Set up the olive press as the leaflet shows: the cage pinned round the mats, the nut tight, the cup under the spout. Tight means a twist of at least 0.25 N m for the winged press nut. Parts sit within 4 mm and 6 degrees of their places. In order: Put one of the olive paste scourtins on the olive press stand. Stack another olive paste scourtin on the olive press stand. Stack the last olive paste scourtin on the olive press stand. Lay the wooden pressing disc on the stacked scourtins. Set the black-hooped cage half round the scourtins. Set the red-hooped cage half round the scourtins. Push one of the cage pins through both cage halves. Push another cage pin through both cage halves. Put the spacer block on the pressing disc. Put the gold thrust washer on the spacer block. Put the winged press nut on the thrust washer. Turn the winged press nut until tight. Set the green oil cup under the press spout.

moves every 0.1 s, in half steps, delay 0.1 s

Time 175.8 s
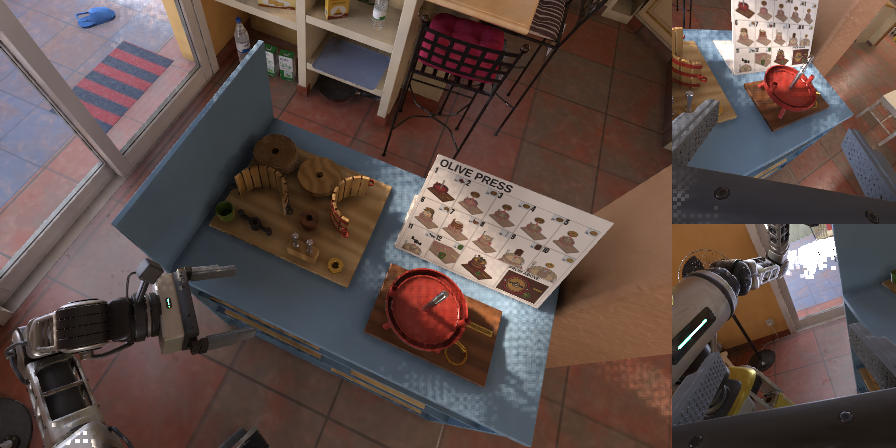C565 R522657213411524538541511590110e565700147 L470654287587541528540477411110e375686270

hold
B501500502
B502500508
B503500515
B505500523
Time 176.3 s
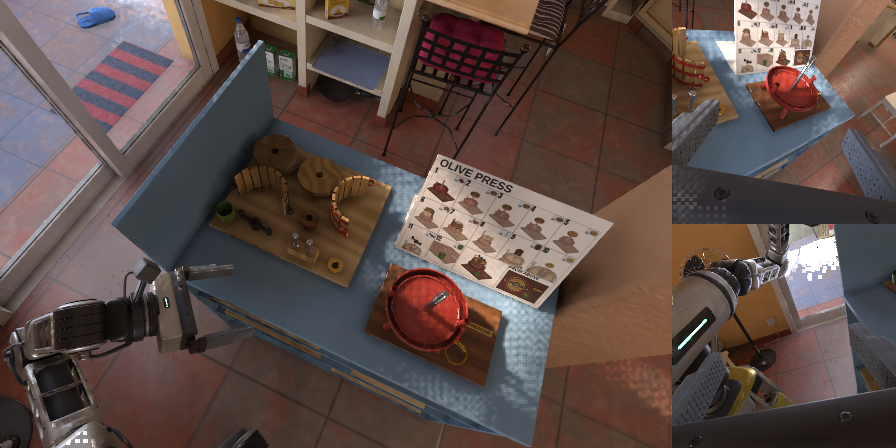C565 R522657215410524536540511591110e566700148 L468654287586541530541477412110e374686270

B508500530
L499500502 B510500537
B511501544
R499500502 L498500499 B512501551
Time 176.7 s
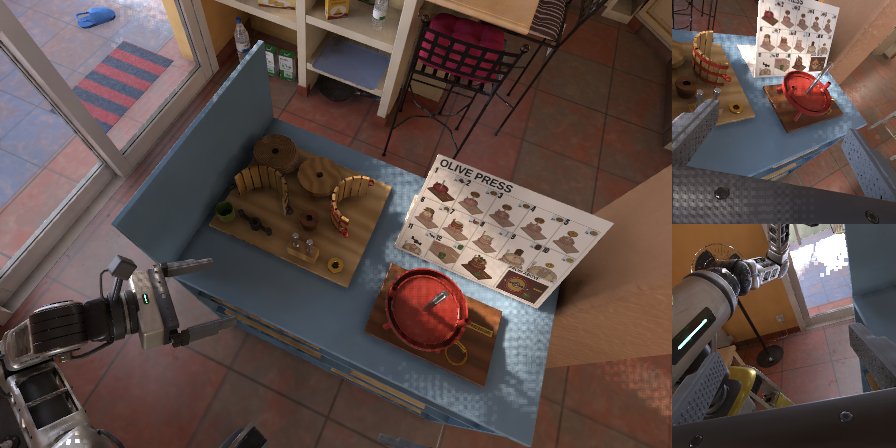C565 R519657225406524525529511595110e570700166 L457654291582541540551477417110e365686262

R497500501 B513501556
B515501561
R500500500 L500500500 B516501566
B517501571
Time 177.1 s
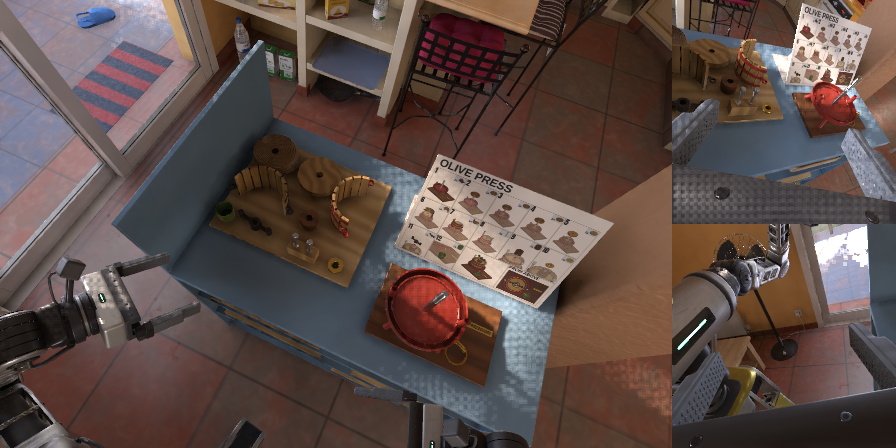C565 R513657239403524510513511599110e573700185 L441654294575541552564477427110e357686253

B518501575
B519501577
B520501579
B520501581
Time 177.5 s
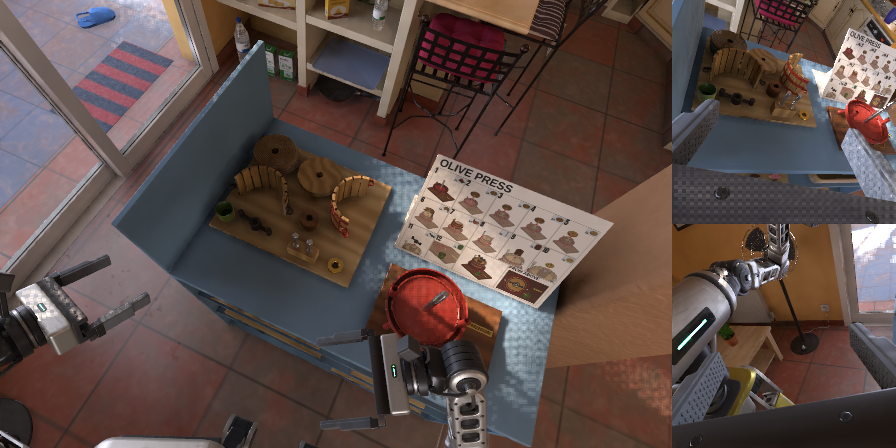C565 R498657260404524484487511598110e570700227 L415654294558541570581477446110e343686230

B520502582
L498500499 B520502582
B520502581
B519501580
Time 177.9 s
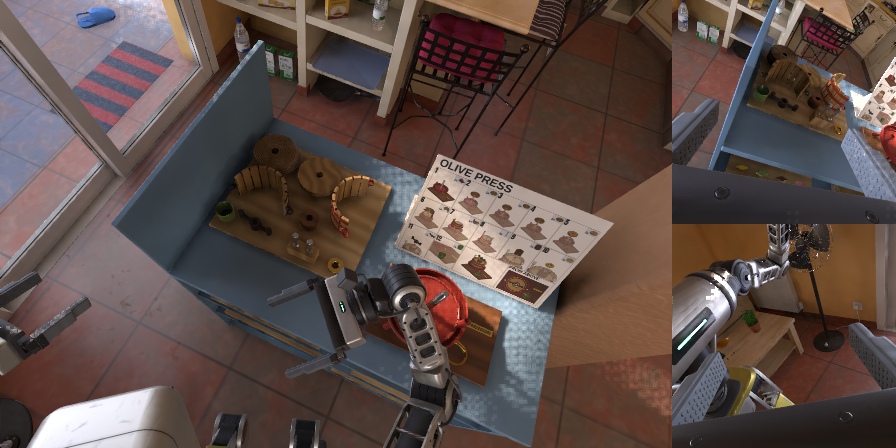C565 R482657274410524463465511593110e561700253 L393654289541541581591477465110e338686213

B519501578
B518501575
B518501572
B517501568
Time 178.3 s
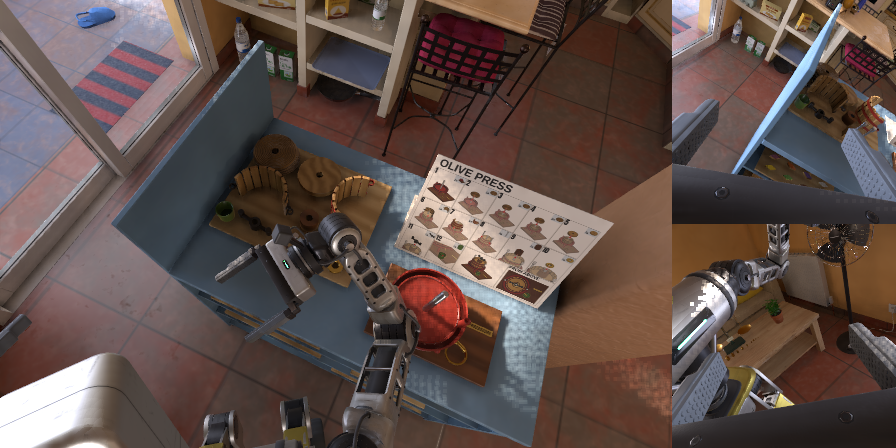C565 R462657284421524443444511582110e544700283 L372654277521541589597477488110e337686191

B515501563
B514501558
L502500501 B513501553
B511501546
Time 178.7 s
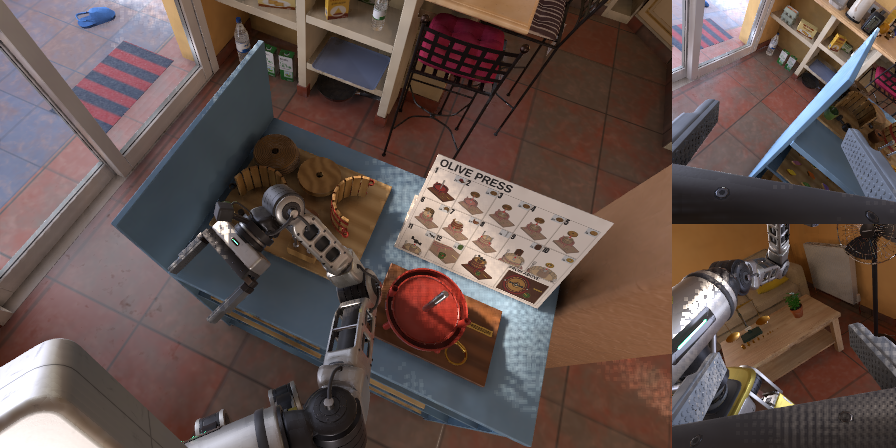C565 R445657289433524429430511570110e524700304 L357654265504541591597477506110e339686173

B509500539
B508500533
B507500526
L499500502 B505500518
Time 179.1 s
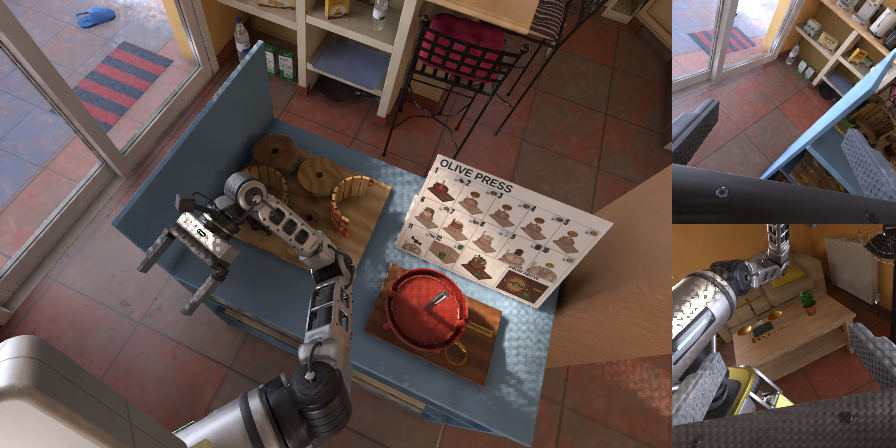C565 R434657290442524422422511562110e509700315 L350654256493541591596477517110e343686162

B502500510
L502500501
R502500501
R502500501
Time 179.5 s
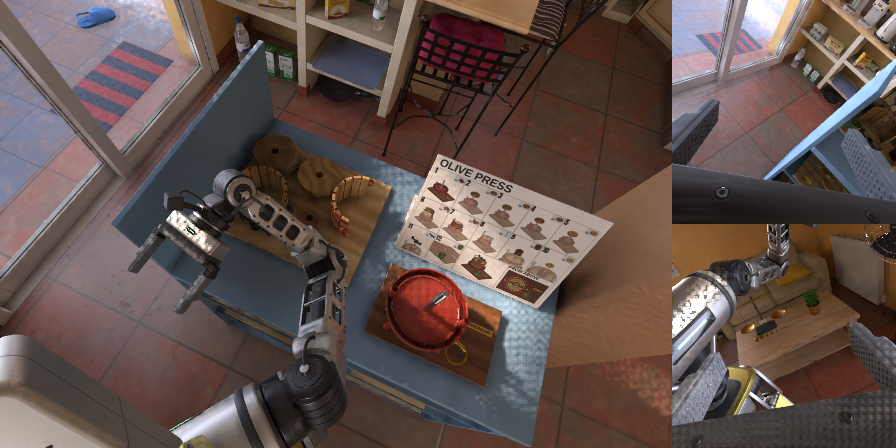C565 R431657290444524421420511560110e505700318 L348654254491541591595477520110e344686158

hold
hold
hold
Le497506508
Le495516521
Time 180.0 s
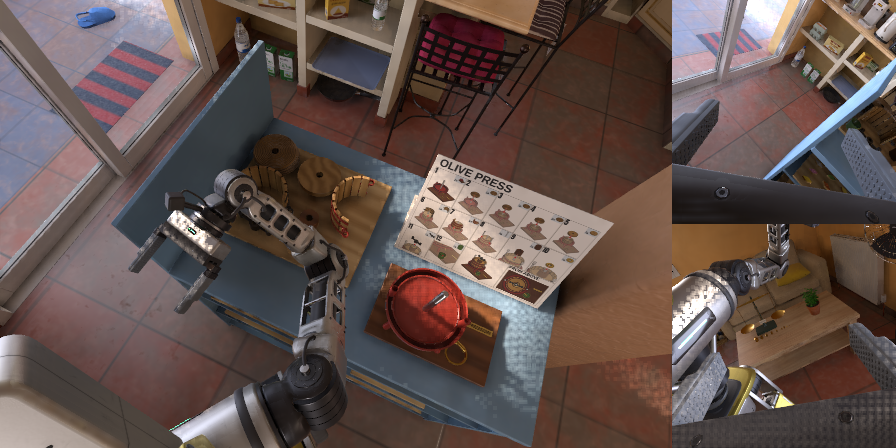C565 R432657290444524421421511560110e505700318 L349654255491541591595477520110e344686158

Le492522529
Le492524535
Le491524537
Le493524540
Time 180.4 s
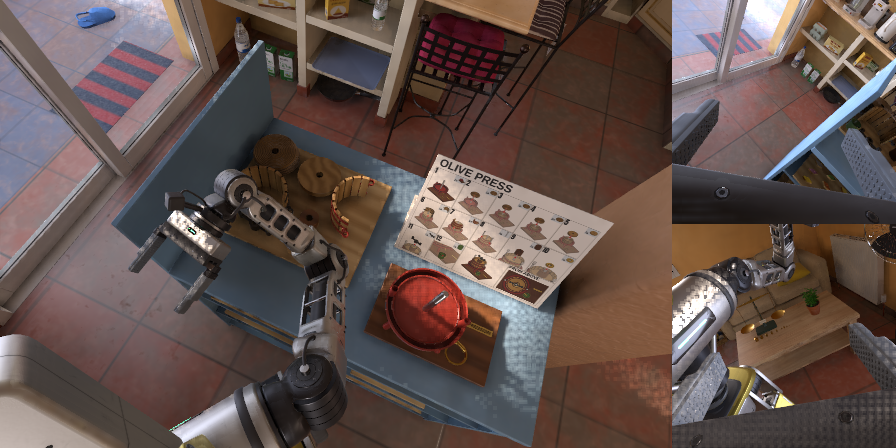C565 R432657290444524421421511560110e505700318 L348654255491541591595477520110e343690164

Le493524544
Le494524549
Le494524553
Le497522558
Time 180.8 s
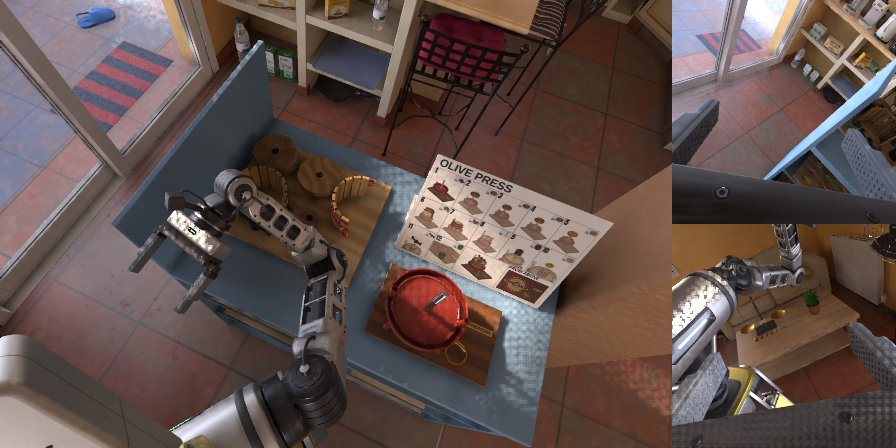C565 R432657290444524421421511560110e505700318 L348654255491541591595477520110e341696174

Le498516544
hold
hold
R501500503500502500500 L501500503500502500500
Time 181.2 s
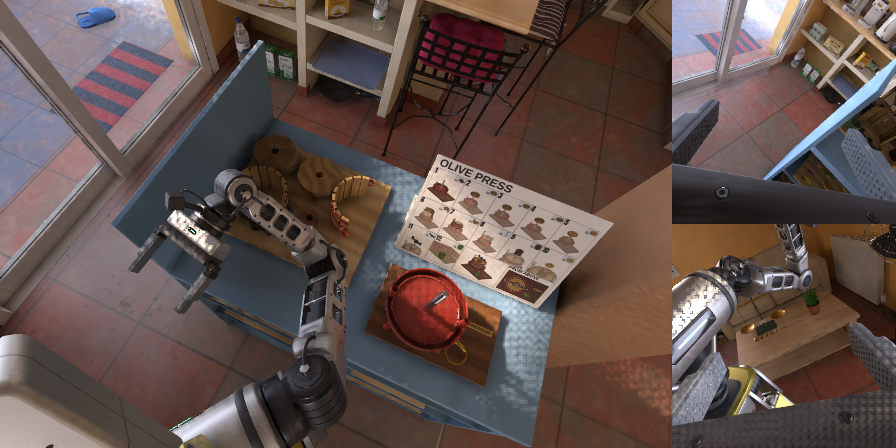C565 R432657290444524421421511560110e505700318 L349654255491541591595477520110e340699183

R507498522503508499500 L503500522504510506500
R514496545503516499500 L508500545509520511500
R520494570505526498500 L514498568512530515500
R524494589506532496500 L519496585516538520485
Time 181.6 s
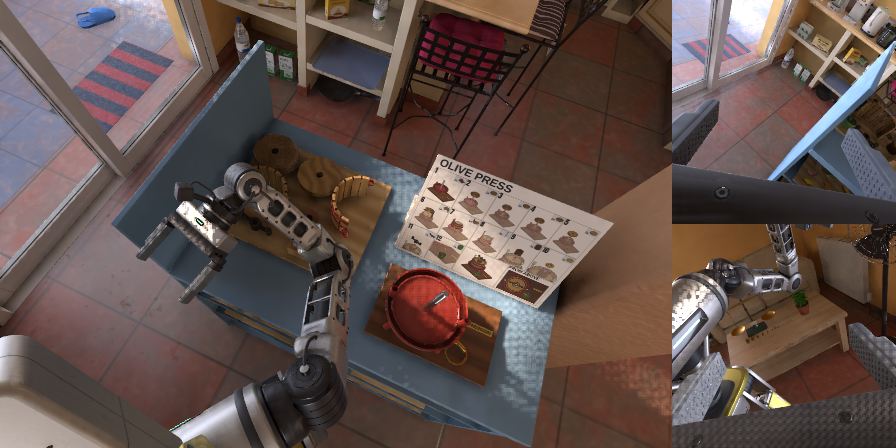C565 R434656297437526426426511567110e509698318 L350654262499537593598482508110e341700185

R527492598506536496500 L524494595519540524500e505516559
R529496599506538494494 L531490600523540525469e507512572
R529502599506538494500 L539482600524536527500e507506577
R528510596506536496488 L542478597524532527483e508498581
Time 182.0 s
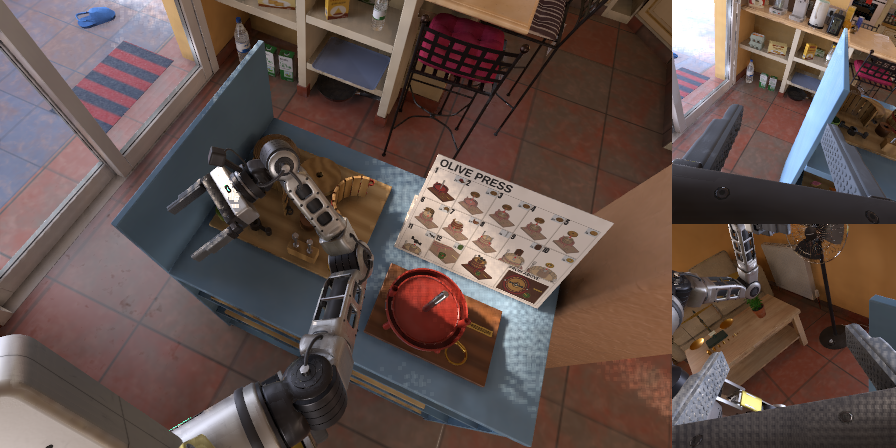C565 R440655318421532448448510585104e519693318 L355653283522526594597501477071e341703197

R529524595506536494500 L548470593525530526500e511492584
R529534593506538494485 L554466589525526526496e515488586
R529544588505538493500 L560460582524522527500e517480584
R527550588505538493491 L565454575524520527500e520474583
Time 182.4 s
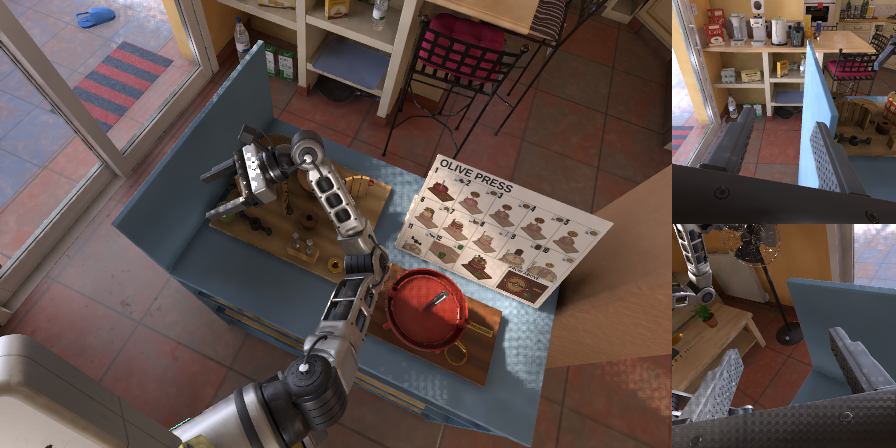C565 R447663342410538476477508597078e530692315 L368645305539515591586530458050e344700220

R529554588505538493500 L568452572524518527500
R529556586503538492497 L571454569524518527500
R531554587501536492500 L577456565526516528500
R531554587501536492500 L581462560526516528500
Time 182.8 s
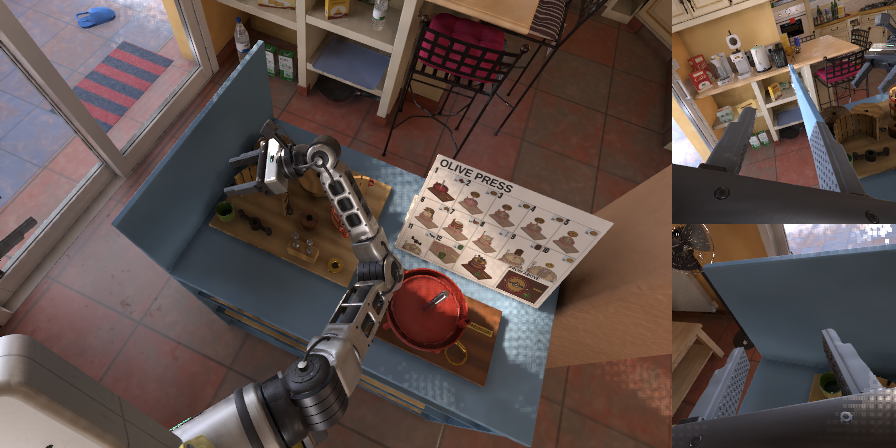C565 R452673359409542500503506600066e535693312 L382636319548509587573552455050e348694233

R531554587501538492500 L587468555526514528500
R531554587501538492500 L592474553527514531500
R532554585501538492500 L595488550529514531500e544486549
R534556586499538491500 L594504545527512531500e549500542
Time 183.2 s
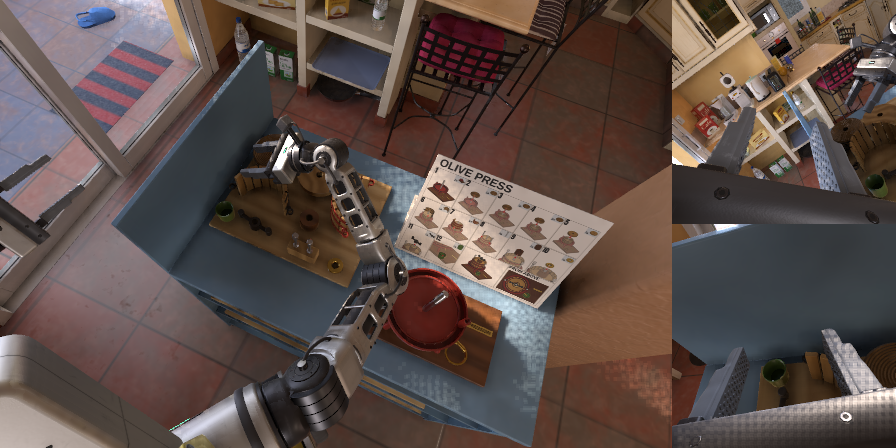C565 R459685378416548525531505595066e537693310 L401630332556504583553575460050e355687246

R534556586499538491500 L589528535526510528500
R534552586499538491500 L583550529524510527500
R533554583498538493500 L571572520522508522500
R533554583498538493500 L563584513521506520500
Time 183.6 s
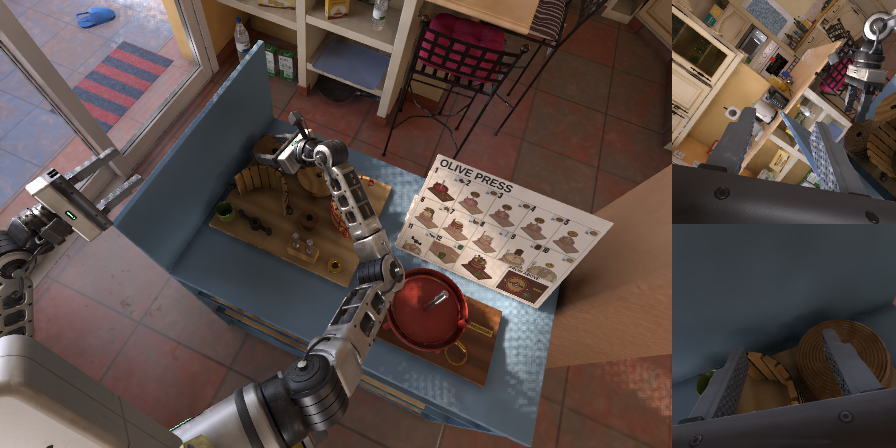C565 R466697397429553547556503582066e536694311 L420638340562501578532591473050e364689253

R533552581496536492500 L560588510519506519500
R533546577496534492500 L558588510517506519500
R524538559498528495500 L556590509517506519500
R515526541499520496500 L556590509517506519500
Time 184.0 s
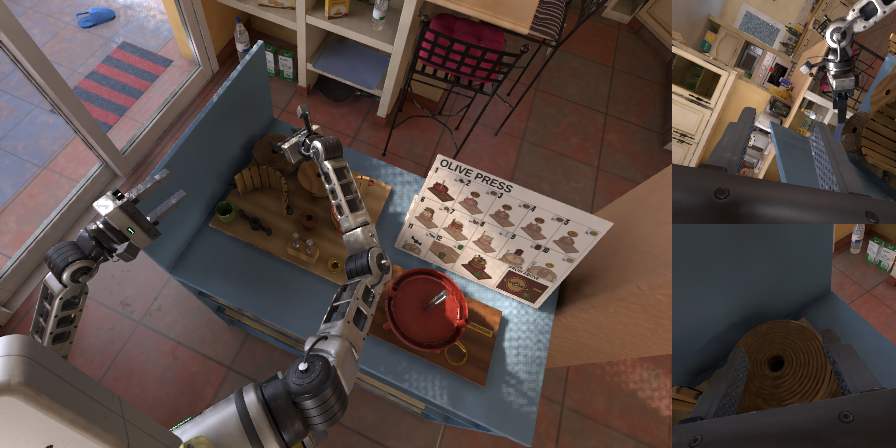C565 R474708415447558561576501565066e528694315 L433658342566500576517597485050e370700250

R507512522501510498500 L556586509517506519500e529536491
R502504507 L552580509516506516500
L542564508512504513500
L528544504507502509500
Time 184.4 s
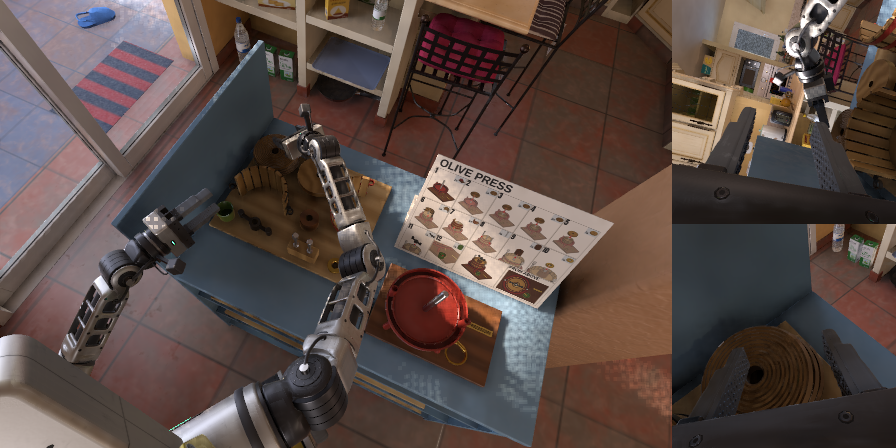C565 R475711419451559565580500560066e525694316 L446677345569499572503600498050e376709248

L515524501504502506500
hold
hold
hold
R494516500
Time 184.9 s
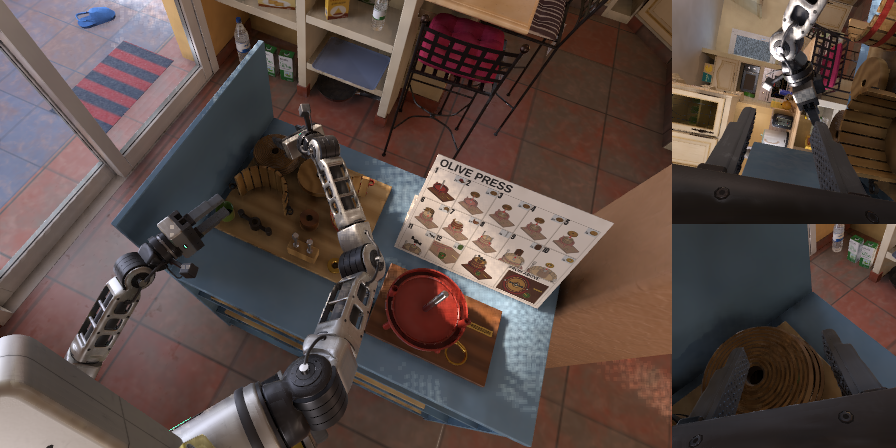C565 R475711419451559565580500560066e525694316 L448680345570500572500600500050e377709248

R489532501500502500500
R491540501
R496536501
R498528499
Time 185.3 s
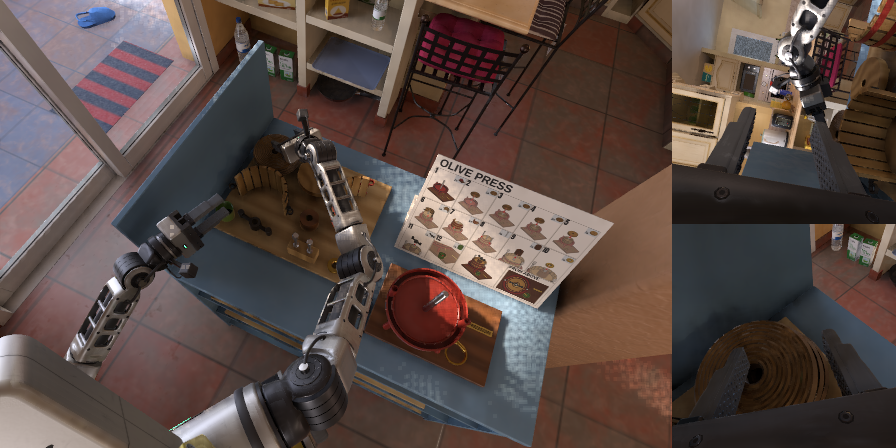C565 R474717419452559565580500559066e524696316 L448680345570500572500600500050e377709248

R500518500
hold
R501502498
R501500498500500500474
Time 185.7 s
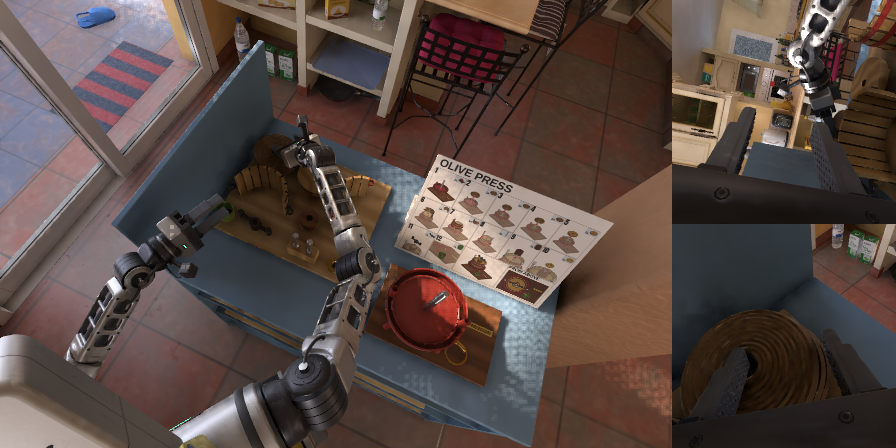C565 R474721419452559565580500559066e523697315 L448680345570500572500600500050e377709248

hold
hold
hold
hold
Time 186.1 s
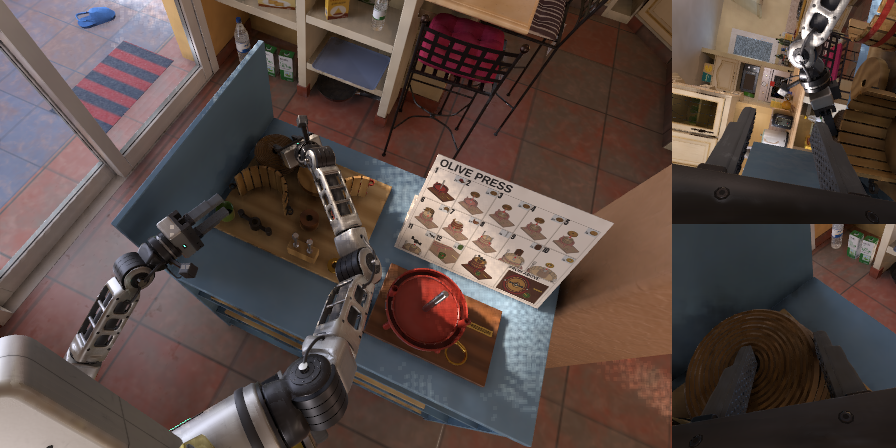C565 R474721419452559565581500559052e524697315 L448680345570500572500600500050e377709248

hold
hold
R498480499
R499458496501498498500e502490505
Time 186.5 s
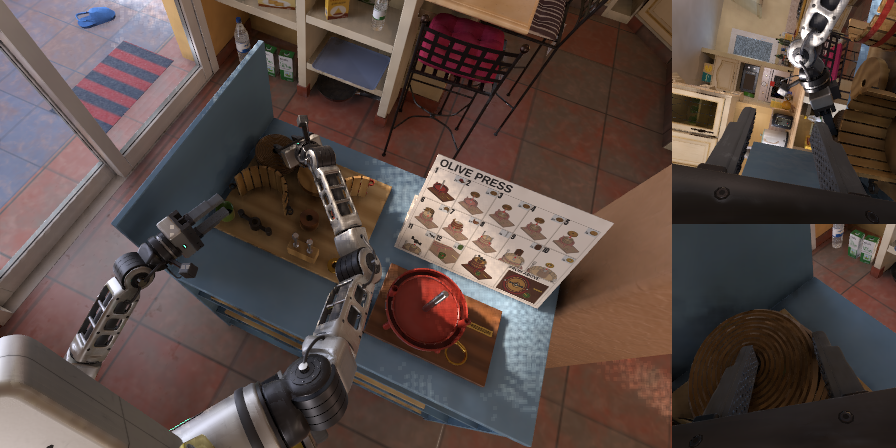C565 R474721419452559565581501559050e524697315 L448680345570500572500600500050e377709248

R499428489500498500500e509482505
R498412482499496502500e515476505
R497406473499494502500
R496410463500492500500
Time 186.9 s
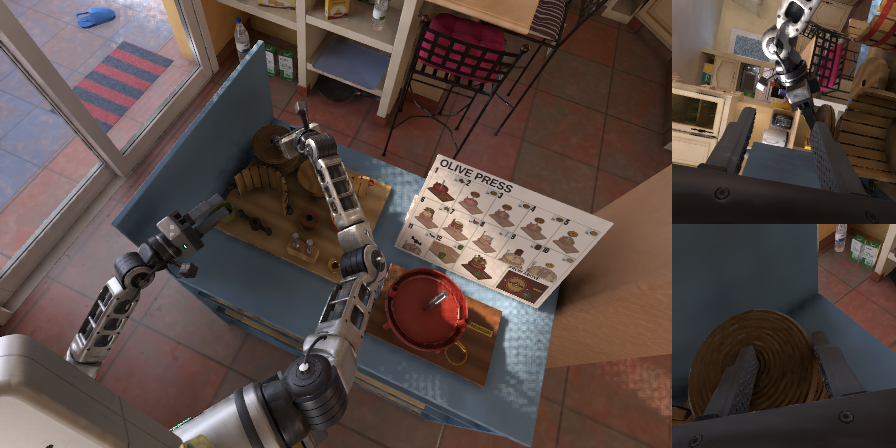C565 R473705416451559564579500561050e526694316 L448680345570500572500600500050e377709248

R494416451500490500500
R493424440499488502500
R493430430499486502500
R493436423499484502500
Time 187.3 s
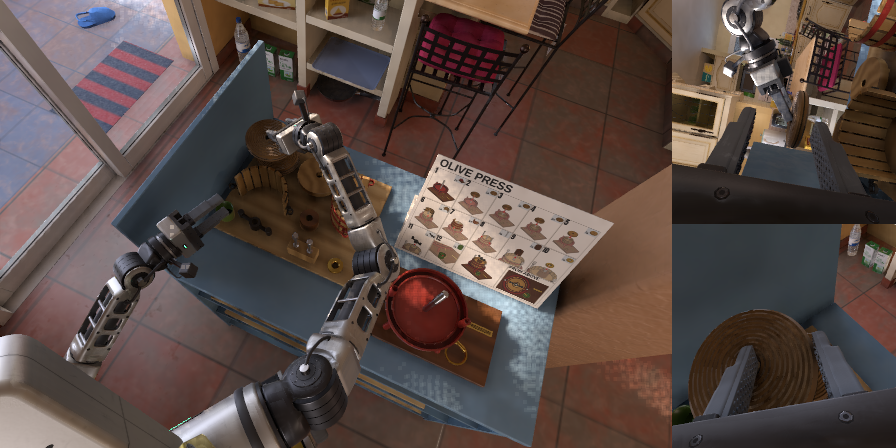C565 R472687404446559560574500567050e532688315 L448680345570500572500600500050e377709248

R490444418499484502500
R490454414499482502500
R490472412498480499500e536496476
R492492415498480499500
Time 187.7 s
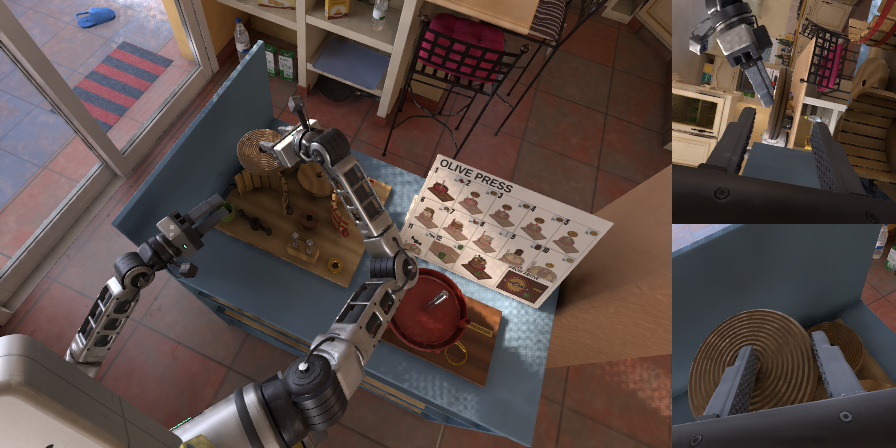C565 R471676386439559552565500576050e541685311 L448680345570500572500600500050e377709248

R492504432499484502500
R495508454499488502500
R498506476
R498502493
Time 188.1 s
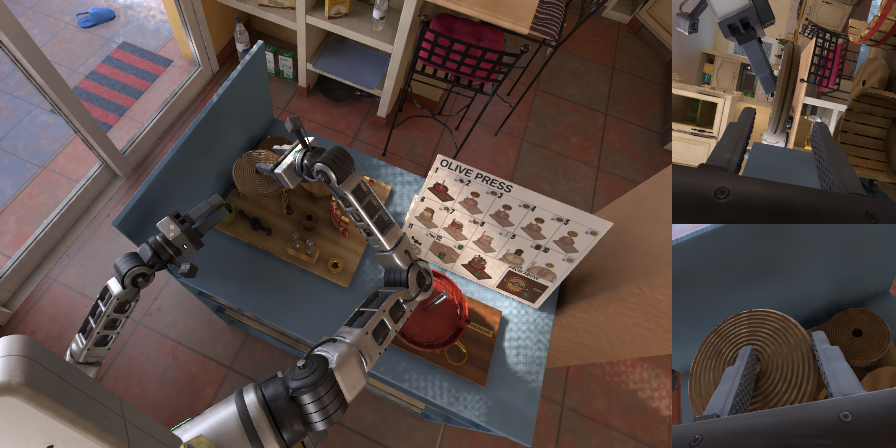C565 R470677372433559545556500583050e549685305 L448680345570500572500600500050e377709248

hold
hold
L514500515
L527500531
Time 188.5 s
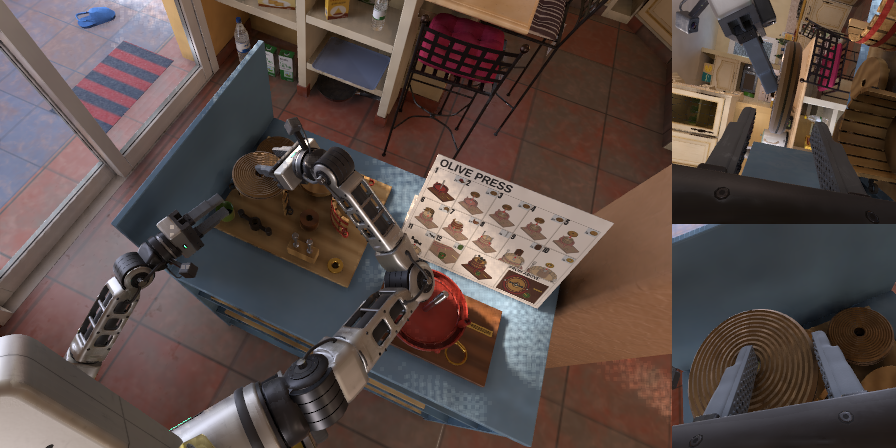C565 R469677372433559545556500583050e549685305 L449680346570500572500600500050e378708249

L536500538
L536500538
L531500532
L524500523
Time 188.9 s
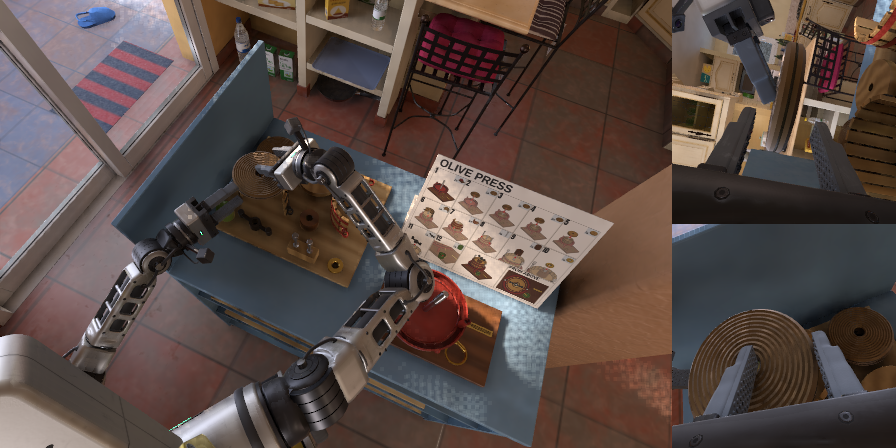C565 R469677372433559545556500583050e549685305 L456680354570500572500600500050e384705254

L512502513
hold
hold
L500498500500500500460
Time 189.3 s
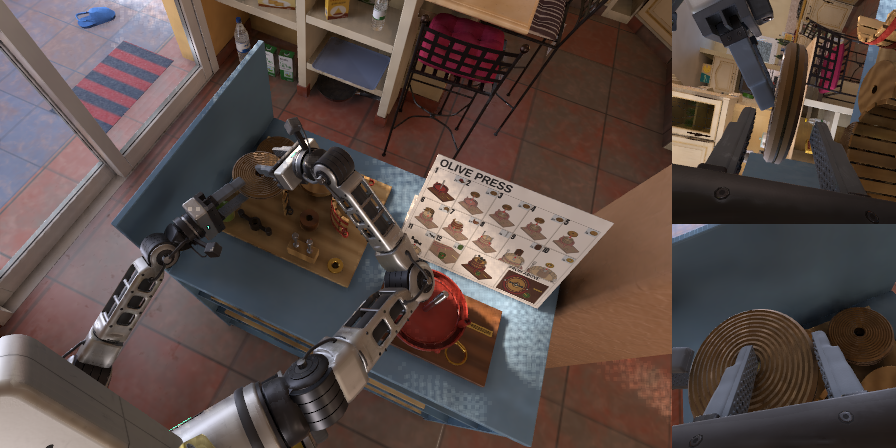C565 R469677372433559545556500583050e549685305 L458681356570500572500600500050e387703256

L500500500500500500460
L500500500500500500462
hold
R501498498500498500500
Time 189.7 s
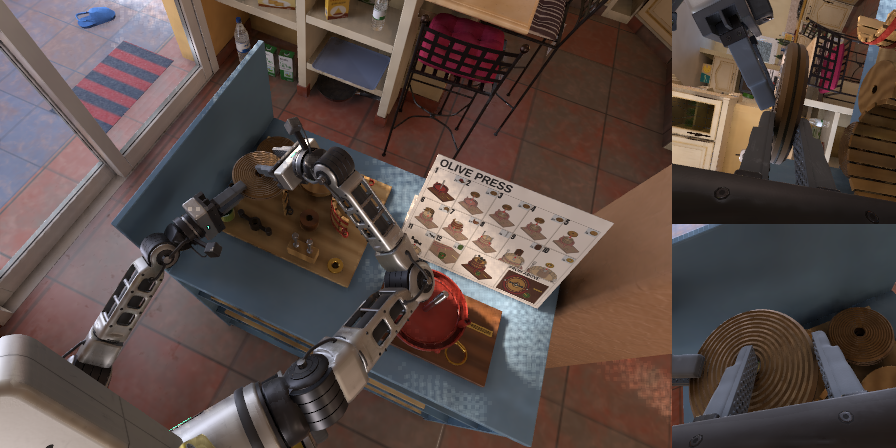C565 R469677372433559545556501583050e549685305 L458681356570500572500600500019e387703256

hold
hold
R500502500500500500514
hold
hold
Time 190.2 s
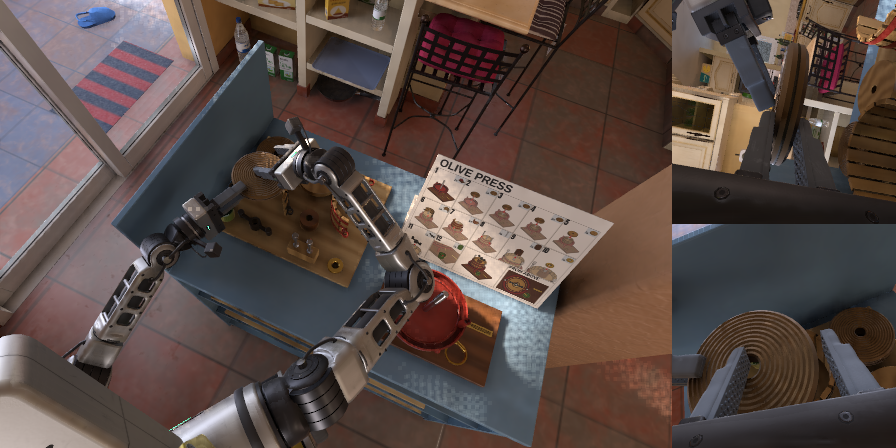C565 R469677372433559545556501583064e549685305 L458681356570500572500600500018e387703256

L501496498
R500496500
R500480506
R502466518500502500500
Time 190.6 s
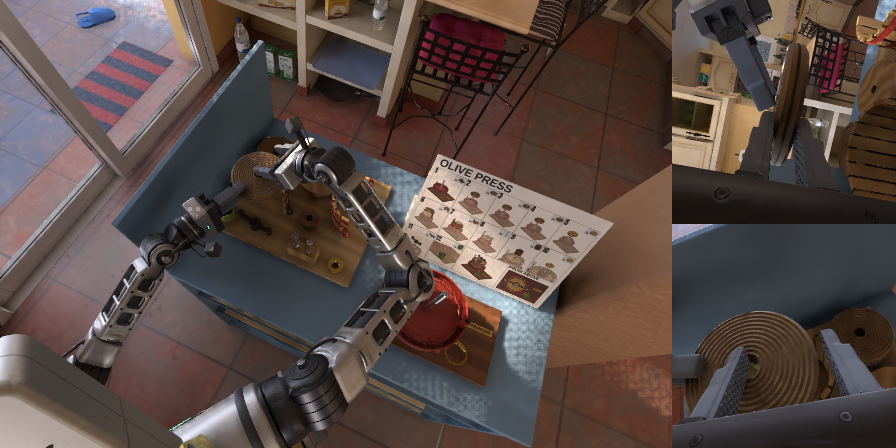C565 R469676373433559545556501583064e549685305 L458681356570500572500600500018e387703256

R506470549500506500500
R510486575500512500500 L499498496
R510518582501514498500 L495494479
R510548575501514498500 L489488454
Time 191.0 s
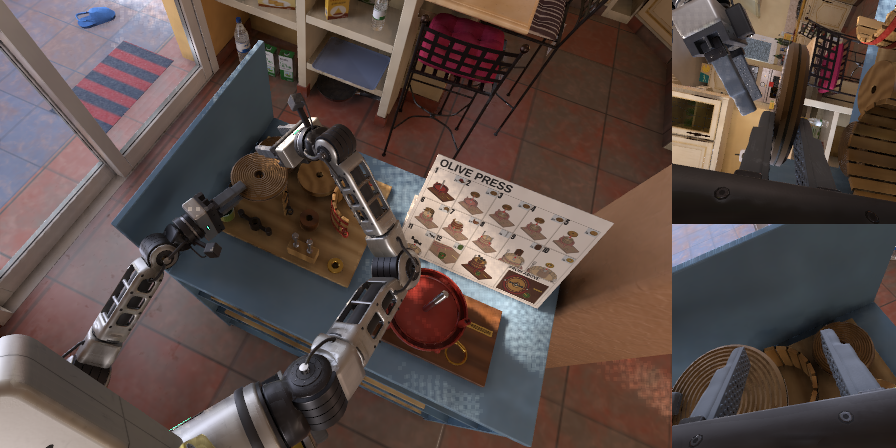C565 R471671385436559549561501579064e542683312 L458680355570500572500600500018e387703256

R511570567502516501500 L481484428
R509580560502516501500 L476484409e471548450
R508584556500514500500 L475492400
R510584556500514500500 L474502398
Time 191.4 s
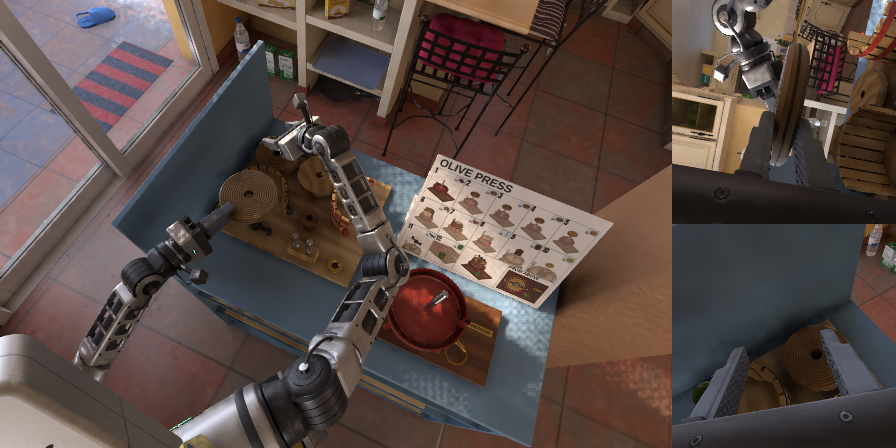C565 R473687399441559555569501572064e537687313 L454677338569501572499600500018e380711248

R510584556503514499500 L475512400
R510584556503514499500 L477516407
R509580554500514500500 L483516428
R508572549500514500500 L488512449
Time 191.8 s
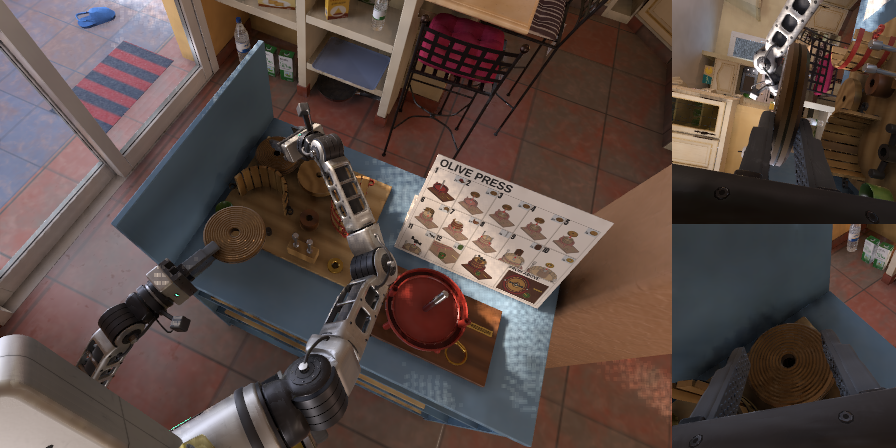C565 R474705412447559561576500565064e531692314 L448680317569500572500600500018e374721233

R508558539502510501500 L494506475
R506540525502508501500 L499502491
R504522512
hold
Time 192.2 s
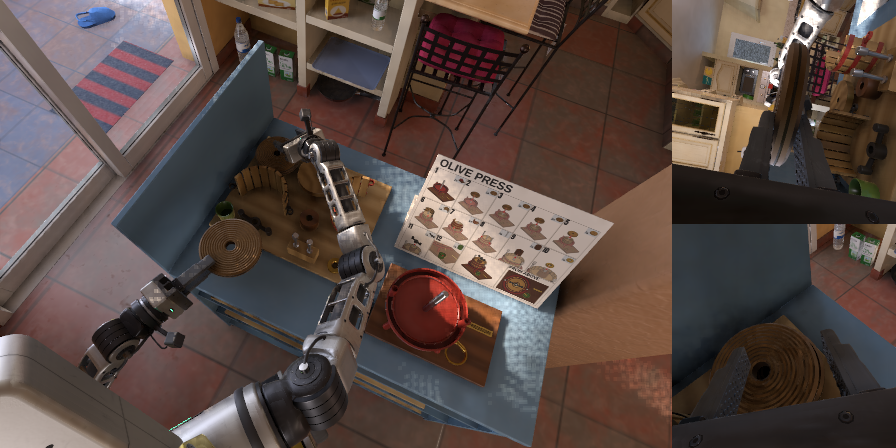C565 R475716419451559565580500560064e525695316 L447682313570500572500600500018e372723227

hold
R500500500
R499502502
R496516505
R493530508
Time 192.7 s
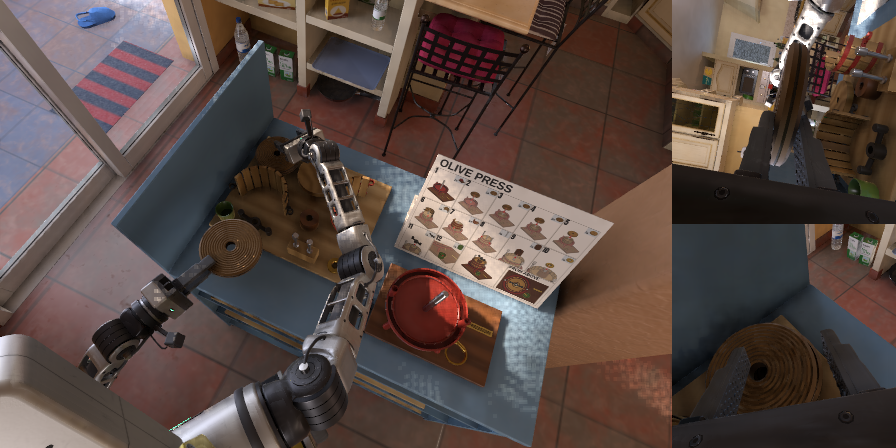C565 R476717419452559565580500560064e524696316 L447682313570500572500600500018e372723227

R493536508
R497534503 L500498500501500498500
R500528500501500498500
R502520501
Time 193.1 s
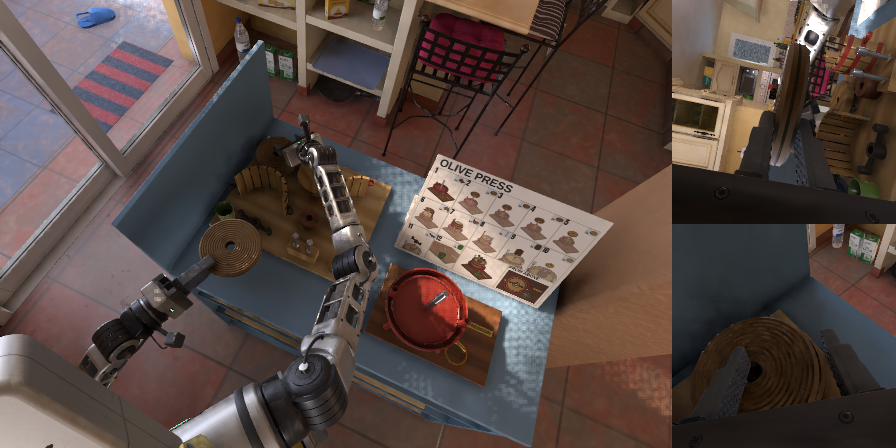C565 R474723421451559565580500560064e521697316 L447682313570500572500600500018e372723227

hold
R500502500
hold
R500500500500500500476
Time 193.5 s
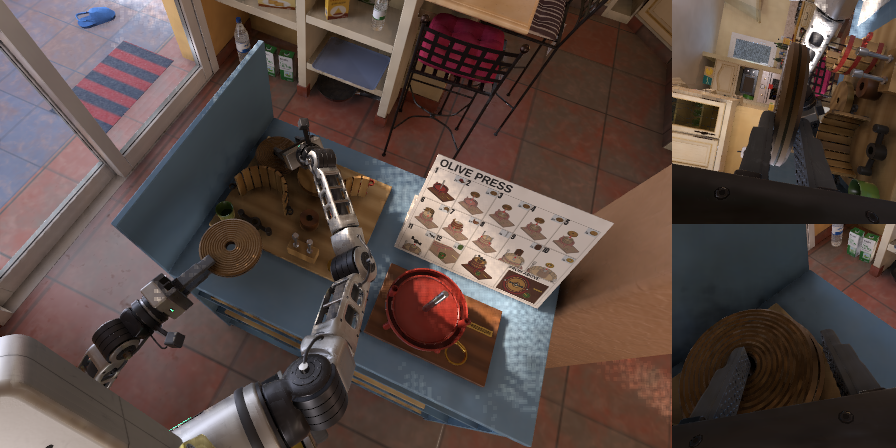C565 R474726421452559565580500560064e521698316 L447682313570500572500600500018e372723227

hold
hold
hold
hold
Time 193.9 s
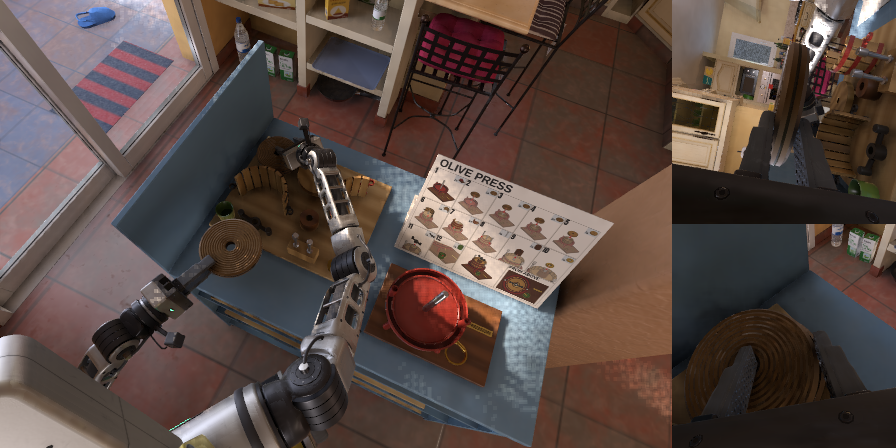C565 R474726421452559565580500560051e521698316 L447682313570500572500600500018e372723227

hold
R499478497500498500500
R497454497500496500500
R494422494500492500500e506478508
R492406487500486500500e505472510
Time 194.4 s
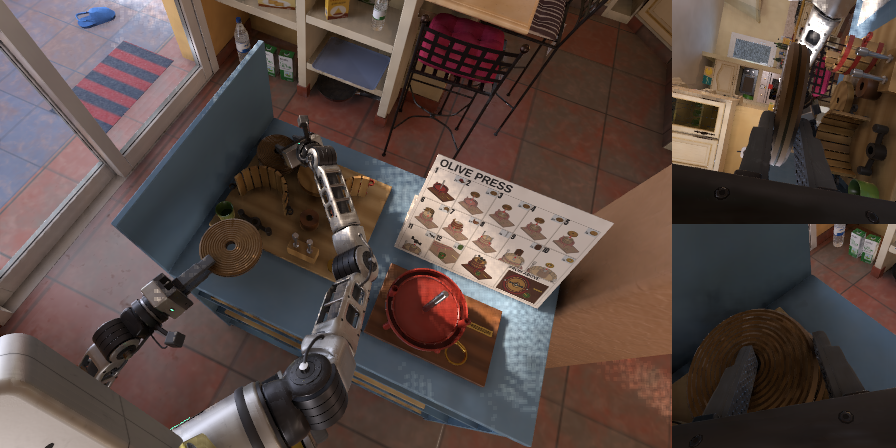C565 R474722420451559564579500561050e522696316 L447682313570500572500600500018e372723227

R491398484499484502500
R489398483499484502500
R486398480500484500500
R483398477500484500500
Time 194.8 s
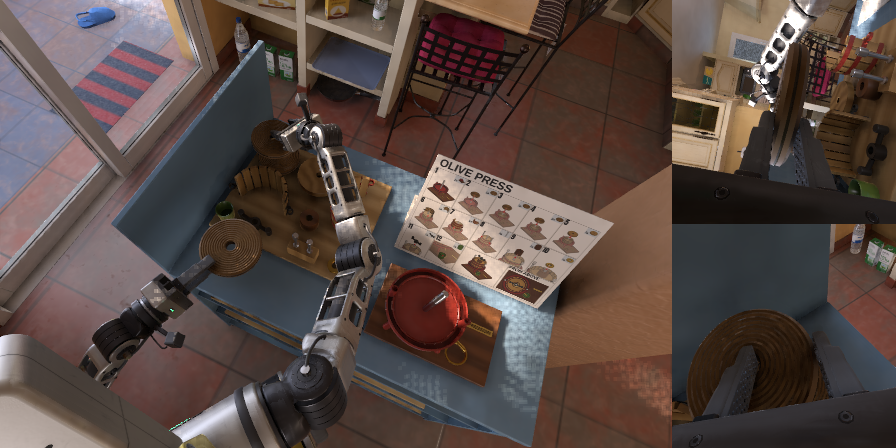C565 R472701417444559558572500569050e523689319 L447682313570500572500600500018e372723227

R483400471499484502500
R480404466499482502500
R476408460502482501500
R471410456502484501500
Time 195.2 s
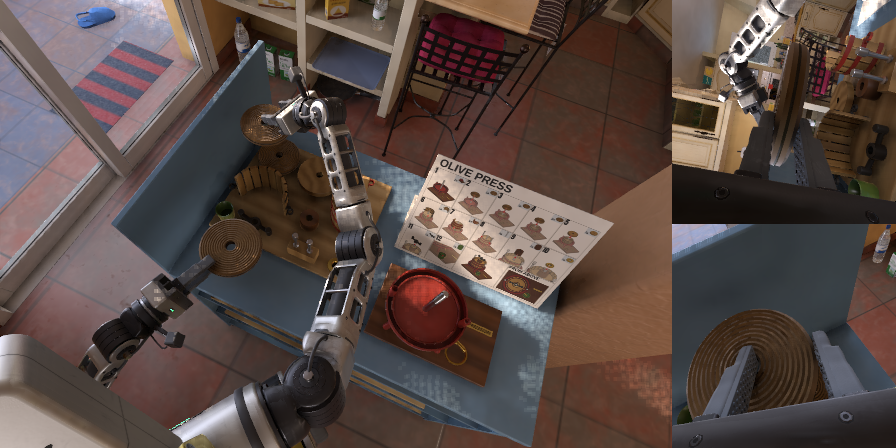C565 R468679411437559550562500578050e522679322 L447682313570500572500600500018e372723227

R468412451499484502500
R468414446497484501500
R468416445500484500500e480466510
R467416444500484500500e473464510
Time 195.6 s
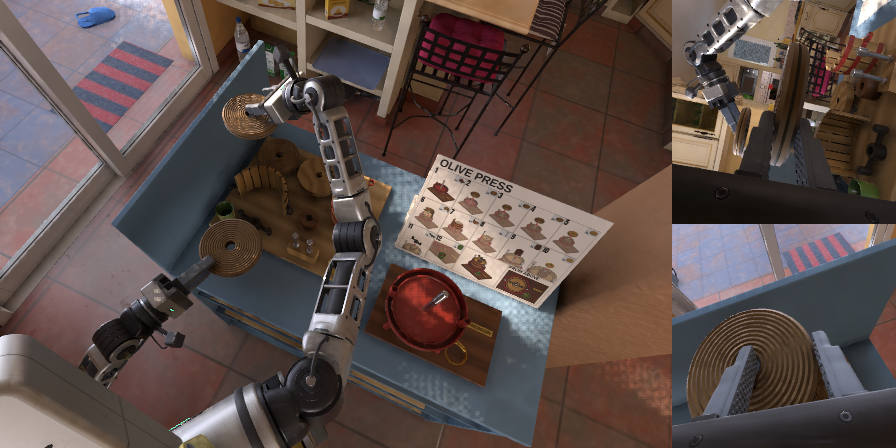C565 R462659400431559542552500585050e520672324 L447682313570500572500600500018e372723227

R465418443499484502500
R465420443499482502500
R462432434500482500500
R456446425500482500500
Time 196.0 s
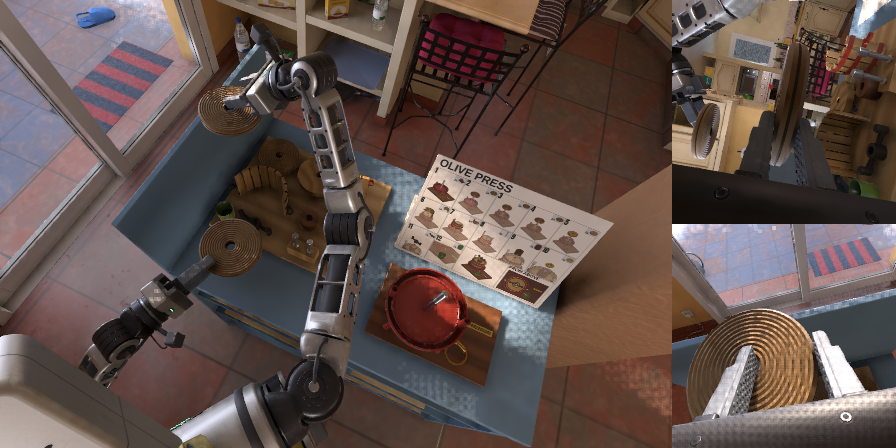C565 R454641388426559533541500591050e514663326 L447682313570500572500600500018e372723227

R454468420500482500500
R454488420499482502500
R463502436499486502500
R475506457498492499500
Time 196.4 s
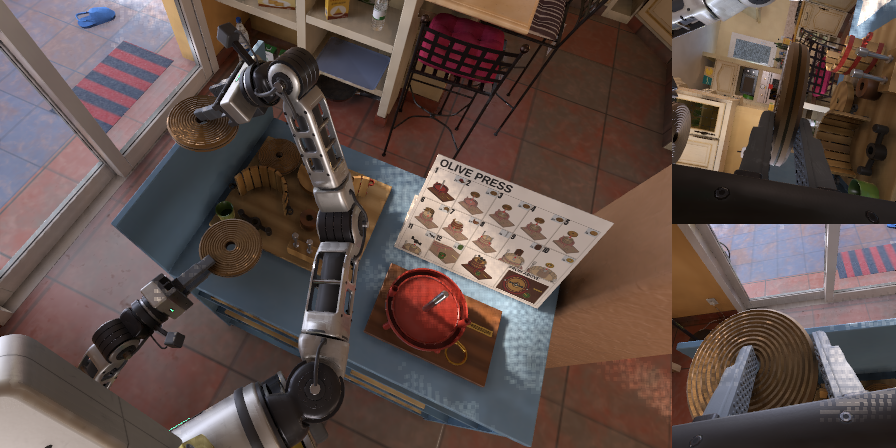C565 R445634370423559523528499596050e511662326 L447682313570500572500600500018e372723227

R487504476498496499500
hold
hold
hold
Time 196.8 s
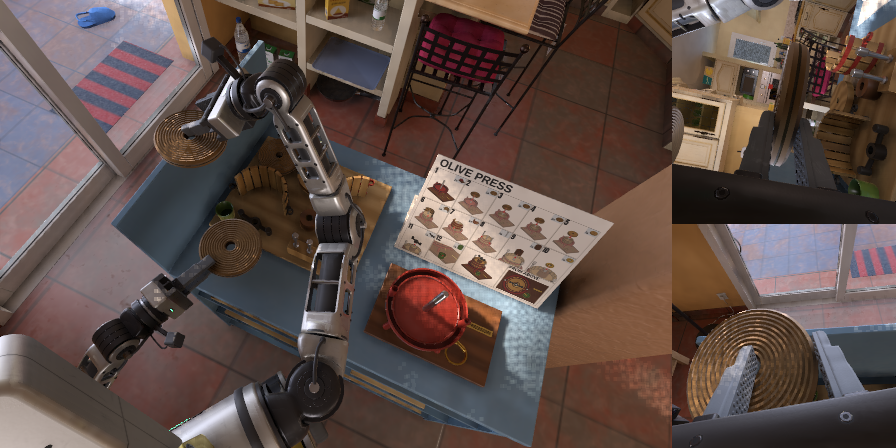C565 R441635364422559520524500597050e511663326 L447682313570500572500600500018e372723227

hold
B500500499
B500500494
B500500485
R502500501499500502500 B500500475
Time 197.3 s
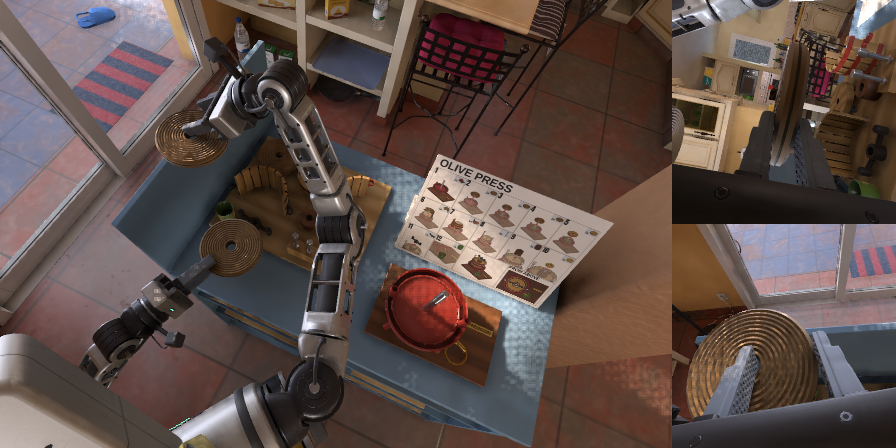C565 R442635365422559520525500597050e511663326 L448682313570500571500600500018e372723227

L502498501 B500500465
R503498499 B500500455
L503498499 B500500446
R503498499 B500500439
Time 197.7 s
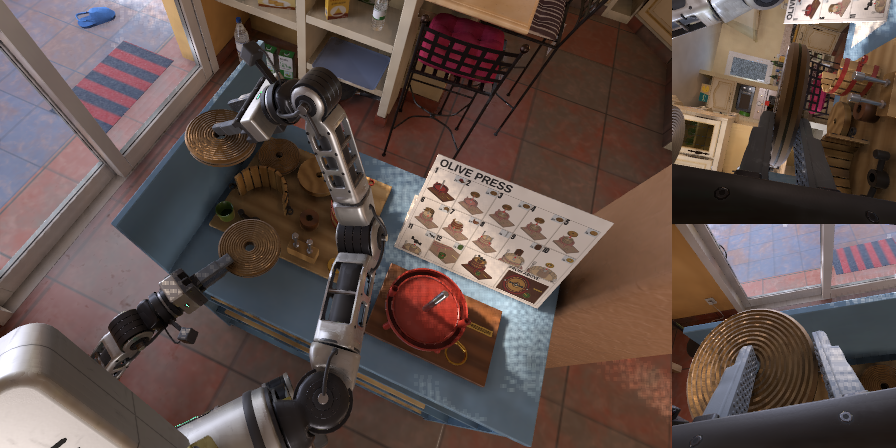C565 R458635366424559528535500594050e523664320 L458682314577500564500600500018e374723236

R503498499 L503500499 B500500433
B500500429
B500500425
R501498498 B500500423
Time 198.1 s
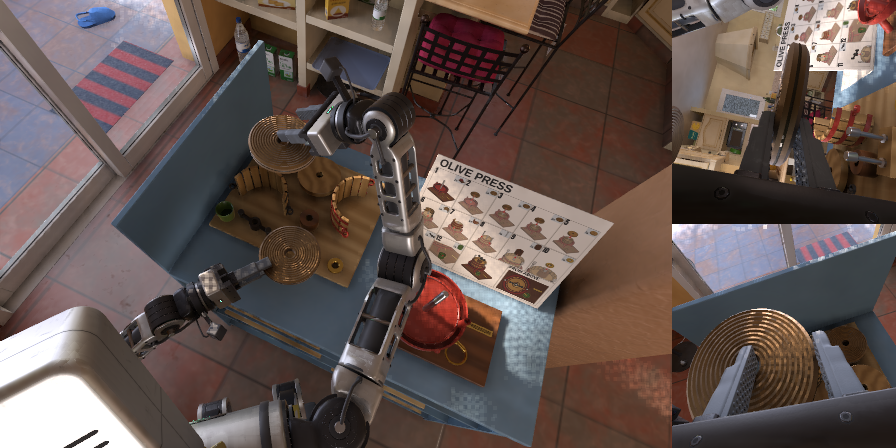C565 R494635362433559545556500583050e549664300 L482682311590500544500600500018e383723258

B500500422
B500500423
B500500426
B500500430
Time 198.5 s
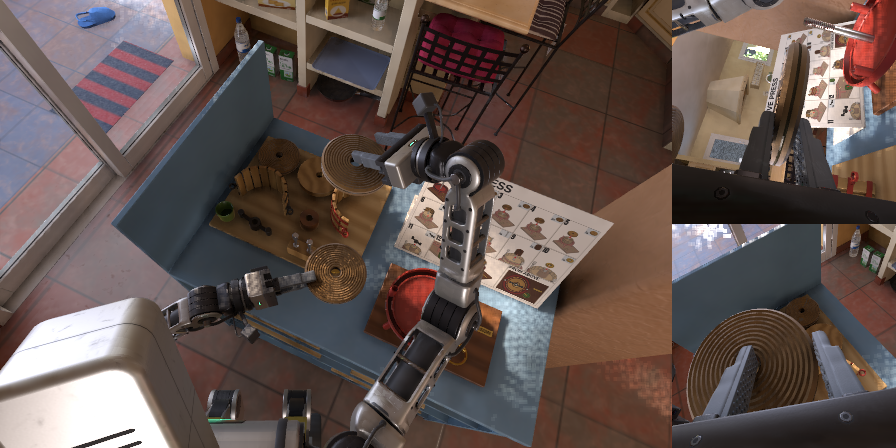C565 R524635351444559558572500570050e563664282 L502682304597500524500600500018e393723271

B500500435
B500500441
B500500449
B500500457
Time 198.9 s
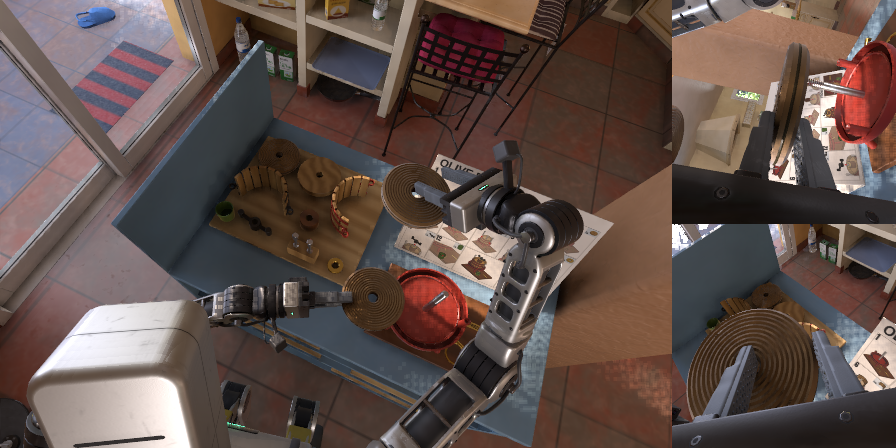C565 R551635335457559568584500554050e575664260 L519682293600500504500600500018e406723283

R497500501 B500500467
L497498501 B500500477
R497498501 B500500487
R497498503 L497498501
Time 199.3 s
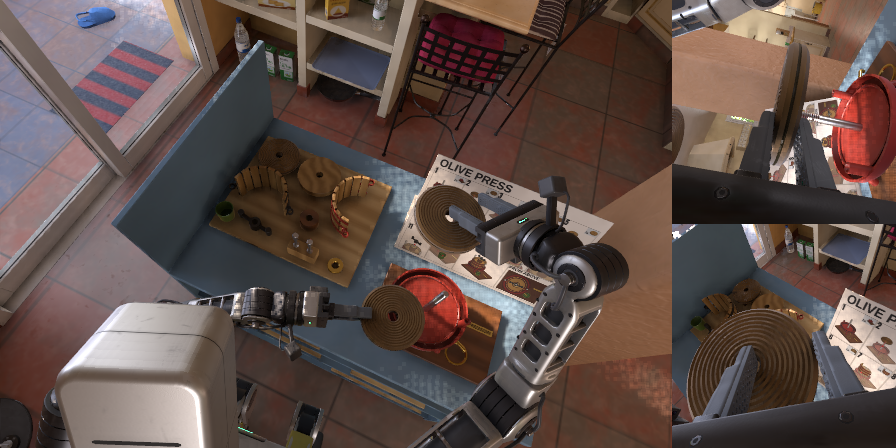C565 R563635325464559572590500544050e579664247 L528682287600500494500600500018e413723288

R497498501
hold
hold
hold
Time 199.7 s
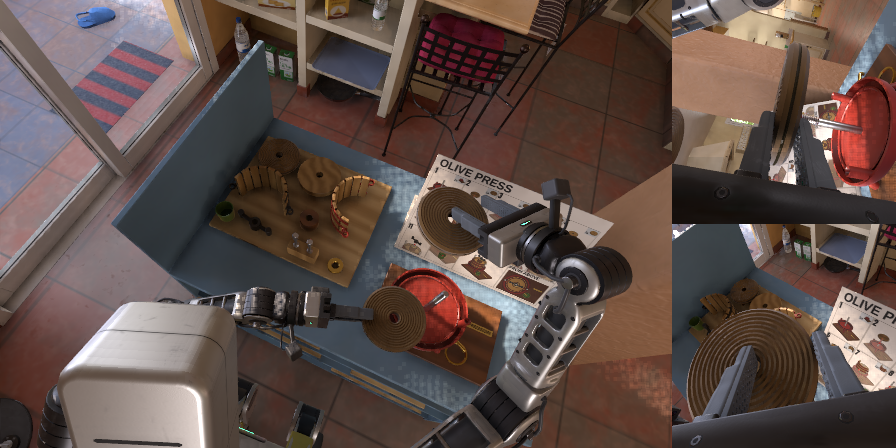C565 R563635324465559573590500544050e579664246 L528682286600500493500600500018e414723289

L520492509501498498500
L542486519501496498500
L567484527500494500500
L583486535500492500500
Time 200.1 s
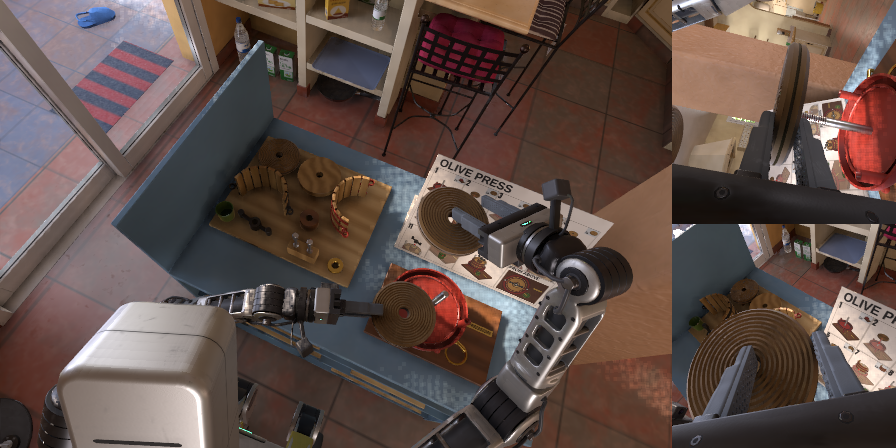C565 R564635324465559573590500543050e579664246 L534680289600500495500600500018e418722289

L589496537501492498500
L585508536501492498500
L566514529501492498500
L544512520
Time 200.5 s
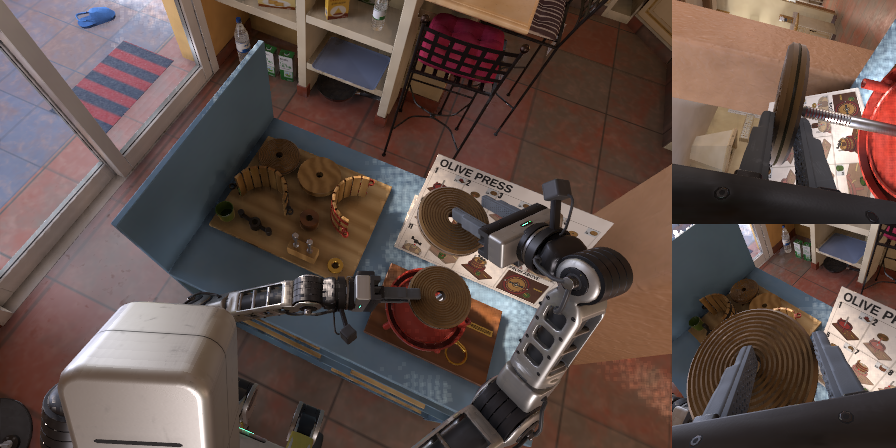C565 R564635324465559573590500543050e579664246 L553680297600500501500600500018e434716290

L520506509500496500500
L505502504
hold
hold
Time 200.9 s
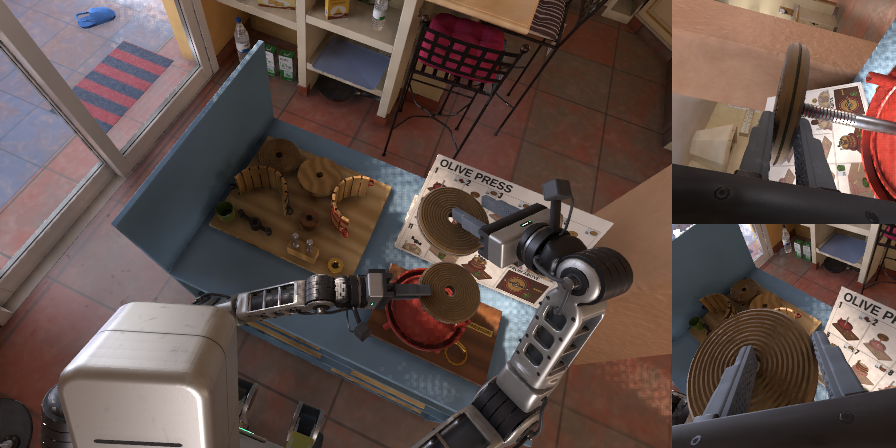C565 R564635324465559573590500544050e579664246 L557682299600500503500600500018e439715289

R509498518500504500500 L498508499
R515502535500506500500 L497518497
R517530542500510500500 L496524499
R517562538500514500500 L498528499
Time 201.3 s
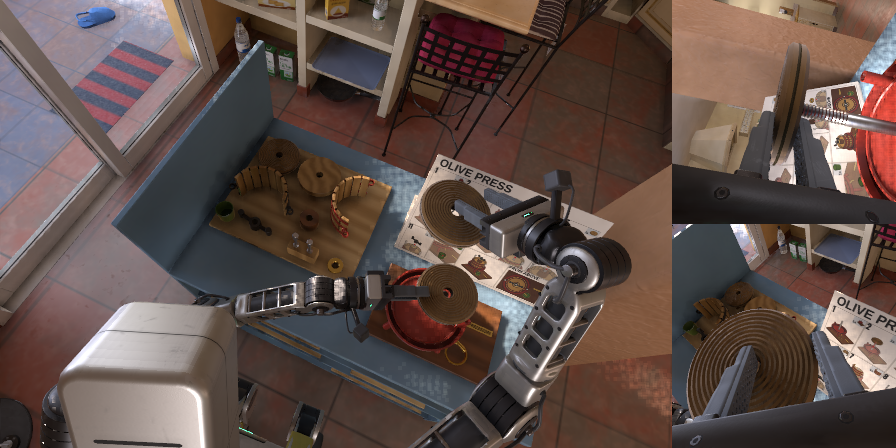C565 R566637330468559574592500539050e578664248 L557685299600500503500600500018e437717289

R517584531500514500500 L502542501499502502500
R516590527500512500500 L502558501499502508500
R514590526500512500500 L500568500501500511500
R512588525498514499500 L501578498501500511500
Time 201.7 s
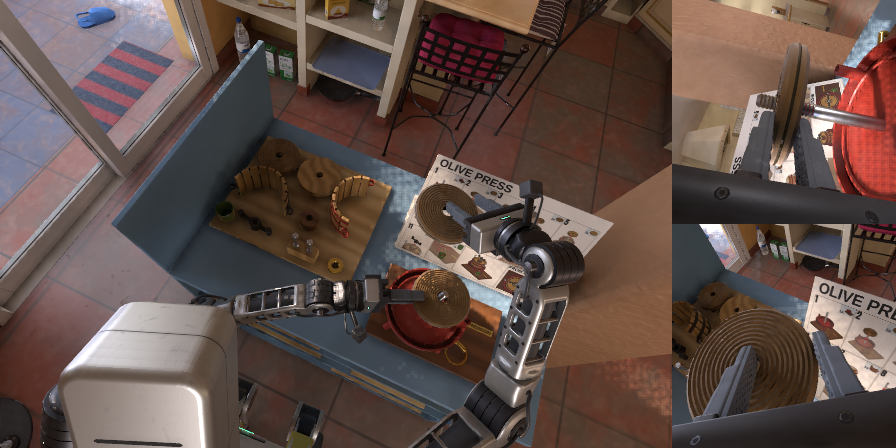C565 R569655337475559577595500531050e579673245 L557695299600505502495600500018e435717289

R512586525498512499500 L502578501500500513500
R511580523499510502500e493546491 L500572500500500513500
R509562516499510502500 L501554498500500513500
R504540512500506500500 L500532500501500511500
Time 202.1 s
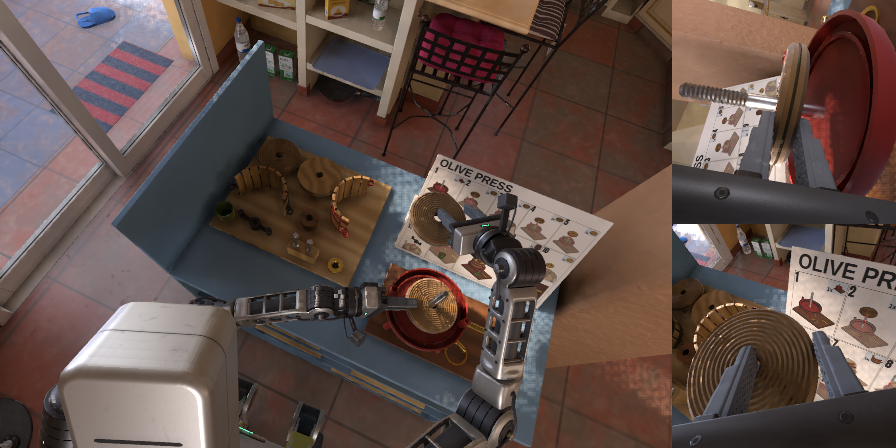C565 R572673342482560578598500522050e578683242 L557712299599515502485599500018e433719288

R502518505 L501508498500500506500
L501494498499500502514
hold
L498496499
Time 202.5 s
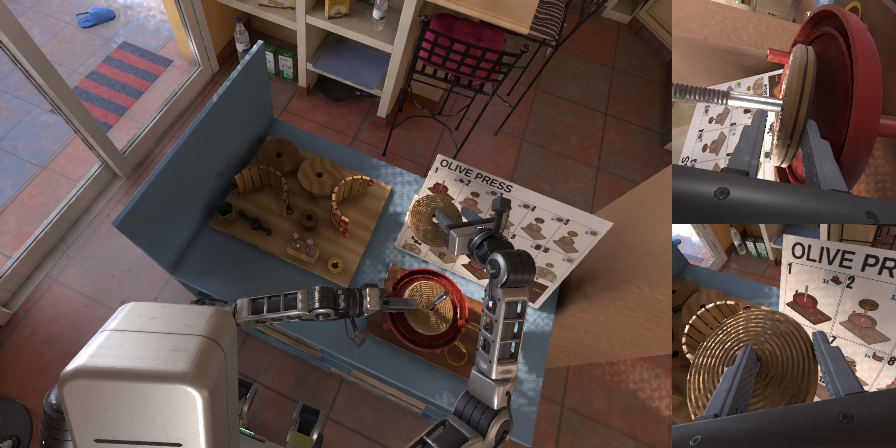C565 R573677343484560578598500521050e578686242 L558714299598519502481598500033e434719288

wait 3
L500500500
hold
R497498501
hold
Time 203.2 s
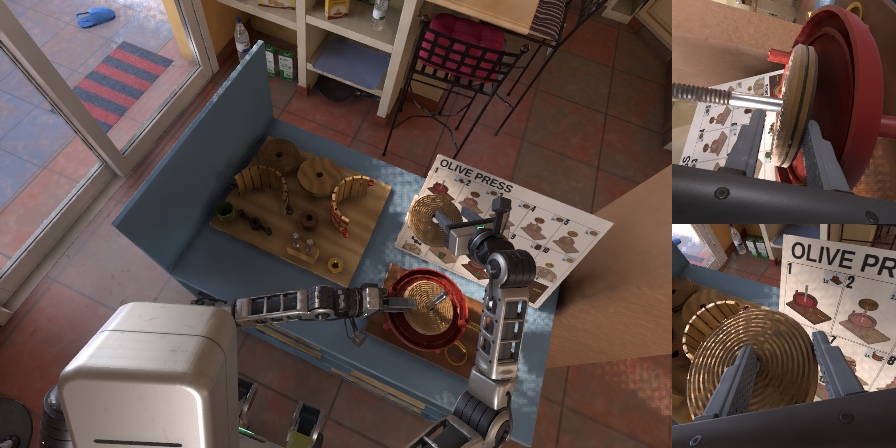C565 R573677343484560578598500521050e578686242 L557714299598519502481598500033e434719288

R498498499500502500500
hold
hold
L494500500499500508500
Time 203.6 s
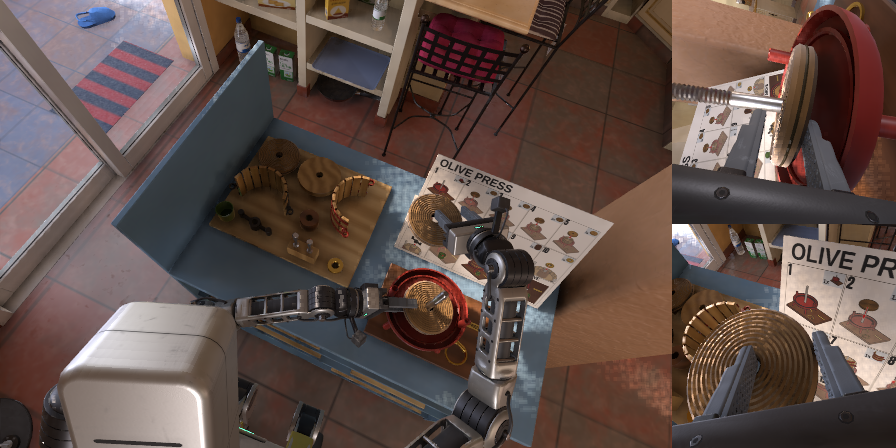C565 R572677343485560578598499520050e578686242 L557714299598519502481598500033e434719288

L485500499500500517503
L479500499501500522500
L474498502500500523504e497494508
L468486500500500517500e492496510
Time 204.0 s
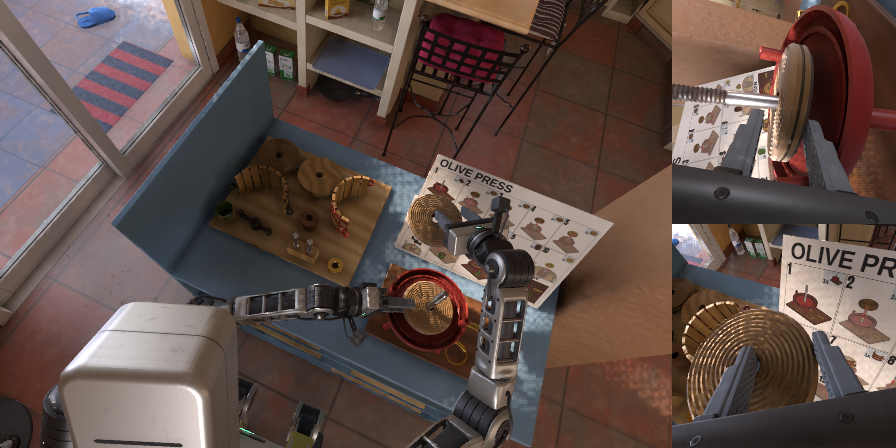C565 R572677343485560578598500520050e578686242 L555714299596529502471596500036e433718289

L465472498500500506503
L458456500500500494500
L453442503500500483500
L460434524499500478500
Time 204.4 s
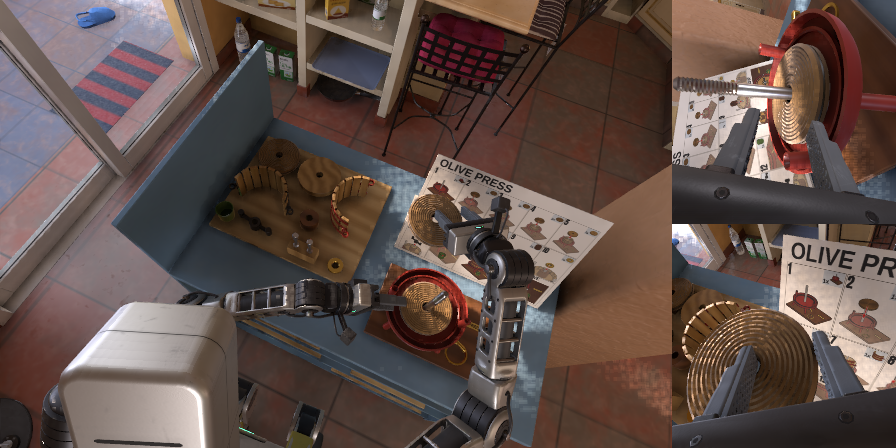C565 R573677343485560578598500520050e578686242 L547708299594534502466594500043e429718291

L473426548500500477503
L485426567499500478500
L494430578500500483503
L496434583499500485500
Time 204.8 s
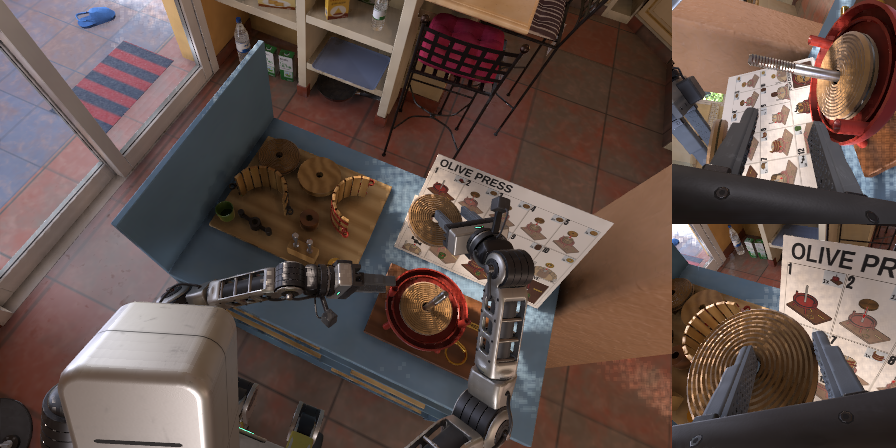C565 R572677343485560578598500520050e578686242 L540692308598518503482598499046e422715297

L496440585501500484500e503462528
L497458588501500484500e507474517
L497478588501500485500e512484508
L497496571500500487500
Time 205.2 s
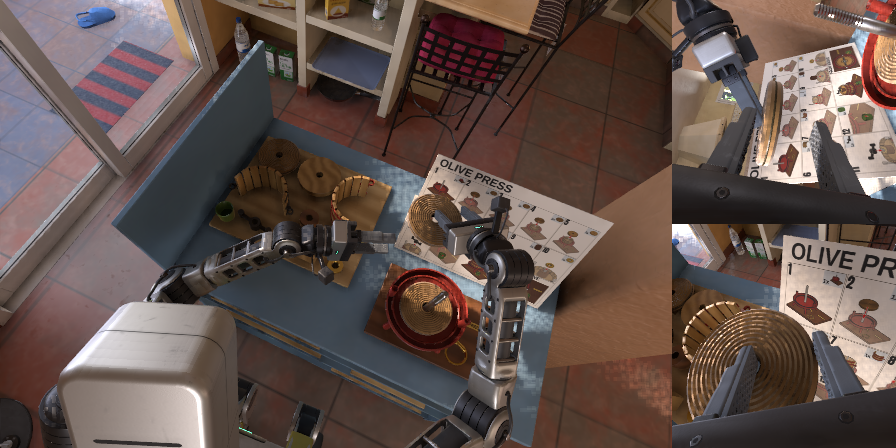C565 R572677343485560578598500520050e578686242 L539680327600506502494600500049e423707303

L498506548501500492500
L498506525
hold
hold
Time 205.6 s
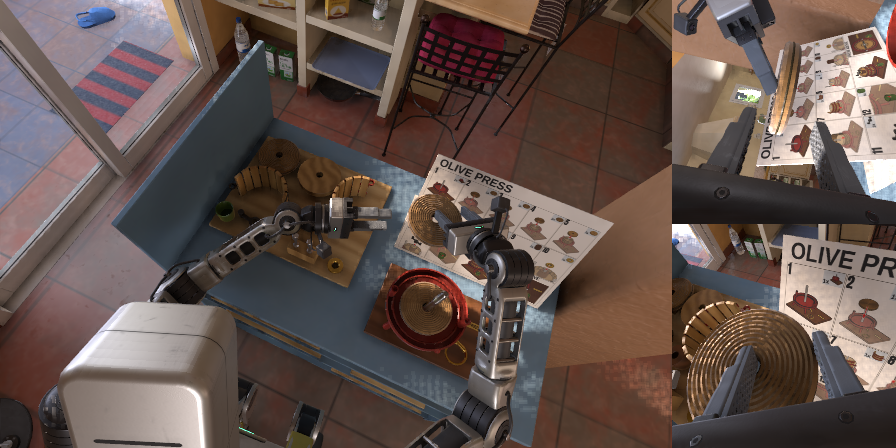C565 R572677343485560578598500520050e578686242 L539680339600500502500600500049e426706303

hold
L521502501
L540502499
L551500499
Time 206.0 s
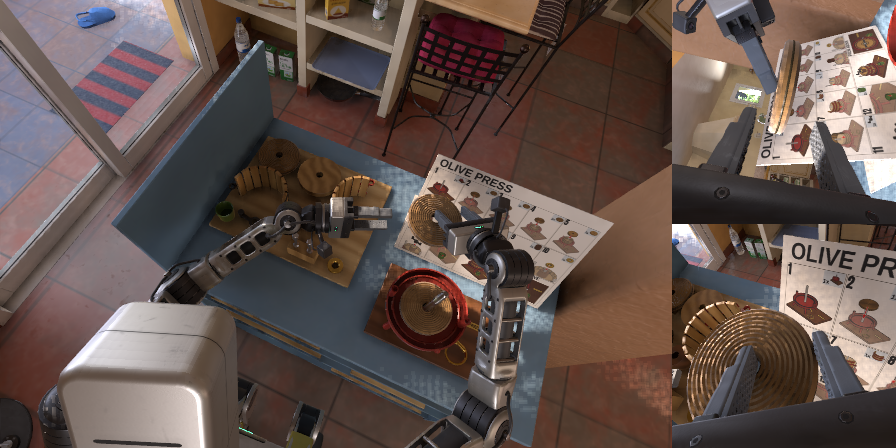C565 R572677343485560578598500520050e578686242 L541680339600500502500600500049e430705303

L552498501
L544500502
L534500501
L517500500
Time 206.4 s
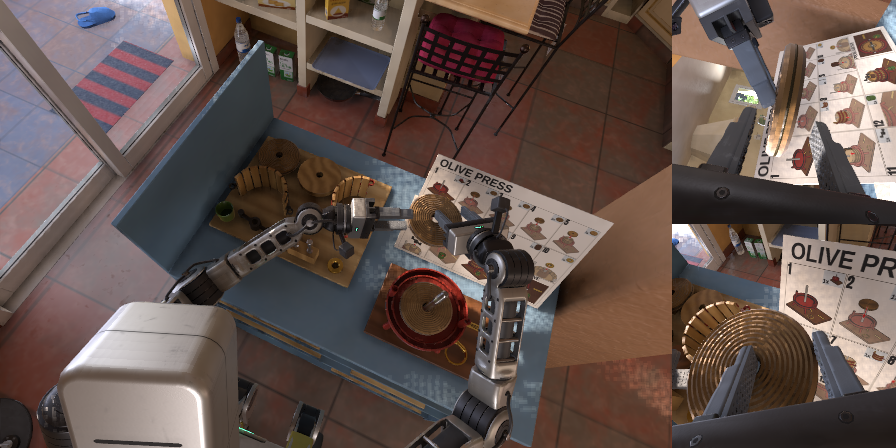C565 R572677343485560578598500520050e578686242 L551680339600500502500600500049e437701302

L504498499
hold
hold
hold
L500500500500500500460
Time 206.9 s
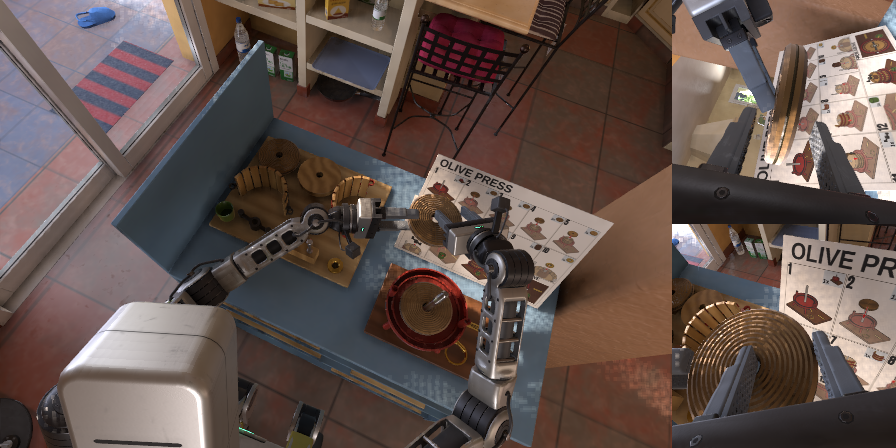C565 R572677343485560578598500520050e578686242 L553680339600500502500600500049e439700302

L500500500500500500460
L500500500500500500460
L500500500500500500480
hold
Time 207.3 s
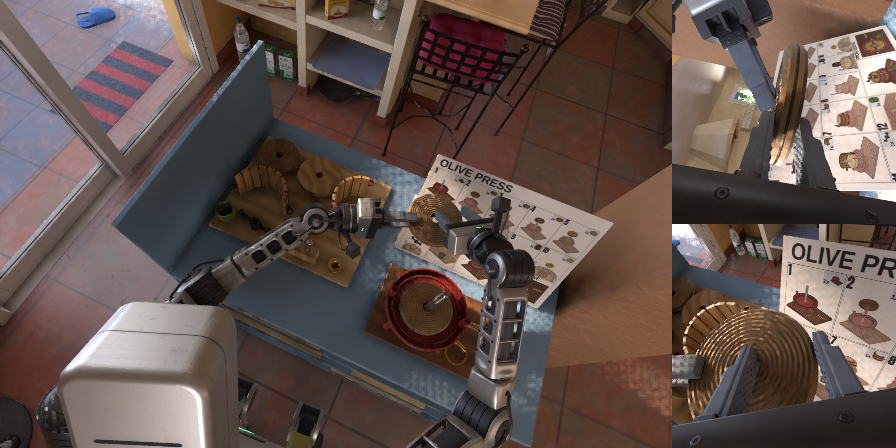C565 R572677343484560578598500520050e578686242 L553680339600500502500600500019e439700302

hold
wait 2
R500502500501500498514
hold
hold
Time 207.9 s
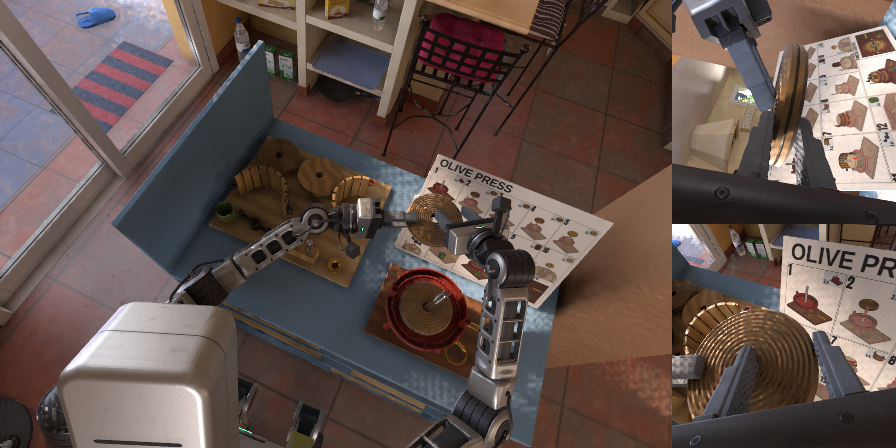C565 R572677343484560579598500520052e578686242 L553680339600500502500600500018e439701302

hold
R500490500
R500474500
R498454499
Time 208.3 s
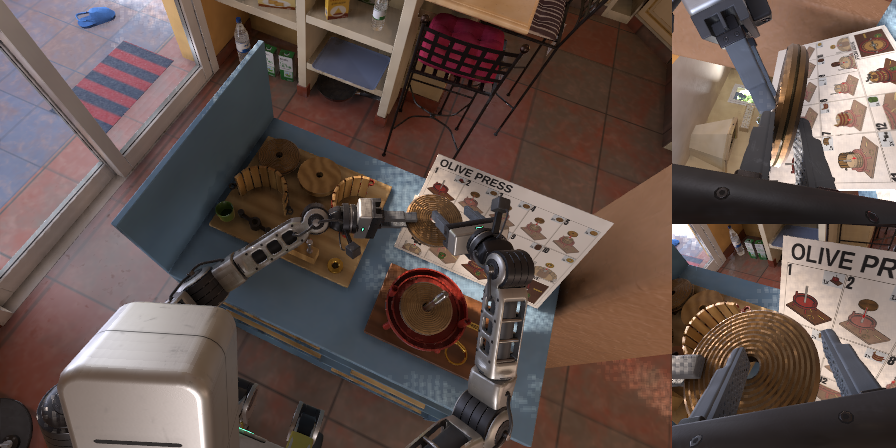C565 R573676343485560579598499520065e578686242 L553680339600501502499600500018e439700302

R500436500
R500426500 L500494487
R500426500 L502488469
R498436499 L504486446
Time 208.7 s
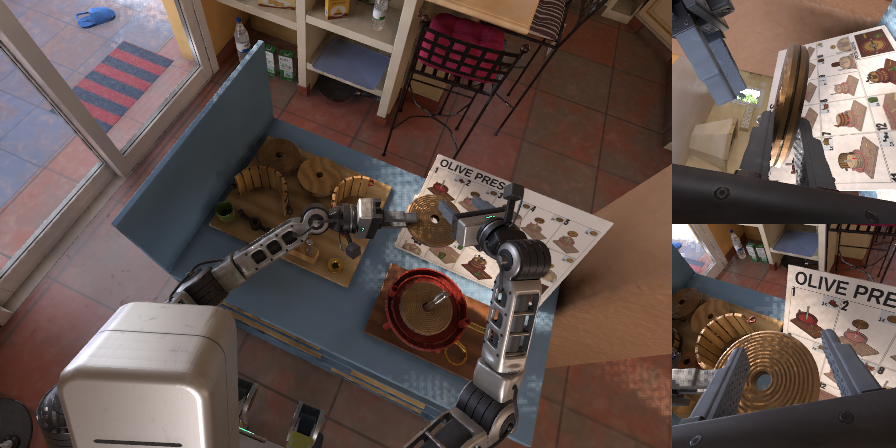C565 R573663343485560579598499520065e578678246 L554680338600501502499600500018e439700302

R501454498 L505486424501500498500
R500472500 L508490410e491522489
R500488500 L510498404e502534475
L510508404e511544462
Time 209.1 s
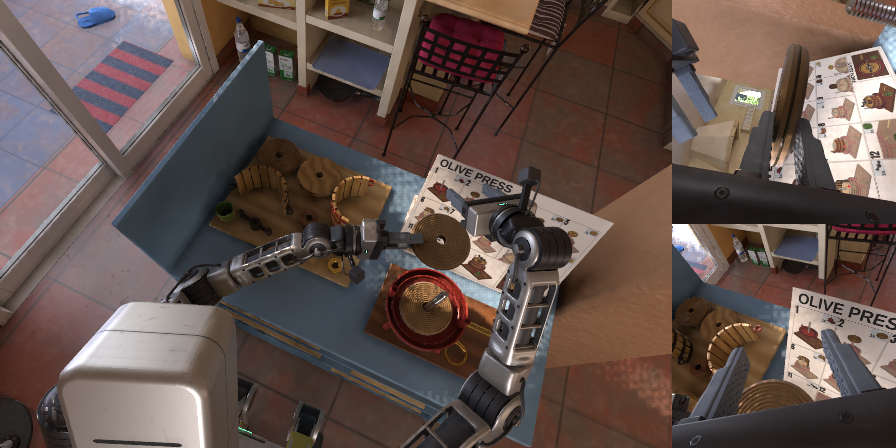C565 R572653343485560578598499520065e576671249 L555677323600501503499600501018e436703301

L509514408
L507514424
L504514444
L503510467
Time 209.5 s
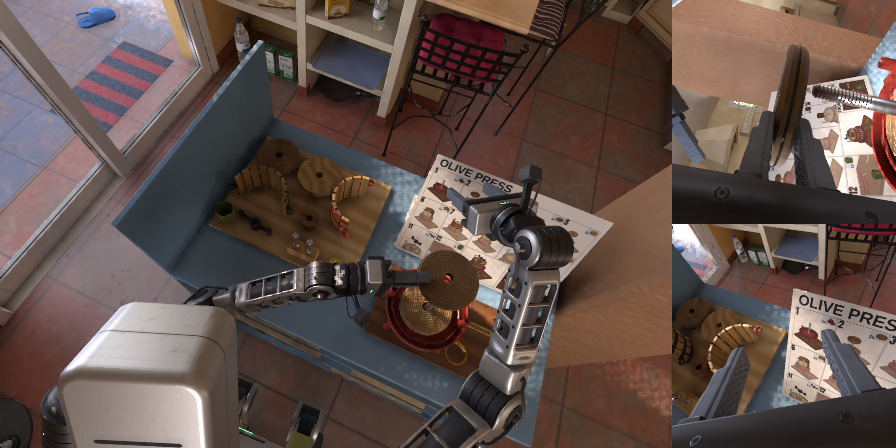C565 R573652343485560579598499520065e576671250 L557680304600500503500600500018e439713292

L501502485
hold
L500500500501500498500
hold
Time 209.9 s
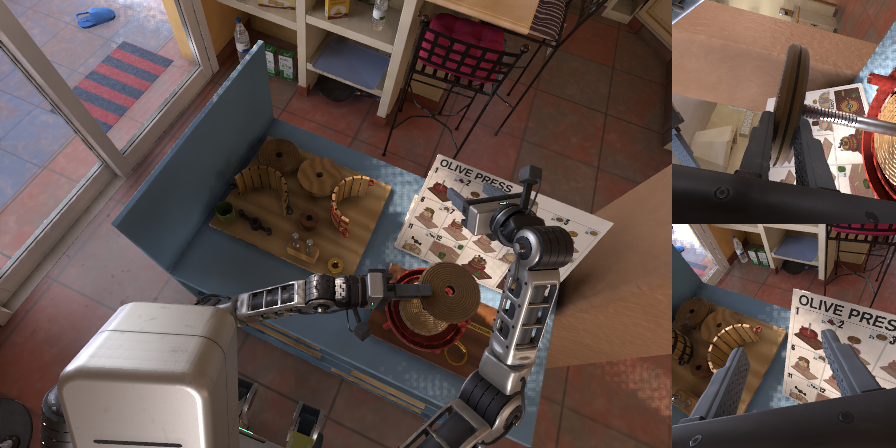C565 R573652343485560579598499520065e576671250 L557681299600500502500600500018e439715289

hold
L498504499
L496510499
L497516497
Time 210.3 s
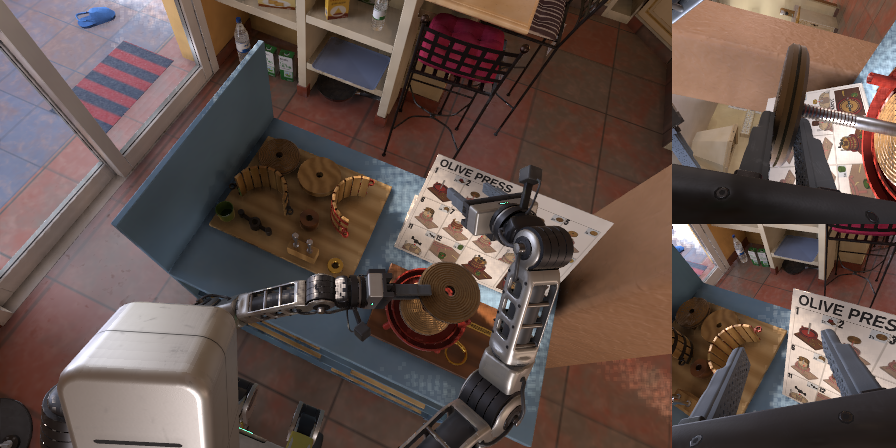C565 R573652343485560579598499520065e576671249 L557682299600500503500600500018e439716289

L499524497
L500538500499500502500
L500548500
L500562500499500504500
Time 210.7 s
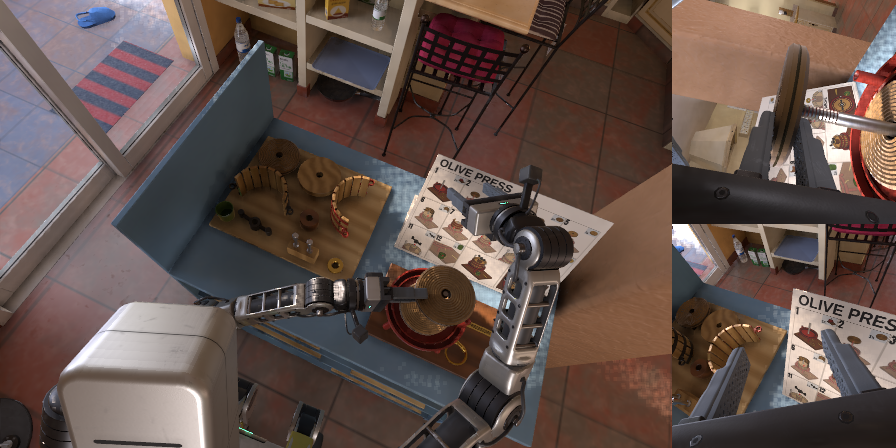C565 R573652343485560579598499520065e576671249 L557688299600501503499600500018e437718288

L500574500500500506500
L500576500500500506500
L502572501499500508500
L502558501499500508500
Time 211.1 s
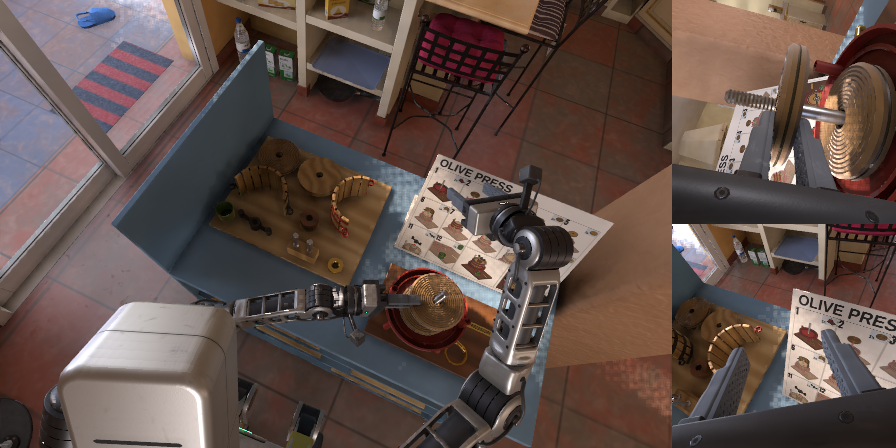C565 R573652343485560579598499520065e576671249 L557703299600505503495600500018e433720287

L501538498500500506500
L498512499
L499494502502500501514
L499490502500500500500
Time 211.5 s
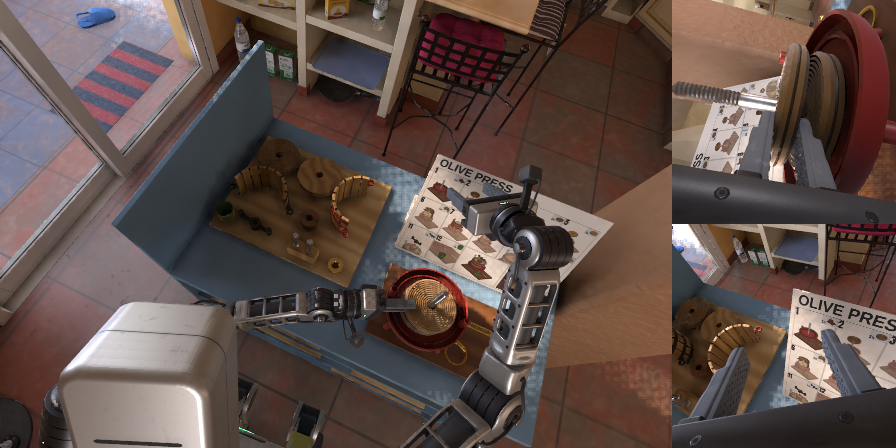C565 R573652343485560579598499520065e576671249 L557712299599510503490599500018e433721287

hold
hold
hold
hold
L487500500501500504500
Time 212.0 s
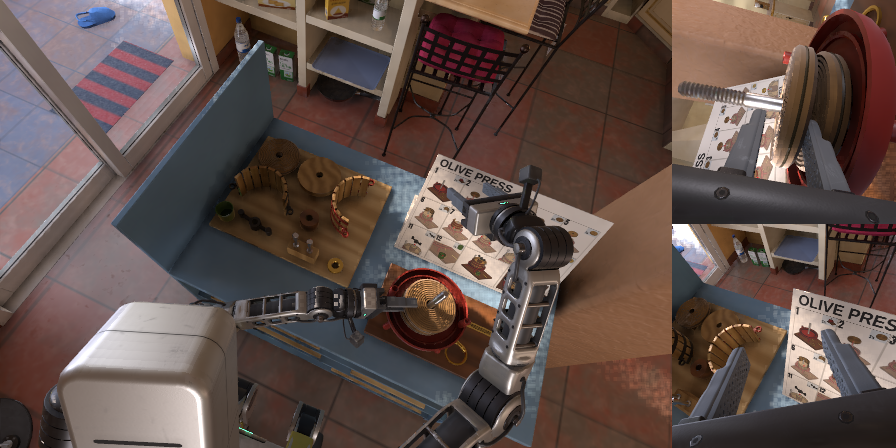C565 R573652343485560579598499520065e576671249 L557711299599510503490599500033e433720287

L473500499499500508503
L466496501499500508500
L462490500499500508505
L456478499501500503500
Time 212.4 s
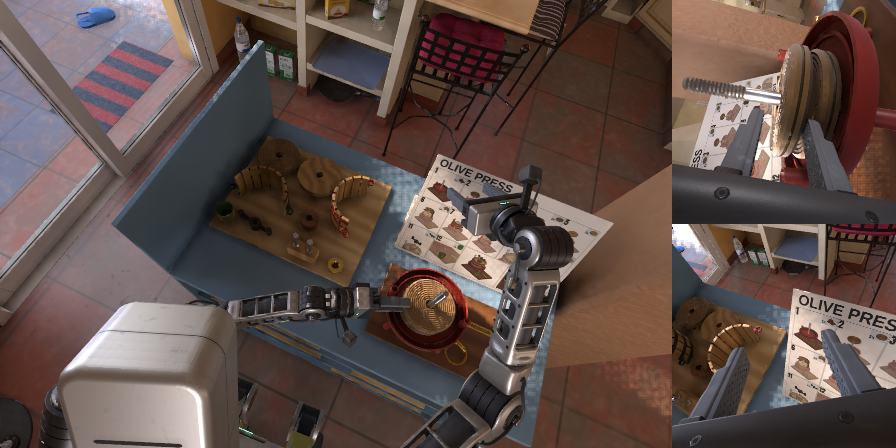C565 R573652343485560579598499520065e576671249 L552711299599516503484599499041e429722287

L448466499501500496503
L437450493501500492500
L428436488499500489500
L427432479
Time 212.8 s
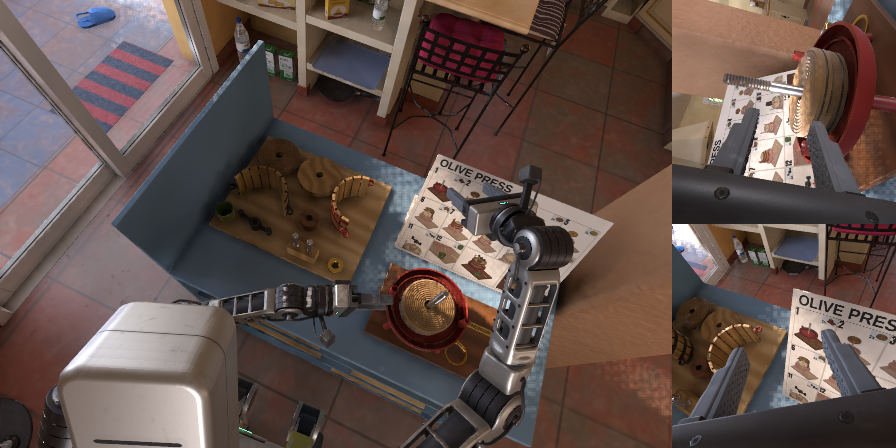C565 R573652343485560579598499520065e576671249 L539701298599512503488599500044e420723287

L431440472
L441466473
L457492479e467510484
L477502488e481508487
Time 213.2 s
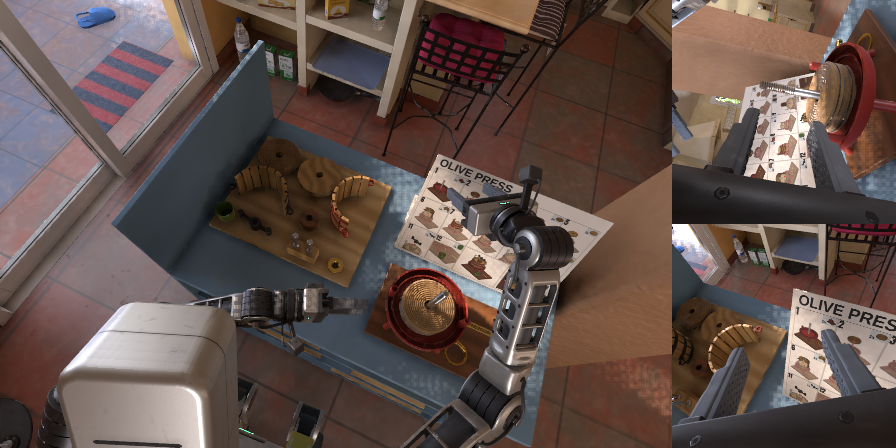C565 R573652343485560579598499520065e576671249 L524691292599511503489599500044e411725286

Le493502495
hold
hold
B500500501
B500500505
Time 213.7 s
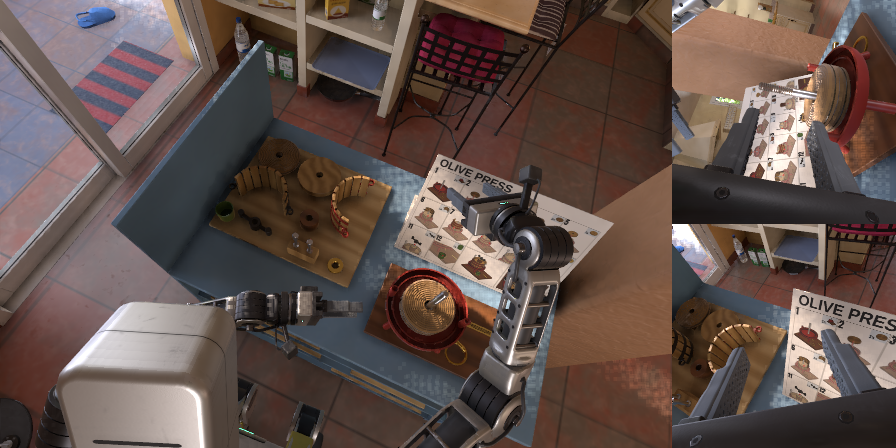C565 R572652343485560579598499520065e576671249 L523692291599511503489599500044e408726285

B500500514
B500500524
R497500501 L497500501 B500500534
R497500501 B500500543
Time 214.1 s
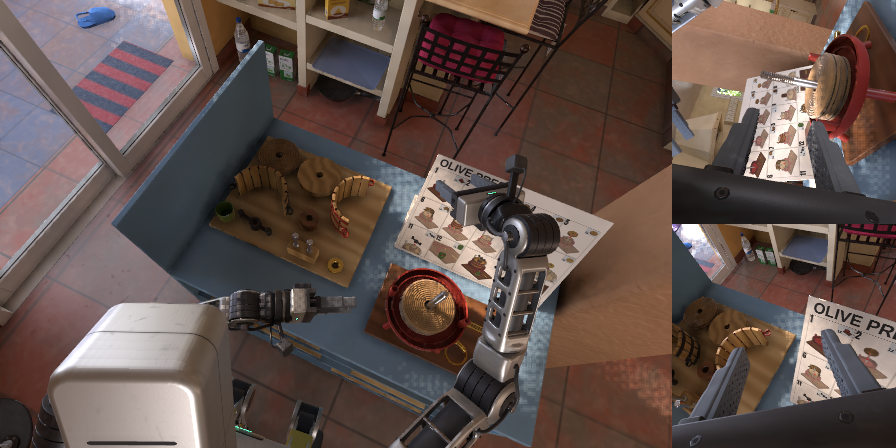C565 R565652349480560578597499525065e575671254 L519692294599511508489599499044e405726283

R497500501 B500500551
R497500501 B500500558
R497500501500498500500 B500500564
B500500569
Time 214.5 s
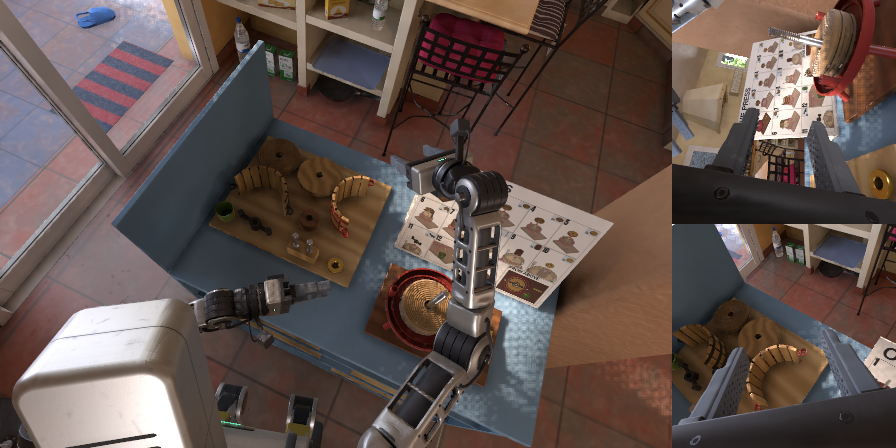C565 R541652365468560573591499541065e567671271 L504692303596511524490599497044e395725274

L499500502 B500500574
B500500577
B500500578
B500500578
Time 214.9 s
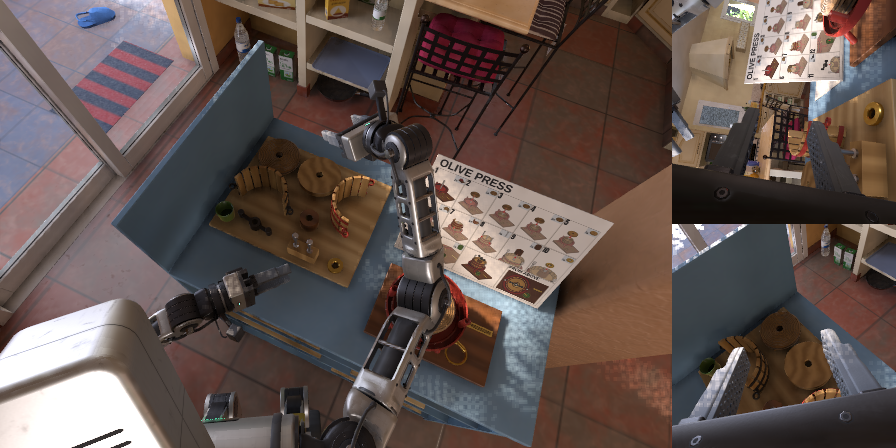C565 R504652380451560563579500561065e551671294 L482692311588511546491599495044e383725258

B500500578
B500500576
B500500572
B500500567
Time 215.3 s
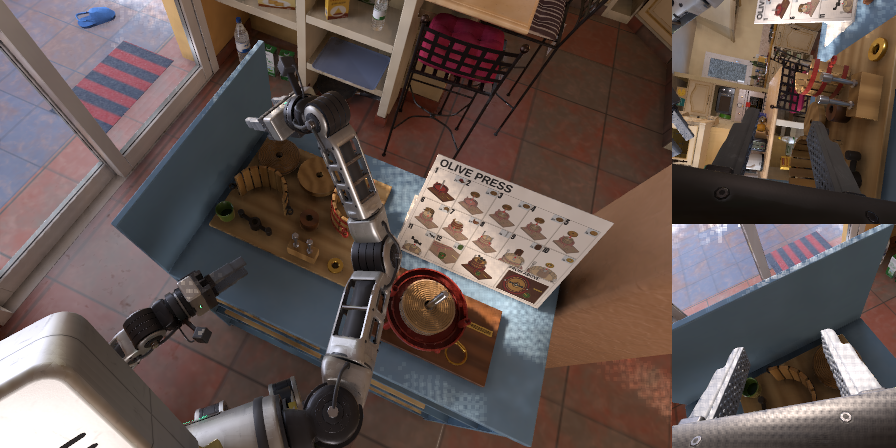C565 R463652386438560550562500578065e529671314 L458692314575511565492599493044e374725238

B500500562
B500500555
B500500547
B500500538
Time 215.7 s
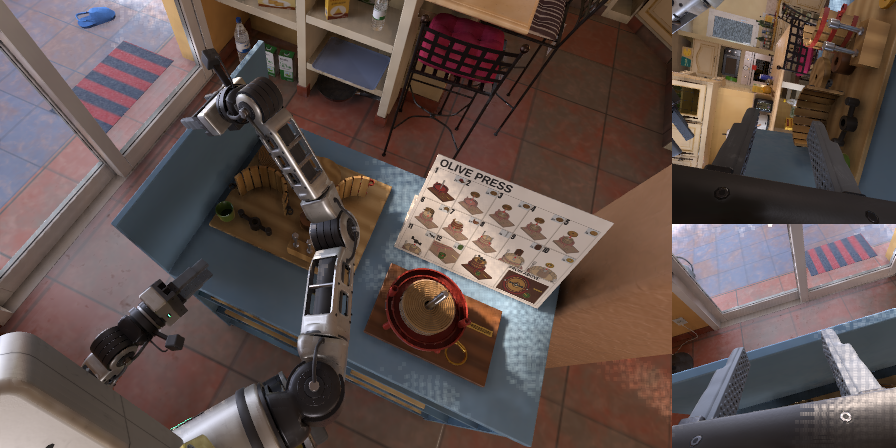C565 R432652383430560538547499588065e508671325 L440692312562510578494599492044e371725221

R502500501 L503500499 B500500529
B500500520
R504500501 L502500501 B500500510
R504500501500502500500
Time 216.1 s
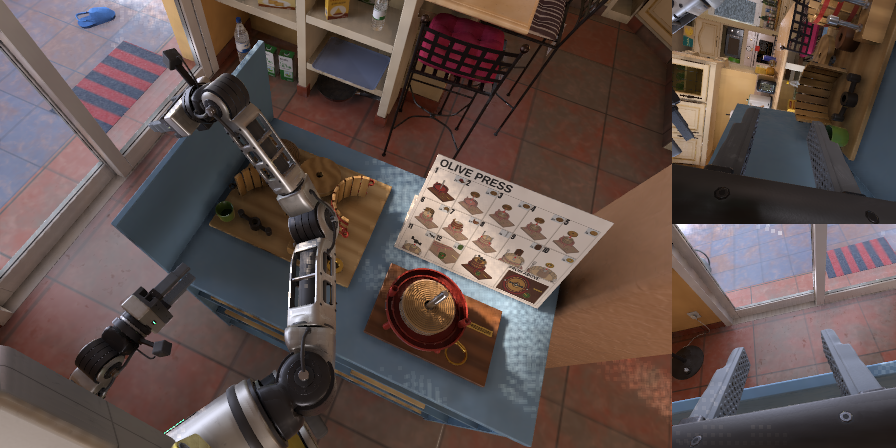C565 R418652381427560532540499592065e498671330 L432692310555510583494599491044e371726213

L502500501
hold
hold
R503500503 L501498503
R521496514500504500500 L509490516501502498500
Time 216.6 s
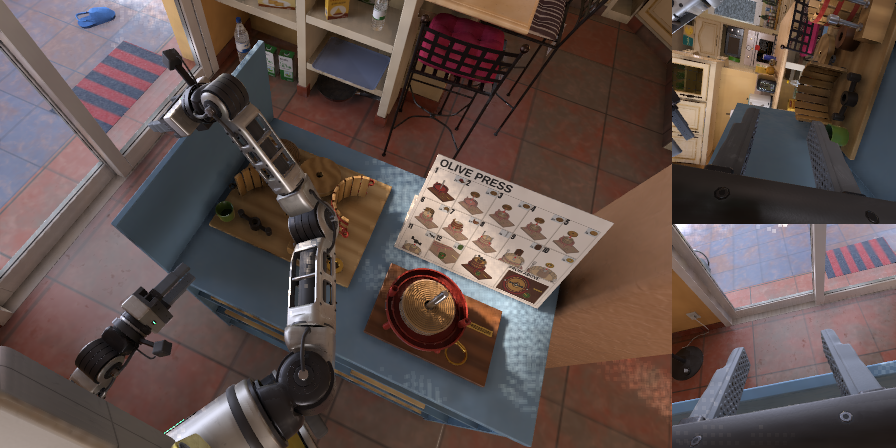C565 R419652381427560533541499591065e498671330 L432692310555511583494599491044e371726213

R541492527500508500500 L520478534503504499500
R561498542500510500500 L530466555505506498500
R577508552500514500500 L536458567506506496505
R580530555499516502500 L542456574506506496500
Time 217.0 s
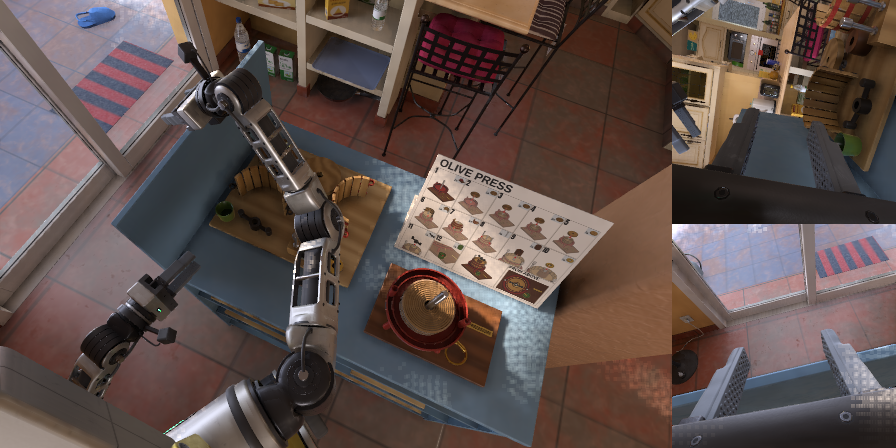C565 R427652387429560537545499589065e501670330 L436687317558508581495600494044e373723222

R575552552499516502500 L545458577506508496500
R565572544500516500500 L543474578506508496500
R555582538502516501500 L540492573505506498500
R550586534502516501500 L533504558503506497500
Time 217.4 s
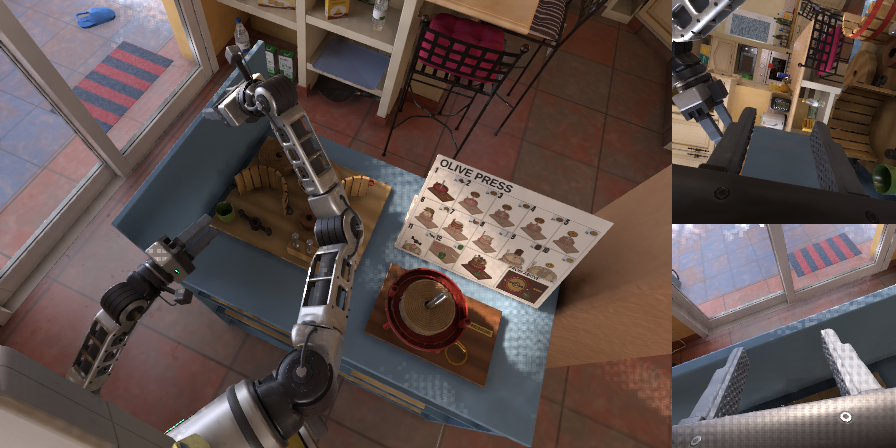C565 R445665399434560546557500582065e515678327 L447679336563502578499600498049e380712241

R550588534500516500500e534542480 L522510539
R550588534500514500500 L508508520
R550590534500514500500 L502504507
R552588533500516500500
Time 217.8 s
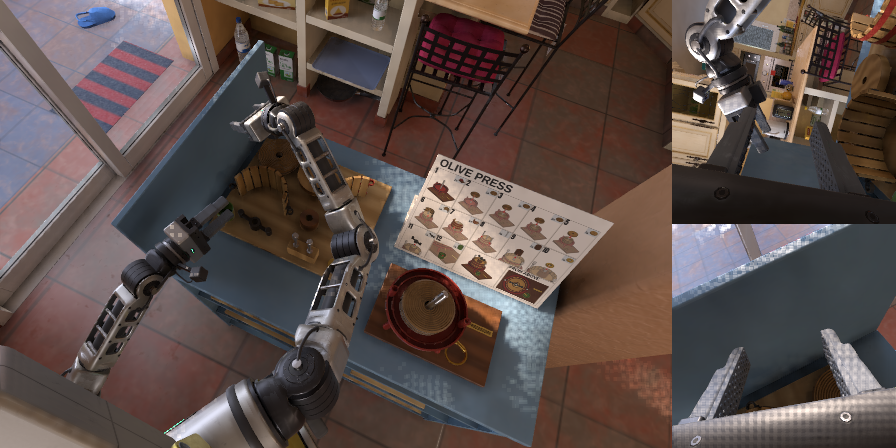C565 R456684407439559553566500575065e523686322 L451680344565501576500600499049e382709245

R550588532500514500500 L500500500
R550588534500514500500
R550588534500516500500
R548584532500514500500
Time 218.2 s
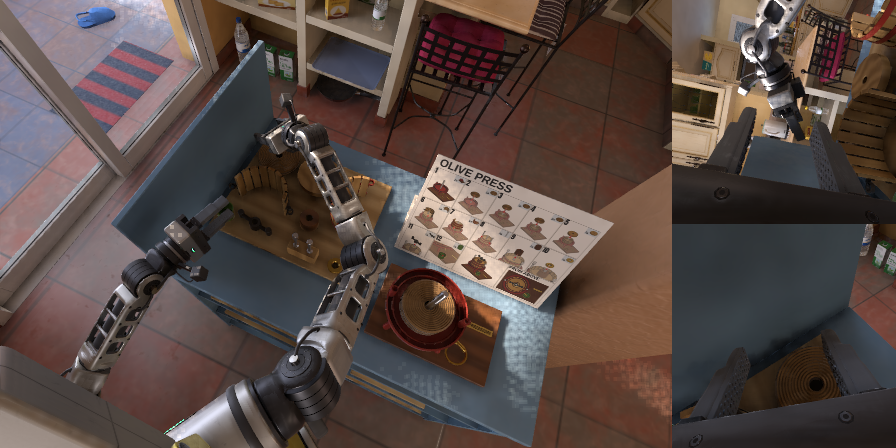C565 R465701413445559559573500568065e526690319 L451680344565501576500600499049e382709245

R545578530500512500500
R536562523500512500500
R524544515502508501500
R512522508
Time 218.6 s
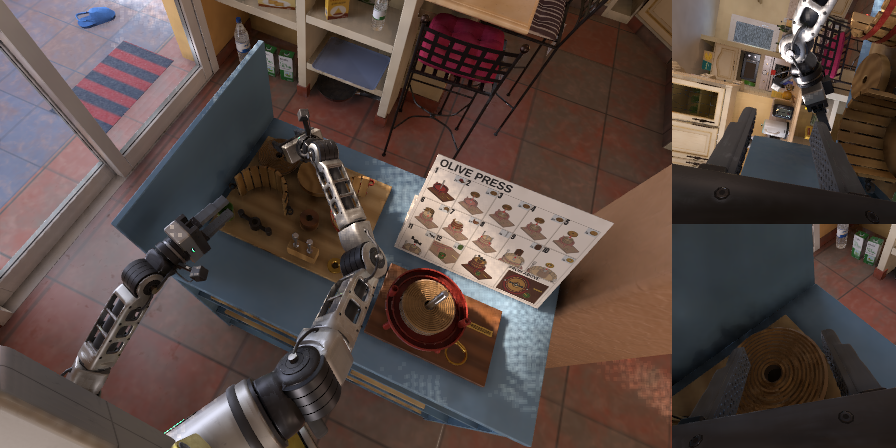C565 R475718420451559564579500561065e526694317 L451680344565501576500600499049e382709245

R503508503500502500500
hold
hold
hold
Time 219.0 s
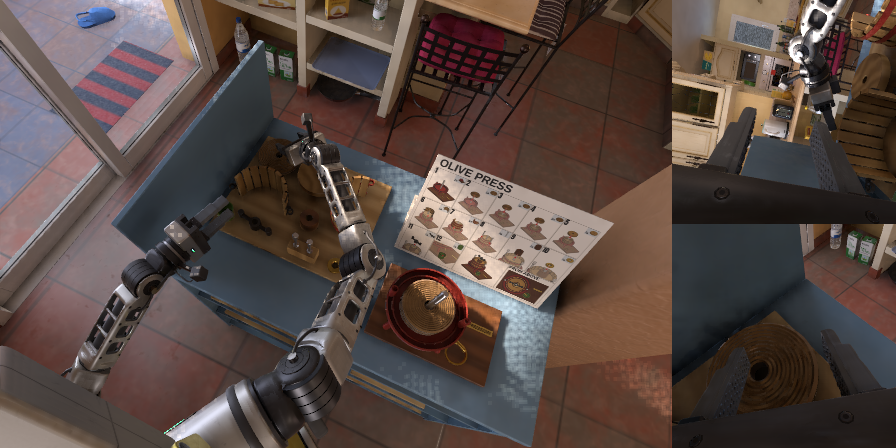C565 R476721421452558565581500559065e526695317 L451680344565501576500600499049e382709245

hold
R502498501
hold
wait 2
R495516507
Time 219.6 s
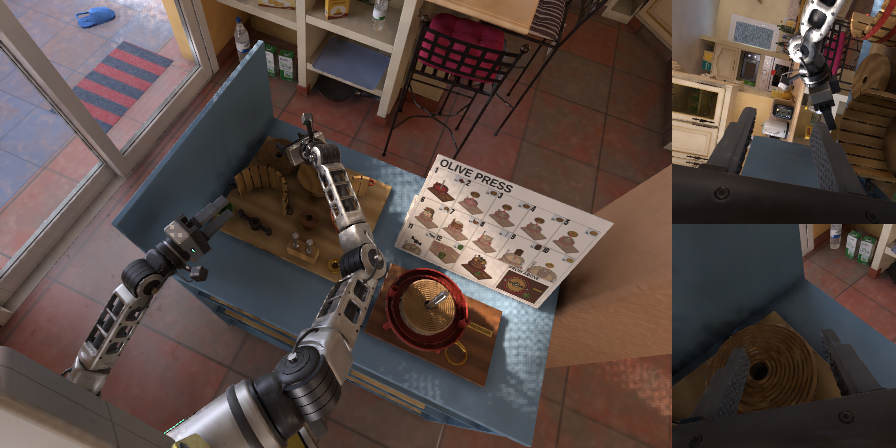C565 R477721421452558565581500559065e526695317 L451680344565501576500600499049e382709245

R494532513
R495538509
R497536503
R500528500
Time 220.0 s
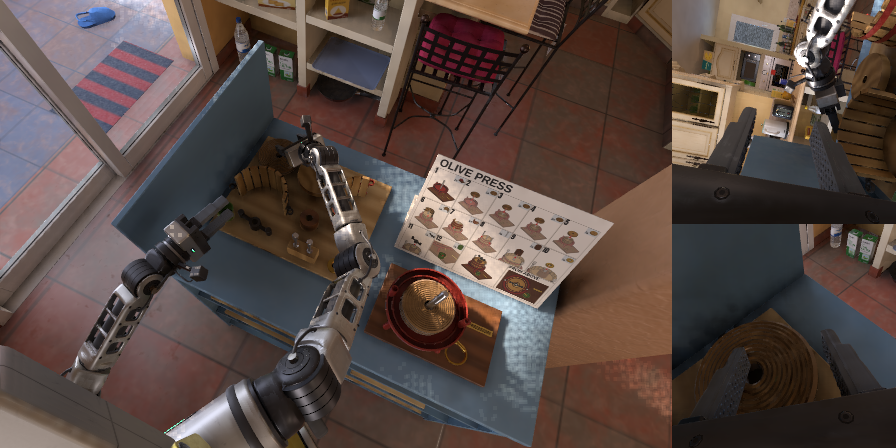C565 R476726423452558565580500559065e522697318 L451680344564501576500600499049e382709245

R500520500
R500510500
hold
hold
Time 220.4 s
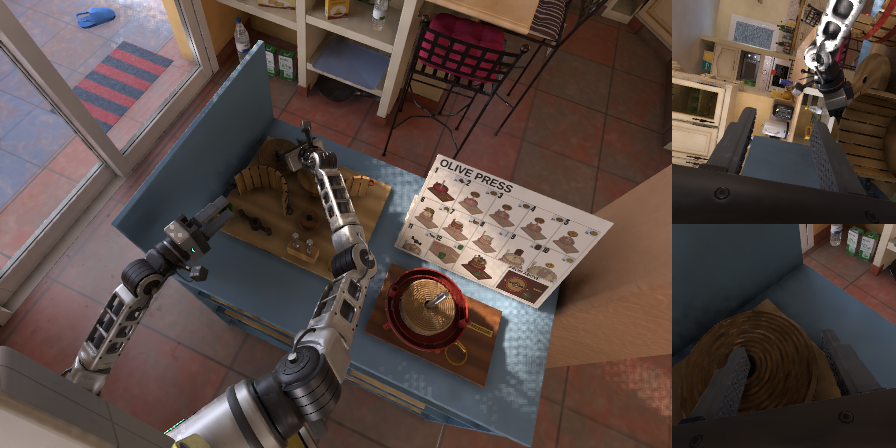C565 R476731423452558565580500559065e521698317 L451680344565501576500600499049e382709245

R500500500500500500475
hold
hold
hold
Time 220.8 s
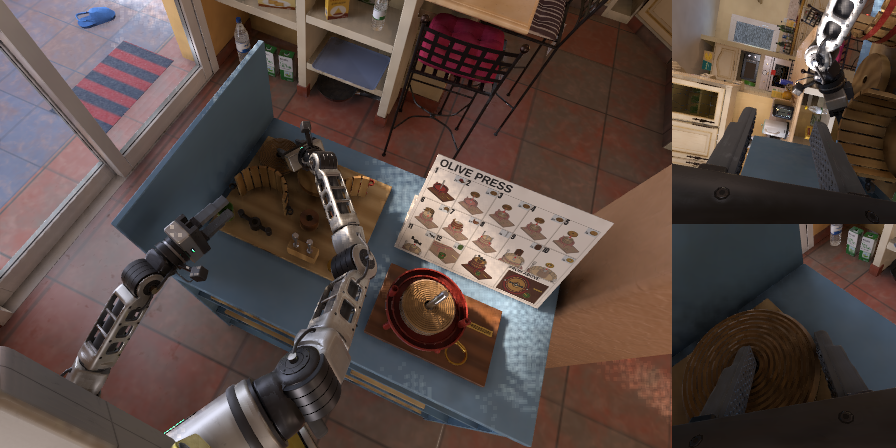C565 R476731423452558565581500559053e521698317 L451680344565501576500600499049e382709245

hold
hold
R500502500e492508499
Re482518498
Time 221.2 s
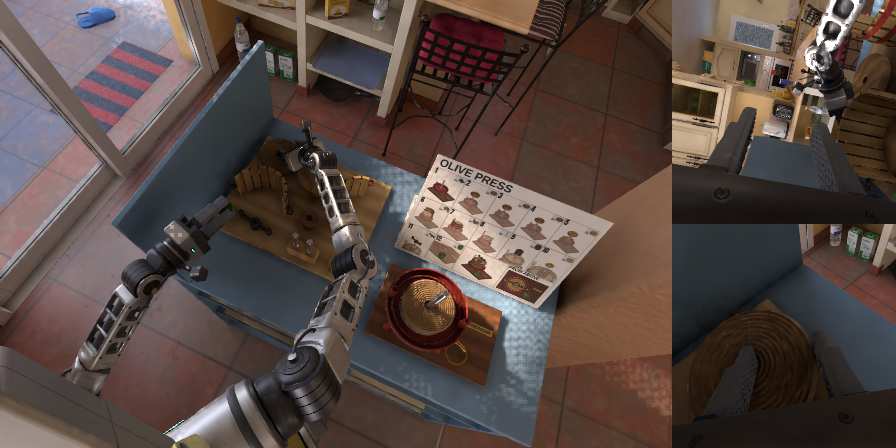C565 R476731423452558565581500559050e520699317 L451680344565501576500600499049e382709245

Re478520497
Re475520498
Re473520497
Re471518498
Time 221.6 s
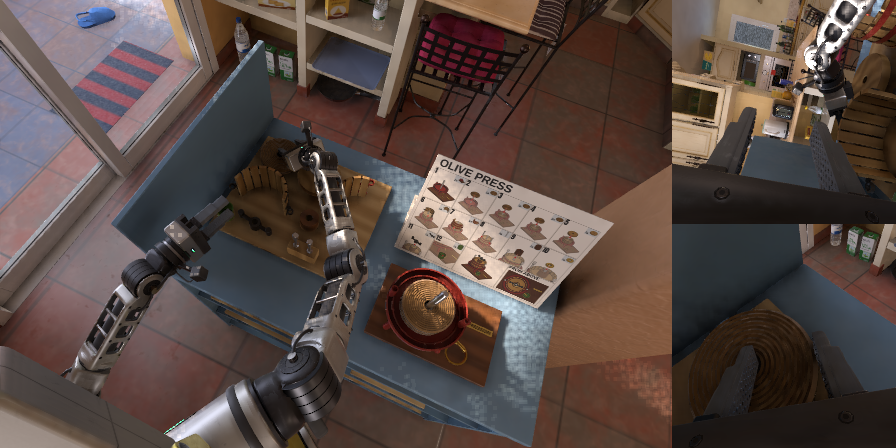C565 R476731423452558565580500559050e517702316 L451680344565501576500600499049e382709245

Re473516497
hold
hold
R497478503500498500500
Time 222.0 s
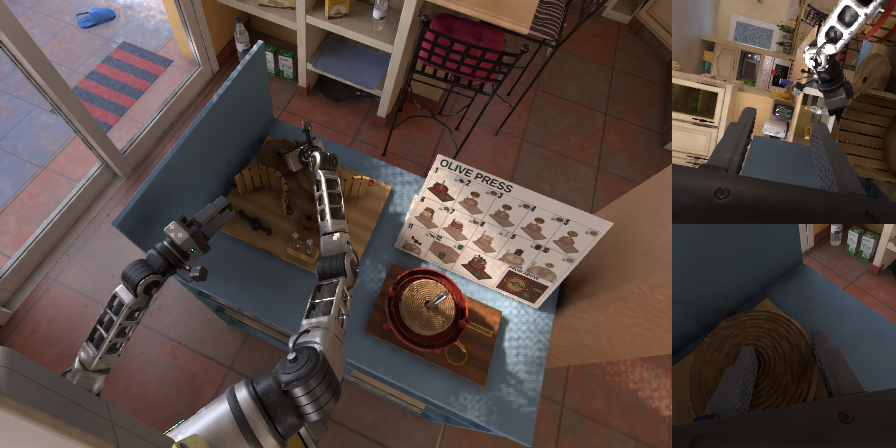C565 R476731423452558565580500559049e512705316 L451680344564501576500600499049e382709245

R494452504500496500500
R489420507500494500500
R485402506500490500500
R485394499500488500500
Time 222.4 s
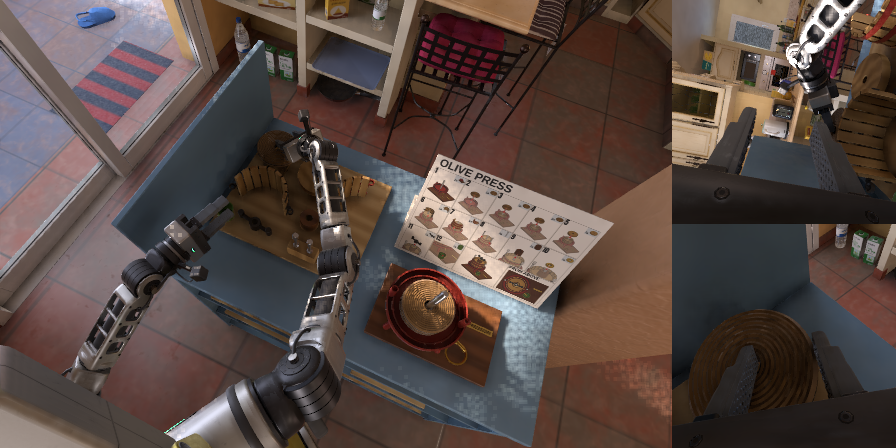C565 R474719424450559563578500563049e512701318 L451680344565501576500600499049e382709245

R485396488499486502500e495462520
R488398473501486503500
R489402458502486501500
R493408447500486500500
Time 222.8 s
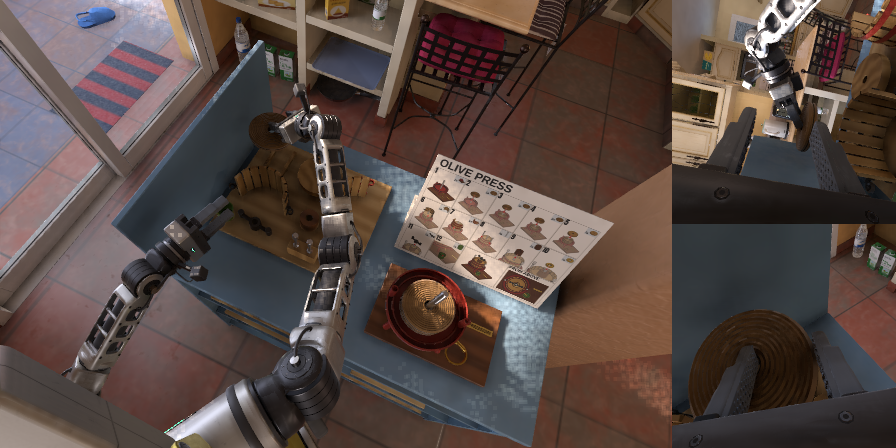C565 R471696420443559558571500570049e513693322 L451680344565501576500600499049e382709245

R494414439499486502500
R495426424499484502500e523498493
R495440411499484502500e525510488
R497462404499484502500
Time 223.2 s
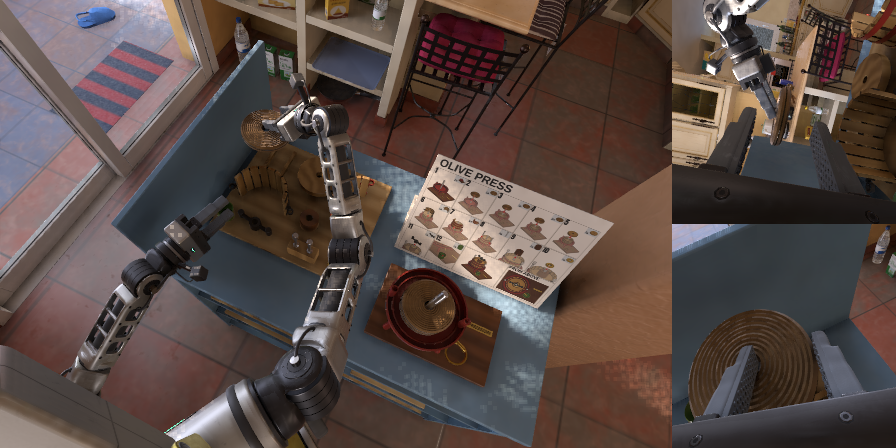C565 R470679404437559551563500578049e518691322 L451680344565501576500600499049e382709245

R497482398498484499500
R500498396498486499500
R501506401499488502500e530540464
R502508422499490502500e517534470
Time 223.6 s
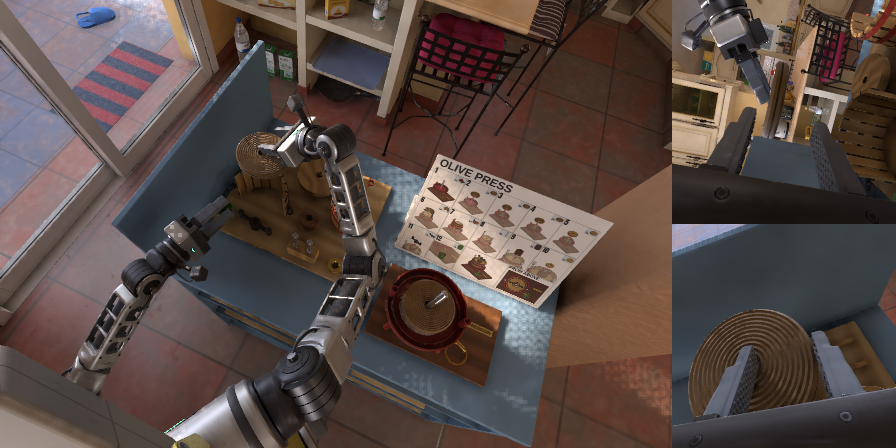C565 R470675380432559544554499584049e528699314 L451680344565501576500600499049e382709245

R499508447497492501500e509522480
R499506472
hold
hold
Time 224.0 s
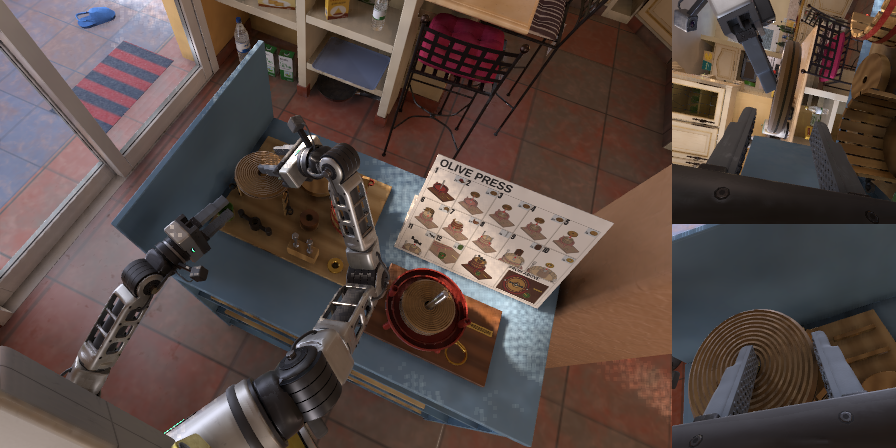C565 R470677372430559541551500586049e529702311 L451680344565501576500600499049e382709245

hold
L514500515
L527500531503502499500
L536500538e533480528
L533500539500500500500
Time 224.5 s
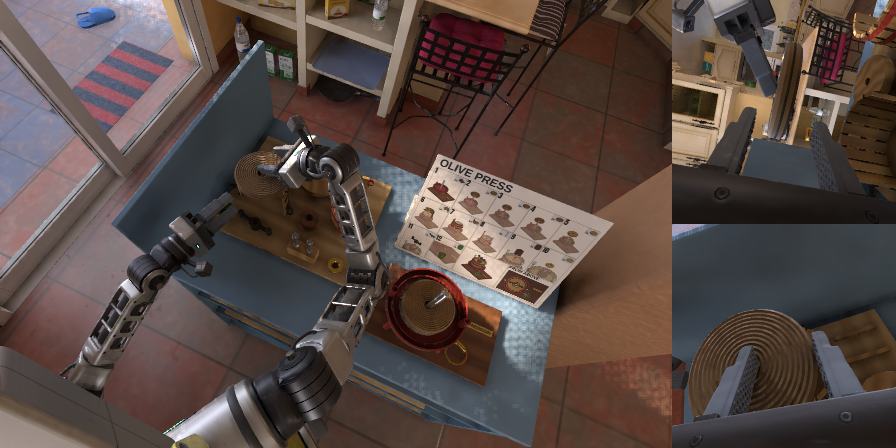C565 R470677373430559541551500586049e529702311 L454680347565500576500600500049e384707248

L529500533
L523500525
L512500515
hold
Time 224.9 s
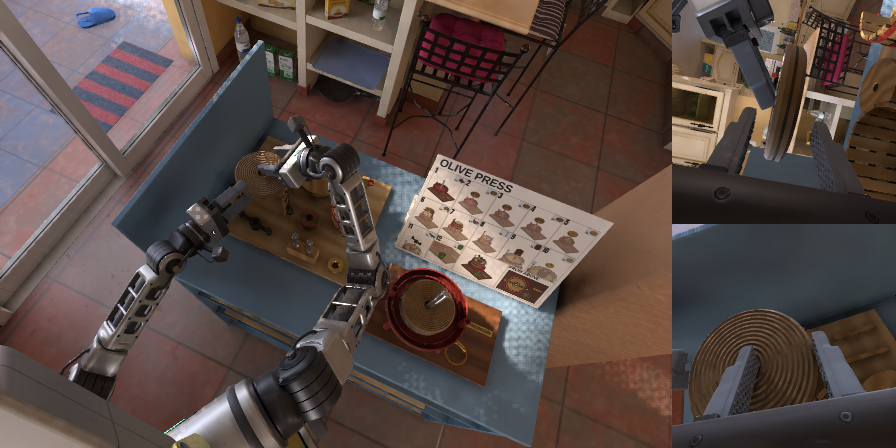C565 R470677373430559541551500586049e529702311 L460680355565500576500600500049e391702253

hold
L498500499500500500460
L500500500500500500460
L500500500500500500469
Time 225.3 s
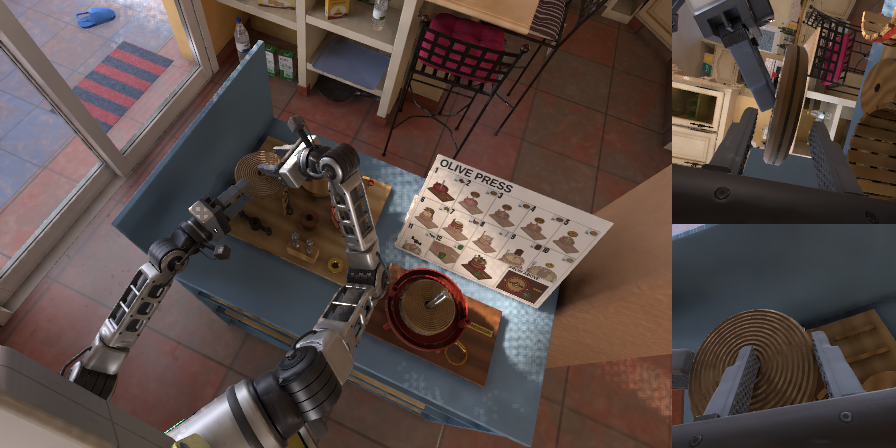C565 R470677373430559541551500586049e529702311 L460680355565500576500600500031e391702253

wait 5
L502498501
hold
hold
R500500500501500498514
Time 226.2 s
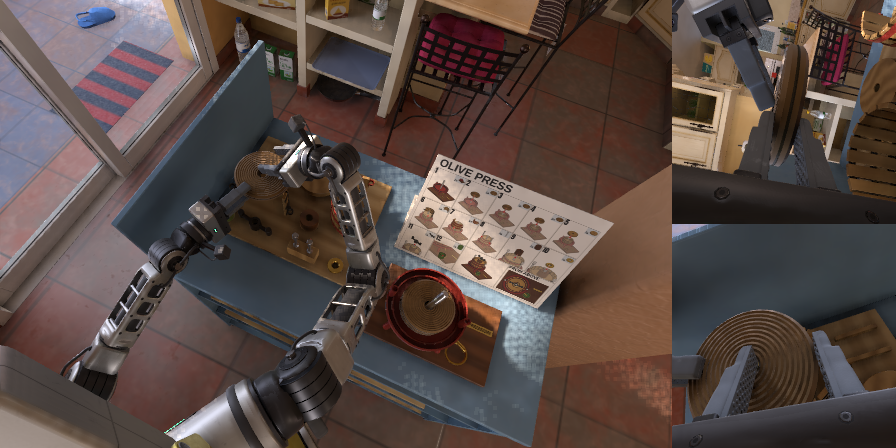C565 R470677373430559541551501586050e529702311 L460680355565500576500600500019e391702253

hold
R500500500 L500496500
hold
R503490503
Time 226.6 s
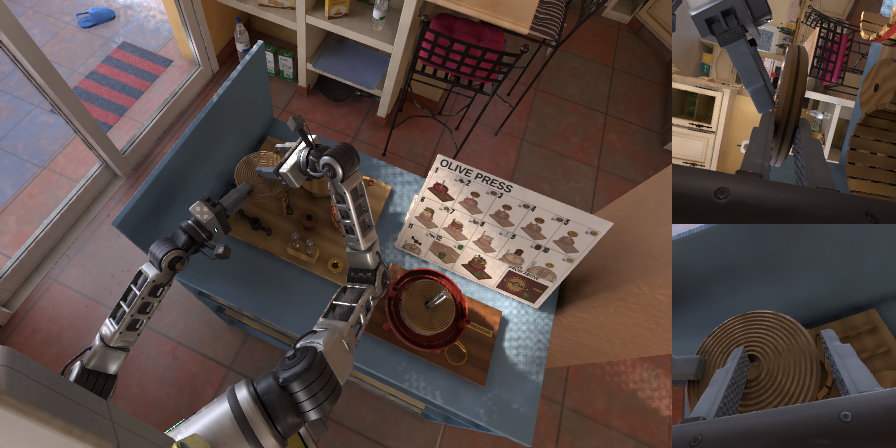C565 R470677373430559541551501586064e529701311 L461680356565500576500600500017e391702254

R510472508
R526466524
R549474549499500497500
R561504561498500495500 L498496487
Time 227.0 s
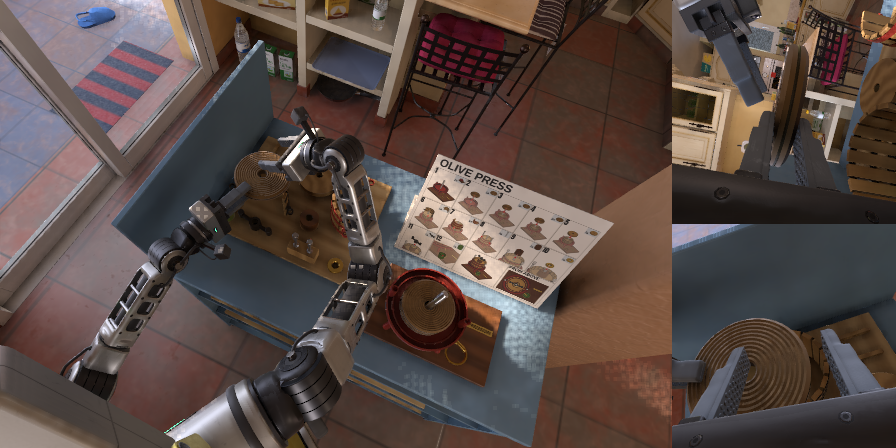C565 R473672375430559541551500586064e530697314 L461680355565500576500600500018e391702254

R560542559496502492500e508488501 L495490466
R551570549495502490500e504506495 L487484440
R544584543493502489500e505510491 L482482418
R543590540494504487500e505508493 L478488404
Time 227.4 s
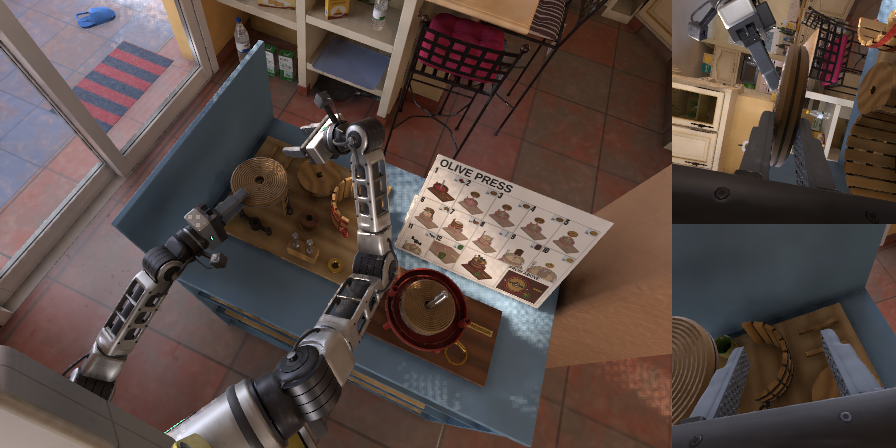C565 R485679388434564539551500586064e532693315 L459678348565500576500600500018e389707250

R544590538492504487500e503504497 L478496397
R544590538491502484500e497498503 L480506400
R545590541491504482500 L480514404
R544588538489504482500 L485516416
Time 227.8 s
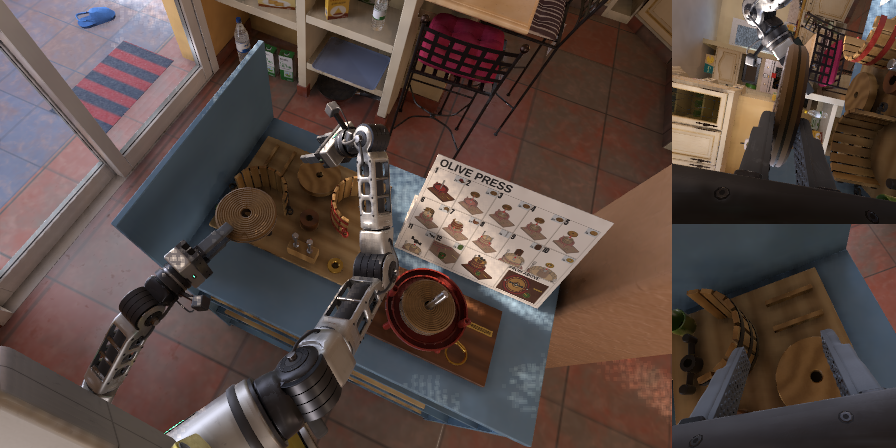C565 R495699397441573535552501585064e532694314 L454678326565500576500600500018e384719236

R543584536488504481500 L488516437500500500500
R538572532491504484500 L494510462
R528554524494502487500 L499504485
R516532514497502490500
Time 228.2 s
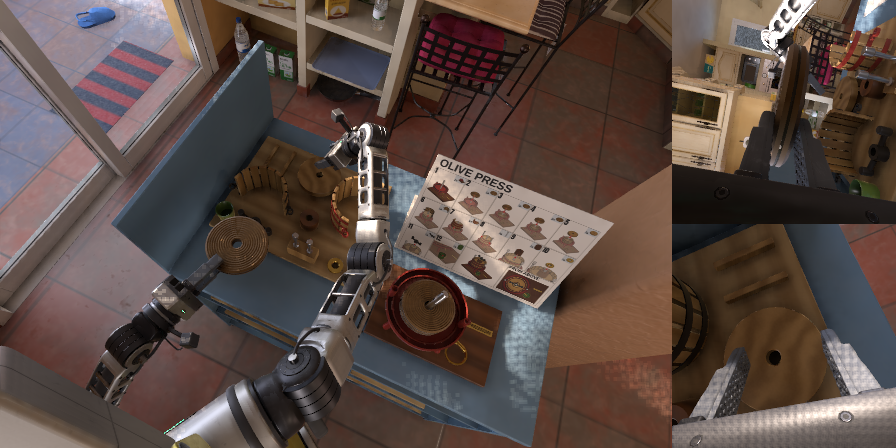C565 R504718405452582530555501584064e528690318 L451681312564501577500600500018e381725225

R506512506498502495500
hold
L501500498503500499500
hold
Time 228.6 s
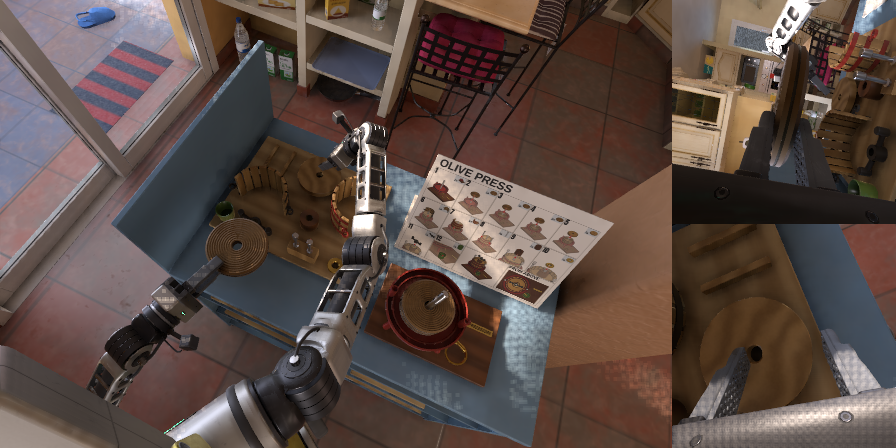C565 R506722407456585529555500583064e526688320 L451681312565501576500600499018e381725225

hold
R492514504
R487530508
R489538507 L499498502
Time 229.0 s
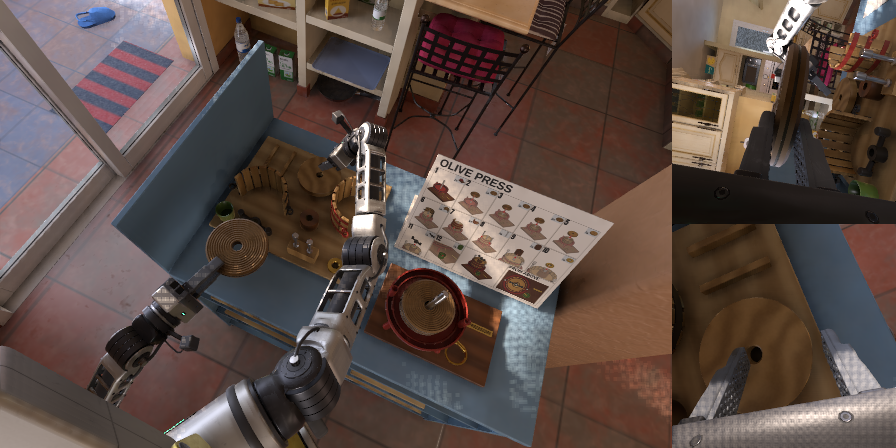C565 R506723407456585529555500583064e525688320 L451681312565500576500600500018e381725225

R495534502
R500528500
R500518500
R500510500
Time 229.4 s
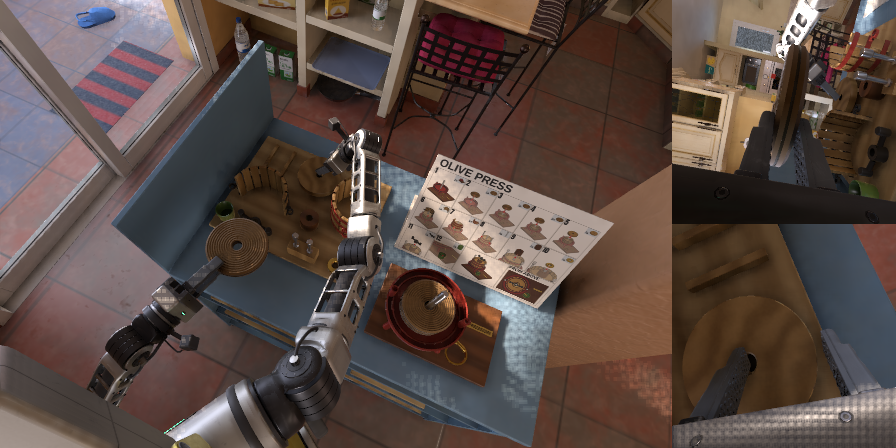C565 R504730408456585529555500583064e524690320 L451681312565500576500600500018e381725225

hold
hold
R500500500502500501476
hold
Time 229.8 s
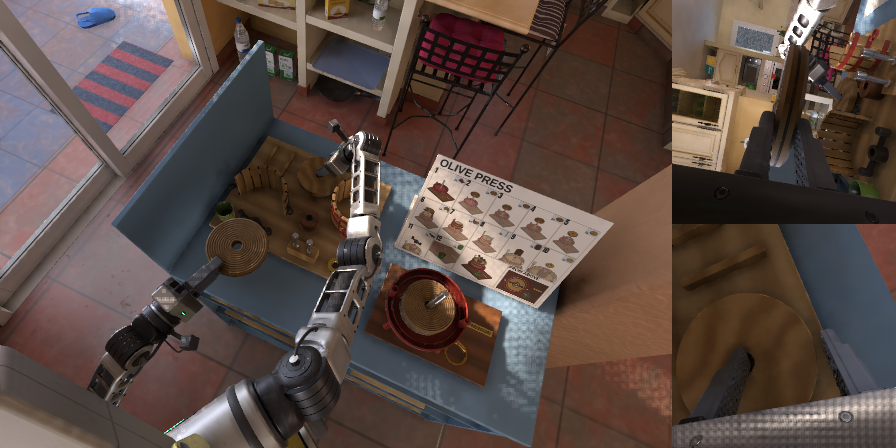C565 R504732408456585529555500583064e523690320 L451681312565500576500600500018e381725225

hold
hold
hold
hold
R497480497
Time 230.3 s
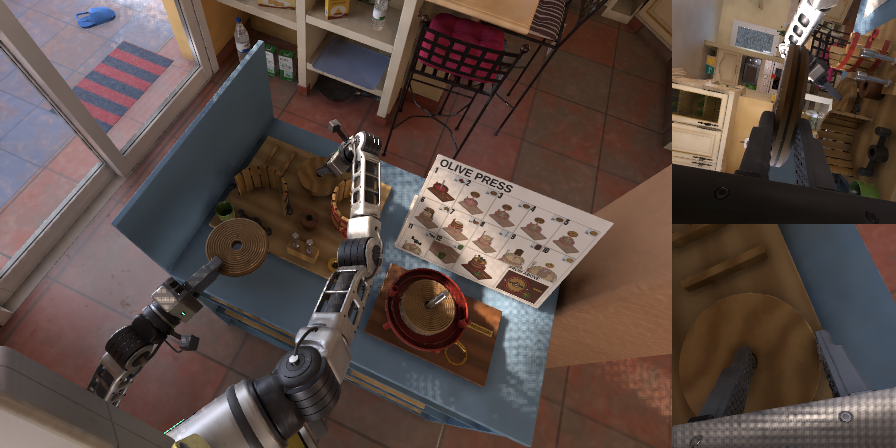C565 R504732408455585529555500583055e524690320 L451681312565500576500600500018e381725225

R494454494
R486428487500498500500e510494497
R477412479e507494498
R472406476500498500500
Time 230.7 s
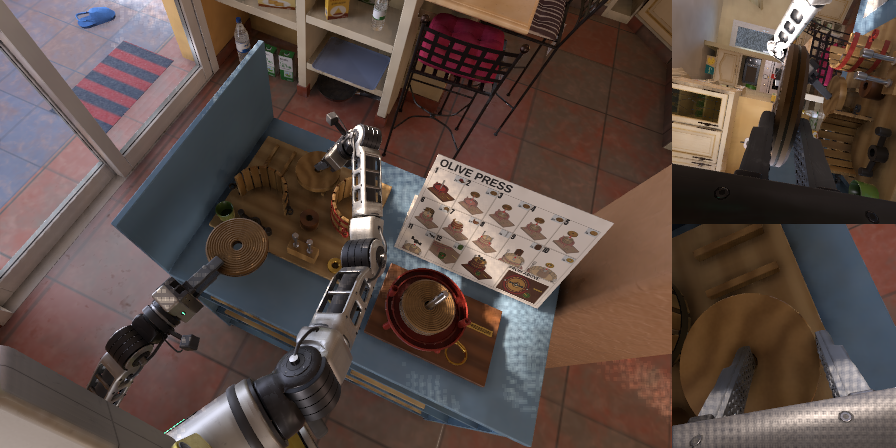C565 R502720406456585529555500584055e526690319 L451681312565500576500600500018e381725225

R472404476
R471404473499498502500
R472412476
R484448486498498499500
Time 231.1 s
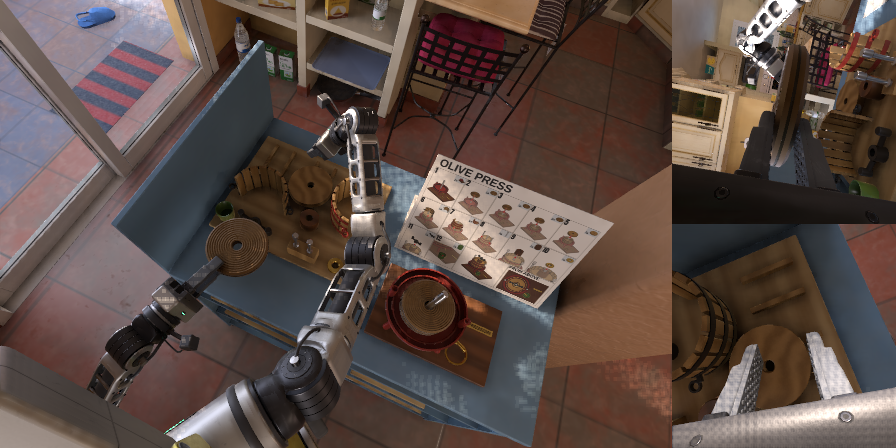C565 R495697400455585529554500584040e527685321 L451681312565500576500600500018e381725225

R495484496
hold
R500500500
hold
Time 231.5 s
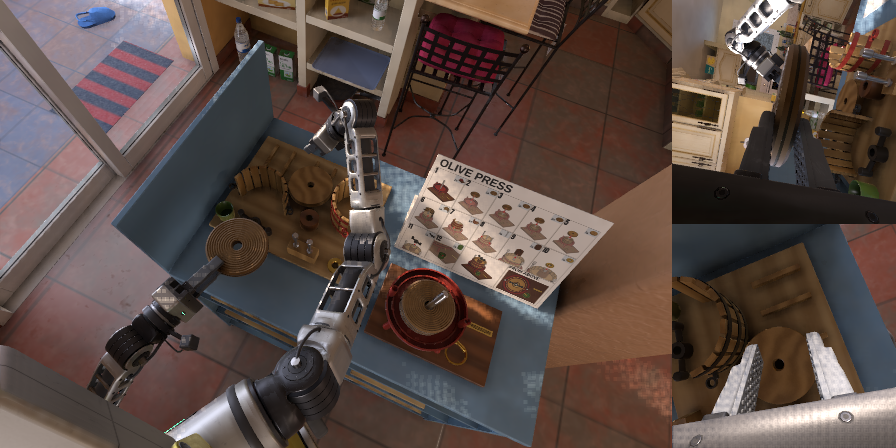C565 R495695399456585528553500585040e526684321 L451681312565500576500600500018e381725225

R500500500500500500506
R504512501500496500500
R508528503500488500519
R508552501500480500500
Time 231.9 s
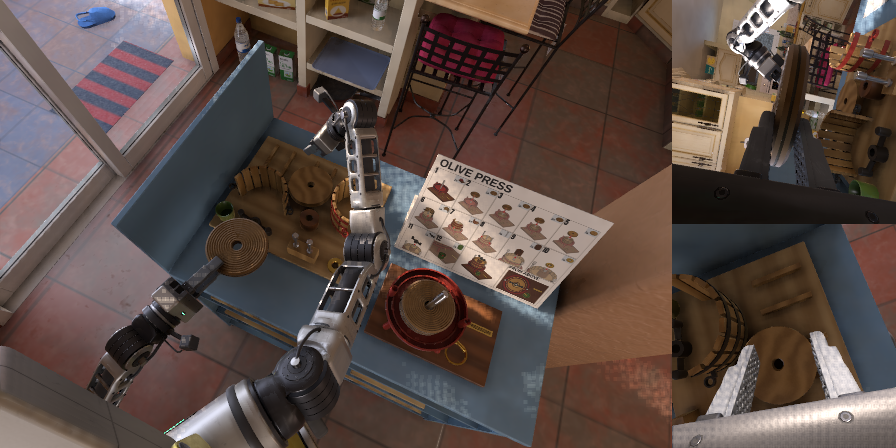C565 R495697399455585527551500586059e526684321 L451681312565500576500600500018e381725225

R506576500500474500505
R504586499500472500500
R504584499500472500500
R504566499500478500500
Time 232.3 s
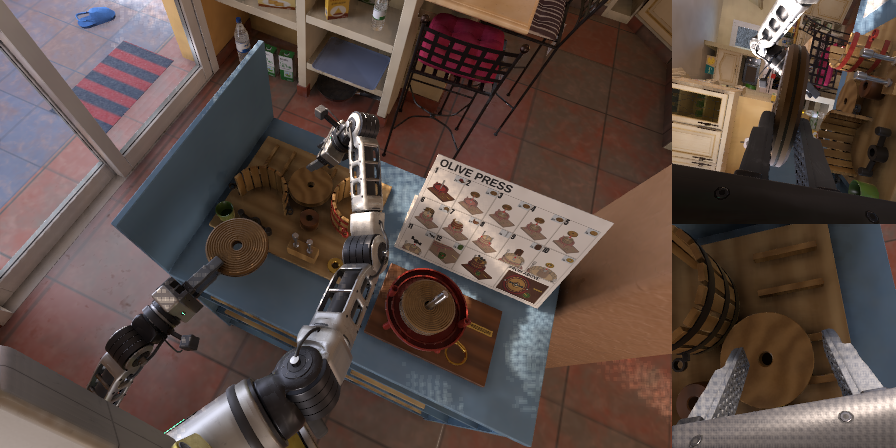C565 R496713399450585517533500594066e526686320 L451681312565500576500600500018e381725225

R504546499500484500500
R503524499
R500508500500498500500
hold
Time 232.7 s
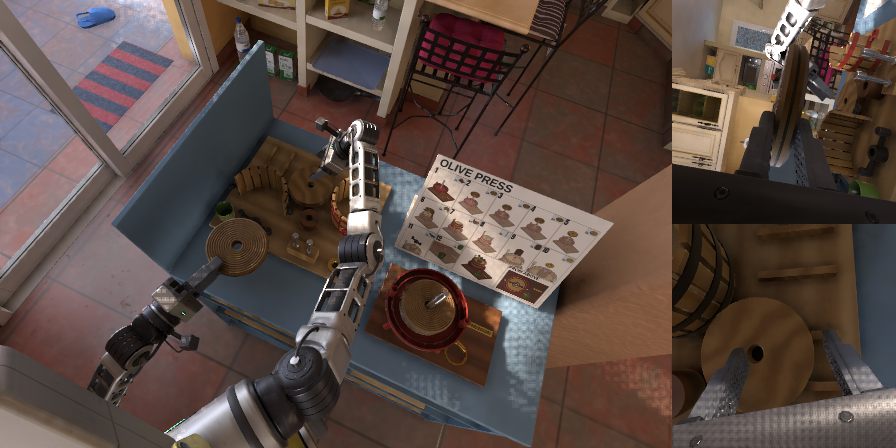C565 R497722399449585512524500597066e524687321 L451681312565500576500600500018e381725225

hold
R491516501
R486532504
R489538502
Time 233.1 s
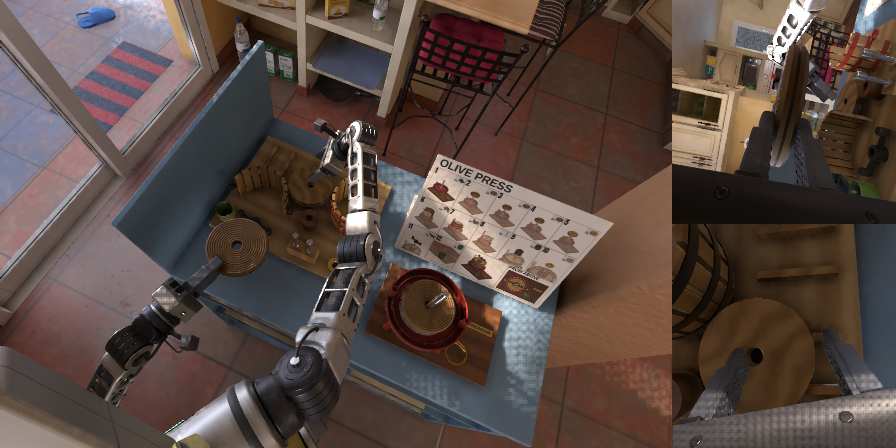C565 R496724399449585512524500597066e523687321 L451681312565500576500600500018e381725225

R496534501
R499526502
R500518500
R500510500
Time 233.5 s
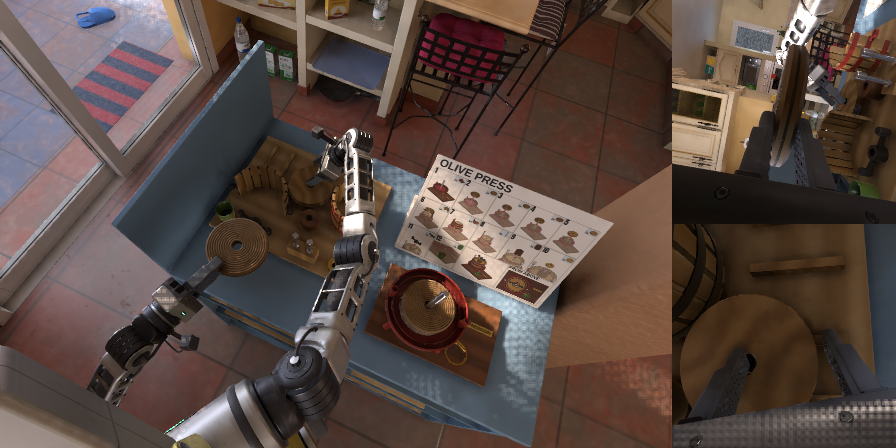C565 R495731400449585512524500597066e522690321 L451681312565500576500600500018e381725225

hold
hold
R500500500500500500474
hold
hold
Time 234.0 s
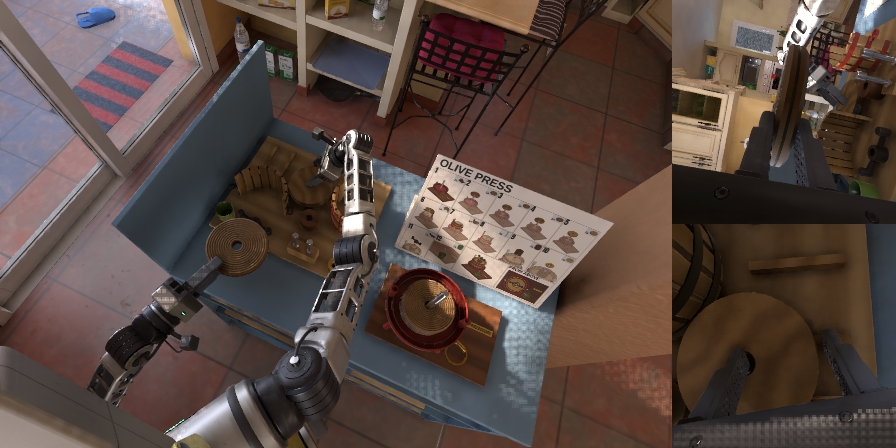C565 R495732400448585512524501597057e522690321 L451681312565500576500600500018e381725225

hold
hold
hold
R502488501
R502470501
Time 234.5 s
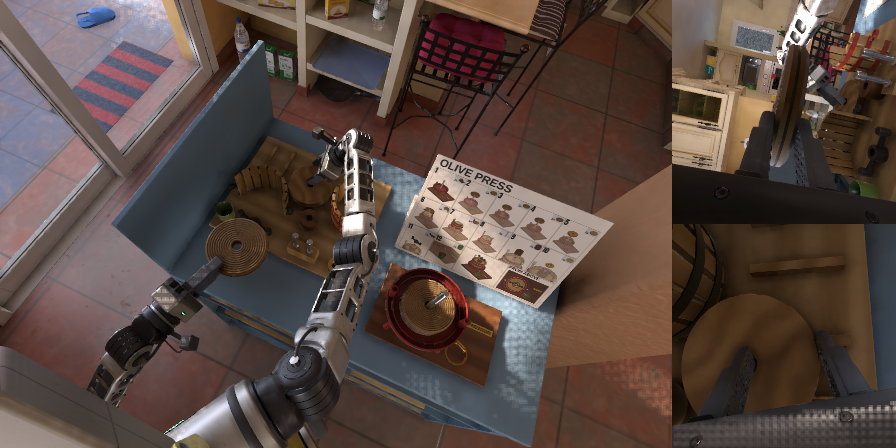C565 R495731400448585512524501597056e521690321 L451681312565500576500600500018e381725225

R503444503e498484506
R503430503
R502424505
R502422505
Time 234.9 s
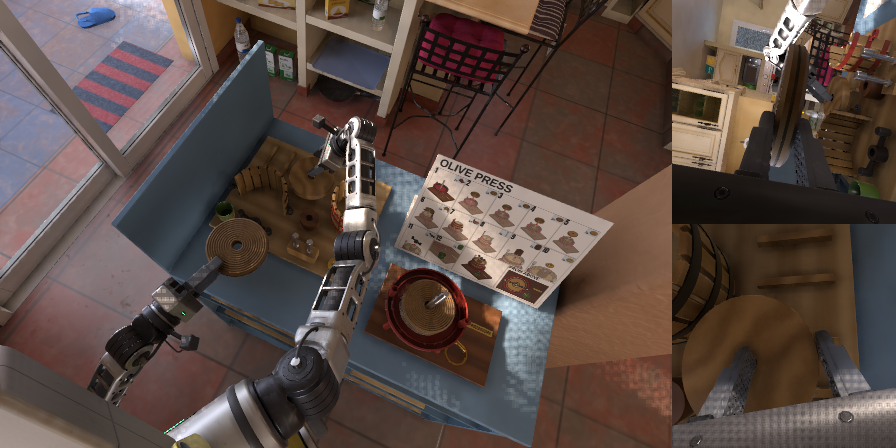C565 R495719401449585512524500597055e521686322 L451681312565500576500600500018e381725225

R496414499500502500500
R489408490500506500500
R479402480500508500500
R473400474500510500500
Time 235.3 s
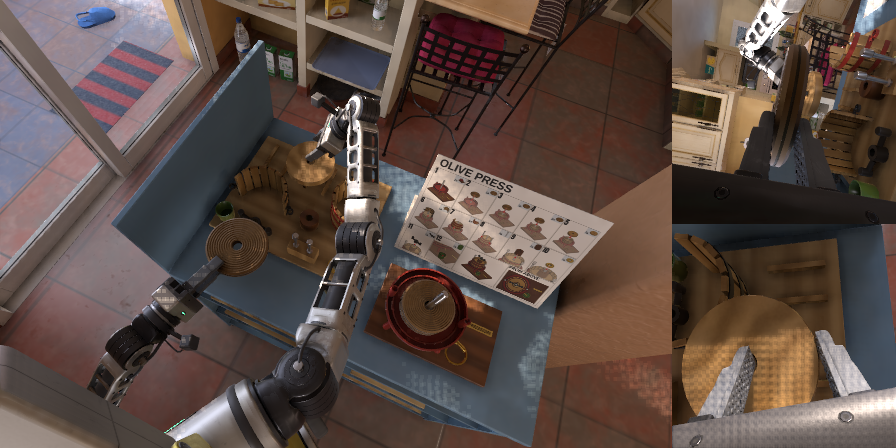C565 R494700400449585514527500596055e522679324 L451681312565500576500600500018e381725225

R470398471499512502500
R470398471499512502500e510464501
R470400471500510500500e515450501
R470400471500510500500e508446501
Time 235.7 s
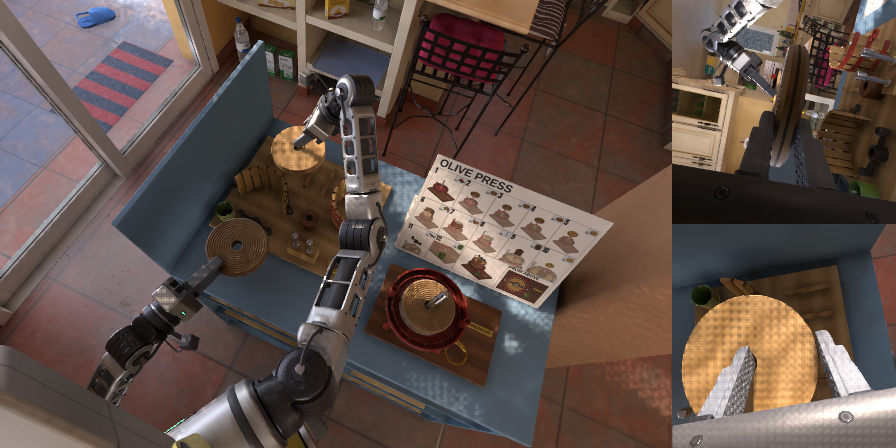C565 R487677393451585519535500594055e523674325 L451681312565500576500600500018e381725225

R469400472499510502500e501442504
R468402470499512502500e498438499
R461420461499512502500e503452497
R452444454500512500500e509470493
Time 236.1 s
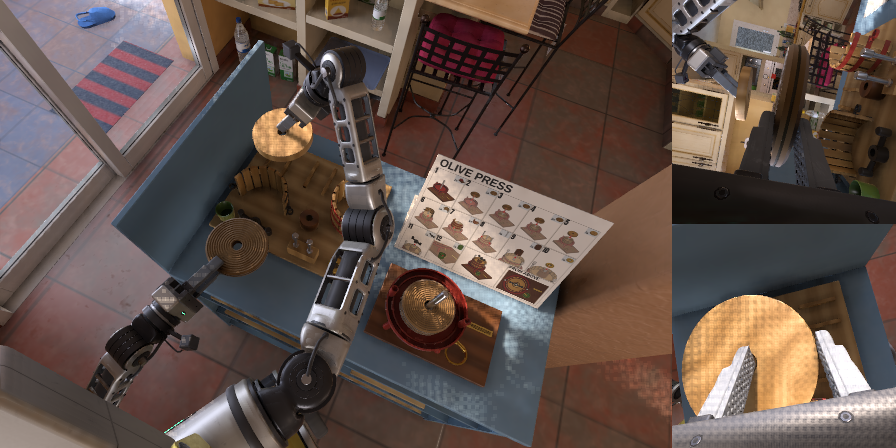C565 R480656387453585523543500590055e524661325 L451681312565500576500600500018e381725225

R454476456500510500500e510490495
R464500464499506502500
R481506481
hold
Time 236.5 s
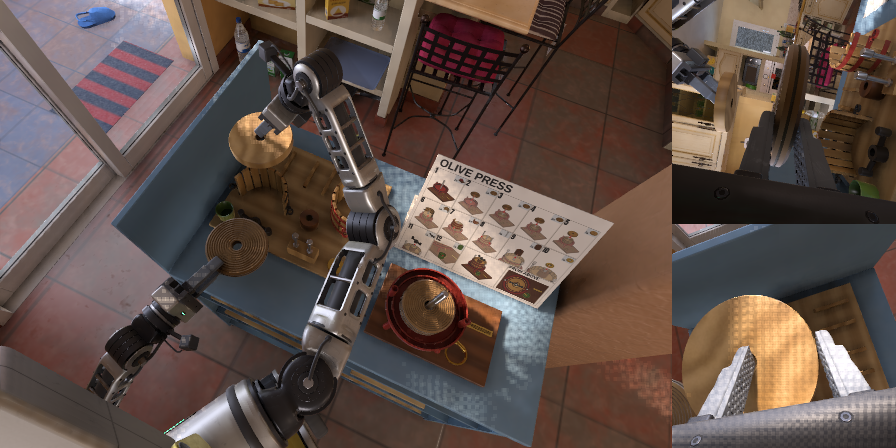C565 R472652378454585526549500587055e526658324 L451681312565500576500600500018e381725225

hold
R500498500500500500500
B500500494
B500500485
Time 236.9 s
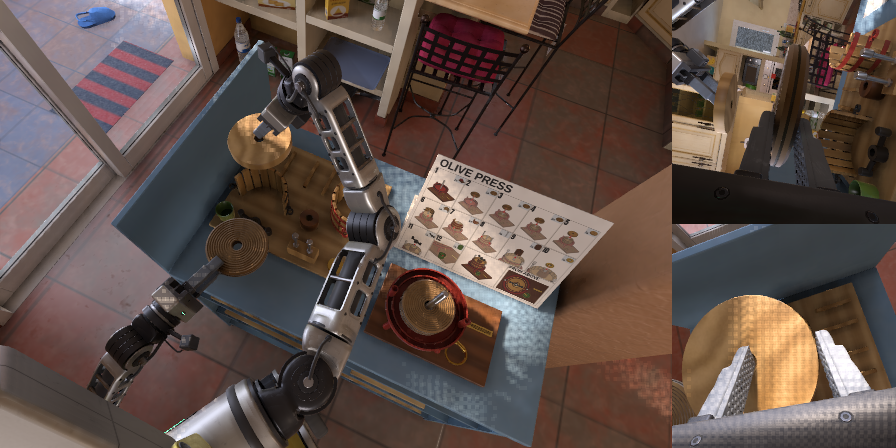C565 R472652378454585526550500587055e527658324 L452681312565500576500600500018e381725225

B500500474
R504500499 B500500463
B500500454
R503498499 L503498499 B500500446
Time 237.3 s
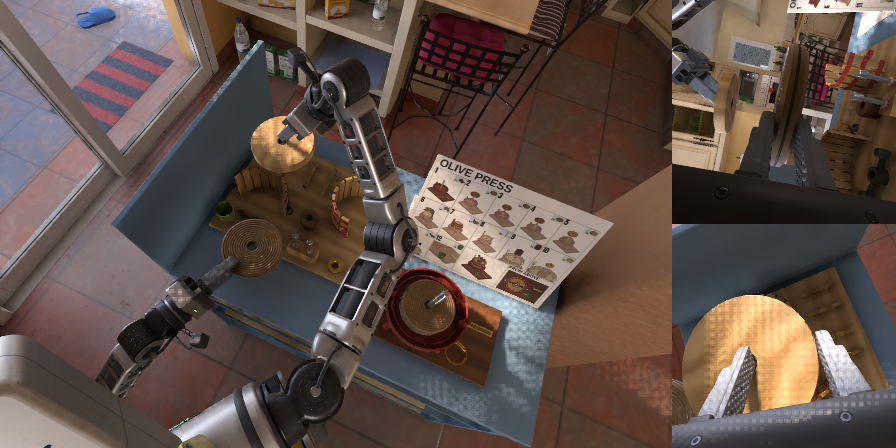C565 R487652376457585530557500582055e534658319 L461681312571500570500600500018e382725231

R501498498 B500500438
B500500432
B500500428
R501498498 B500500425
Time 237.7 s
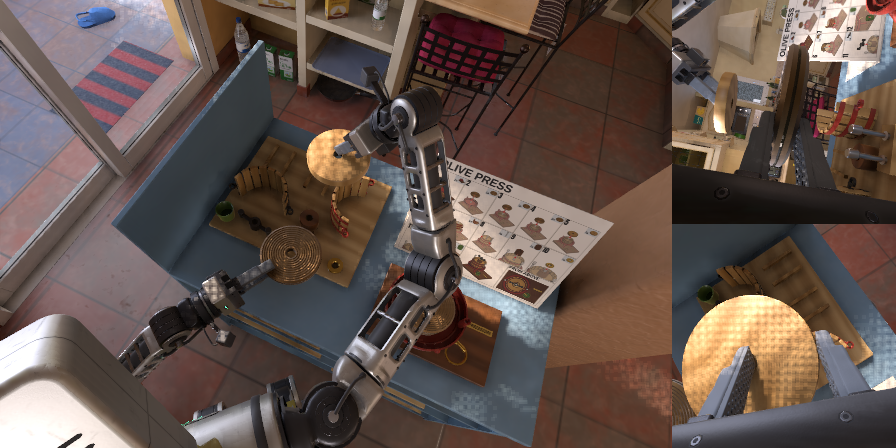C565 R519652367463585538572500569055e553658303 L480681310584500555500600500018e387725245

B500500422
B500500422
L501500498 B500500424
B500500427
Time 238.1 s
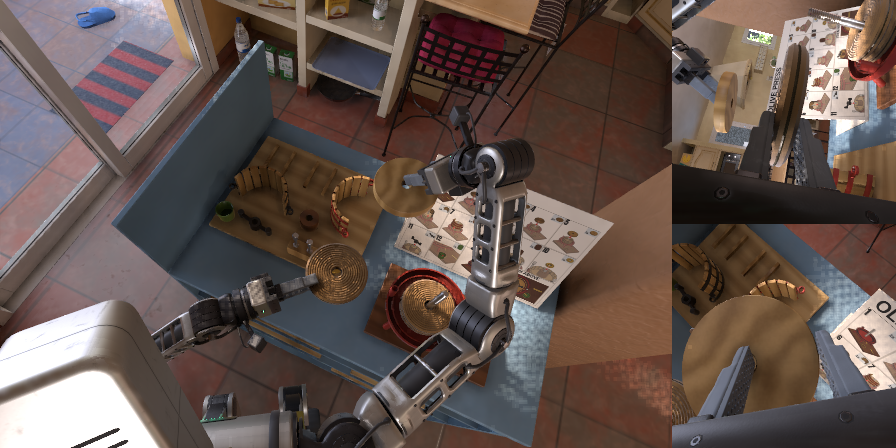C565 R554652349473585546586500550055e571658278 L503681302594500533500600500018e396725261

L500498500 B500500432
B500500438
B500500445
B500500452
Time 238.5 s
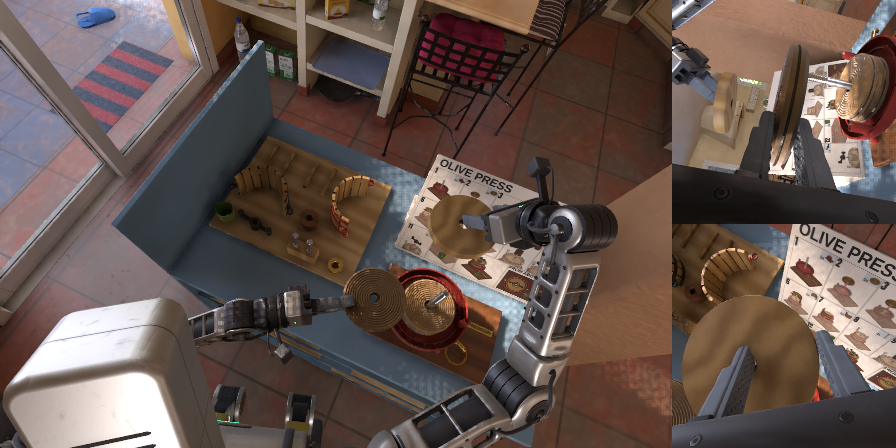C565 R579652327483585550595500532055e583658253 L520681292599500513500600500018e408725273

B500500462
R497500501 L497498501 B500500472
B500500483
R497498503 B500500493
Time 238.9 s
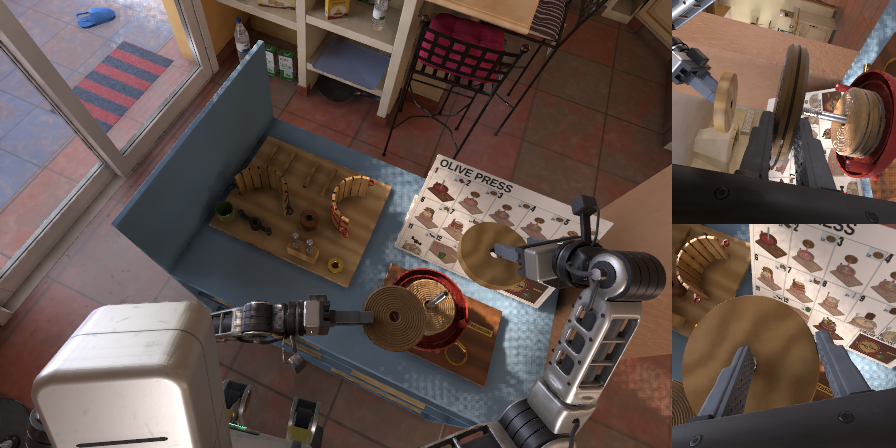C565 R590652313489585552598500521055e586658237 L528681285600500503500600500018e416725279

L497500501
hold
hold
L501498498
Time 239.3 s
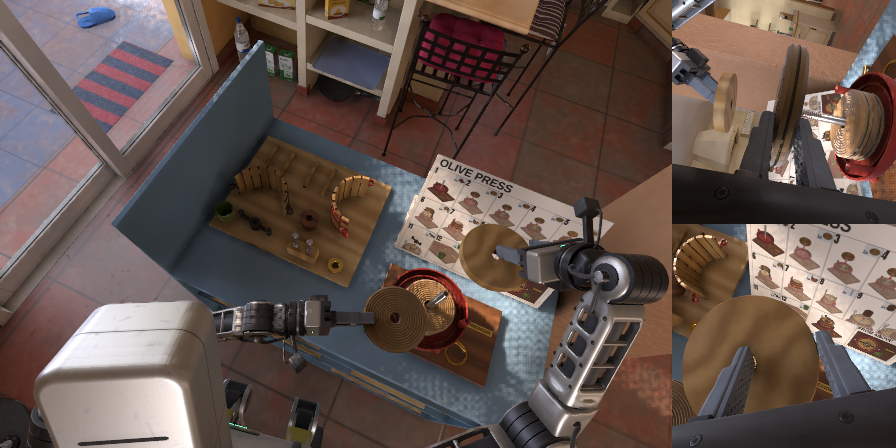C565 R591652313489585552598500521055e587658236 L528681285600500502500600500018e416725279

hold
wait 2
L520492509
L543484521
L567484532
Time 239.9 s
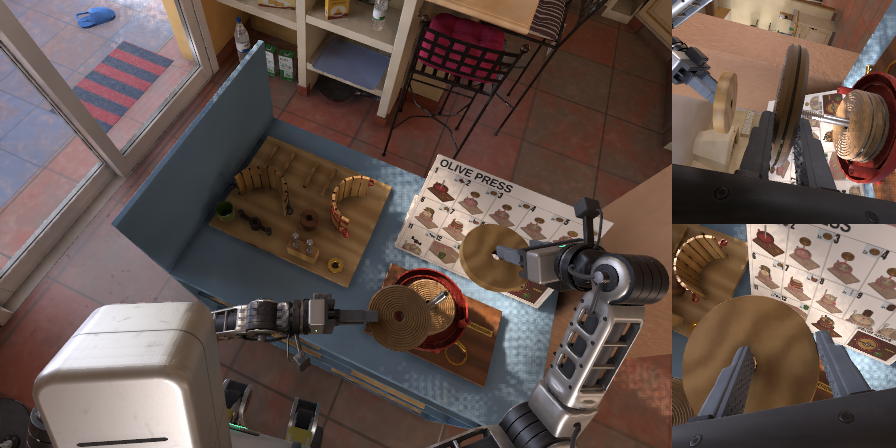C565 R591652313489585552598500521055e587658236 L531680286600500502500600500018e418725280

L582490539
L585500542
L581510541
L565514533
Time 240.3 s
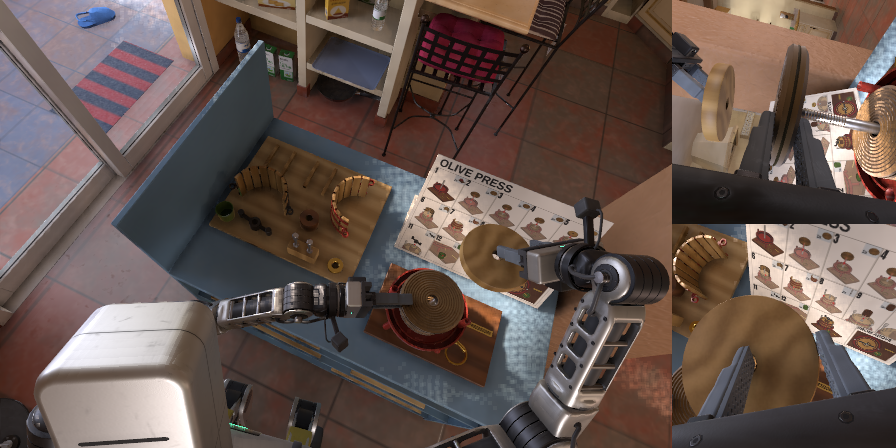C565 R591652313489585552598500521055e587658236 L551680296600500502500600500018e433714287

L545514522500498500500
L521508512
L505502504
hold
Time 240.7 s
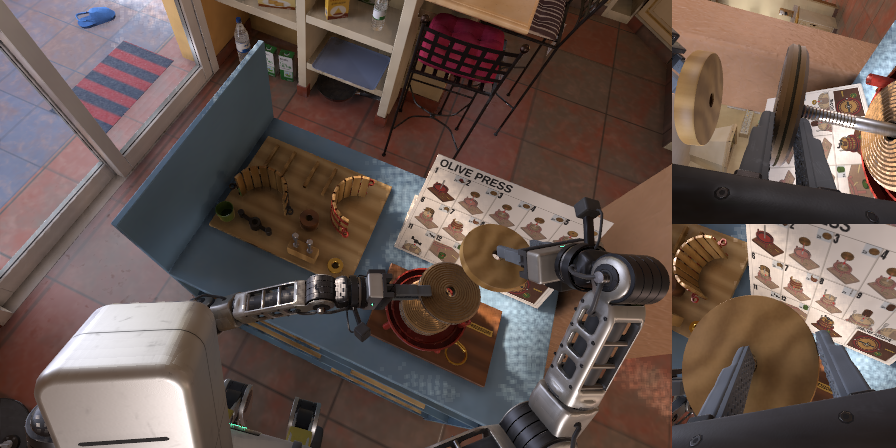C565 R591652313489585552598500521055e587658236 L557682299600500503500600500018e437711288

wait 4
L498500499
hold
hold
hold
R483494513 L499508497
R463490527 L497518497
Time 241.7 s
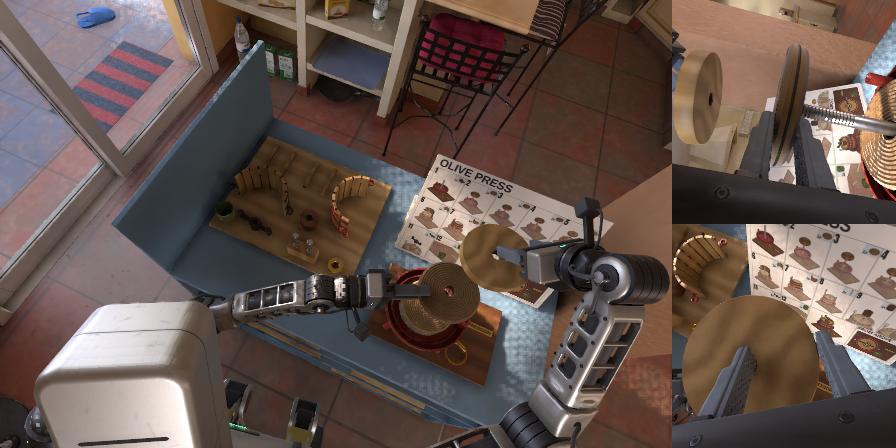C565 R591652313489585552598500521055e587658236 L557682299600500503500600500018e437711288

R444488540e488484528 L496524499
R430486550e484478535 L498530499
R423484556502500501500 L500544500499500502500
R421486557 L500562500500500506500
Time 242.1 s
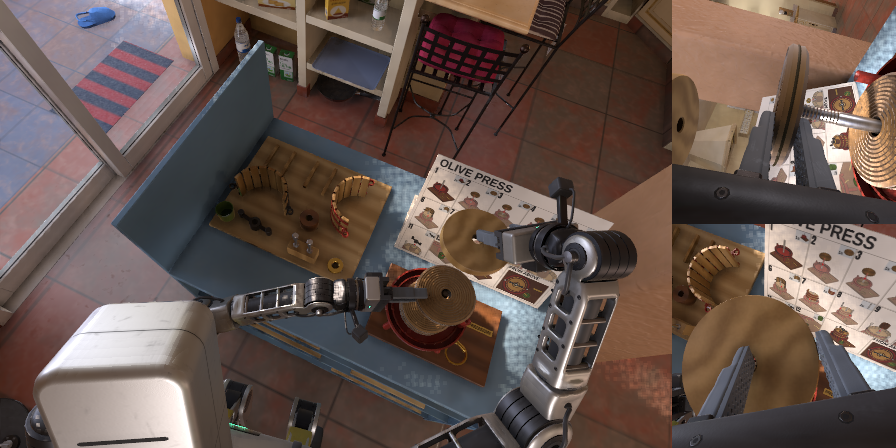C565 R579650321489585552598500521055e584655243 L557687299600500503500600500018e435713287

R421488557501500503500 L500572500499500508500
R421490557 L500570500499500508500e492514493
R420492559 L500558500501500509500
R418496558502500501500 L500538500500500506500
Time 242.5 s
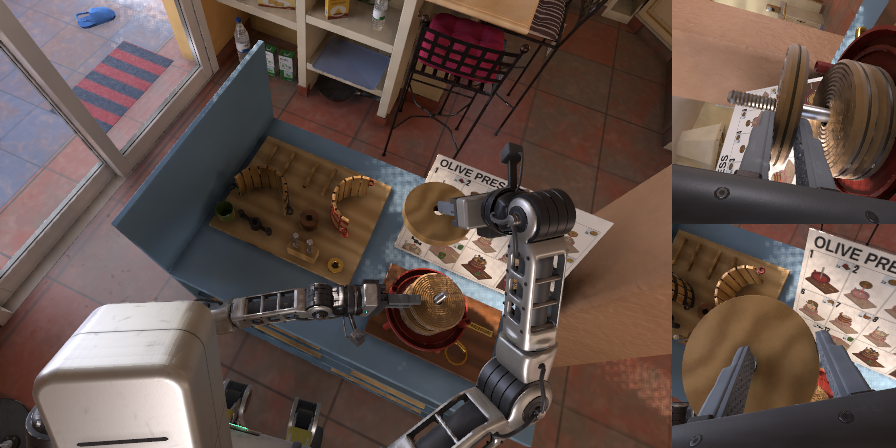C565 R560647336488585552598501521055e574651258 L557704299600507503493600500018e433716286

R419500557 L500512500501500504500
R421502557 L500496500501500503514
R423506556502500501500 L498490499500500500500
R430510550
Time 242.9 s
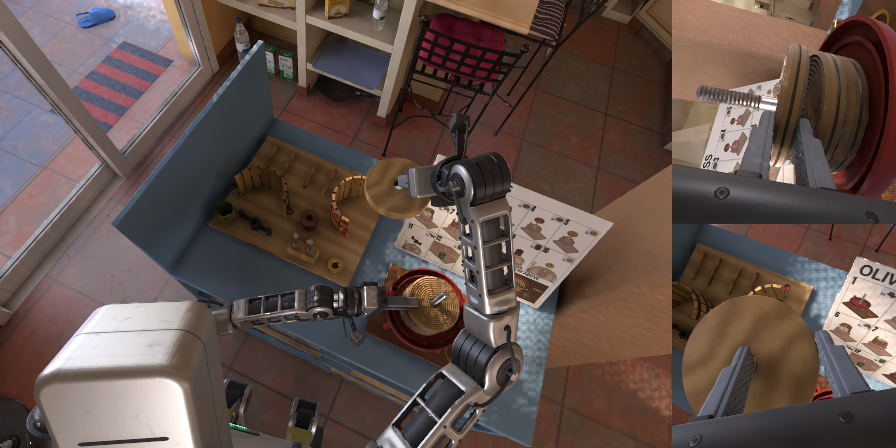C565 R542648348488584552598501521055e563648268 L557707299599511503489599500032e433716286

R446510539
R463506527 L500500500
R483502513501500503500
R495500502
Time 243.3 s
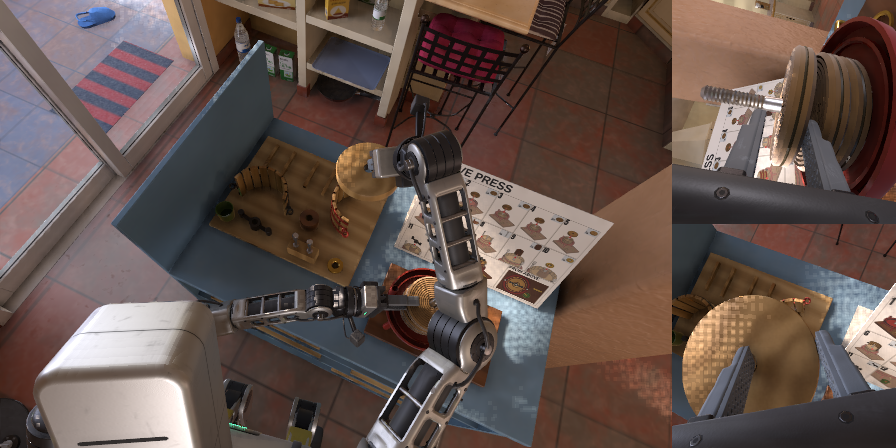C565 R531650356488584553598501521055e557647273 L557706299599510503490599500033e433716285

hold
hold
L487500500501500504500
L475498500499500508503
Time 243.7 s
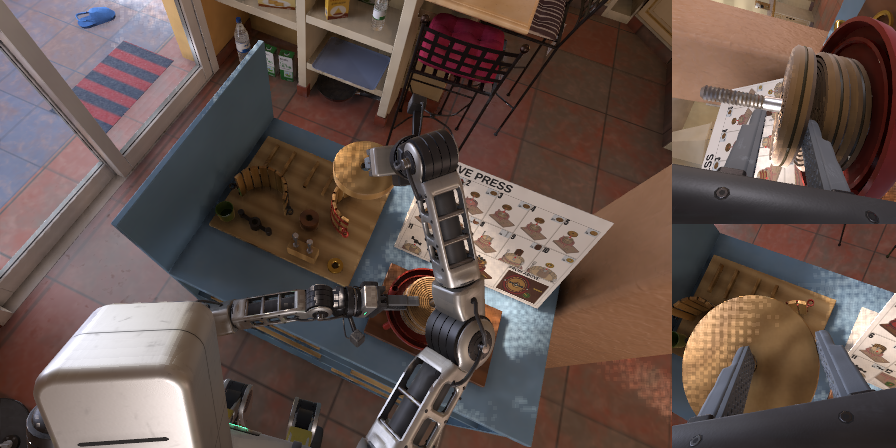C565 R531650356488584553598501521055e557648273 L557706299599511503489599500033e433716286

L468494502499500508500
L464490500500500506506
L458480500
L451470500501500498503
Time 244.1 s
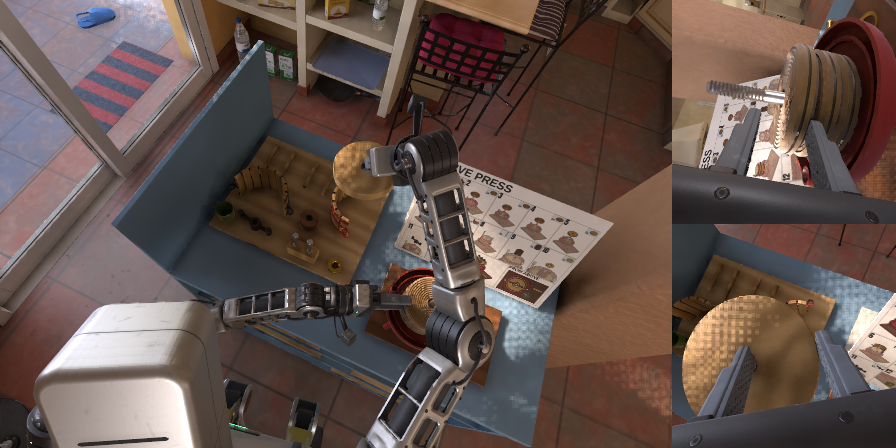C565 R531650356487584553598502521055e557648273 L550705299599516503484599499041e428717286

L442452508501498492500
L437436516500496487500
L443426531499492489500
L452422547500490494500
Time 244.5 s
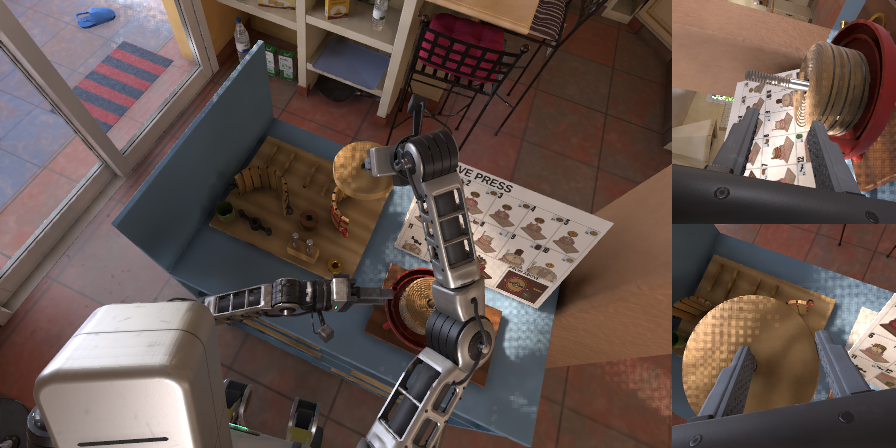C565 R531650356487584553598502521055e557648273 L538695300599511504489599500044e418719288

L456420553501488496500
L456422553501486496503
L454420554499486496500
L454420554499486496500
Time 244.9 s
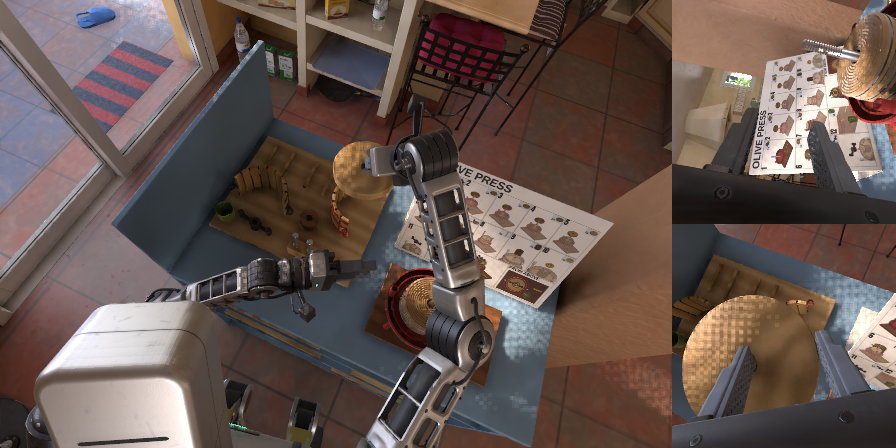C565 R531650356487584553598502521055e557648273 L527678311599507514493600499047e414714293

L454422554501486496500
L454422554501486496500
L449432561501486496500e486470523
L444446565501486496503
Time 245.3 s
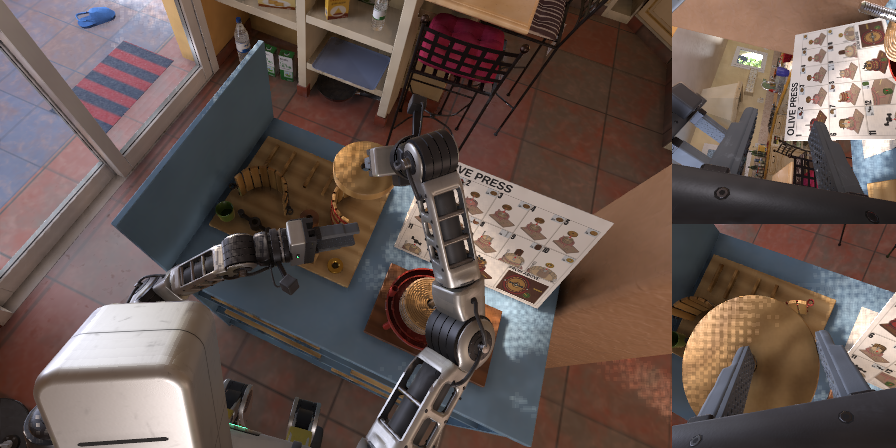C565 R531650356488584553598501521055e557648273 L517660323597504524496600499047e411706299

L438468569501486496500
L438486569502486494500
L451500555501490496500
L468506538501494498500
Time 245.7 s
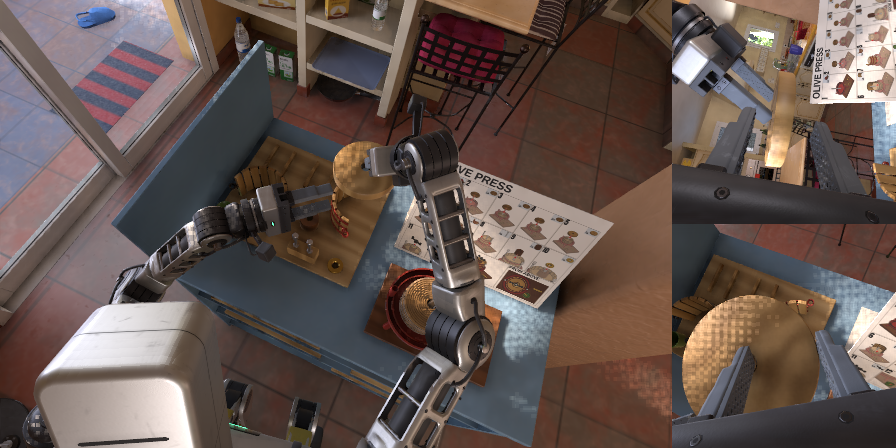C565 R531650356487584553598501521055e557648273 L503652338594501534499600500050e404703302

L483504519501496498500
hold
L500500500
hold
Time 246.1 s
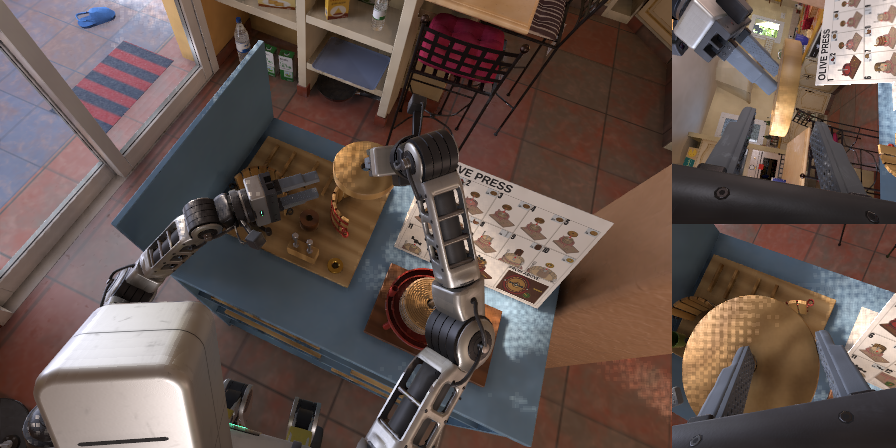C565 R531650356488584553598501521055e557648273 L499653343593500537500600500050e400703301

L504500501
L519500507
L536500512
L547500516
L548500519
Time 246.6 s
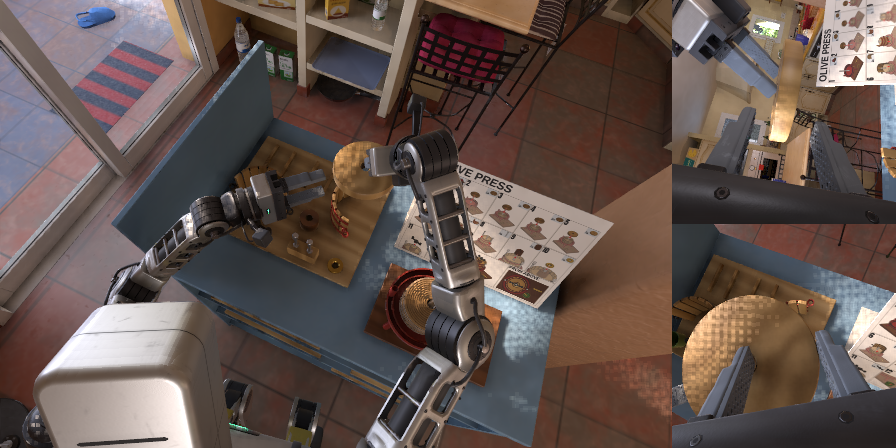C565 R531650356488584553598501521055e557648273 L503653345593500537500600500050e404702302

L543500517
L532500511
L517500506
hold
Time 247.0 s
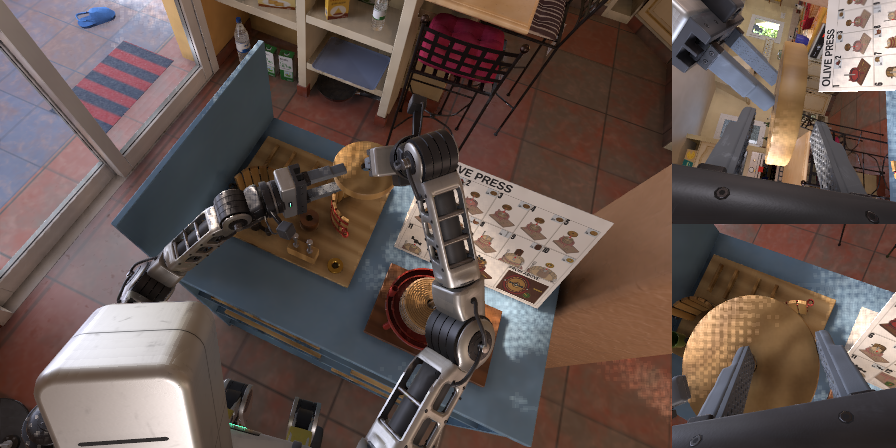C565 R531650356488584553598501521055e557648273 L512653348593500537500600500050e411699304

hold
L499500497500500500460
L500500500500500500460
L500500500500500500462
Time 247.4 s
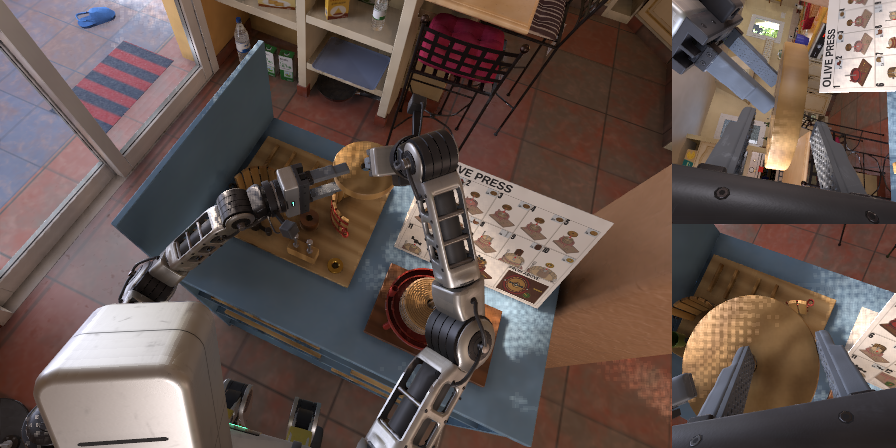C565 R531650356488584553598501521055e557648273 L513653348593500537500600500038e412699304

hold
hold
R500498500501500498500 L500500500
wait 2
R500500500501500498510
R500500500501500498509
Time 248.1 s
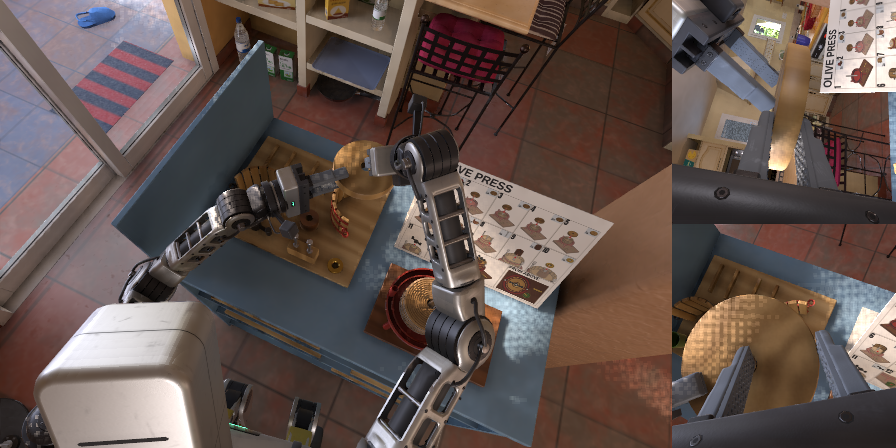C565 R531650356487584553598502521055e557648273 L513653349593499537501600500020e412699303

hold
hold
R501496498
R502482494
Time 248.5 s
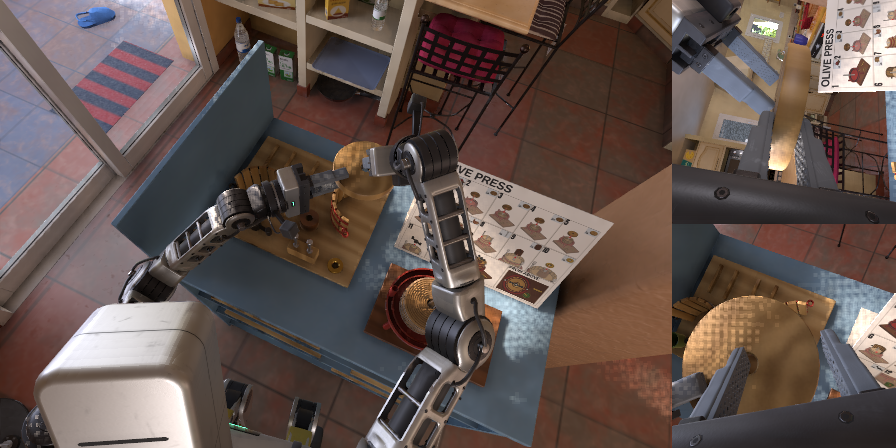C565 R531650356488584554598501521064e557648273 L513653349593500537500600500020e412699304

R504464489504500501500
R509454467514500503500
R519454445522500503500 L503498497
R526454431526500505500 L517494482500502500500
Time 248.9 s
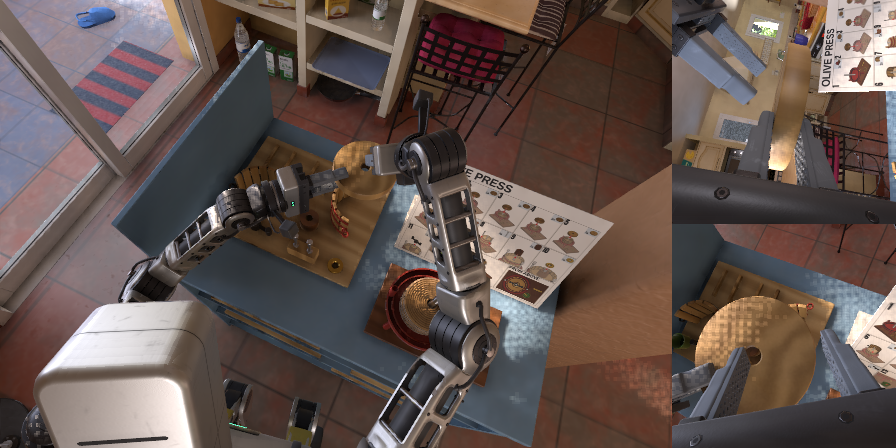C565 R532642351487579559598501521064e563647268 L513653349593500537500600500020e412699304

R525456428528500505500 L529492466500506500500
R523470428528500505500 L546492448500510500500
R522486429526500505500 L558498436501512498500e546506489
R520500443520500505500 L565510427503514499500e548514483
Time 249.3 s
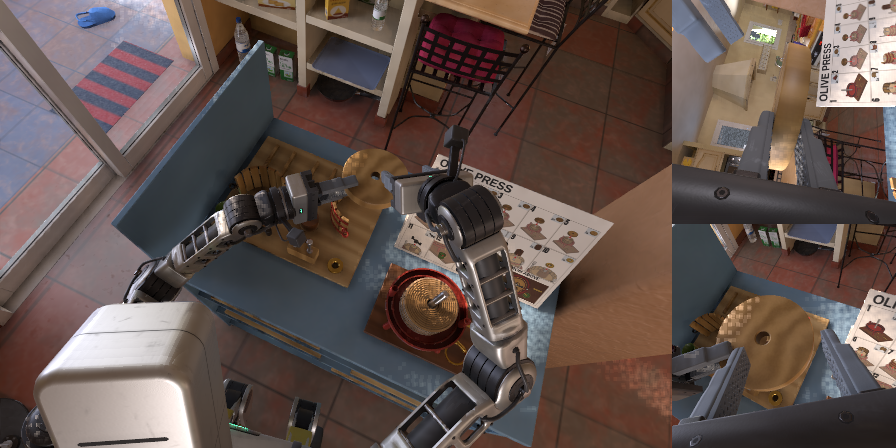C565 R537634337485566573598500520064e574651258 L519652342594501533499600499020e416699304

R511506462514500503500 L563524427501514498500
R504506482 L560538432500514500500
L556548435500514500500
L554554436500514500500
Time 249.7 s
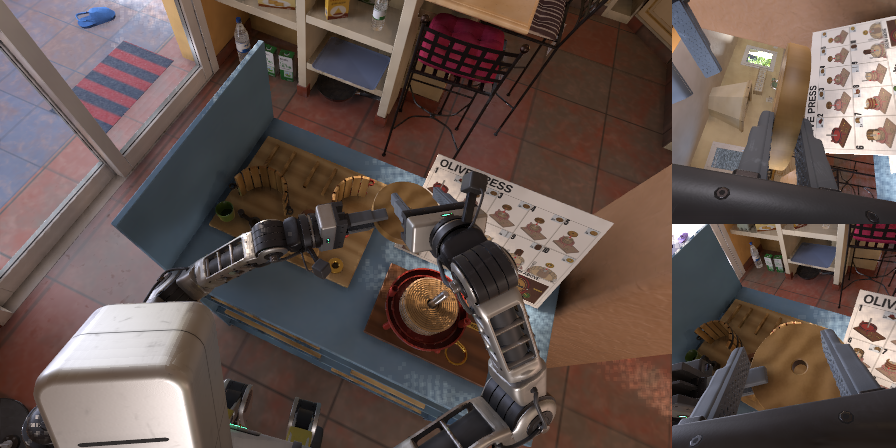C565 R540634328484557580598499520064e581657249 L533657326597500523500600500020e425702299

L554556436500514500500
L554556436501514498500
L553556438501512498500
L550554441500512500500
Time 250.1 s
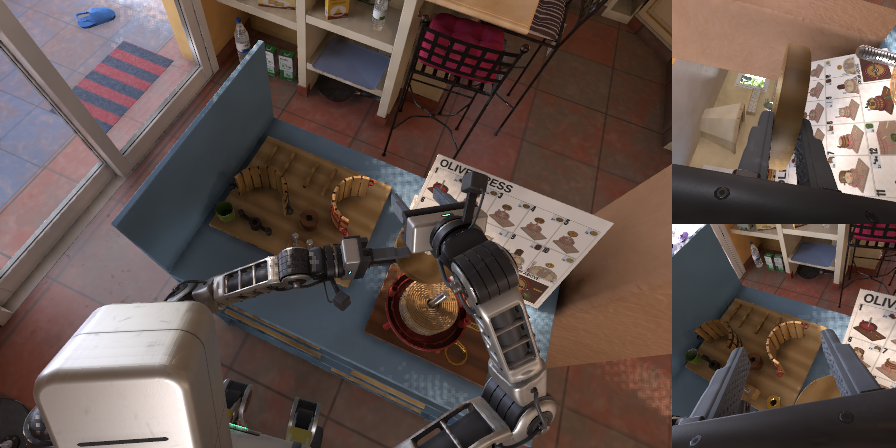C565 R540634328484558580598500520064e581657249 L546669312599500512500600500020e431708294

L547550444500512500500
L536538457500510500500
L525526471500506500500
L512512485500504500500
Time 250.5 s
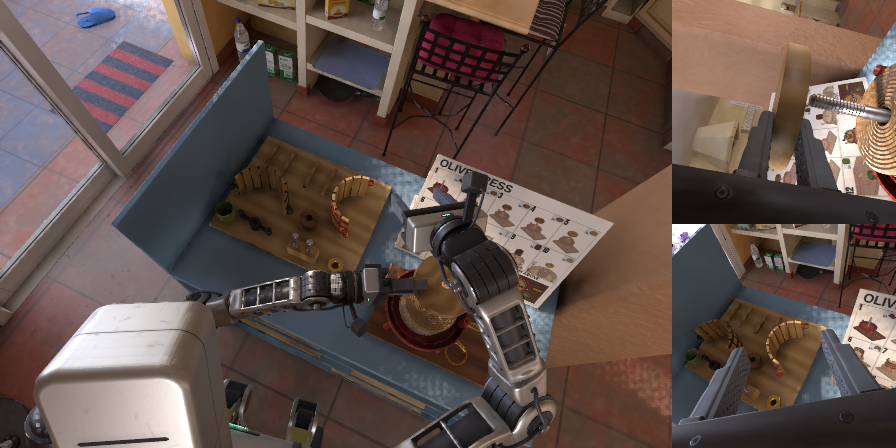C565 R540635328484558580598500520064e581657249 L556680301600500504500600500020e436710289

L504504495
hold
hold
L498510499
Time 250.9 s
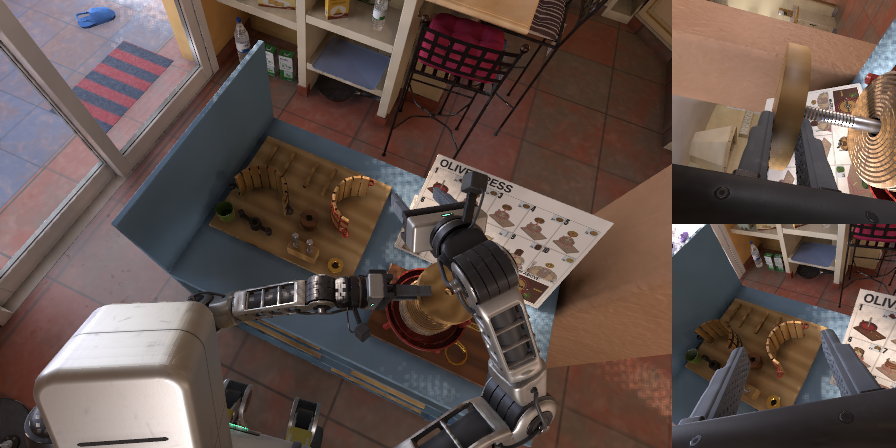C565 R540634329484558580598500520064e581657249 L558682299600501502499600500020e437710289

L496522499
L498532499
L500538500500500500500
L500556500499500504500
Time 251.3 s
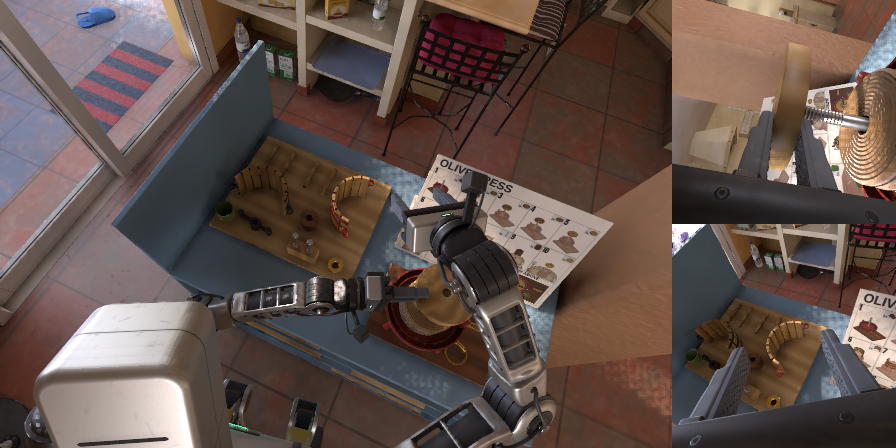C565 R540635329484558580598500520064e581657249 L557687299600501502499600500020e435712288

L500572500499500508500
L500564500499500508500
L500544500500500506500
L499518502
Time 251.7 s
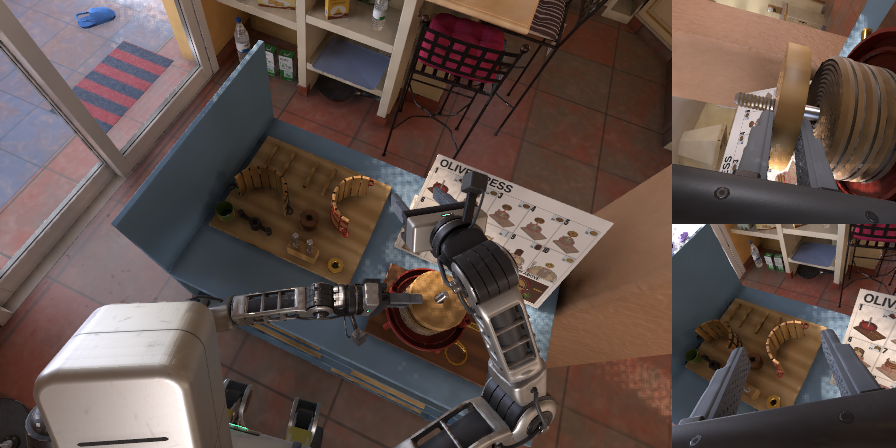C565 R540635329484558580598500520064e581657249 L557700299600505502495600500020e433713288

L499498504499500502512
hold
L498494499
hold
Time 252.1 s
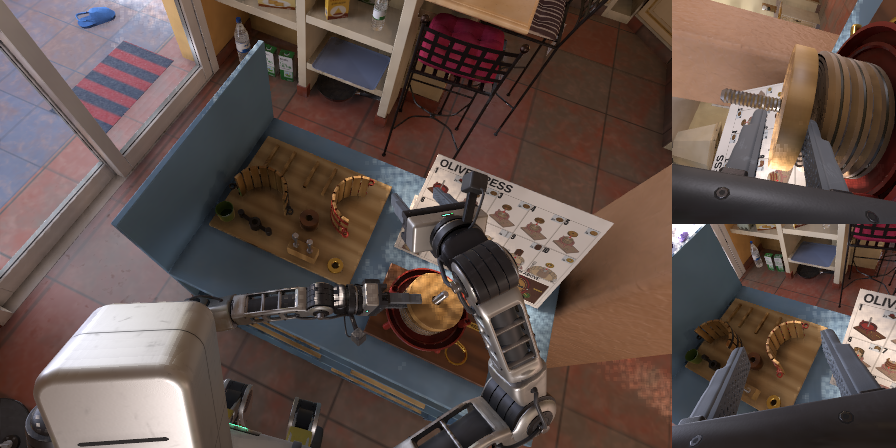C565 R540634329484558580598500520064e581657249 L557702299600508502492600500032e433713288

hold
hold
L487498500500500506500
L474498502500500513504
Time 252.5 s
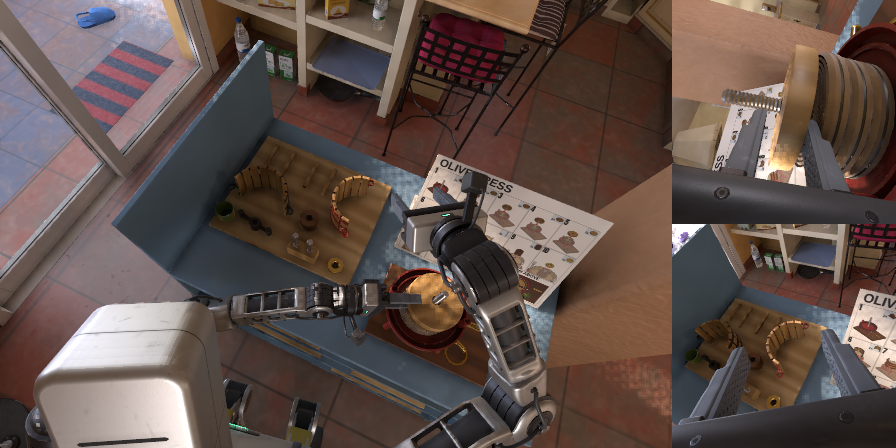C565 R540635329484558580598500520064e581657249 L556701299600510502491600500032e432714288

L468494502500500513500e484510499
L464492500501500511506e481510500
L458482498e470506507
L451470500501500498503
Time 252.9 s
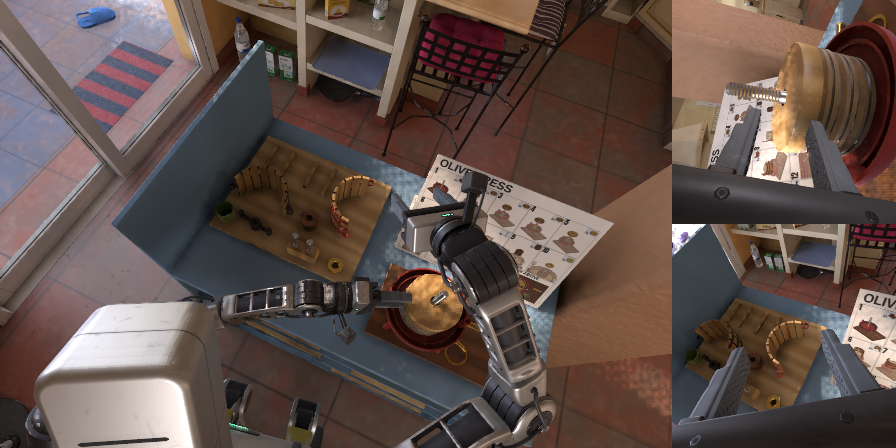C565 R540635328484558580598500520064e581657249 L549700299599517503483599500041e429715288

L439456504498498493500
L428446511497498490500
L422444524494496494500
R497500503 L419446538490494499500
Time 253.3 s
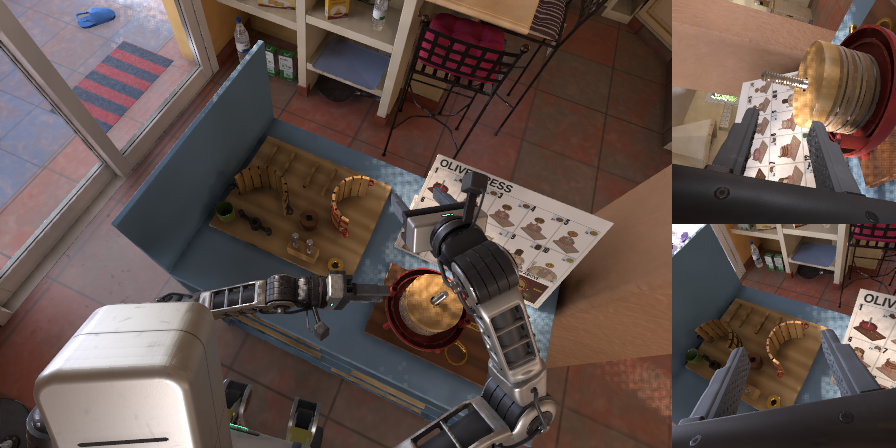C565 R540634328484558580598500520064e581657249 L535690301599512504488599498044e418716290

R482496515502498501500 L419446544487492502500
R464494532502496501500 L419446544486490504500
R442496550500496500500 L418448546482488502500
R428502562500494500494 L418450546478488503500
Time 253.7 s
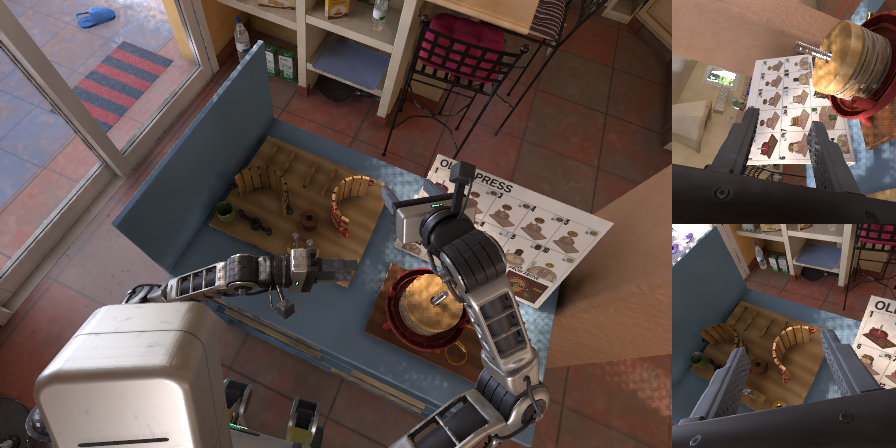C565 R535634333482557580597500522064e579656252 L517678310599514510487598487044e406712295

R422518566500492500500 L418448546475484504500
R425534565500492500493 L420448546471480505500
R433552559500494500500 L420450546466478505500
R439566553502494501493 L418452546463476504500
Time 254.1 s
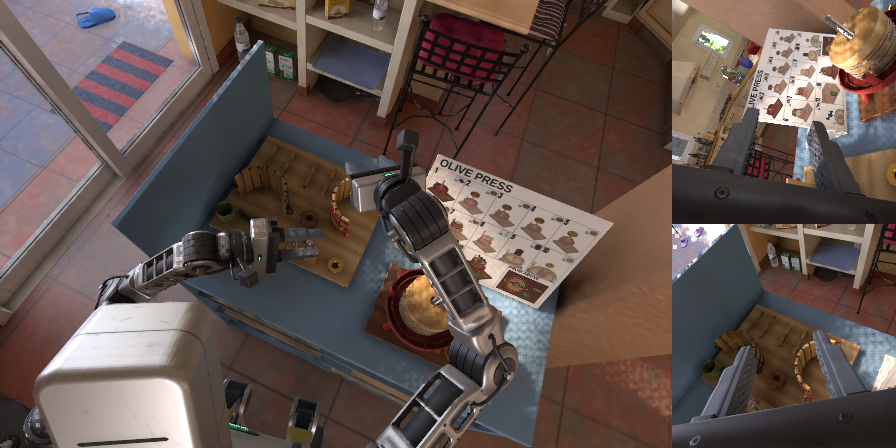C565 R516641349477558578596500528052e567656267 L496665321595521521488592461044e393704299

R444576546502494501500 L417452545461474503500e468462514
R447580543500494500494 L417456545458474505500e472460514
R449582544500492500500 L418464546456472504500
R449584544500492500495 L421474545457472502500
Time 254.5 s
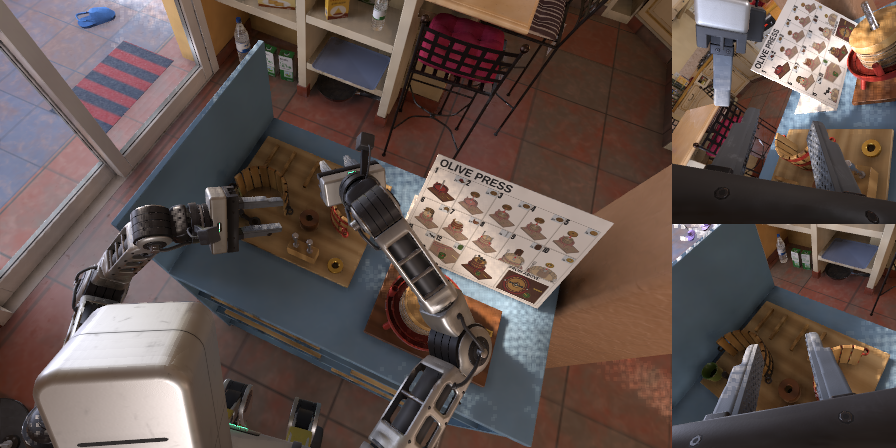C565 R505656358474558577595500532039e562663271 L480657330590530530495577436044e388698301

R450584542502494501500 L424482541456472499500
R450582542502494501497 L427486540456472498500
R450584542500494500500 L430490537456472498500
R449584544500494500500 L433498536456472498500
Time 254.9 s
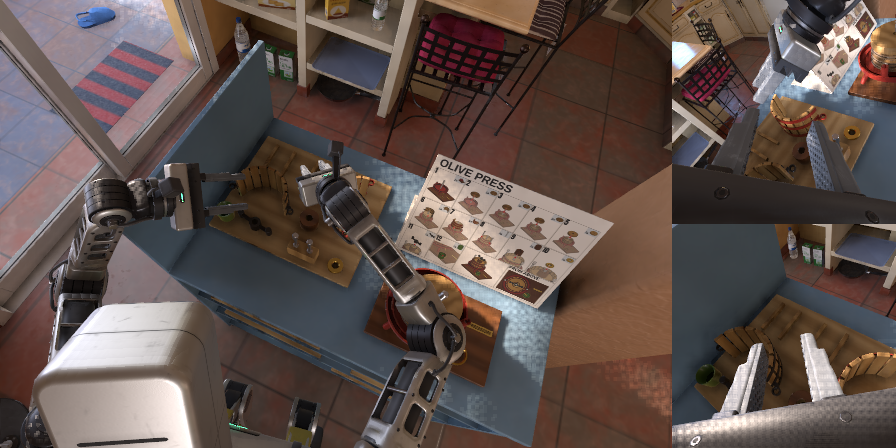C565 R494675367470557576593500537031e555672276 L463653338584541537512551415044e380690302

R449584544500494500500 L433502536456472498500
R451582542500494500500 L435504535457472496500e484482499
R452580541502494501500 L438506532459472496500e484488497
R455574537502494501500 L444510527461474497500
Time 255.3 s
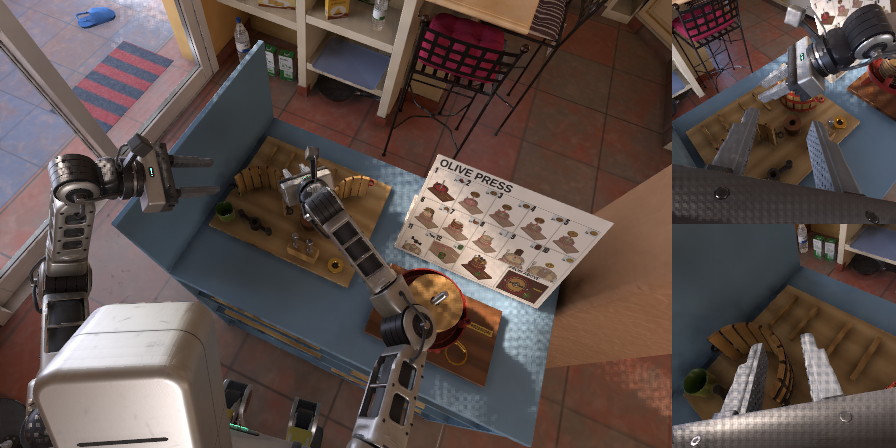C565 R481696378466557574591500542031e542681281 L446653347576552538535516408044e374685301

R464560530500496500500 L454508522470480496500
R476540521500498500500 L469506515480486497500
R488520511 L485502507
L497500503497498501500
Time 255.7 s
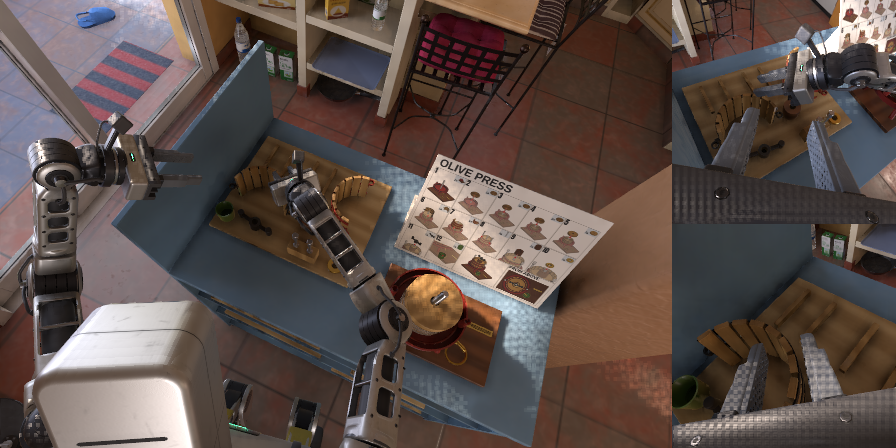C565 R475705383464557574590500544031e535683282 L439655350573557537545500411044e372684300

L500500500
hold
R501502503
R500518506
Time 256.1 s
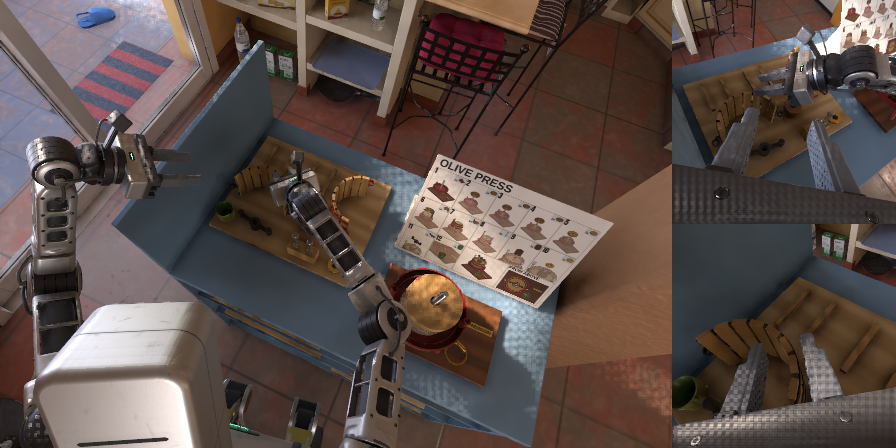C565 R475705383464557574590500544031e534684282 L439655350573557537545500411044e372683300

R499534510
R499542508
R499540504
R499532502
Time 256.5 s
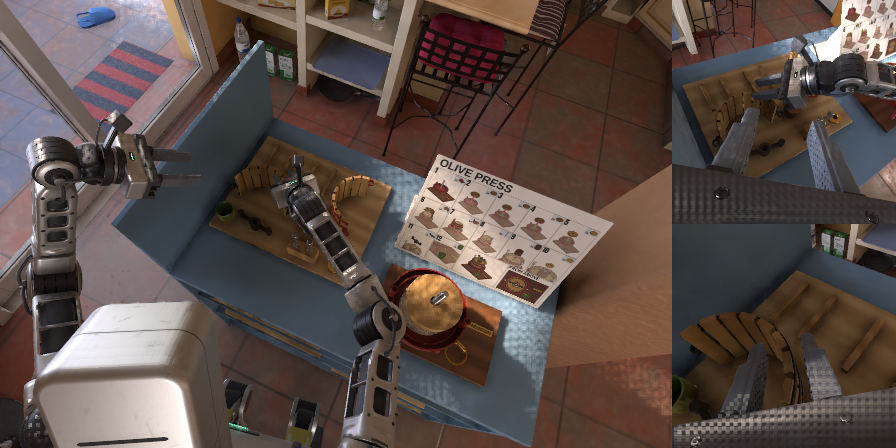C565 R475713385464557574590500544031e532686282 L439655350573557537545500411044e372683300

R500522500
hold
hold
hold
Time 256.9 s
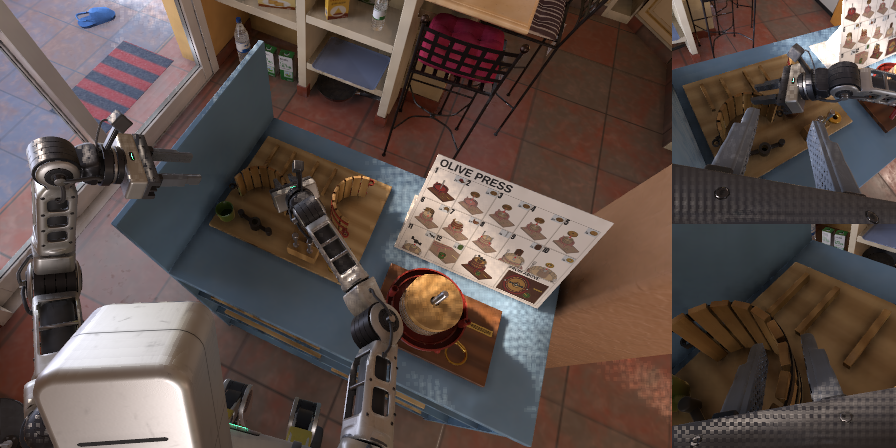C565 R475717385464557574590500544031e531688282 L439655350573557537545500411044e372683300

R502500501500500500469
hold
hold
hold
hold
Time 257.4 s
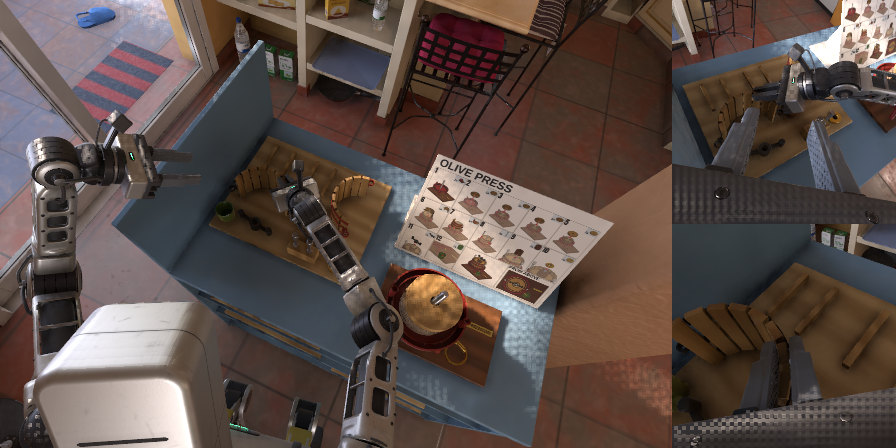C565 R475716385464557574590500544011e531688282 L439655350573557537545500411044e372683300

hold
Re496508499
Re489520496
R498500499e481528493
Re479528493
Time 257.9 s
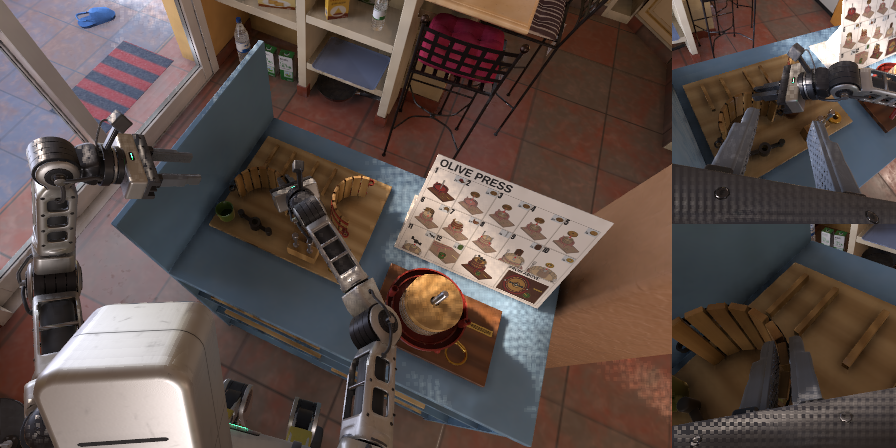C565 R475716385464557574590500544011e530690281 L439655350573557537545500411044e372683300

Re477526492
Re475524491
Re477520494
hold
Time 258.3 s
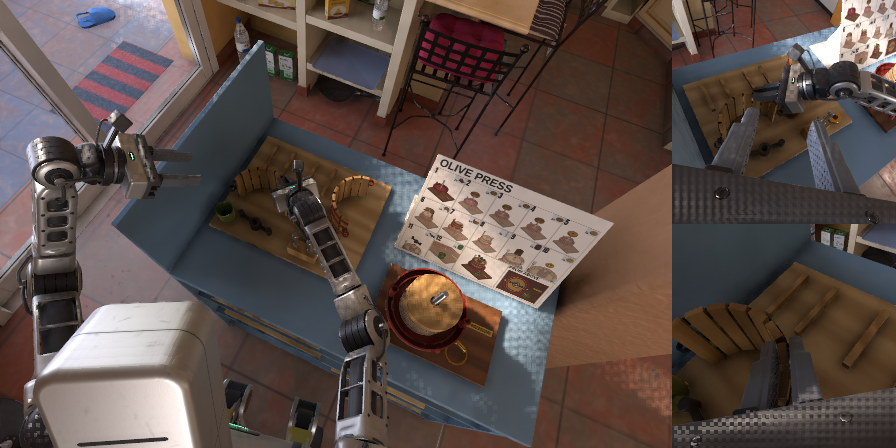C565 R475717385464557574590500544011e525696279 L439655350573557537545500411044e372683300

hold
R504476499
R511452493
R530430481
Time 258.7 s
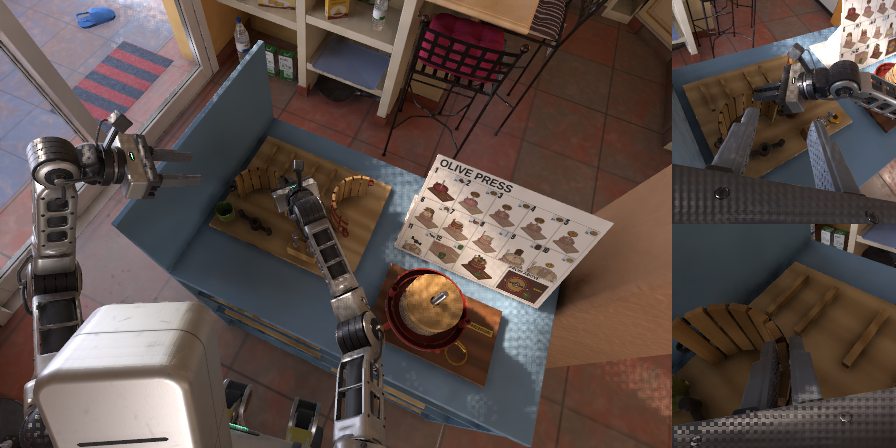C565 R475715384464558573590500544011e524697279 L439655350573557537545500411044e372683300

R548424466
R561420460
R563422458
R566428455e555496483
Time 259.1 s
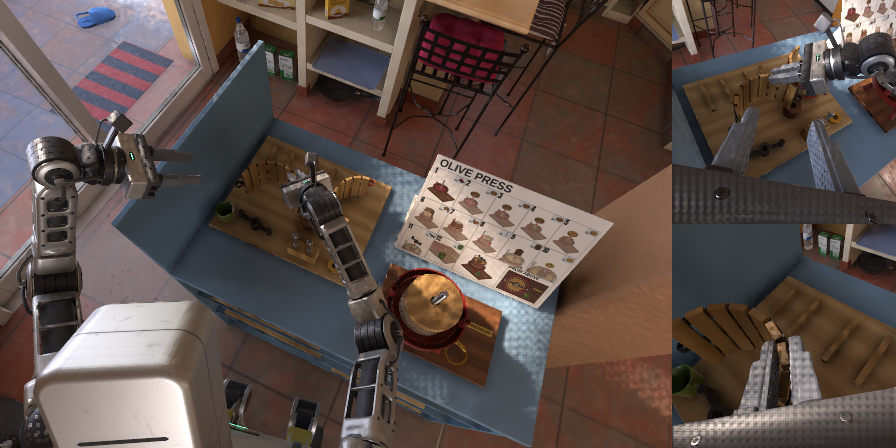C565 R485699378464558574590500544011e535695278 L439655350573557537545500411044e372683300

R570436450
R577444448500502500500
R580450445
R583460444
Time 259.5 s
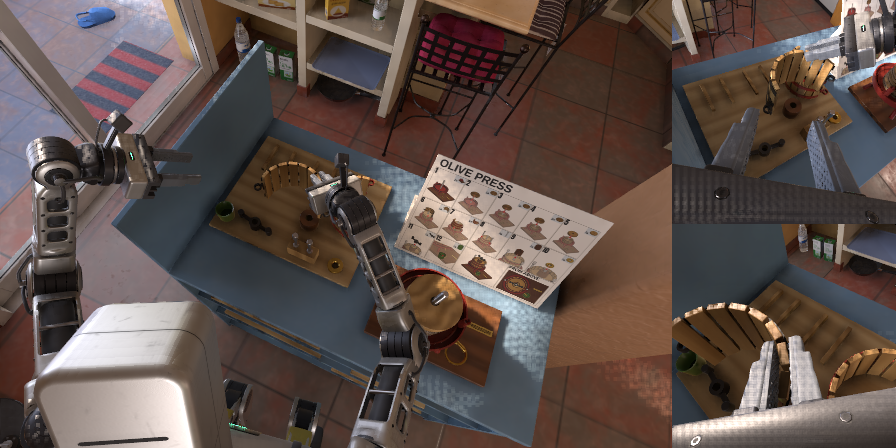C565 R501685368465558574590499543011e548693274 L439655350573557537545500411044e372683300

R585466443
R586468441
R586468441
R585468443499502502500e548498453
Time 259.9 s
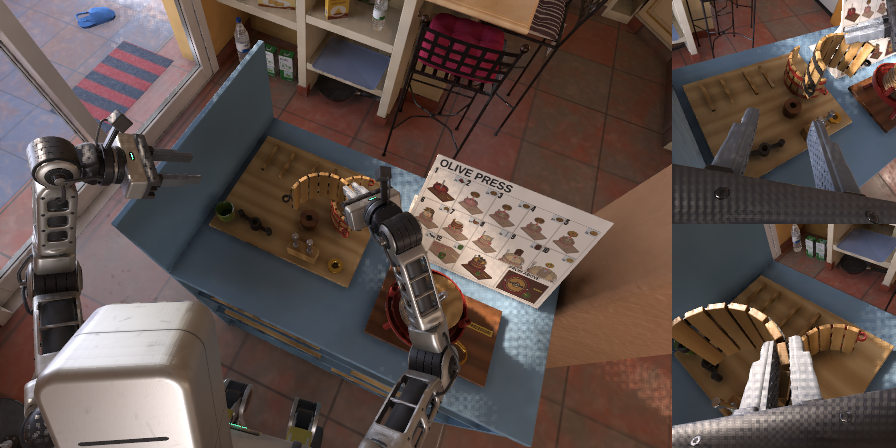C565 R519677355465558574590499543011e561692265 L439655350573557537545500411044e372683300

R585468443
R586468441
R586468441
R586468441502502501500
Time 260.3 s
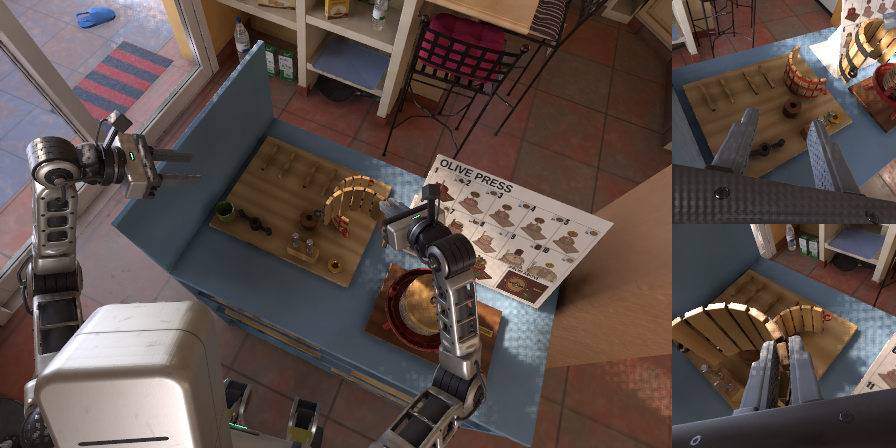C565 R541670341465558574590500543011e575690251 L439655350573557537545500411044e372683300

R586468441
R585468443
R587468443e525482458
R587470443500502500500e521484459
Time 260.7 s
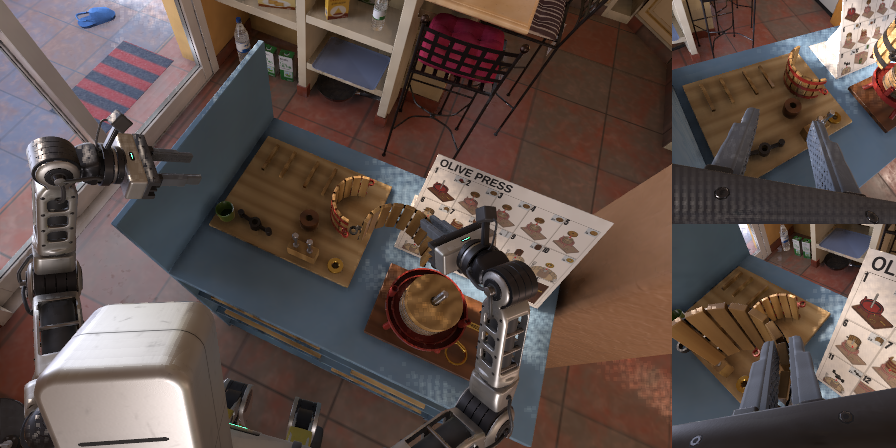C565 R557663330466557574591500542011e581687242 L439655350573557537545500411044e372683300

R585476443e521480457
R584496442e518492447
R578524447e512510441
R555558464e503530444
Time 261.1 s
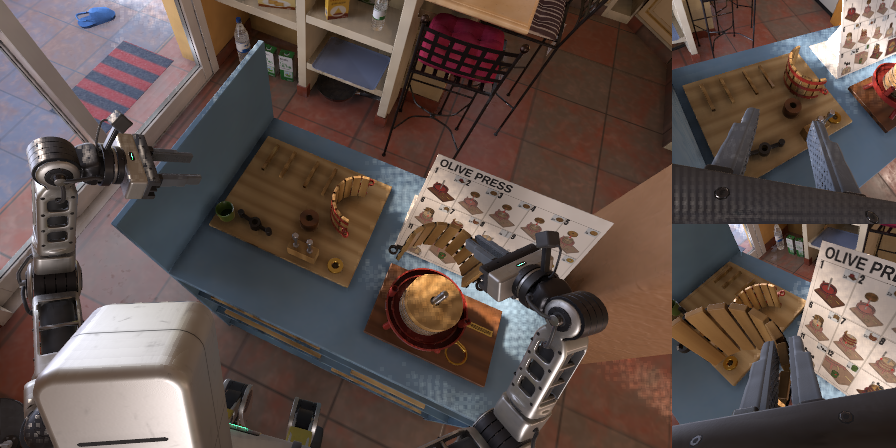C565 R576659317466557575591500542011e585684232 L439655350573557537545500411044e372683300

R528580480e493546453
R511574493
R503554499
R500528500
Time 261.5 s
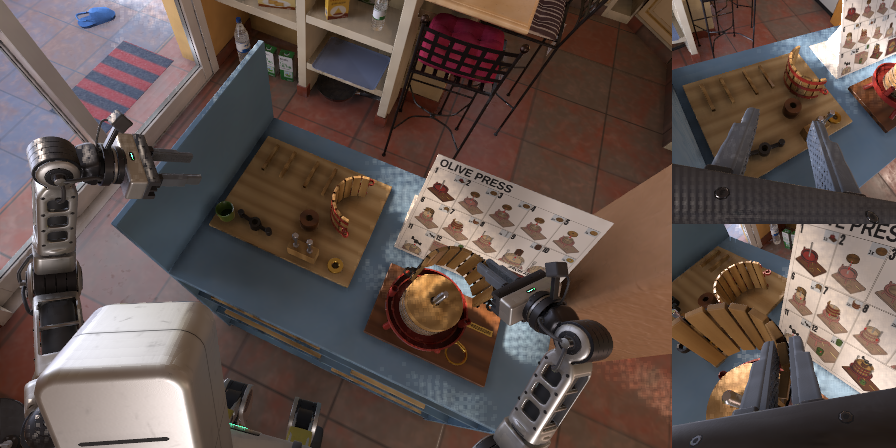C565 R584674312467557575591499541011e585692222 L439655350573557537545500411044e372683300

hold
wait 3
R498498499
hold
hold
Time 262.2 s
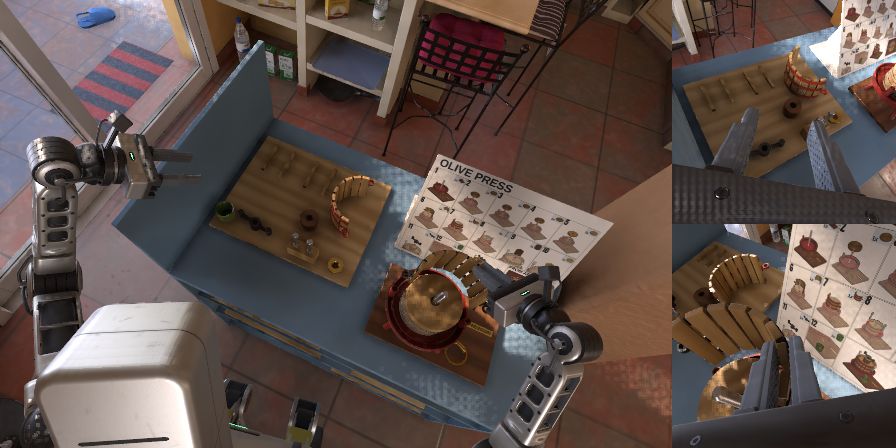C565 R584677312467557575591499541011e584694220 L439655350573557537545500411044e372683300

hold
R500512500
R498528499
R498538499499502502500
R499544497
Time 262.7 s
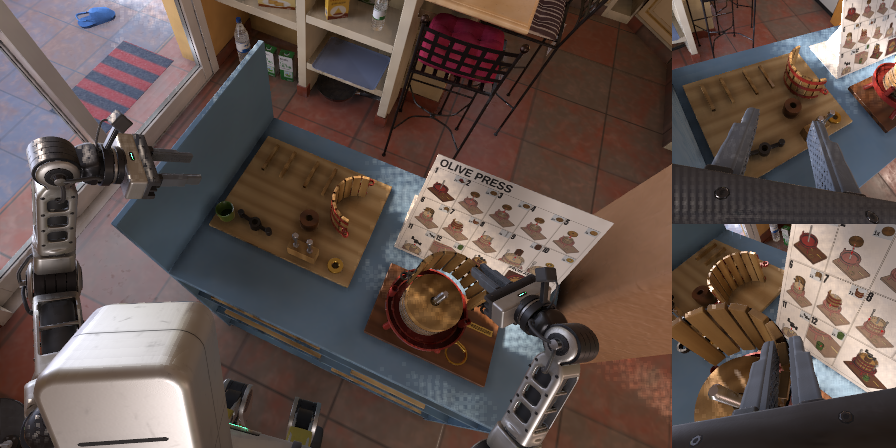C565 R584681312467557575591499541011e583696219 L439655350573557537545500411044e372683300

R499550497
R499552497
R497546497
R498536495e484526490
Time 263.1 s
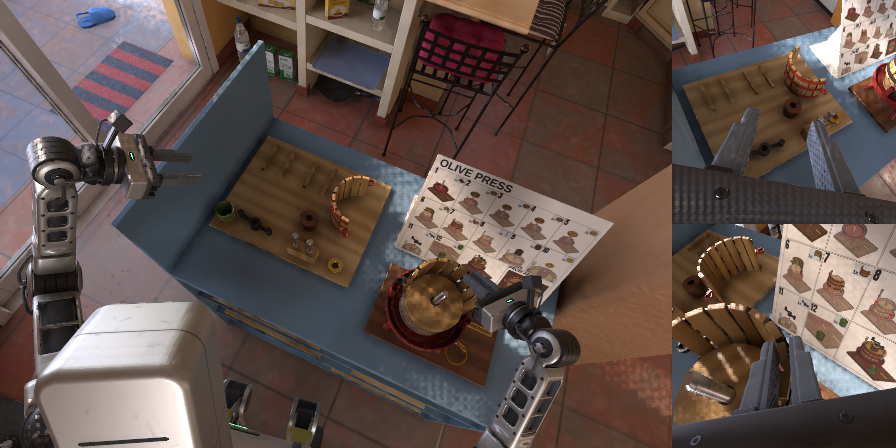C565 R584691311467558575591500540011e580702216 L439655350573557537545500411044e372683300

R496526492
R496518492
R498516495
R501514498
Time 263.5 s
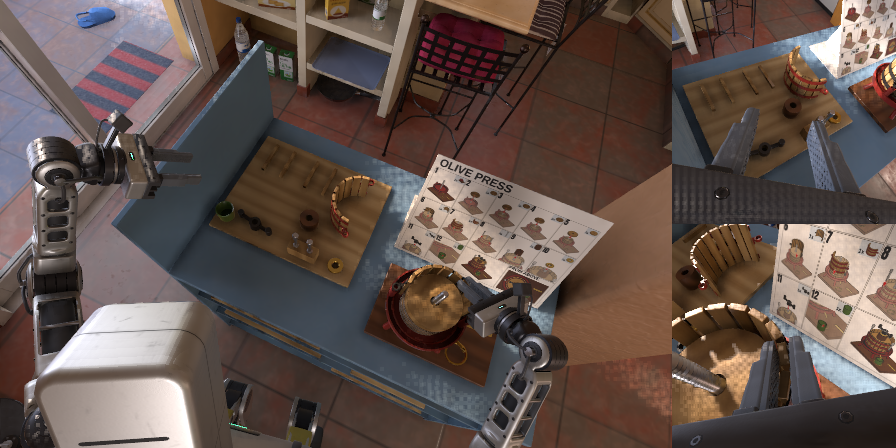C565 R583698310467558575592500540011e578706214 L439655350573557537545500411044e372683300

R500508500
hold
hold
R500502500500500500515
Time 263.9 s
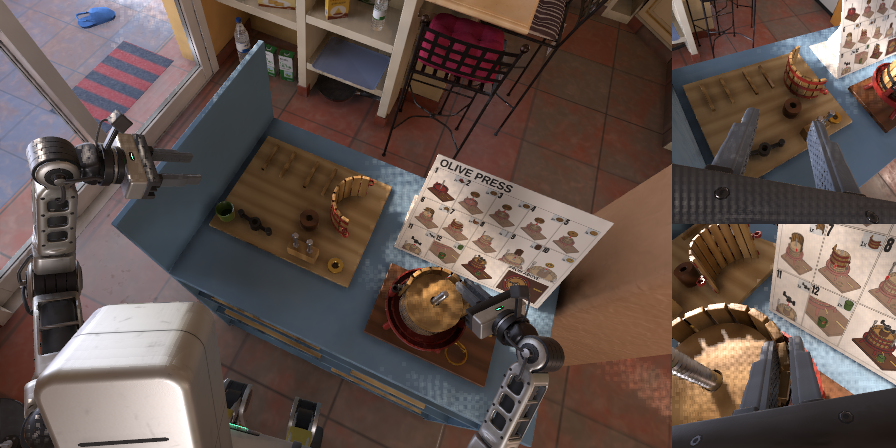C565 R583700310467557575592500540011e577707213 L439655350573557537545500411044e372683300

hold
hold
hold
R499486502
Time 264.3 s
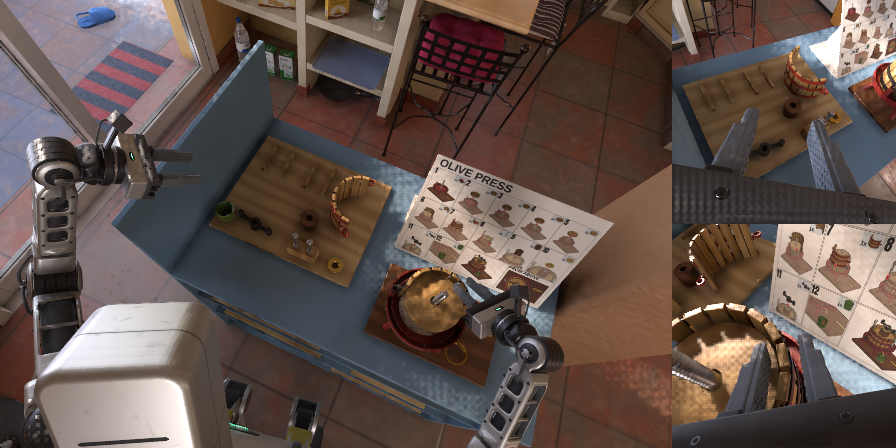C565 R583700310467557575591500540026e577708213 L439655350573557537545500411044e372683300

R499464504
R496452524501504498500
R488456559498510499500
R481464586496516499500e509470573
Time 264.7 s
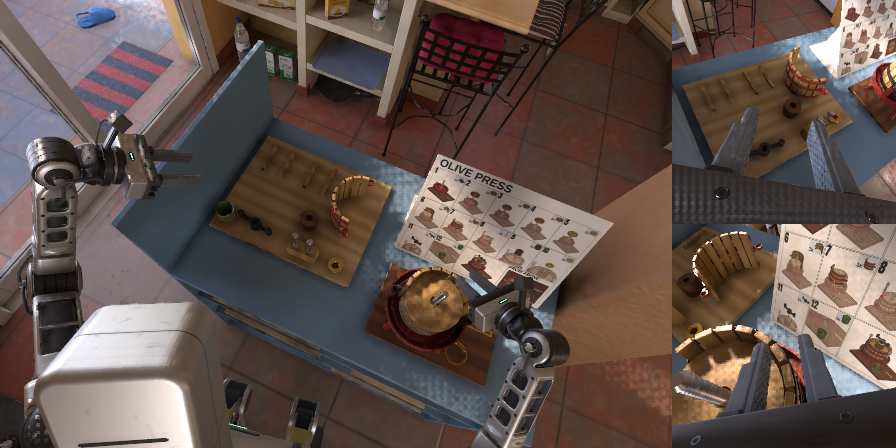C565 R582693314469558576592499538026e579704216 L439655350573557537545500411044e372683300

R479468598496518499500e497476588
R478470600498518499500e489478593
R478472600498520499500e482476595
R475474602496520499500e473472596
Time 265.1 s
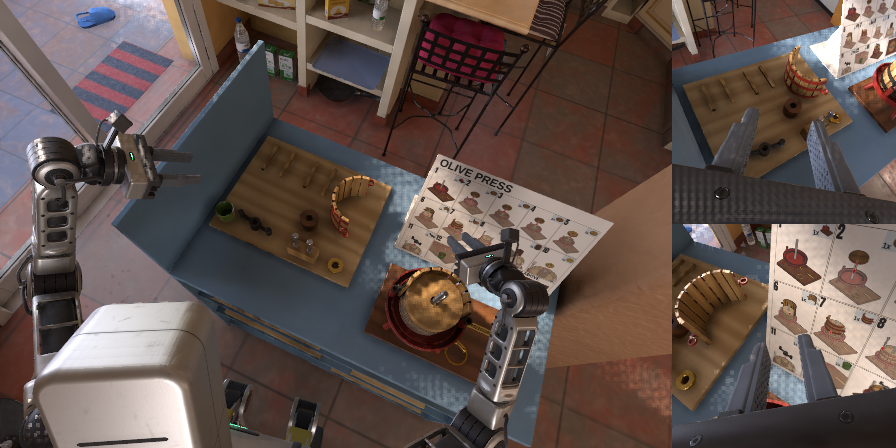C565 R578686335479560577597500526026e579697234 L439655350573557537545500411044e372683300

R473474603496520499500e465468596
R467478601498520499500e458468591
R460484596498520499500
R451492593496520499500
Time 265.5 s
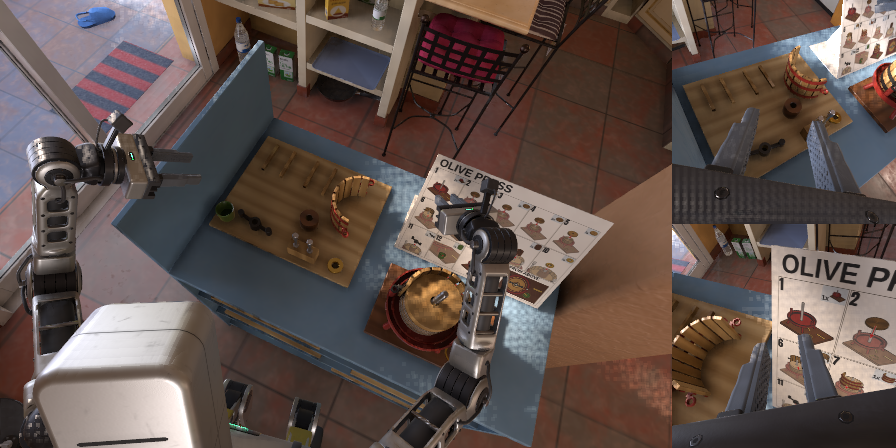C565 R570680359493563577600500509026e569688259 L439655350573558537545500411044e372683300

R441498590496520499500
R435506583497520501503
R429514577497520501500
R419520567496520499500
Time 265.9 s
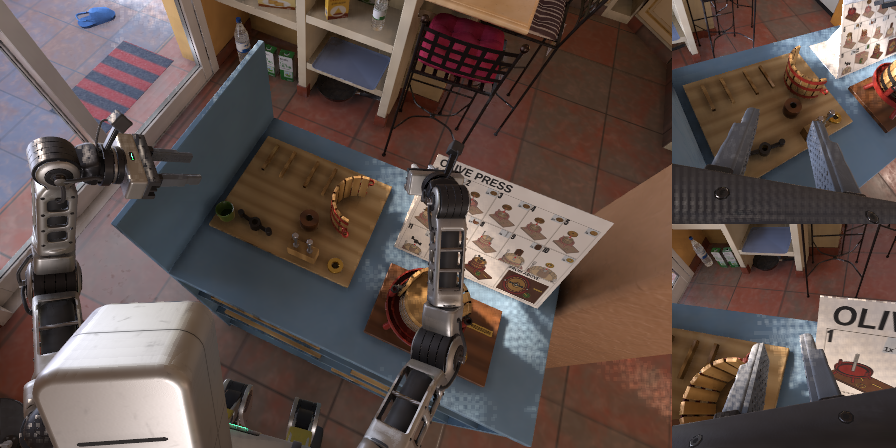C565 R556681378504565576600500494029e555681274 L439655350573558537545500411044e372683300

R411528556496520499500e442472539
R408536538497520501500e456474529
R411544520497522503500e464482519
R409552500495522502500e469488515
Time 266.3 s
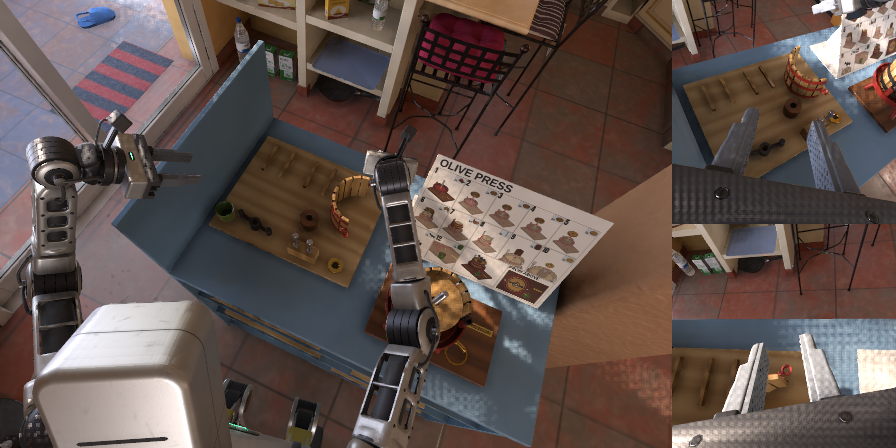C565 R539687386514567573598500481029e546677280 L439655350573557537545500411044e372683300

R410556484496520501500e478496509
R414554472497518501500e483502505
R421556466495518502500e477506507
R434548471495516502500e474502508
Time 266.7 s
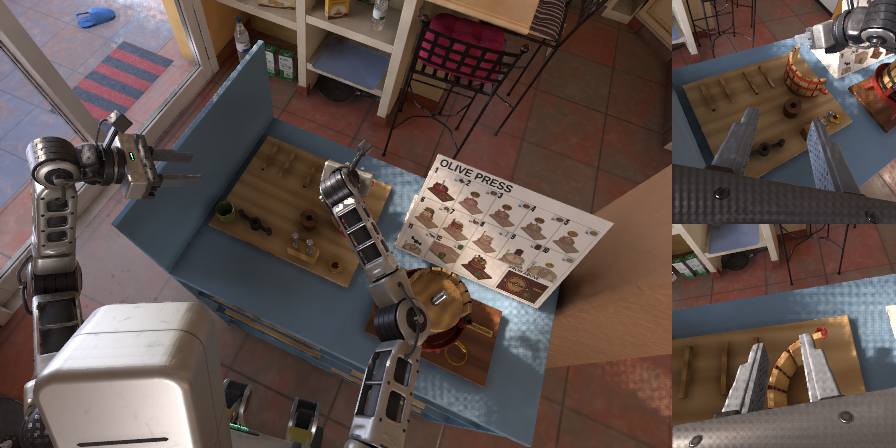C565 R520699382525569568594500466029e541675282 L439655350573557537545500411044e372683300

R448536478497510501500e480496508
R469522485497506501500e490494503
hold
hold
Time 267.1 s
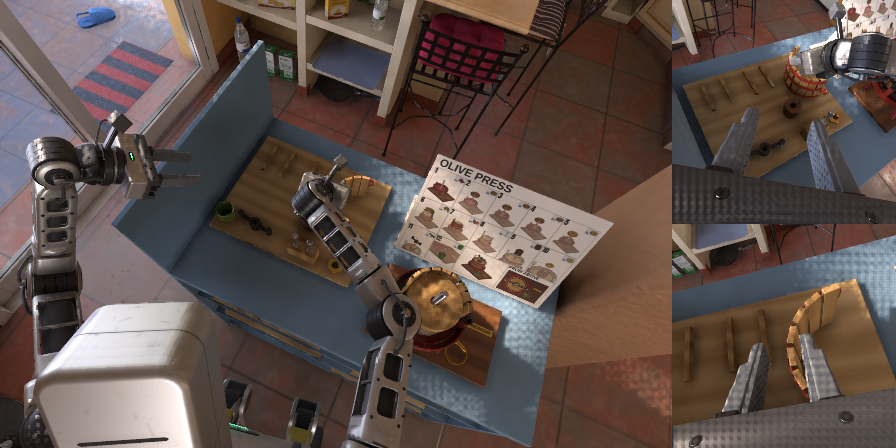C565 R511706377529571564591500459029e537675284 L439655350573557537545500411044e372683300

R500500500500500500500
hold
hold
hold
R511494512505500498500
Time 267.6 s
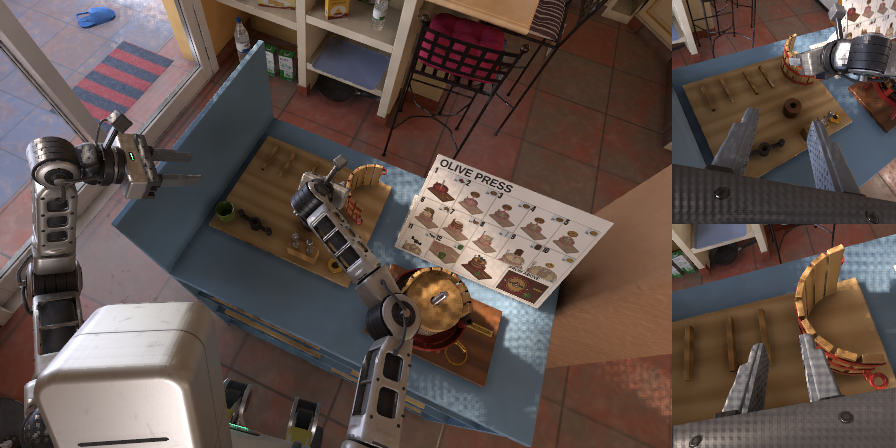C565 R511706377529571564591500459029e537675284 L439655350573557537545500411044e372683300

R524490523510500495500
R535494533515500493500e510490497
R542500538518502491500e510482497
R535504533515502493500e505482498
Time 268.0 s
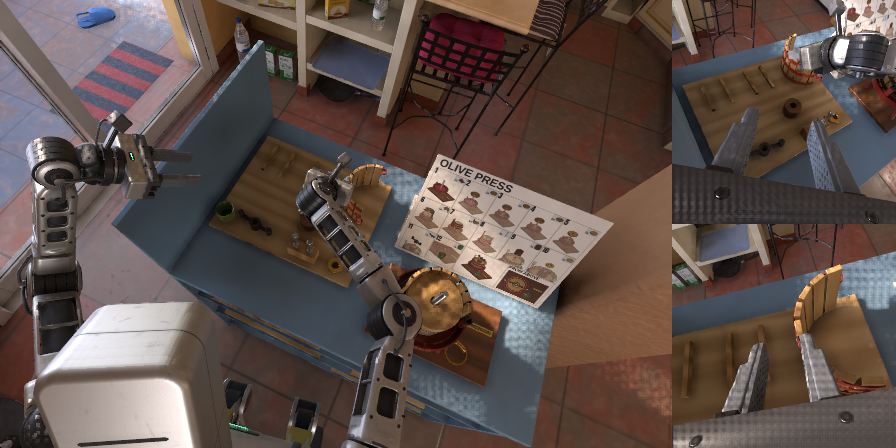C565 R515705382531565569591500459029e537674284 L439655350573557537545500411044e372683300

R526504524512500496500
R513504511
hold
hold
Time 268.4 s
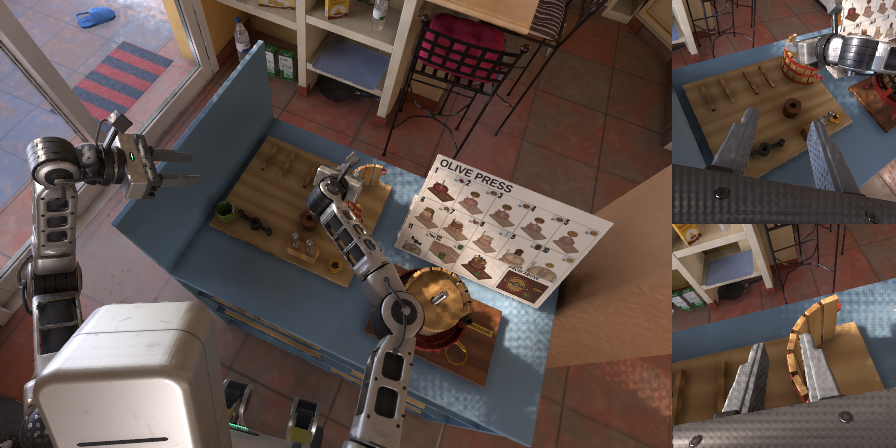C565 R521705387534558574591500458029e538672284 L439655350573557537545500411044e372683300

hold
R502518507
R504536512
R503544510e487512502
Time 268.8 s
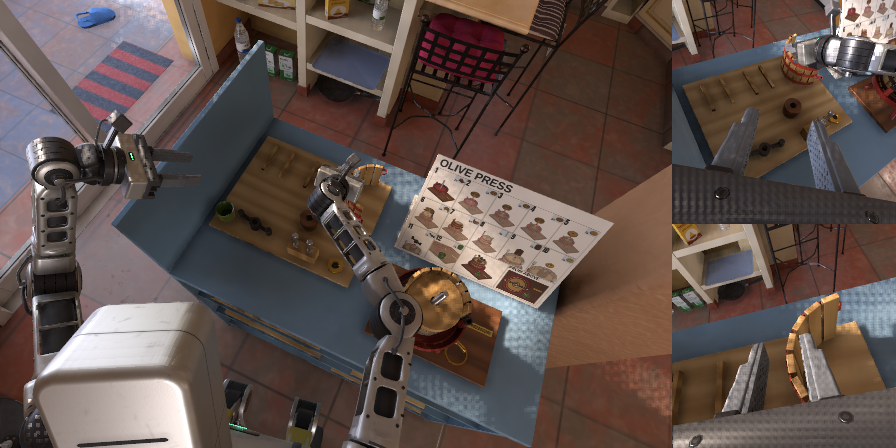C565 R522708388534558574591500458029e537673284 L439655350573557537545500411044e372683300

R501540504e491504501
R499530502
R500520500
R500512500
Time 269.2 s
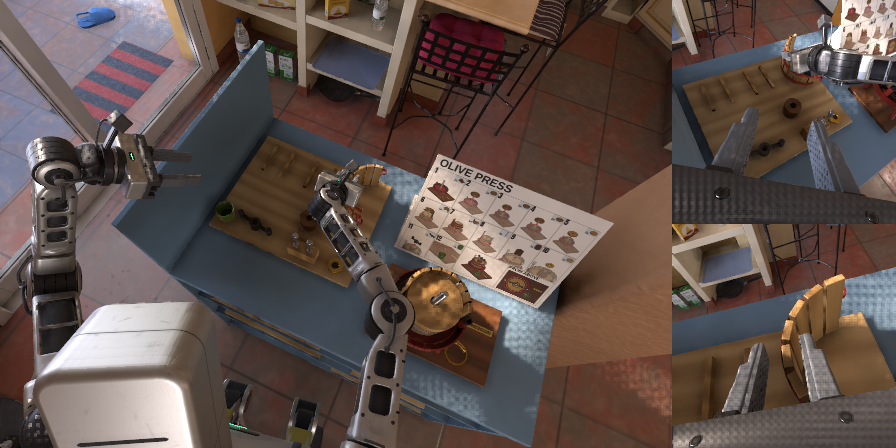C565 R522716389534557574591500458029e535675284 L439655350573557537545500411044e372683300

hold
hold
R500500500500500500471
hold
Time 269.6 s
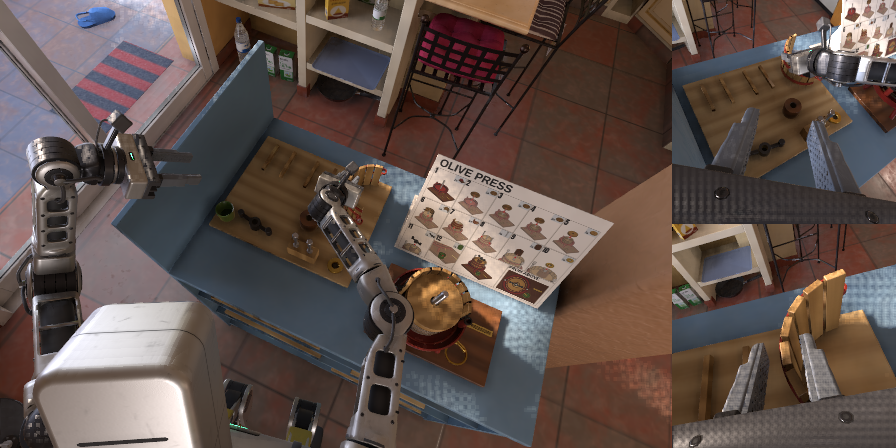C565 R522717389534558574591500458029e534676284 L439655350573557537545500411044e372683300

hold
R500500500
hold
hold
R501478496500496500500
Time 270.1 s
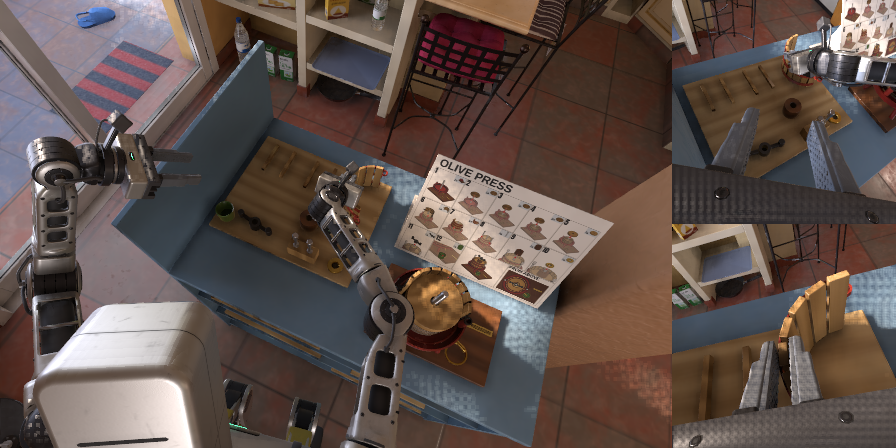C565 R522717389534558574591500458011e534676284 L439655350573557537545500411044e372683300

R504454489500492500500
R511438468500484500500
R517434445500474500500
R524432432500466500500
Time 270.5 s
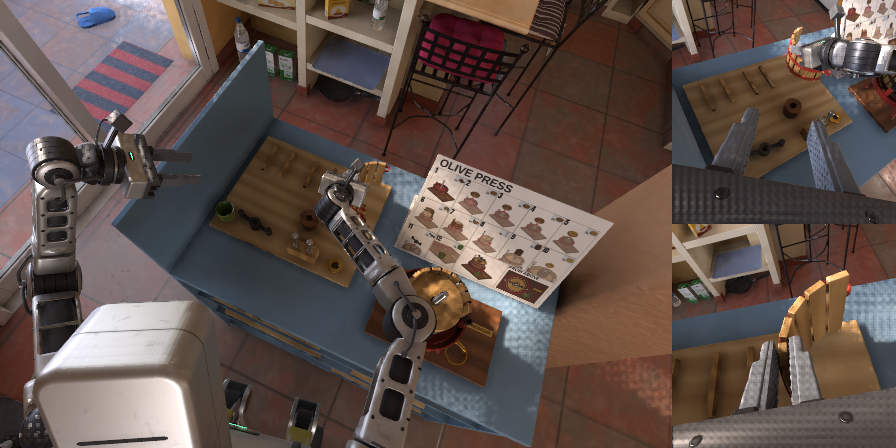C565 R523707384527558577594500467011e543672282 L439655350573557537545500411044e372683300

R525430428501464498500
R524430426501464498500e595462427
R523434428500464500500
R520446437500470500500
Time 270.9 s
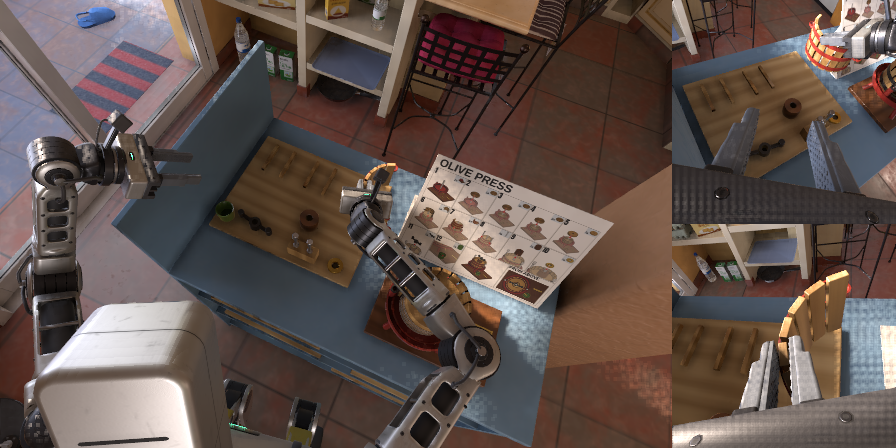C565 R530690366503557582600500497011e571663263 L439655350573557537545500411044e372683300

R514460452500476500500
R512468460500480500500
R511470463500482500500
R509480475500488500500
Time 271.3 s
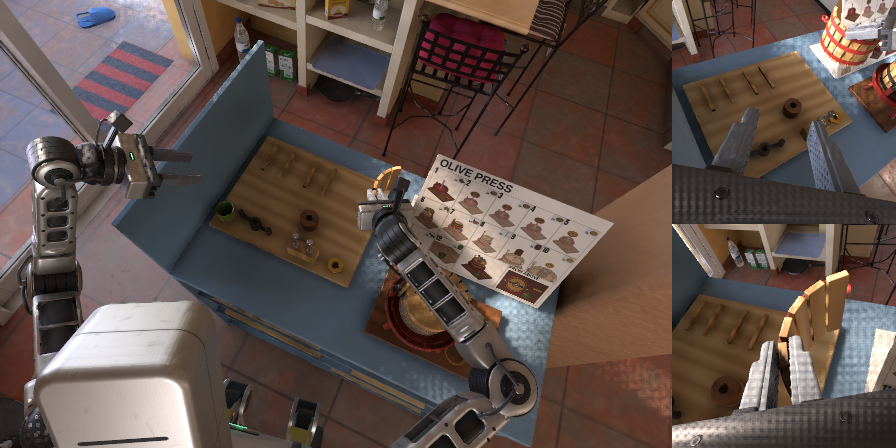C565 R532684357491558581599500511011e577661255 L439655350573557537545500411044e372683300

R503492491
hold
R499498502
hold
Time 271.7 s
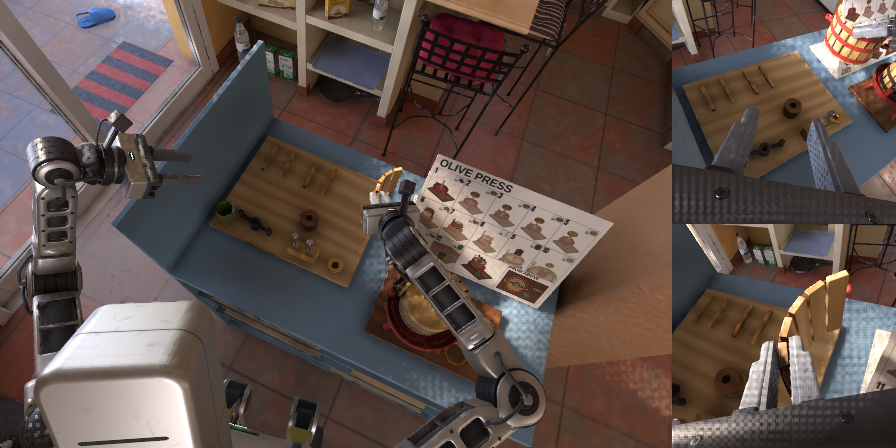C565 R533682355488558581599500515011e580660252 L439655350573557537545500411044e372683300

Re499516504
Re498538506 Le500500500
Re496550505
Re494550506
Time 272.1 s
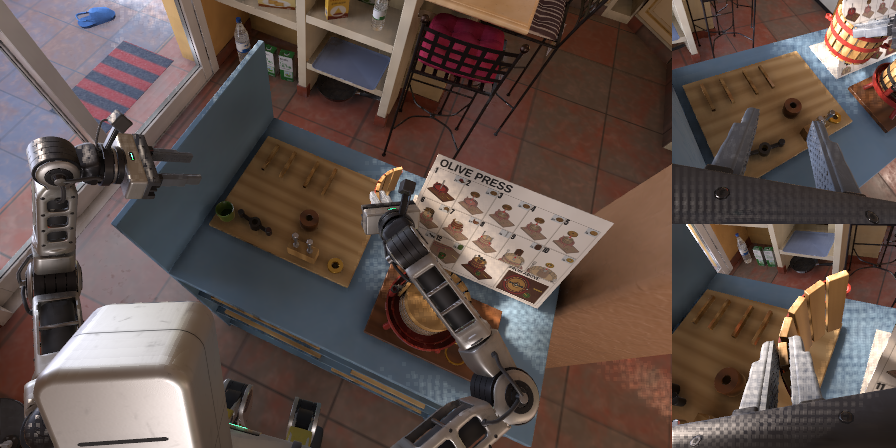C565 R533682355488558581599500515011e579664252 L439655350573557537545500411044e372683300

Re488552511
Re486552510
Re481554512
Re479552512
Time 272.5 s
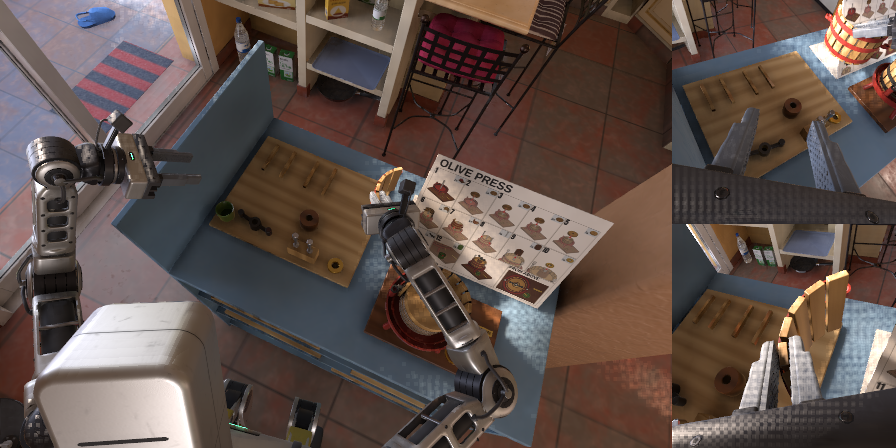C565 R533682355488558581599500515011e577675254 L439655350573557537545500411044e372683300

Re475552512
Re469554515
Re465554515
Re461550516
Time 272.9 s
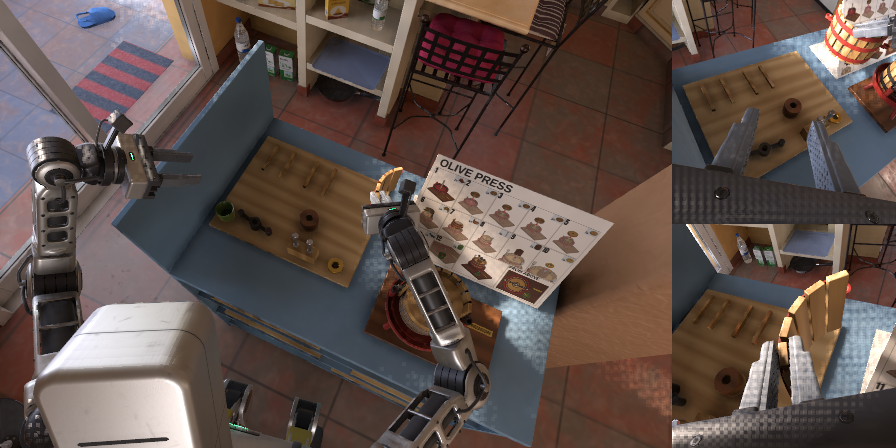C565 R533682355488558581599500515011e571687257 L439655350573557537545500411044e372683300

Re456548517
Re456542517
hold
hold
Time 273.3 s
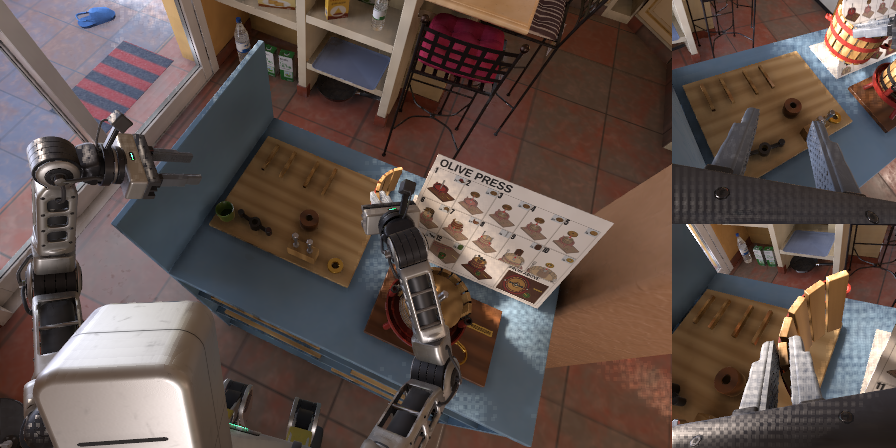C565 R533682355488558581599500515011e562698261 L439655350573557537545500411044e372683300

hold
R499486478503494499500
R498474457503486499500
R498464434500480500500e526498475
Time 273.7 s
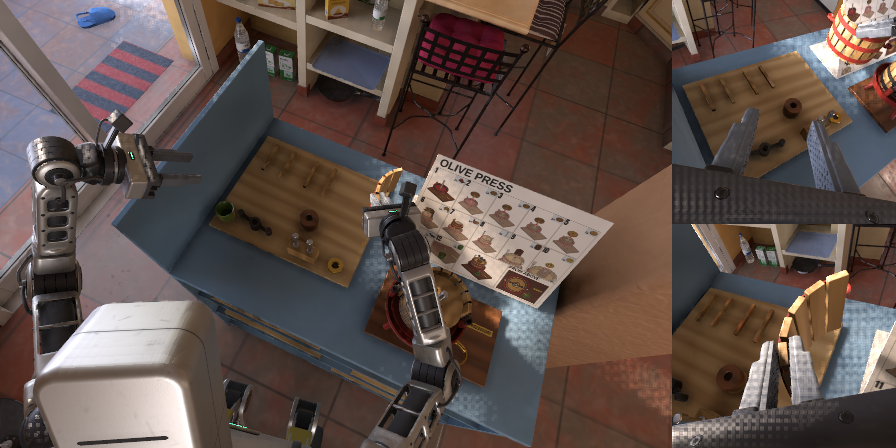C565 R533679351484557581598500519011e564698259 L439655350573557537545500411044e372683300

R497456418498474499500
R497452410500470500500
R499450406500470500500
R499450404500470500500
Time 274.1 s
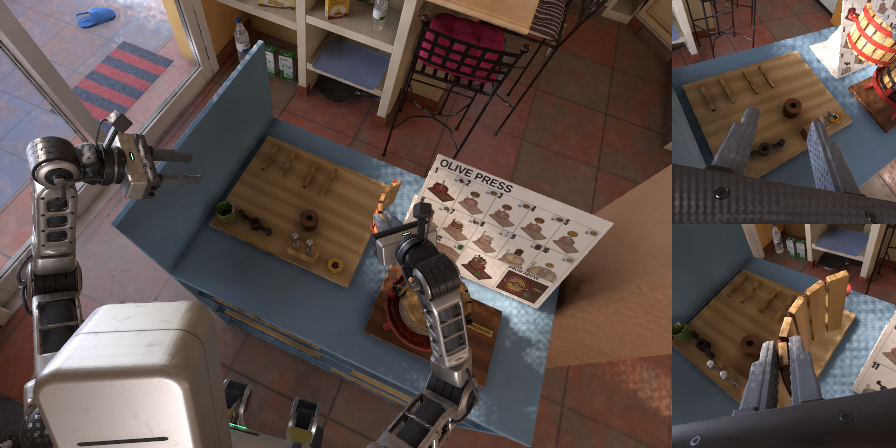C565 R533671334470557576593500537011e569697254 L439655350573557537545500411044e372683300

R499450404500470500500e526486473
R504456402500468500500e522488474
R511462400500468500500e533482454
R520470399500470500500e542476434
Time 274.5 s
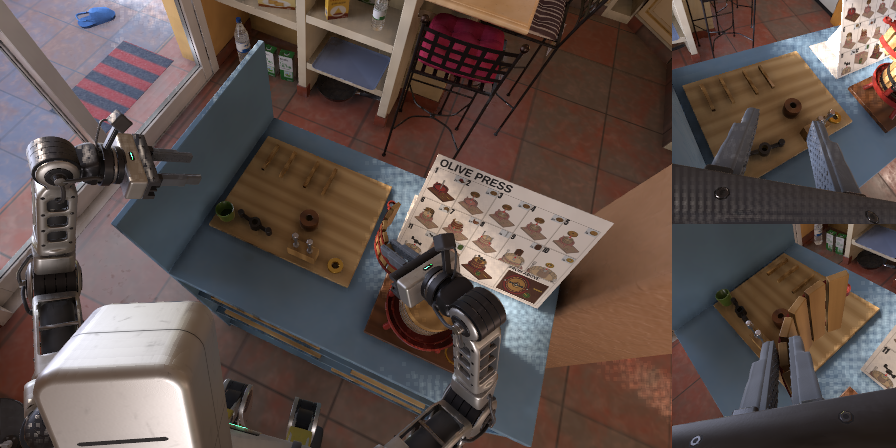C565 R534661313453557567582500557011e575693247 L439655350573557537545500411044e372683300

R528478400500470500500e543476418
R535492404500466500500e536484409
R543508411500464500500e521496414
R552532429498464499500e510510423
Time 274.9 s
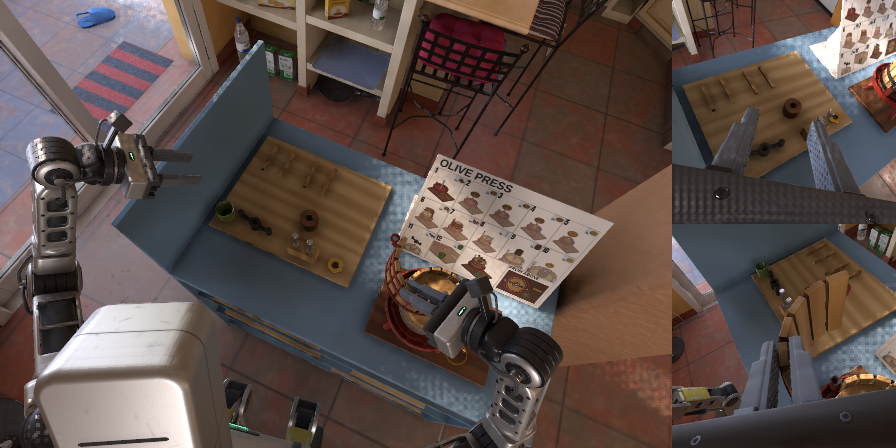C565 R541658292439557555566500575011e584689230 L439655350573557537545500411044e372683300

R556552449498466499500e504512427
R556568473500468500500e501506435
R553572489500472500500e502494446
R542560495500478500500e505486461
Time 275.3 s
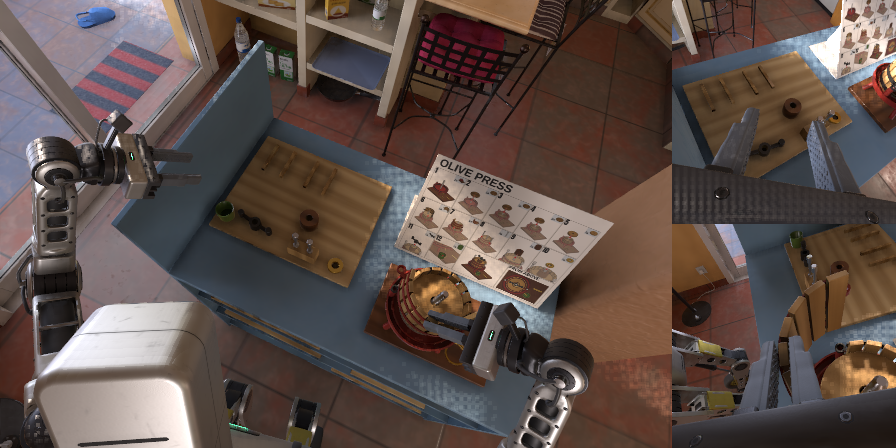C565 R553670282427557537545500589011e585691214 L439655350573557537545500411044e372683300

R528542497501486498500e505484479
R513522498501492498500e503490491
R504506499e501494496
hold
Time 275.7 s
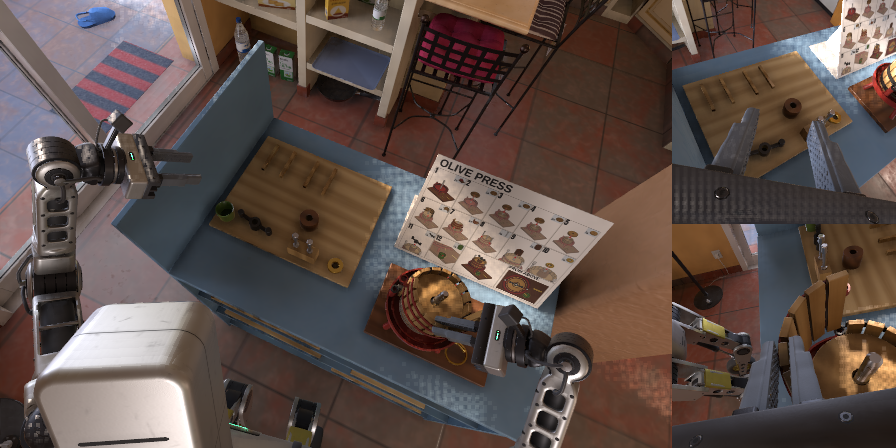C565 R558678282424557530536499593011e586689209 L439655350573557537545500411044e372683300

hold
R500512500498502499500e500498487
R503528499e501492479
R503538499498500499500
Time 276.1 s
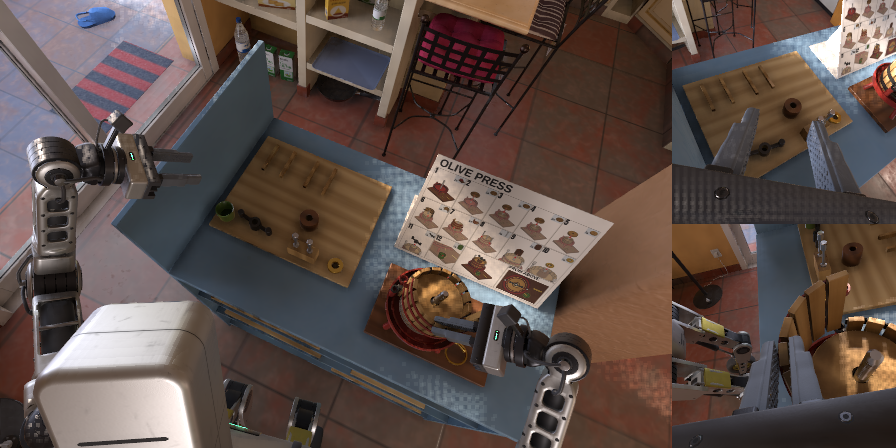C565 R558680282424558530537500593011e586688208 L439655350573557537545500411044e372683300

R500544500
R499550502
R501552503
R503546503
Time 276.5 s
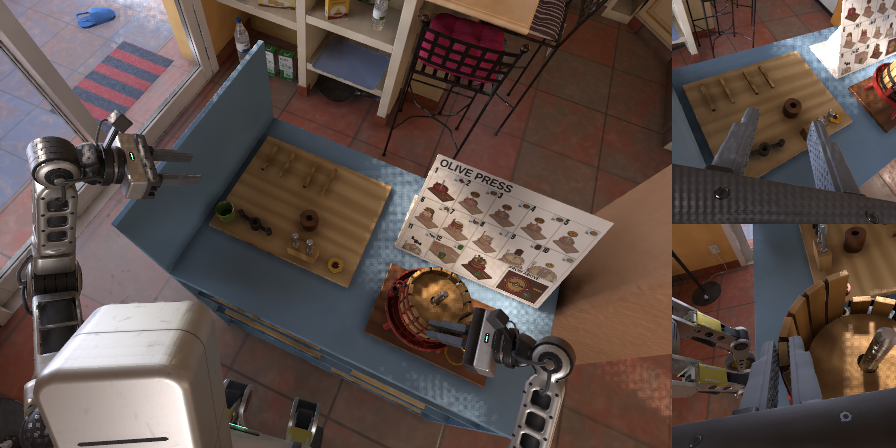C565 R558692282424558530537501593011e584694204 L439655350573557537545500411044e372683300

R502536505
R502524507
R502518507
R503516503
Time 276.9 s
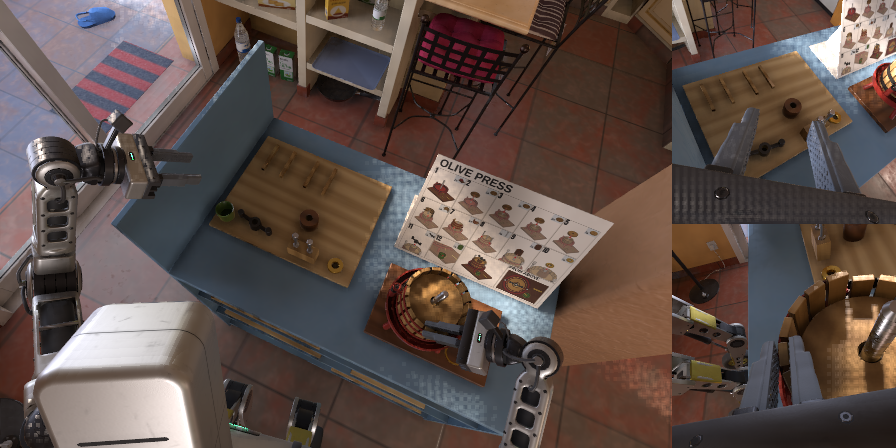C565 R559698283424558529537501593011e583696204 L439655350573557537545500411044e372683300

R502514501
R500508500
hold
hold
R500500500500500500515
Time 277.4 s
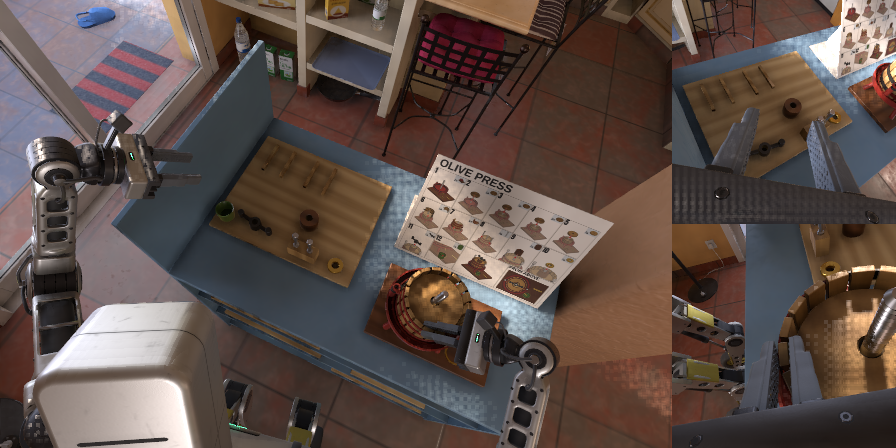C565 R559700284425559530537501593011e582697204 L439655350573557537545500411044e372683300

hold
hold
hold
R499488502
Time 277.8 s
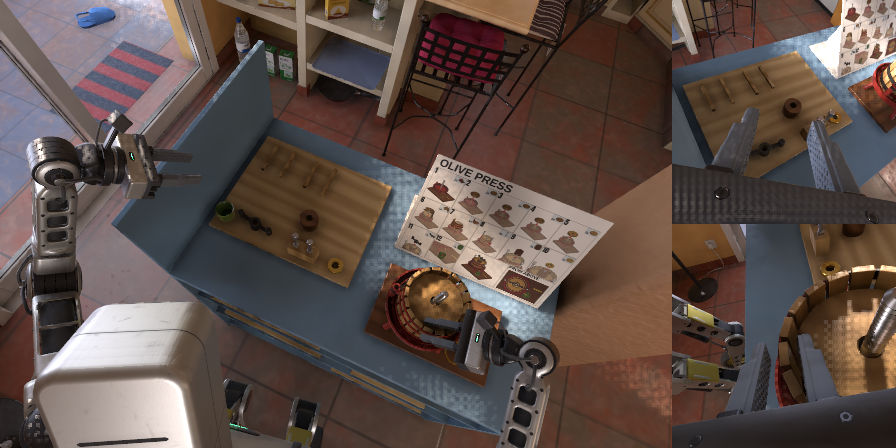C565 R559700284425559530537501593026e582697204 L439655350573557537545500411044e372683300

R497466501
R482452515500506500500
R455450539500516500500
R434464557500522500500
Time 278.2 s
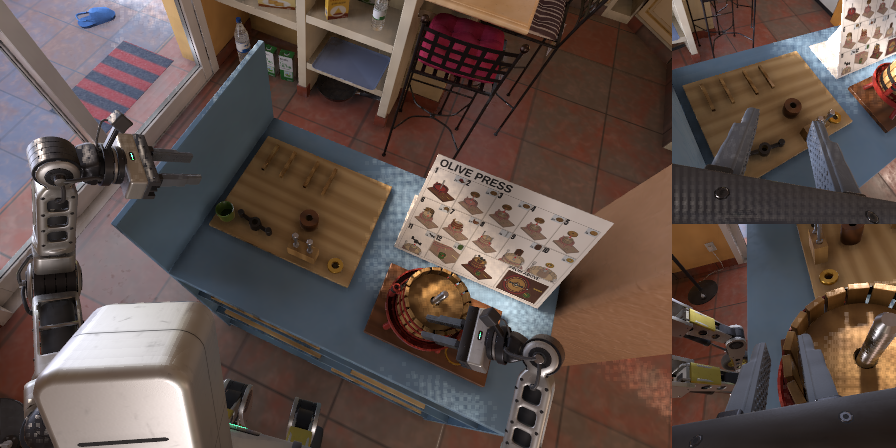C565 R557694285425559531539501592026e584694205 L439655350573557537545500411044e372683300

R422482566502526501500
R419502569502526501503
R421516570502526501500
R421524570502528501500
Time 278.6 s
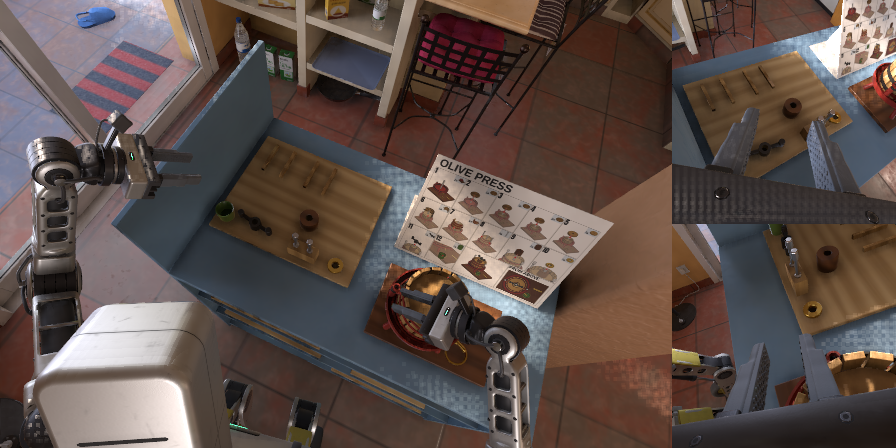C565 R539690301433559545556500583029e585693214 L439655350573557537545500411044e372683300

R421526570501528503500e481534561
R421526568501526503500e471540570
R421526568502526501500e463542576
R419526567502528501503
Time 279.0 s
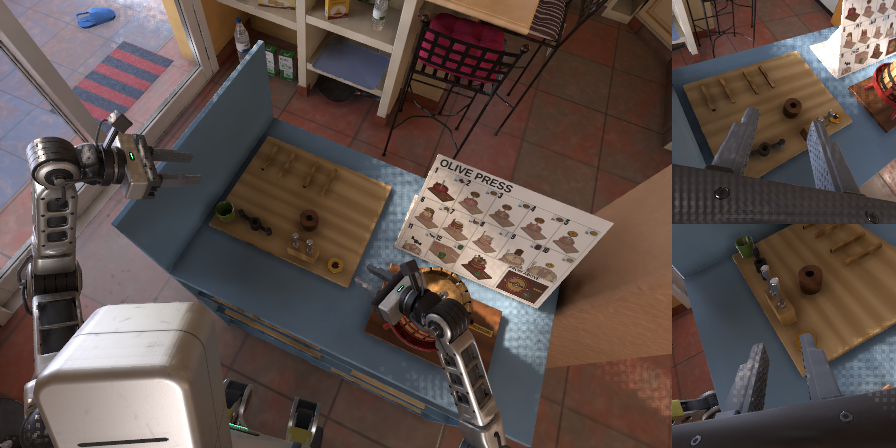C565 R524695314442558557570501571029e581698225 L439655350573558537545500411044e372683300

R419526567502528501500
R422524566502526501500
R425526565502526501500
R434522555501522498500
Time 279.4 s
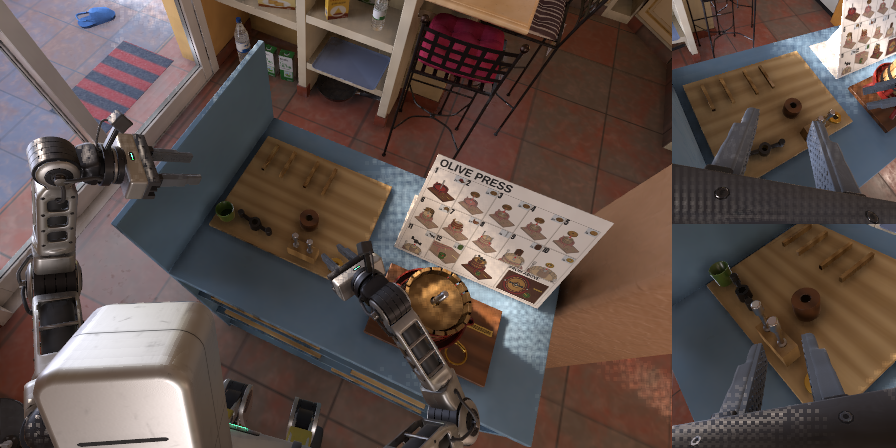C565 R506701328454558567583500556032e570707243 L439655350573558537545500411044e372683300

R452516541501516498500
R471512524502510501500
R488506511
R497502501500502500500
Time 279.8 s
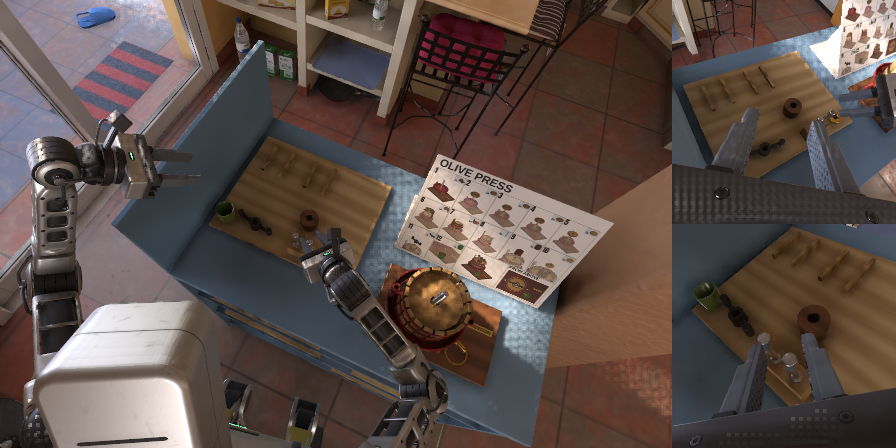C565 R495705337463557573589500545032e558711253 L439655350573557537545500411044e372683300

R500500500
hold
R499508504
R499524508
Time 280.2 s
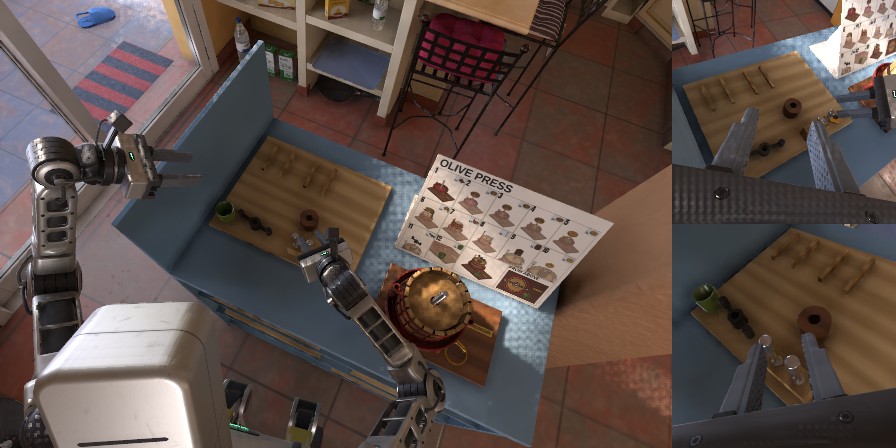C565 R495705338464557573590500544032e558711253 L439655350573557537545500411044e372683300

R499536508
R498538506
R499532502
R500522500
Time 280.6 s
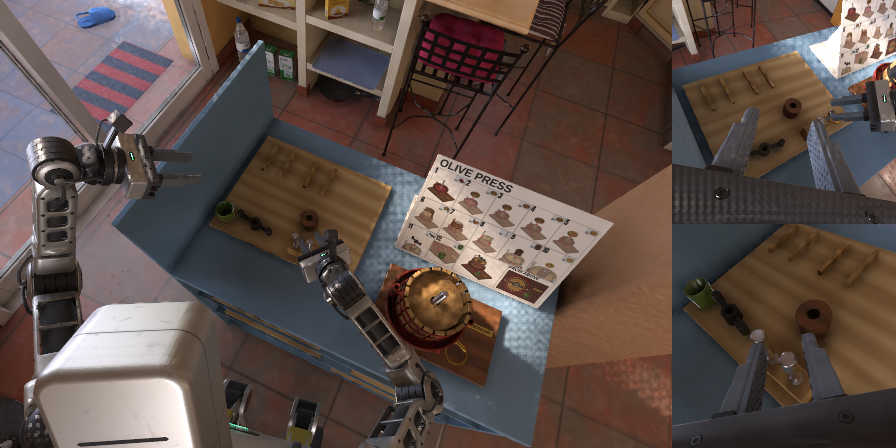C565 R494711339464557573590500545032e557713251 L439655350573557537545500411044e372683300

R501514498
R500506500
hold
hold
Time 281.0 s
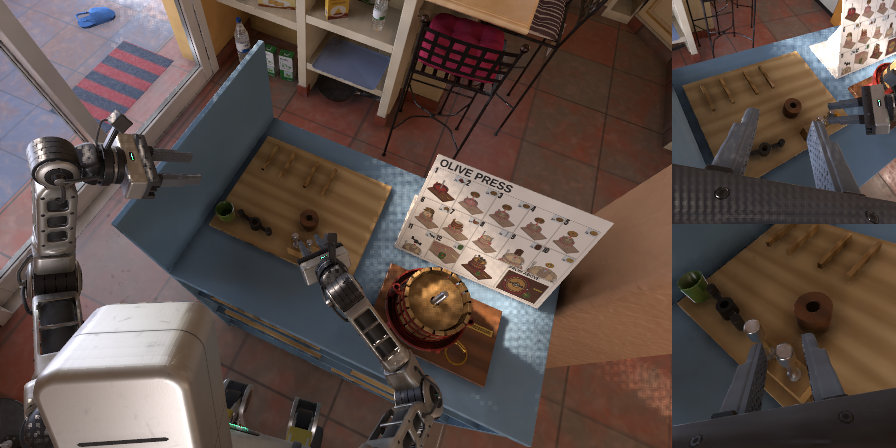C565 R494715339464557573590500545032e557715249 L439655350573557537545500411044e372683300

R500498500500500500468
hold
R500500500
hold
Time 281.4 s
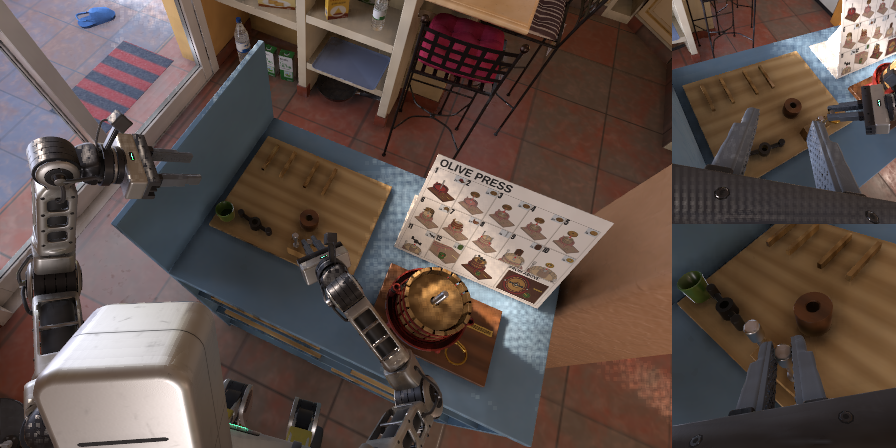C565 R494715339464557573590500545015e557715249 L439655350573557537545500411044e372683300

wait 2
R500486500
R500468500
R500456500
R500454500
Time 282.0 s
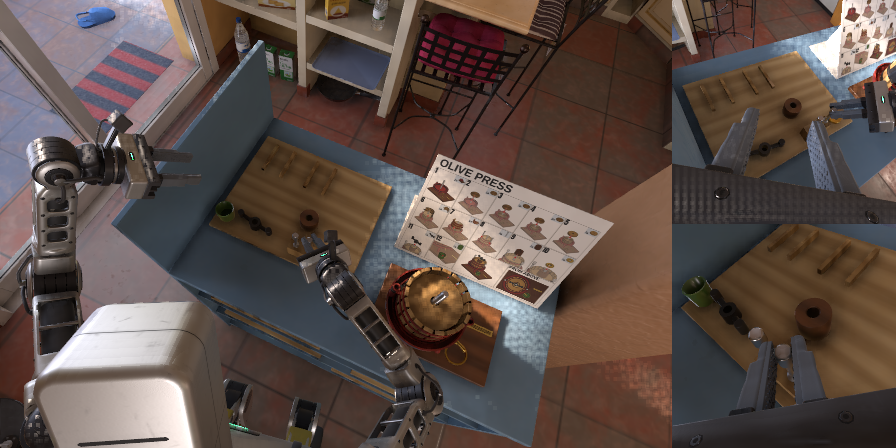C565 R494710339464557573590500545015e557713251 L439655350573557537545500411044e372683300

R500460500
R503468499
R518468491500504500500
R536464481500508500500
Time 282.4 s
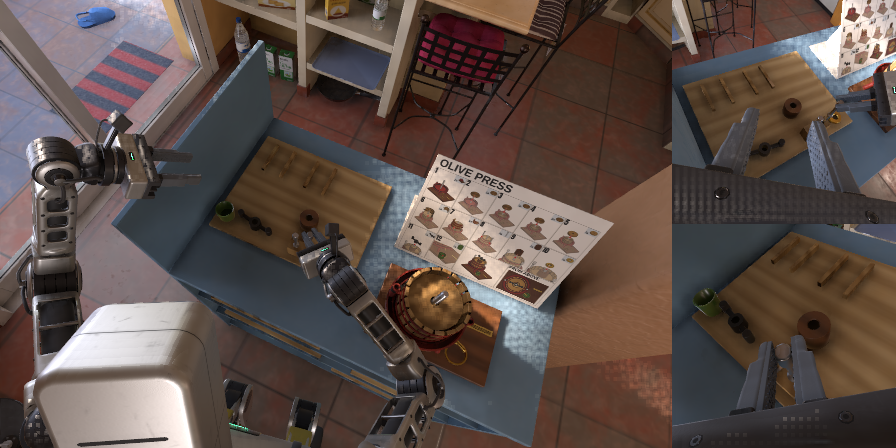C565 R495702339464557573590500544015e557710255 L439655350573557537545500411044e372683300

R557454471500512500500
R573444466500516500500
R581440462500518500500
R581438461500518500500
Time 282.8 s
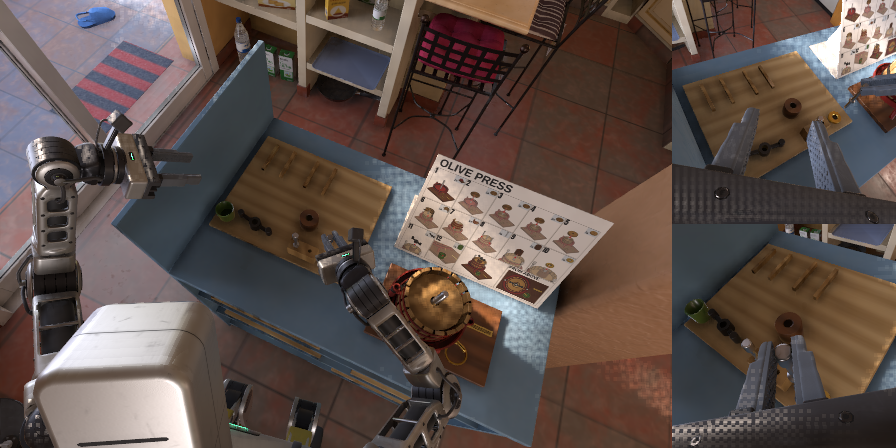C565 R509691332471557577594500535015e564706252 L439655350573557537545500411044e372683300

R584440459498518499500
R587444458498518499500
R587444456500518500500
R587446456500518500500e535470461
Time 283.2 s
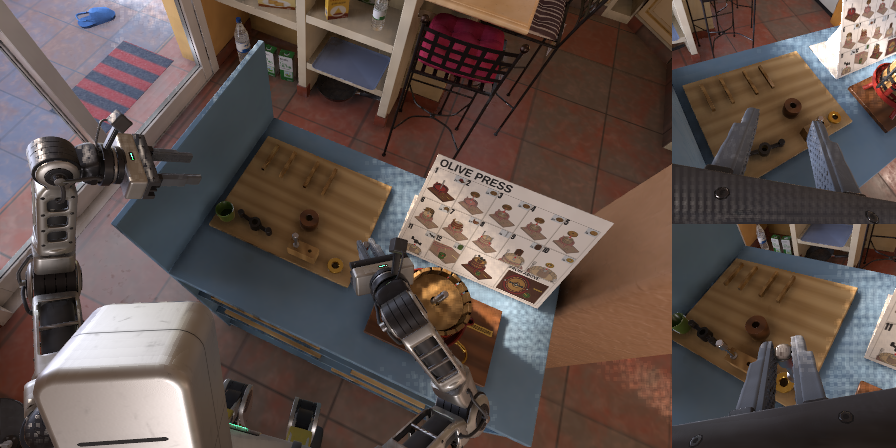C565 R527678323482557580598500522015e574698246 L439655350573557537545500411044e372683300

R589448457500518500500
R589452457500518500500
R592454456500520500500
R592454454500518500500
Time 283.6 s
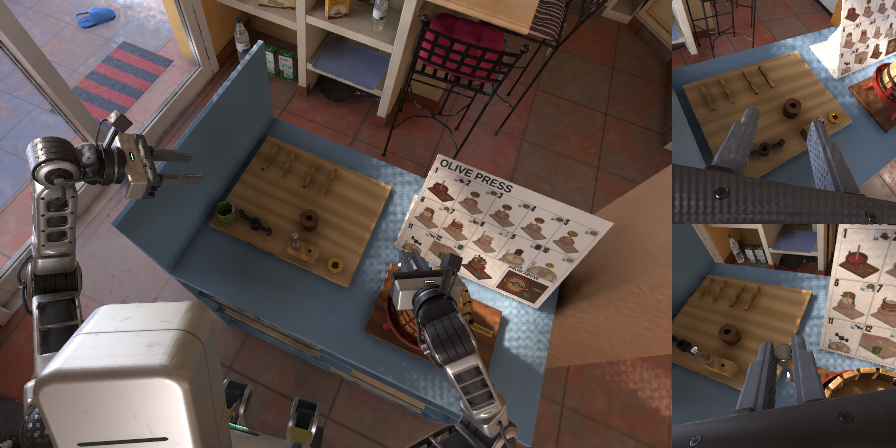C565 R547667313493557582600500508015e582691236 L439655350573557537545500411044e372683300

R592456454498518499500e521474452
R592462454498520499500e515480457
R595478452500520500500e509496450
R595498452501520498500e500518451
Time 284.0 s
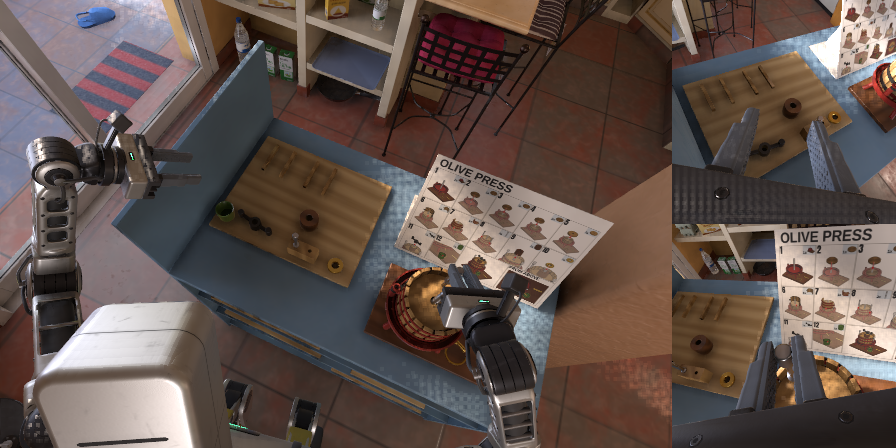C565 R568658303505558582600500494015e586685225 L439655350573557537545500411044e372683300

R585532457501518498500e485550463
R571564465500516500500e469580472
R553588476498514499500e455592476
R536594483498512499500
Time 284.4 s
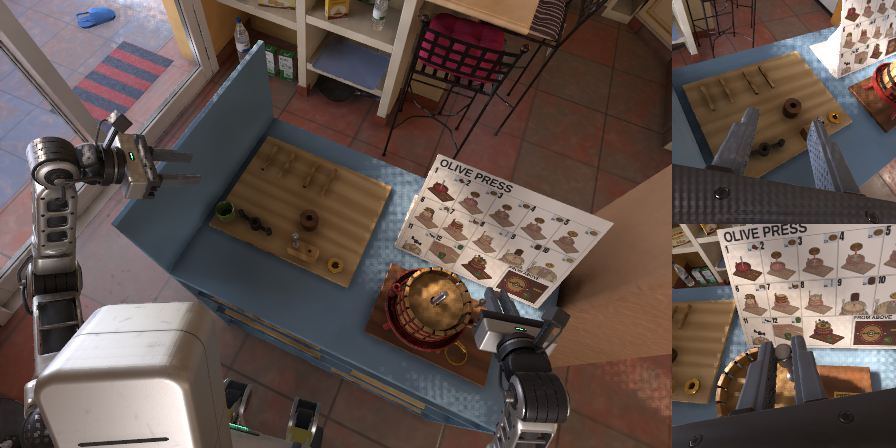C565 R585667295515557581598500482015e583696216 L439655350573557537545500411044e372683300

R521578488
R511554493500504500500
R503528497
R500510500
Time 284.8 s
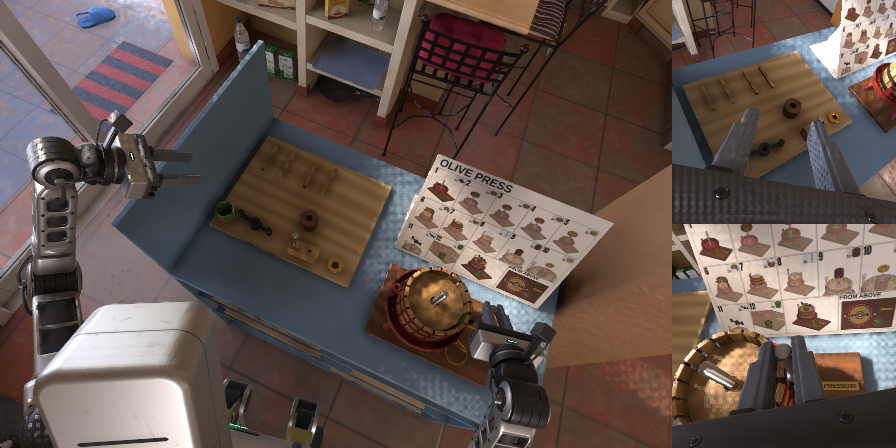C565 R589682292519557580597500477015e574711211 L439655350573557537545500411044e372683300

hold
hold
R498510499
R498518499
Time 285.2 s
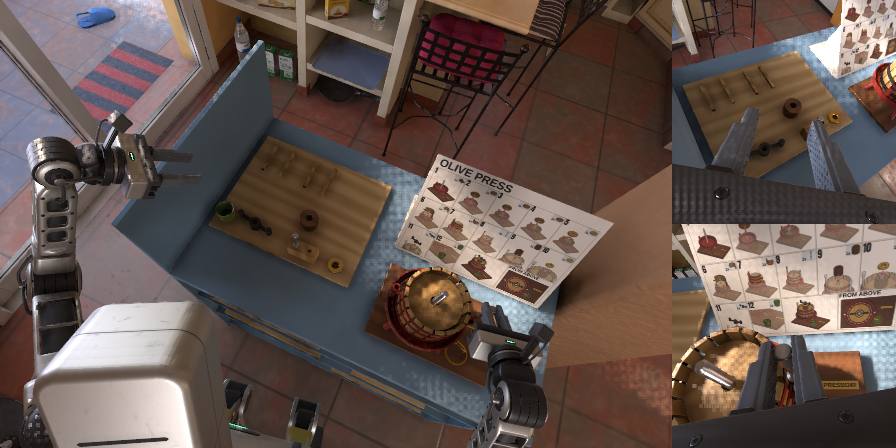C565 R589682292519557580597500477015e573712210 L439655350573557537545500411044e372683300

R498522499
R500522500
R500522500
R500522500
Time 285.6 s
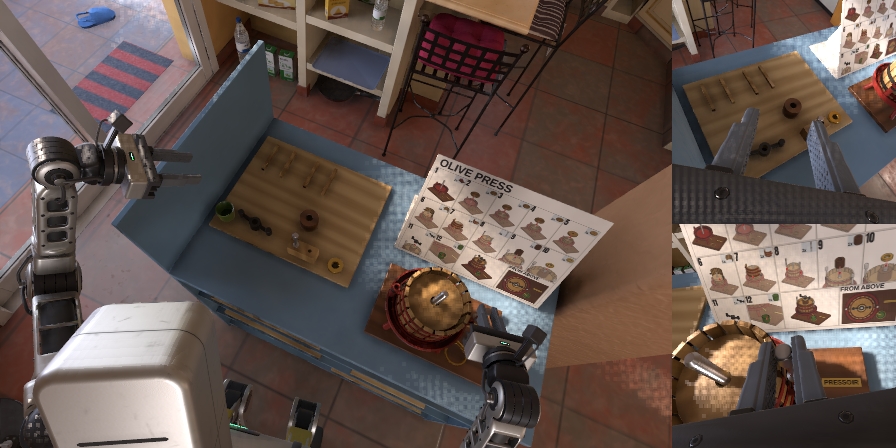C565 R589688292519557580597500477015e569716208 L439655350573557537545500411044e372683300

R500524500
R500526500
R500524500
R500520500
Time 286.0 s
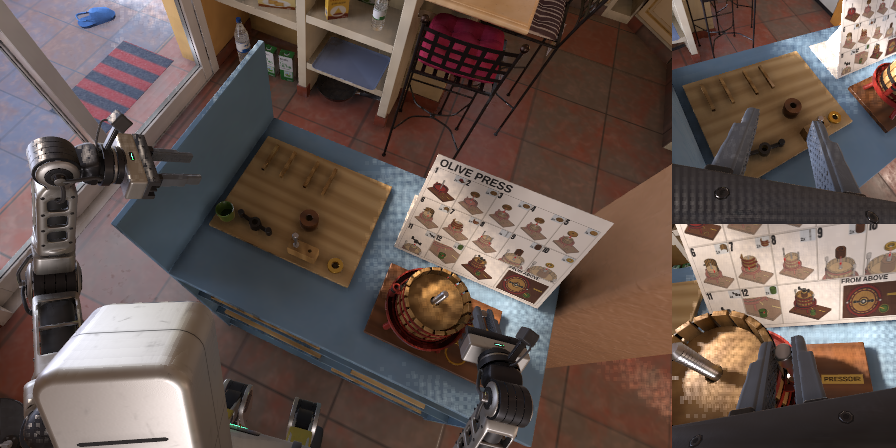C565 R589693292519557580597500477015e567718207 L439655350573557537545500411044e372683300

R500512500
hold
hold
R500502500497500501515
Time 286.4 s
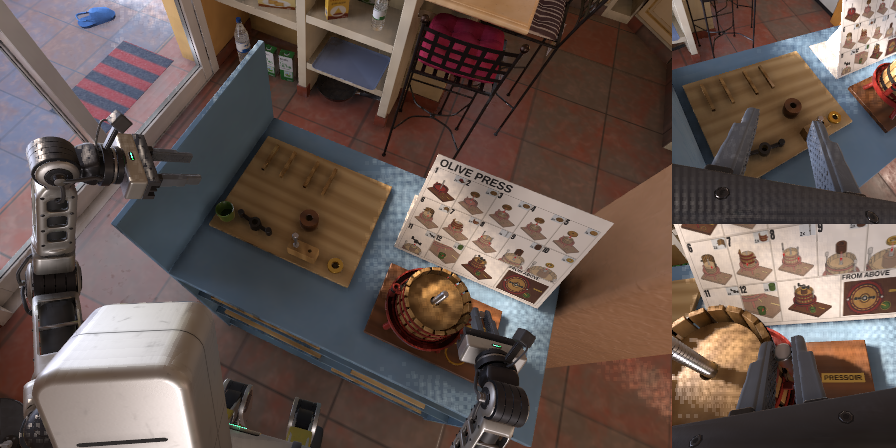C565 R589695292519557580597500477015e565720205 L439655350573557537545500411044e372683300

hold
R500500500500500500500
hold
R499486502
R497464503
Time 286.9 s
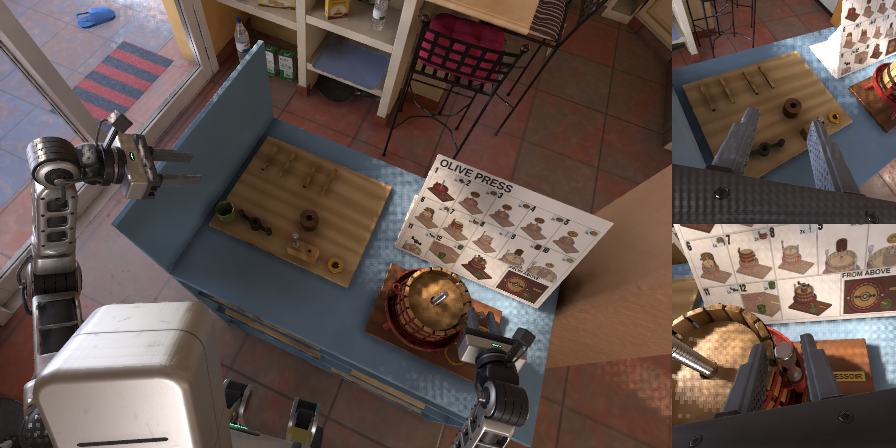C565 R589695292519558579597500477030e565720206 L439655350573557537545500411044e372683300

R482444509498494499500
R462428519497486501500e551450541
R441430530497480501500
R423446539497478501500
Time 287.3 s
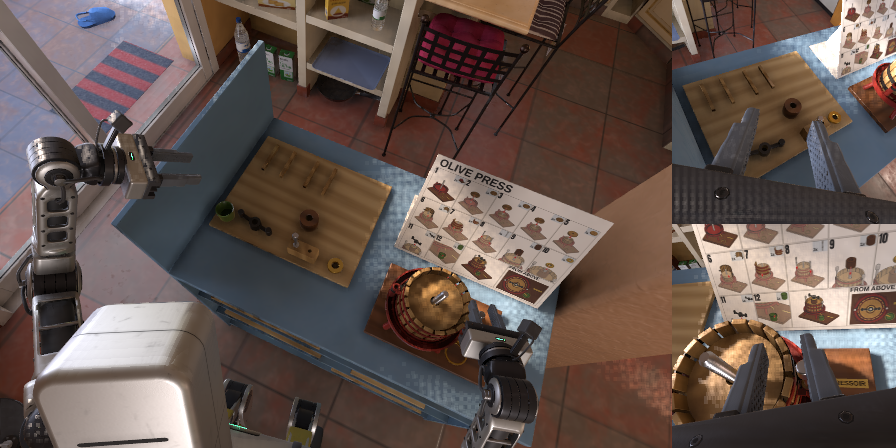C565 R585684294515559580598500482030e573712211 L439655350573557537545500411044e372683300

R413472542498476499500
R408502544498476499500
R405522548499476502500e493502538
R403530549499476502500e484514545
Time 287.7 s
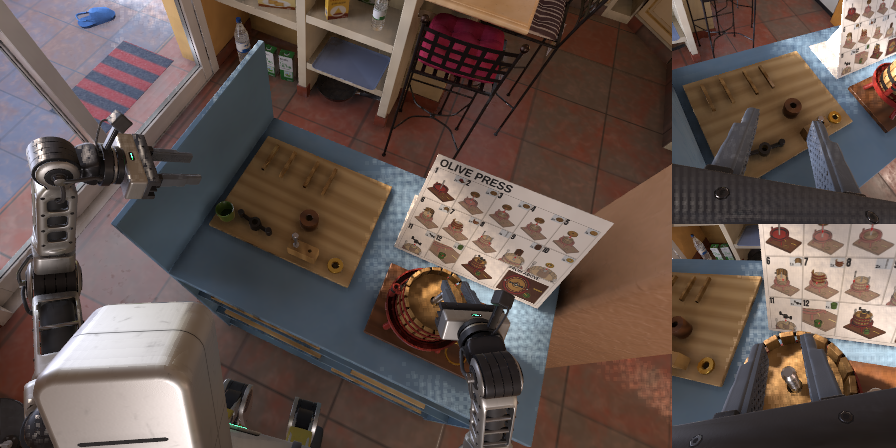C565 R567677303502561580600499498030e580702220 L439655350573557537545500411044e372683300

R403532547498478499500e483514549
R404532545498478499500e480512552
R403530547499478502500e473516554
R405530548497478501500e468518557
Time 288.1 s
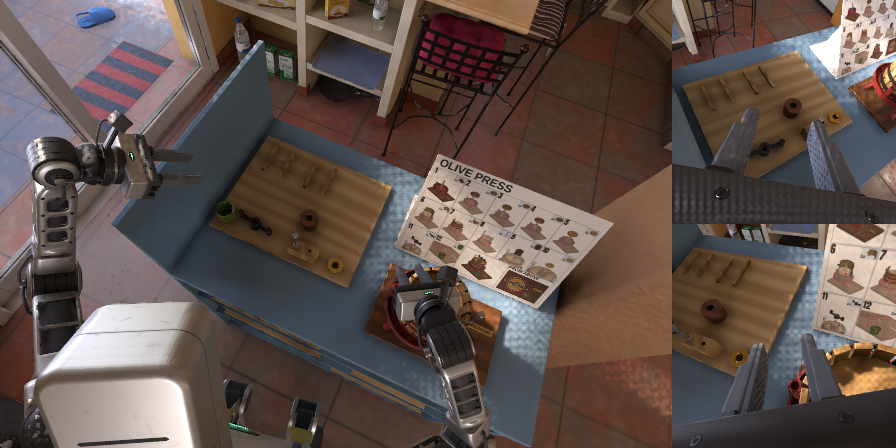C565 R545684313488562578599499515030e576705231 L439655350573557537545500411044e372683300

R406532546498478499500e463518557
R404532545498478499500e460518554
R406532544498478499500e454516552
R406532544498476499500
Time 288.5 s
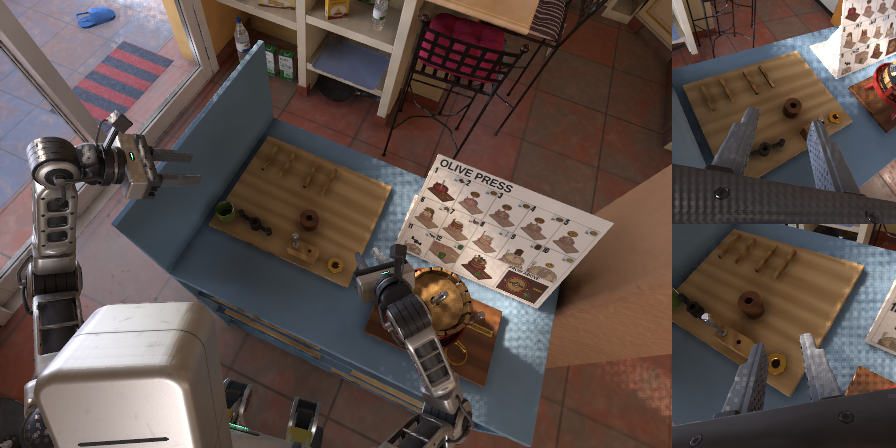C565 R522692325475564573594500533030e565709246 L439655350573557537545500411044e372683300

R406534544497478501503
R406534544499478502500
R409534543500478500500
R413532542498480499500
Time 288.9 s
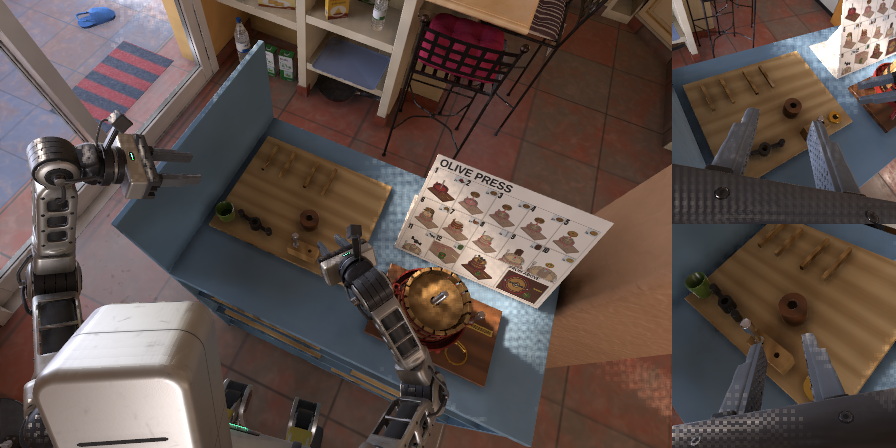C565 R504698333464565567588500547033e557710254 L439655350573557537545500411044e372683300

R426528536498482499500
R444520527500486500500
R467512516500492500500
R487504506
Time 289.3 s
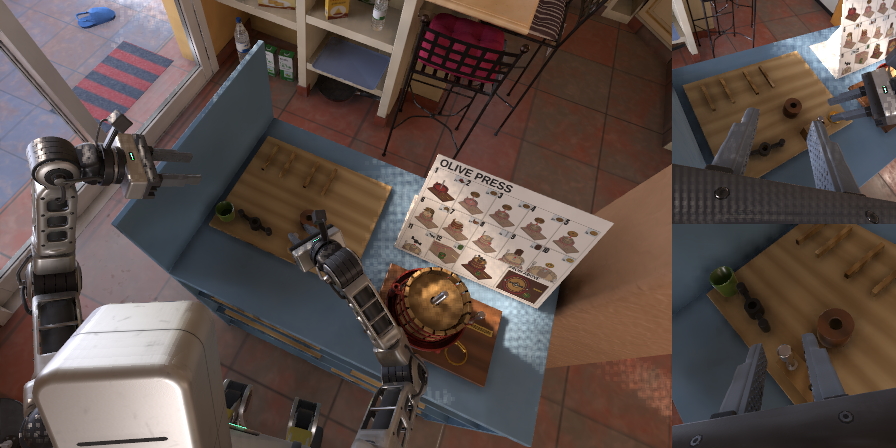C565 R487704341456566561581500559033e548710261 L439655350573557537545500411044e372683300

hold
hold
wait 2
R500502500
R502502501
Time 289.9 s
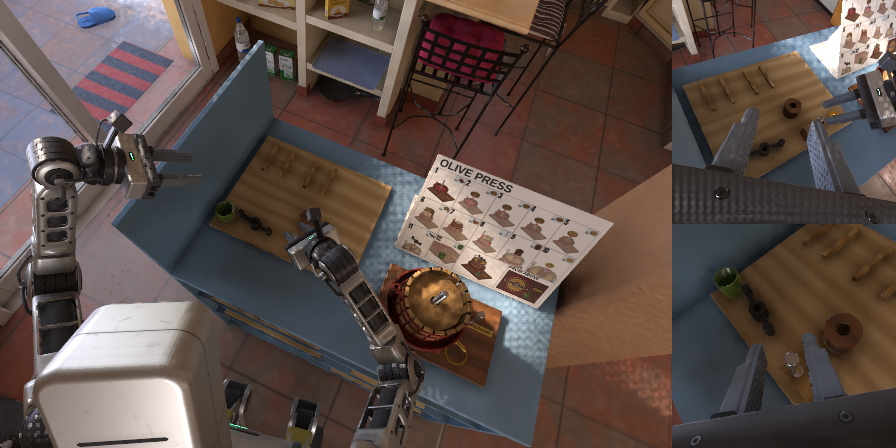C565 R485705341455566560580500559033e547710262 L439655350573557537545500411044e372683300

hold
hold
hold
R499516504
R495532507
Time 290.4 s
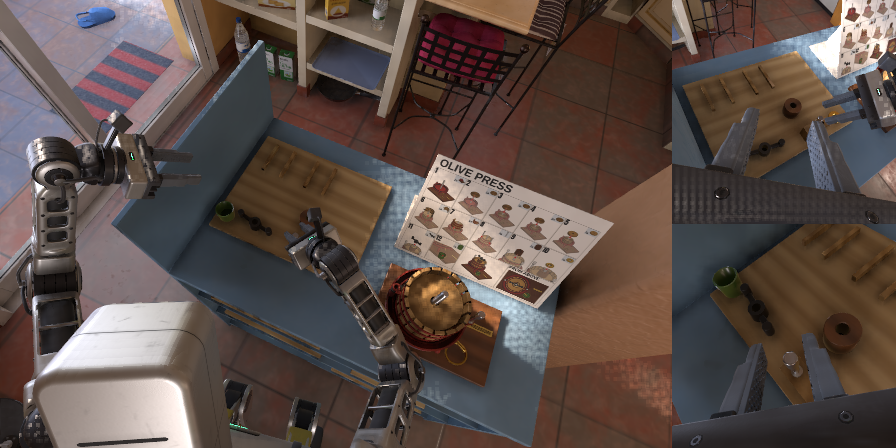C565 R486705342455566560580500559033e547710262 L439655350573557537545500411044e372683300

R495538507e492520487
R499534504
R500526500
R500518500
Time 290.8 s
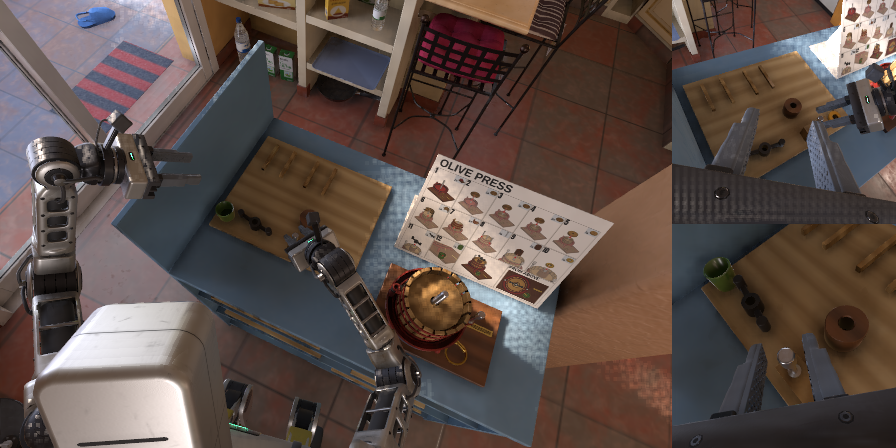C565 R485713343455566560580500559033e546714260 L439655350573557537545500411044e372683300

R500510500
hold
hold
R500500500500500500467
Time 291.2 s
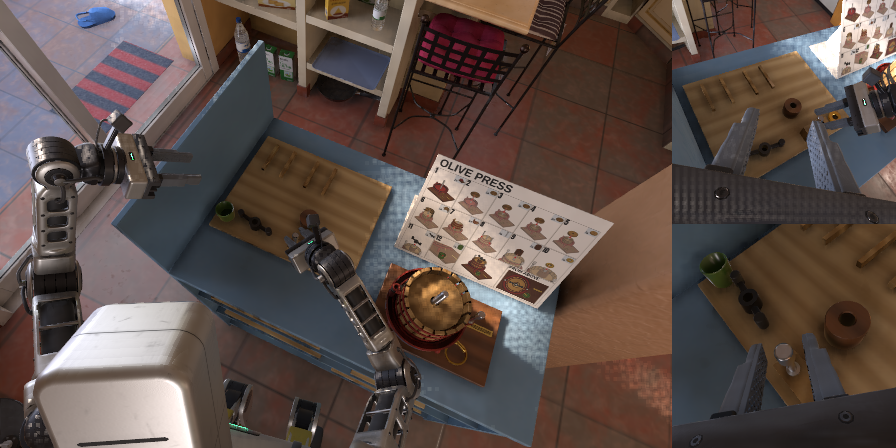C565 R485715343455566560580500559033e546715258 L439655350573557537545500411044e372683300

hold
hold
hold
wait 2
R500484500
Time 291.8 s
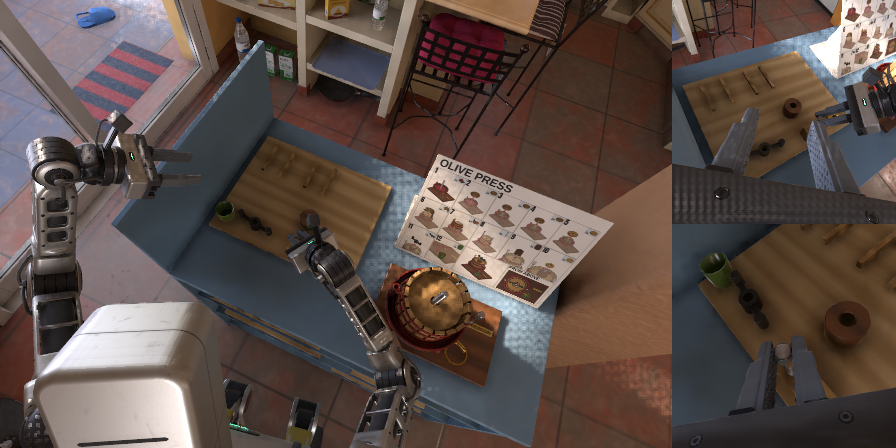C565 R485715343455566560580500559015e546715258 L439655350573557537545500411044e372683300

R500468500
R500456500
R500456500
R500460500
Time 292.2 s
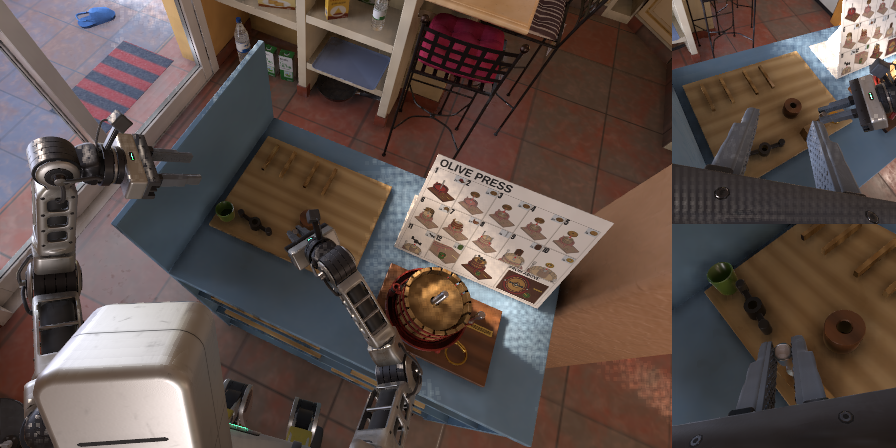C565 R485708343455566560581500559015e546712261 L439655350573557537545500411044e372683300

R503466499
R516472491500502500500
R534476482502506501500
R554472472500510500500
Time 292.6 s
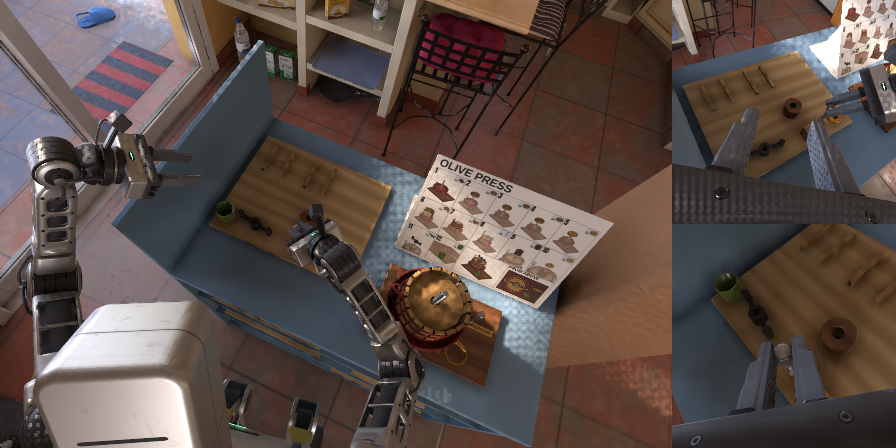C565 R488701341456566561581500558015e547709264 L439655350573557537545500411044e372683300

R567464464500512500500e538494477
R575458460500512500500e540492476
R578458457498512499500e543488473
R578456457498512499500
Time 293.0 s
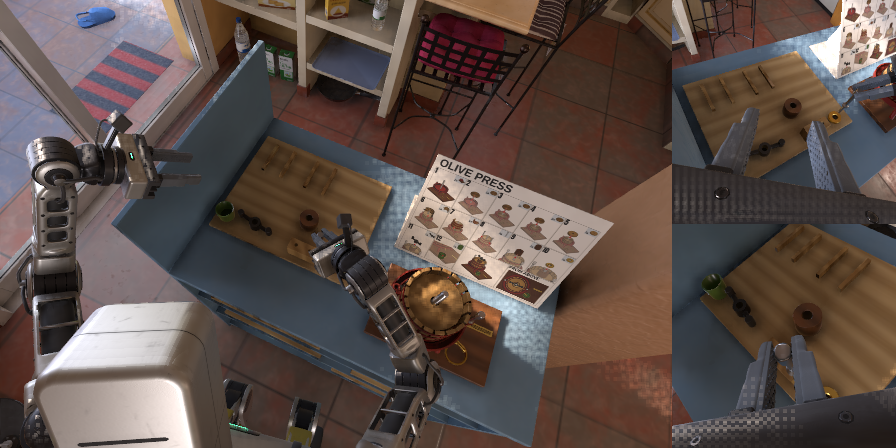C565 R503693333462566565586500551015e556708259 L439655350573557537545500411044e372683300

R578458457500514500500
R581462456500514500500
R581466456498514499500
R583474455498514499500e539490454
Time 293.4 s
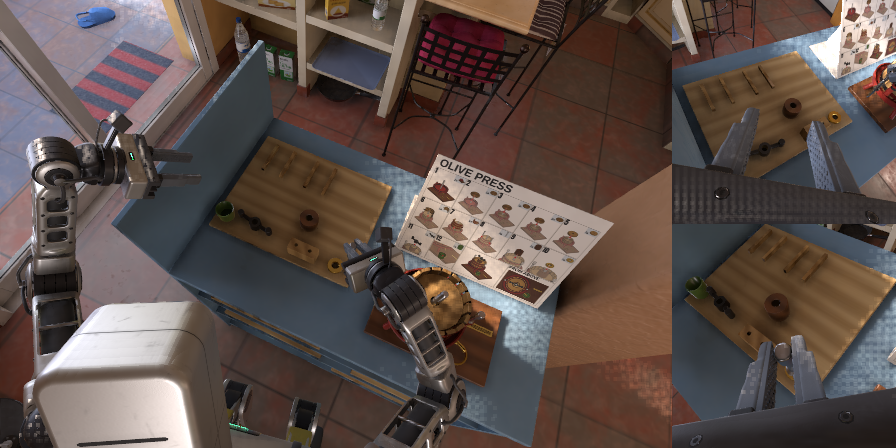C565 R521684324469566568591500542015e566704252 L439655350573557537545500411044e372683300

R586486454500514500500e537498443
R583498455500512500500e534502433
R578506459498512499500e527504433
R560508468498510499500
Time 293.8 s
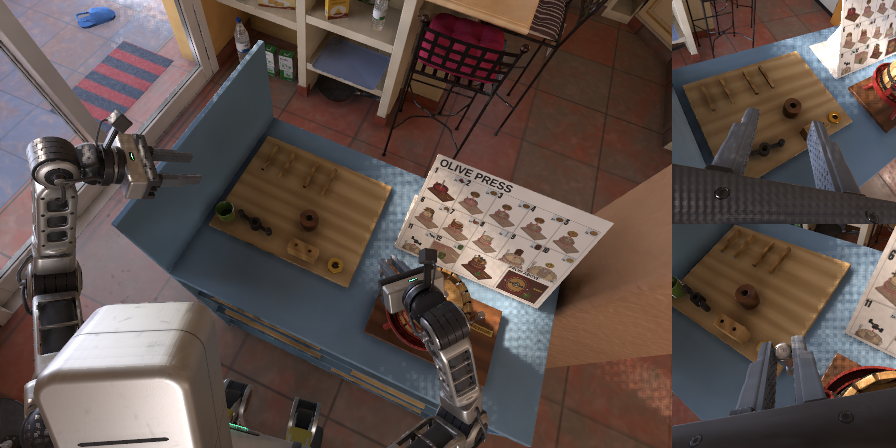C565 R539681314476566571595500532015e574703239 L439655350573557537545500411044e372683300

R541508478500506500500
R520504490
R507502498
hold
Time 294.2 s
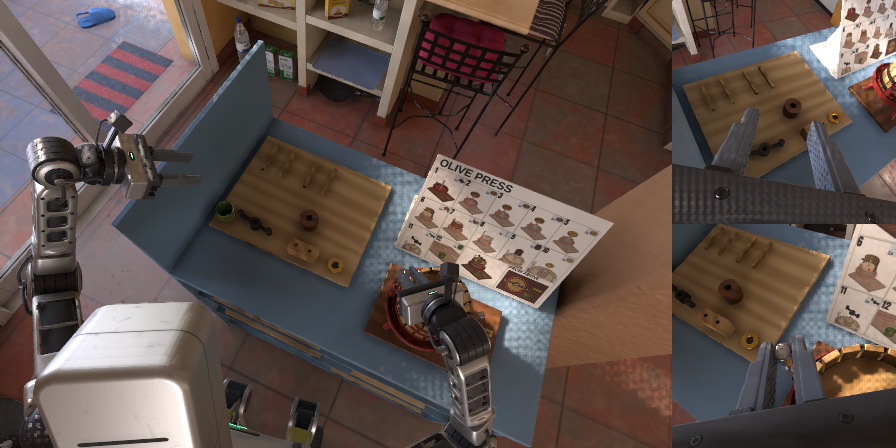C565 R546683310478566572596500529015e577703230 L439655350573557537545500411044e372683300

R500500500
R500502500
R500508500
R501516498500502500500
R499520497
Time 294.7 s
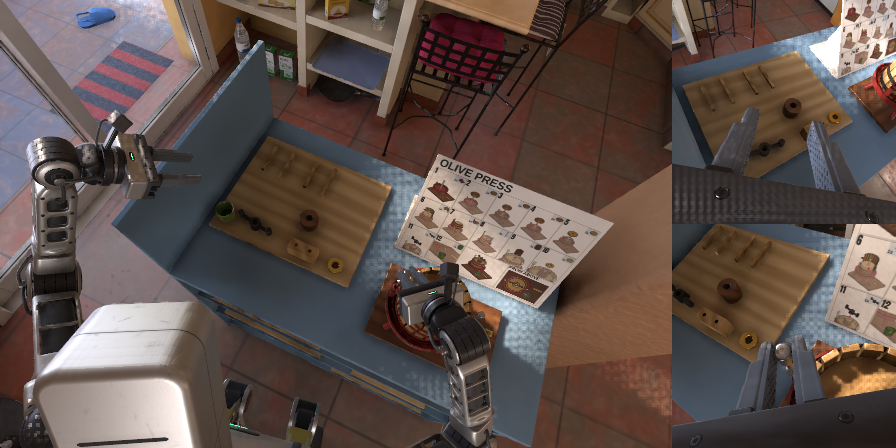C565 R547684310478566572596500529015e577704230 L439655350573557537545500411044e372683300

R498522499
R500522500
R500522500
R500524500
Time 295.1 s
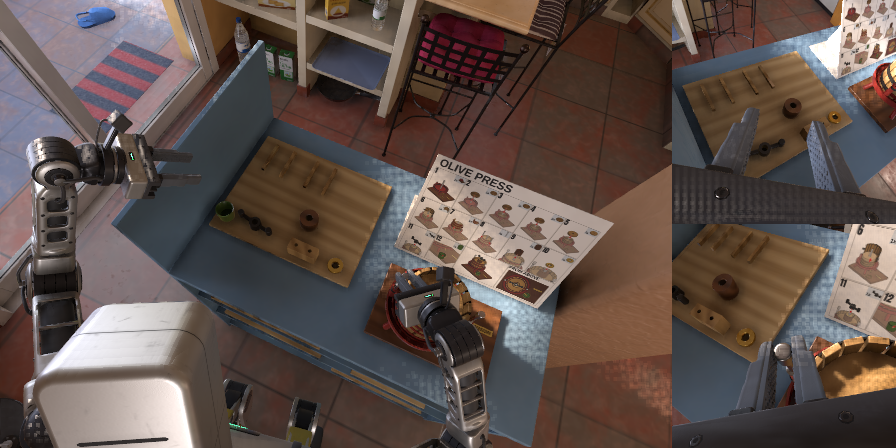C565 R547689310479566572596500528015e575707226 L439655350573557537545500411044e372683300

R500526500
R500524500
R500520500
R498512499
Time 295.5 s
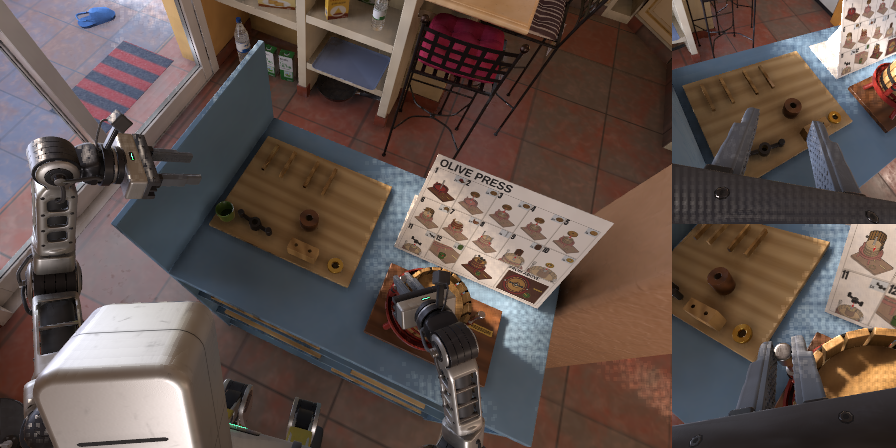C565 R547694310479566572596500528015e574710223 L439655350573557537545500411044e372683300

hold
hold
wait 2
R500502500497500501515
hold
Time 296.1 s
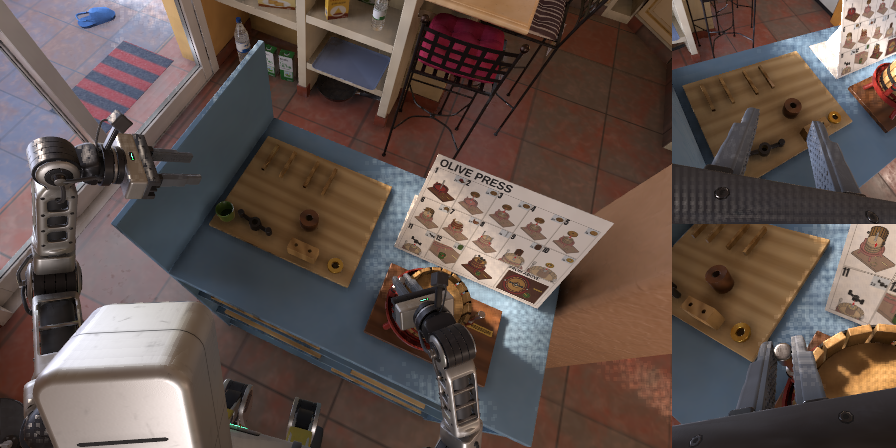C565 R546695310479566572596500528015e574710222 L439655350573557537545500411044e372683300

R500500500500500500500
hold
R499486502
R496466505e507486530
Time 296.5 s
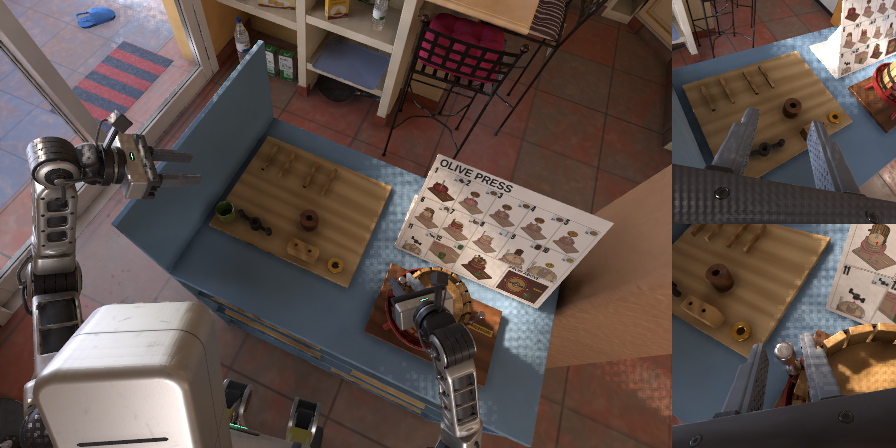C565 R546695310479566572596500528030e574710222 L439655350573557537545500411044e372683300

R479460523500498500500e504480554
R455468550e494480578
R438482568500496500505e477484590
R430494573500494500500
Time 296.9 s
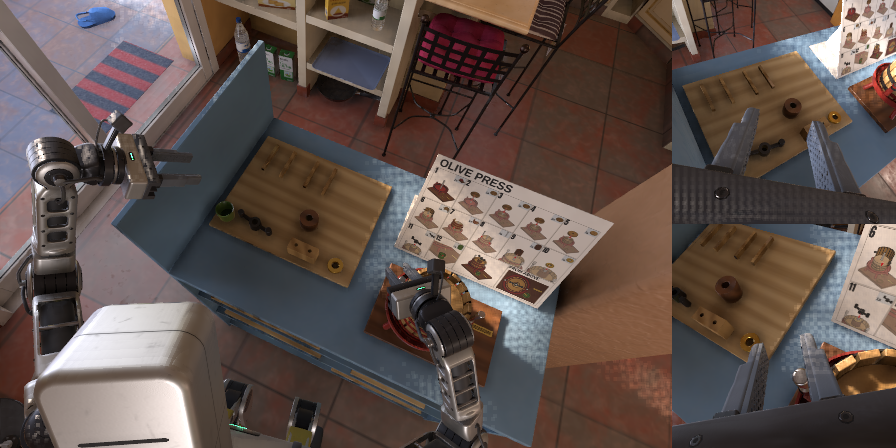C565 R541688315478566572596500529030e574706234 L439655350573557537545500411044e372683300

R428514573500494500512
R431534569502492501500
R435548566502490501513
R438558563502488501500
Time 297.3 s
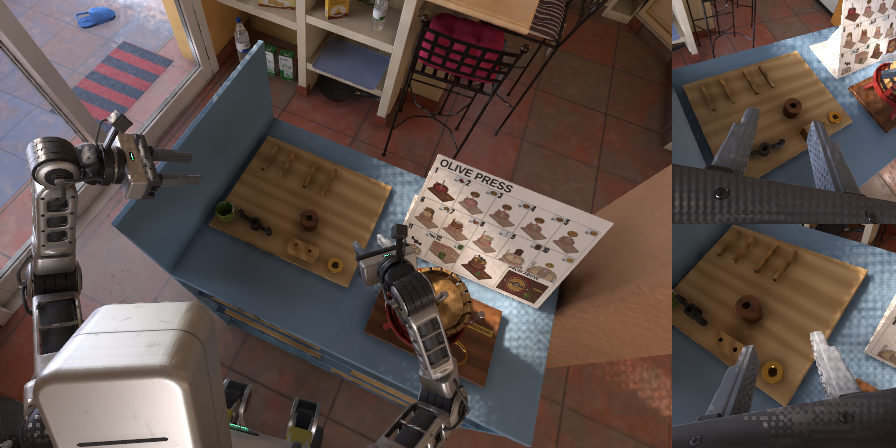C565 R526691331475567570594500534047e566706249 L439655350573557537545500411044e372683300

R439562561502486501509
R439564559502486501500
R439562559502486501504e450518527
R439562561502484501500e450514529
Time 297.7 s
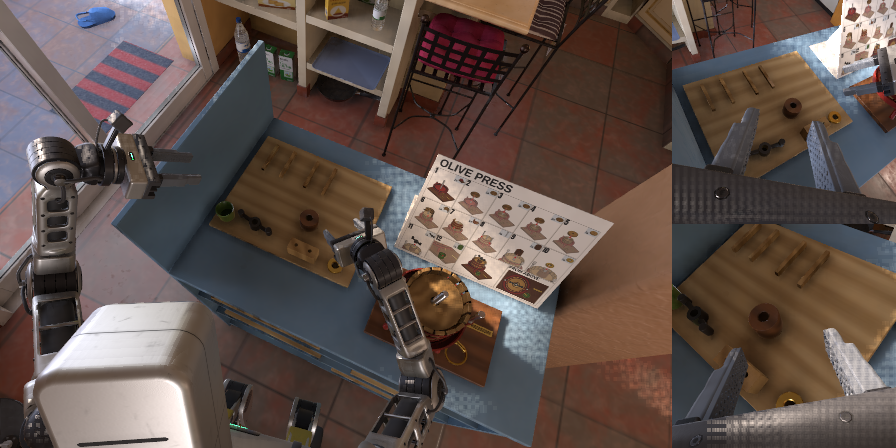C565 R512704345468566568590500543069e557710256 L439655350573558537545500411044e372683300

R441562560502482501500e452508530
R444560557502482501500
R449552548502484501500
R462538536500488500500
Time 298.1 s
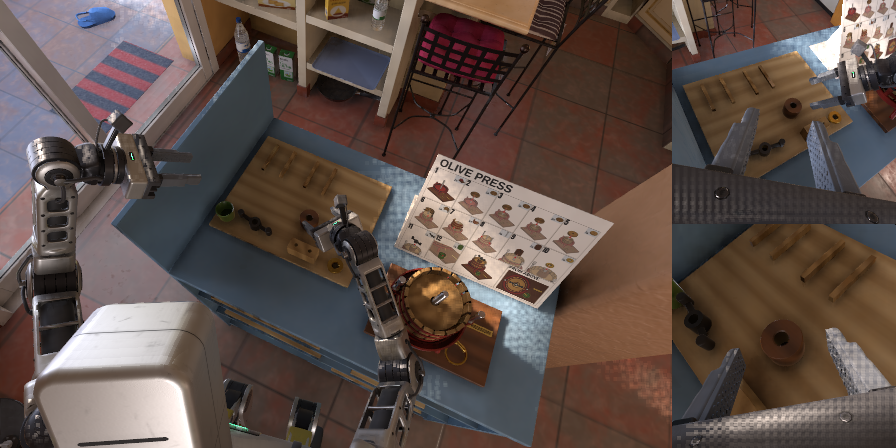C565 R499717358459566563584500554073e546711262 L439655350573557537545500411044e372683300

R478524520500494500500
R491512507
hold
R502500501
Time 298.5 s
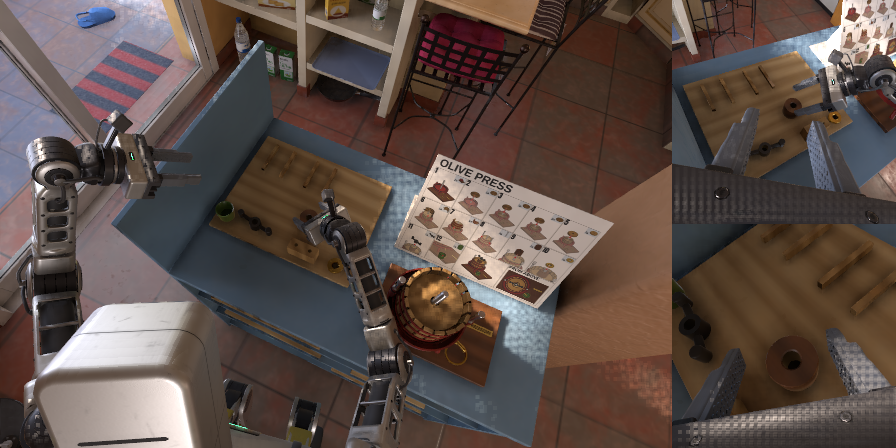C565 R493723363456566560581500559073e541710266 L439655350573557537545500411044e372683300

hold
R501510503
R497530508500498500500
R495544509
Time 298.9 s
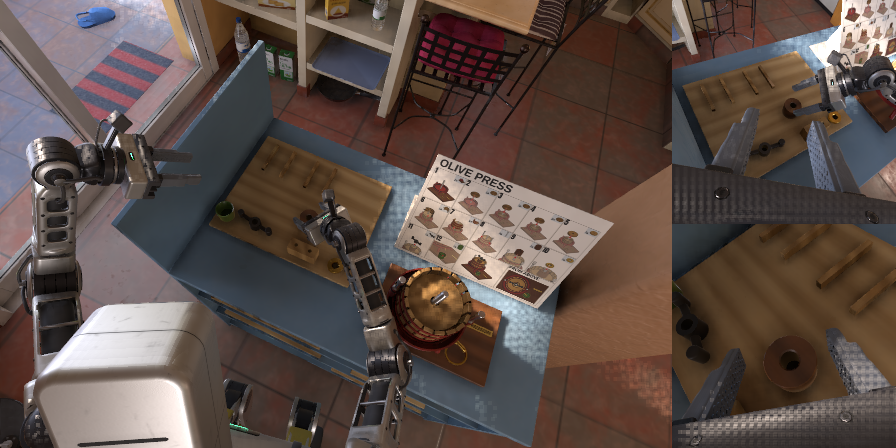C565 R493724363455566561581500559073e541710266 L439655350573557537545500411044e372683300

R496546505
R497540501
R500530500
R500516500
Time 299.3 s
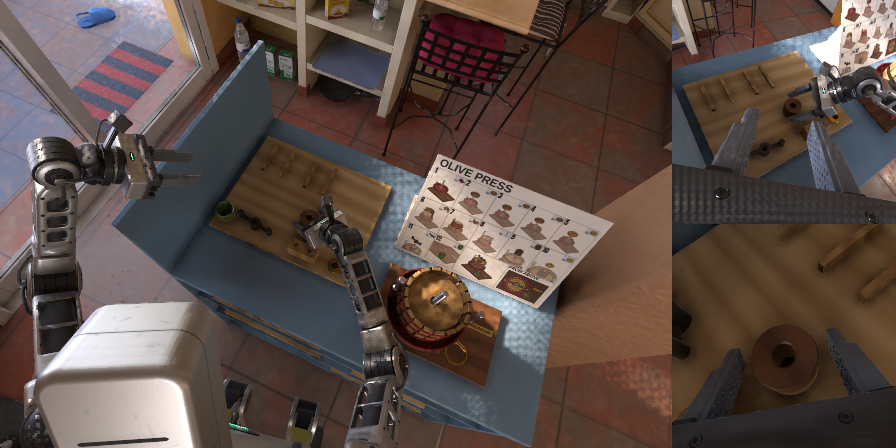C565 R493734364455566560580500560073e539713264 L439655350573557537545500411044e372683300

hold
hold
R500500500500500500460
R500500500500500500460
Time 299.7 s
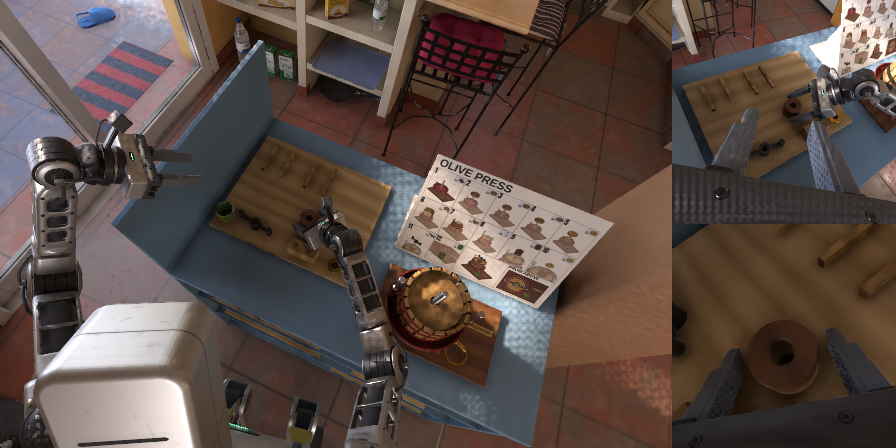C565 R493735364455566560580500560073e539713264 L439655350573557537545500411044e372683300

R500500500500500500460
R500500500500500500490
R500500500500500500490
R500500500500500500490
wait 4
R501478492
R503456480500502500500
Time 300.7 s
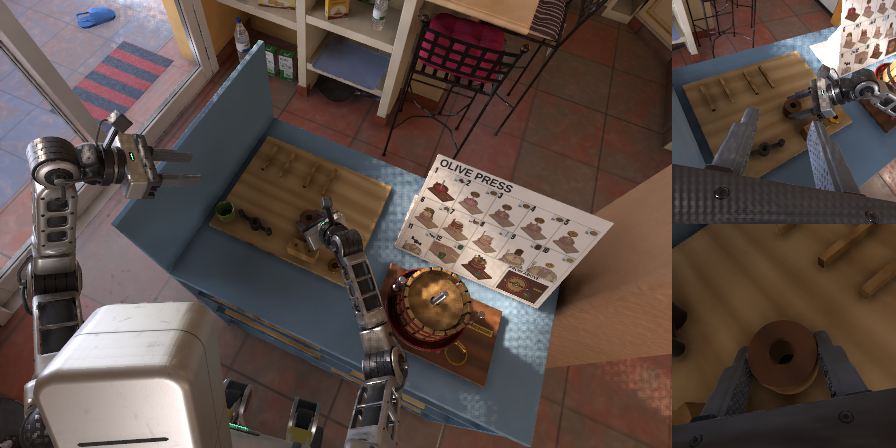C565 R493735364455566560580500560053e539713264 L439655350573557537545500411044e372683300

R508440458
R512434436500504500500e533510471
R513428426499504502500e534510469
R516426423499504502500e535502472
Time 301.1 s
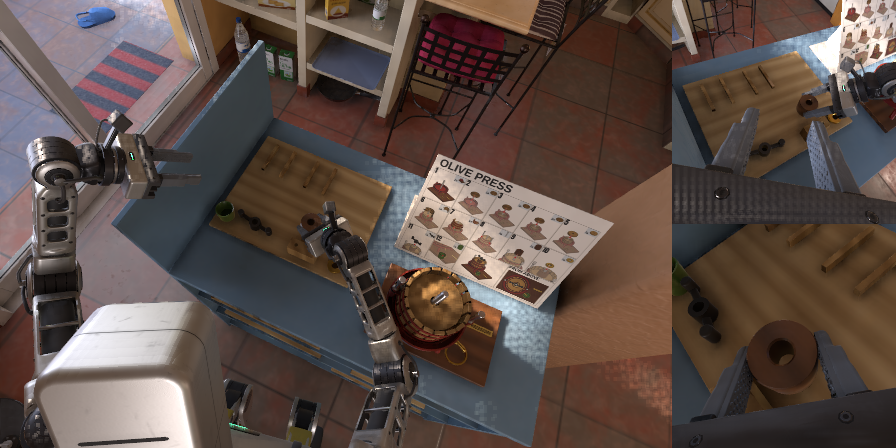C565 R494721353457566562582500558053e545714260 L439655350573557537545500411044e372683300

R522430423
R531432424498504499500
R540436427498504499500
R550440428500504500500
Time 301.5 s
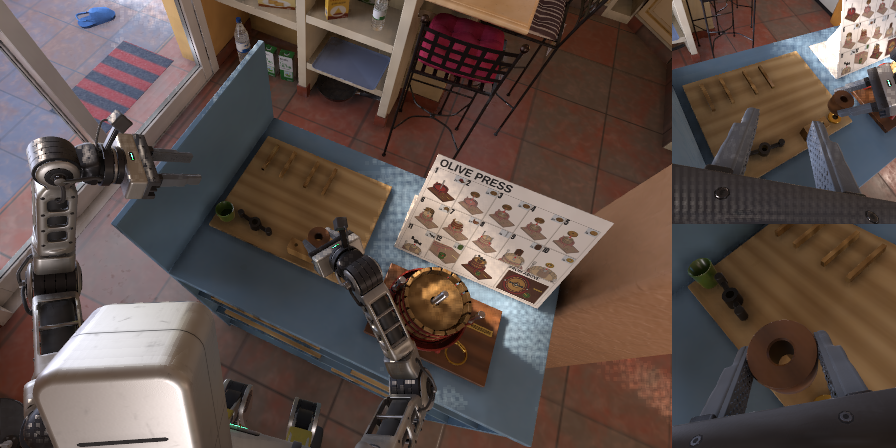C565 R500705337459566563584500555053e553713254 L439655350573557537545500411044e372683300

R560444432500504500500
R565448434
R569450435498504499500e545482461
R573452436e542482457
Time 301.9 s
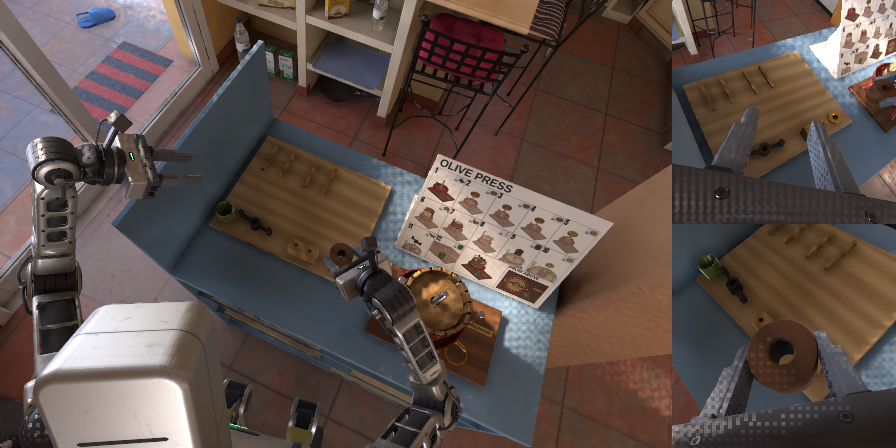C565 R514693322460566564585500553053e564709247 L439655350573557537545500411044e372683300

R575454437500504500500
R576454440500504500500
R581458443498504499500
R587464450498504499500e530482449
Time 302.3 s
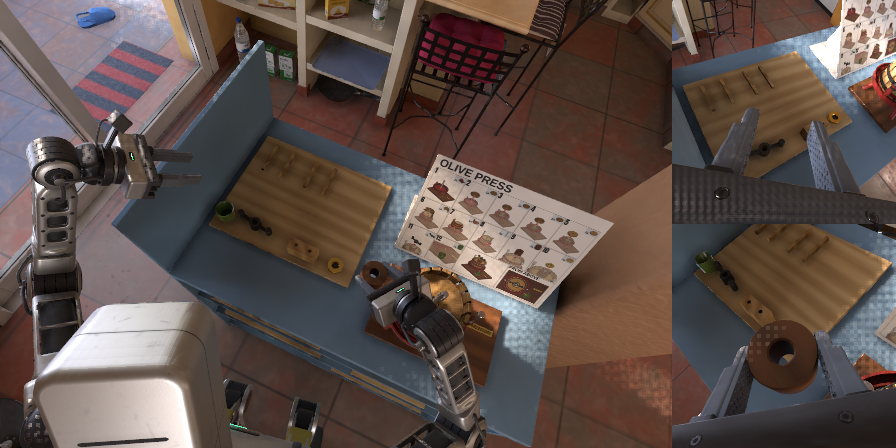C565 R531683308463566566587500550053e574705236 L439655350573557537545500411044e372683300

R596472461500504500500e520490454
R602482474500504500500e522482444
R604494487500504500500e522476442
R600502499500504500500
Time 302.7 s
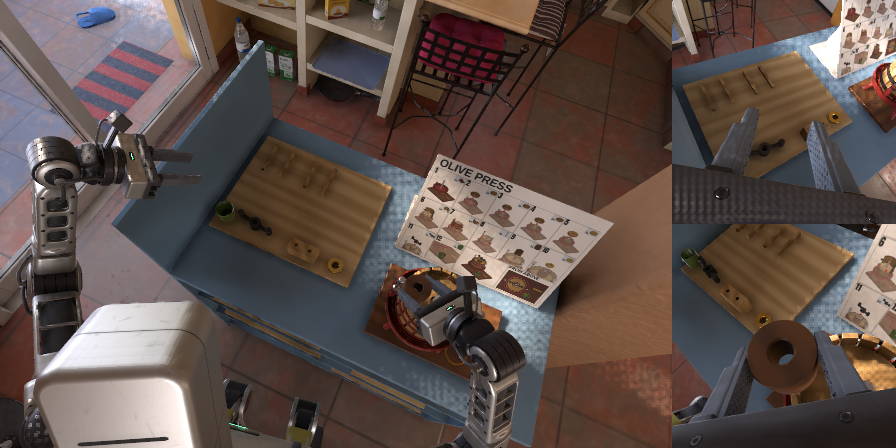C565 R552678301465566566588500547053e580701225 L439655350573557537545500411044e372683300

R579506504500504500500
R553506506500504500500
R527504503
R508502501
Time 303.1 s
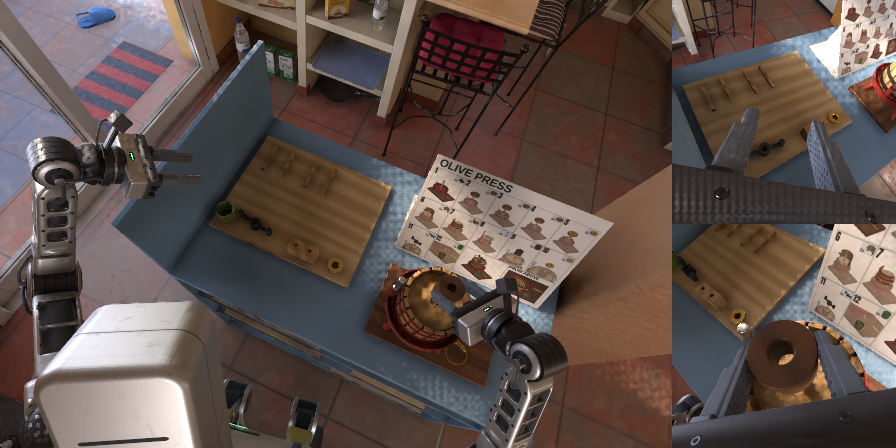C565 R567679302466566567589501545053e582699219 L439655350573557537545500411044e372683300

hold
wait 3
R499498502
hold
hold
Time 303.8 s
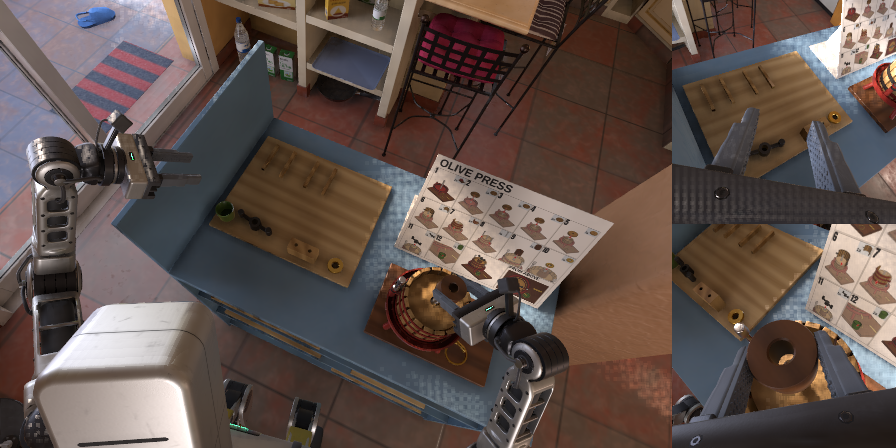C565 R567679302466566567589500545053e582699219 L439655350573557537545500411044e372683300

hold
R498508499
R498518499
R500524500498500499500
R501526498
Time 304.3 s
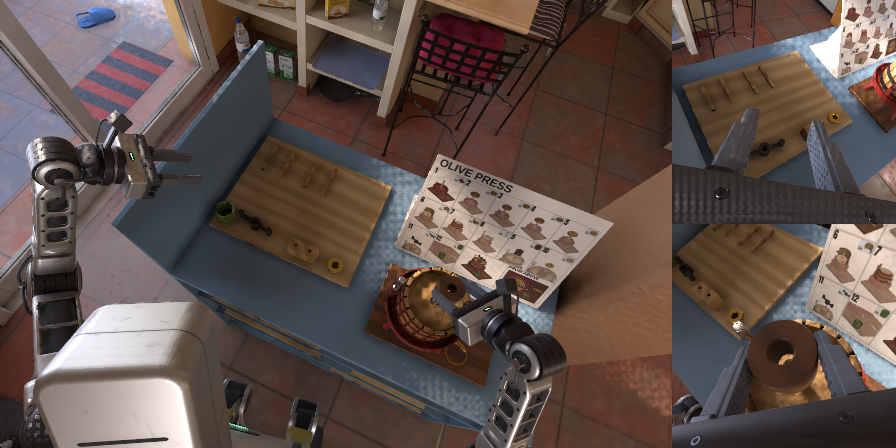C565 R567681302466566567590501545053e581700218 L439655350573557537545500411044e372683300

R501536498
R500546500
R500554500
R500552500
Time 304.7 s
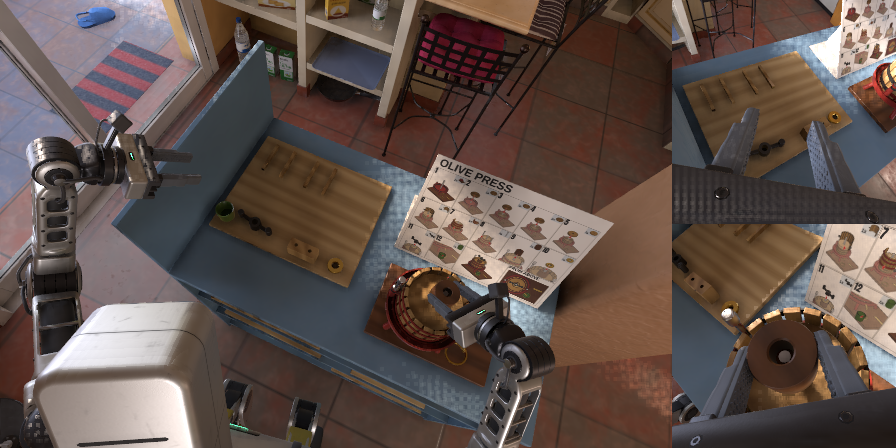C565 R567691302466566567590501545053e577707214 L439655350573557537545500411044e372683300

R500540500
R498526499
R500512500e492512499
R500504500500500500515
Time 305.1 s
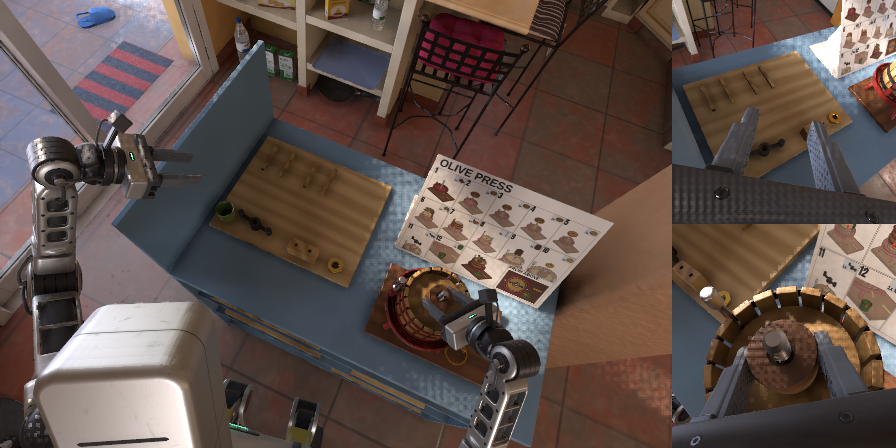C565 R567698302466566567590500545053e574710212 L439655350573557537545500411044e372683300

hold
hold
hold
hold
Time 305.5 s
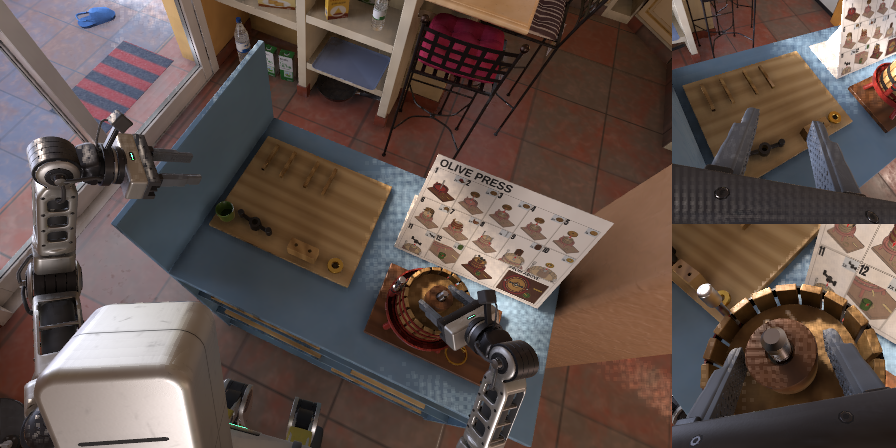C565 R567699302466566567590500545068e574711212 L439655350573557537545500411044e372683300

hold
R500474500
R494452504
R466450518502500501500
R435458535504500501500
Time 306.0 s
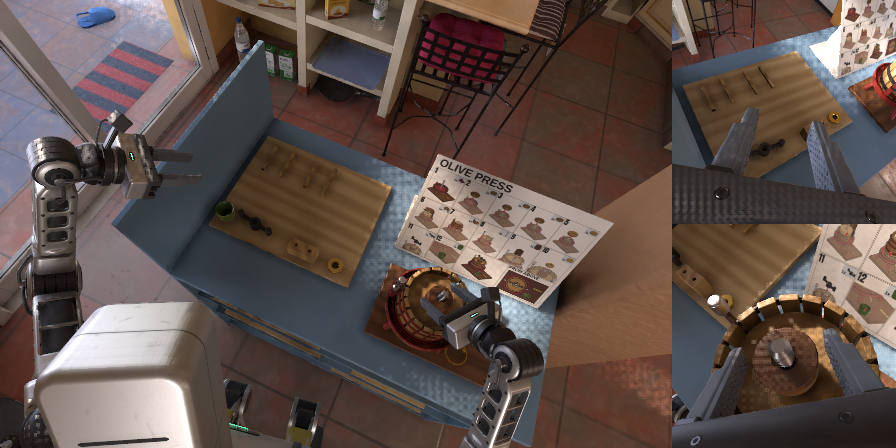C565 R566694302466566567590500545068e577708214 L439655350573557537545500411044e372683300

R416472547504500501500e501492553
R408490551506500502495e488504559
R406508552506500502500e480516552
R406522550505500504492e470522551
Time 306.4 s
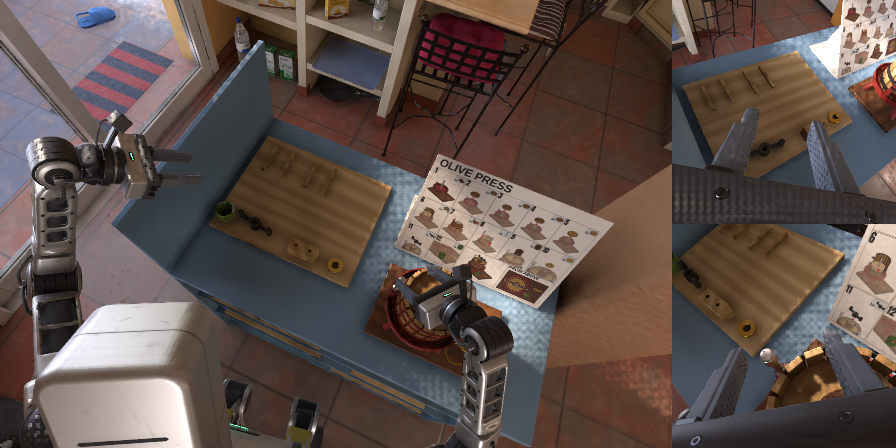C565 R549688311466564569590500545068e577705225 L439655350573557537545500411044e372683300

R406530550505500504500e462528548
R408536551506500502500e457532544
R416548547506500502491e455536533
R424562541506500502496e452542517
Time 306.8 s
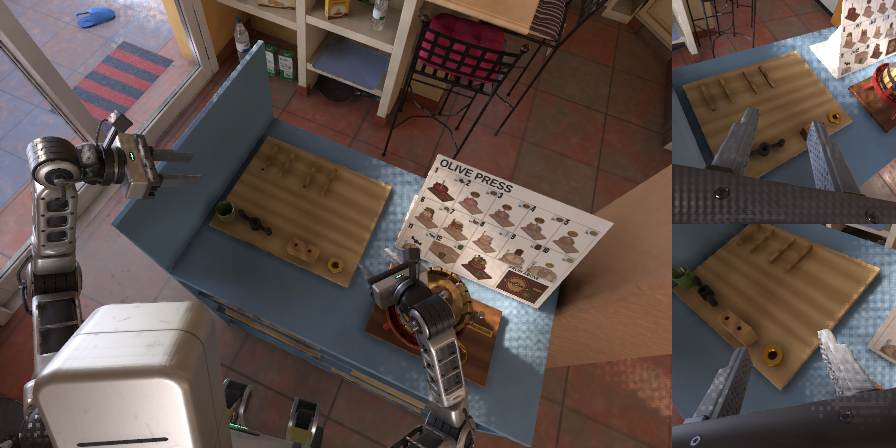C565 R529694322465561571590500544060e569711236 L439655350573557537545500411044e372683300

R440580532503500503500
R455594525503500503500
R471600515504500501500
R485598507
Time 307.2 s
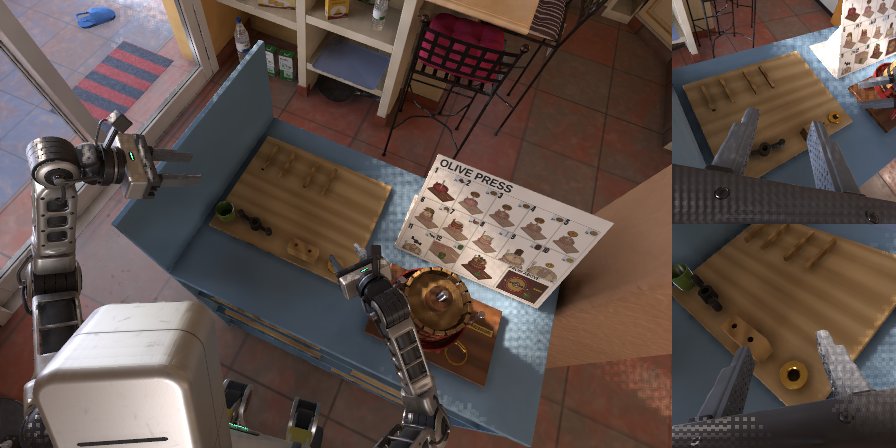C565 R515710330464559572590500545056e560720236 L439655350573557537545500411044e372683300

R493580502502500501500
R496556501
R500528500
R500510500
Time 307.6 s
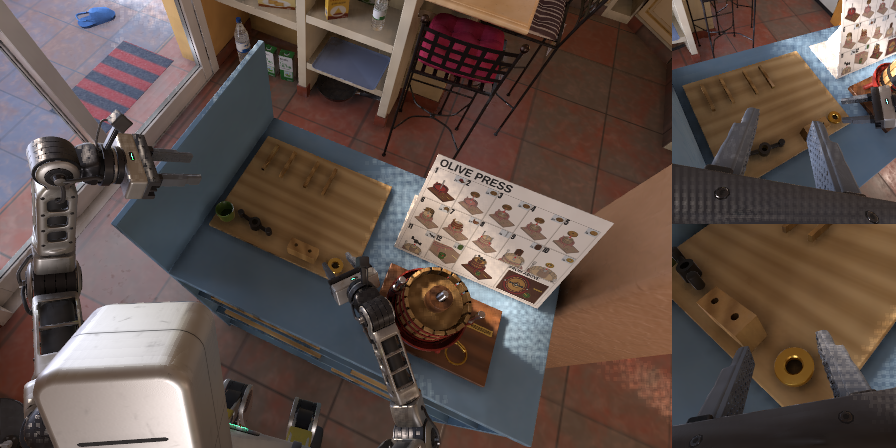C565 R512727331463557573589500545056e556725229 L439655350573557537545500411044e372683300

hold
hold
R500514506
R499528510
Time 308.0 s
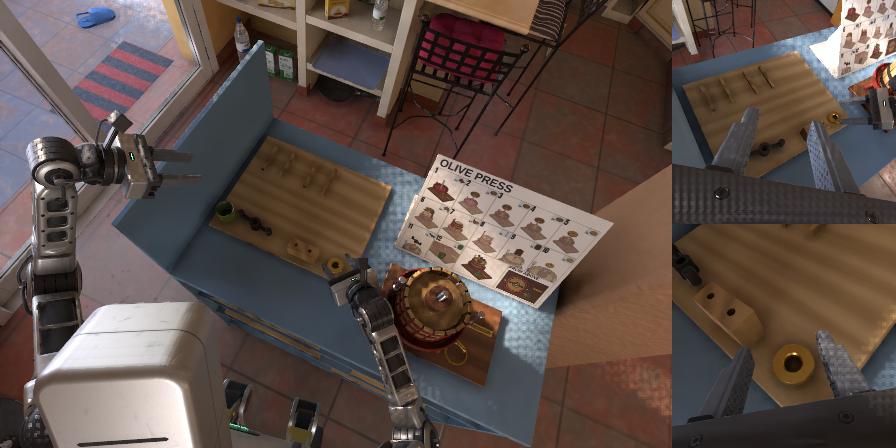C565 R512729331464557573590500545056e556725228 L439655350573557537545500411044e372683300

R497532508
R499528502
R500522500
R500518500
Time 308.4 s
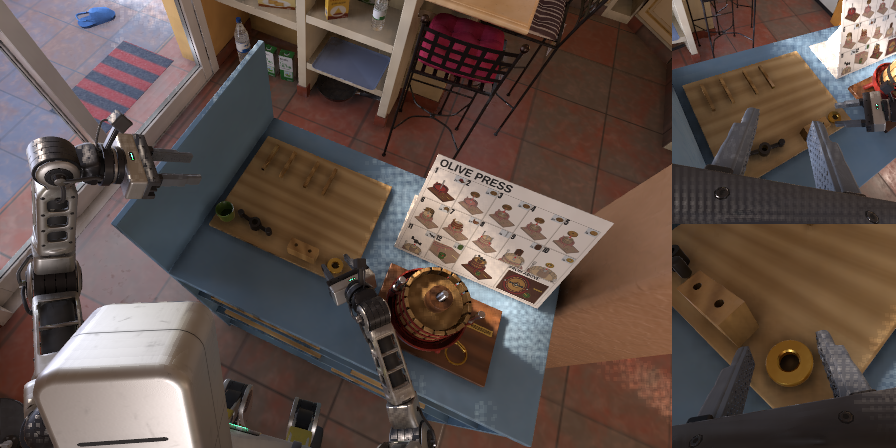C565 R512735332463557573589500545056e554726227 L439655350573557537545500411044e372683300

hold
hold
R500500500
R500500500500500500460
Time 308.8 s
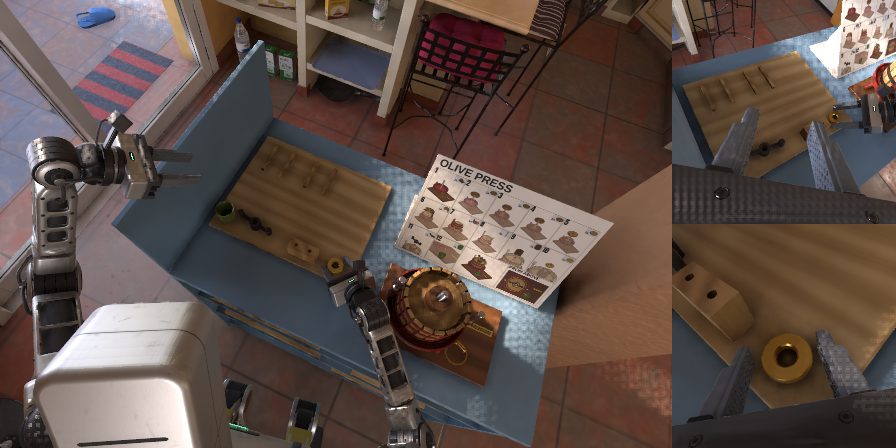C565 R512737332464557573590500545056e554727226 L439655350573557537545500411044e372683300

R500500500500500500460
R500500500500500500460
R500500500500500500490
R500500500500500500490
R500500500500500500490
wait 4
R500478500
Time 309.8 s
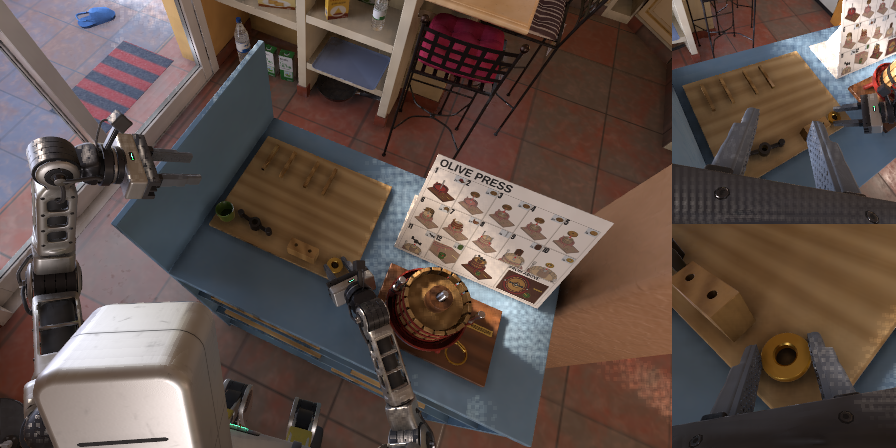C565 R512737332464557573590500545042e554727226 L439655350573557537545500411044e372683300

R503452499
R505424498
R510406497500502500500
R510396495e513478543
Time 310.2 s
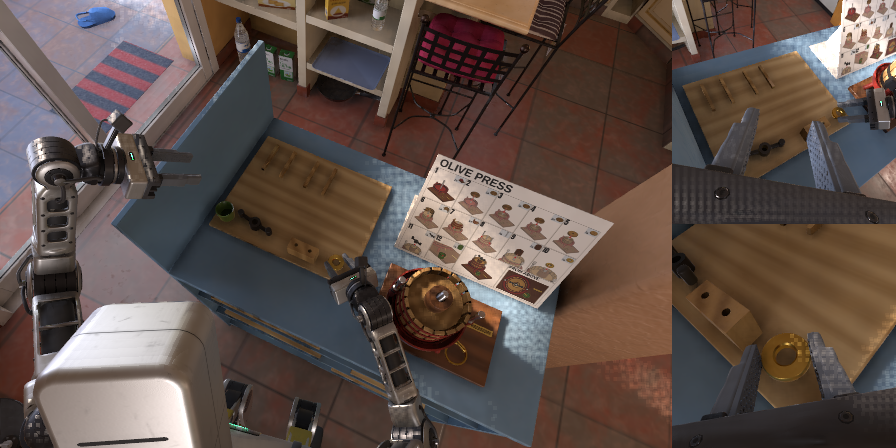C565 R513725332464557574590500544042e557723232 L439655350573557537545500411044e372683300

R513396492500502500500
R521398488500504500500
R534404482500504500500
R547412474500504500500
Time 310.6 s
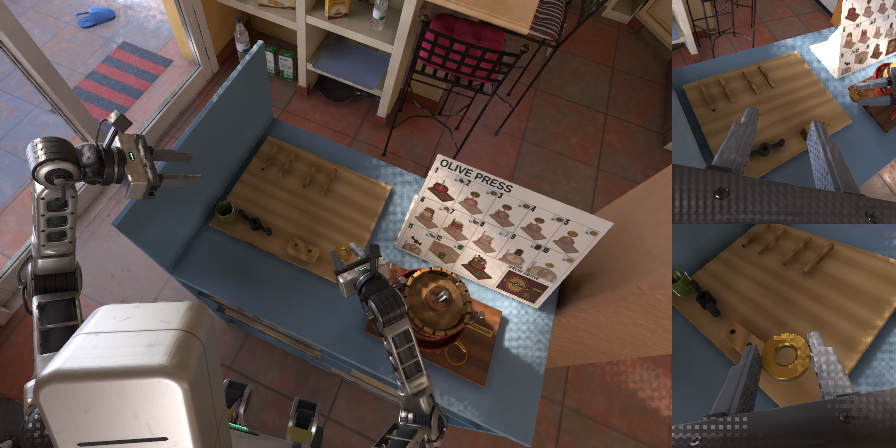C565 R516705330466557574591500542042e560718239 L439655350573557537545500411044e372683300

R558422467500506500500
R568434462500506500500
R576444457500506500500e537472473
R582454452500506500500e534478463
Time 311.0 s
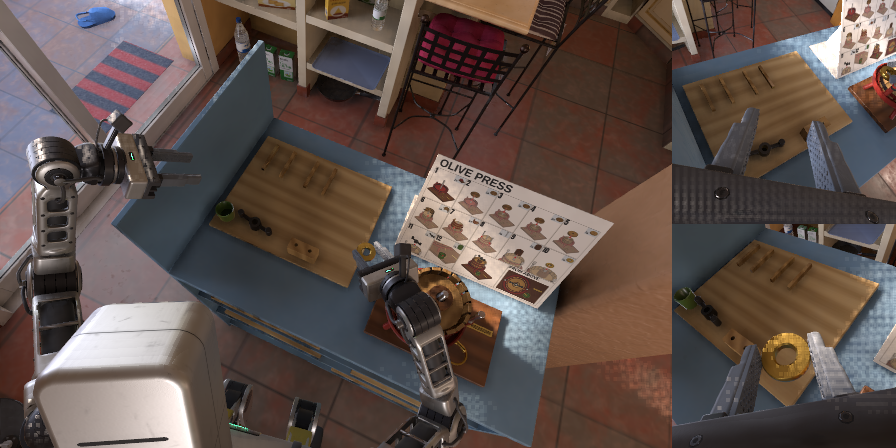C565 R529687323469558575592500539042e568710240 L439655350573557537545500411044e372683300

R584462453500508500500e532480456
R588472452500508500500e528486450
R590486449500508500500e520496443
R587502450500506500500e508508441
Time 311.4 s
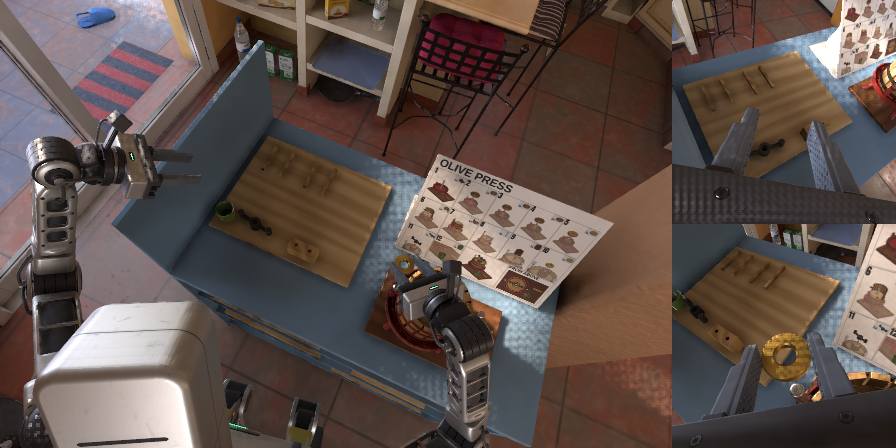C565 R547678313473557577594500534042e575706230 L439655350573557537545500411044e372683300

R582514454498506499500e499512449
R565520465498506499500
R546518478
R523512489500502500500
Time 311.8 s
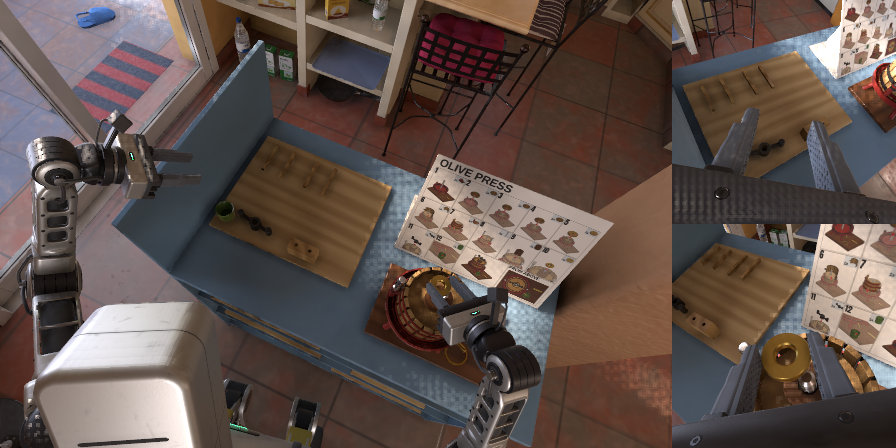C565 R565680303476557578596500529042e576708219 L439655350573557537545500411044e372683300

hold
hold
R500500500
R501502498
R501508498
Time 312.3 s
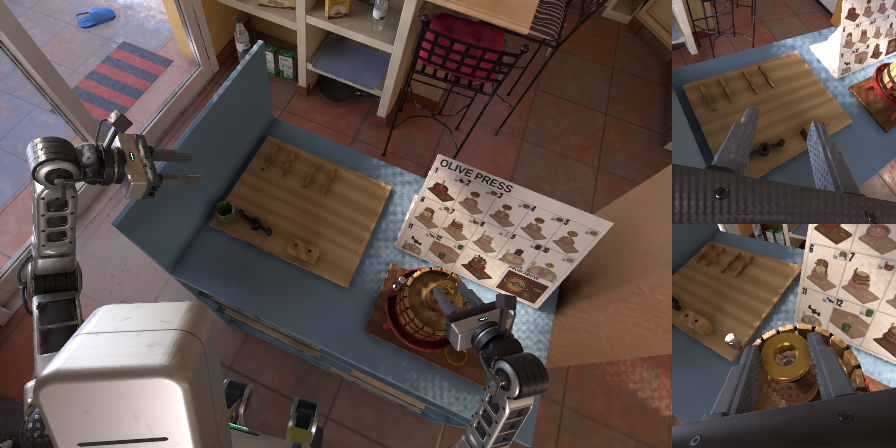C565 R568681301477557578596500528042e575709217 L439655350573557537545500411044e372683300

R501516498
R501520498
R500520500
R500522500
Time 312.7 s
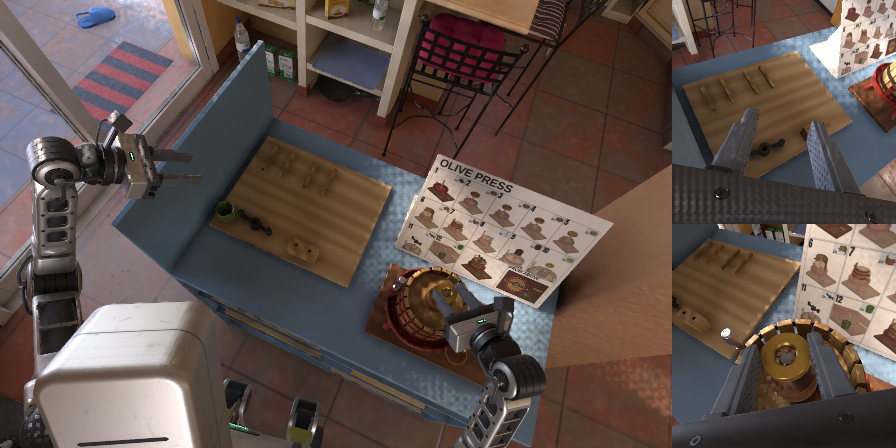C565 R568684301477558578596500528042e574711216 L439655350573557537545500411044e372683300

R500526500
R498526499
R498520499
R500510500
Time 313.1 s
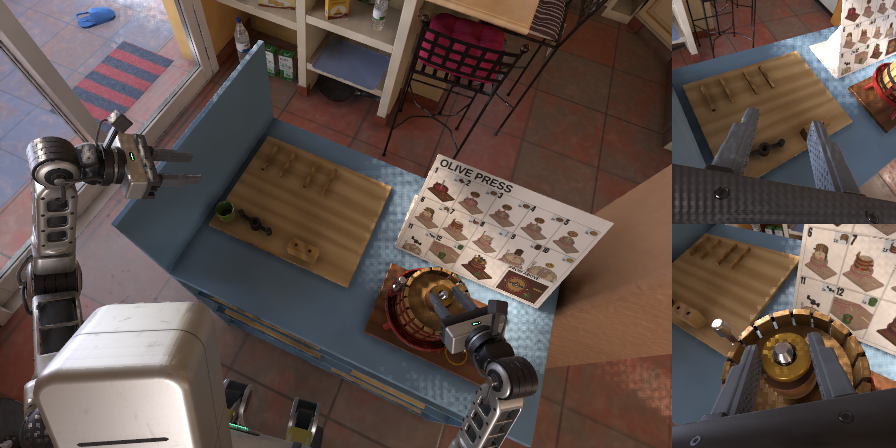C565 R568690301477557578596500529042e571715214 L439655350573557537545500411044e372683300

R500504500498500499514
hold
hold
R500500500
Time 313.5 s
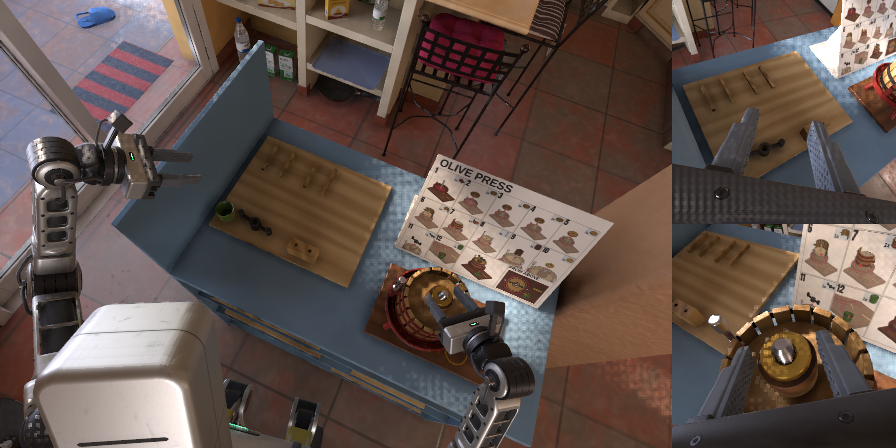C565 R568691301477558578596500528056e570715213 L439655350573557537545500411044e372683300

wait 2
R497478503
R487458508500498500500
R455464525500492500500e519476538
R424478541500488500500e510482550
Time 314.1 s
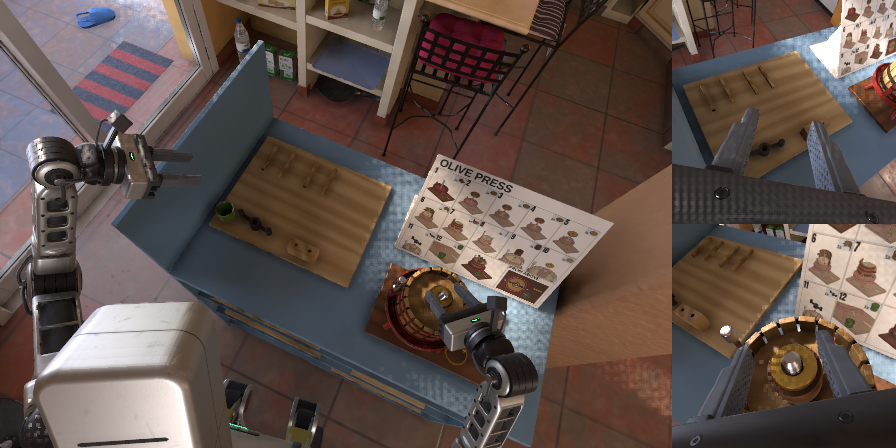C565 R565686302476558578595500530056e573712215 L439655350573557537545500411044e372683300

R408486551500486500500e506482557
R406490550500484500500e499484563
R404498551500482500500e489492568
R404506551500482500500e478498569
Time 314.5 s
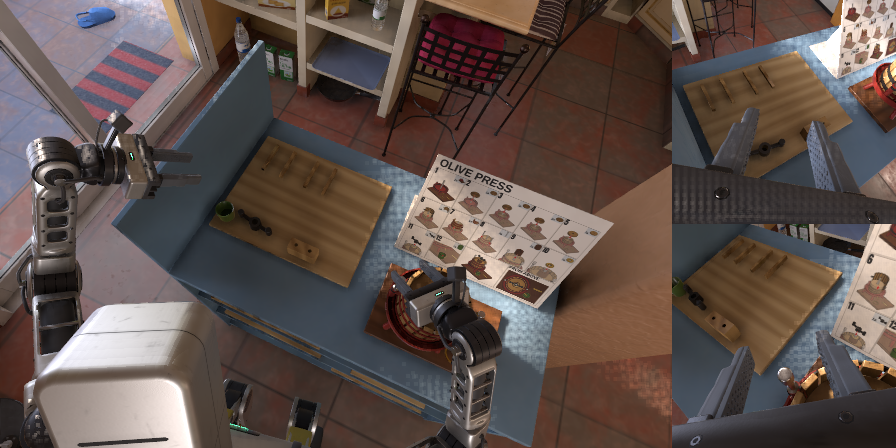C565 R545683313468559574591499540056e574708228 L439655350573557537545500411044e372683300

R406516550499484502500e470506564
R406524550499484502497e463510557
R409534549500484500500e457516551
R412542548500484500500
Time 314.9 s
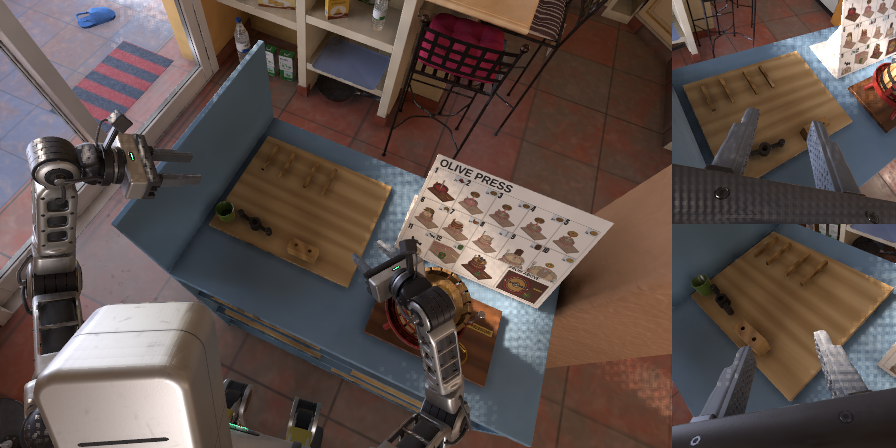C565 R524687324458559569586500552053e568709242 L439655350573558537545500411044e372683300

R414548546500484500500
R415548545500484500500
R415548545500484500500
R414550546500484500497
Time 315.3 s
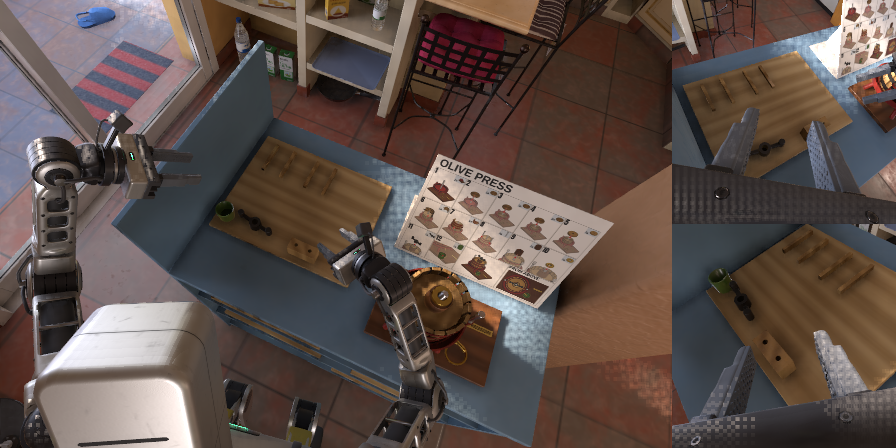C565 R505697334451560563579500562053e558712251 L439655350573558537545500411044e372683300

R414550546500484500500e443512535
R415548545500484500500e441510535
R415550545500484500500e442504533
R414550546500484500500e441498535
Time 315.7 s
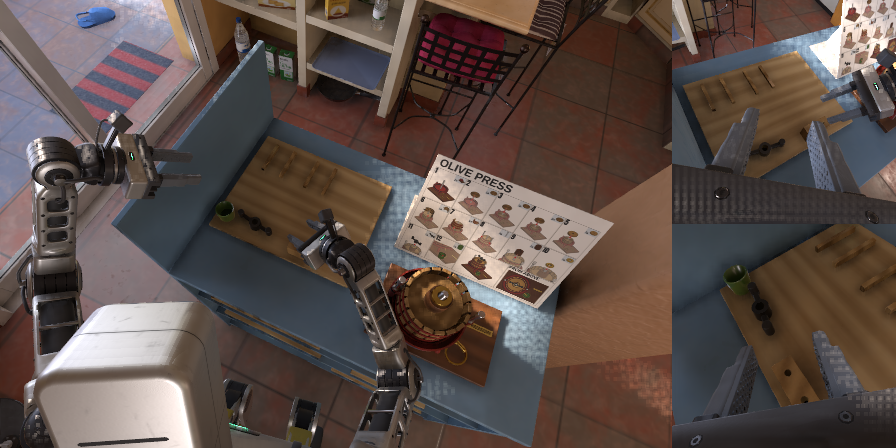C565 R486708344443561556570500571050e547714259 L439655350573557537545500411044e372683300

R414548546500484500500e440494534
R417550545500484500500e440490534
R419548544500486500500e438486533
R422544541500486500500
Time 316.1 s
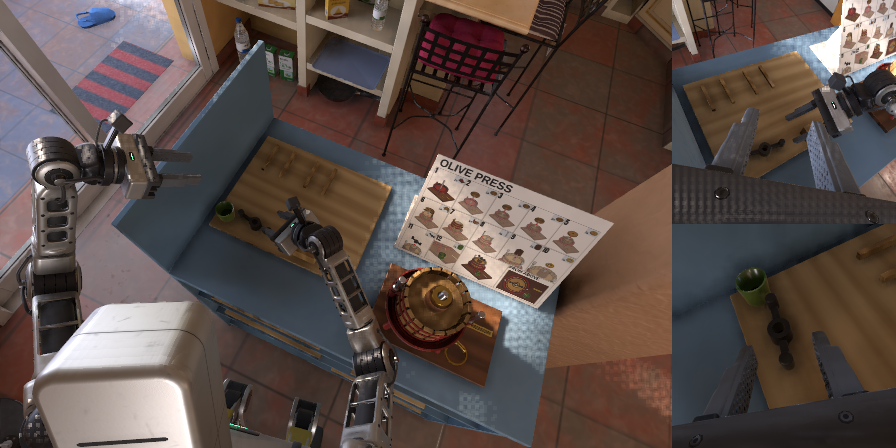C565 R468719354437561548561500579050e534713266 L439655350573557537545500411044e372683300

R438534532500490500500
R459526522501494498500
R480514510500496500500
R492504504
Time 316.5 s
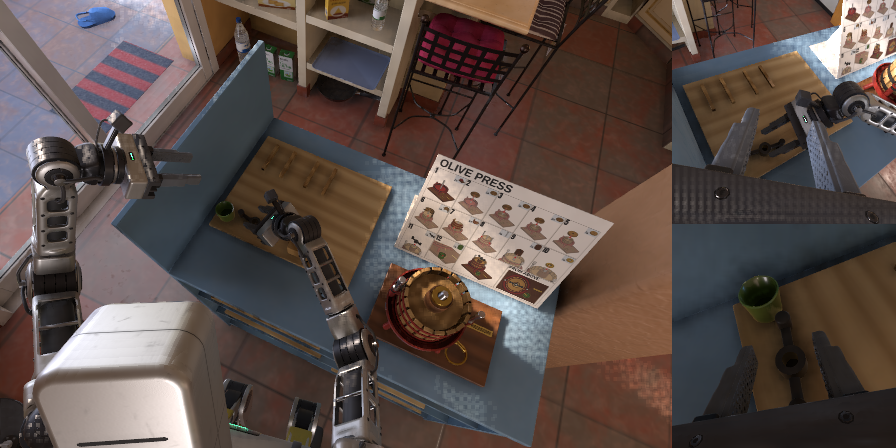C565 R456726360435562543555500583050e523708272 L439655350573557537545500411044e372683300

hold
hold
R497518503
R494536506
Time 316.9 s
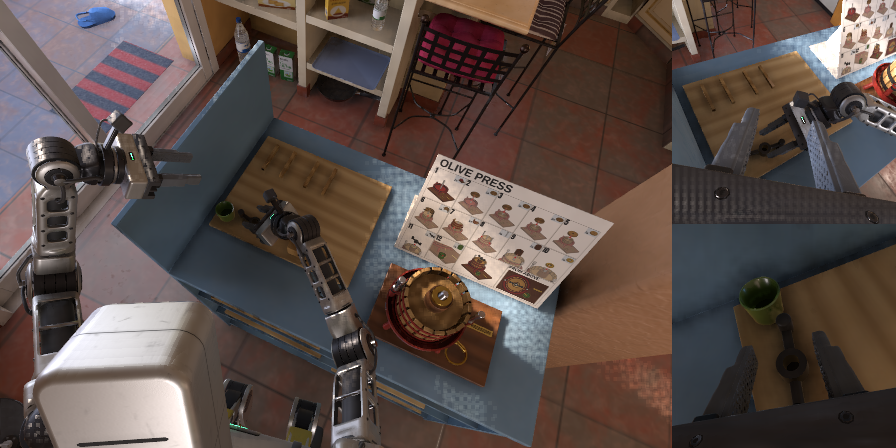C565 R455726360434561543555500583050e522708273 L439655350573557537545500411044e372683300

R494544506
R497540503
R500532500
R500520500
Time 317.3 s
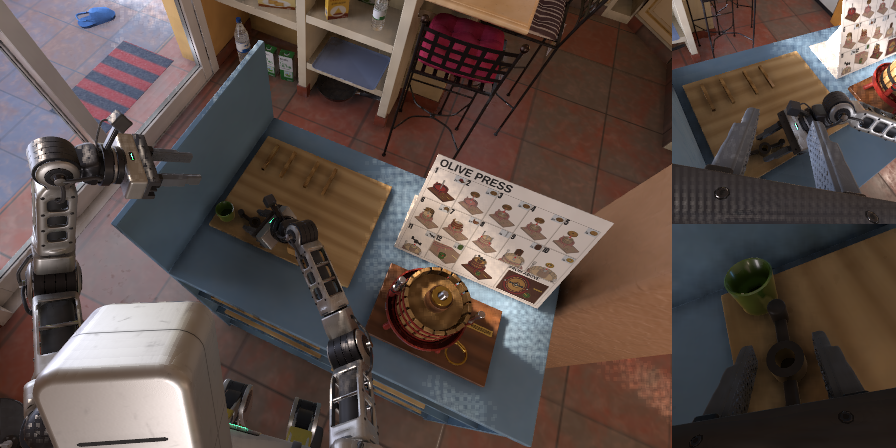C565 R454735361434562543555501583050e520709272 L439655350573557537545500411044e372683300

R500510500
hold
hold
R500500500500502500460
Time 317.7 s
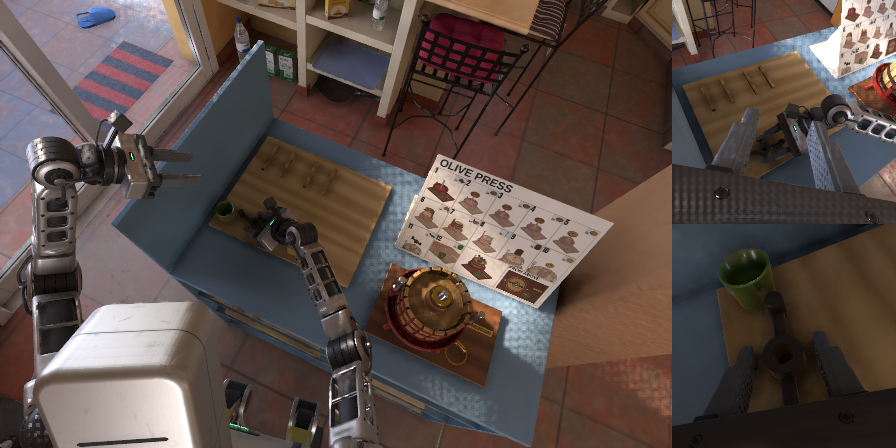C565 R454737361434561543555501583050e519710271 L439655350573557537545500411044e372683300

R500500500500502500460
R500500500501500498465
hold
hold
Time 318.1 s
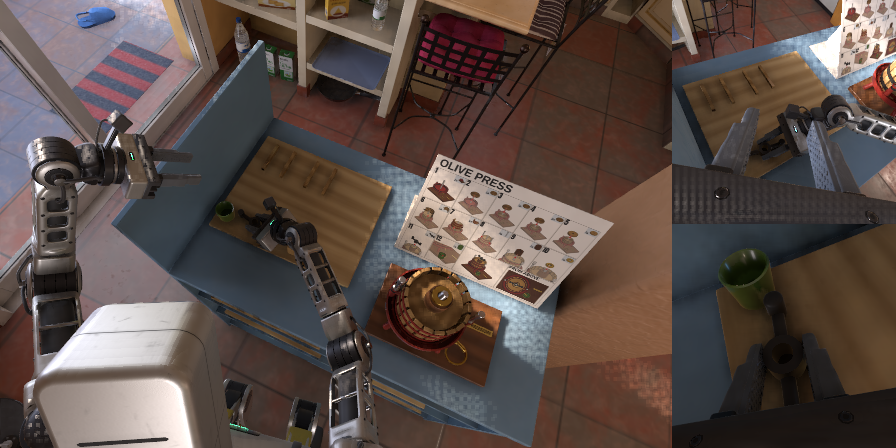C565 R454737361435562544556500583033e519710271 L439655350573557537545500411044e372683300

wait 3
R505480491
R513458481500502500500
R527444459501504503500e538522477
R539442437499504502500e549532462
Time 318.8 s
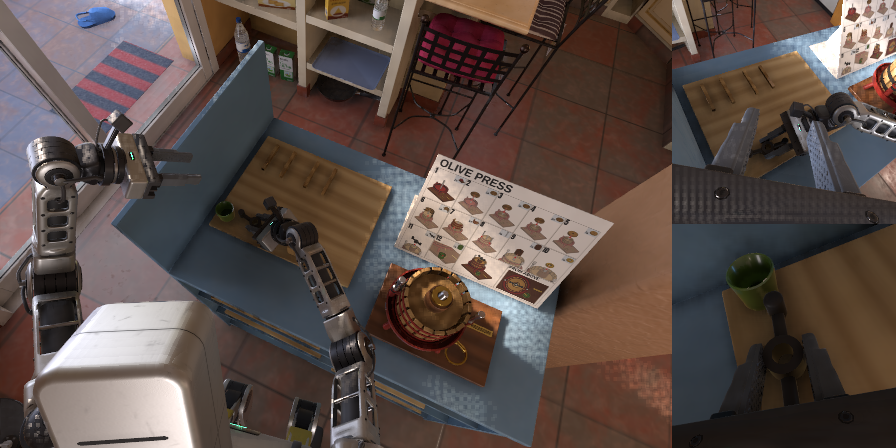C565 R456733359435562544556500583033e522711270 L439655350573557537545500411044e372683300

R545440427500506500500
R545440425500506500500
R549442426499506502500
R553442427499506502500
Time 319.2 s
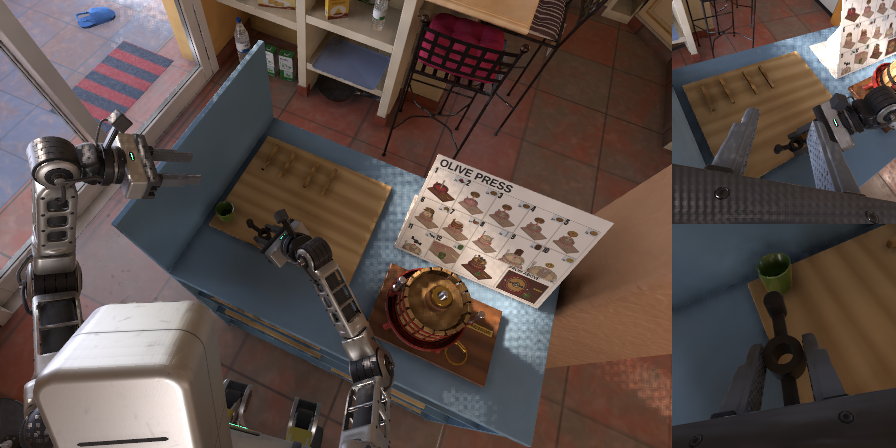C565 R465720344437562548560499580033e534717262 L439655350573557537545500411044e372683300

R558442431500506500500
R565444436498506499500
R570446439498506499500e548496472
R575448443500508500500
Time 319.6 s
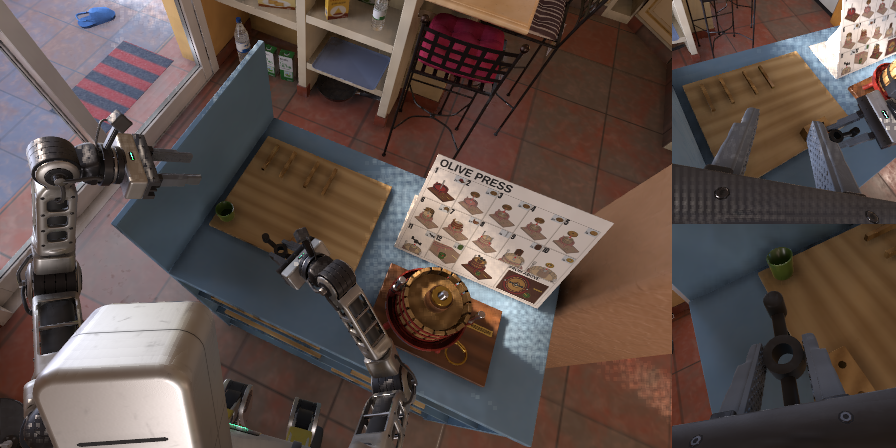C565 R480706327440562551565500576033e548717254 L439655350573557537545500411044e372683300

R580452447500508500500
R583452450500506500500
R584454453499506502500
R586454454499506502500
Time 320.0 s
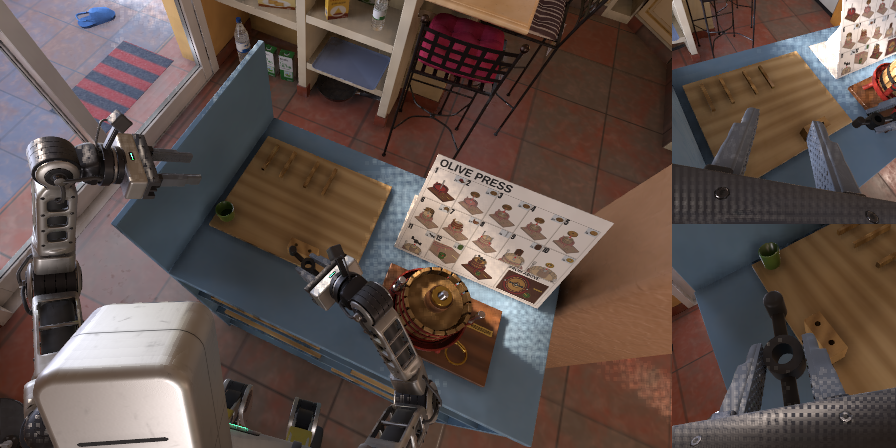C565 R496697317443562554568500573033e558715248 L439655350573557537545500411044e372683300

R588454454500506500500e546480459
R589456457500506500500e542480459
R592460460500508500500e541478455
R597464464500508500500e537478454
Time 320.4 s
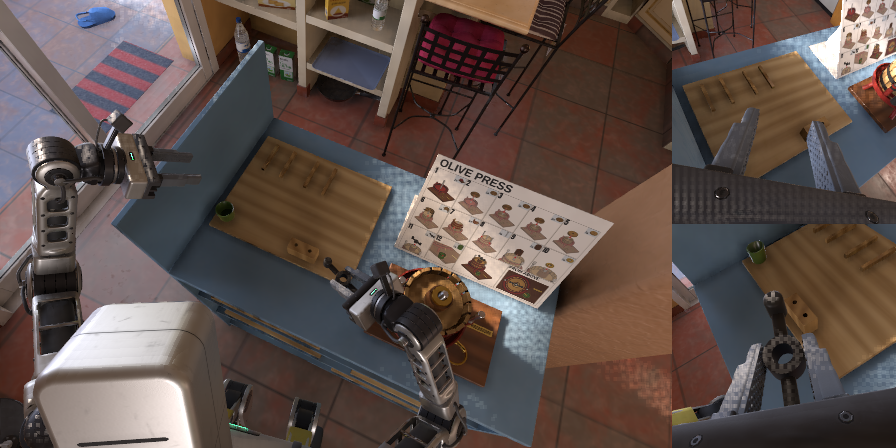C565 R515687307445562557572500569033e568711238 L439655350573557537545500411044e372683300

R601470471500508500500e530480455
R605476479500508500500e523486459
R606484488500506500500e522484461
R608492495500506500500e528472450
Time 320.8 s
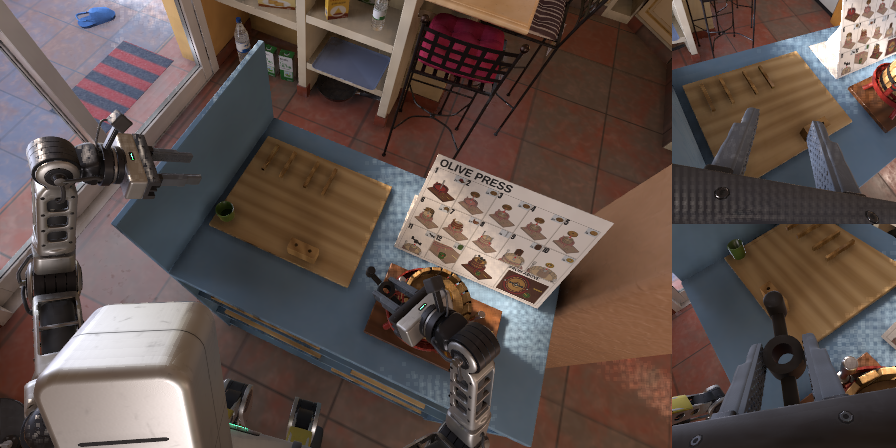C565 R537681300449562560576500565033e575707229 L439655350573557537545500411044e372683300

R608498501500508500500e526472456
R600502505500508500500e515482476
R578504508500506500500
R555504506500504500500
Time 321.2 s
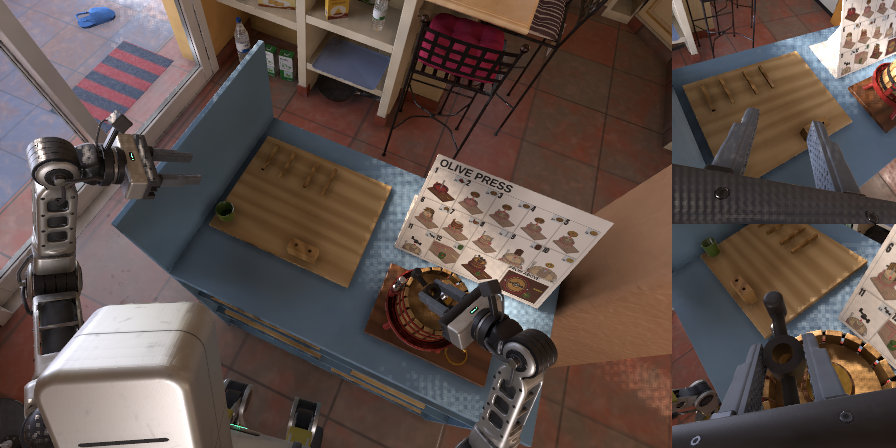C565 R560680300452562562579500561033e580702221 L439655350573557537545500411044e372683300

R528502504
hold
hold
hold
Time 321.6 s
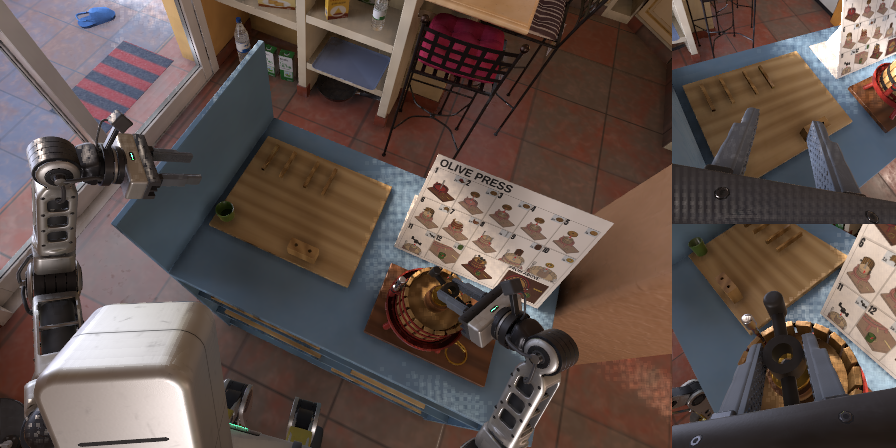C565 R567681301453562563580500560033e581701220 L439655350573557537545500411044e372683300

R498506499
R498514499
R500516500
R500512500500502500500
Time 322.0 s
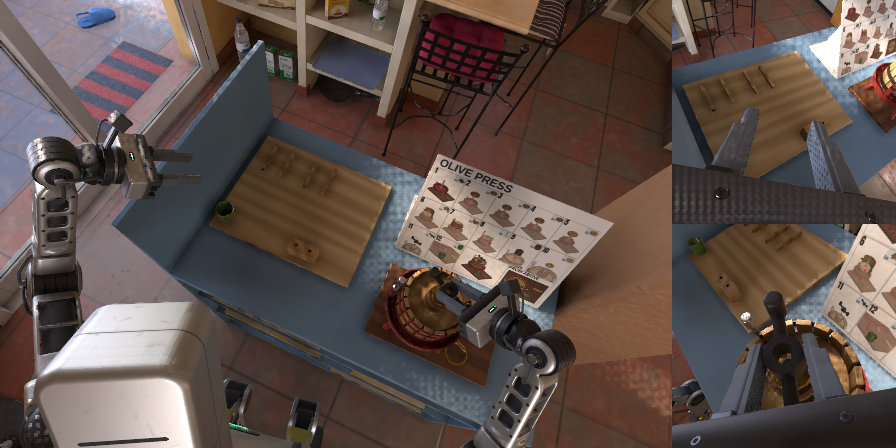C565 R567683301453562563580500560033e580702219 L439655350573557537545500411044e372683300

R500506500500508500500
R502502501500516500500
R502502501500524500500
R502502501498530499500
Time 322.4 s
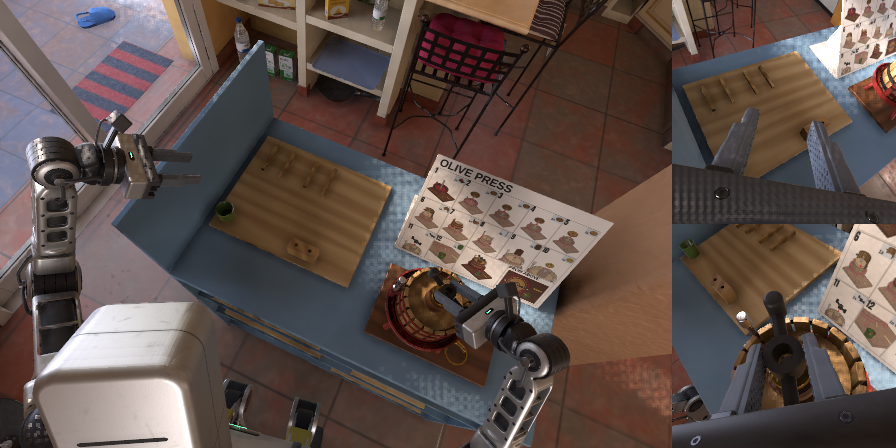C565 R567684302457562566584500555033e579703218 L439655350573557537545500411044e372683300

R502502501498534499500
R504502501500534500500
R502502501500534500500e492512493
R502502501500536500500
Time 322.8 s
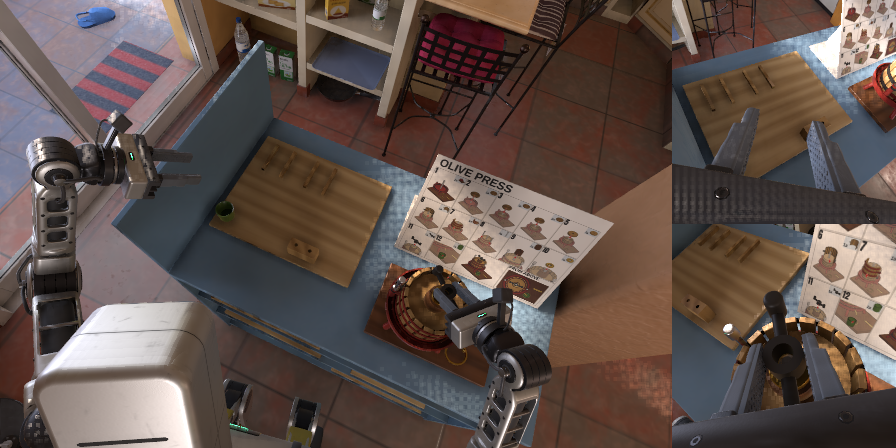C565 R567684302475562574595500532033e578705214 L439655350573557537545500411044e372683300

R502502501500534500500
R502502501498534499500
R502502501498532499500
R503502499500530500500
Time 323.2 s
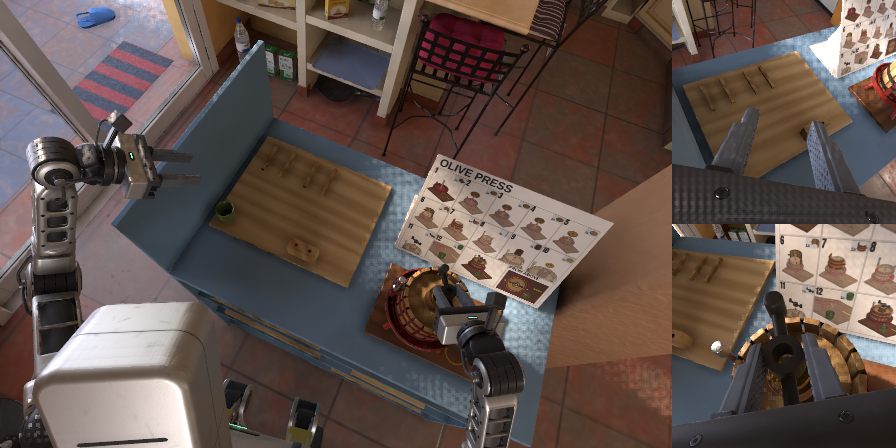C565 R568684302496562578600500505033e578706214 L439655350573557537545500411044e372683300

R503502499500524500500
R502502501498516499500
R500502500497508501500
hold
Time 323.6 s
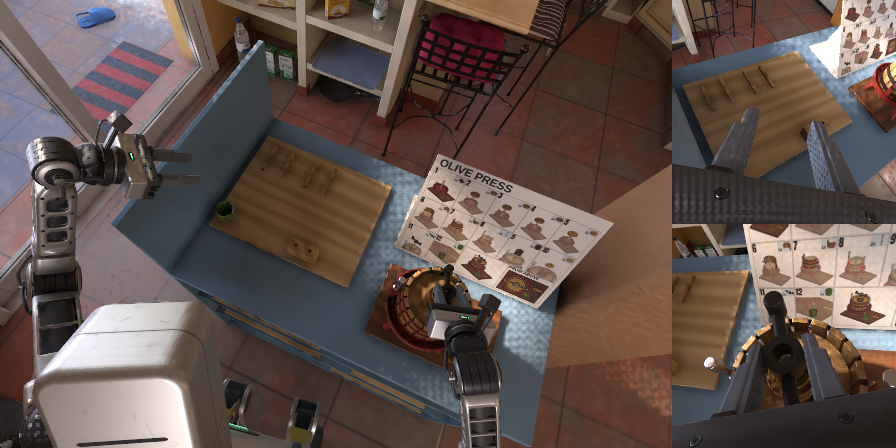C565 R568684302511562578599500486033e579705214 L439655350573557537545500411044e372683300

R500502500500500500500
hold
hold
R500504500500500500515
hold
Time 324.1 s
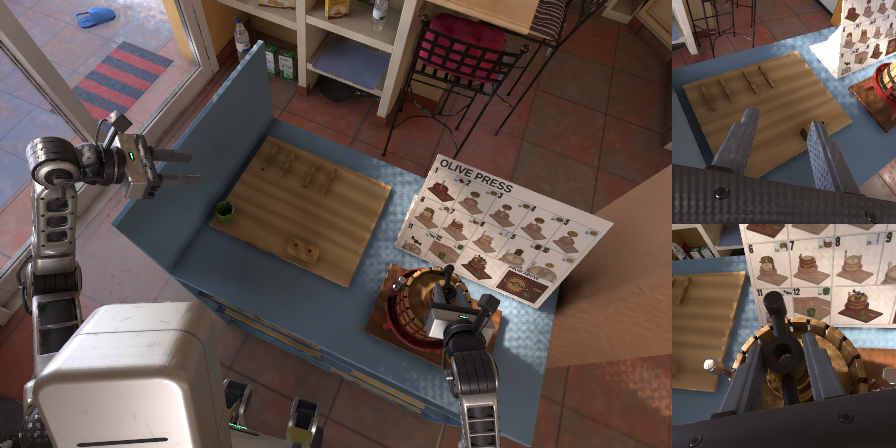C565 R568684302512562578599500485033e579704214 L439655350573557537545500411044e372683300

hold
hold
R500494500
R501476503497498501500
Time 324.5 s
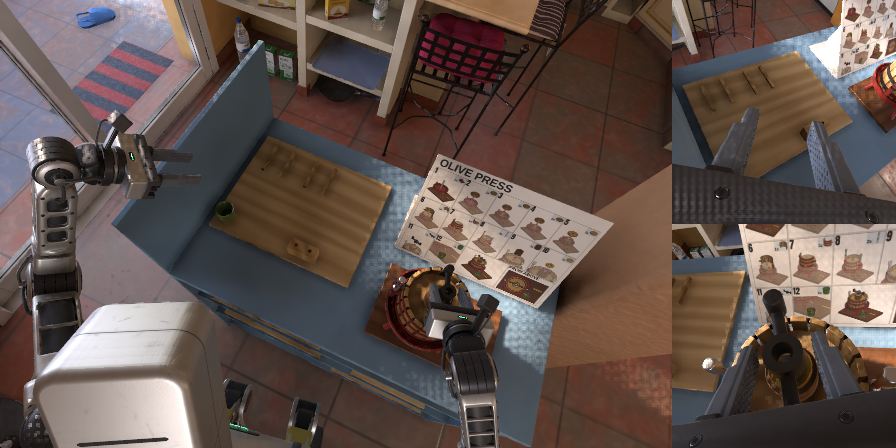C565 R568685302512562578599500485048e578705214 L439655350573557537545500411044e372683300

R502460507494496500500
R504462520485492501500
R507474534474486502500
R512484540470482500500e521428556
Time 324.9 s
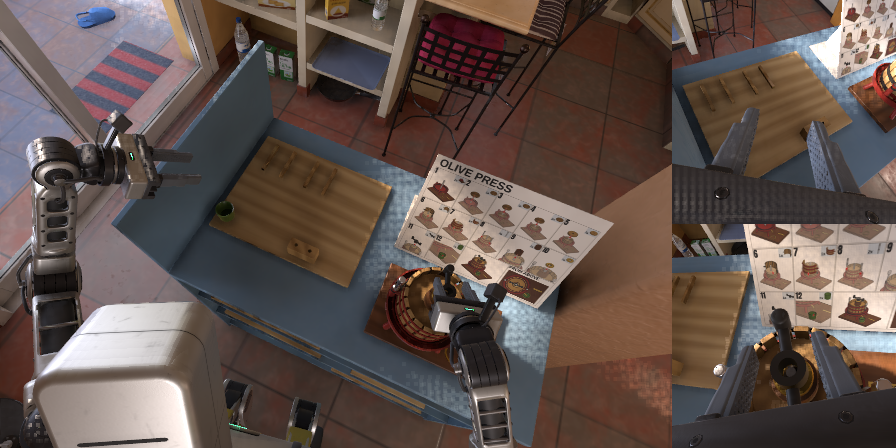C565 R569678304509567574599500488048e583696220 L439655350573557537545500411044e372683300

R512488540470482502495e513434555
R508488539470482502500e502442560
R503488535470480500462e495446564
R488488523471480498500e490448560
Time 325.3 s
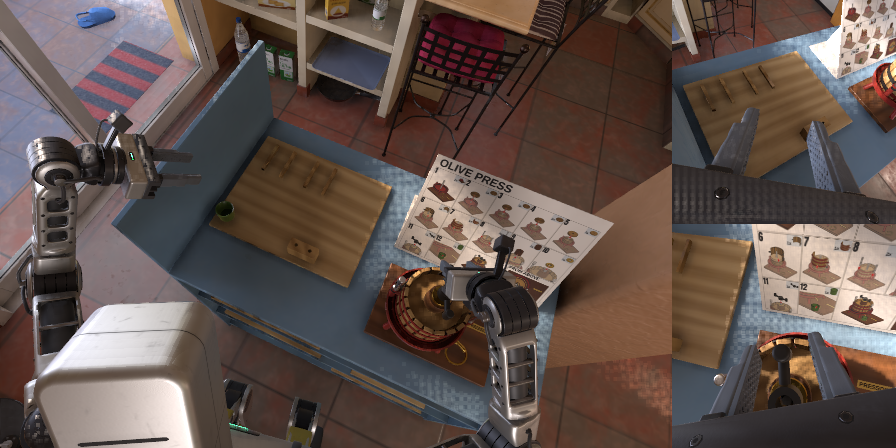C565 R571675313499582557600500502043e586681233 L439655350573557537545500411044e372683300

R472488507469482498487e489450551
R465494486470482496500e494454530
R465504467471482492500e498462512
R468510457471482492500e503460499 Le496496499
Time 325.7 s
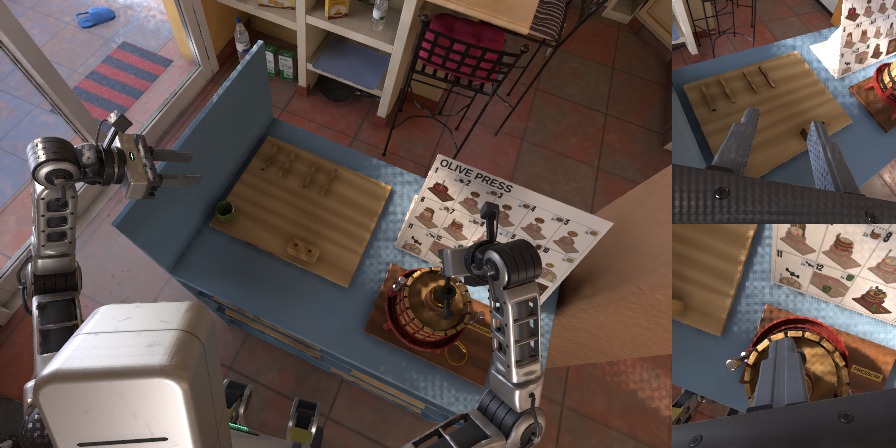C565 R566673314494594535599500517000e584670243 L439655350573557537545500411044e372683300

R467512455469482491500e505452491 Le502506501
R469512455471482492500e505450487
R472510459472484495500e502450488
R480508466478488497500e498458495
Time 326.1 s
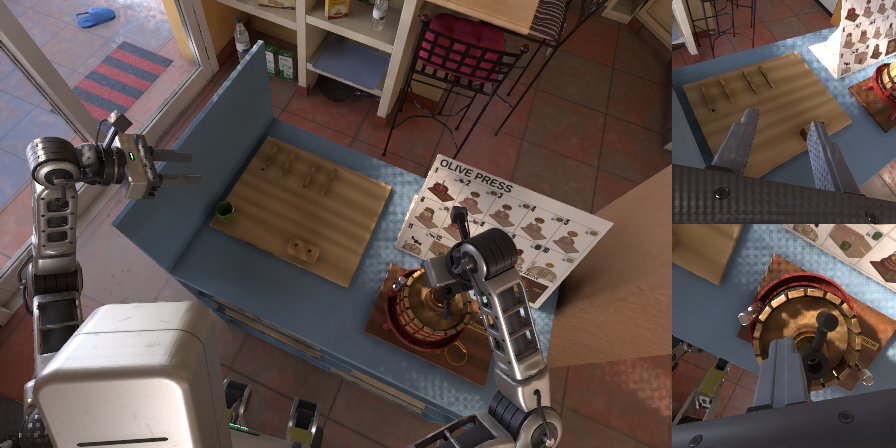C565 R559676305498599513595498531000e585660242 L439655350573557537545500411044e372683300

R485504476484492497500e497470497
R491502489492494499500
hold
R500502500500500500500
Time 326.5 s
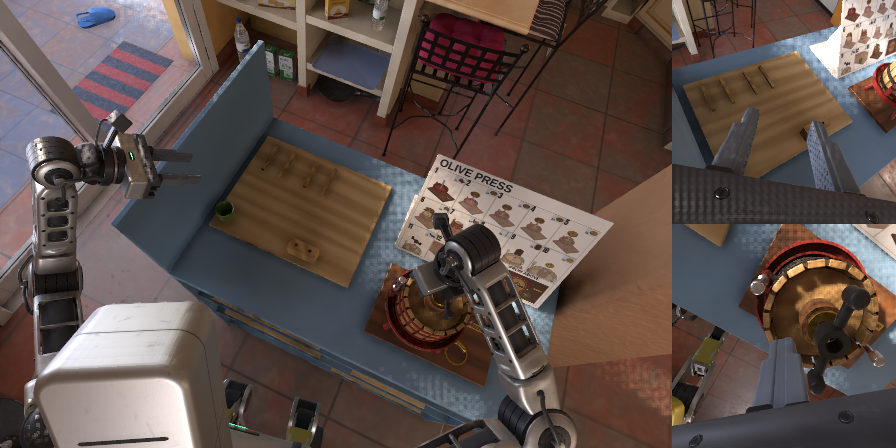C565 R556677299500600500593500537000e584653241 L439655350573557537545500411044e372683300

hold
R501502503
R504508514e495492507
R505516529e495488509
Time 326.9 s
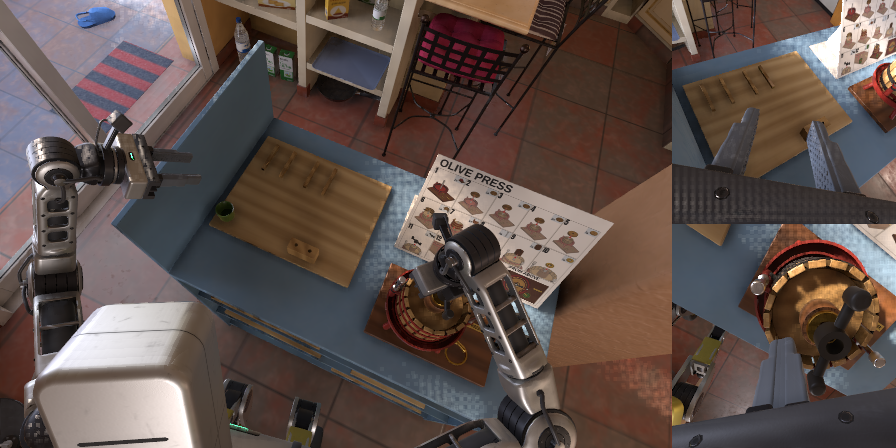C565 R556677300500600500593500537000e584653241 L439655350573557537545500411044e372683300

R514520539e491482514
R524524542e492482512
R532522536e493484508
R538518530
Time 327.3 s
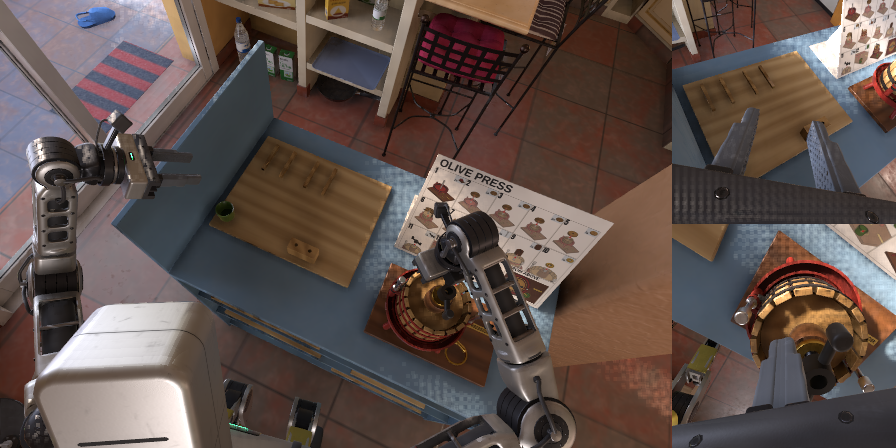C565 R559682308500600500593500537000e583650243 L439655350573557537545500411044e372683300

R544510520
R547504510
R554500496
R560500480
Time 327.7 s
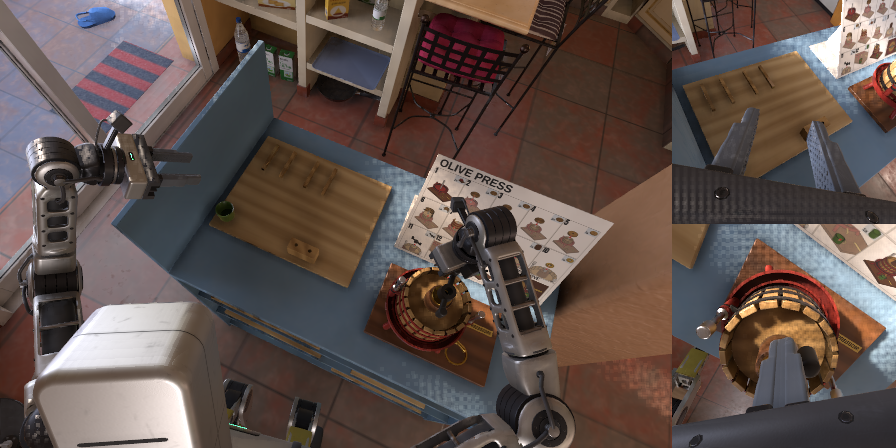C565 R569684312499600500593501537000e582650244 L439655350573557537545500411044e372683300

R556500454
R543500430
R514500416
R483502416
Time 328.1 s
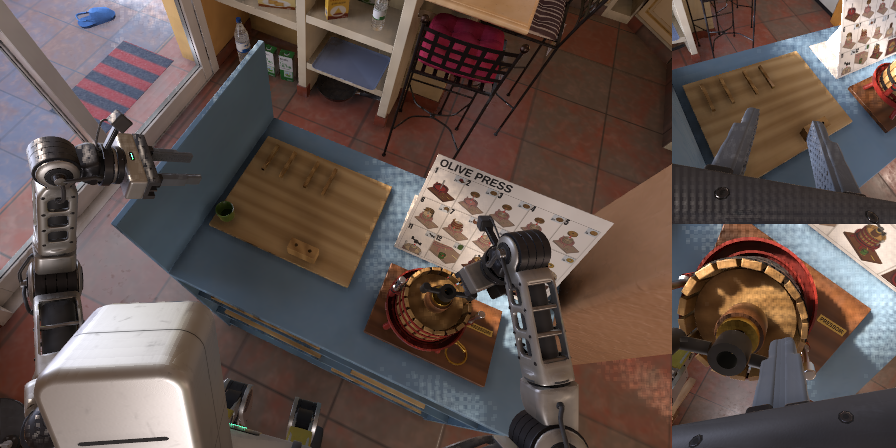C565 R580684300500600501593500537000e586652234 L439655350573557537545500411044e372683300

R451502432
R426500457
R416500492
R419500525e489478543
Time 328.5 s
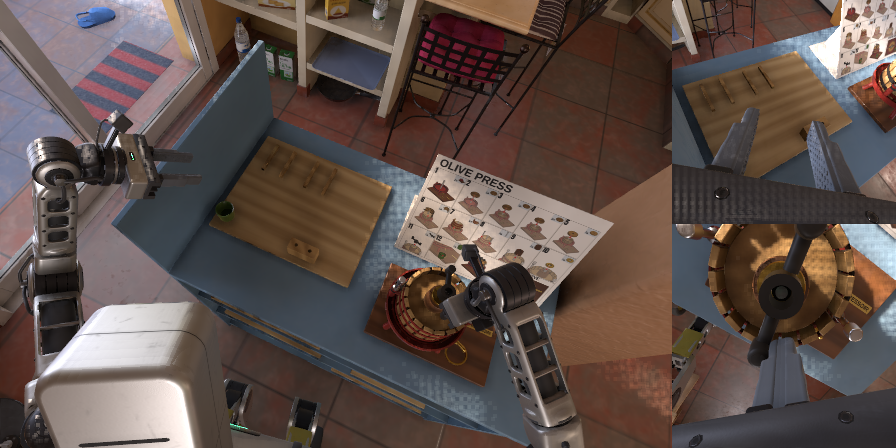C565 R568684288500600501593499537000e589655223 L439655350573557537545500411044e372683300

R435502554497500501500e481472567
R461500575e475480578
R498502586
R534502579
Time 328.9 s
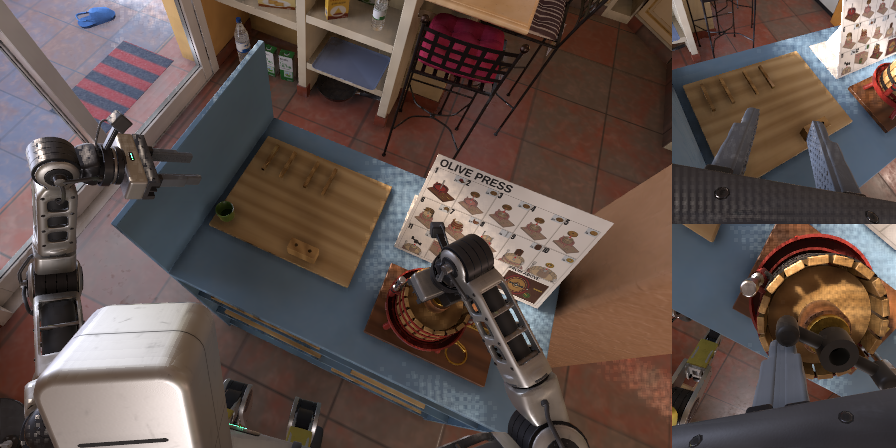C565 R558684303501600499593500536000e584650239 L439655350573557537545500411044e372683301

R558502558
R579502529
R585502493
R579502462
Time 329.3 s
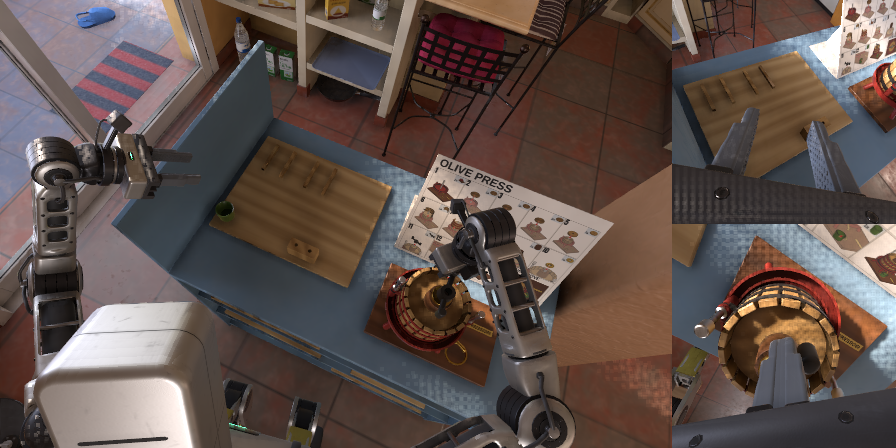C565 R570685311500600499593501537000e582650244 L439655350573557537545500411044e372683301

R555502434
R522500419
R485500416
R458500426
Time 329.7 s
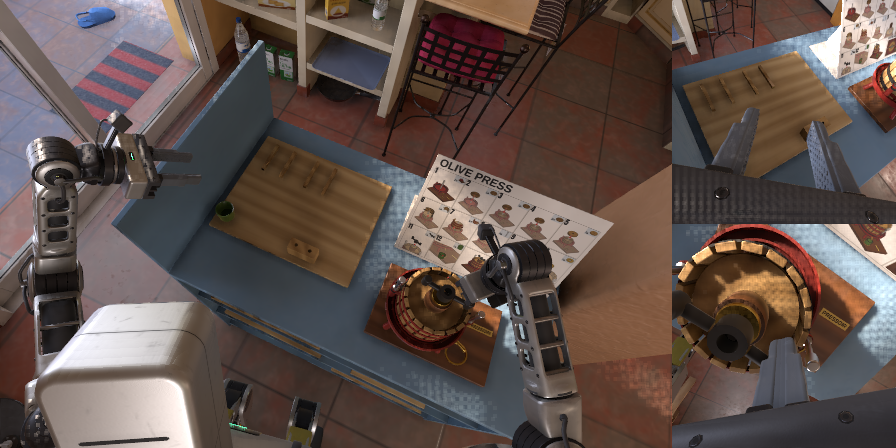C565 R579685296500600501593500537000e588653230 L439655350573557537545500411044e372684301

R431500455
R414500487e497486508
R416502522e490478541
R432502549
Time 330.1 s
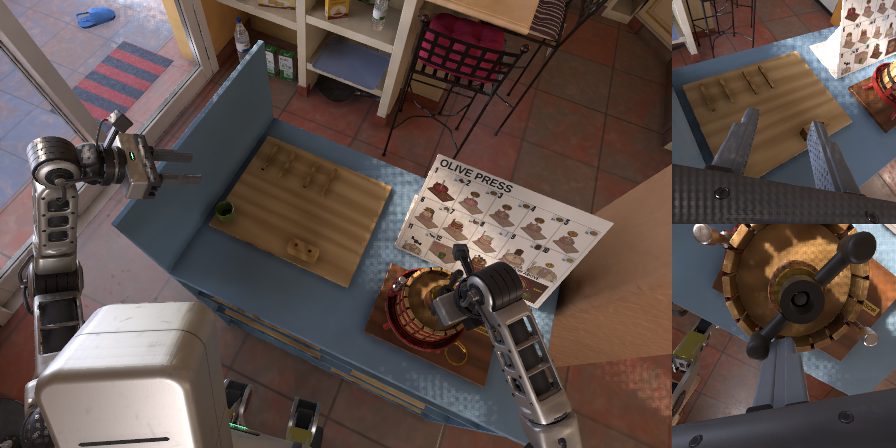C565 R562685290501600500593499537000e588652227 L439655350573557537545500411044e372683300

R462502574
R491500586
R528502579
R554502565
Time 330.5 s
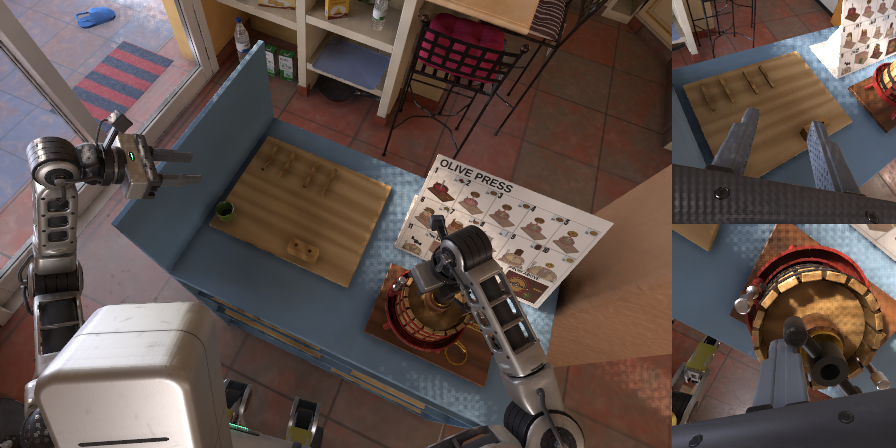C565 R558685305500600499593500537000e584650239 L439655350573558537545500411044e372683301

R577502533
R587502499
R578500464
R560500438
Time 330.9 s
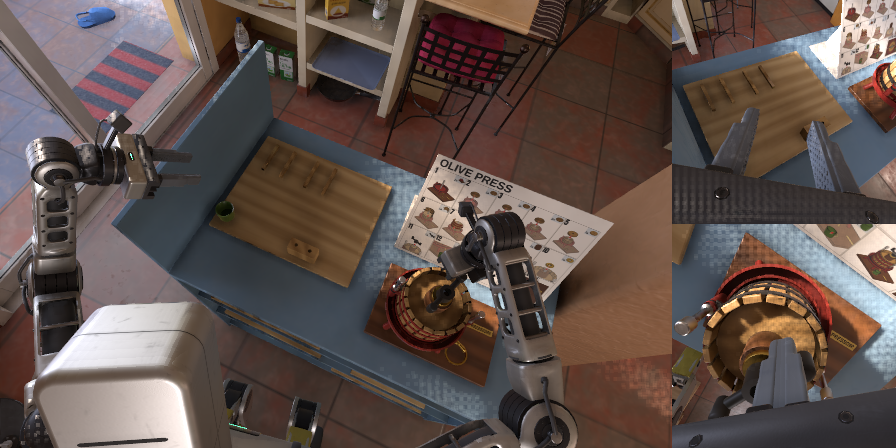C565 R574686309500600500593501537000e583651242 L439655350573557537545500411044e372683300

R526500420
R492500415
R460502427
R436502446
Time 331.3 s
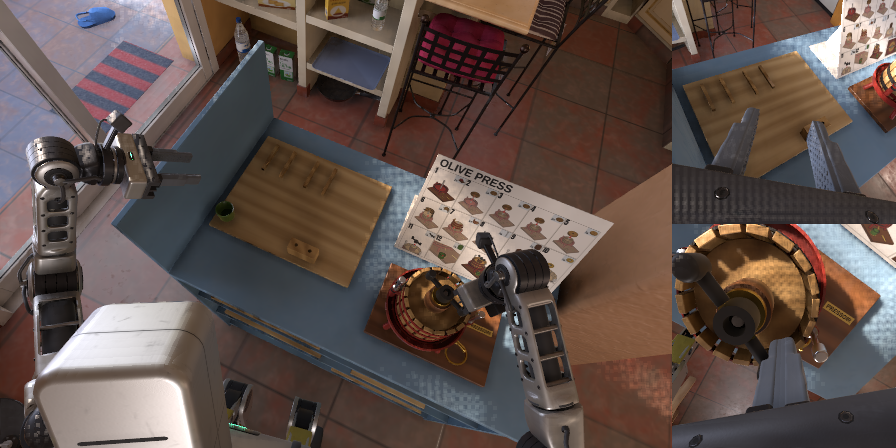C565 R577686293500600501593500537000e589654227 L439655350573557537545500411044e372683300

R417500482e499492504
R414500515e491480537
R429500547
R452502570
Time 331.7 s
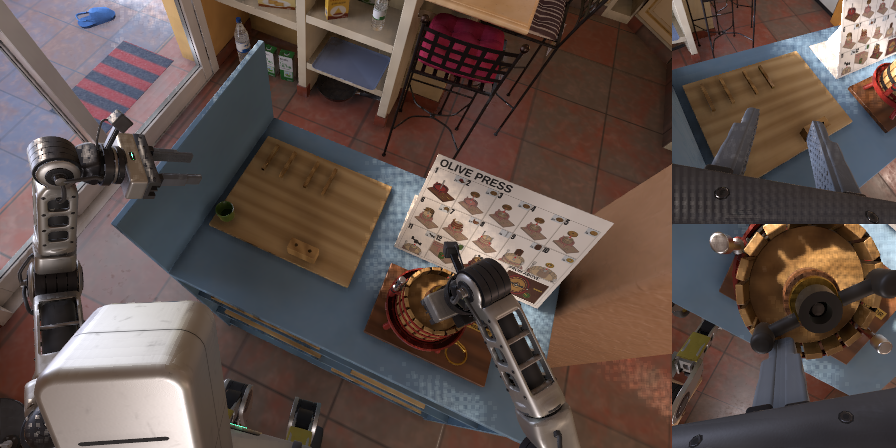C565 R561686291501600500593499537000e589653226 L439655350573557537545500411044e372683300

R488502583
R522502582
R552500565
R573502540
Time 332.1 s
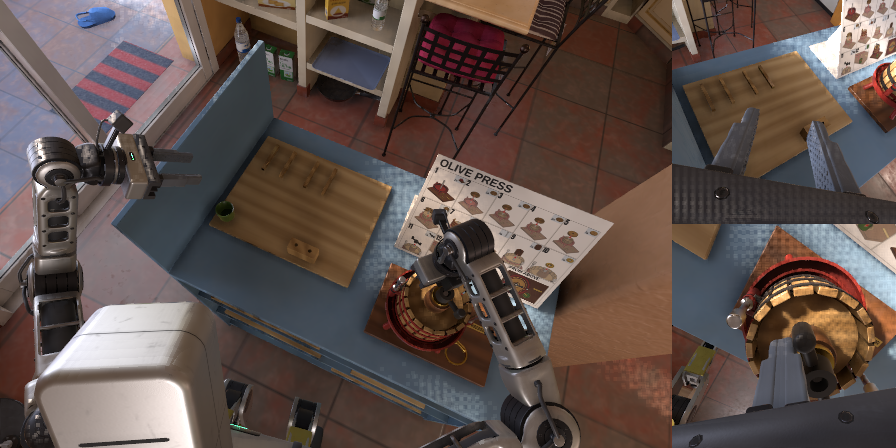C565 R560686308500600499593500537000e584650241 L439655350573557537545500411044e372683300

R585502504
R583502469
R563502441
R531500422
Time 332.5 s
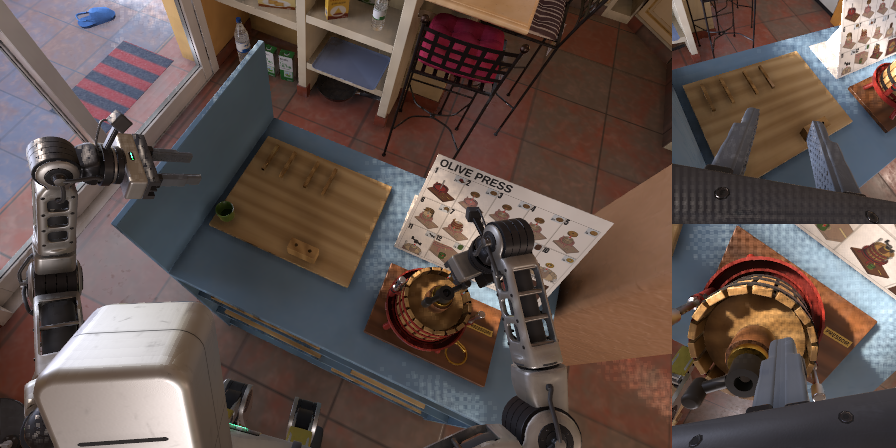C565 R577687307500600500593500537000e585652240 L439655350573557537545500411044e372683300

R495500416
R466500422e513508437
R439500445e506502464
R418502474e499492496
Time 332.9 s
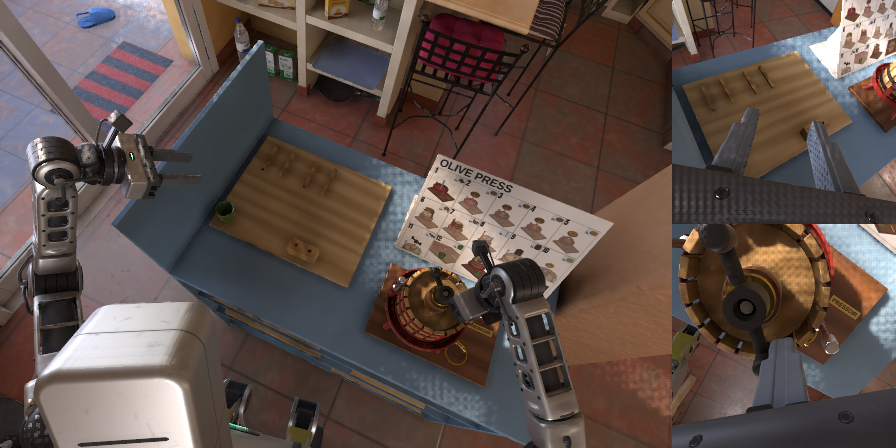C565 R575687290500600501593500537000e589655224 L439655350573557537545500411044e372683300

R416502511e493486533
R423500539
R448500552
R473502554
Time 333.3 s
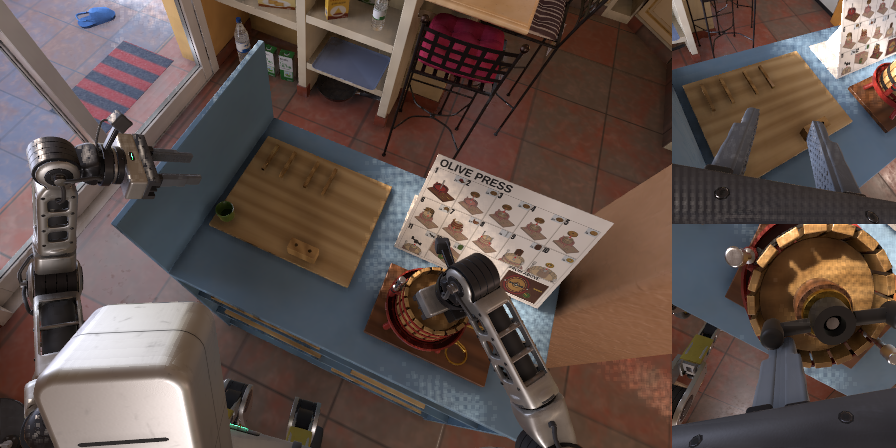C565 R558687294501600500593499537000e588652229 L439655350573557537545500411044e372683300

R491502545
R499500534
R500500517
hold
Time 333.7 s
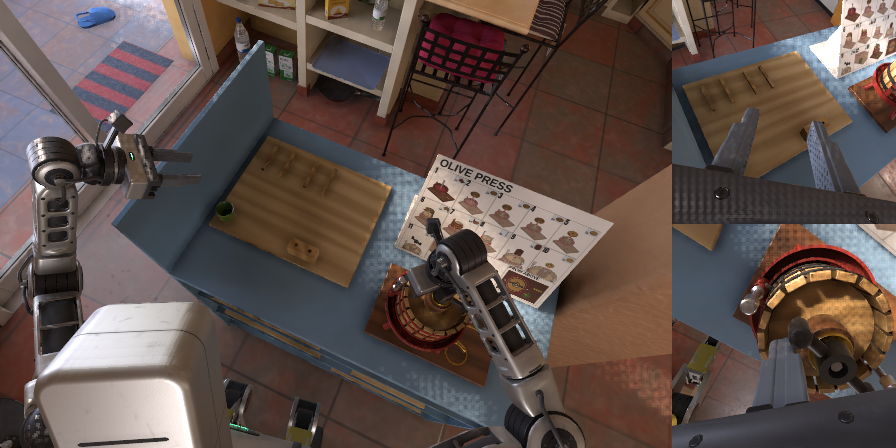C565 R556687302500600500593500537000e585650238 L439655350573557537545500411044e372683300

hold
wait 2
R502500501
R504500499
hold
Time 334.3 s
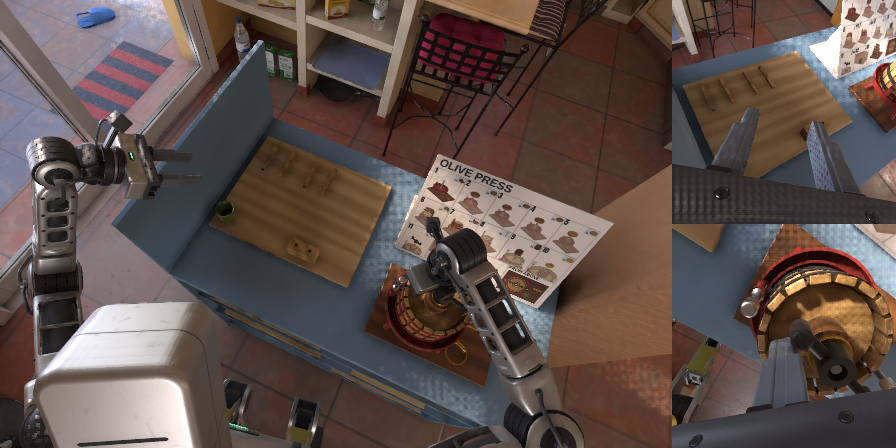C565 R556687302500600500593500537000e585650239 L439655350573557537545500411044e372683300

hold
hold
R499482497
R501466496500500500510
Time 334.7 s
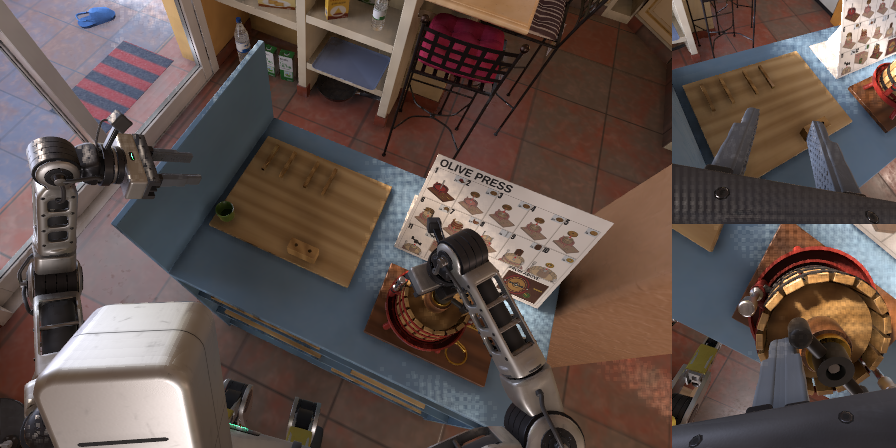C565 R556687302500600500593500537000e585651239 L439655350573557537545500411044e372683300

R517466493500500500509
R537476490500502500540
R553492489500502500538
R554508491500502500519
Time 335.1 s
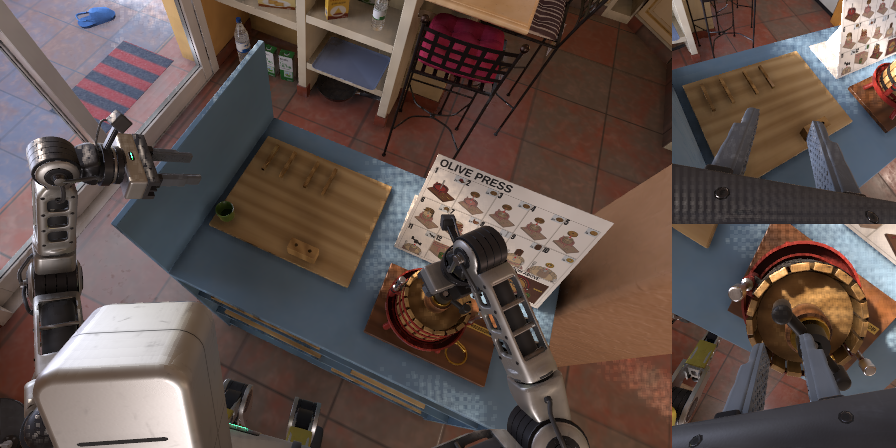C565 R562681301500600500593500536043e585649237 L439655350573557537545500411044e372683300

R535524495
R513534498
R501536498
R500530500
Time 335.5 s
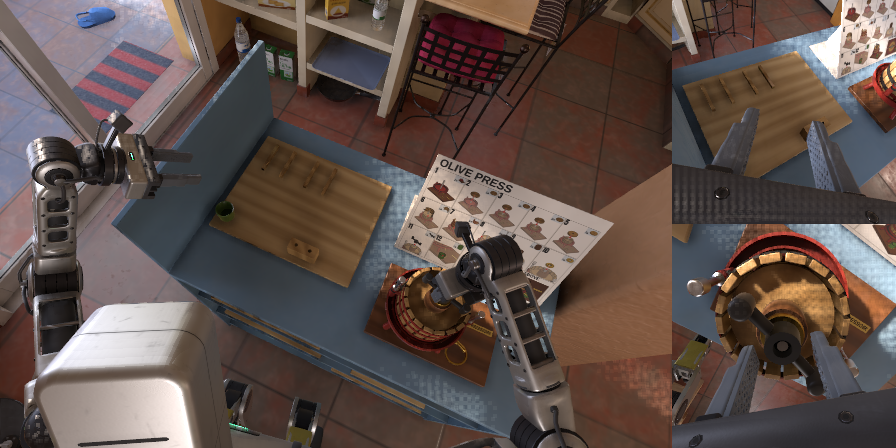C565 R568686300500600500594500535048e587652233 L439655350573557537545500411044e372683300

R500518500
hold
hold
R500498500500500500495
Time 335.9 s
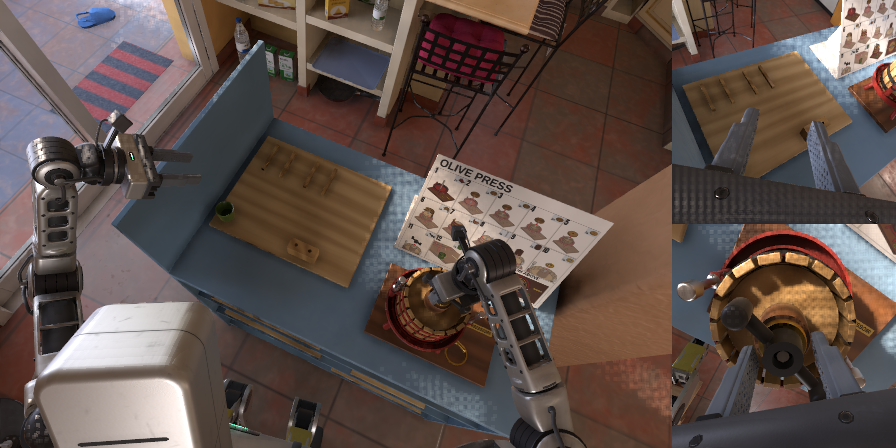C565 R568689300500600500594500535048e587653233 L439655350573557537545500411044e372683300

hold
hold
R500500500500500500495
hold
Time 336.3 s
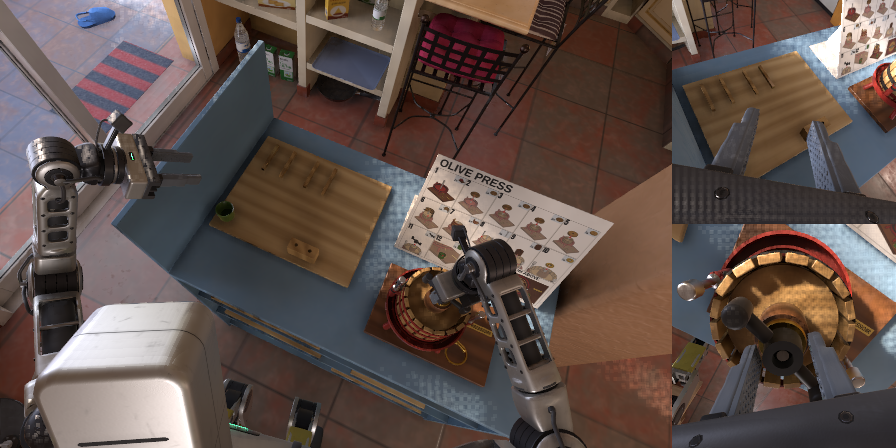C565 R568689300500600500594500535038e587653233 L439655350573557537545500411044e372683300

R500500500500500500495
hold
R502500501500500500495
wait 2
R502500501500506500500
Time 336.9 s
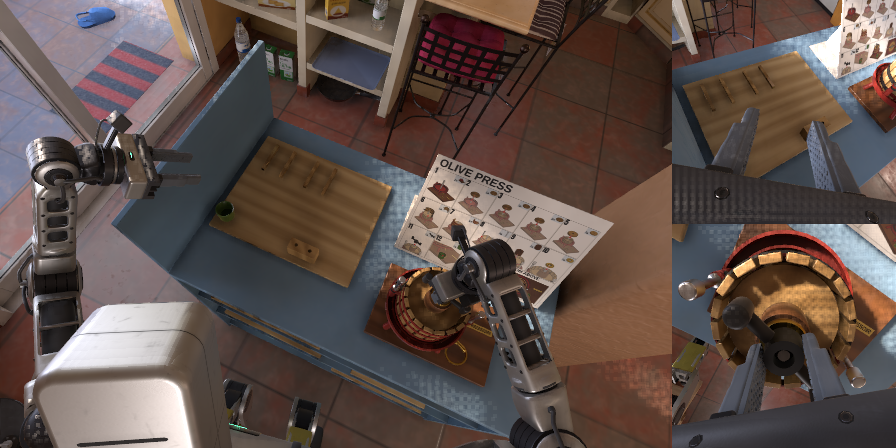C565 R568689300500600500593500536033e587653233 L439655350573557537545500411044e372683300

R502500501500536500500e499490497
R502500501500570500500
R502500501500584500500
R502500501500586500500
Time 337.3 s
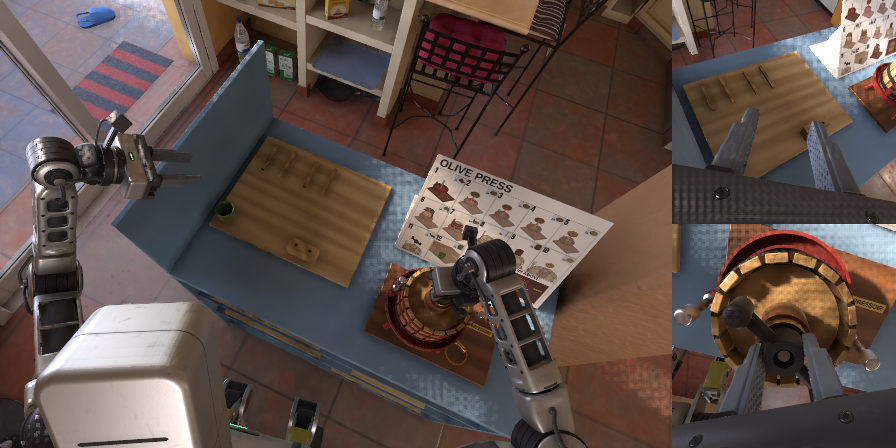C565 R568689300500600500600500501033e587652232 L439655350573557537545500411044e372683301

R502500501500586500500
R502500501500586500500
R502500501499586497500
R502500501499584497500
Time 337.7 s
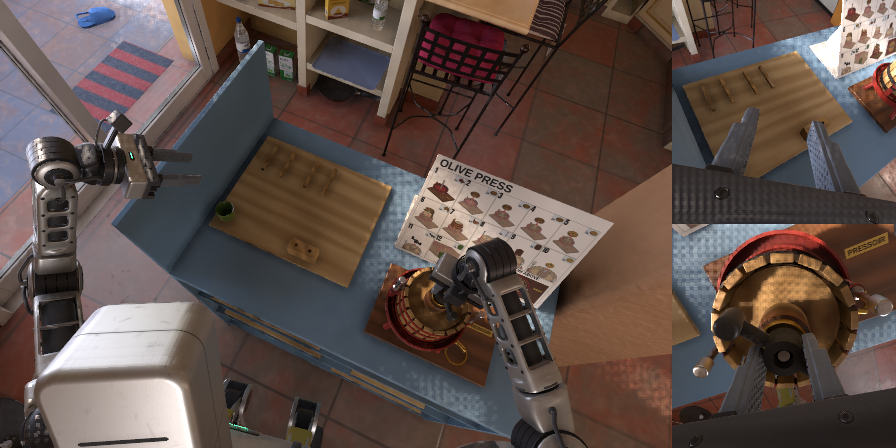C565 R568689300499600500581501441033e587652232 L439655350573557537545500411044e372683301

R502500501500570500500
R502500501500552500500e499490496
R502500501501540498500
R502500501501530498500
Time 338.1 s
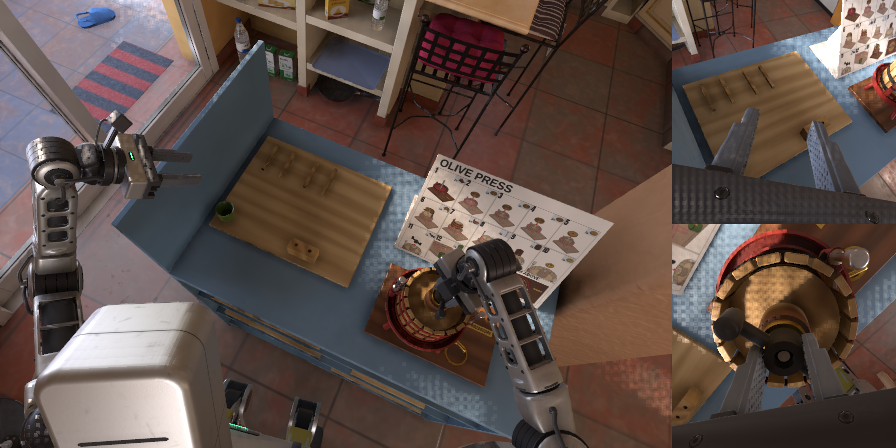C565 R568689300500600500545500411033e587651232 L439655350573557537545500411044e372683301

R502500501500520500500
hold
R501500498500508500495
hold
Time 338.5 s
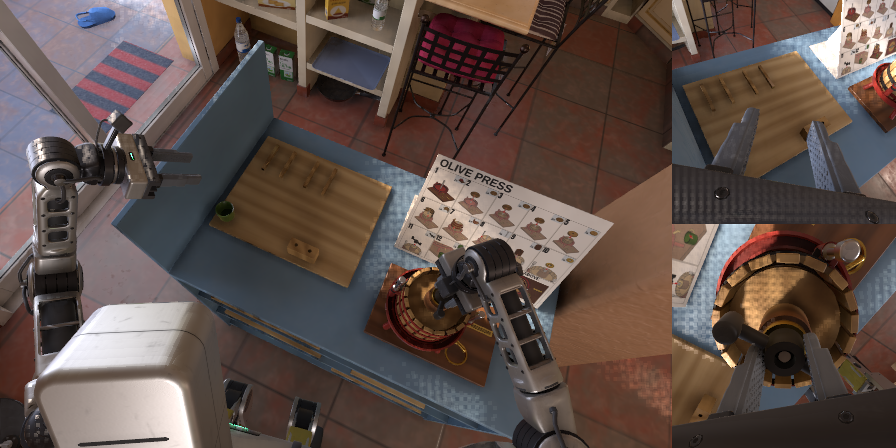C565 R568689300500600500537500407035e587651232 L439655350573557537545500411044e372683301

hold
hold
R501500498500506500519
hold
R500500500500504500500
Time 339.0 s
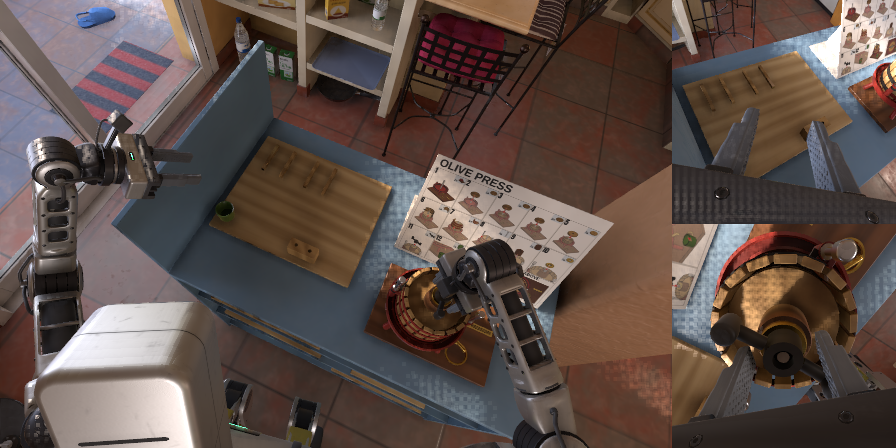C565 R568689299500600500536500407054e587651232 L439655350573557537545500411044e372683301

hold
R499488502
R500464500
R489452513501494498500
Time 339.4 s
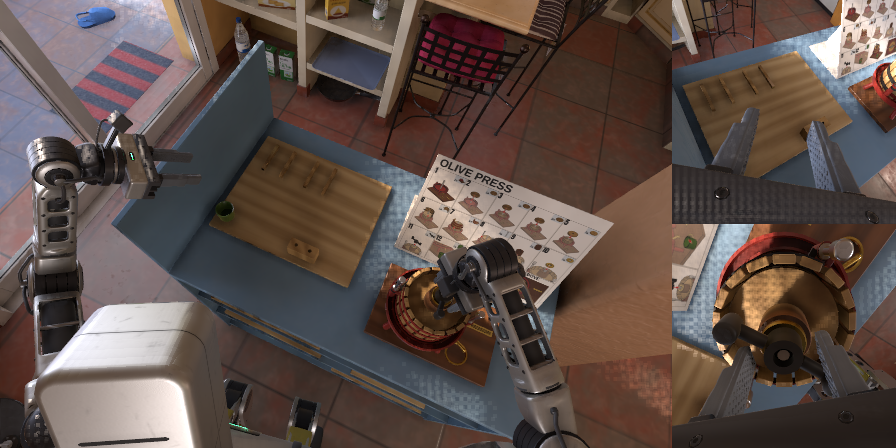C565 R568687300500600500534500406054e587651232 L439655350573557537545500411044e372683301

R472454539505486493500
R454468565508478490500
R445482580511472487500
R439492585513468486500
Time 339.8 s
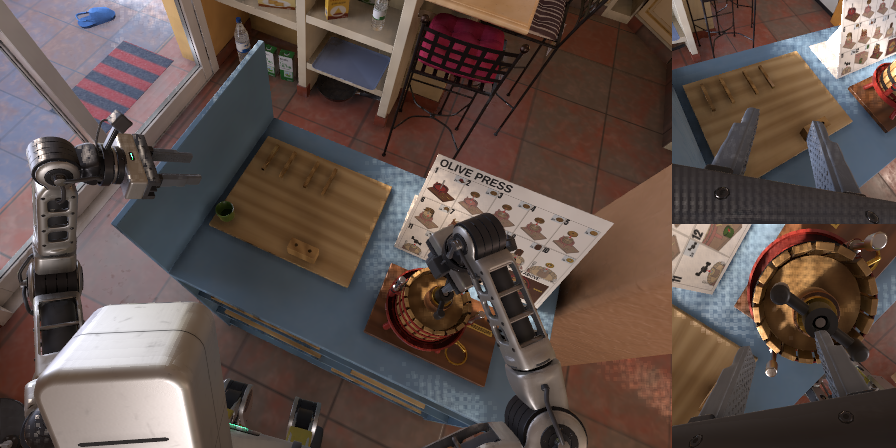C565 R561679310505600504546502411054e583646240 L439655350573557537545500411044e372683301

R438494587513468486500
R438494588513468488500
R438494588513468488500
R438494588513468486500
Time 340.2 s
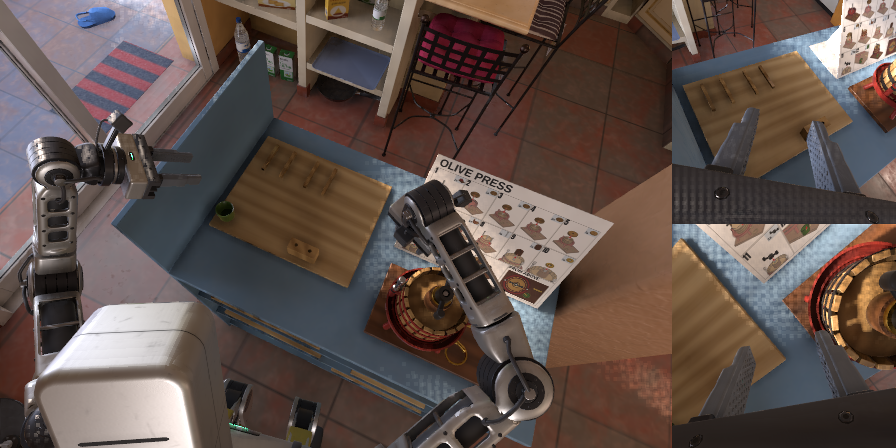C565 R547677329513598516566503425054e573642256 L439655350573558537545500411044e372683301

R436494588513468486500
R434498585513470486500
R431502582515468486500
R430510575515468488504
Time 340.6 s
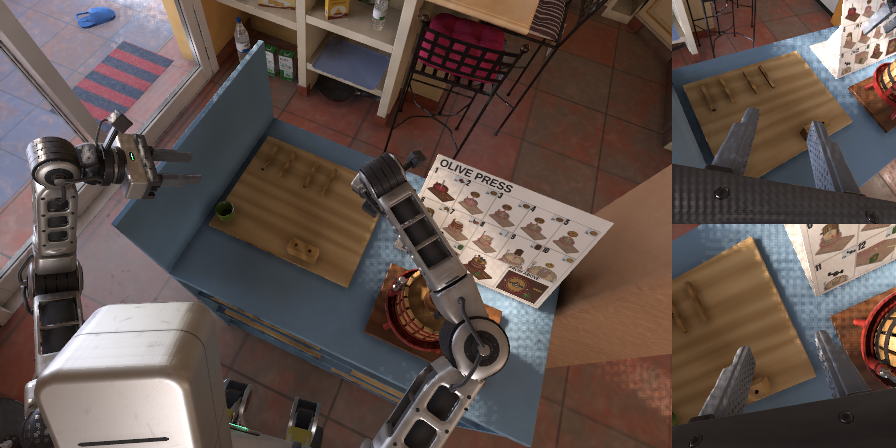C565 R532676348518594529582502443054e559640269 L439655350573558537545500411044e372683301

R426520567516468491500
R421530562518468491504
R417538556517468493500
R413542550519468494500
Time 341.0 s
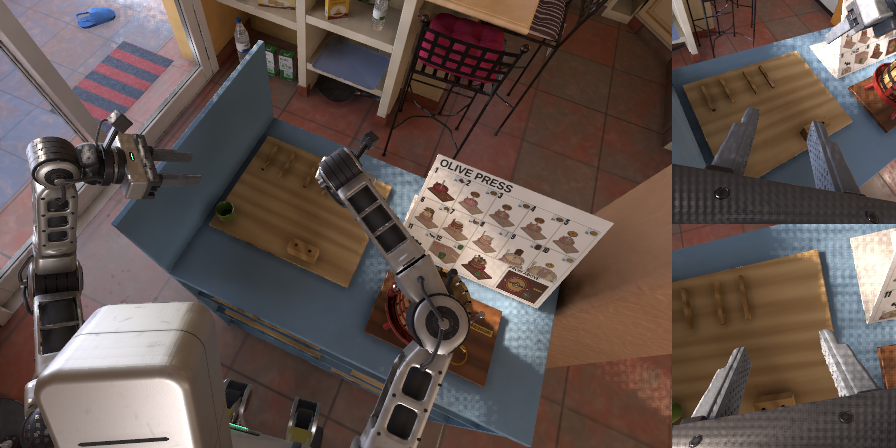C565 R515681362516589544594500465062e547643277 L439655350573557537545500411044e372683301

R412546548518468496500e461522522
R412546546518468498504
R412546546520468498500
R413546544520468498500
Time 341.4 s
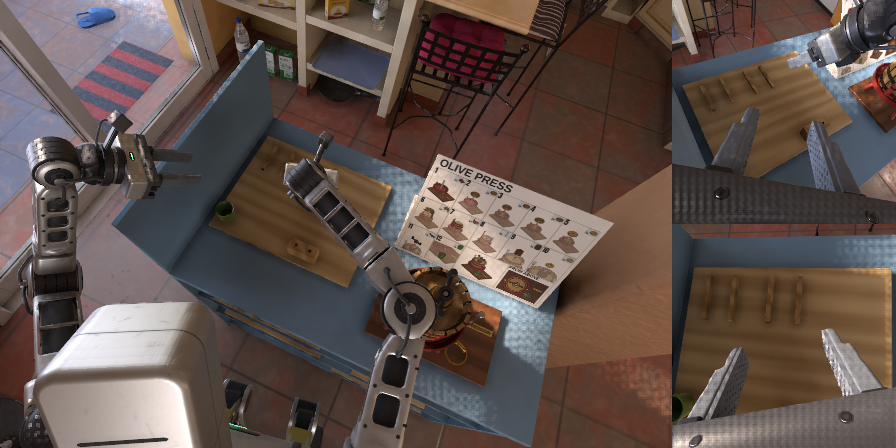C565 R495691372506581558599500489066e537648283 L439655350573557537545500411044e372683300

R412544541519468500500
R409546532520466503500
R409548519520466505500
R410548503520468505500
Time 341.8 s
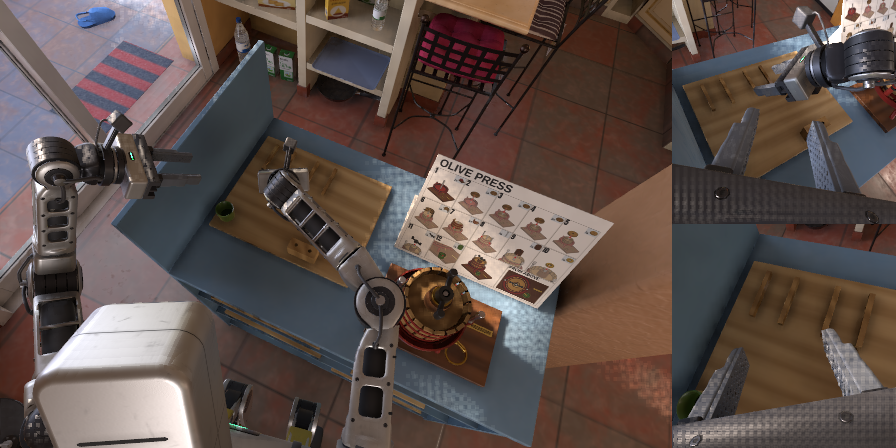C565 R475701380490572568599501514066e527657286 L439655350573557537545500411044e372683300

R411546488520468505500
R409548475517468506500
R408548466516468508500
R409548462516468508500
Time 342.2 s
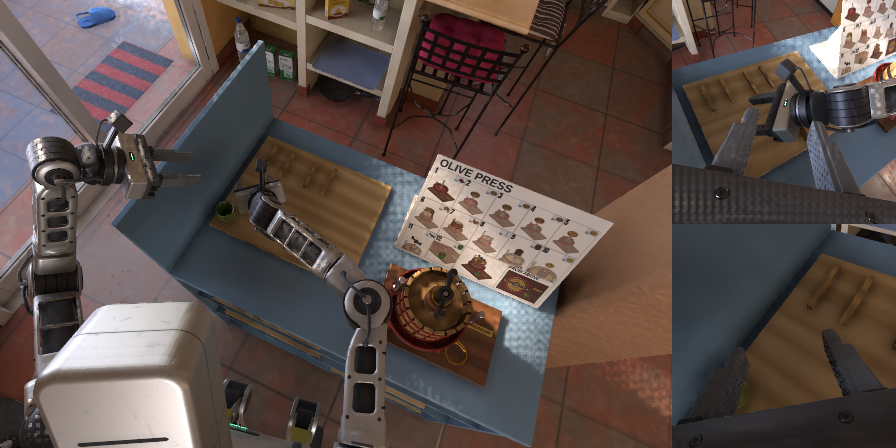C565 R455711376470562572593501538066e523665287 L439655350573557537545500411044e372683300

R415546464516470508500
R426540468514474507500
R443530474511480506500
R467516484505488504500
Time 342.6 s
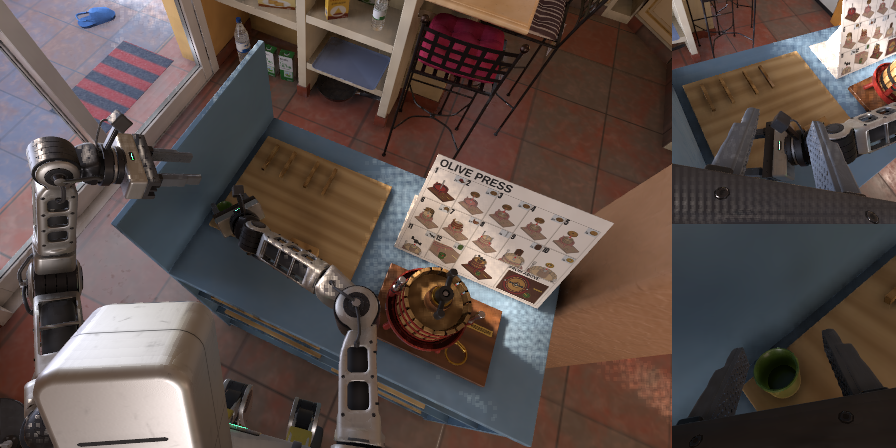C565 R437721368451552570582500557066e520675286 L439655350573557537545500411044e372683300

R487506495
hold
hold
hold
R501520504e492506499
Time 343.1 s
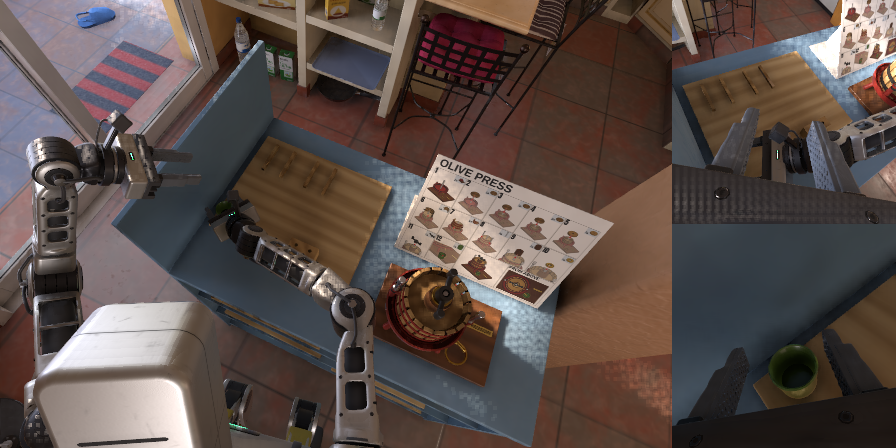C565 R434722367448550569580501560066e518678286 L439655350573557537545500411044e372683300

R499540508e482518496
R500548506e483526494
R499544504e486528491
R500534500e489524494
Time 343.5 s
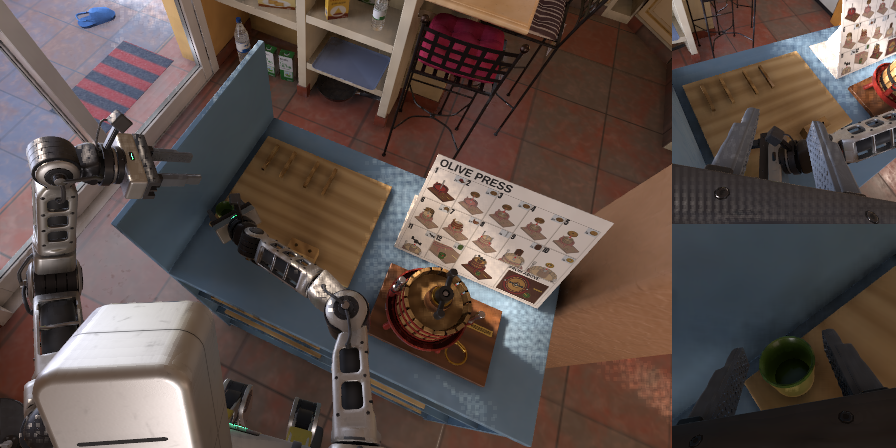C565 R434729369448550569580500560066e515681285 L439655350573557537545500411044e372683300

R500522500e493514495
R500512500e497506497
Re498502499
hold
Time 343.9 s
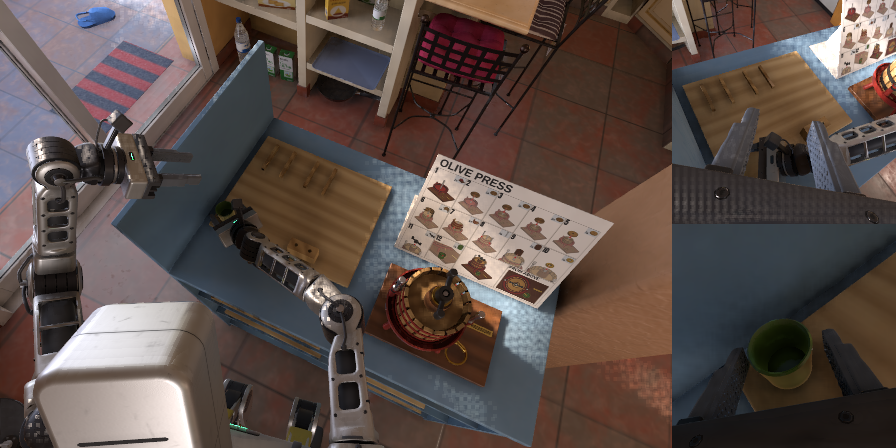C565 R434735369448550569580500559066e513685284 L439655350573557537545500411044e372683300

R500500500501500498460
R500500500501500498460
R500500500500500500460
R500500500500500500490
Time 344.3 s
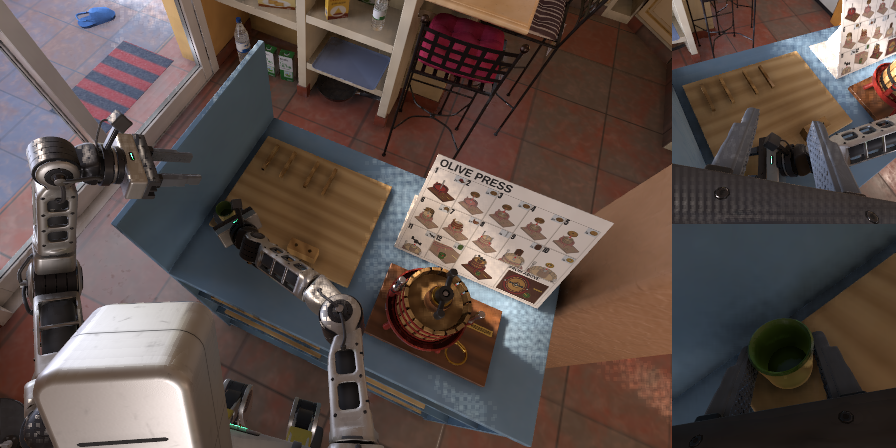C565 R434735369449551569580500559048e513685284 L439655350573557537545500411044e372683300

R500500500500500500490
R500500500500500500490
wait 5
Re505524491
R500498500e505542487
Re501542485
R499500502502500501500e495540483
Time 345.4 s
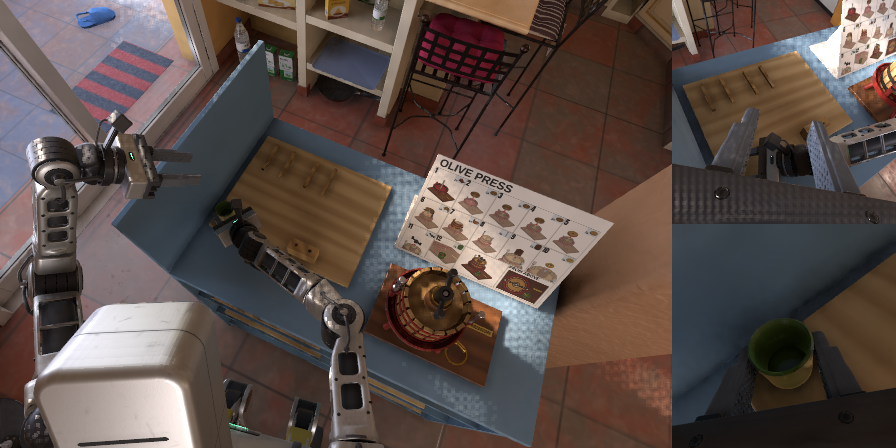C565 R434734369449551569580500560048e514691282 L439655350573557537545500411044e372683300

Re491540482
R500500500e489540482
Re486538480
Re482536479
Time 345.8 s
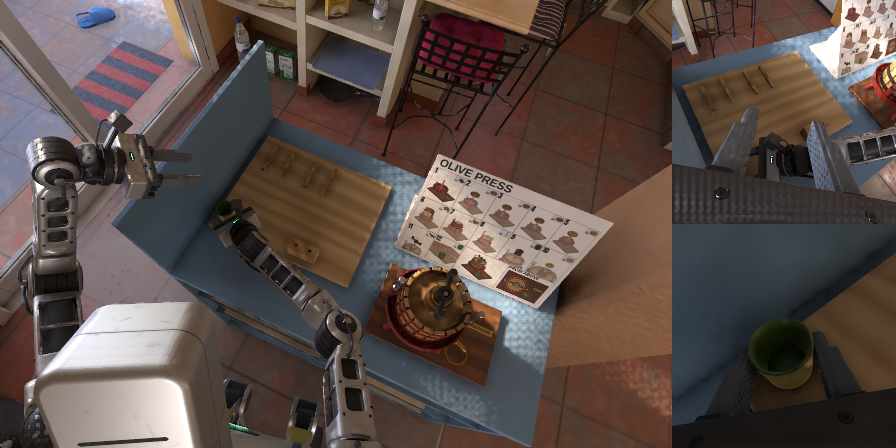C565 R434735369449550570580500560048e512698279 L439655350573557537545500411044e372683300

R500498500e478534478
Re476532477
Re472528478
Re468526476
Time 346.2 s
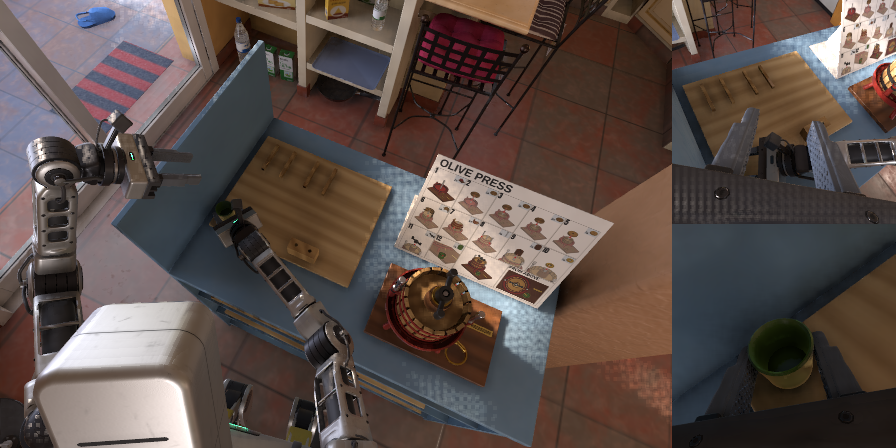C565 R434734369448550569580500560048e508705274 L439655350573557537545500411044e372683300

Re469520479
hold
hold
hold
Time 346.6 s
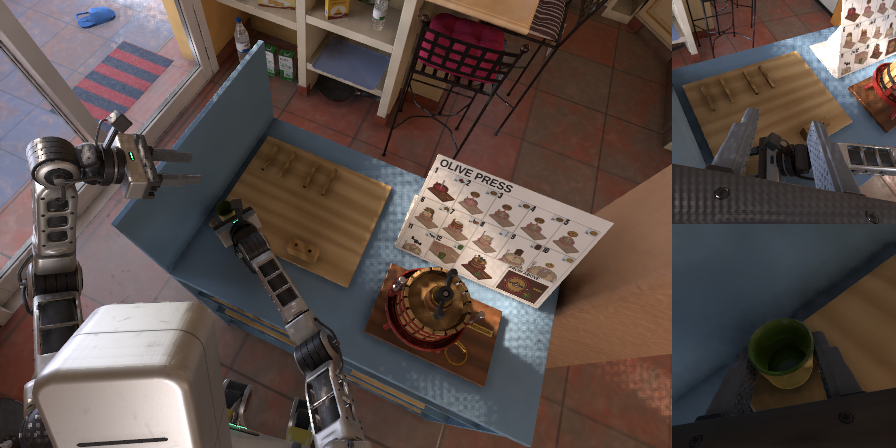C565 R434735369449550570580500560048e502709270 L439655350573557537545500411044e372683300

R508478494
R522456486500502500500e539506503
R546446471500504500500e575510503
R565444459e587518492
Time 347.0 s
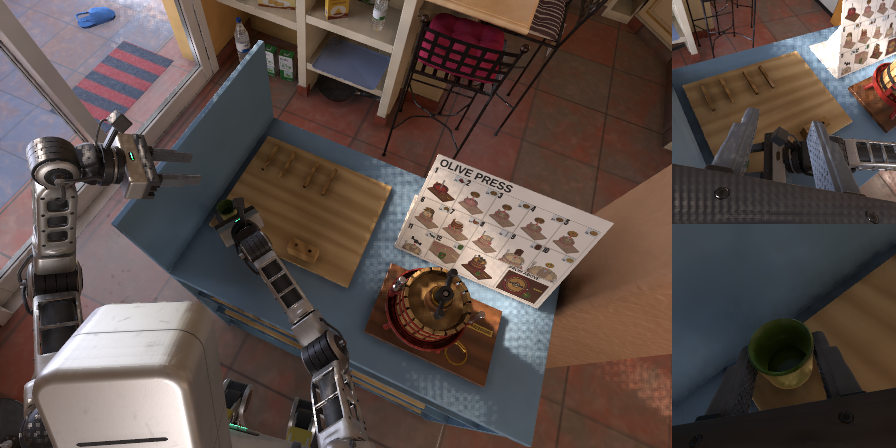C565 R438728367450550570581499559048e506710270 L439655350573557537545500411044e372683300

R576442452499502502500e582520482
R579440449499504502500
R579440449500504500500
R578442451498504499500
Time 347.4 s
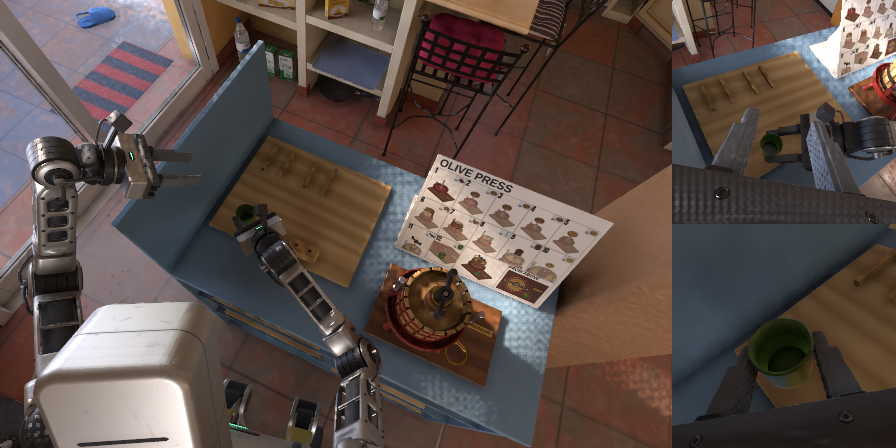C565 R457714355452550572583500556048e528715266 L439655350573557537545500411044e372683300

R578442451498504499500
R581442450500504500500
R583446449500504500500
R584450447500504500500
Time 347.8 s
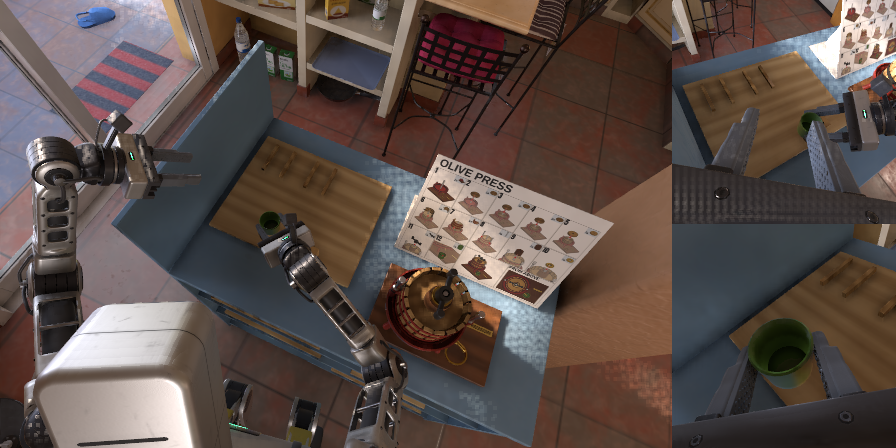C565 R473702345454550573585500553048e539714263 L439655350573557537545500411044e372683300

R585454445500504500500
R587456445498504499500
R589460446498504499500
R589464444500504500500
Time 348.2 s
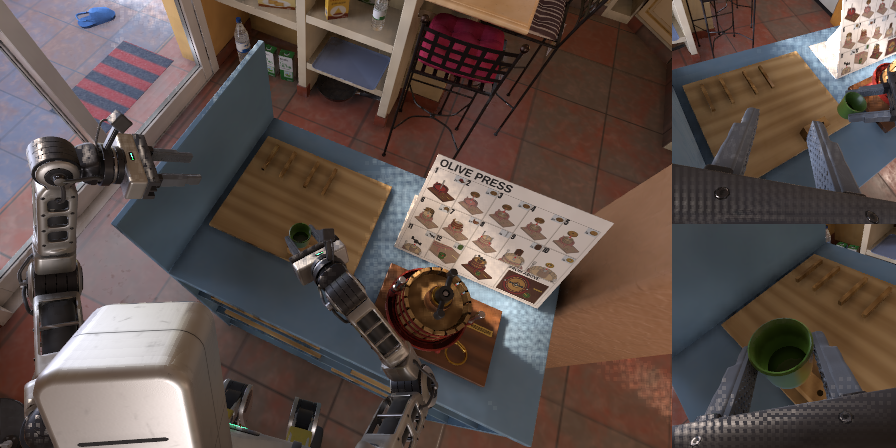C565 R492692333456550575586500551048e554712255 L439655350573557537545500411044e372683300

R589466444500504500500
R592468443500504500500e558482436
R592470443500506500500
R592472443
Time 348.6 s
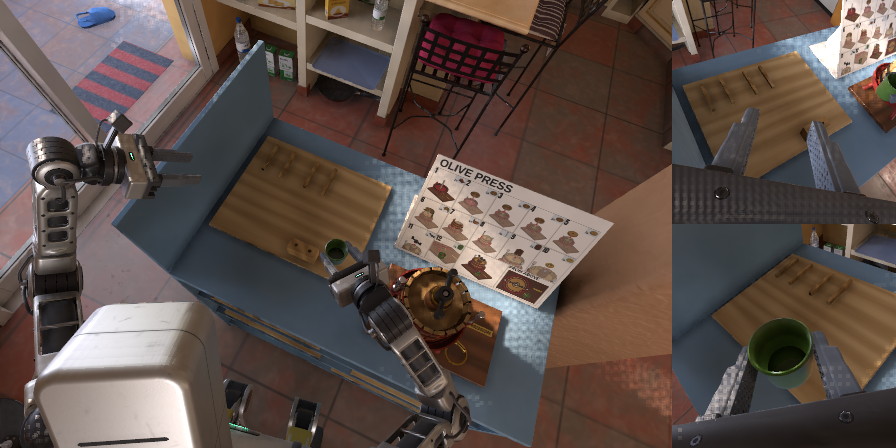C565 R512685321459550576588499548048e568708243 L439655350573557537545500411044e372683300

R592472443497504501500
R592472443497504501500e536476413
R592472443500504500500e523484417
R592472443500504500500e511494425
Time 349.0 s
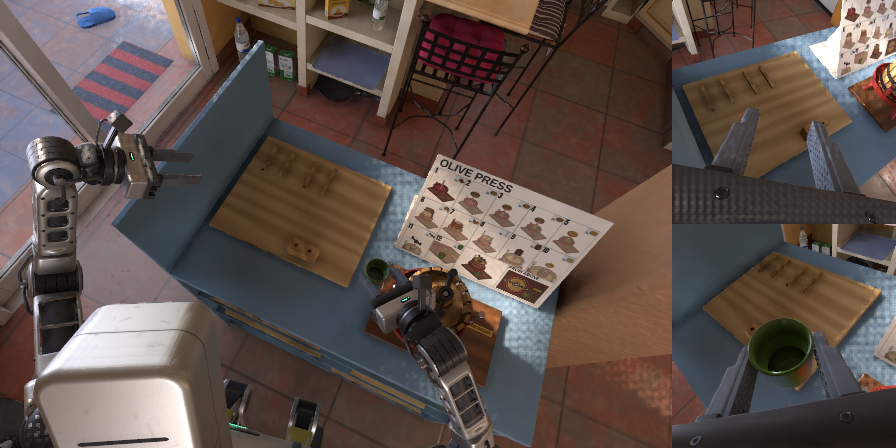C565 R532679308461550577589500545048e579703224 L439655350573557537545500411044e372683300

R594470444500506500500e501502443
R594470444e495508460
R594474444500504500500
R594482444500506500500
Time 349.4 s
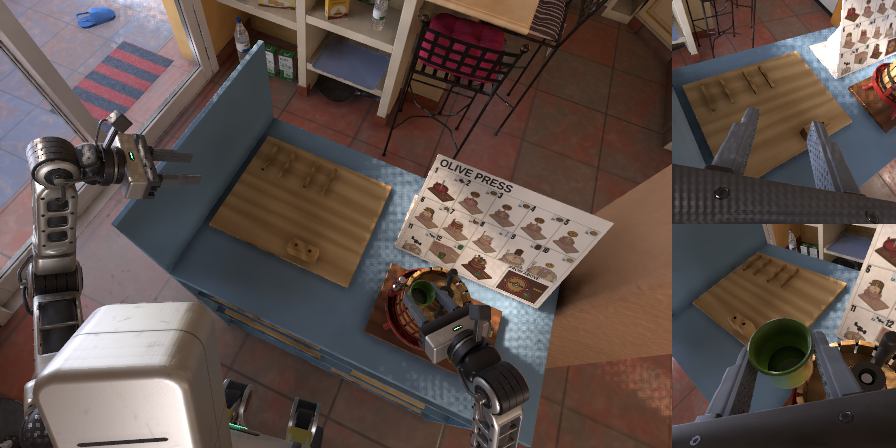C565 R555672294464550579591500541048e579704210 L439655350573557537545500411044e372683300

R594496442500506500500
R592512441500506500500
R586536447499506502500
R578560453497506501500e469532460
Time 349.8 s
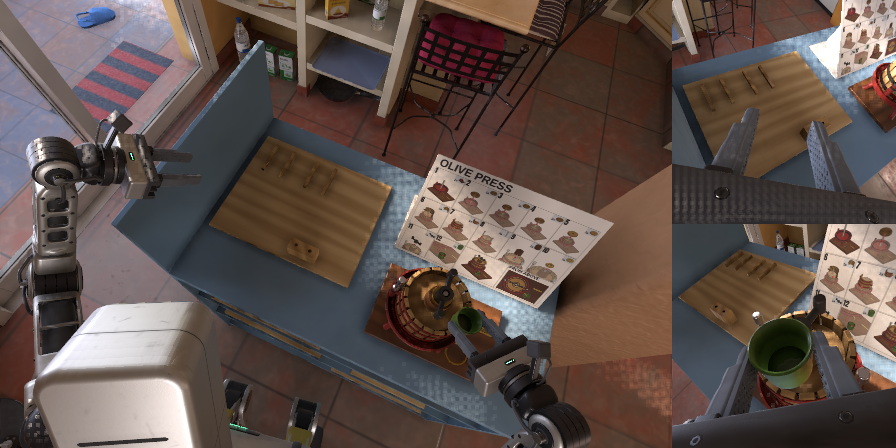C565 R574675282468550581593500537048e575710205 L439655350573557537545500411044e372683300

R566580462498506499500e459536454
R554592468500506500500e450544466
R540600476500506500500
R534606480
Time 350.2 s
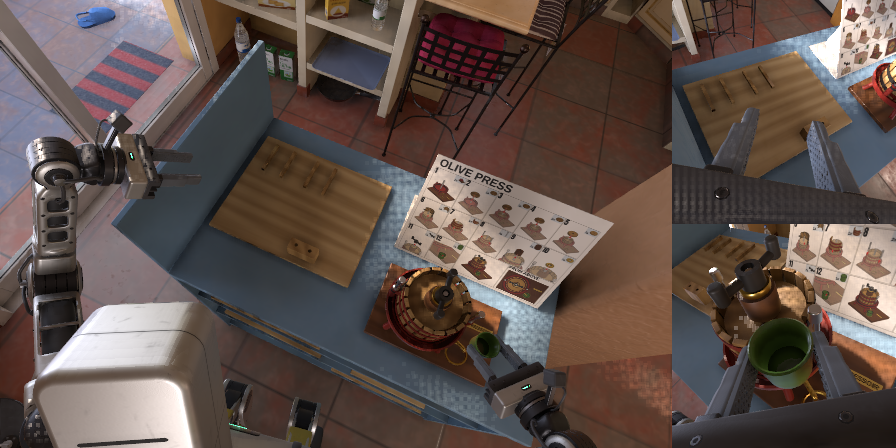C565 R586692275471550582594500534048e567716198 L439655350573557537545500411044e372683300

R532606481500504500500
R529606483500506500500
R527602484
R525596483498504499500e464520494
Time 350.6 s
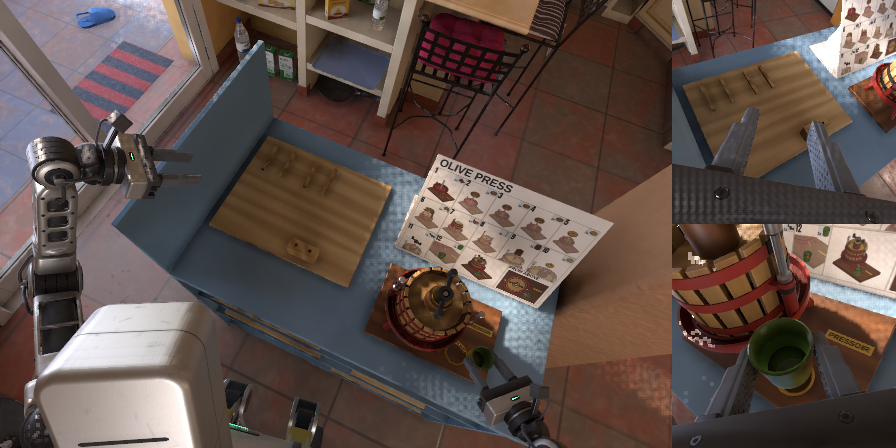C565 R592715271473550583595500531048e556724194 L439655350573557537545500411044e372683300

R520576486
R513552492500504500500
R508528496
hold
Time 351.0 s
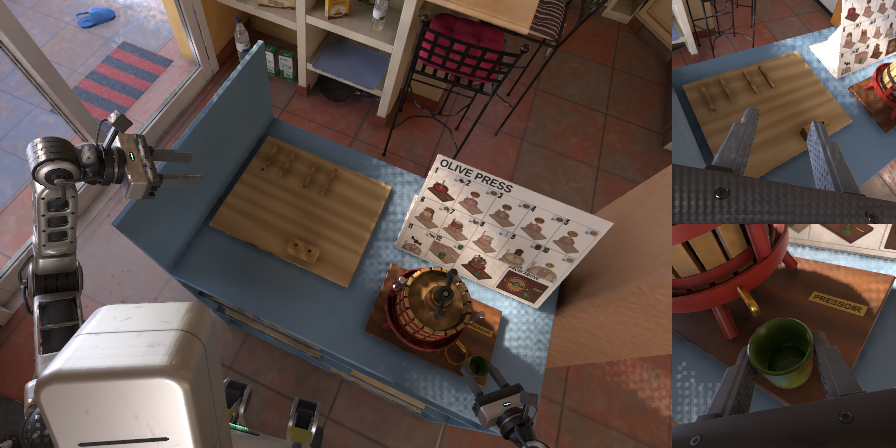C565 R596730269475550583596500528048e550728193 L439655350573557537545500411044e372683300

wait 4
R500498500
hold
hold
hold
R490504511
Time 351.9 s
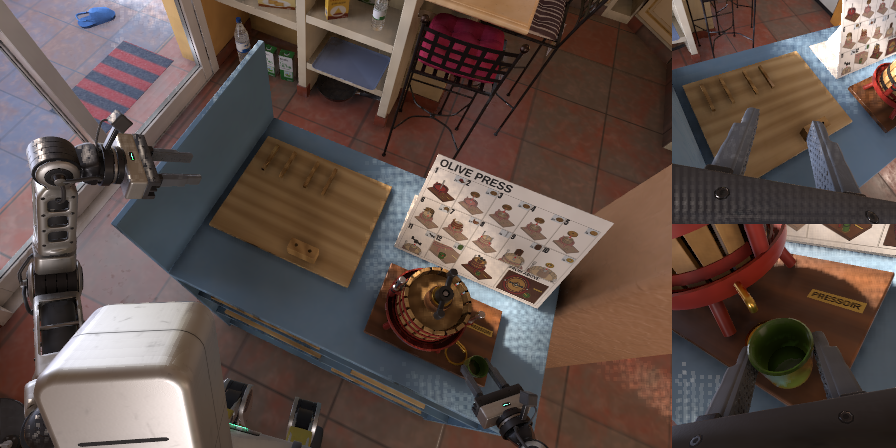C565 R596730269476550583596500528048e549728192 L439655350573557537545500411044e372683300

R479506523
R476506526
R479504524502500501500
R479502524
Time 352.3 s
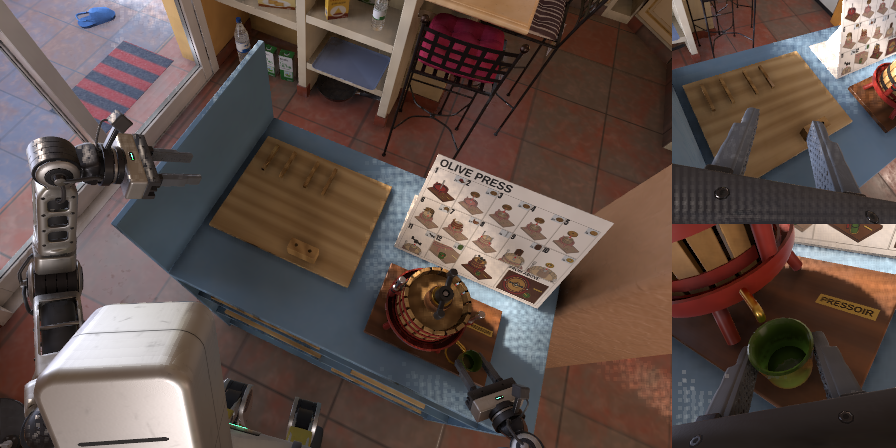C565 R592731273476550583596500528048e547729194 L439655350573557537545500411044e372683300

R482502521
R487508514
R494512506
hold
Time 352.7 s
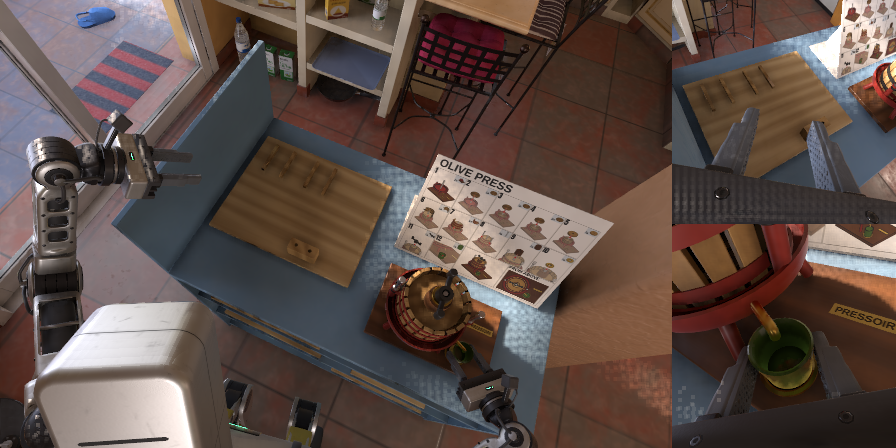C565 R589732277475549583596500528048e545730195 L439655350573557537545500411044e372683300

R500502500500500500514
hold
hold
hold
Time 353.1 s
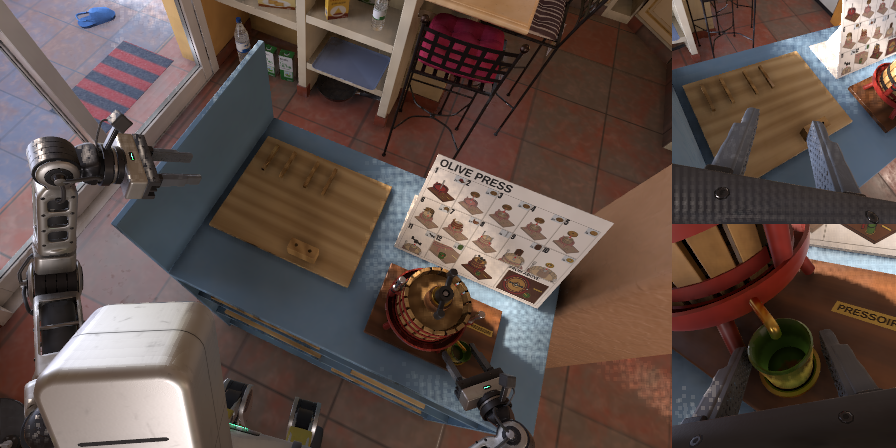C565 R589733277475549583596500528062e545730195 L439655350573557537545500411044e372683300

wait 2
R505492479e499498496
R513484458e501494485
R512476441e503490473
R506466434e501488466
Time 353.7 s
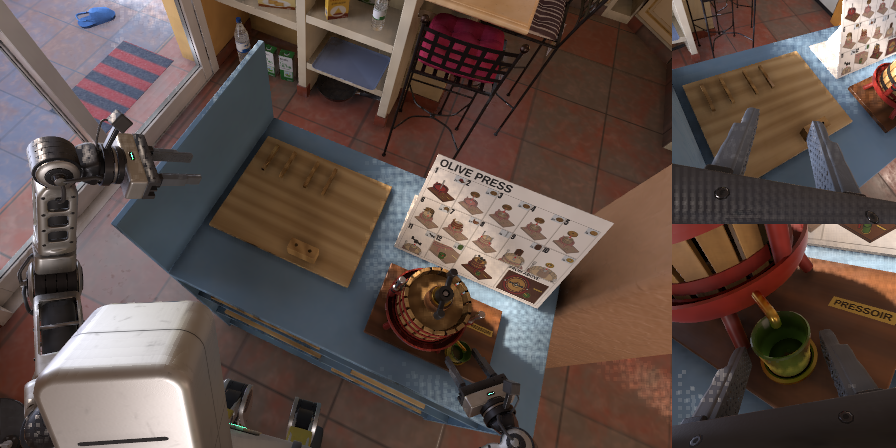C565 R590731273476549583596500528062e545730193 L439655350573557537545500411044e372683300

R480450442e490492467
R450438455e477498469
R435444461e469498468
R434456464e466488450
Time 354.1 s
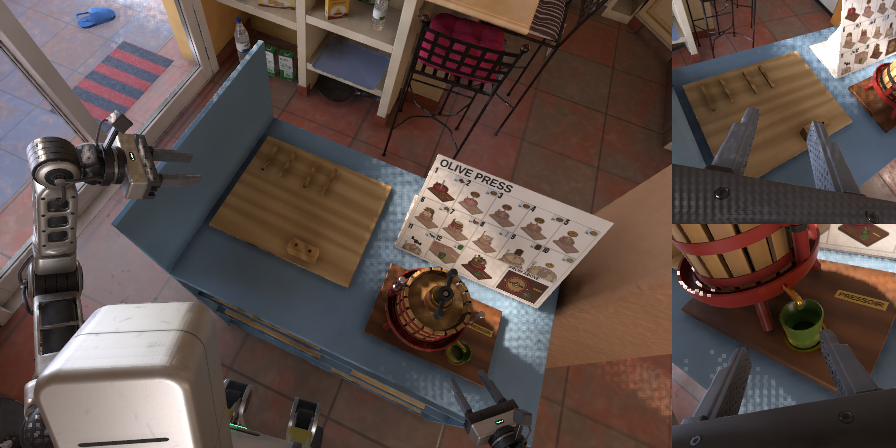C565 R584719259476550583596500528062e540728184 L439655350573557537545500411044e372683300

R445478470e463488453
R459498477
R478504490
R492504497500498500500
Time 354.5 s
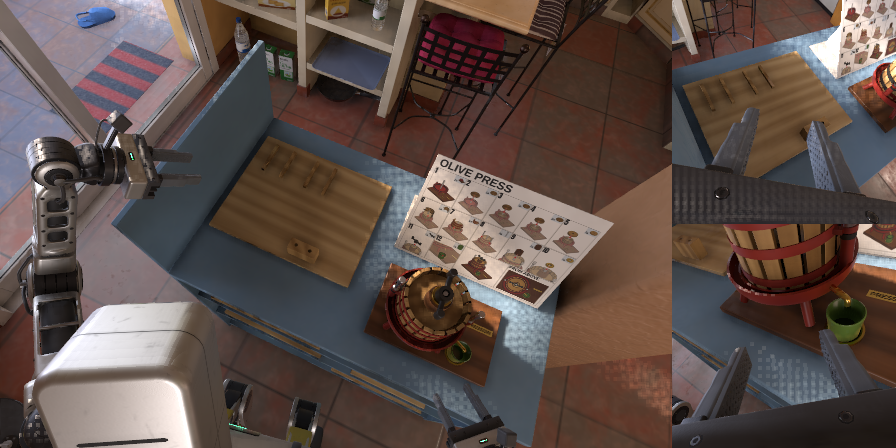C565 R574715253476550583596500528062e534727177 L439655350573557537545500411044e372683300

R500502500
hold
hold
hold
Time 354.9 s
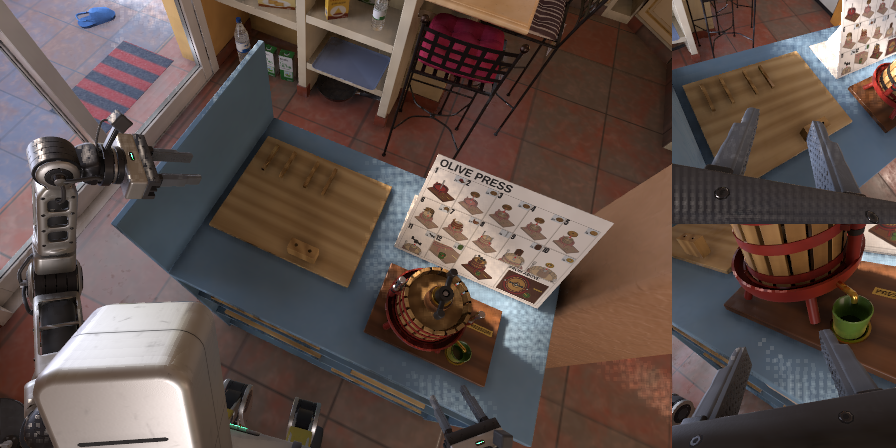C565 R573716253475550583596500529062e533727177 L439655350573557537545500411044e372683300

hold
hold
hold
hold
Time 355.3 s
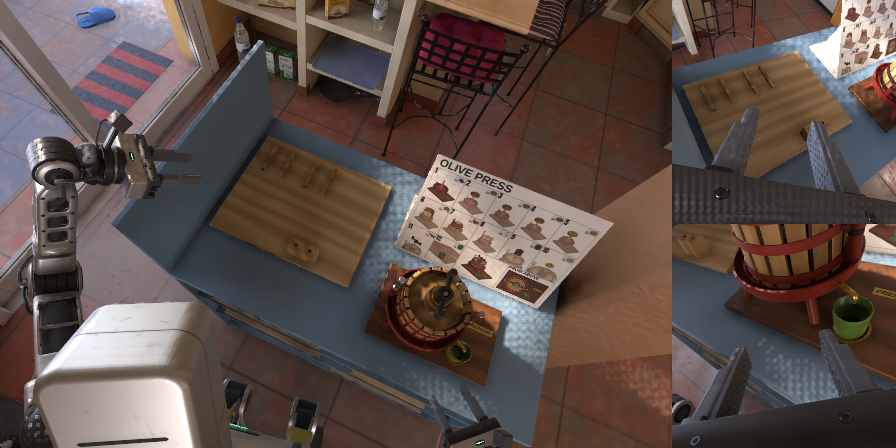C565 R573716253475550583596500529062e533727177 L439655350573557537545500411044e372683300

hold
hold
hold
hold
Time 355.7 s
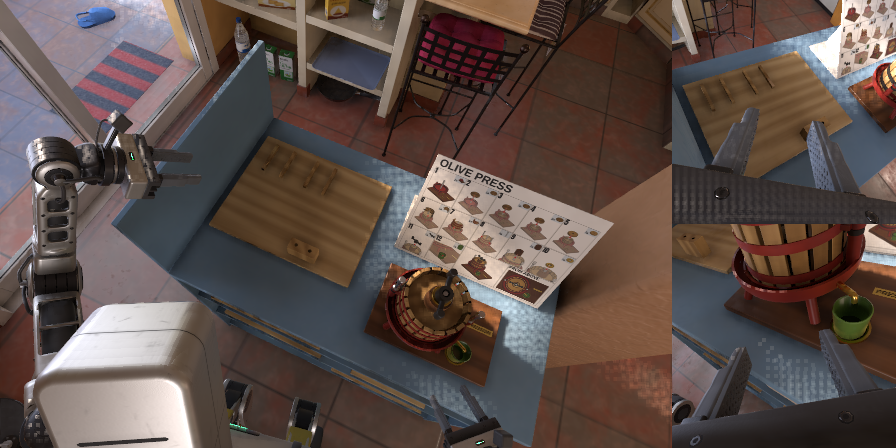C565 R573716253475550583596500529062e533727177 L439655350573557537545500411044e372683300

done
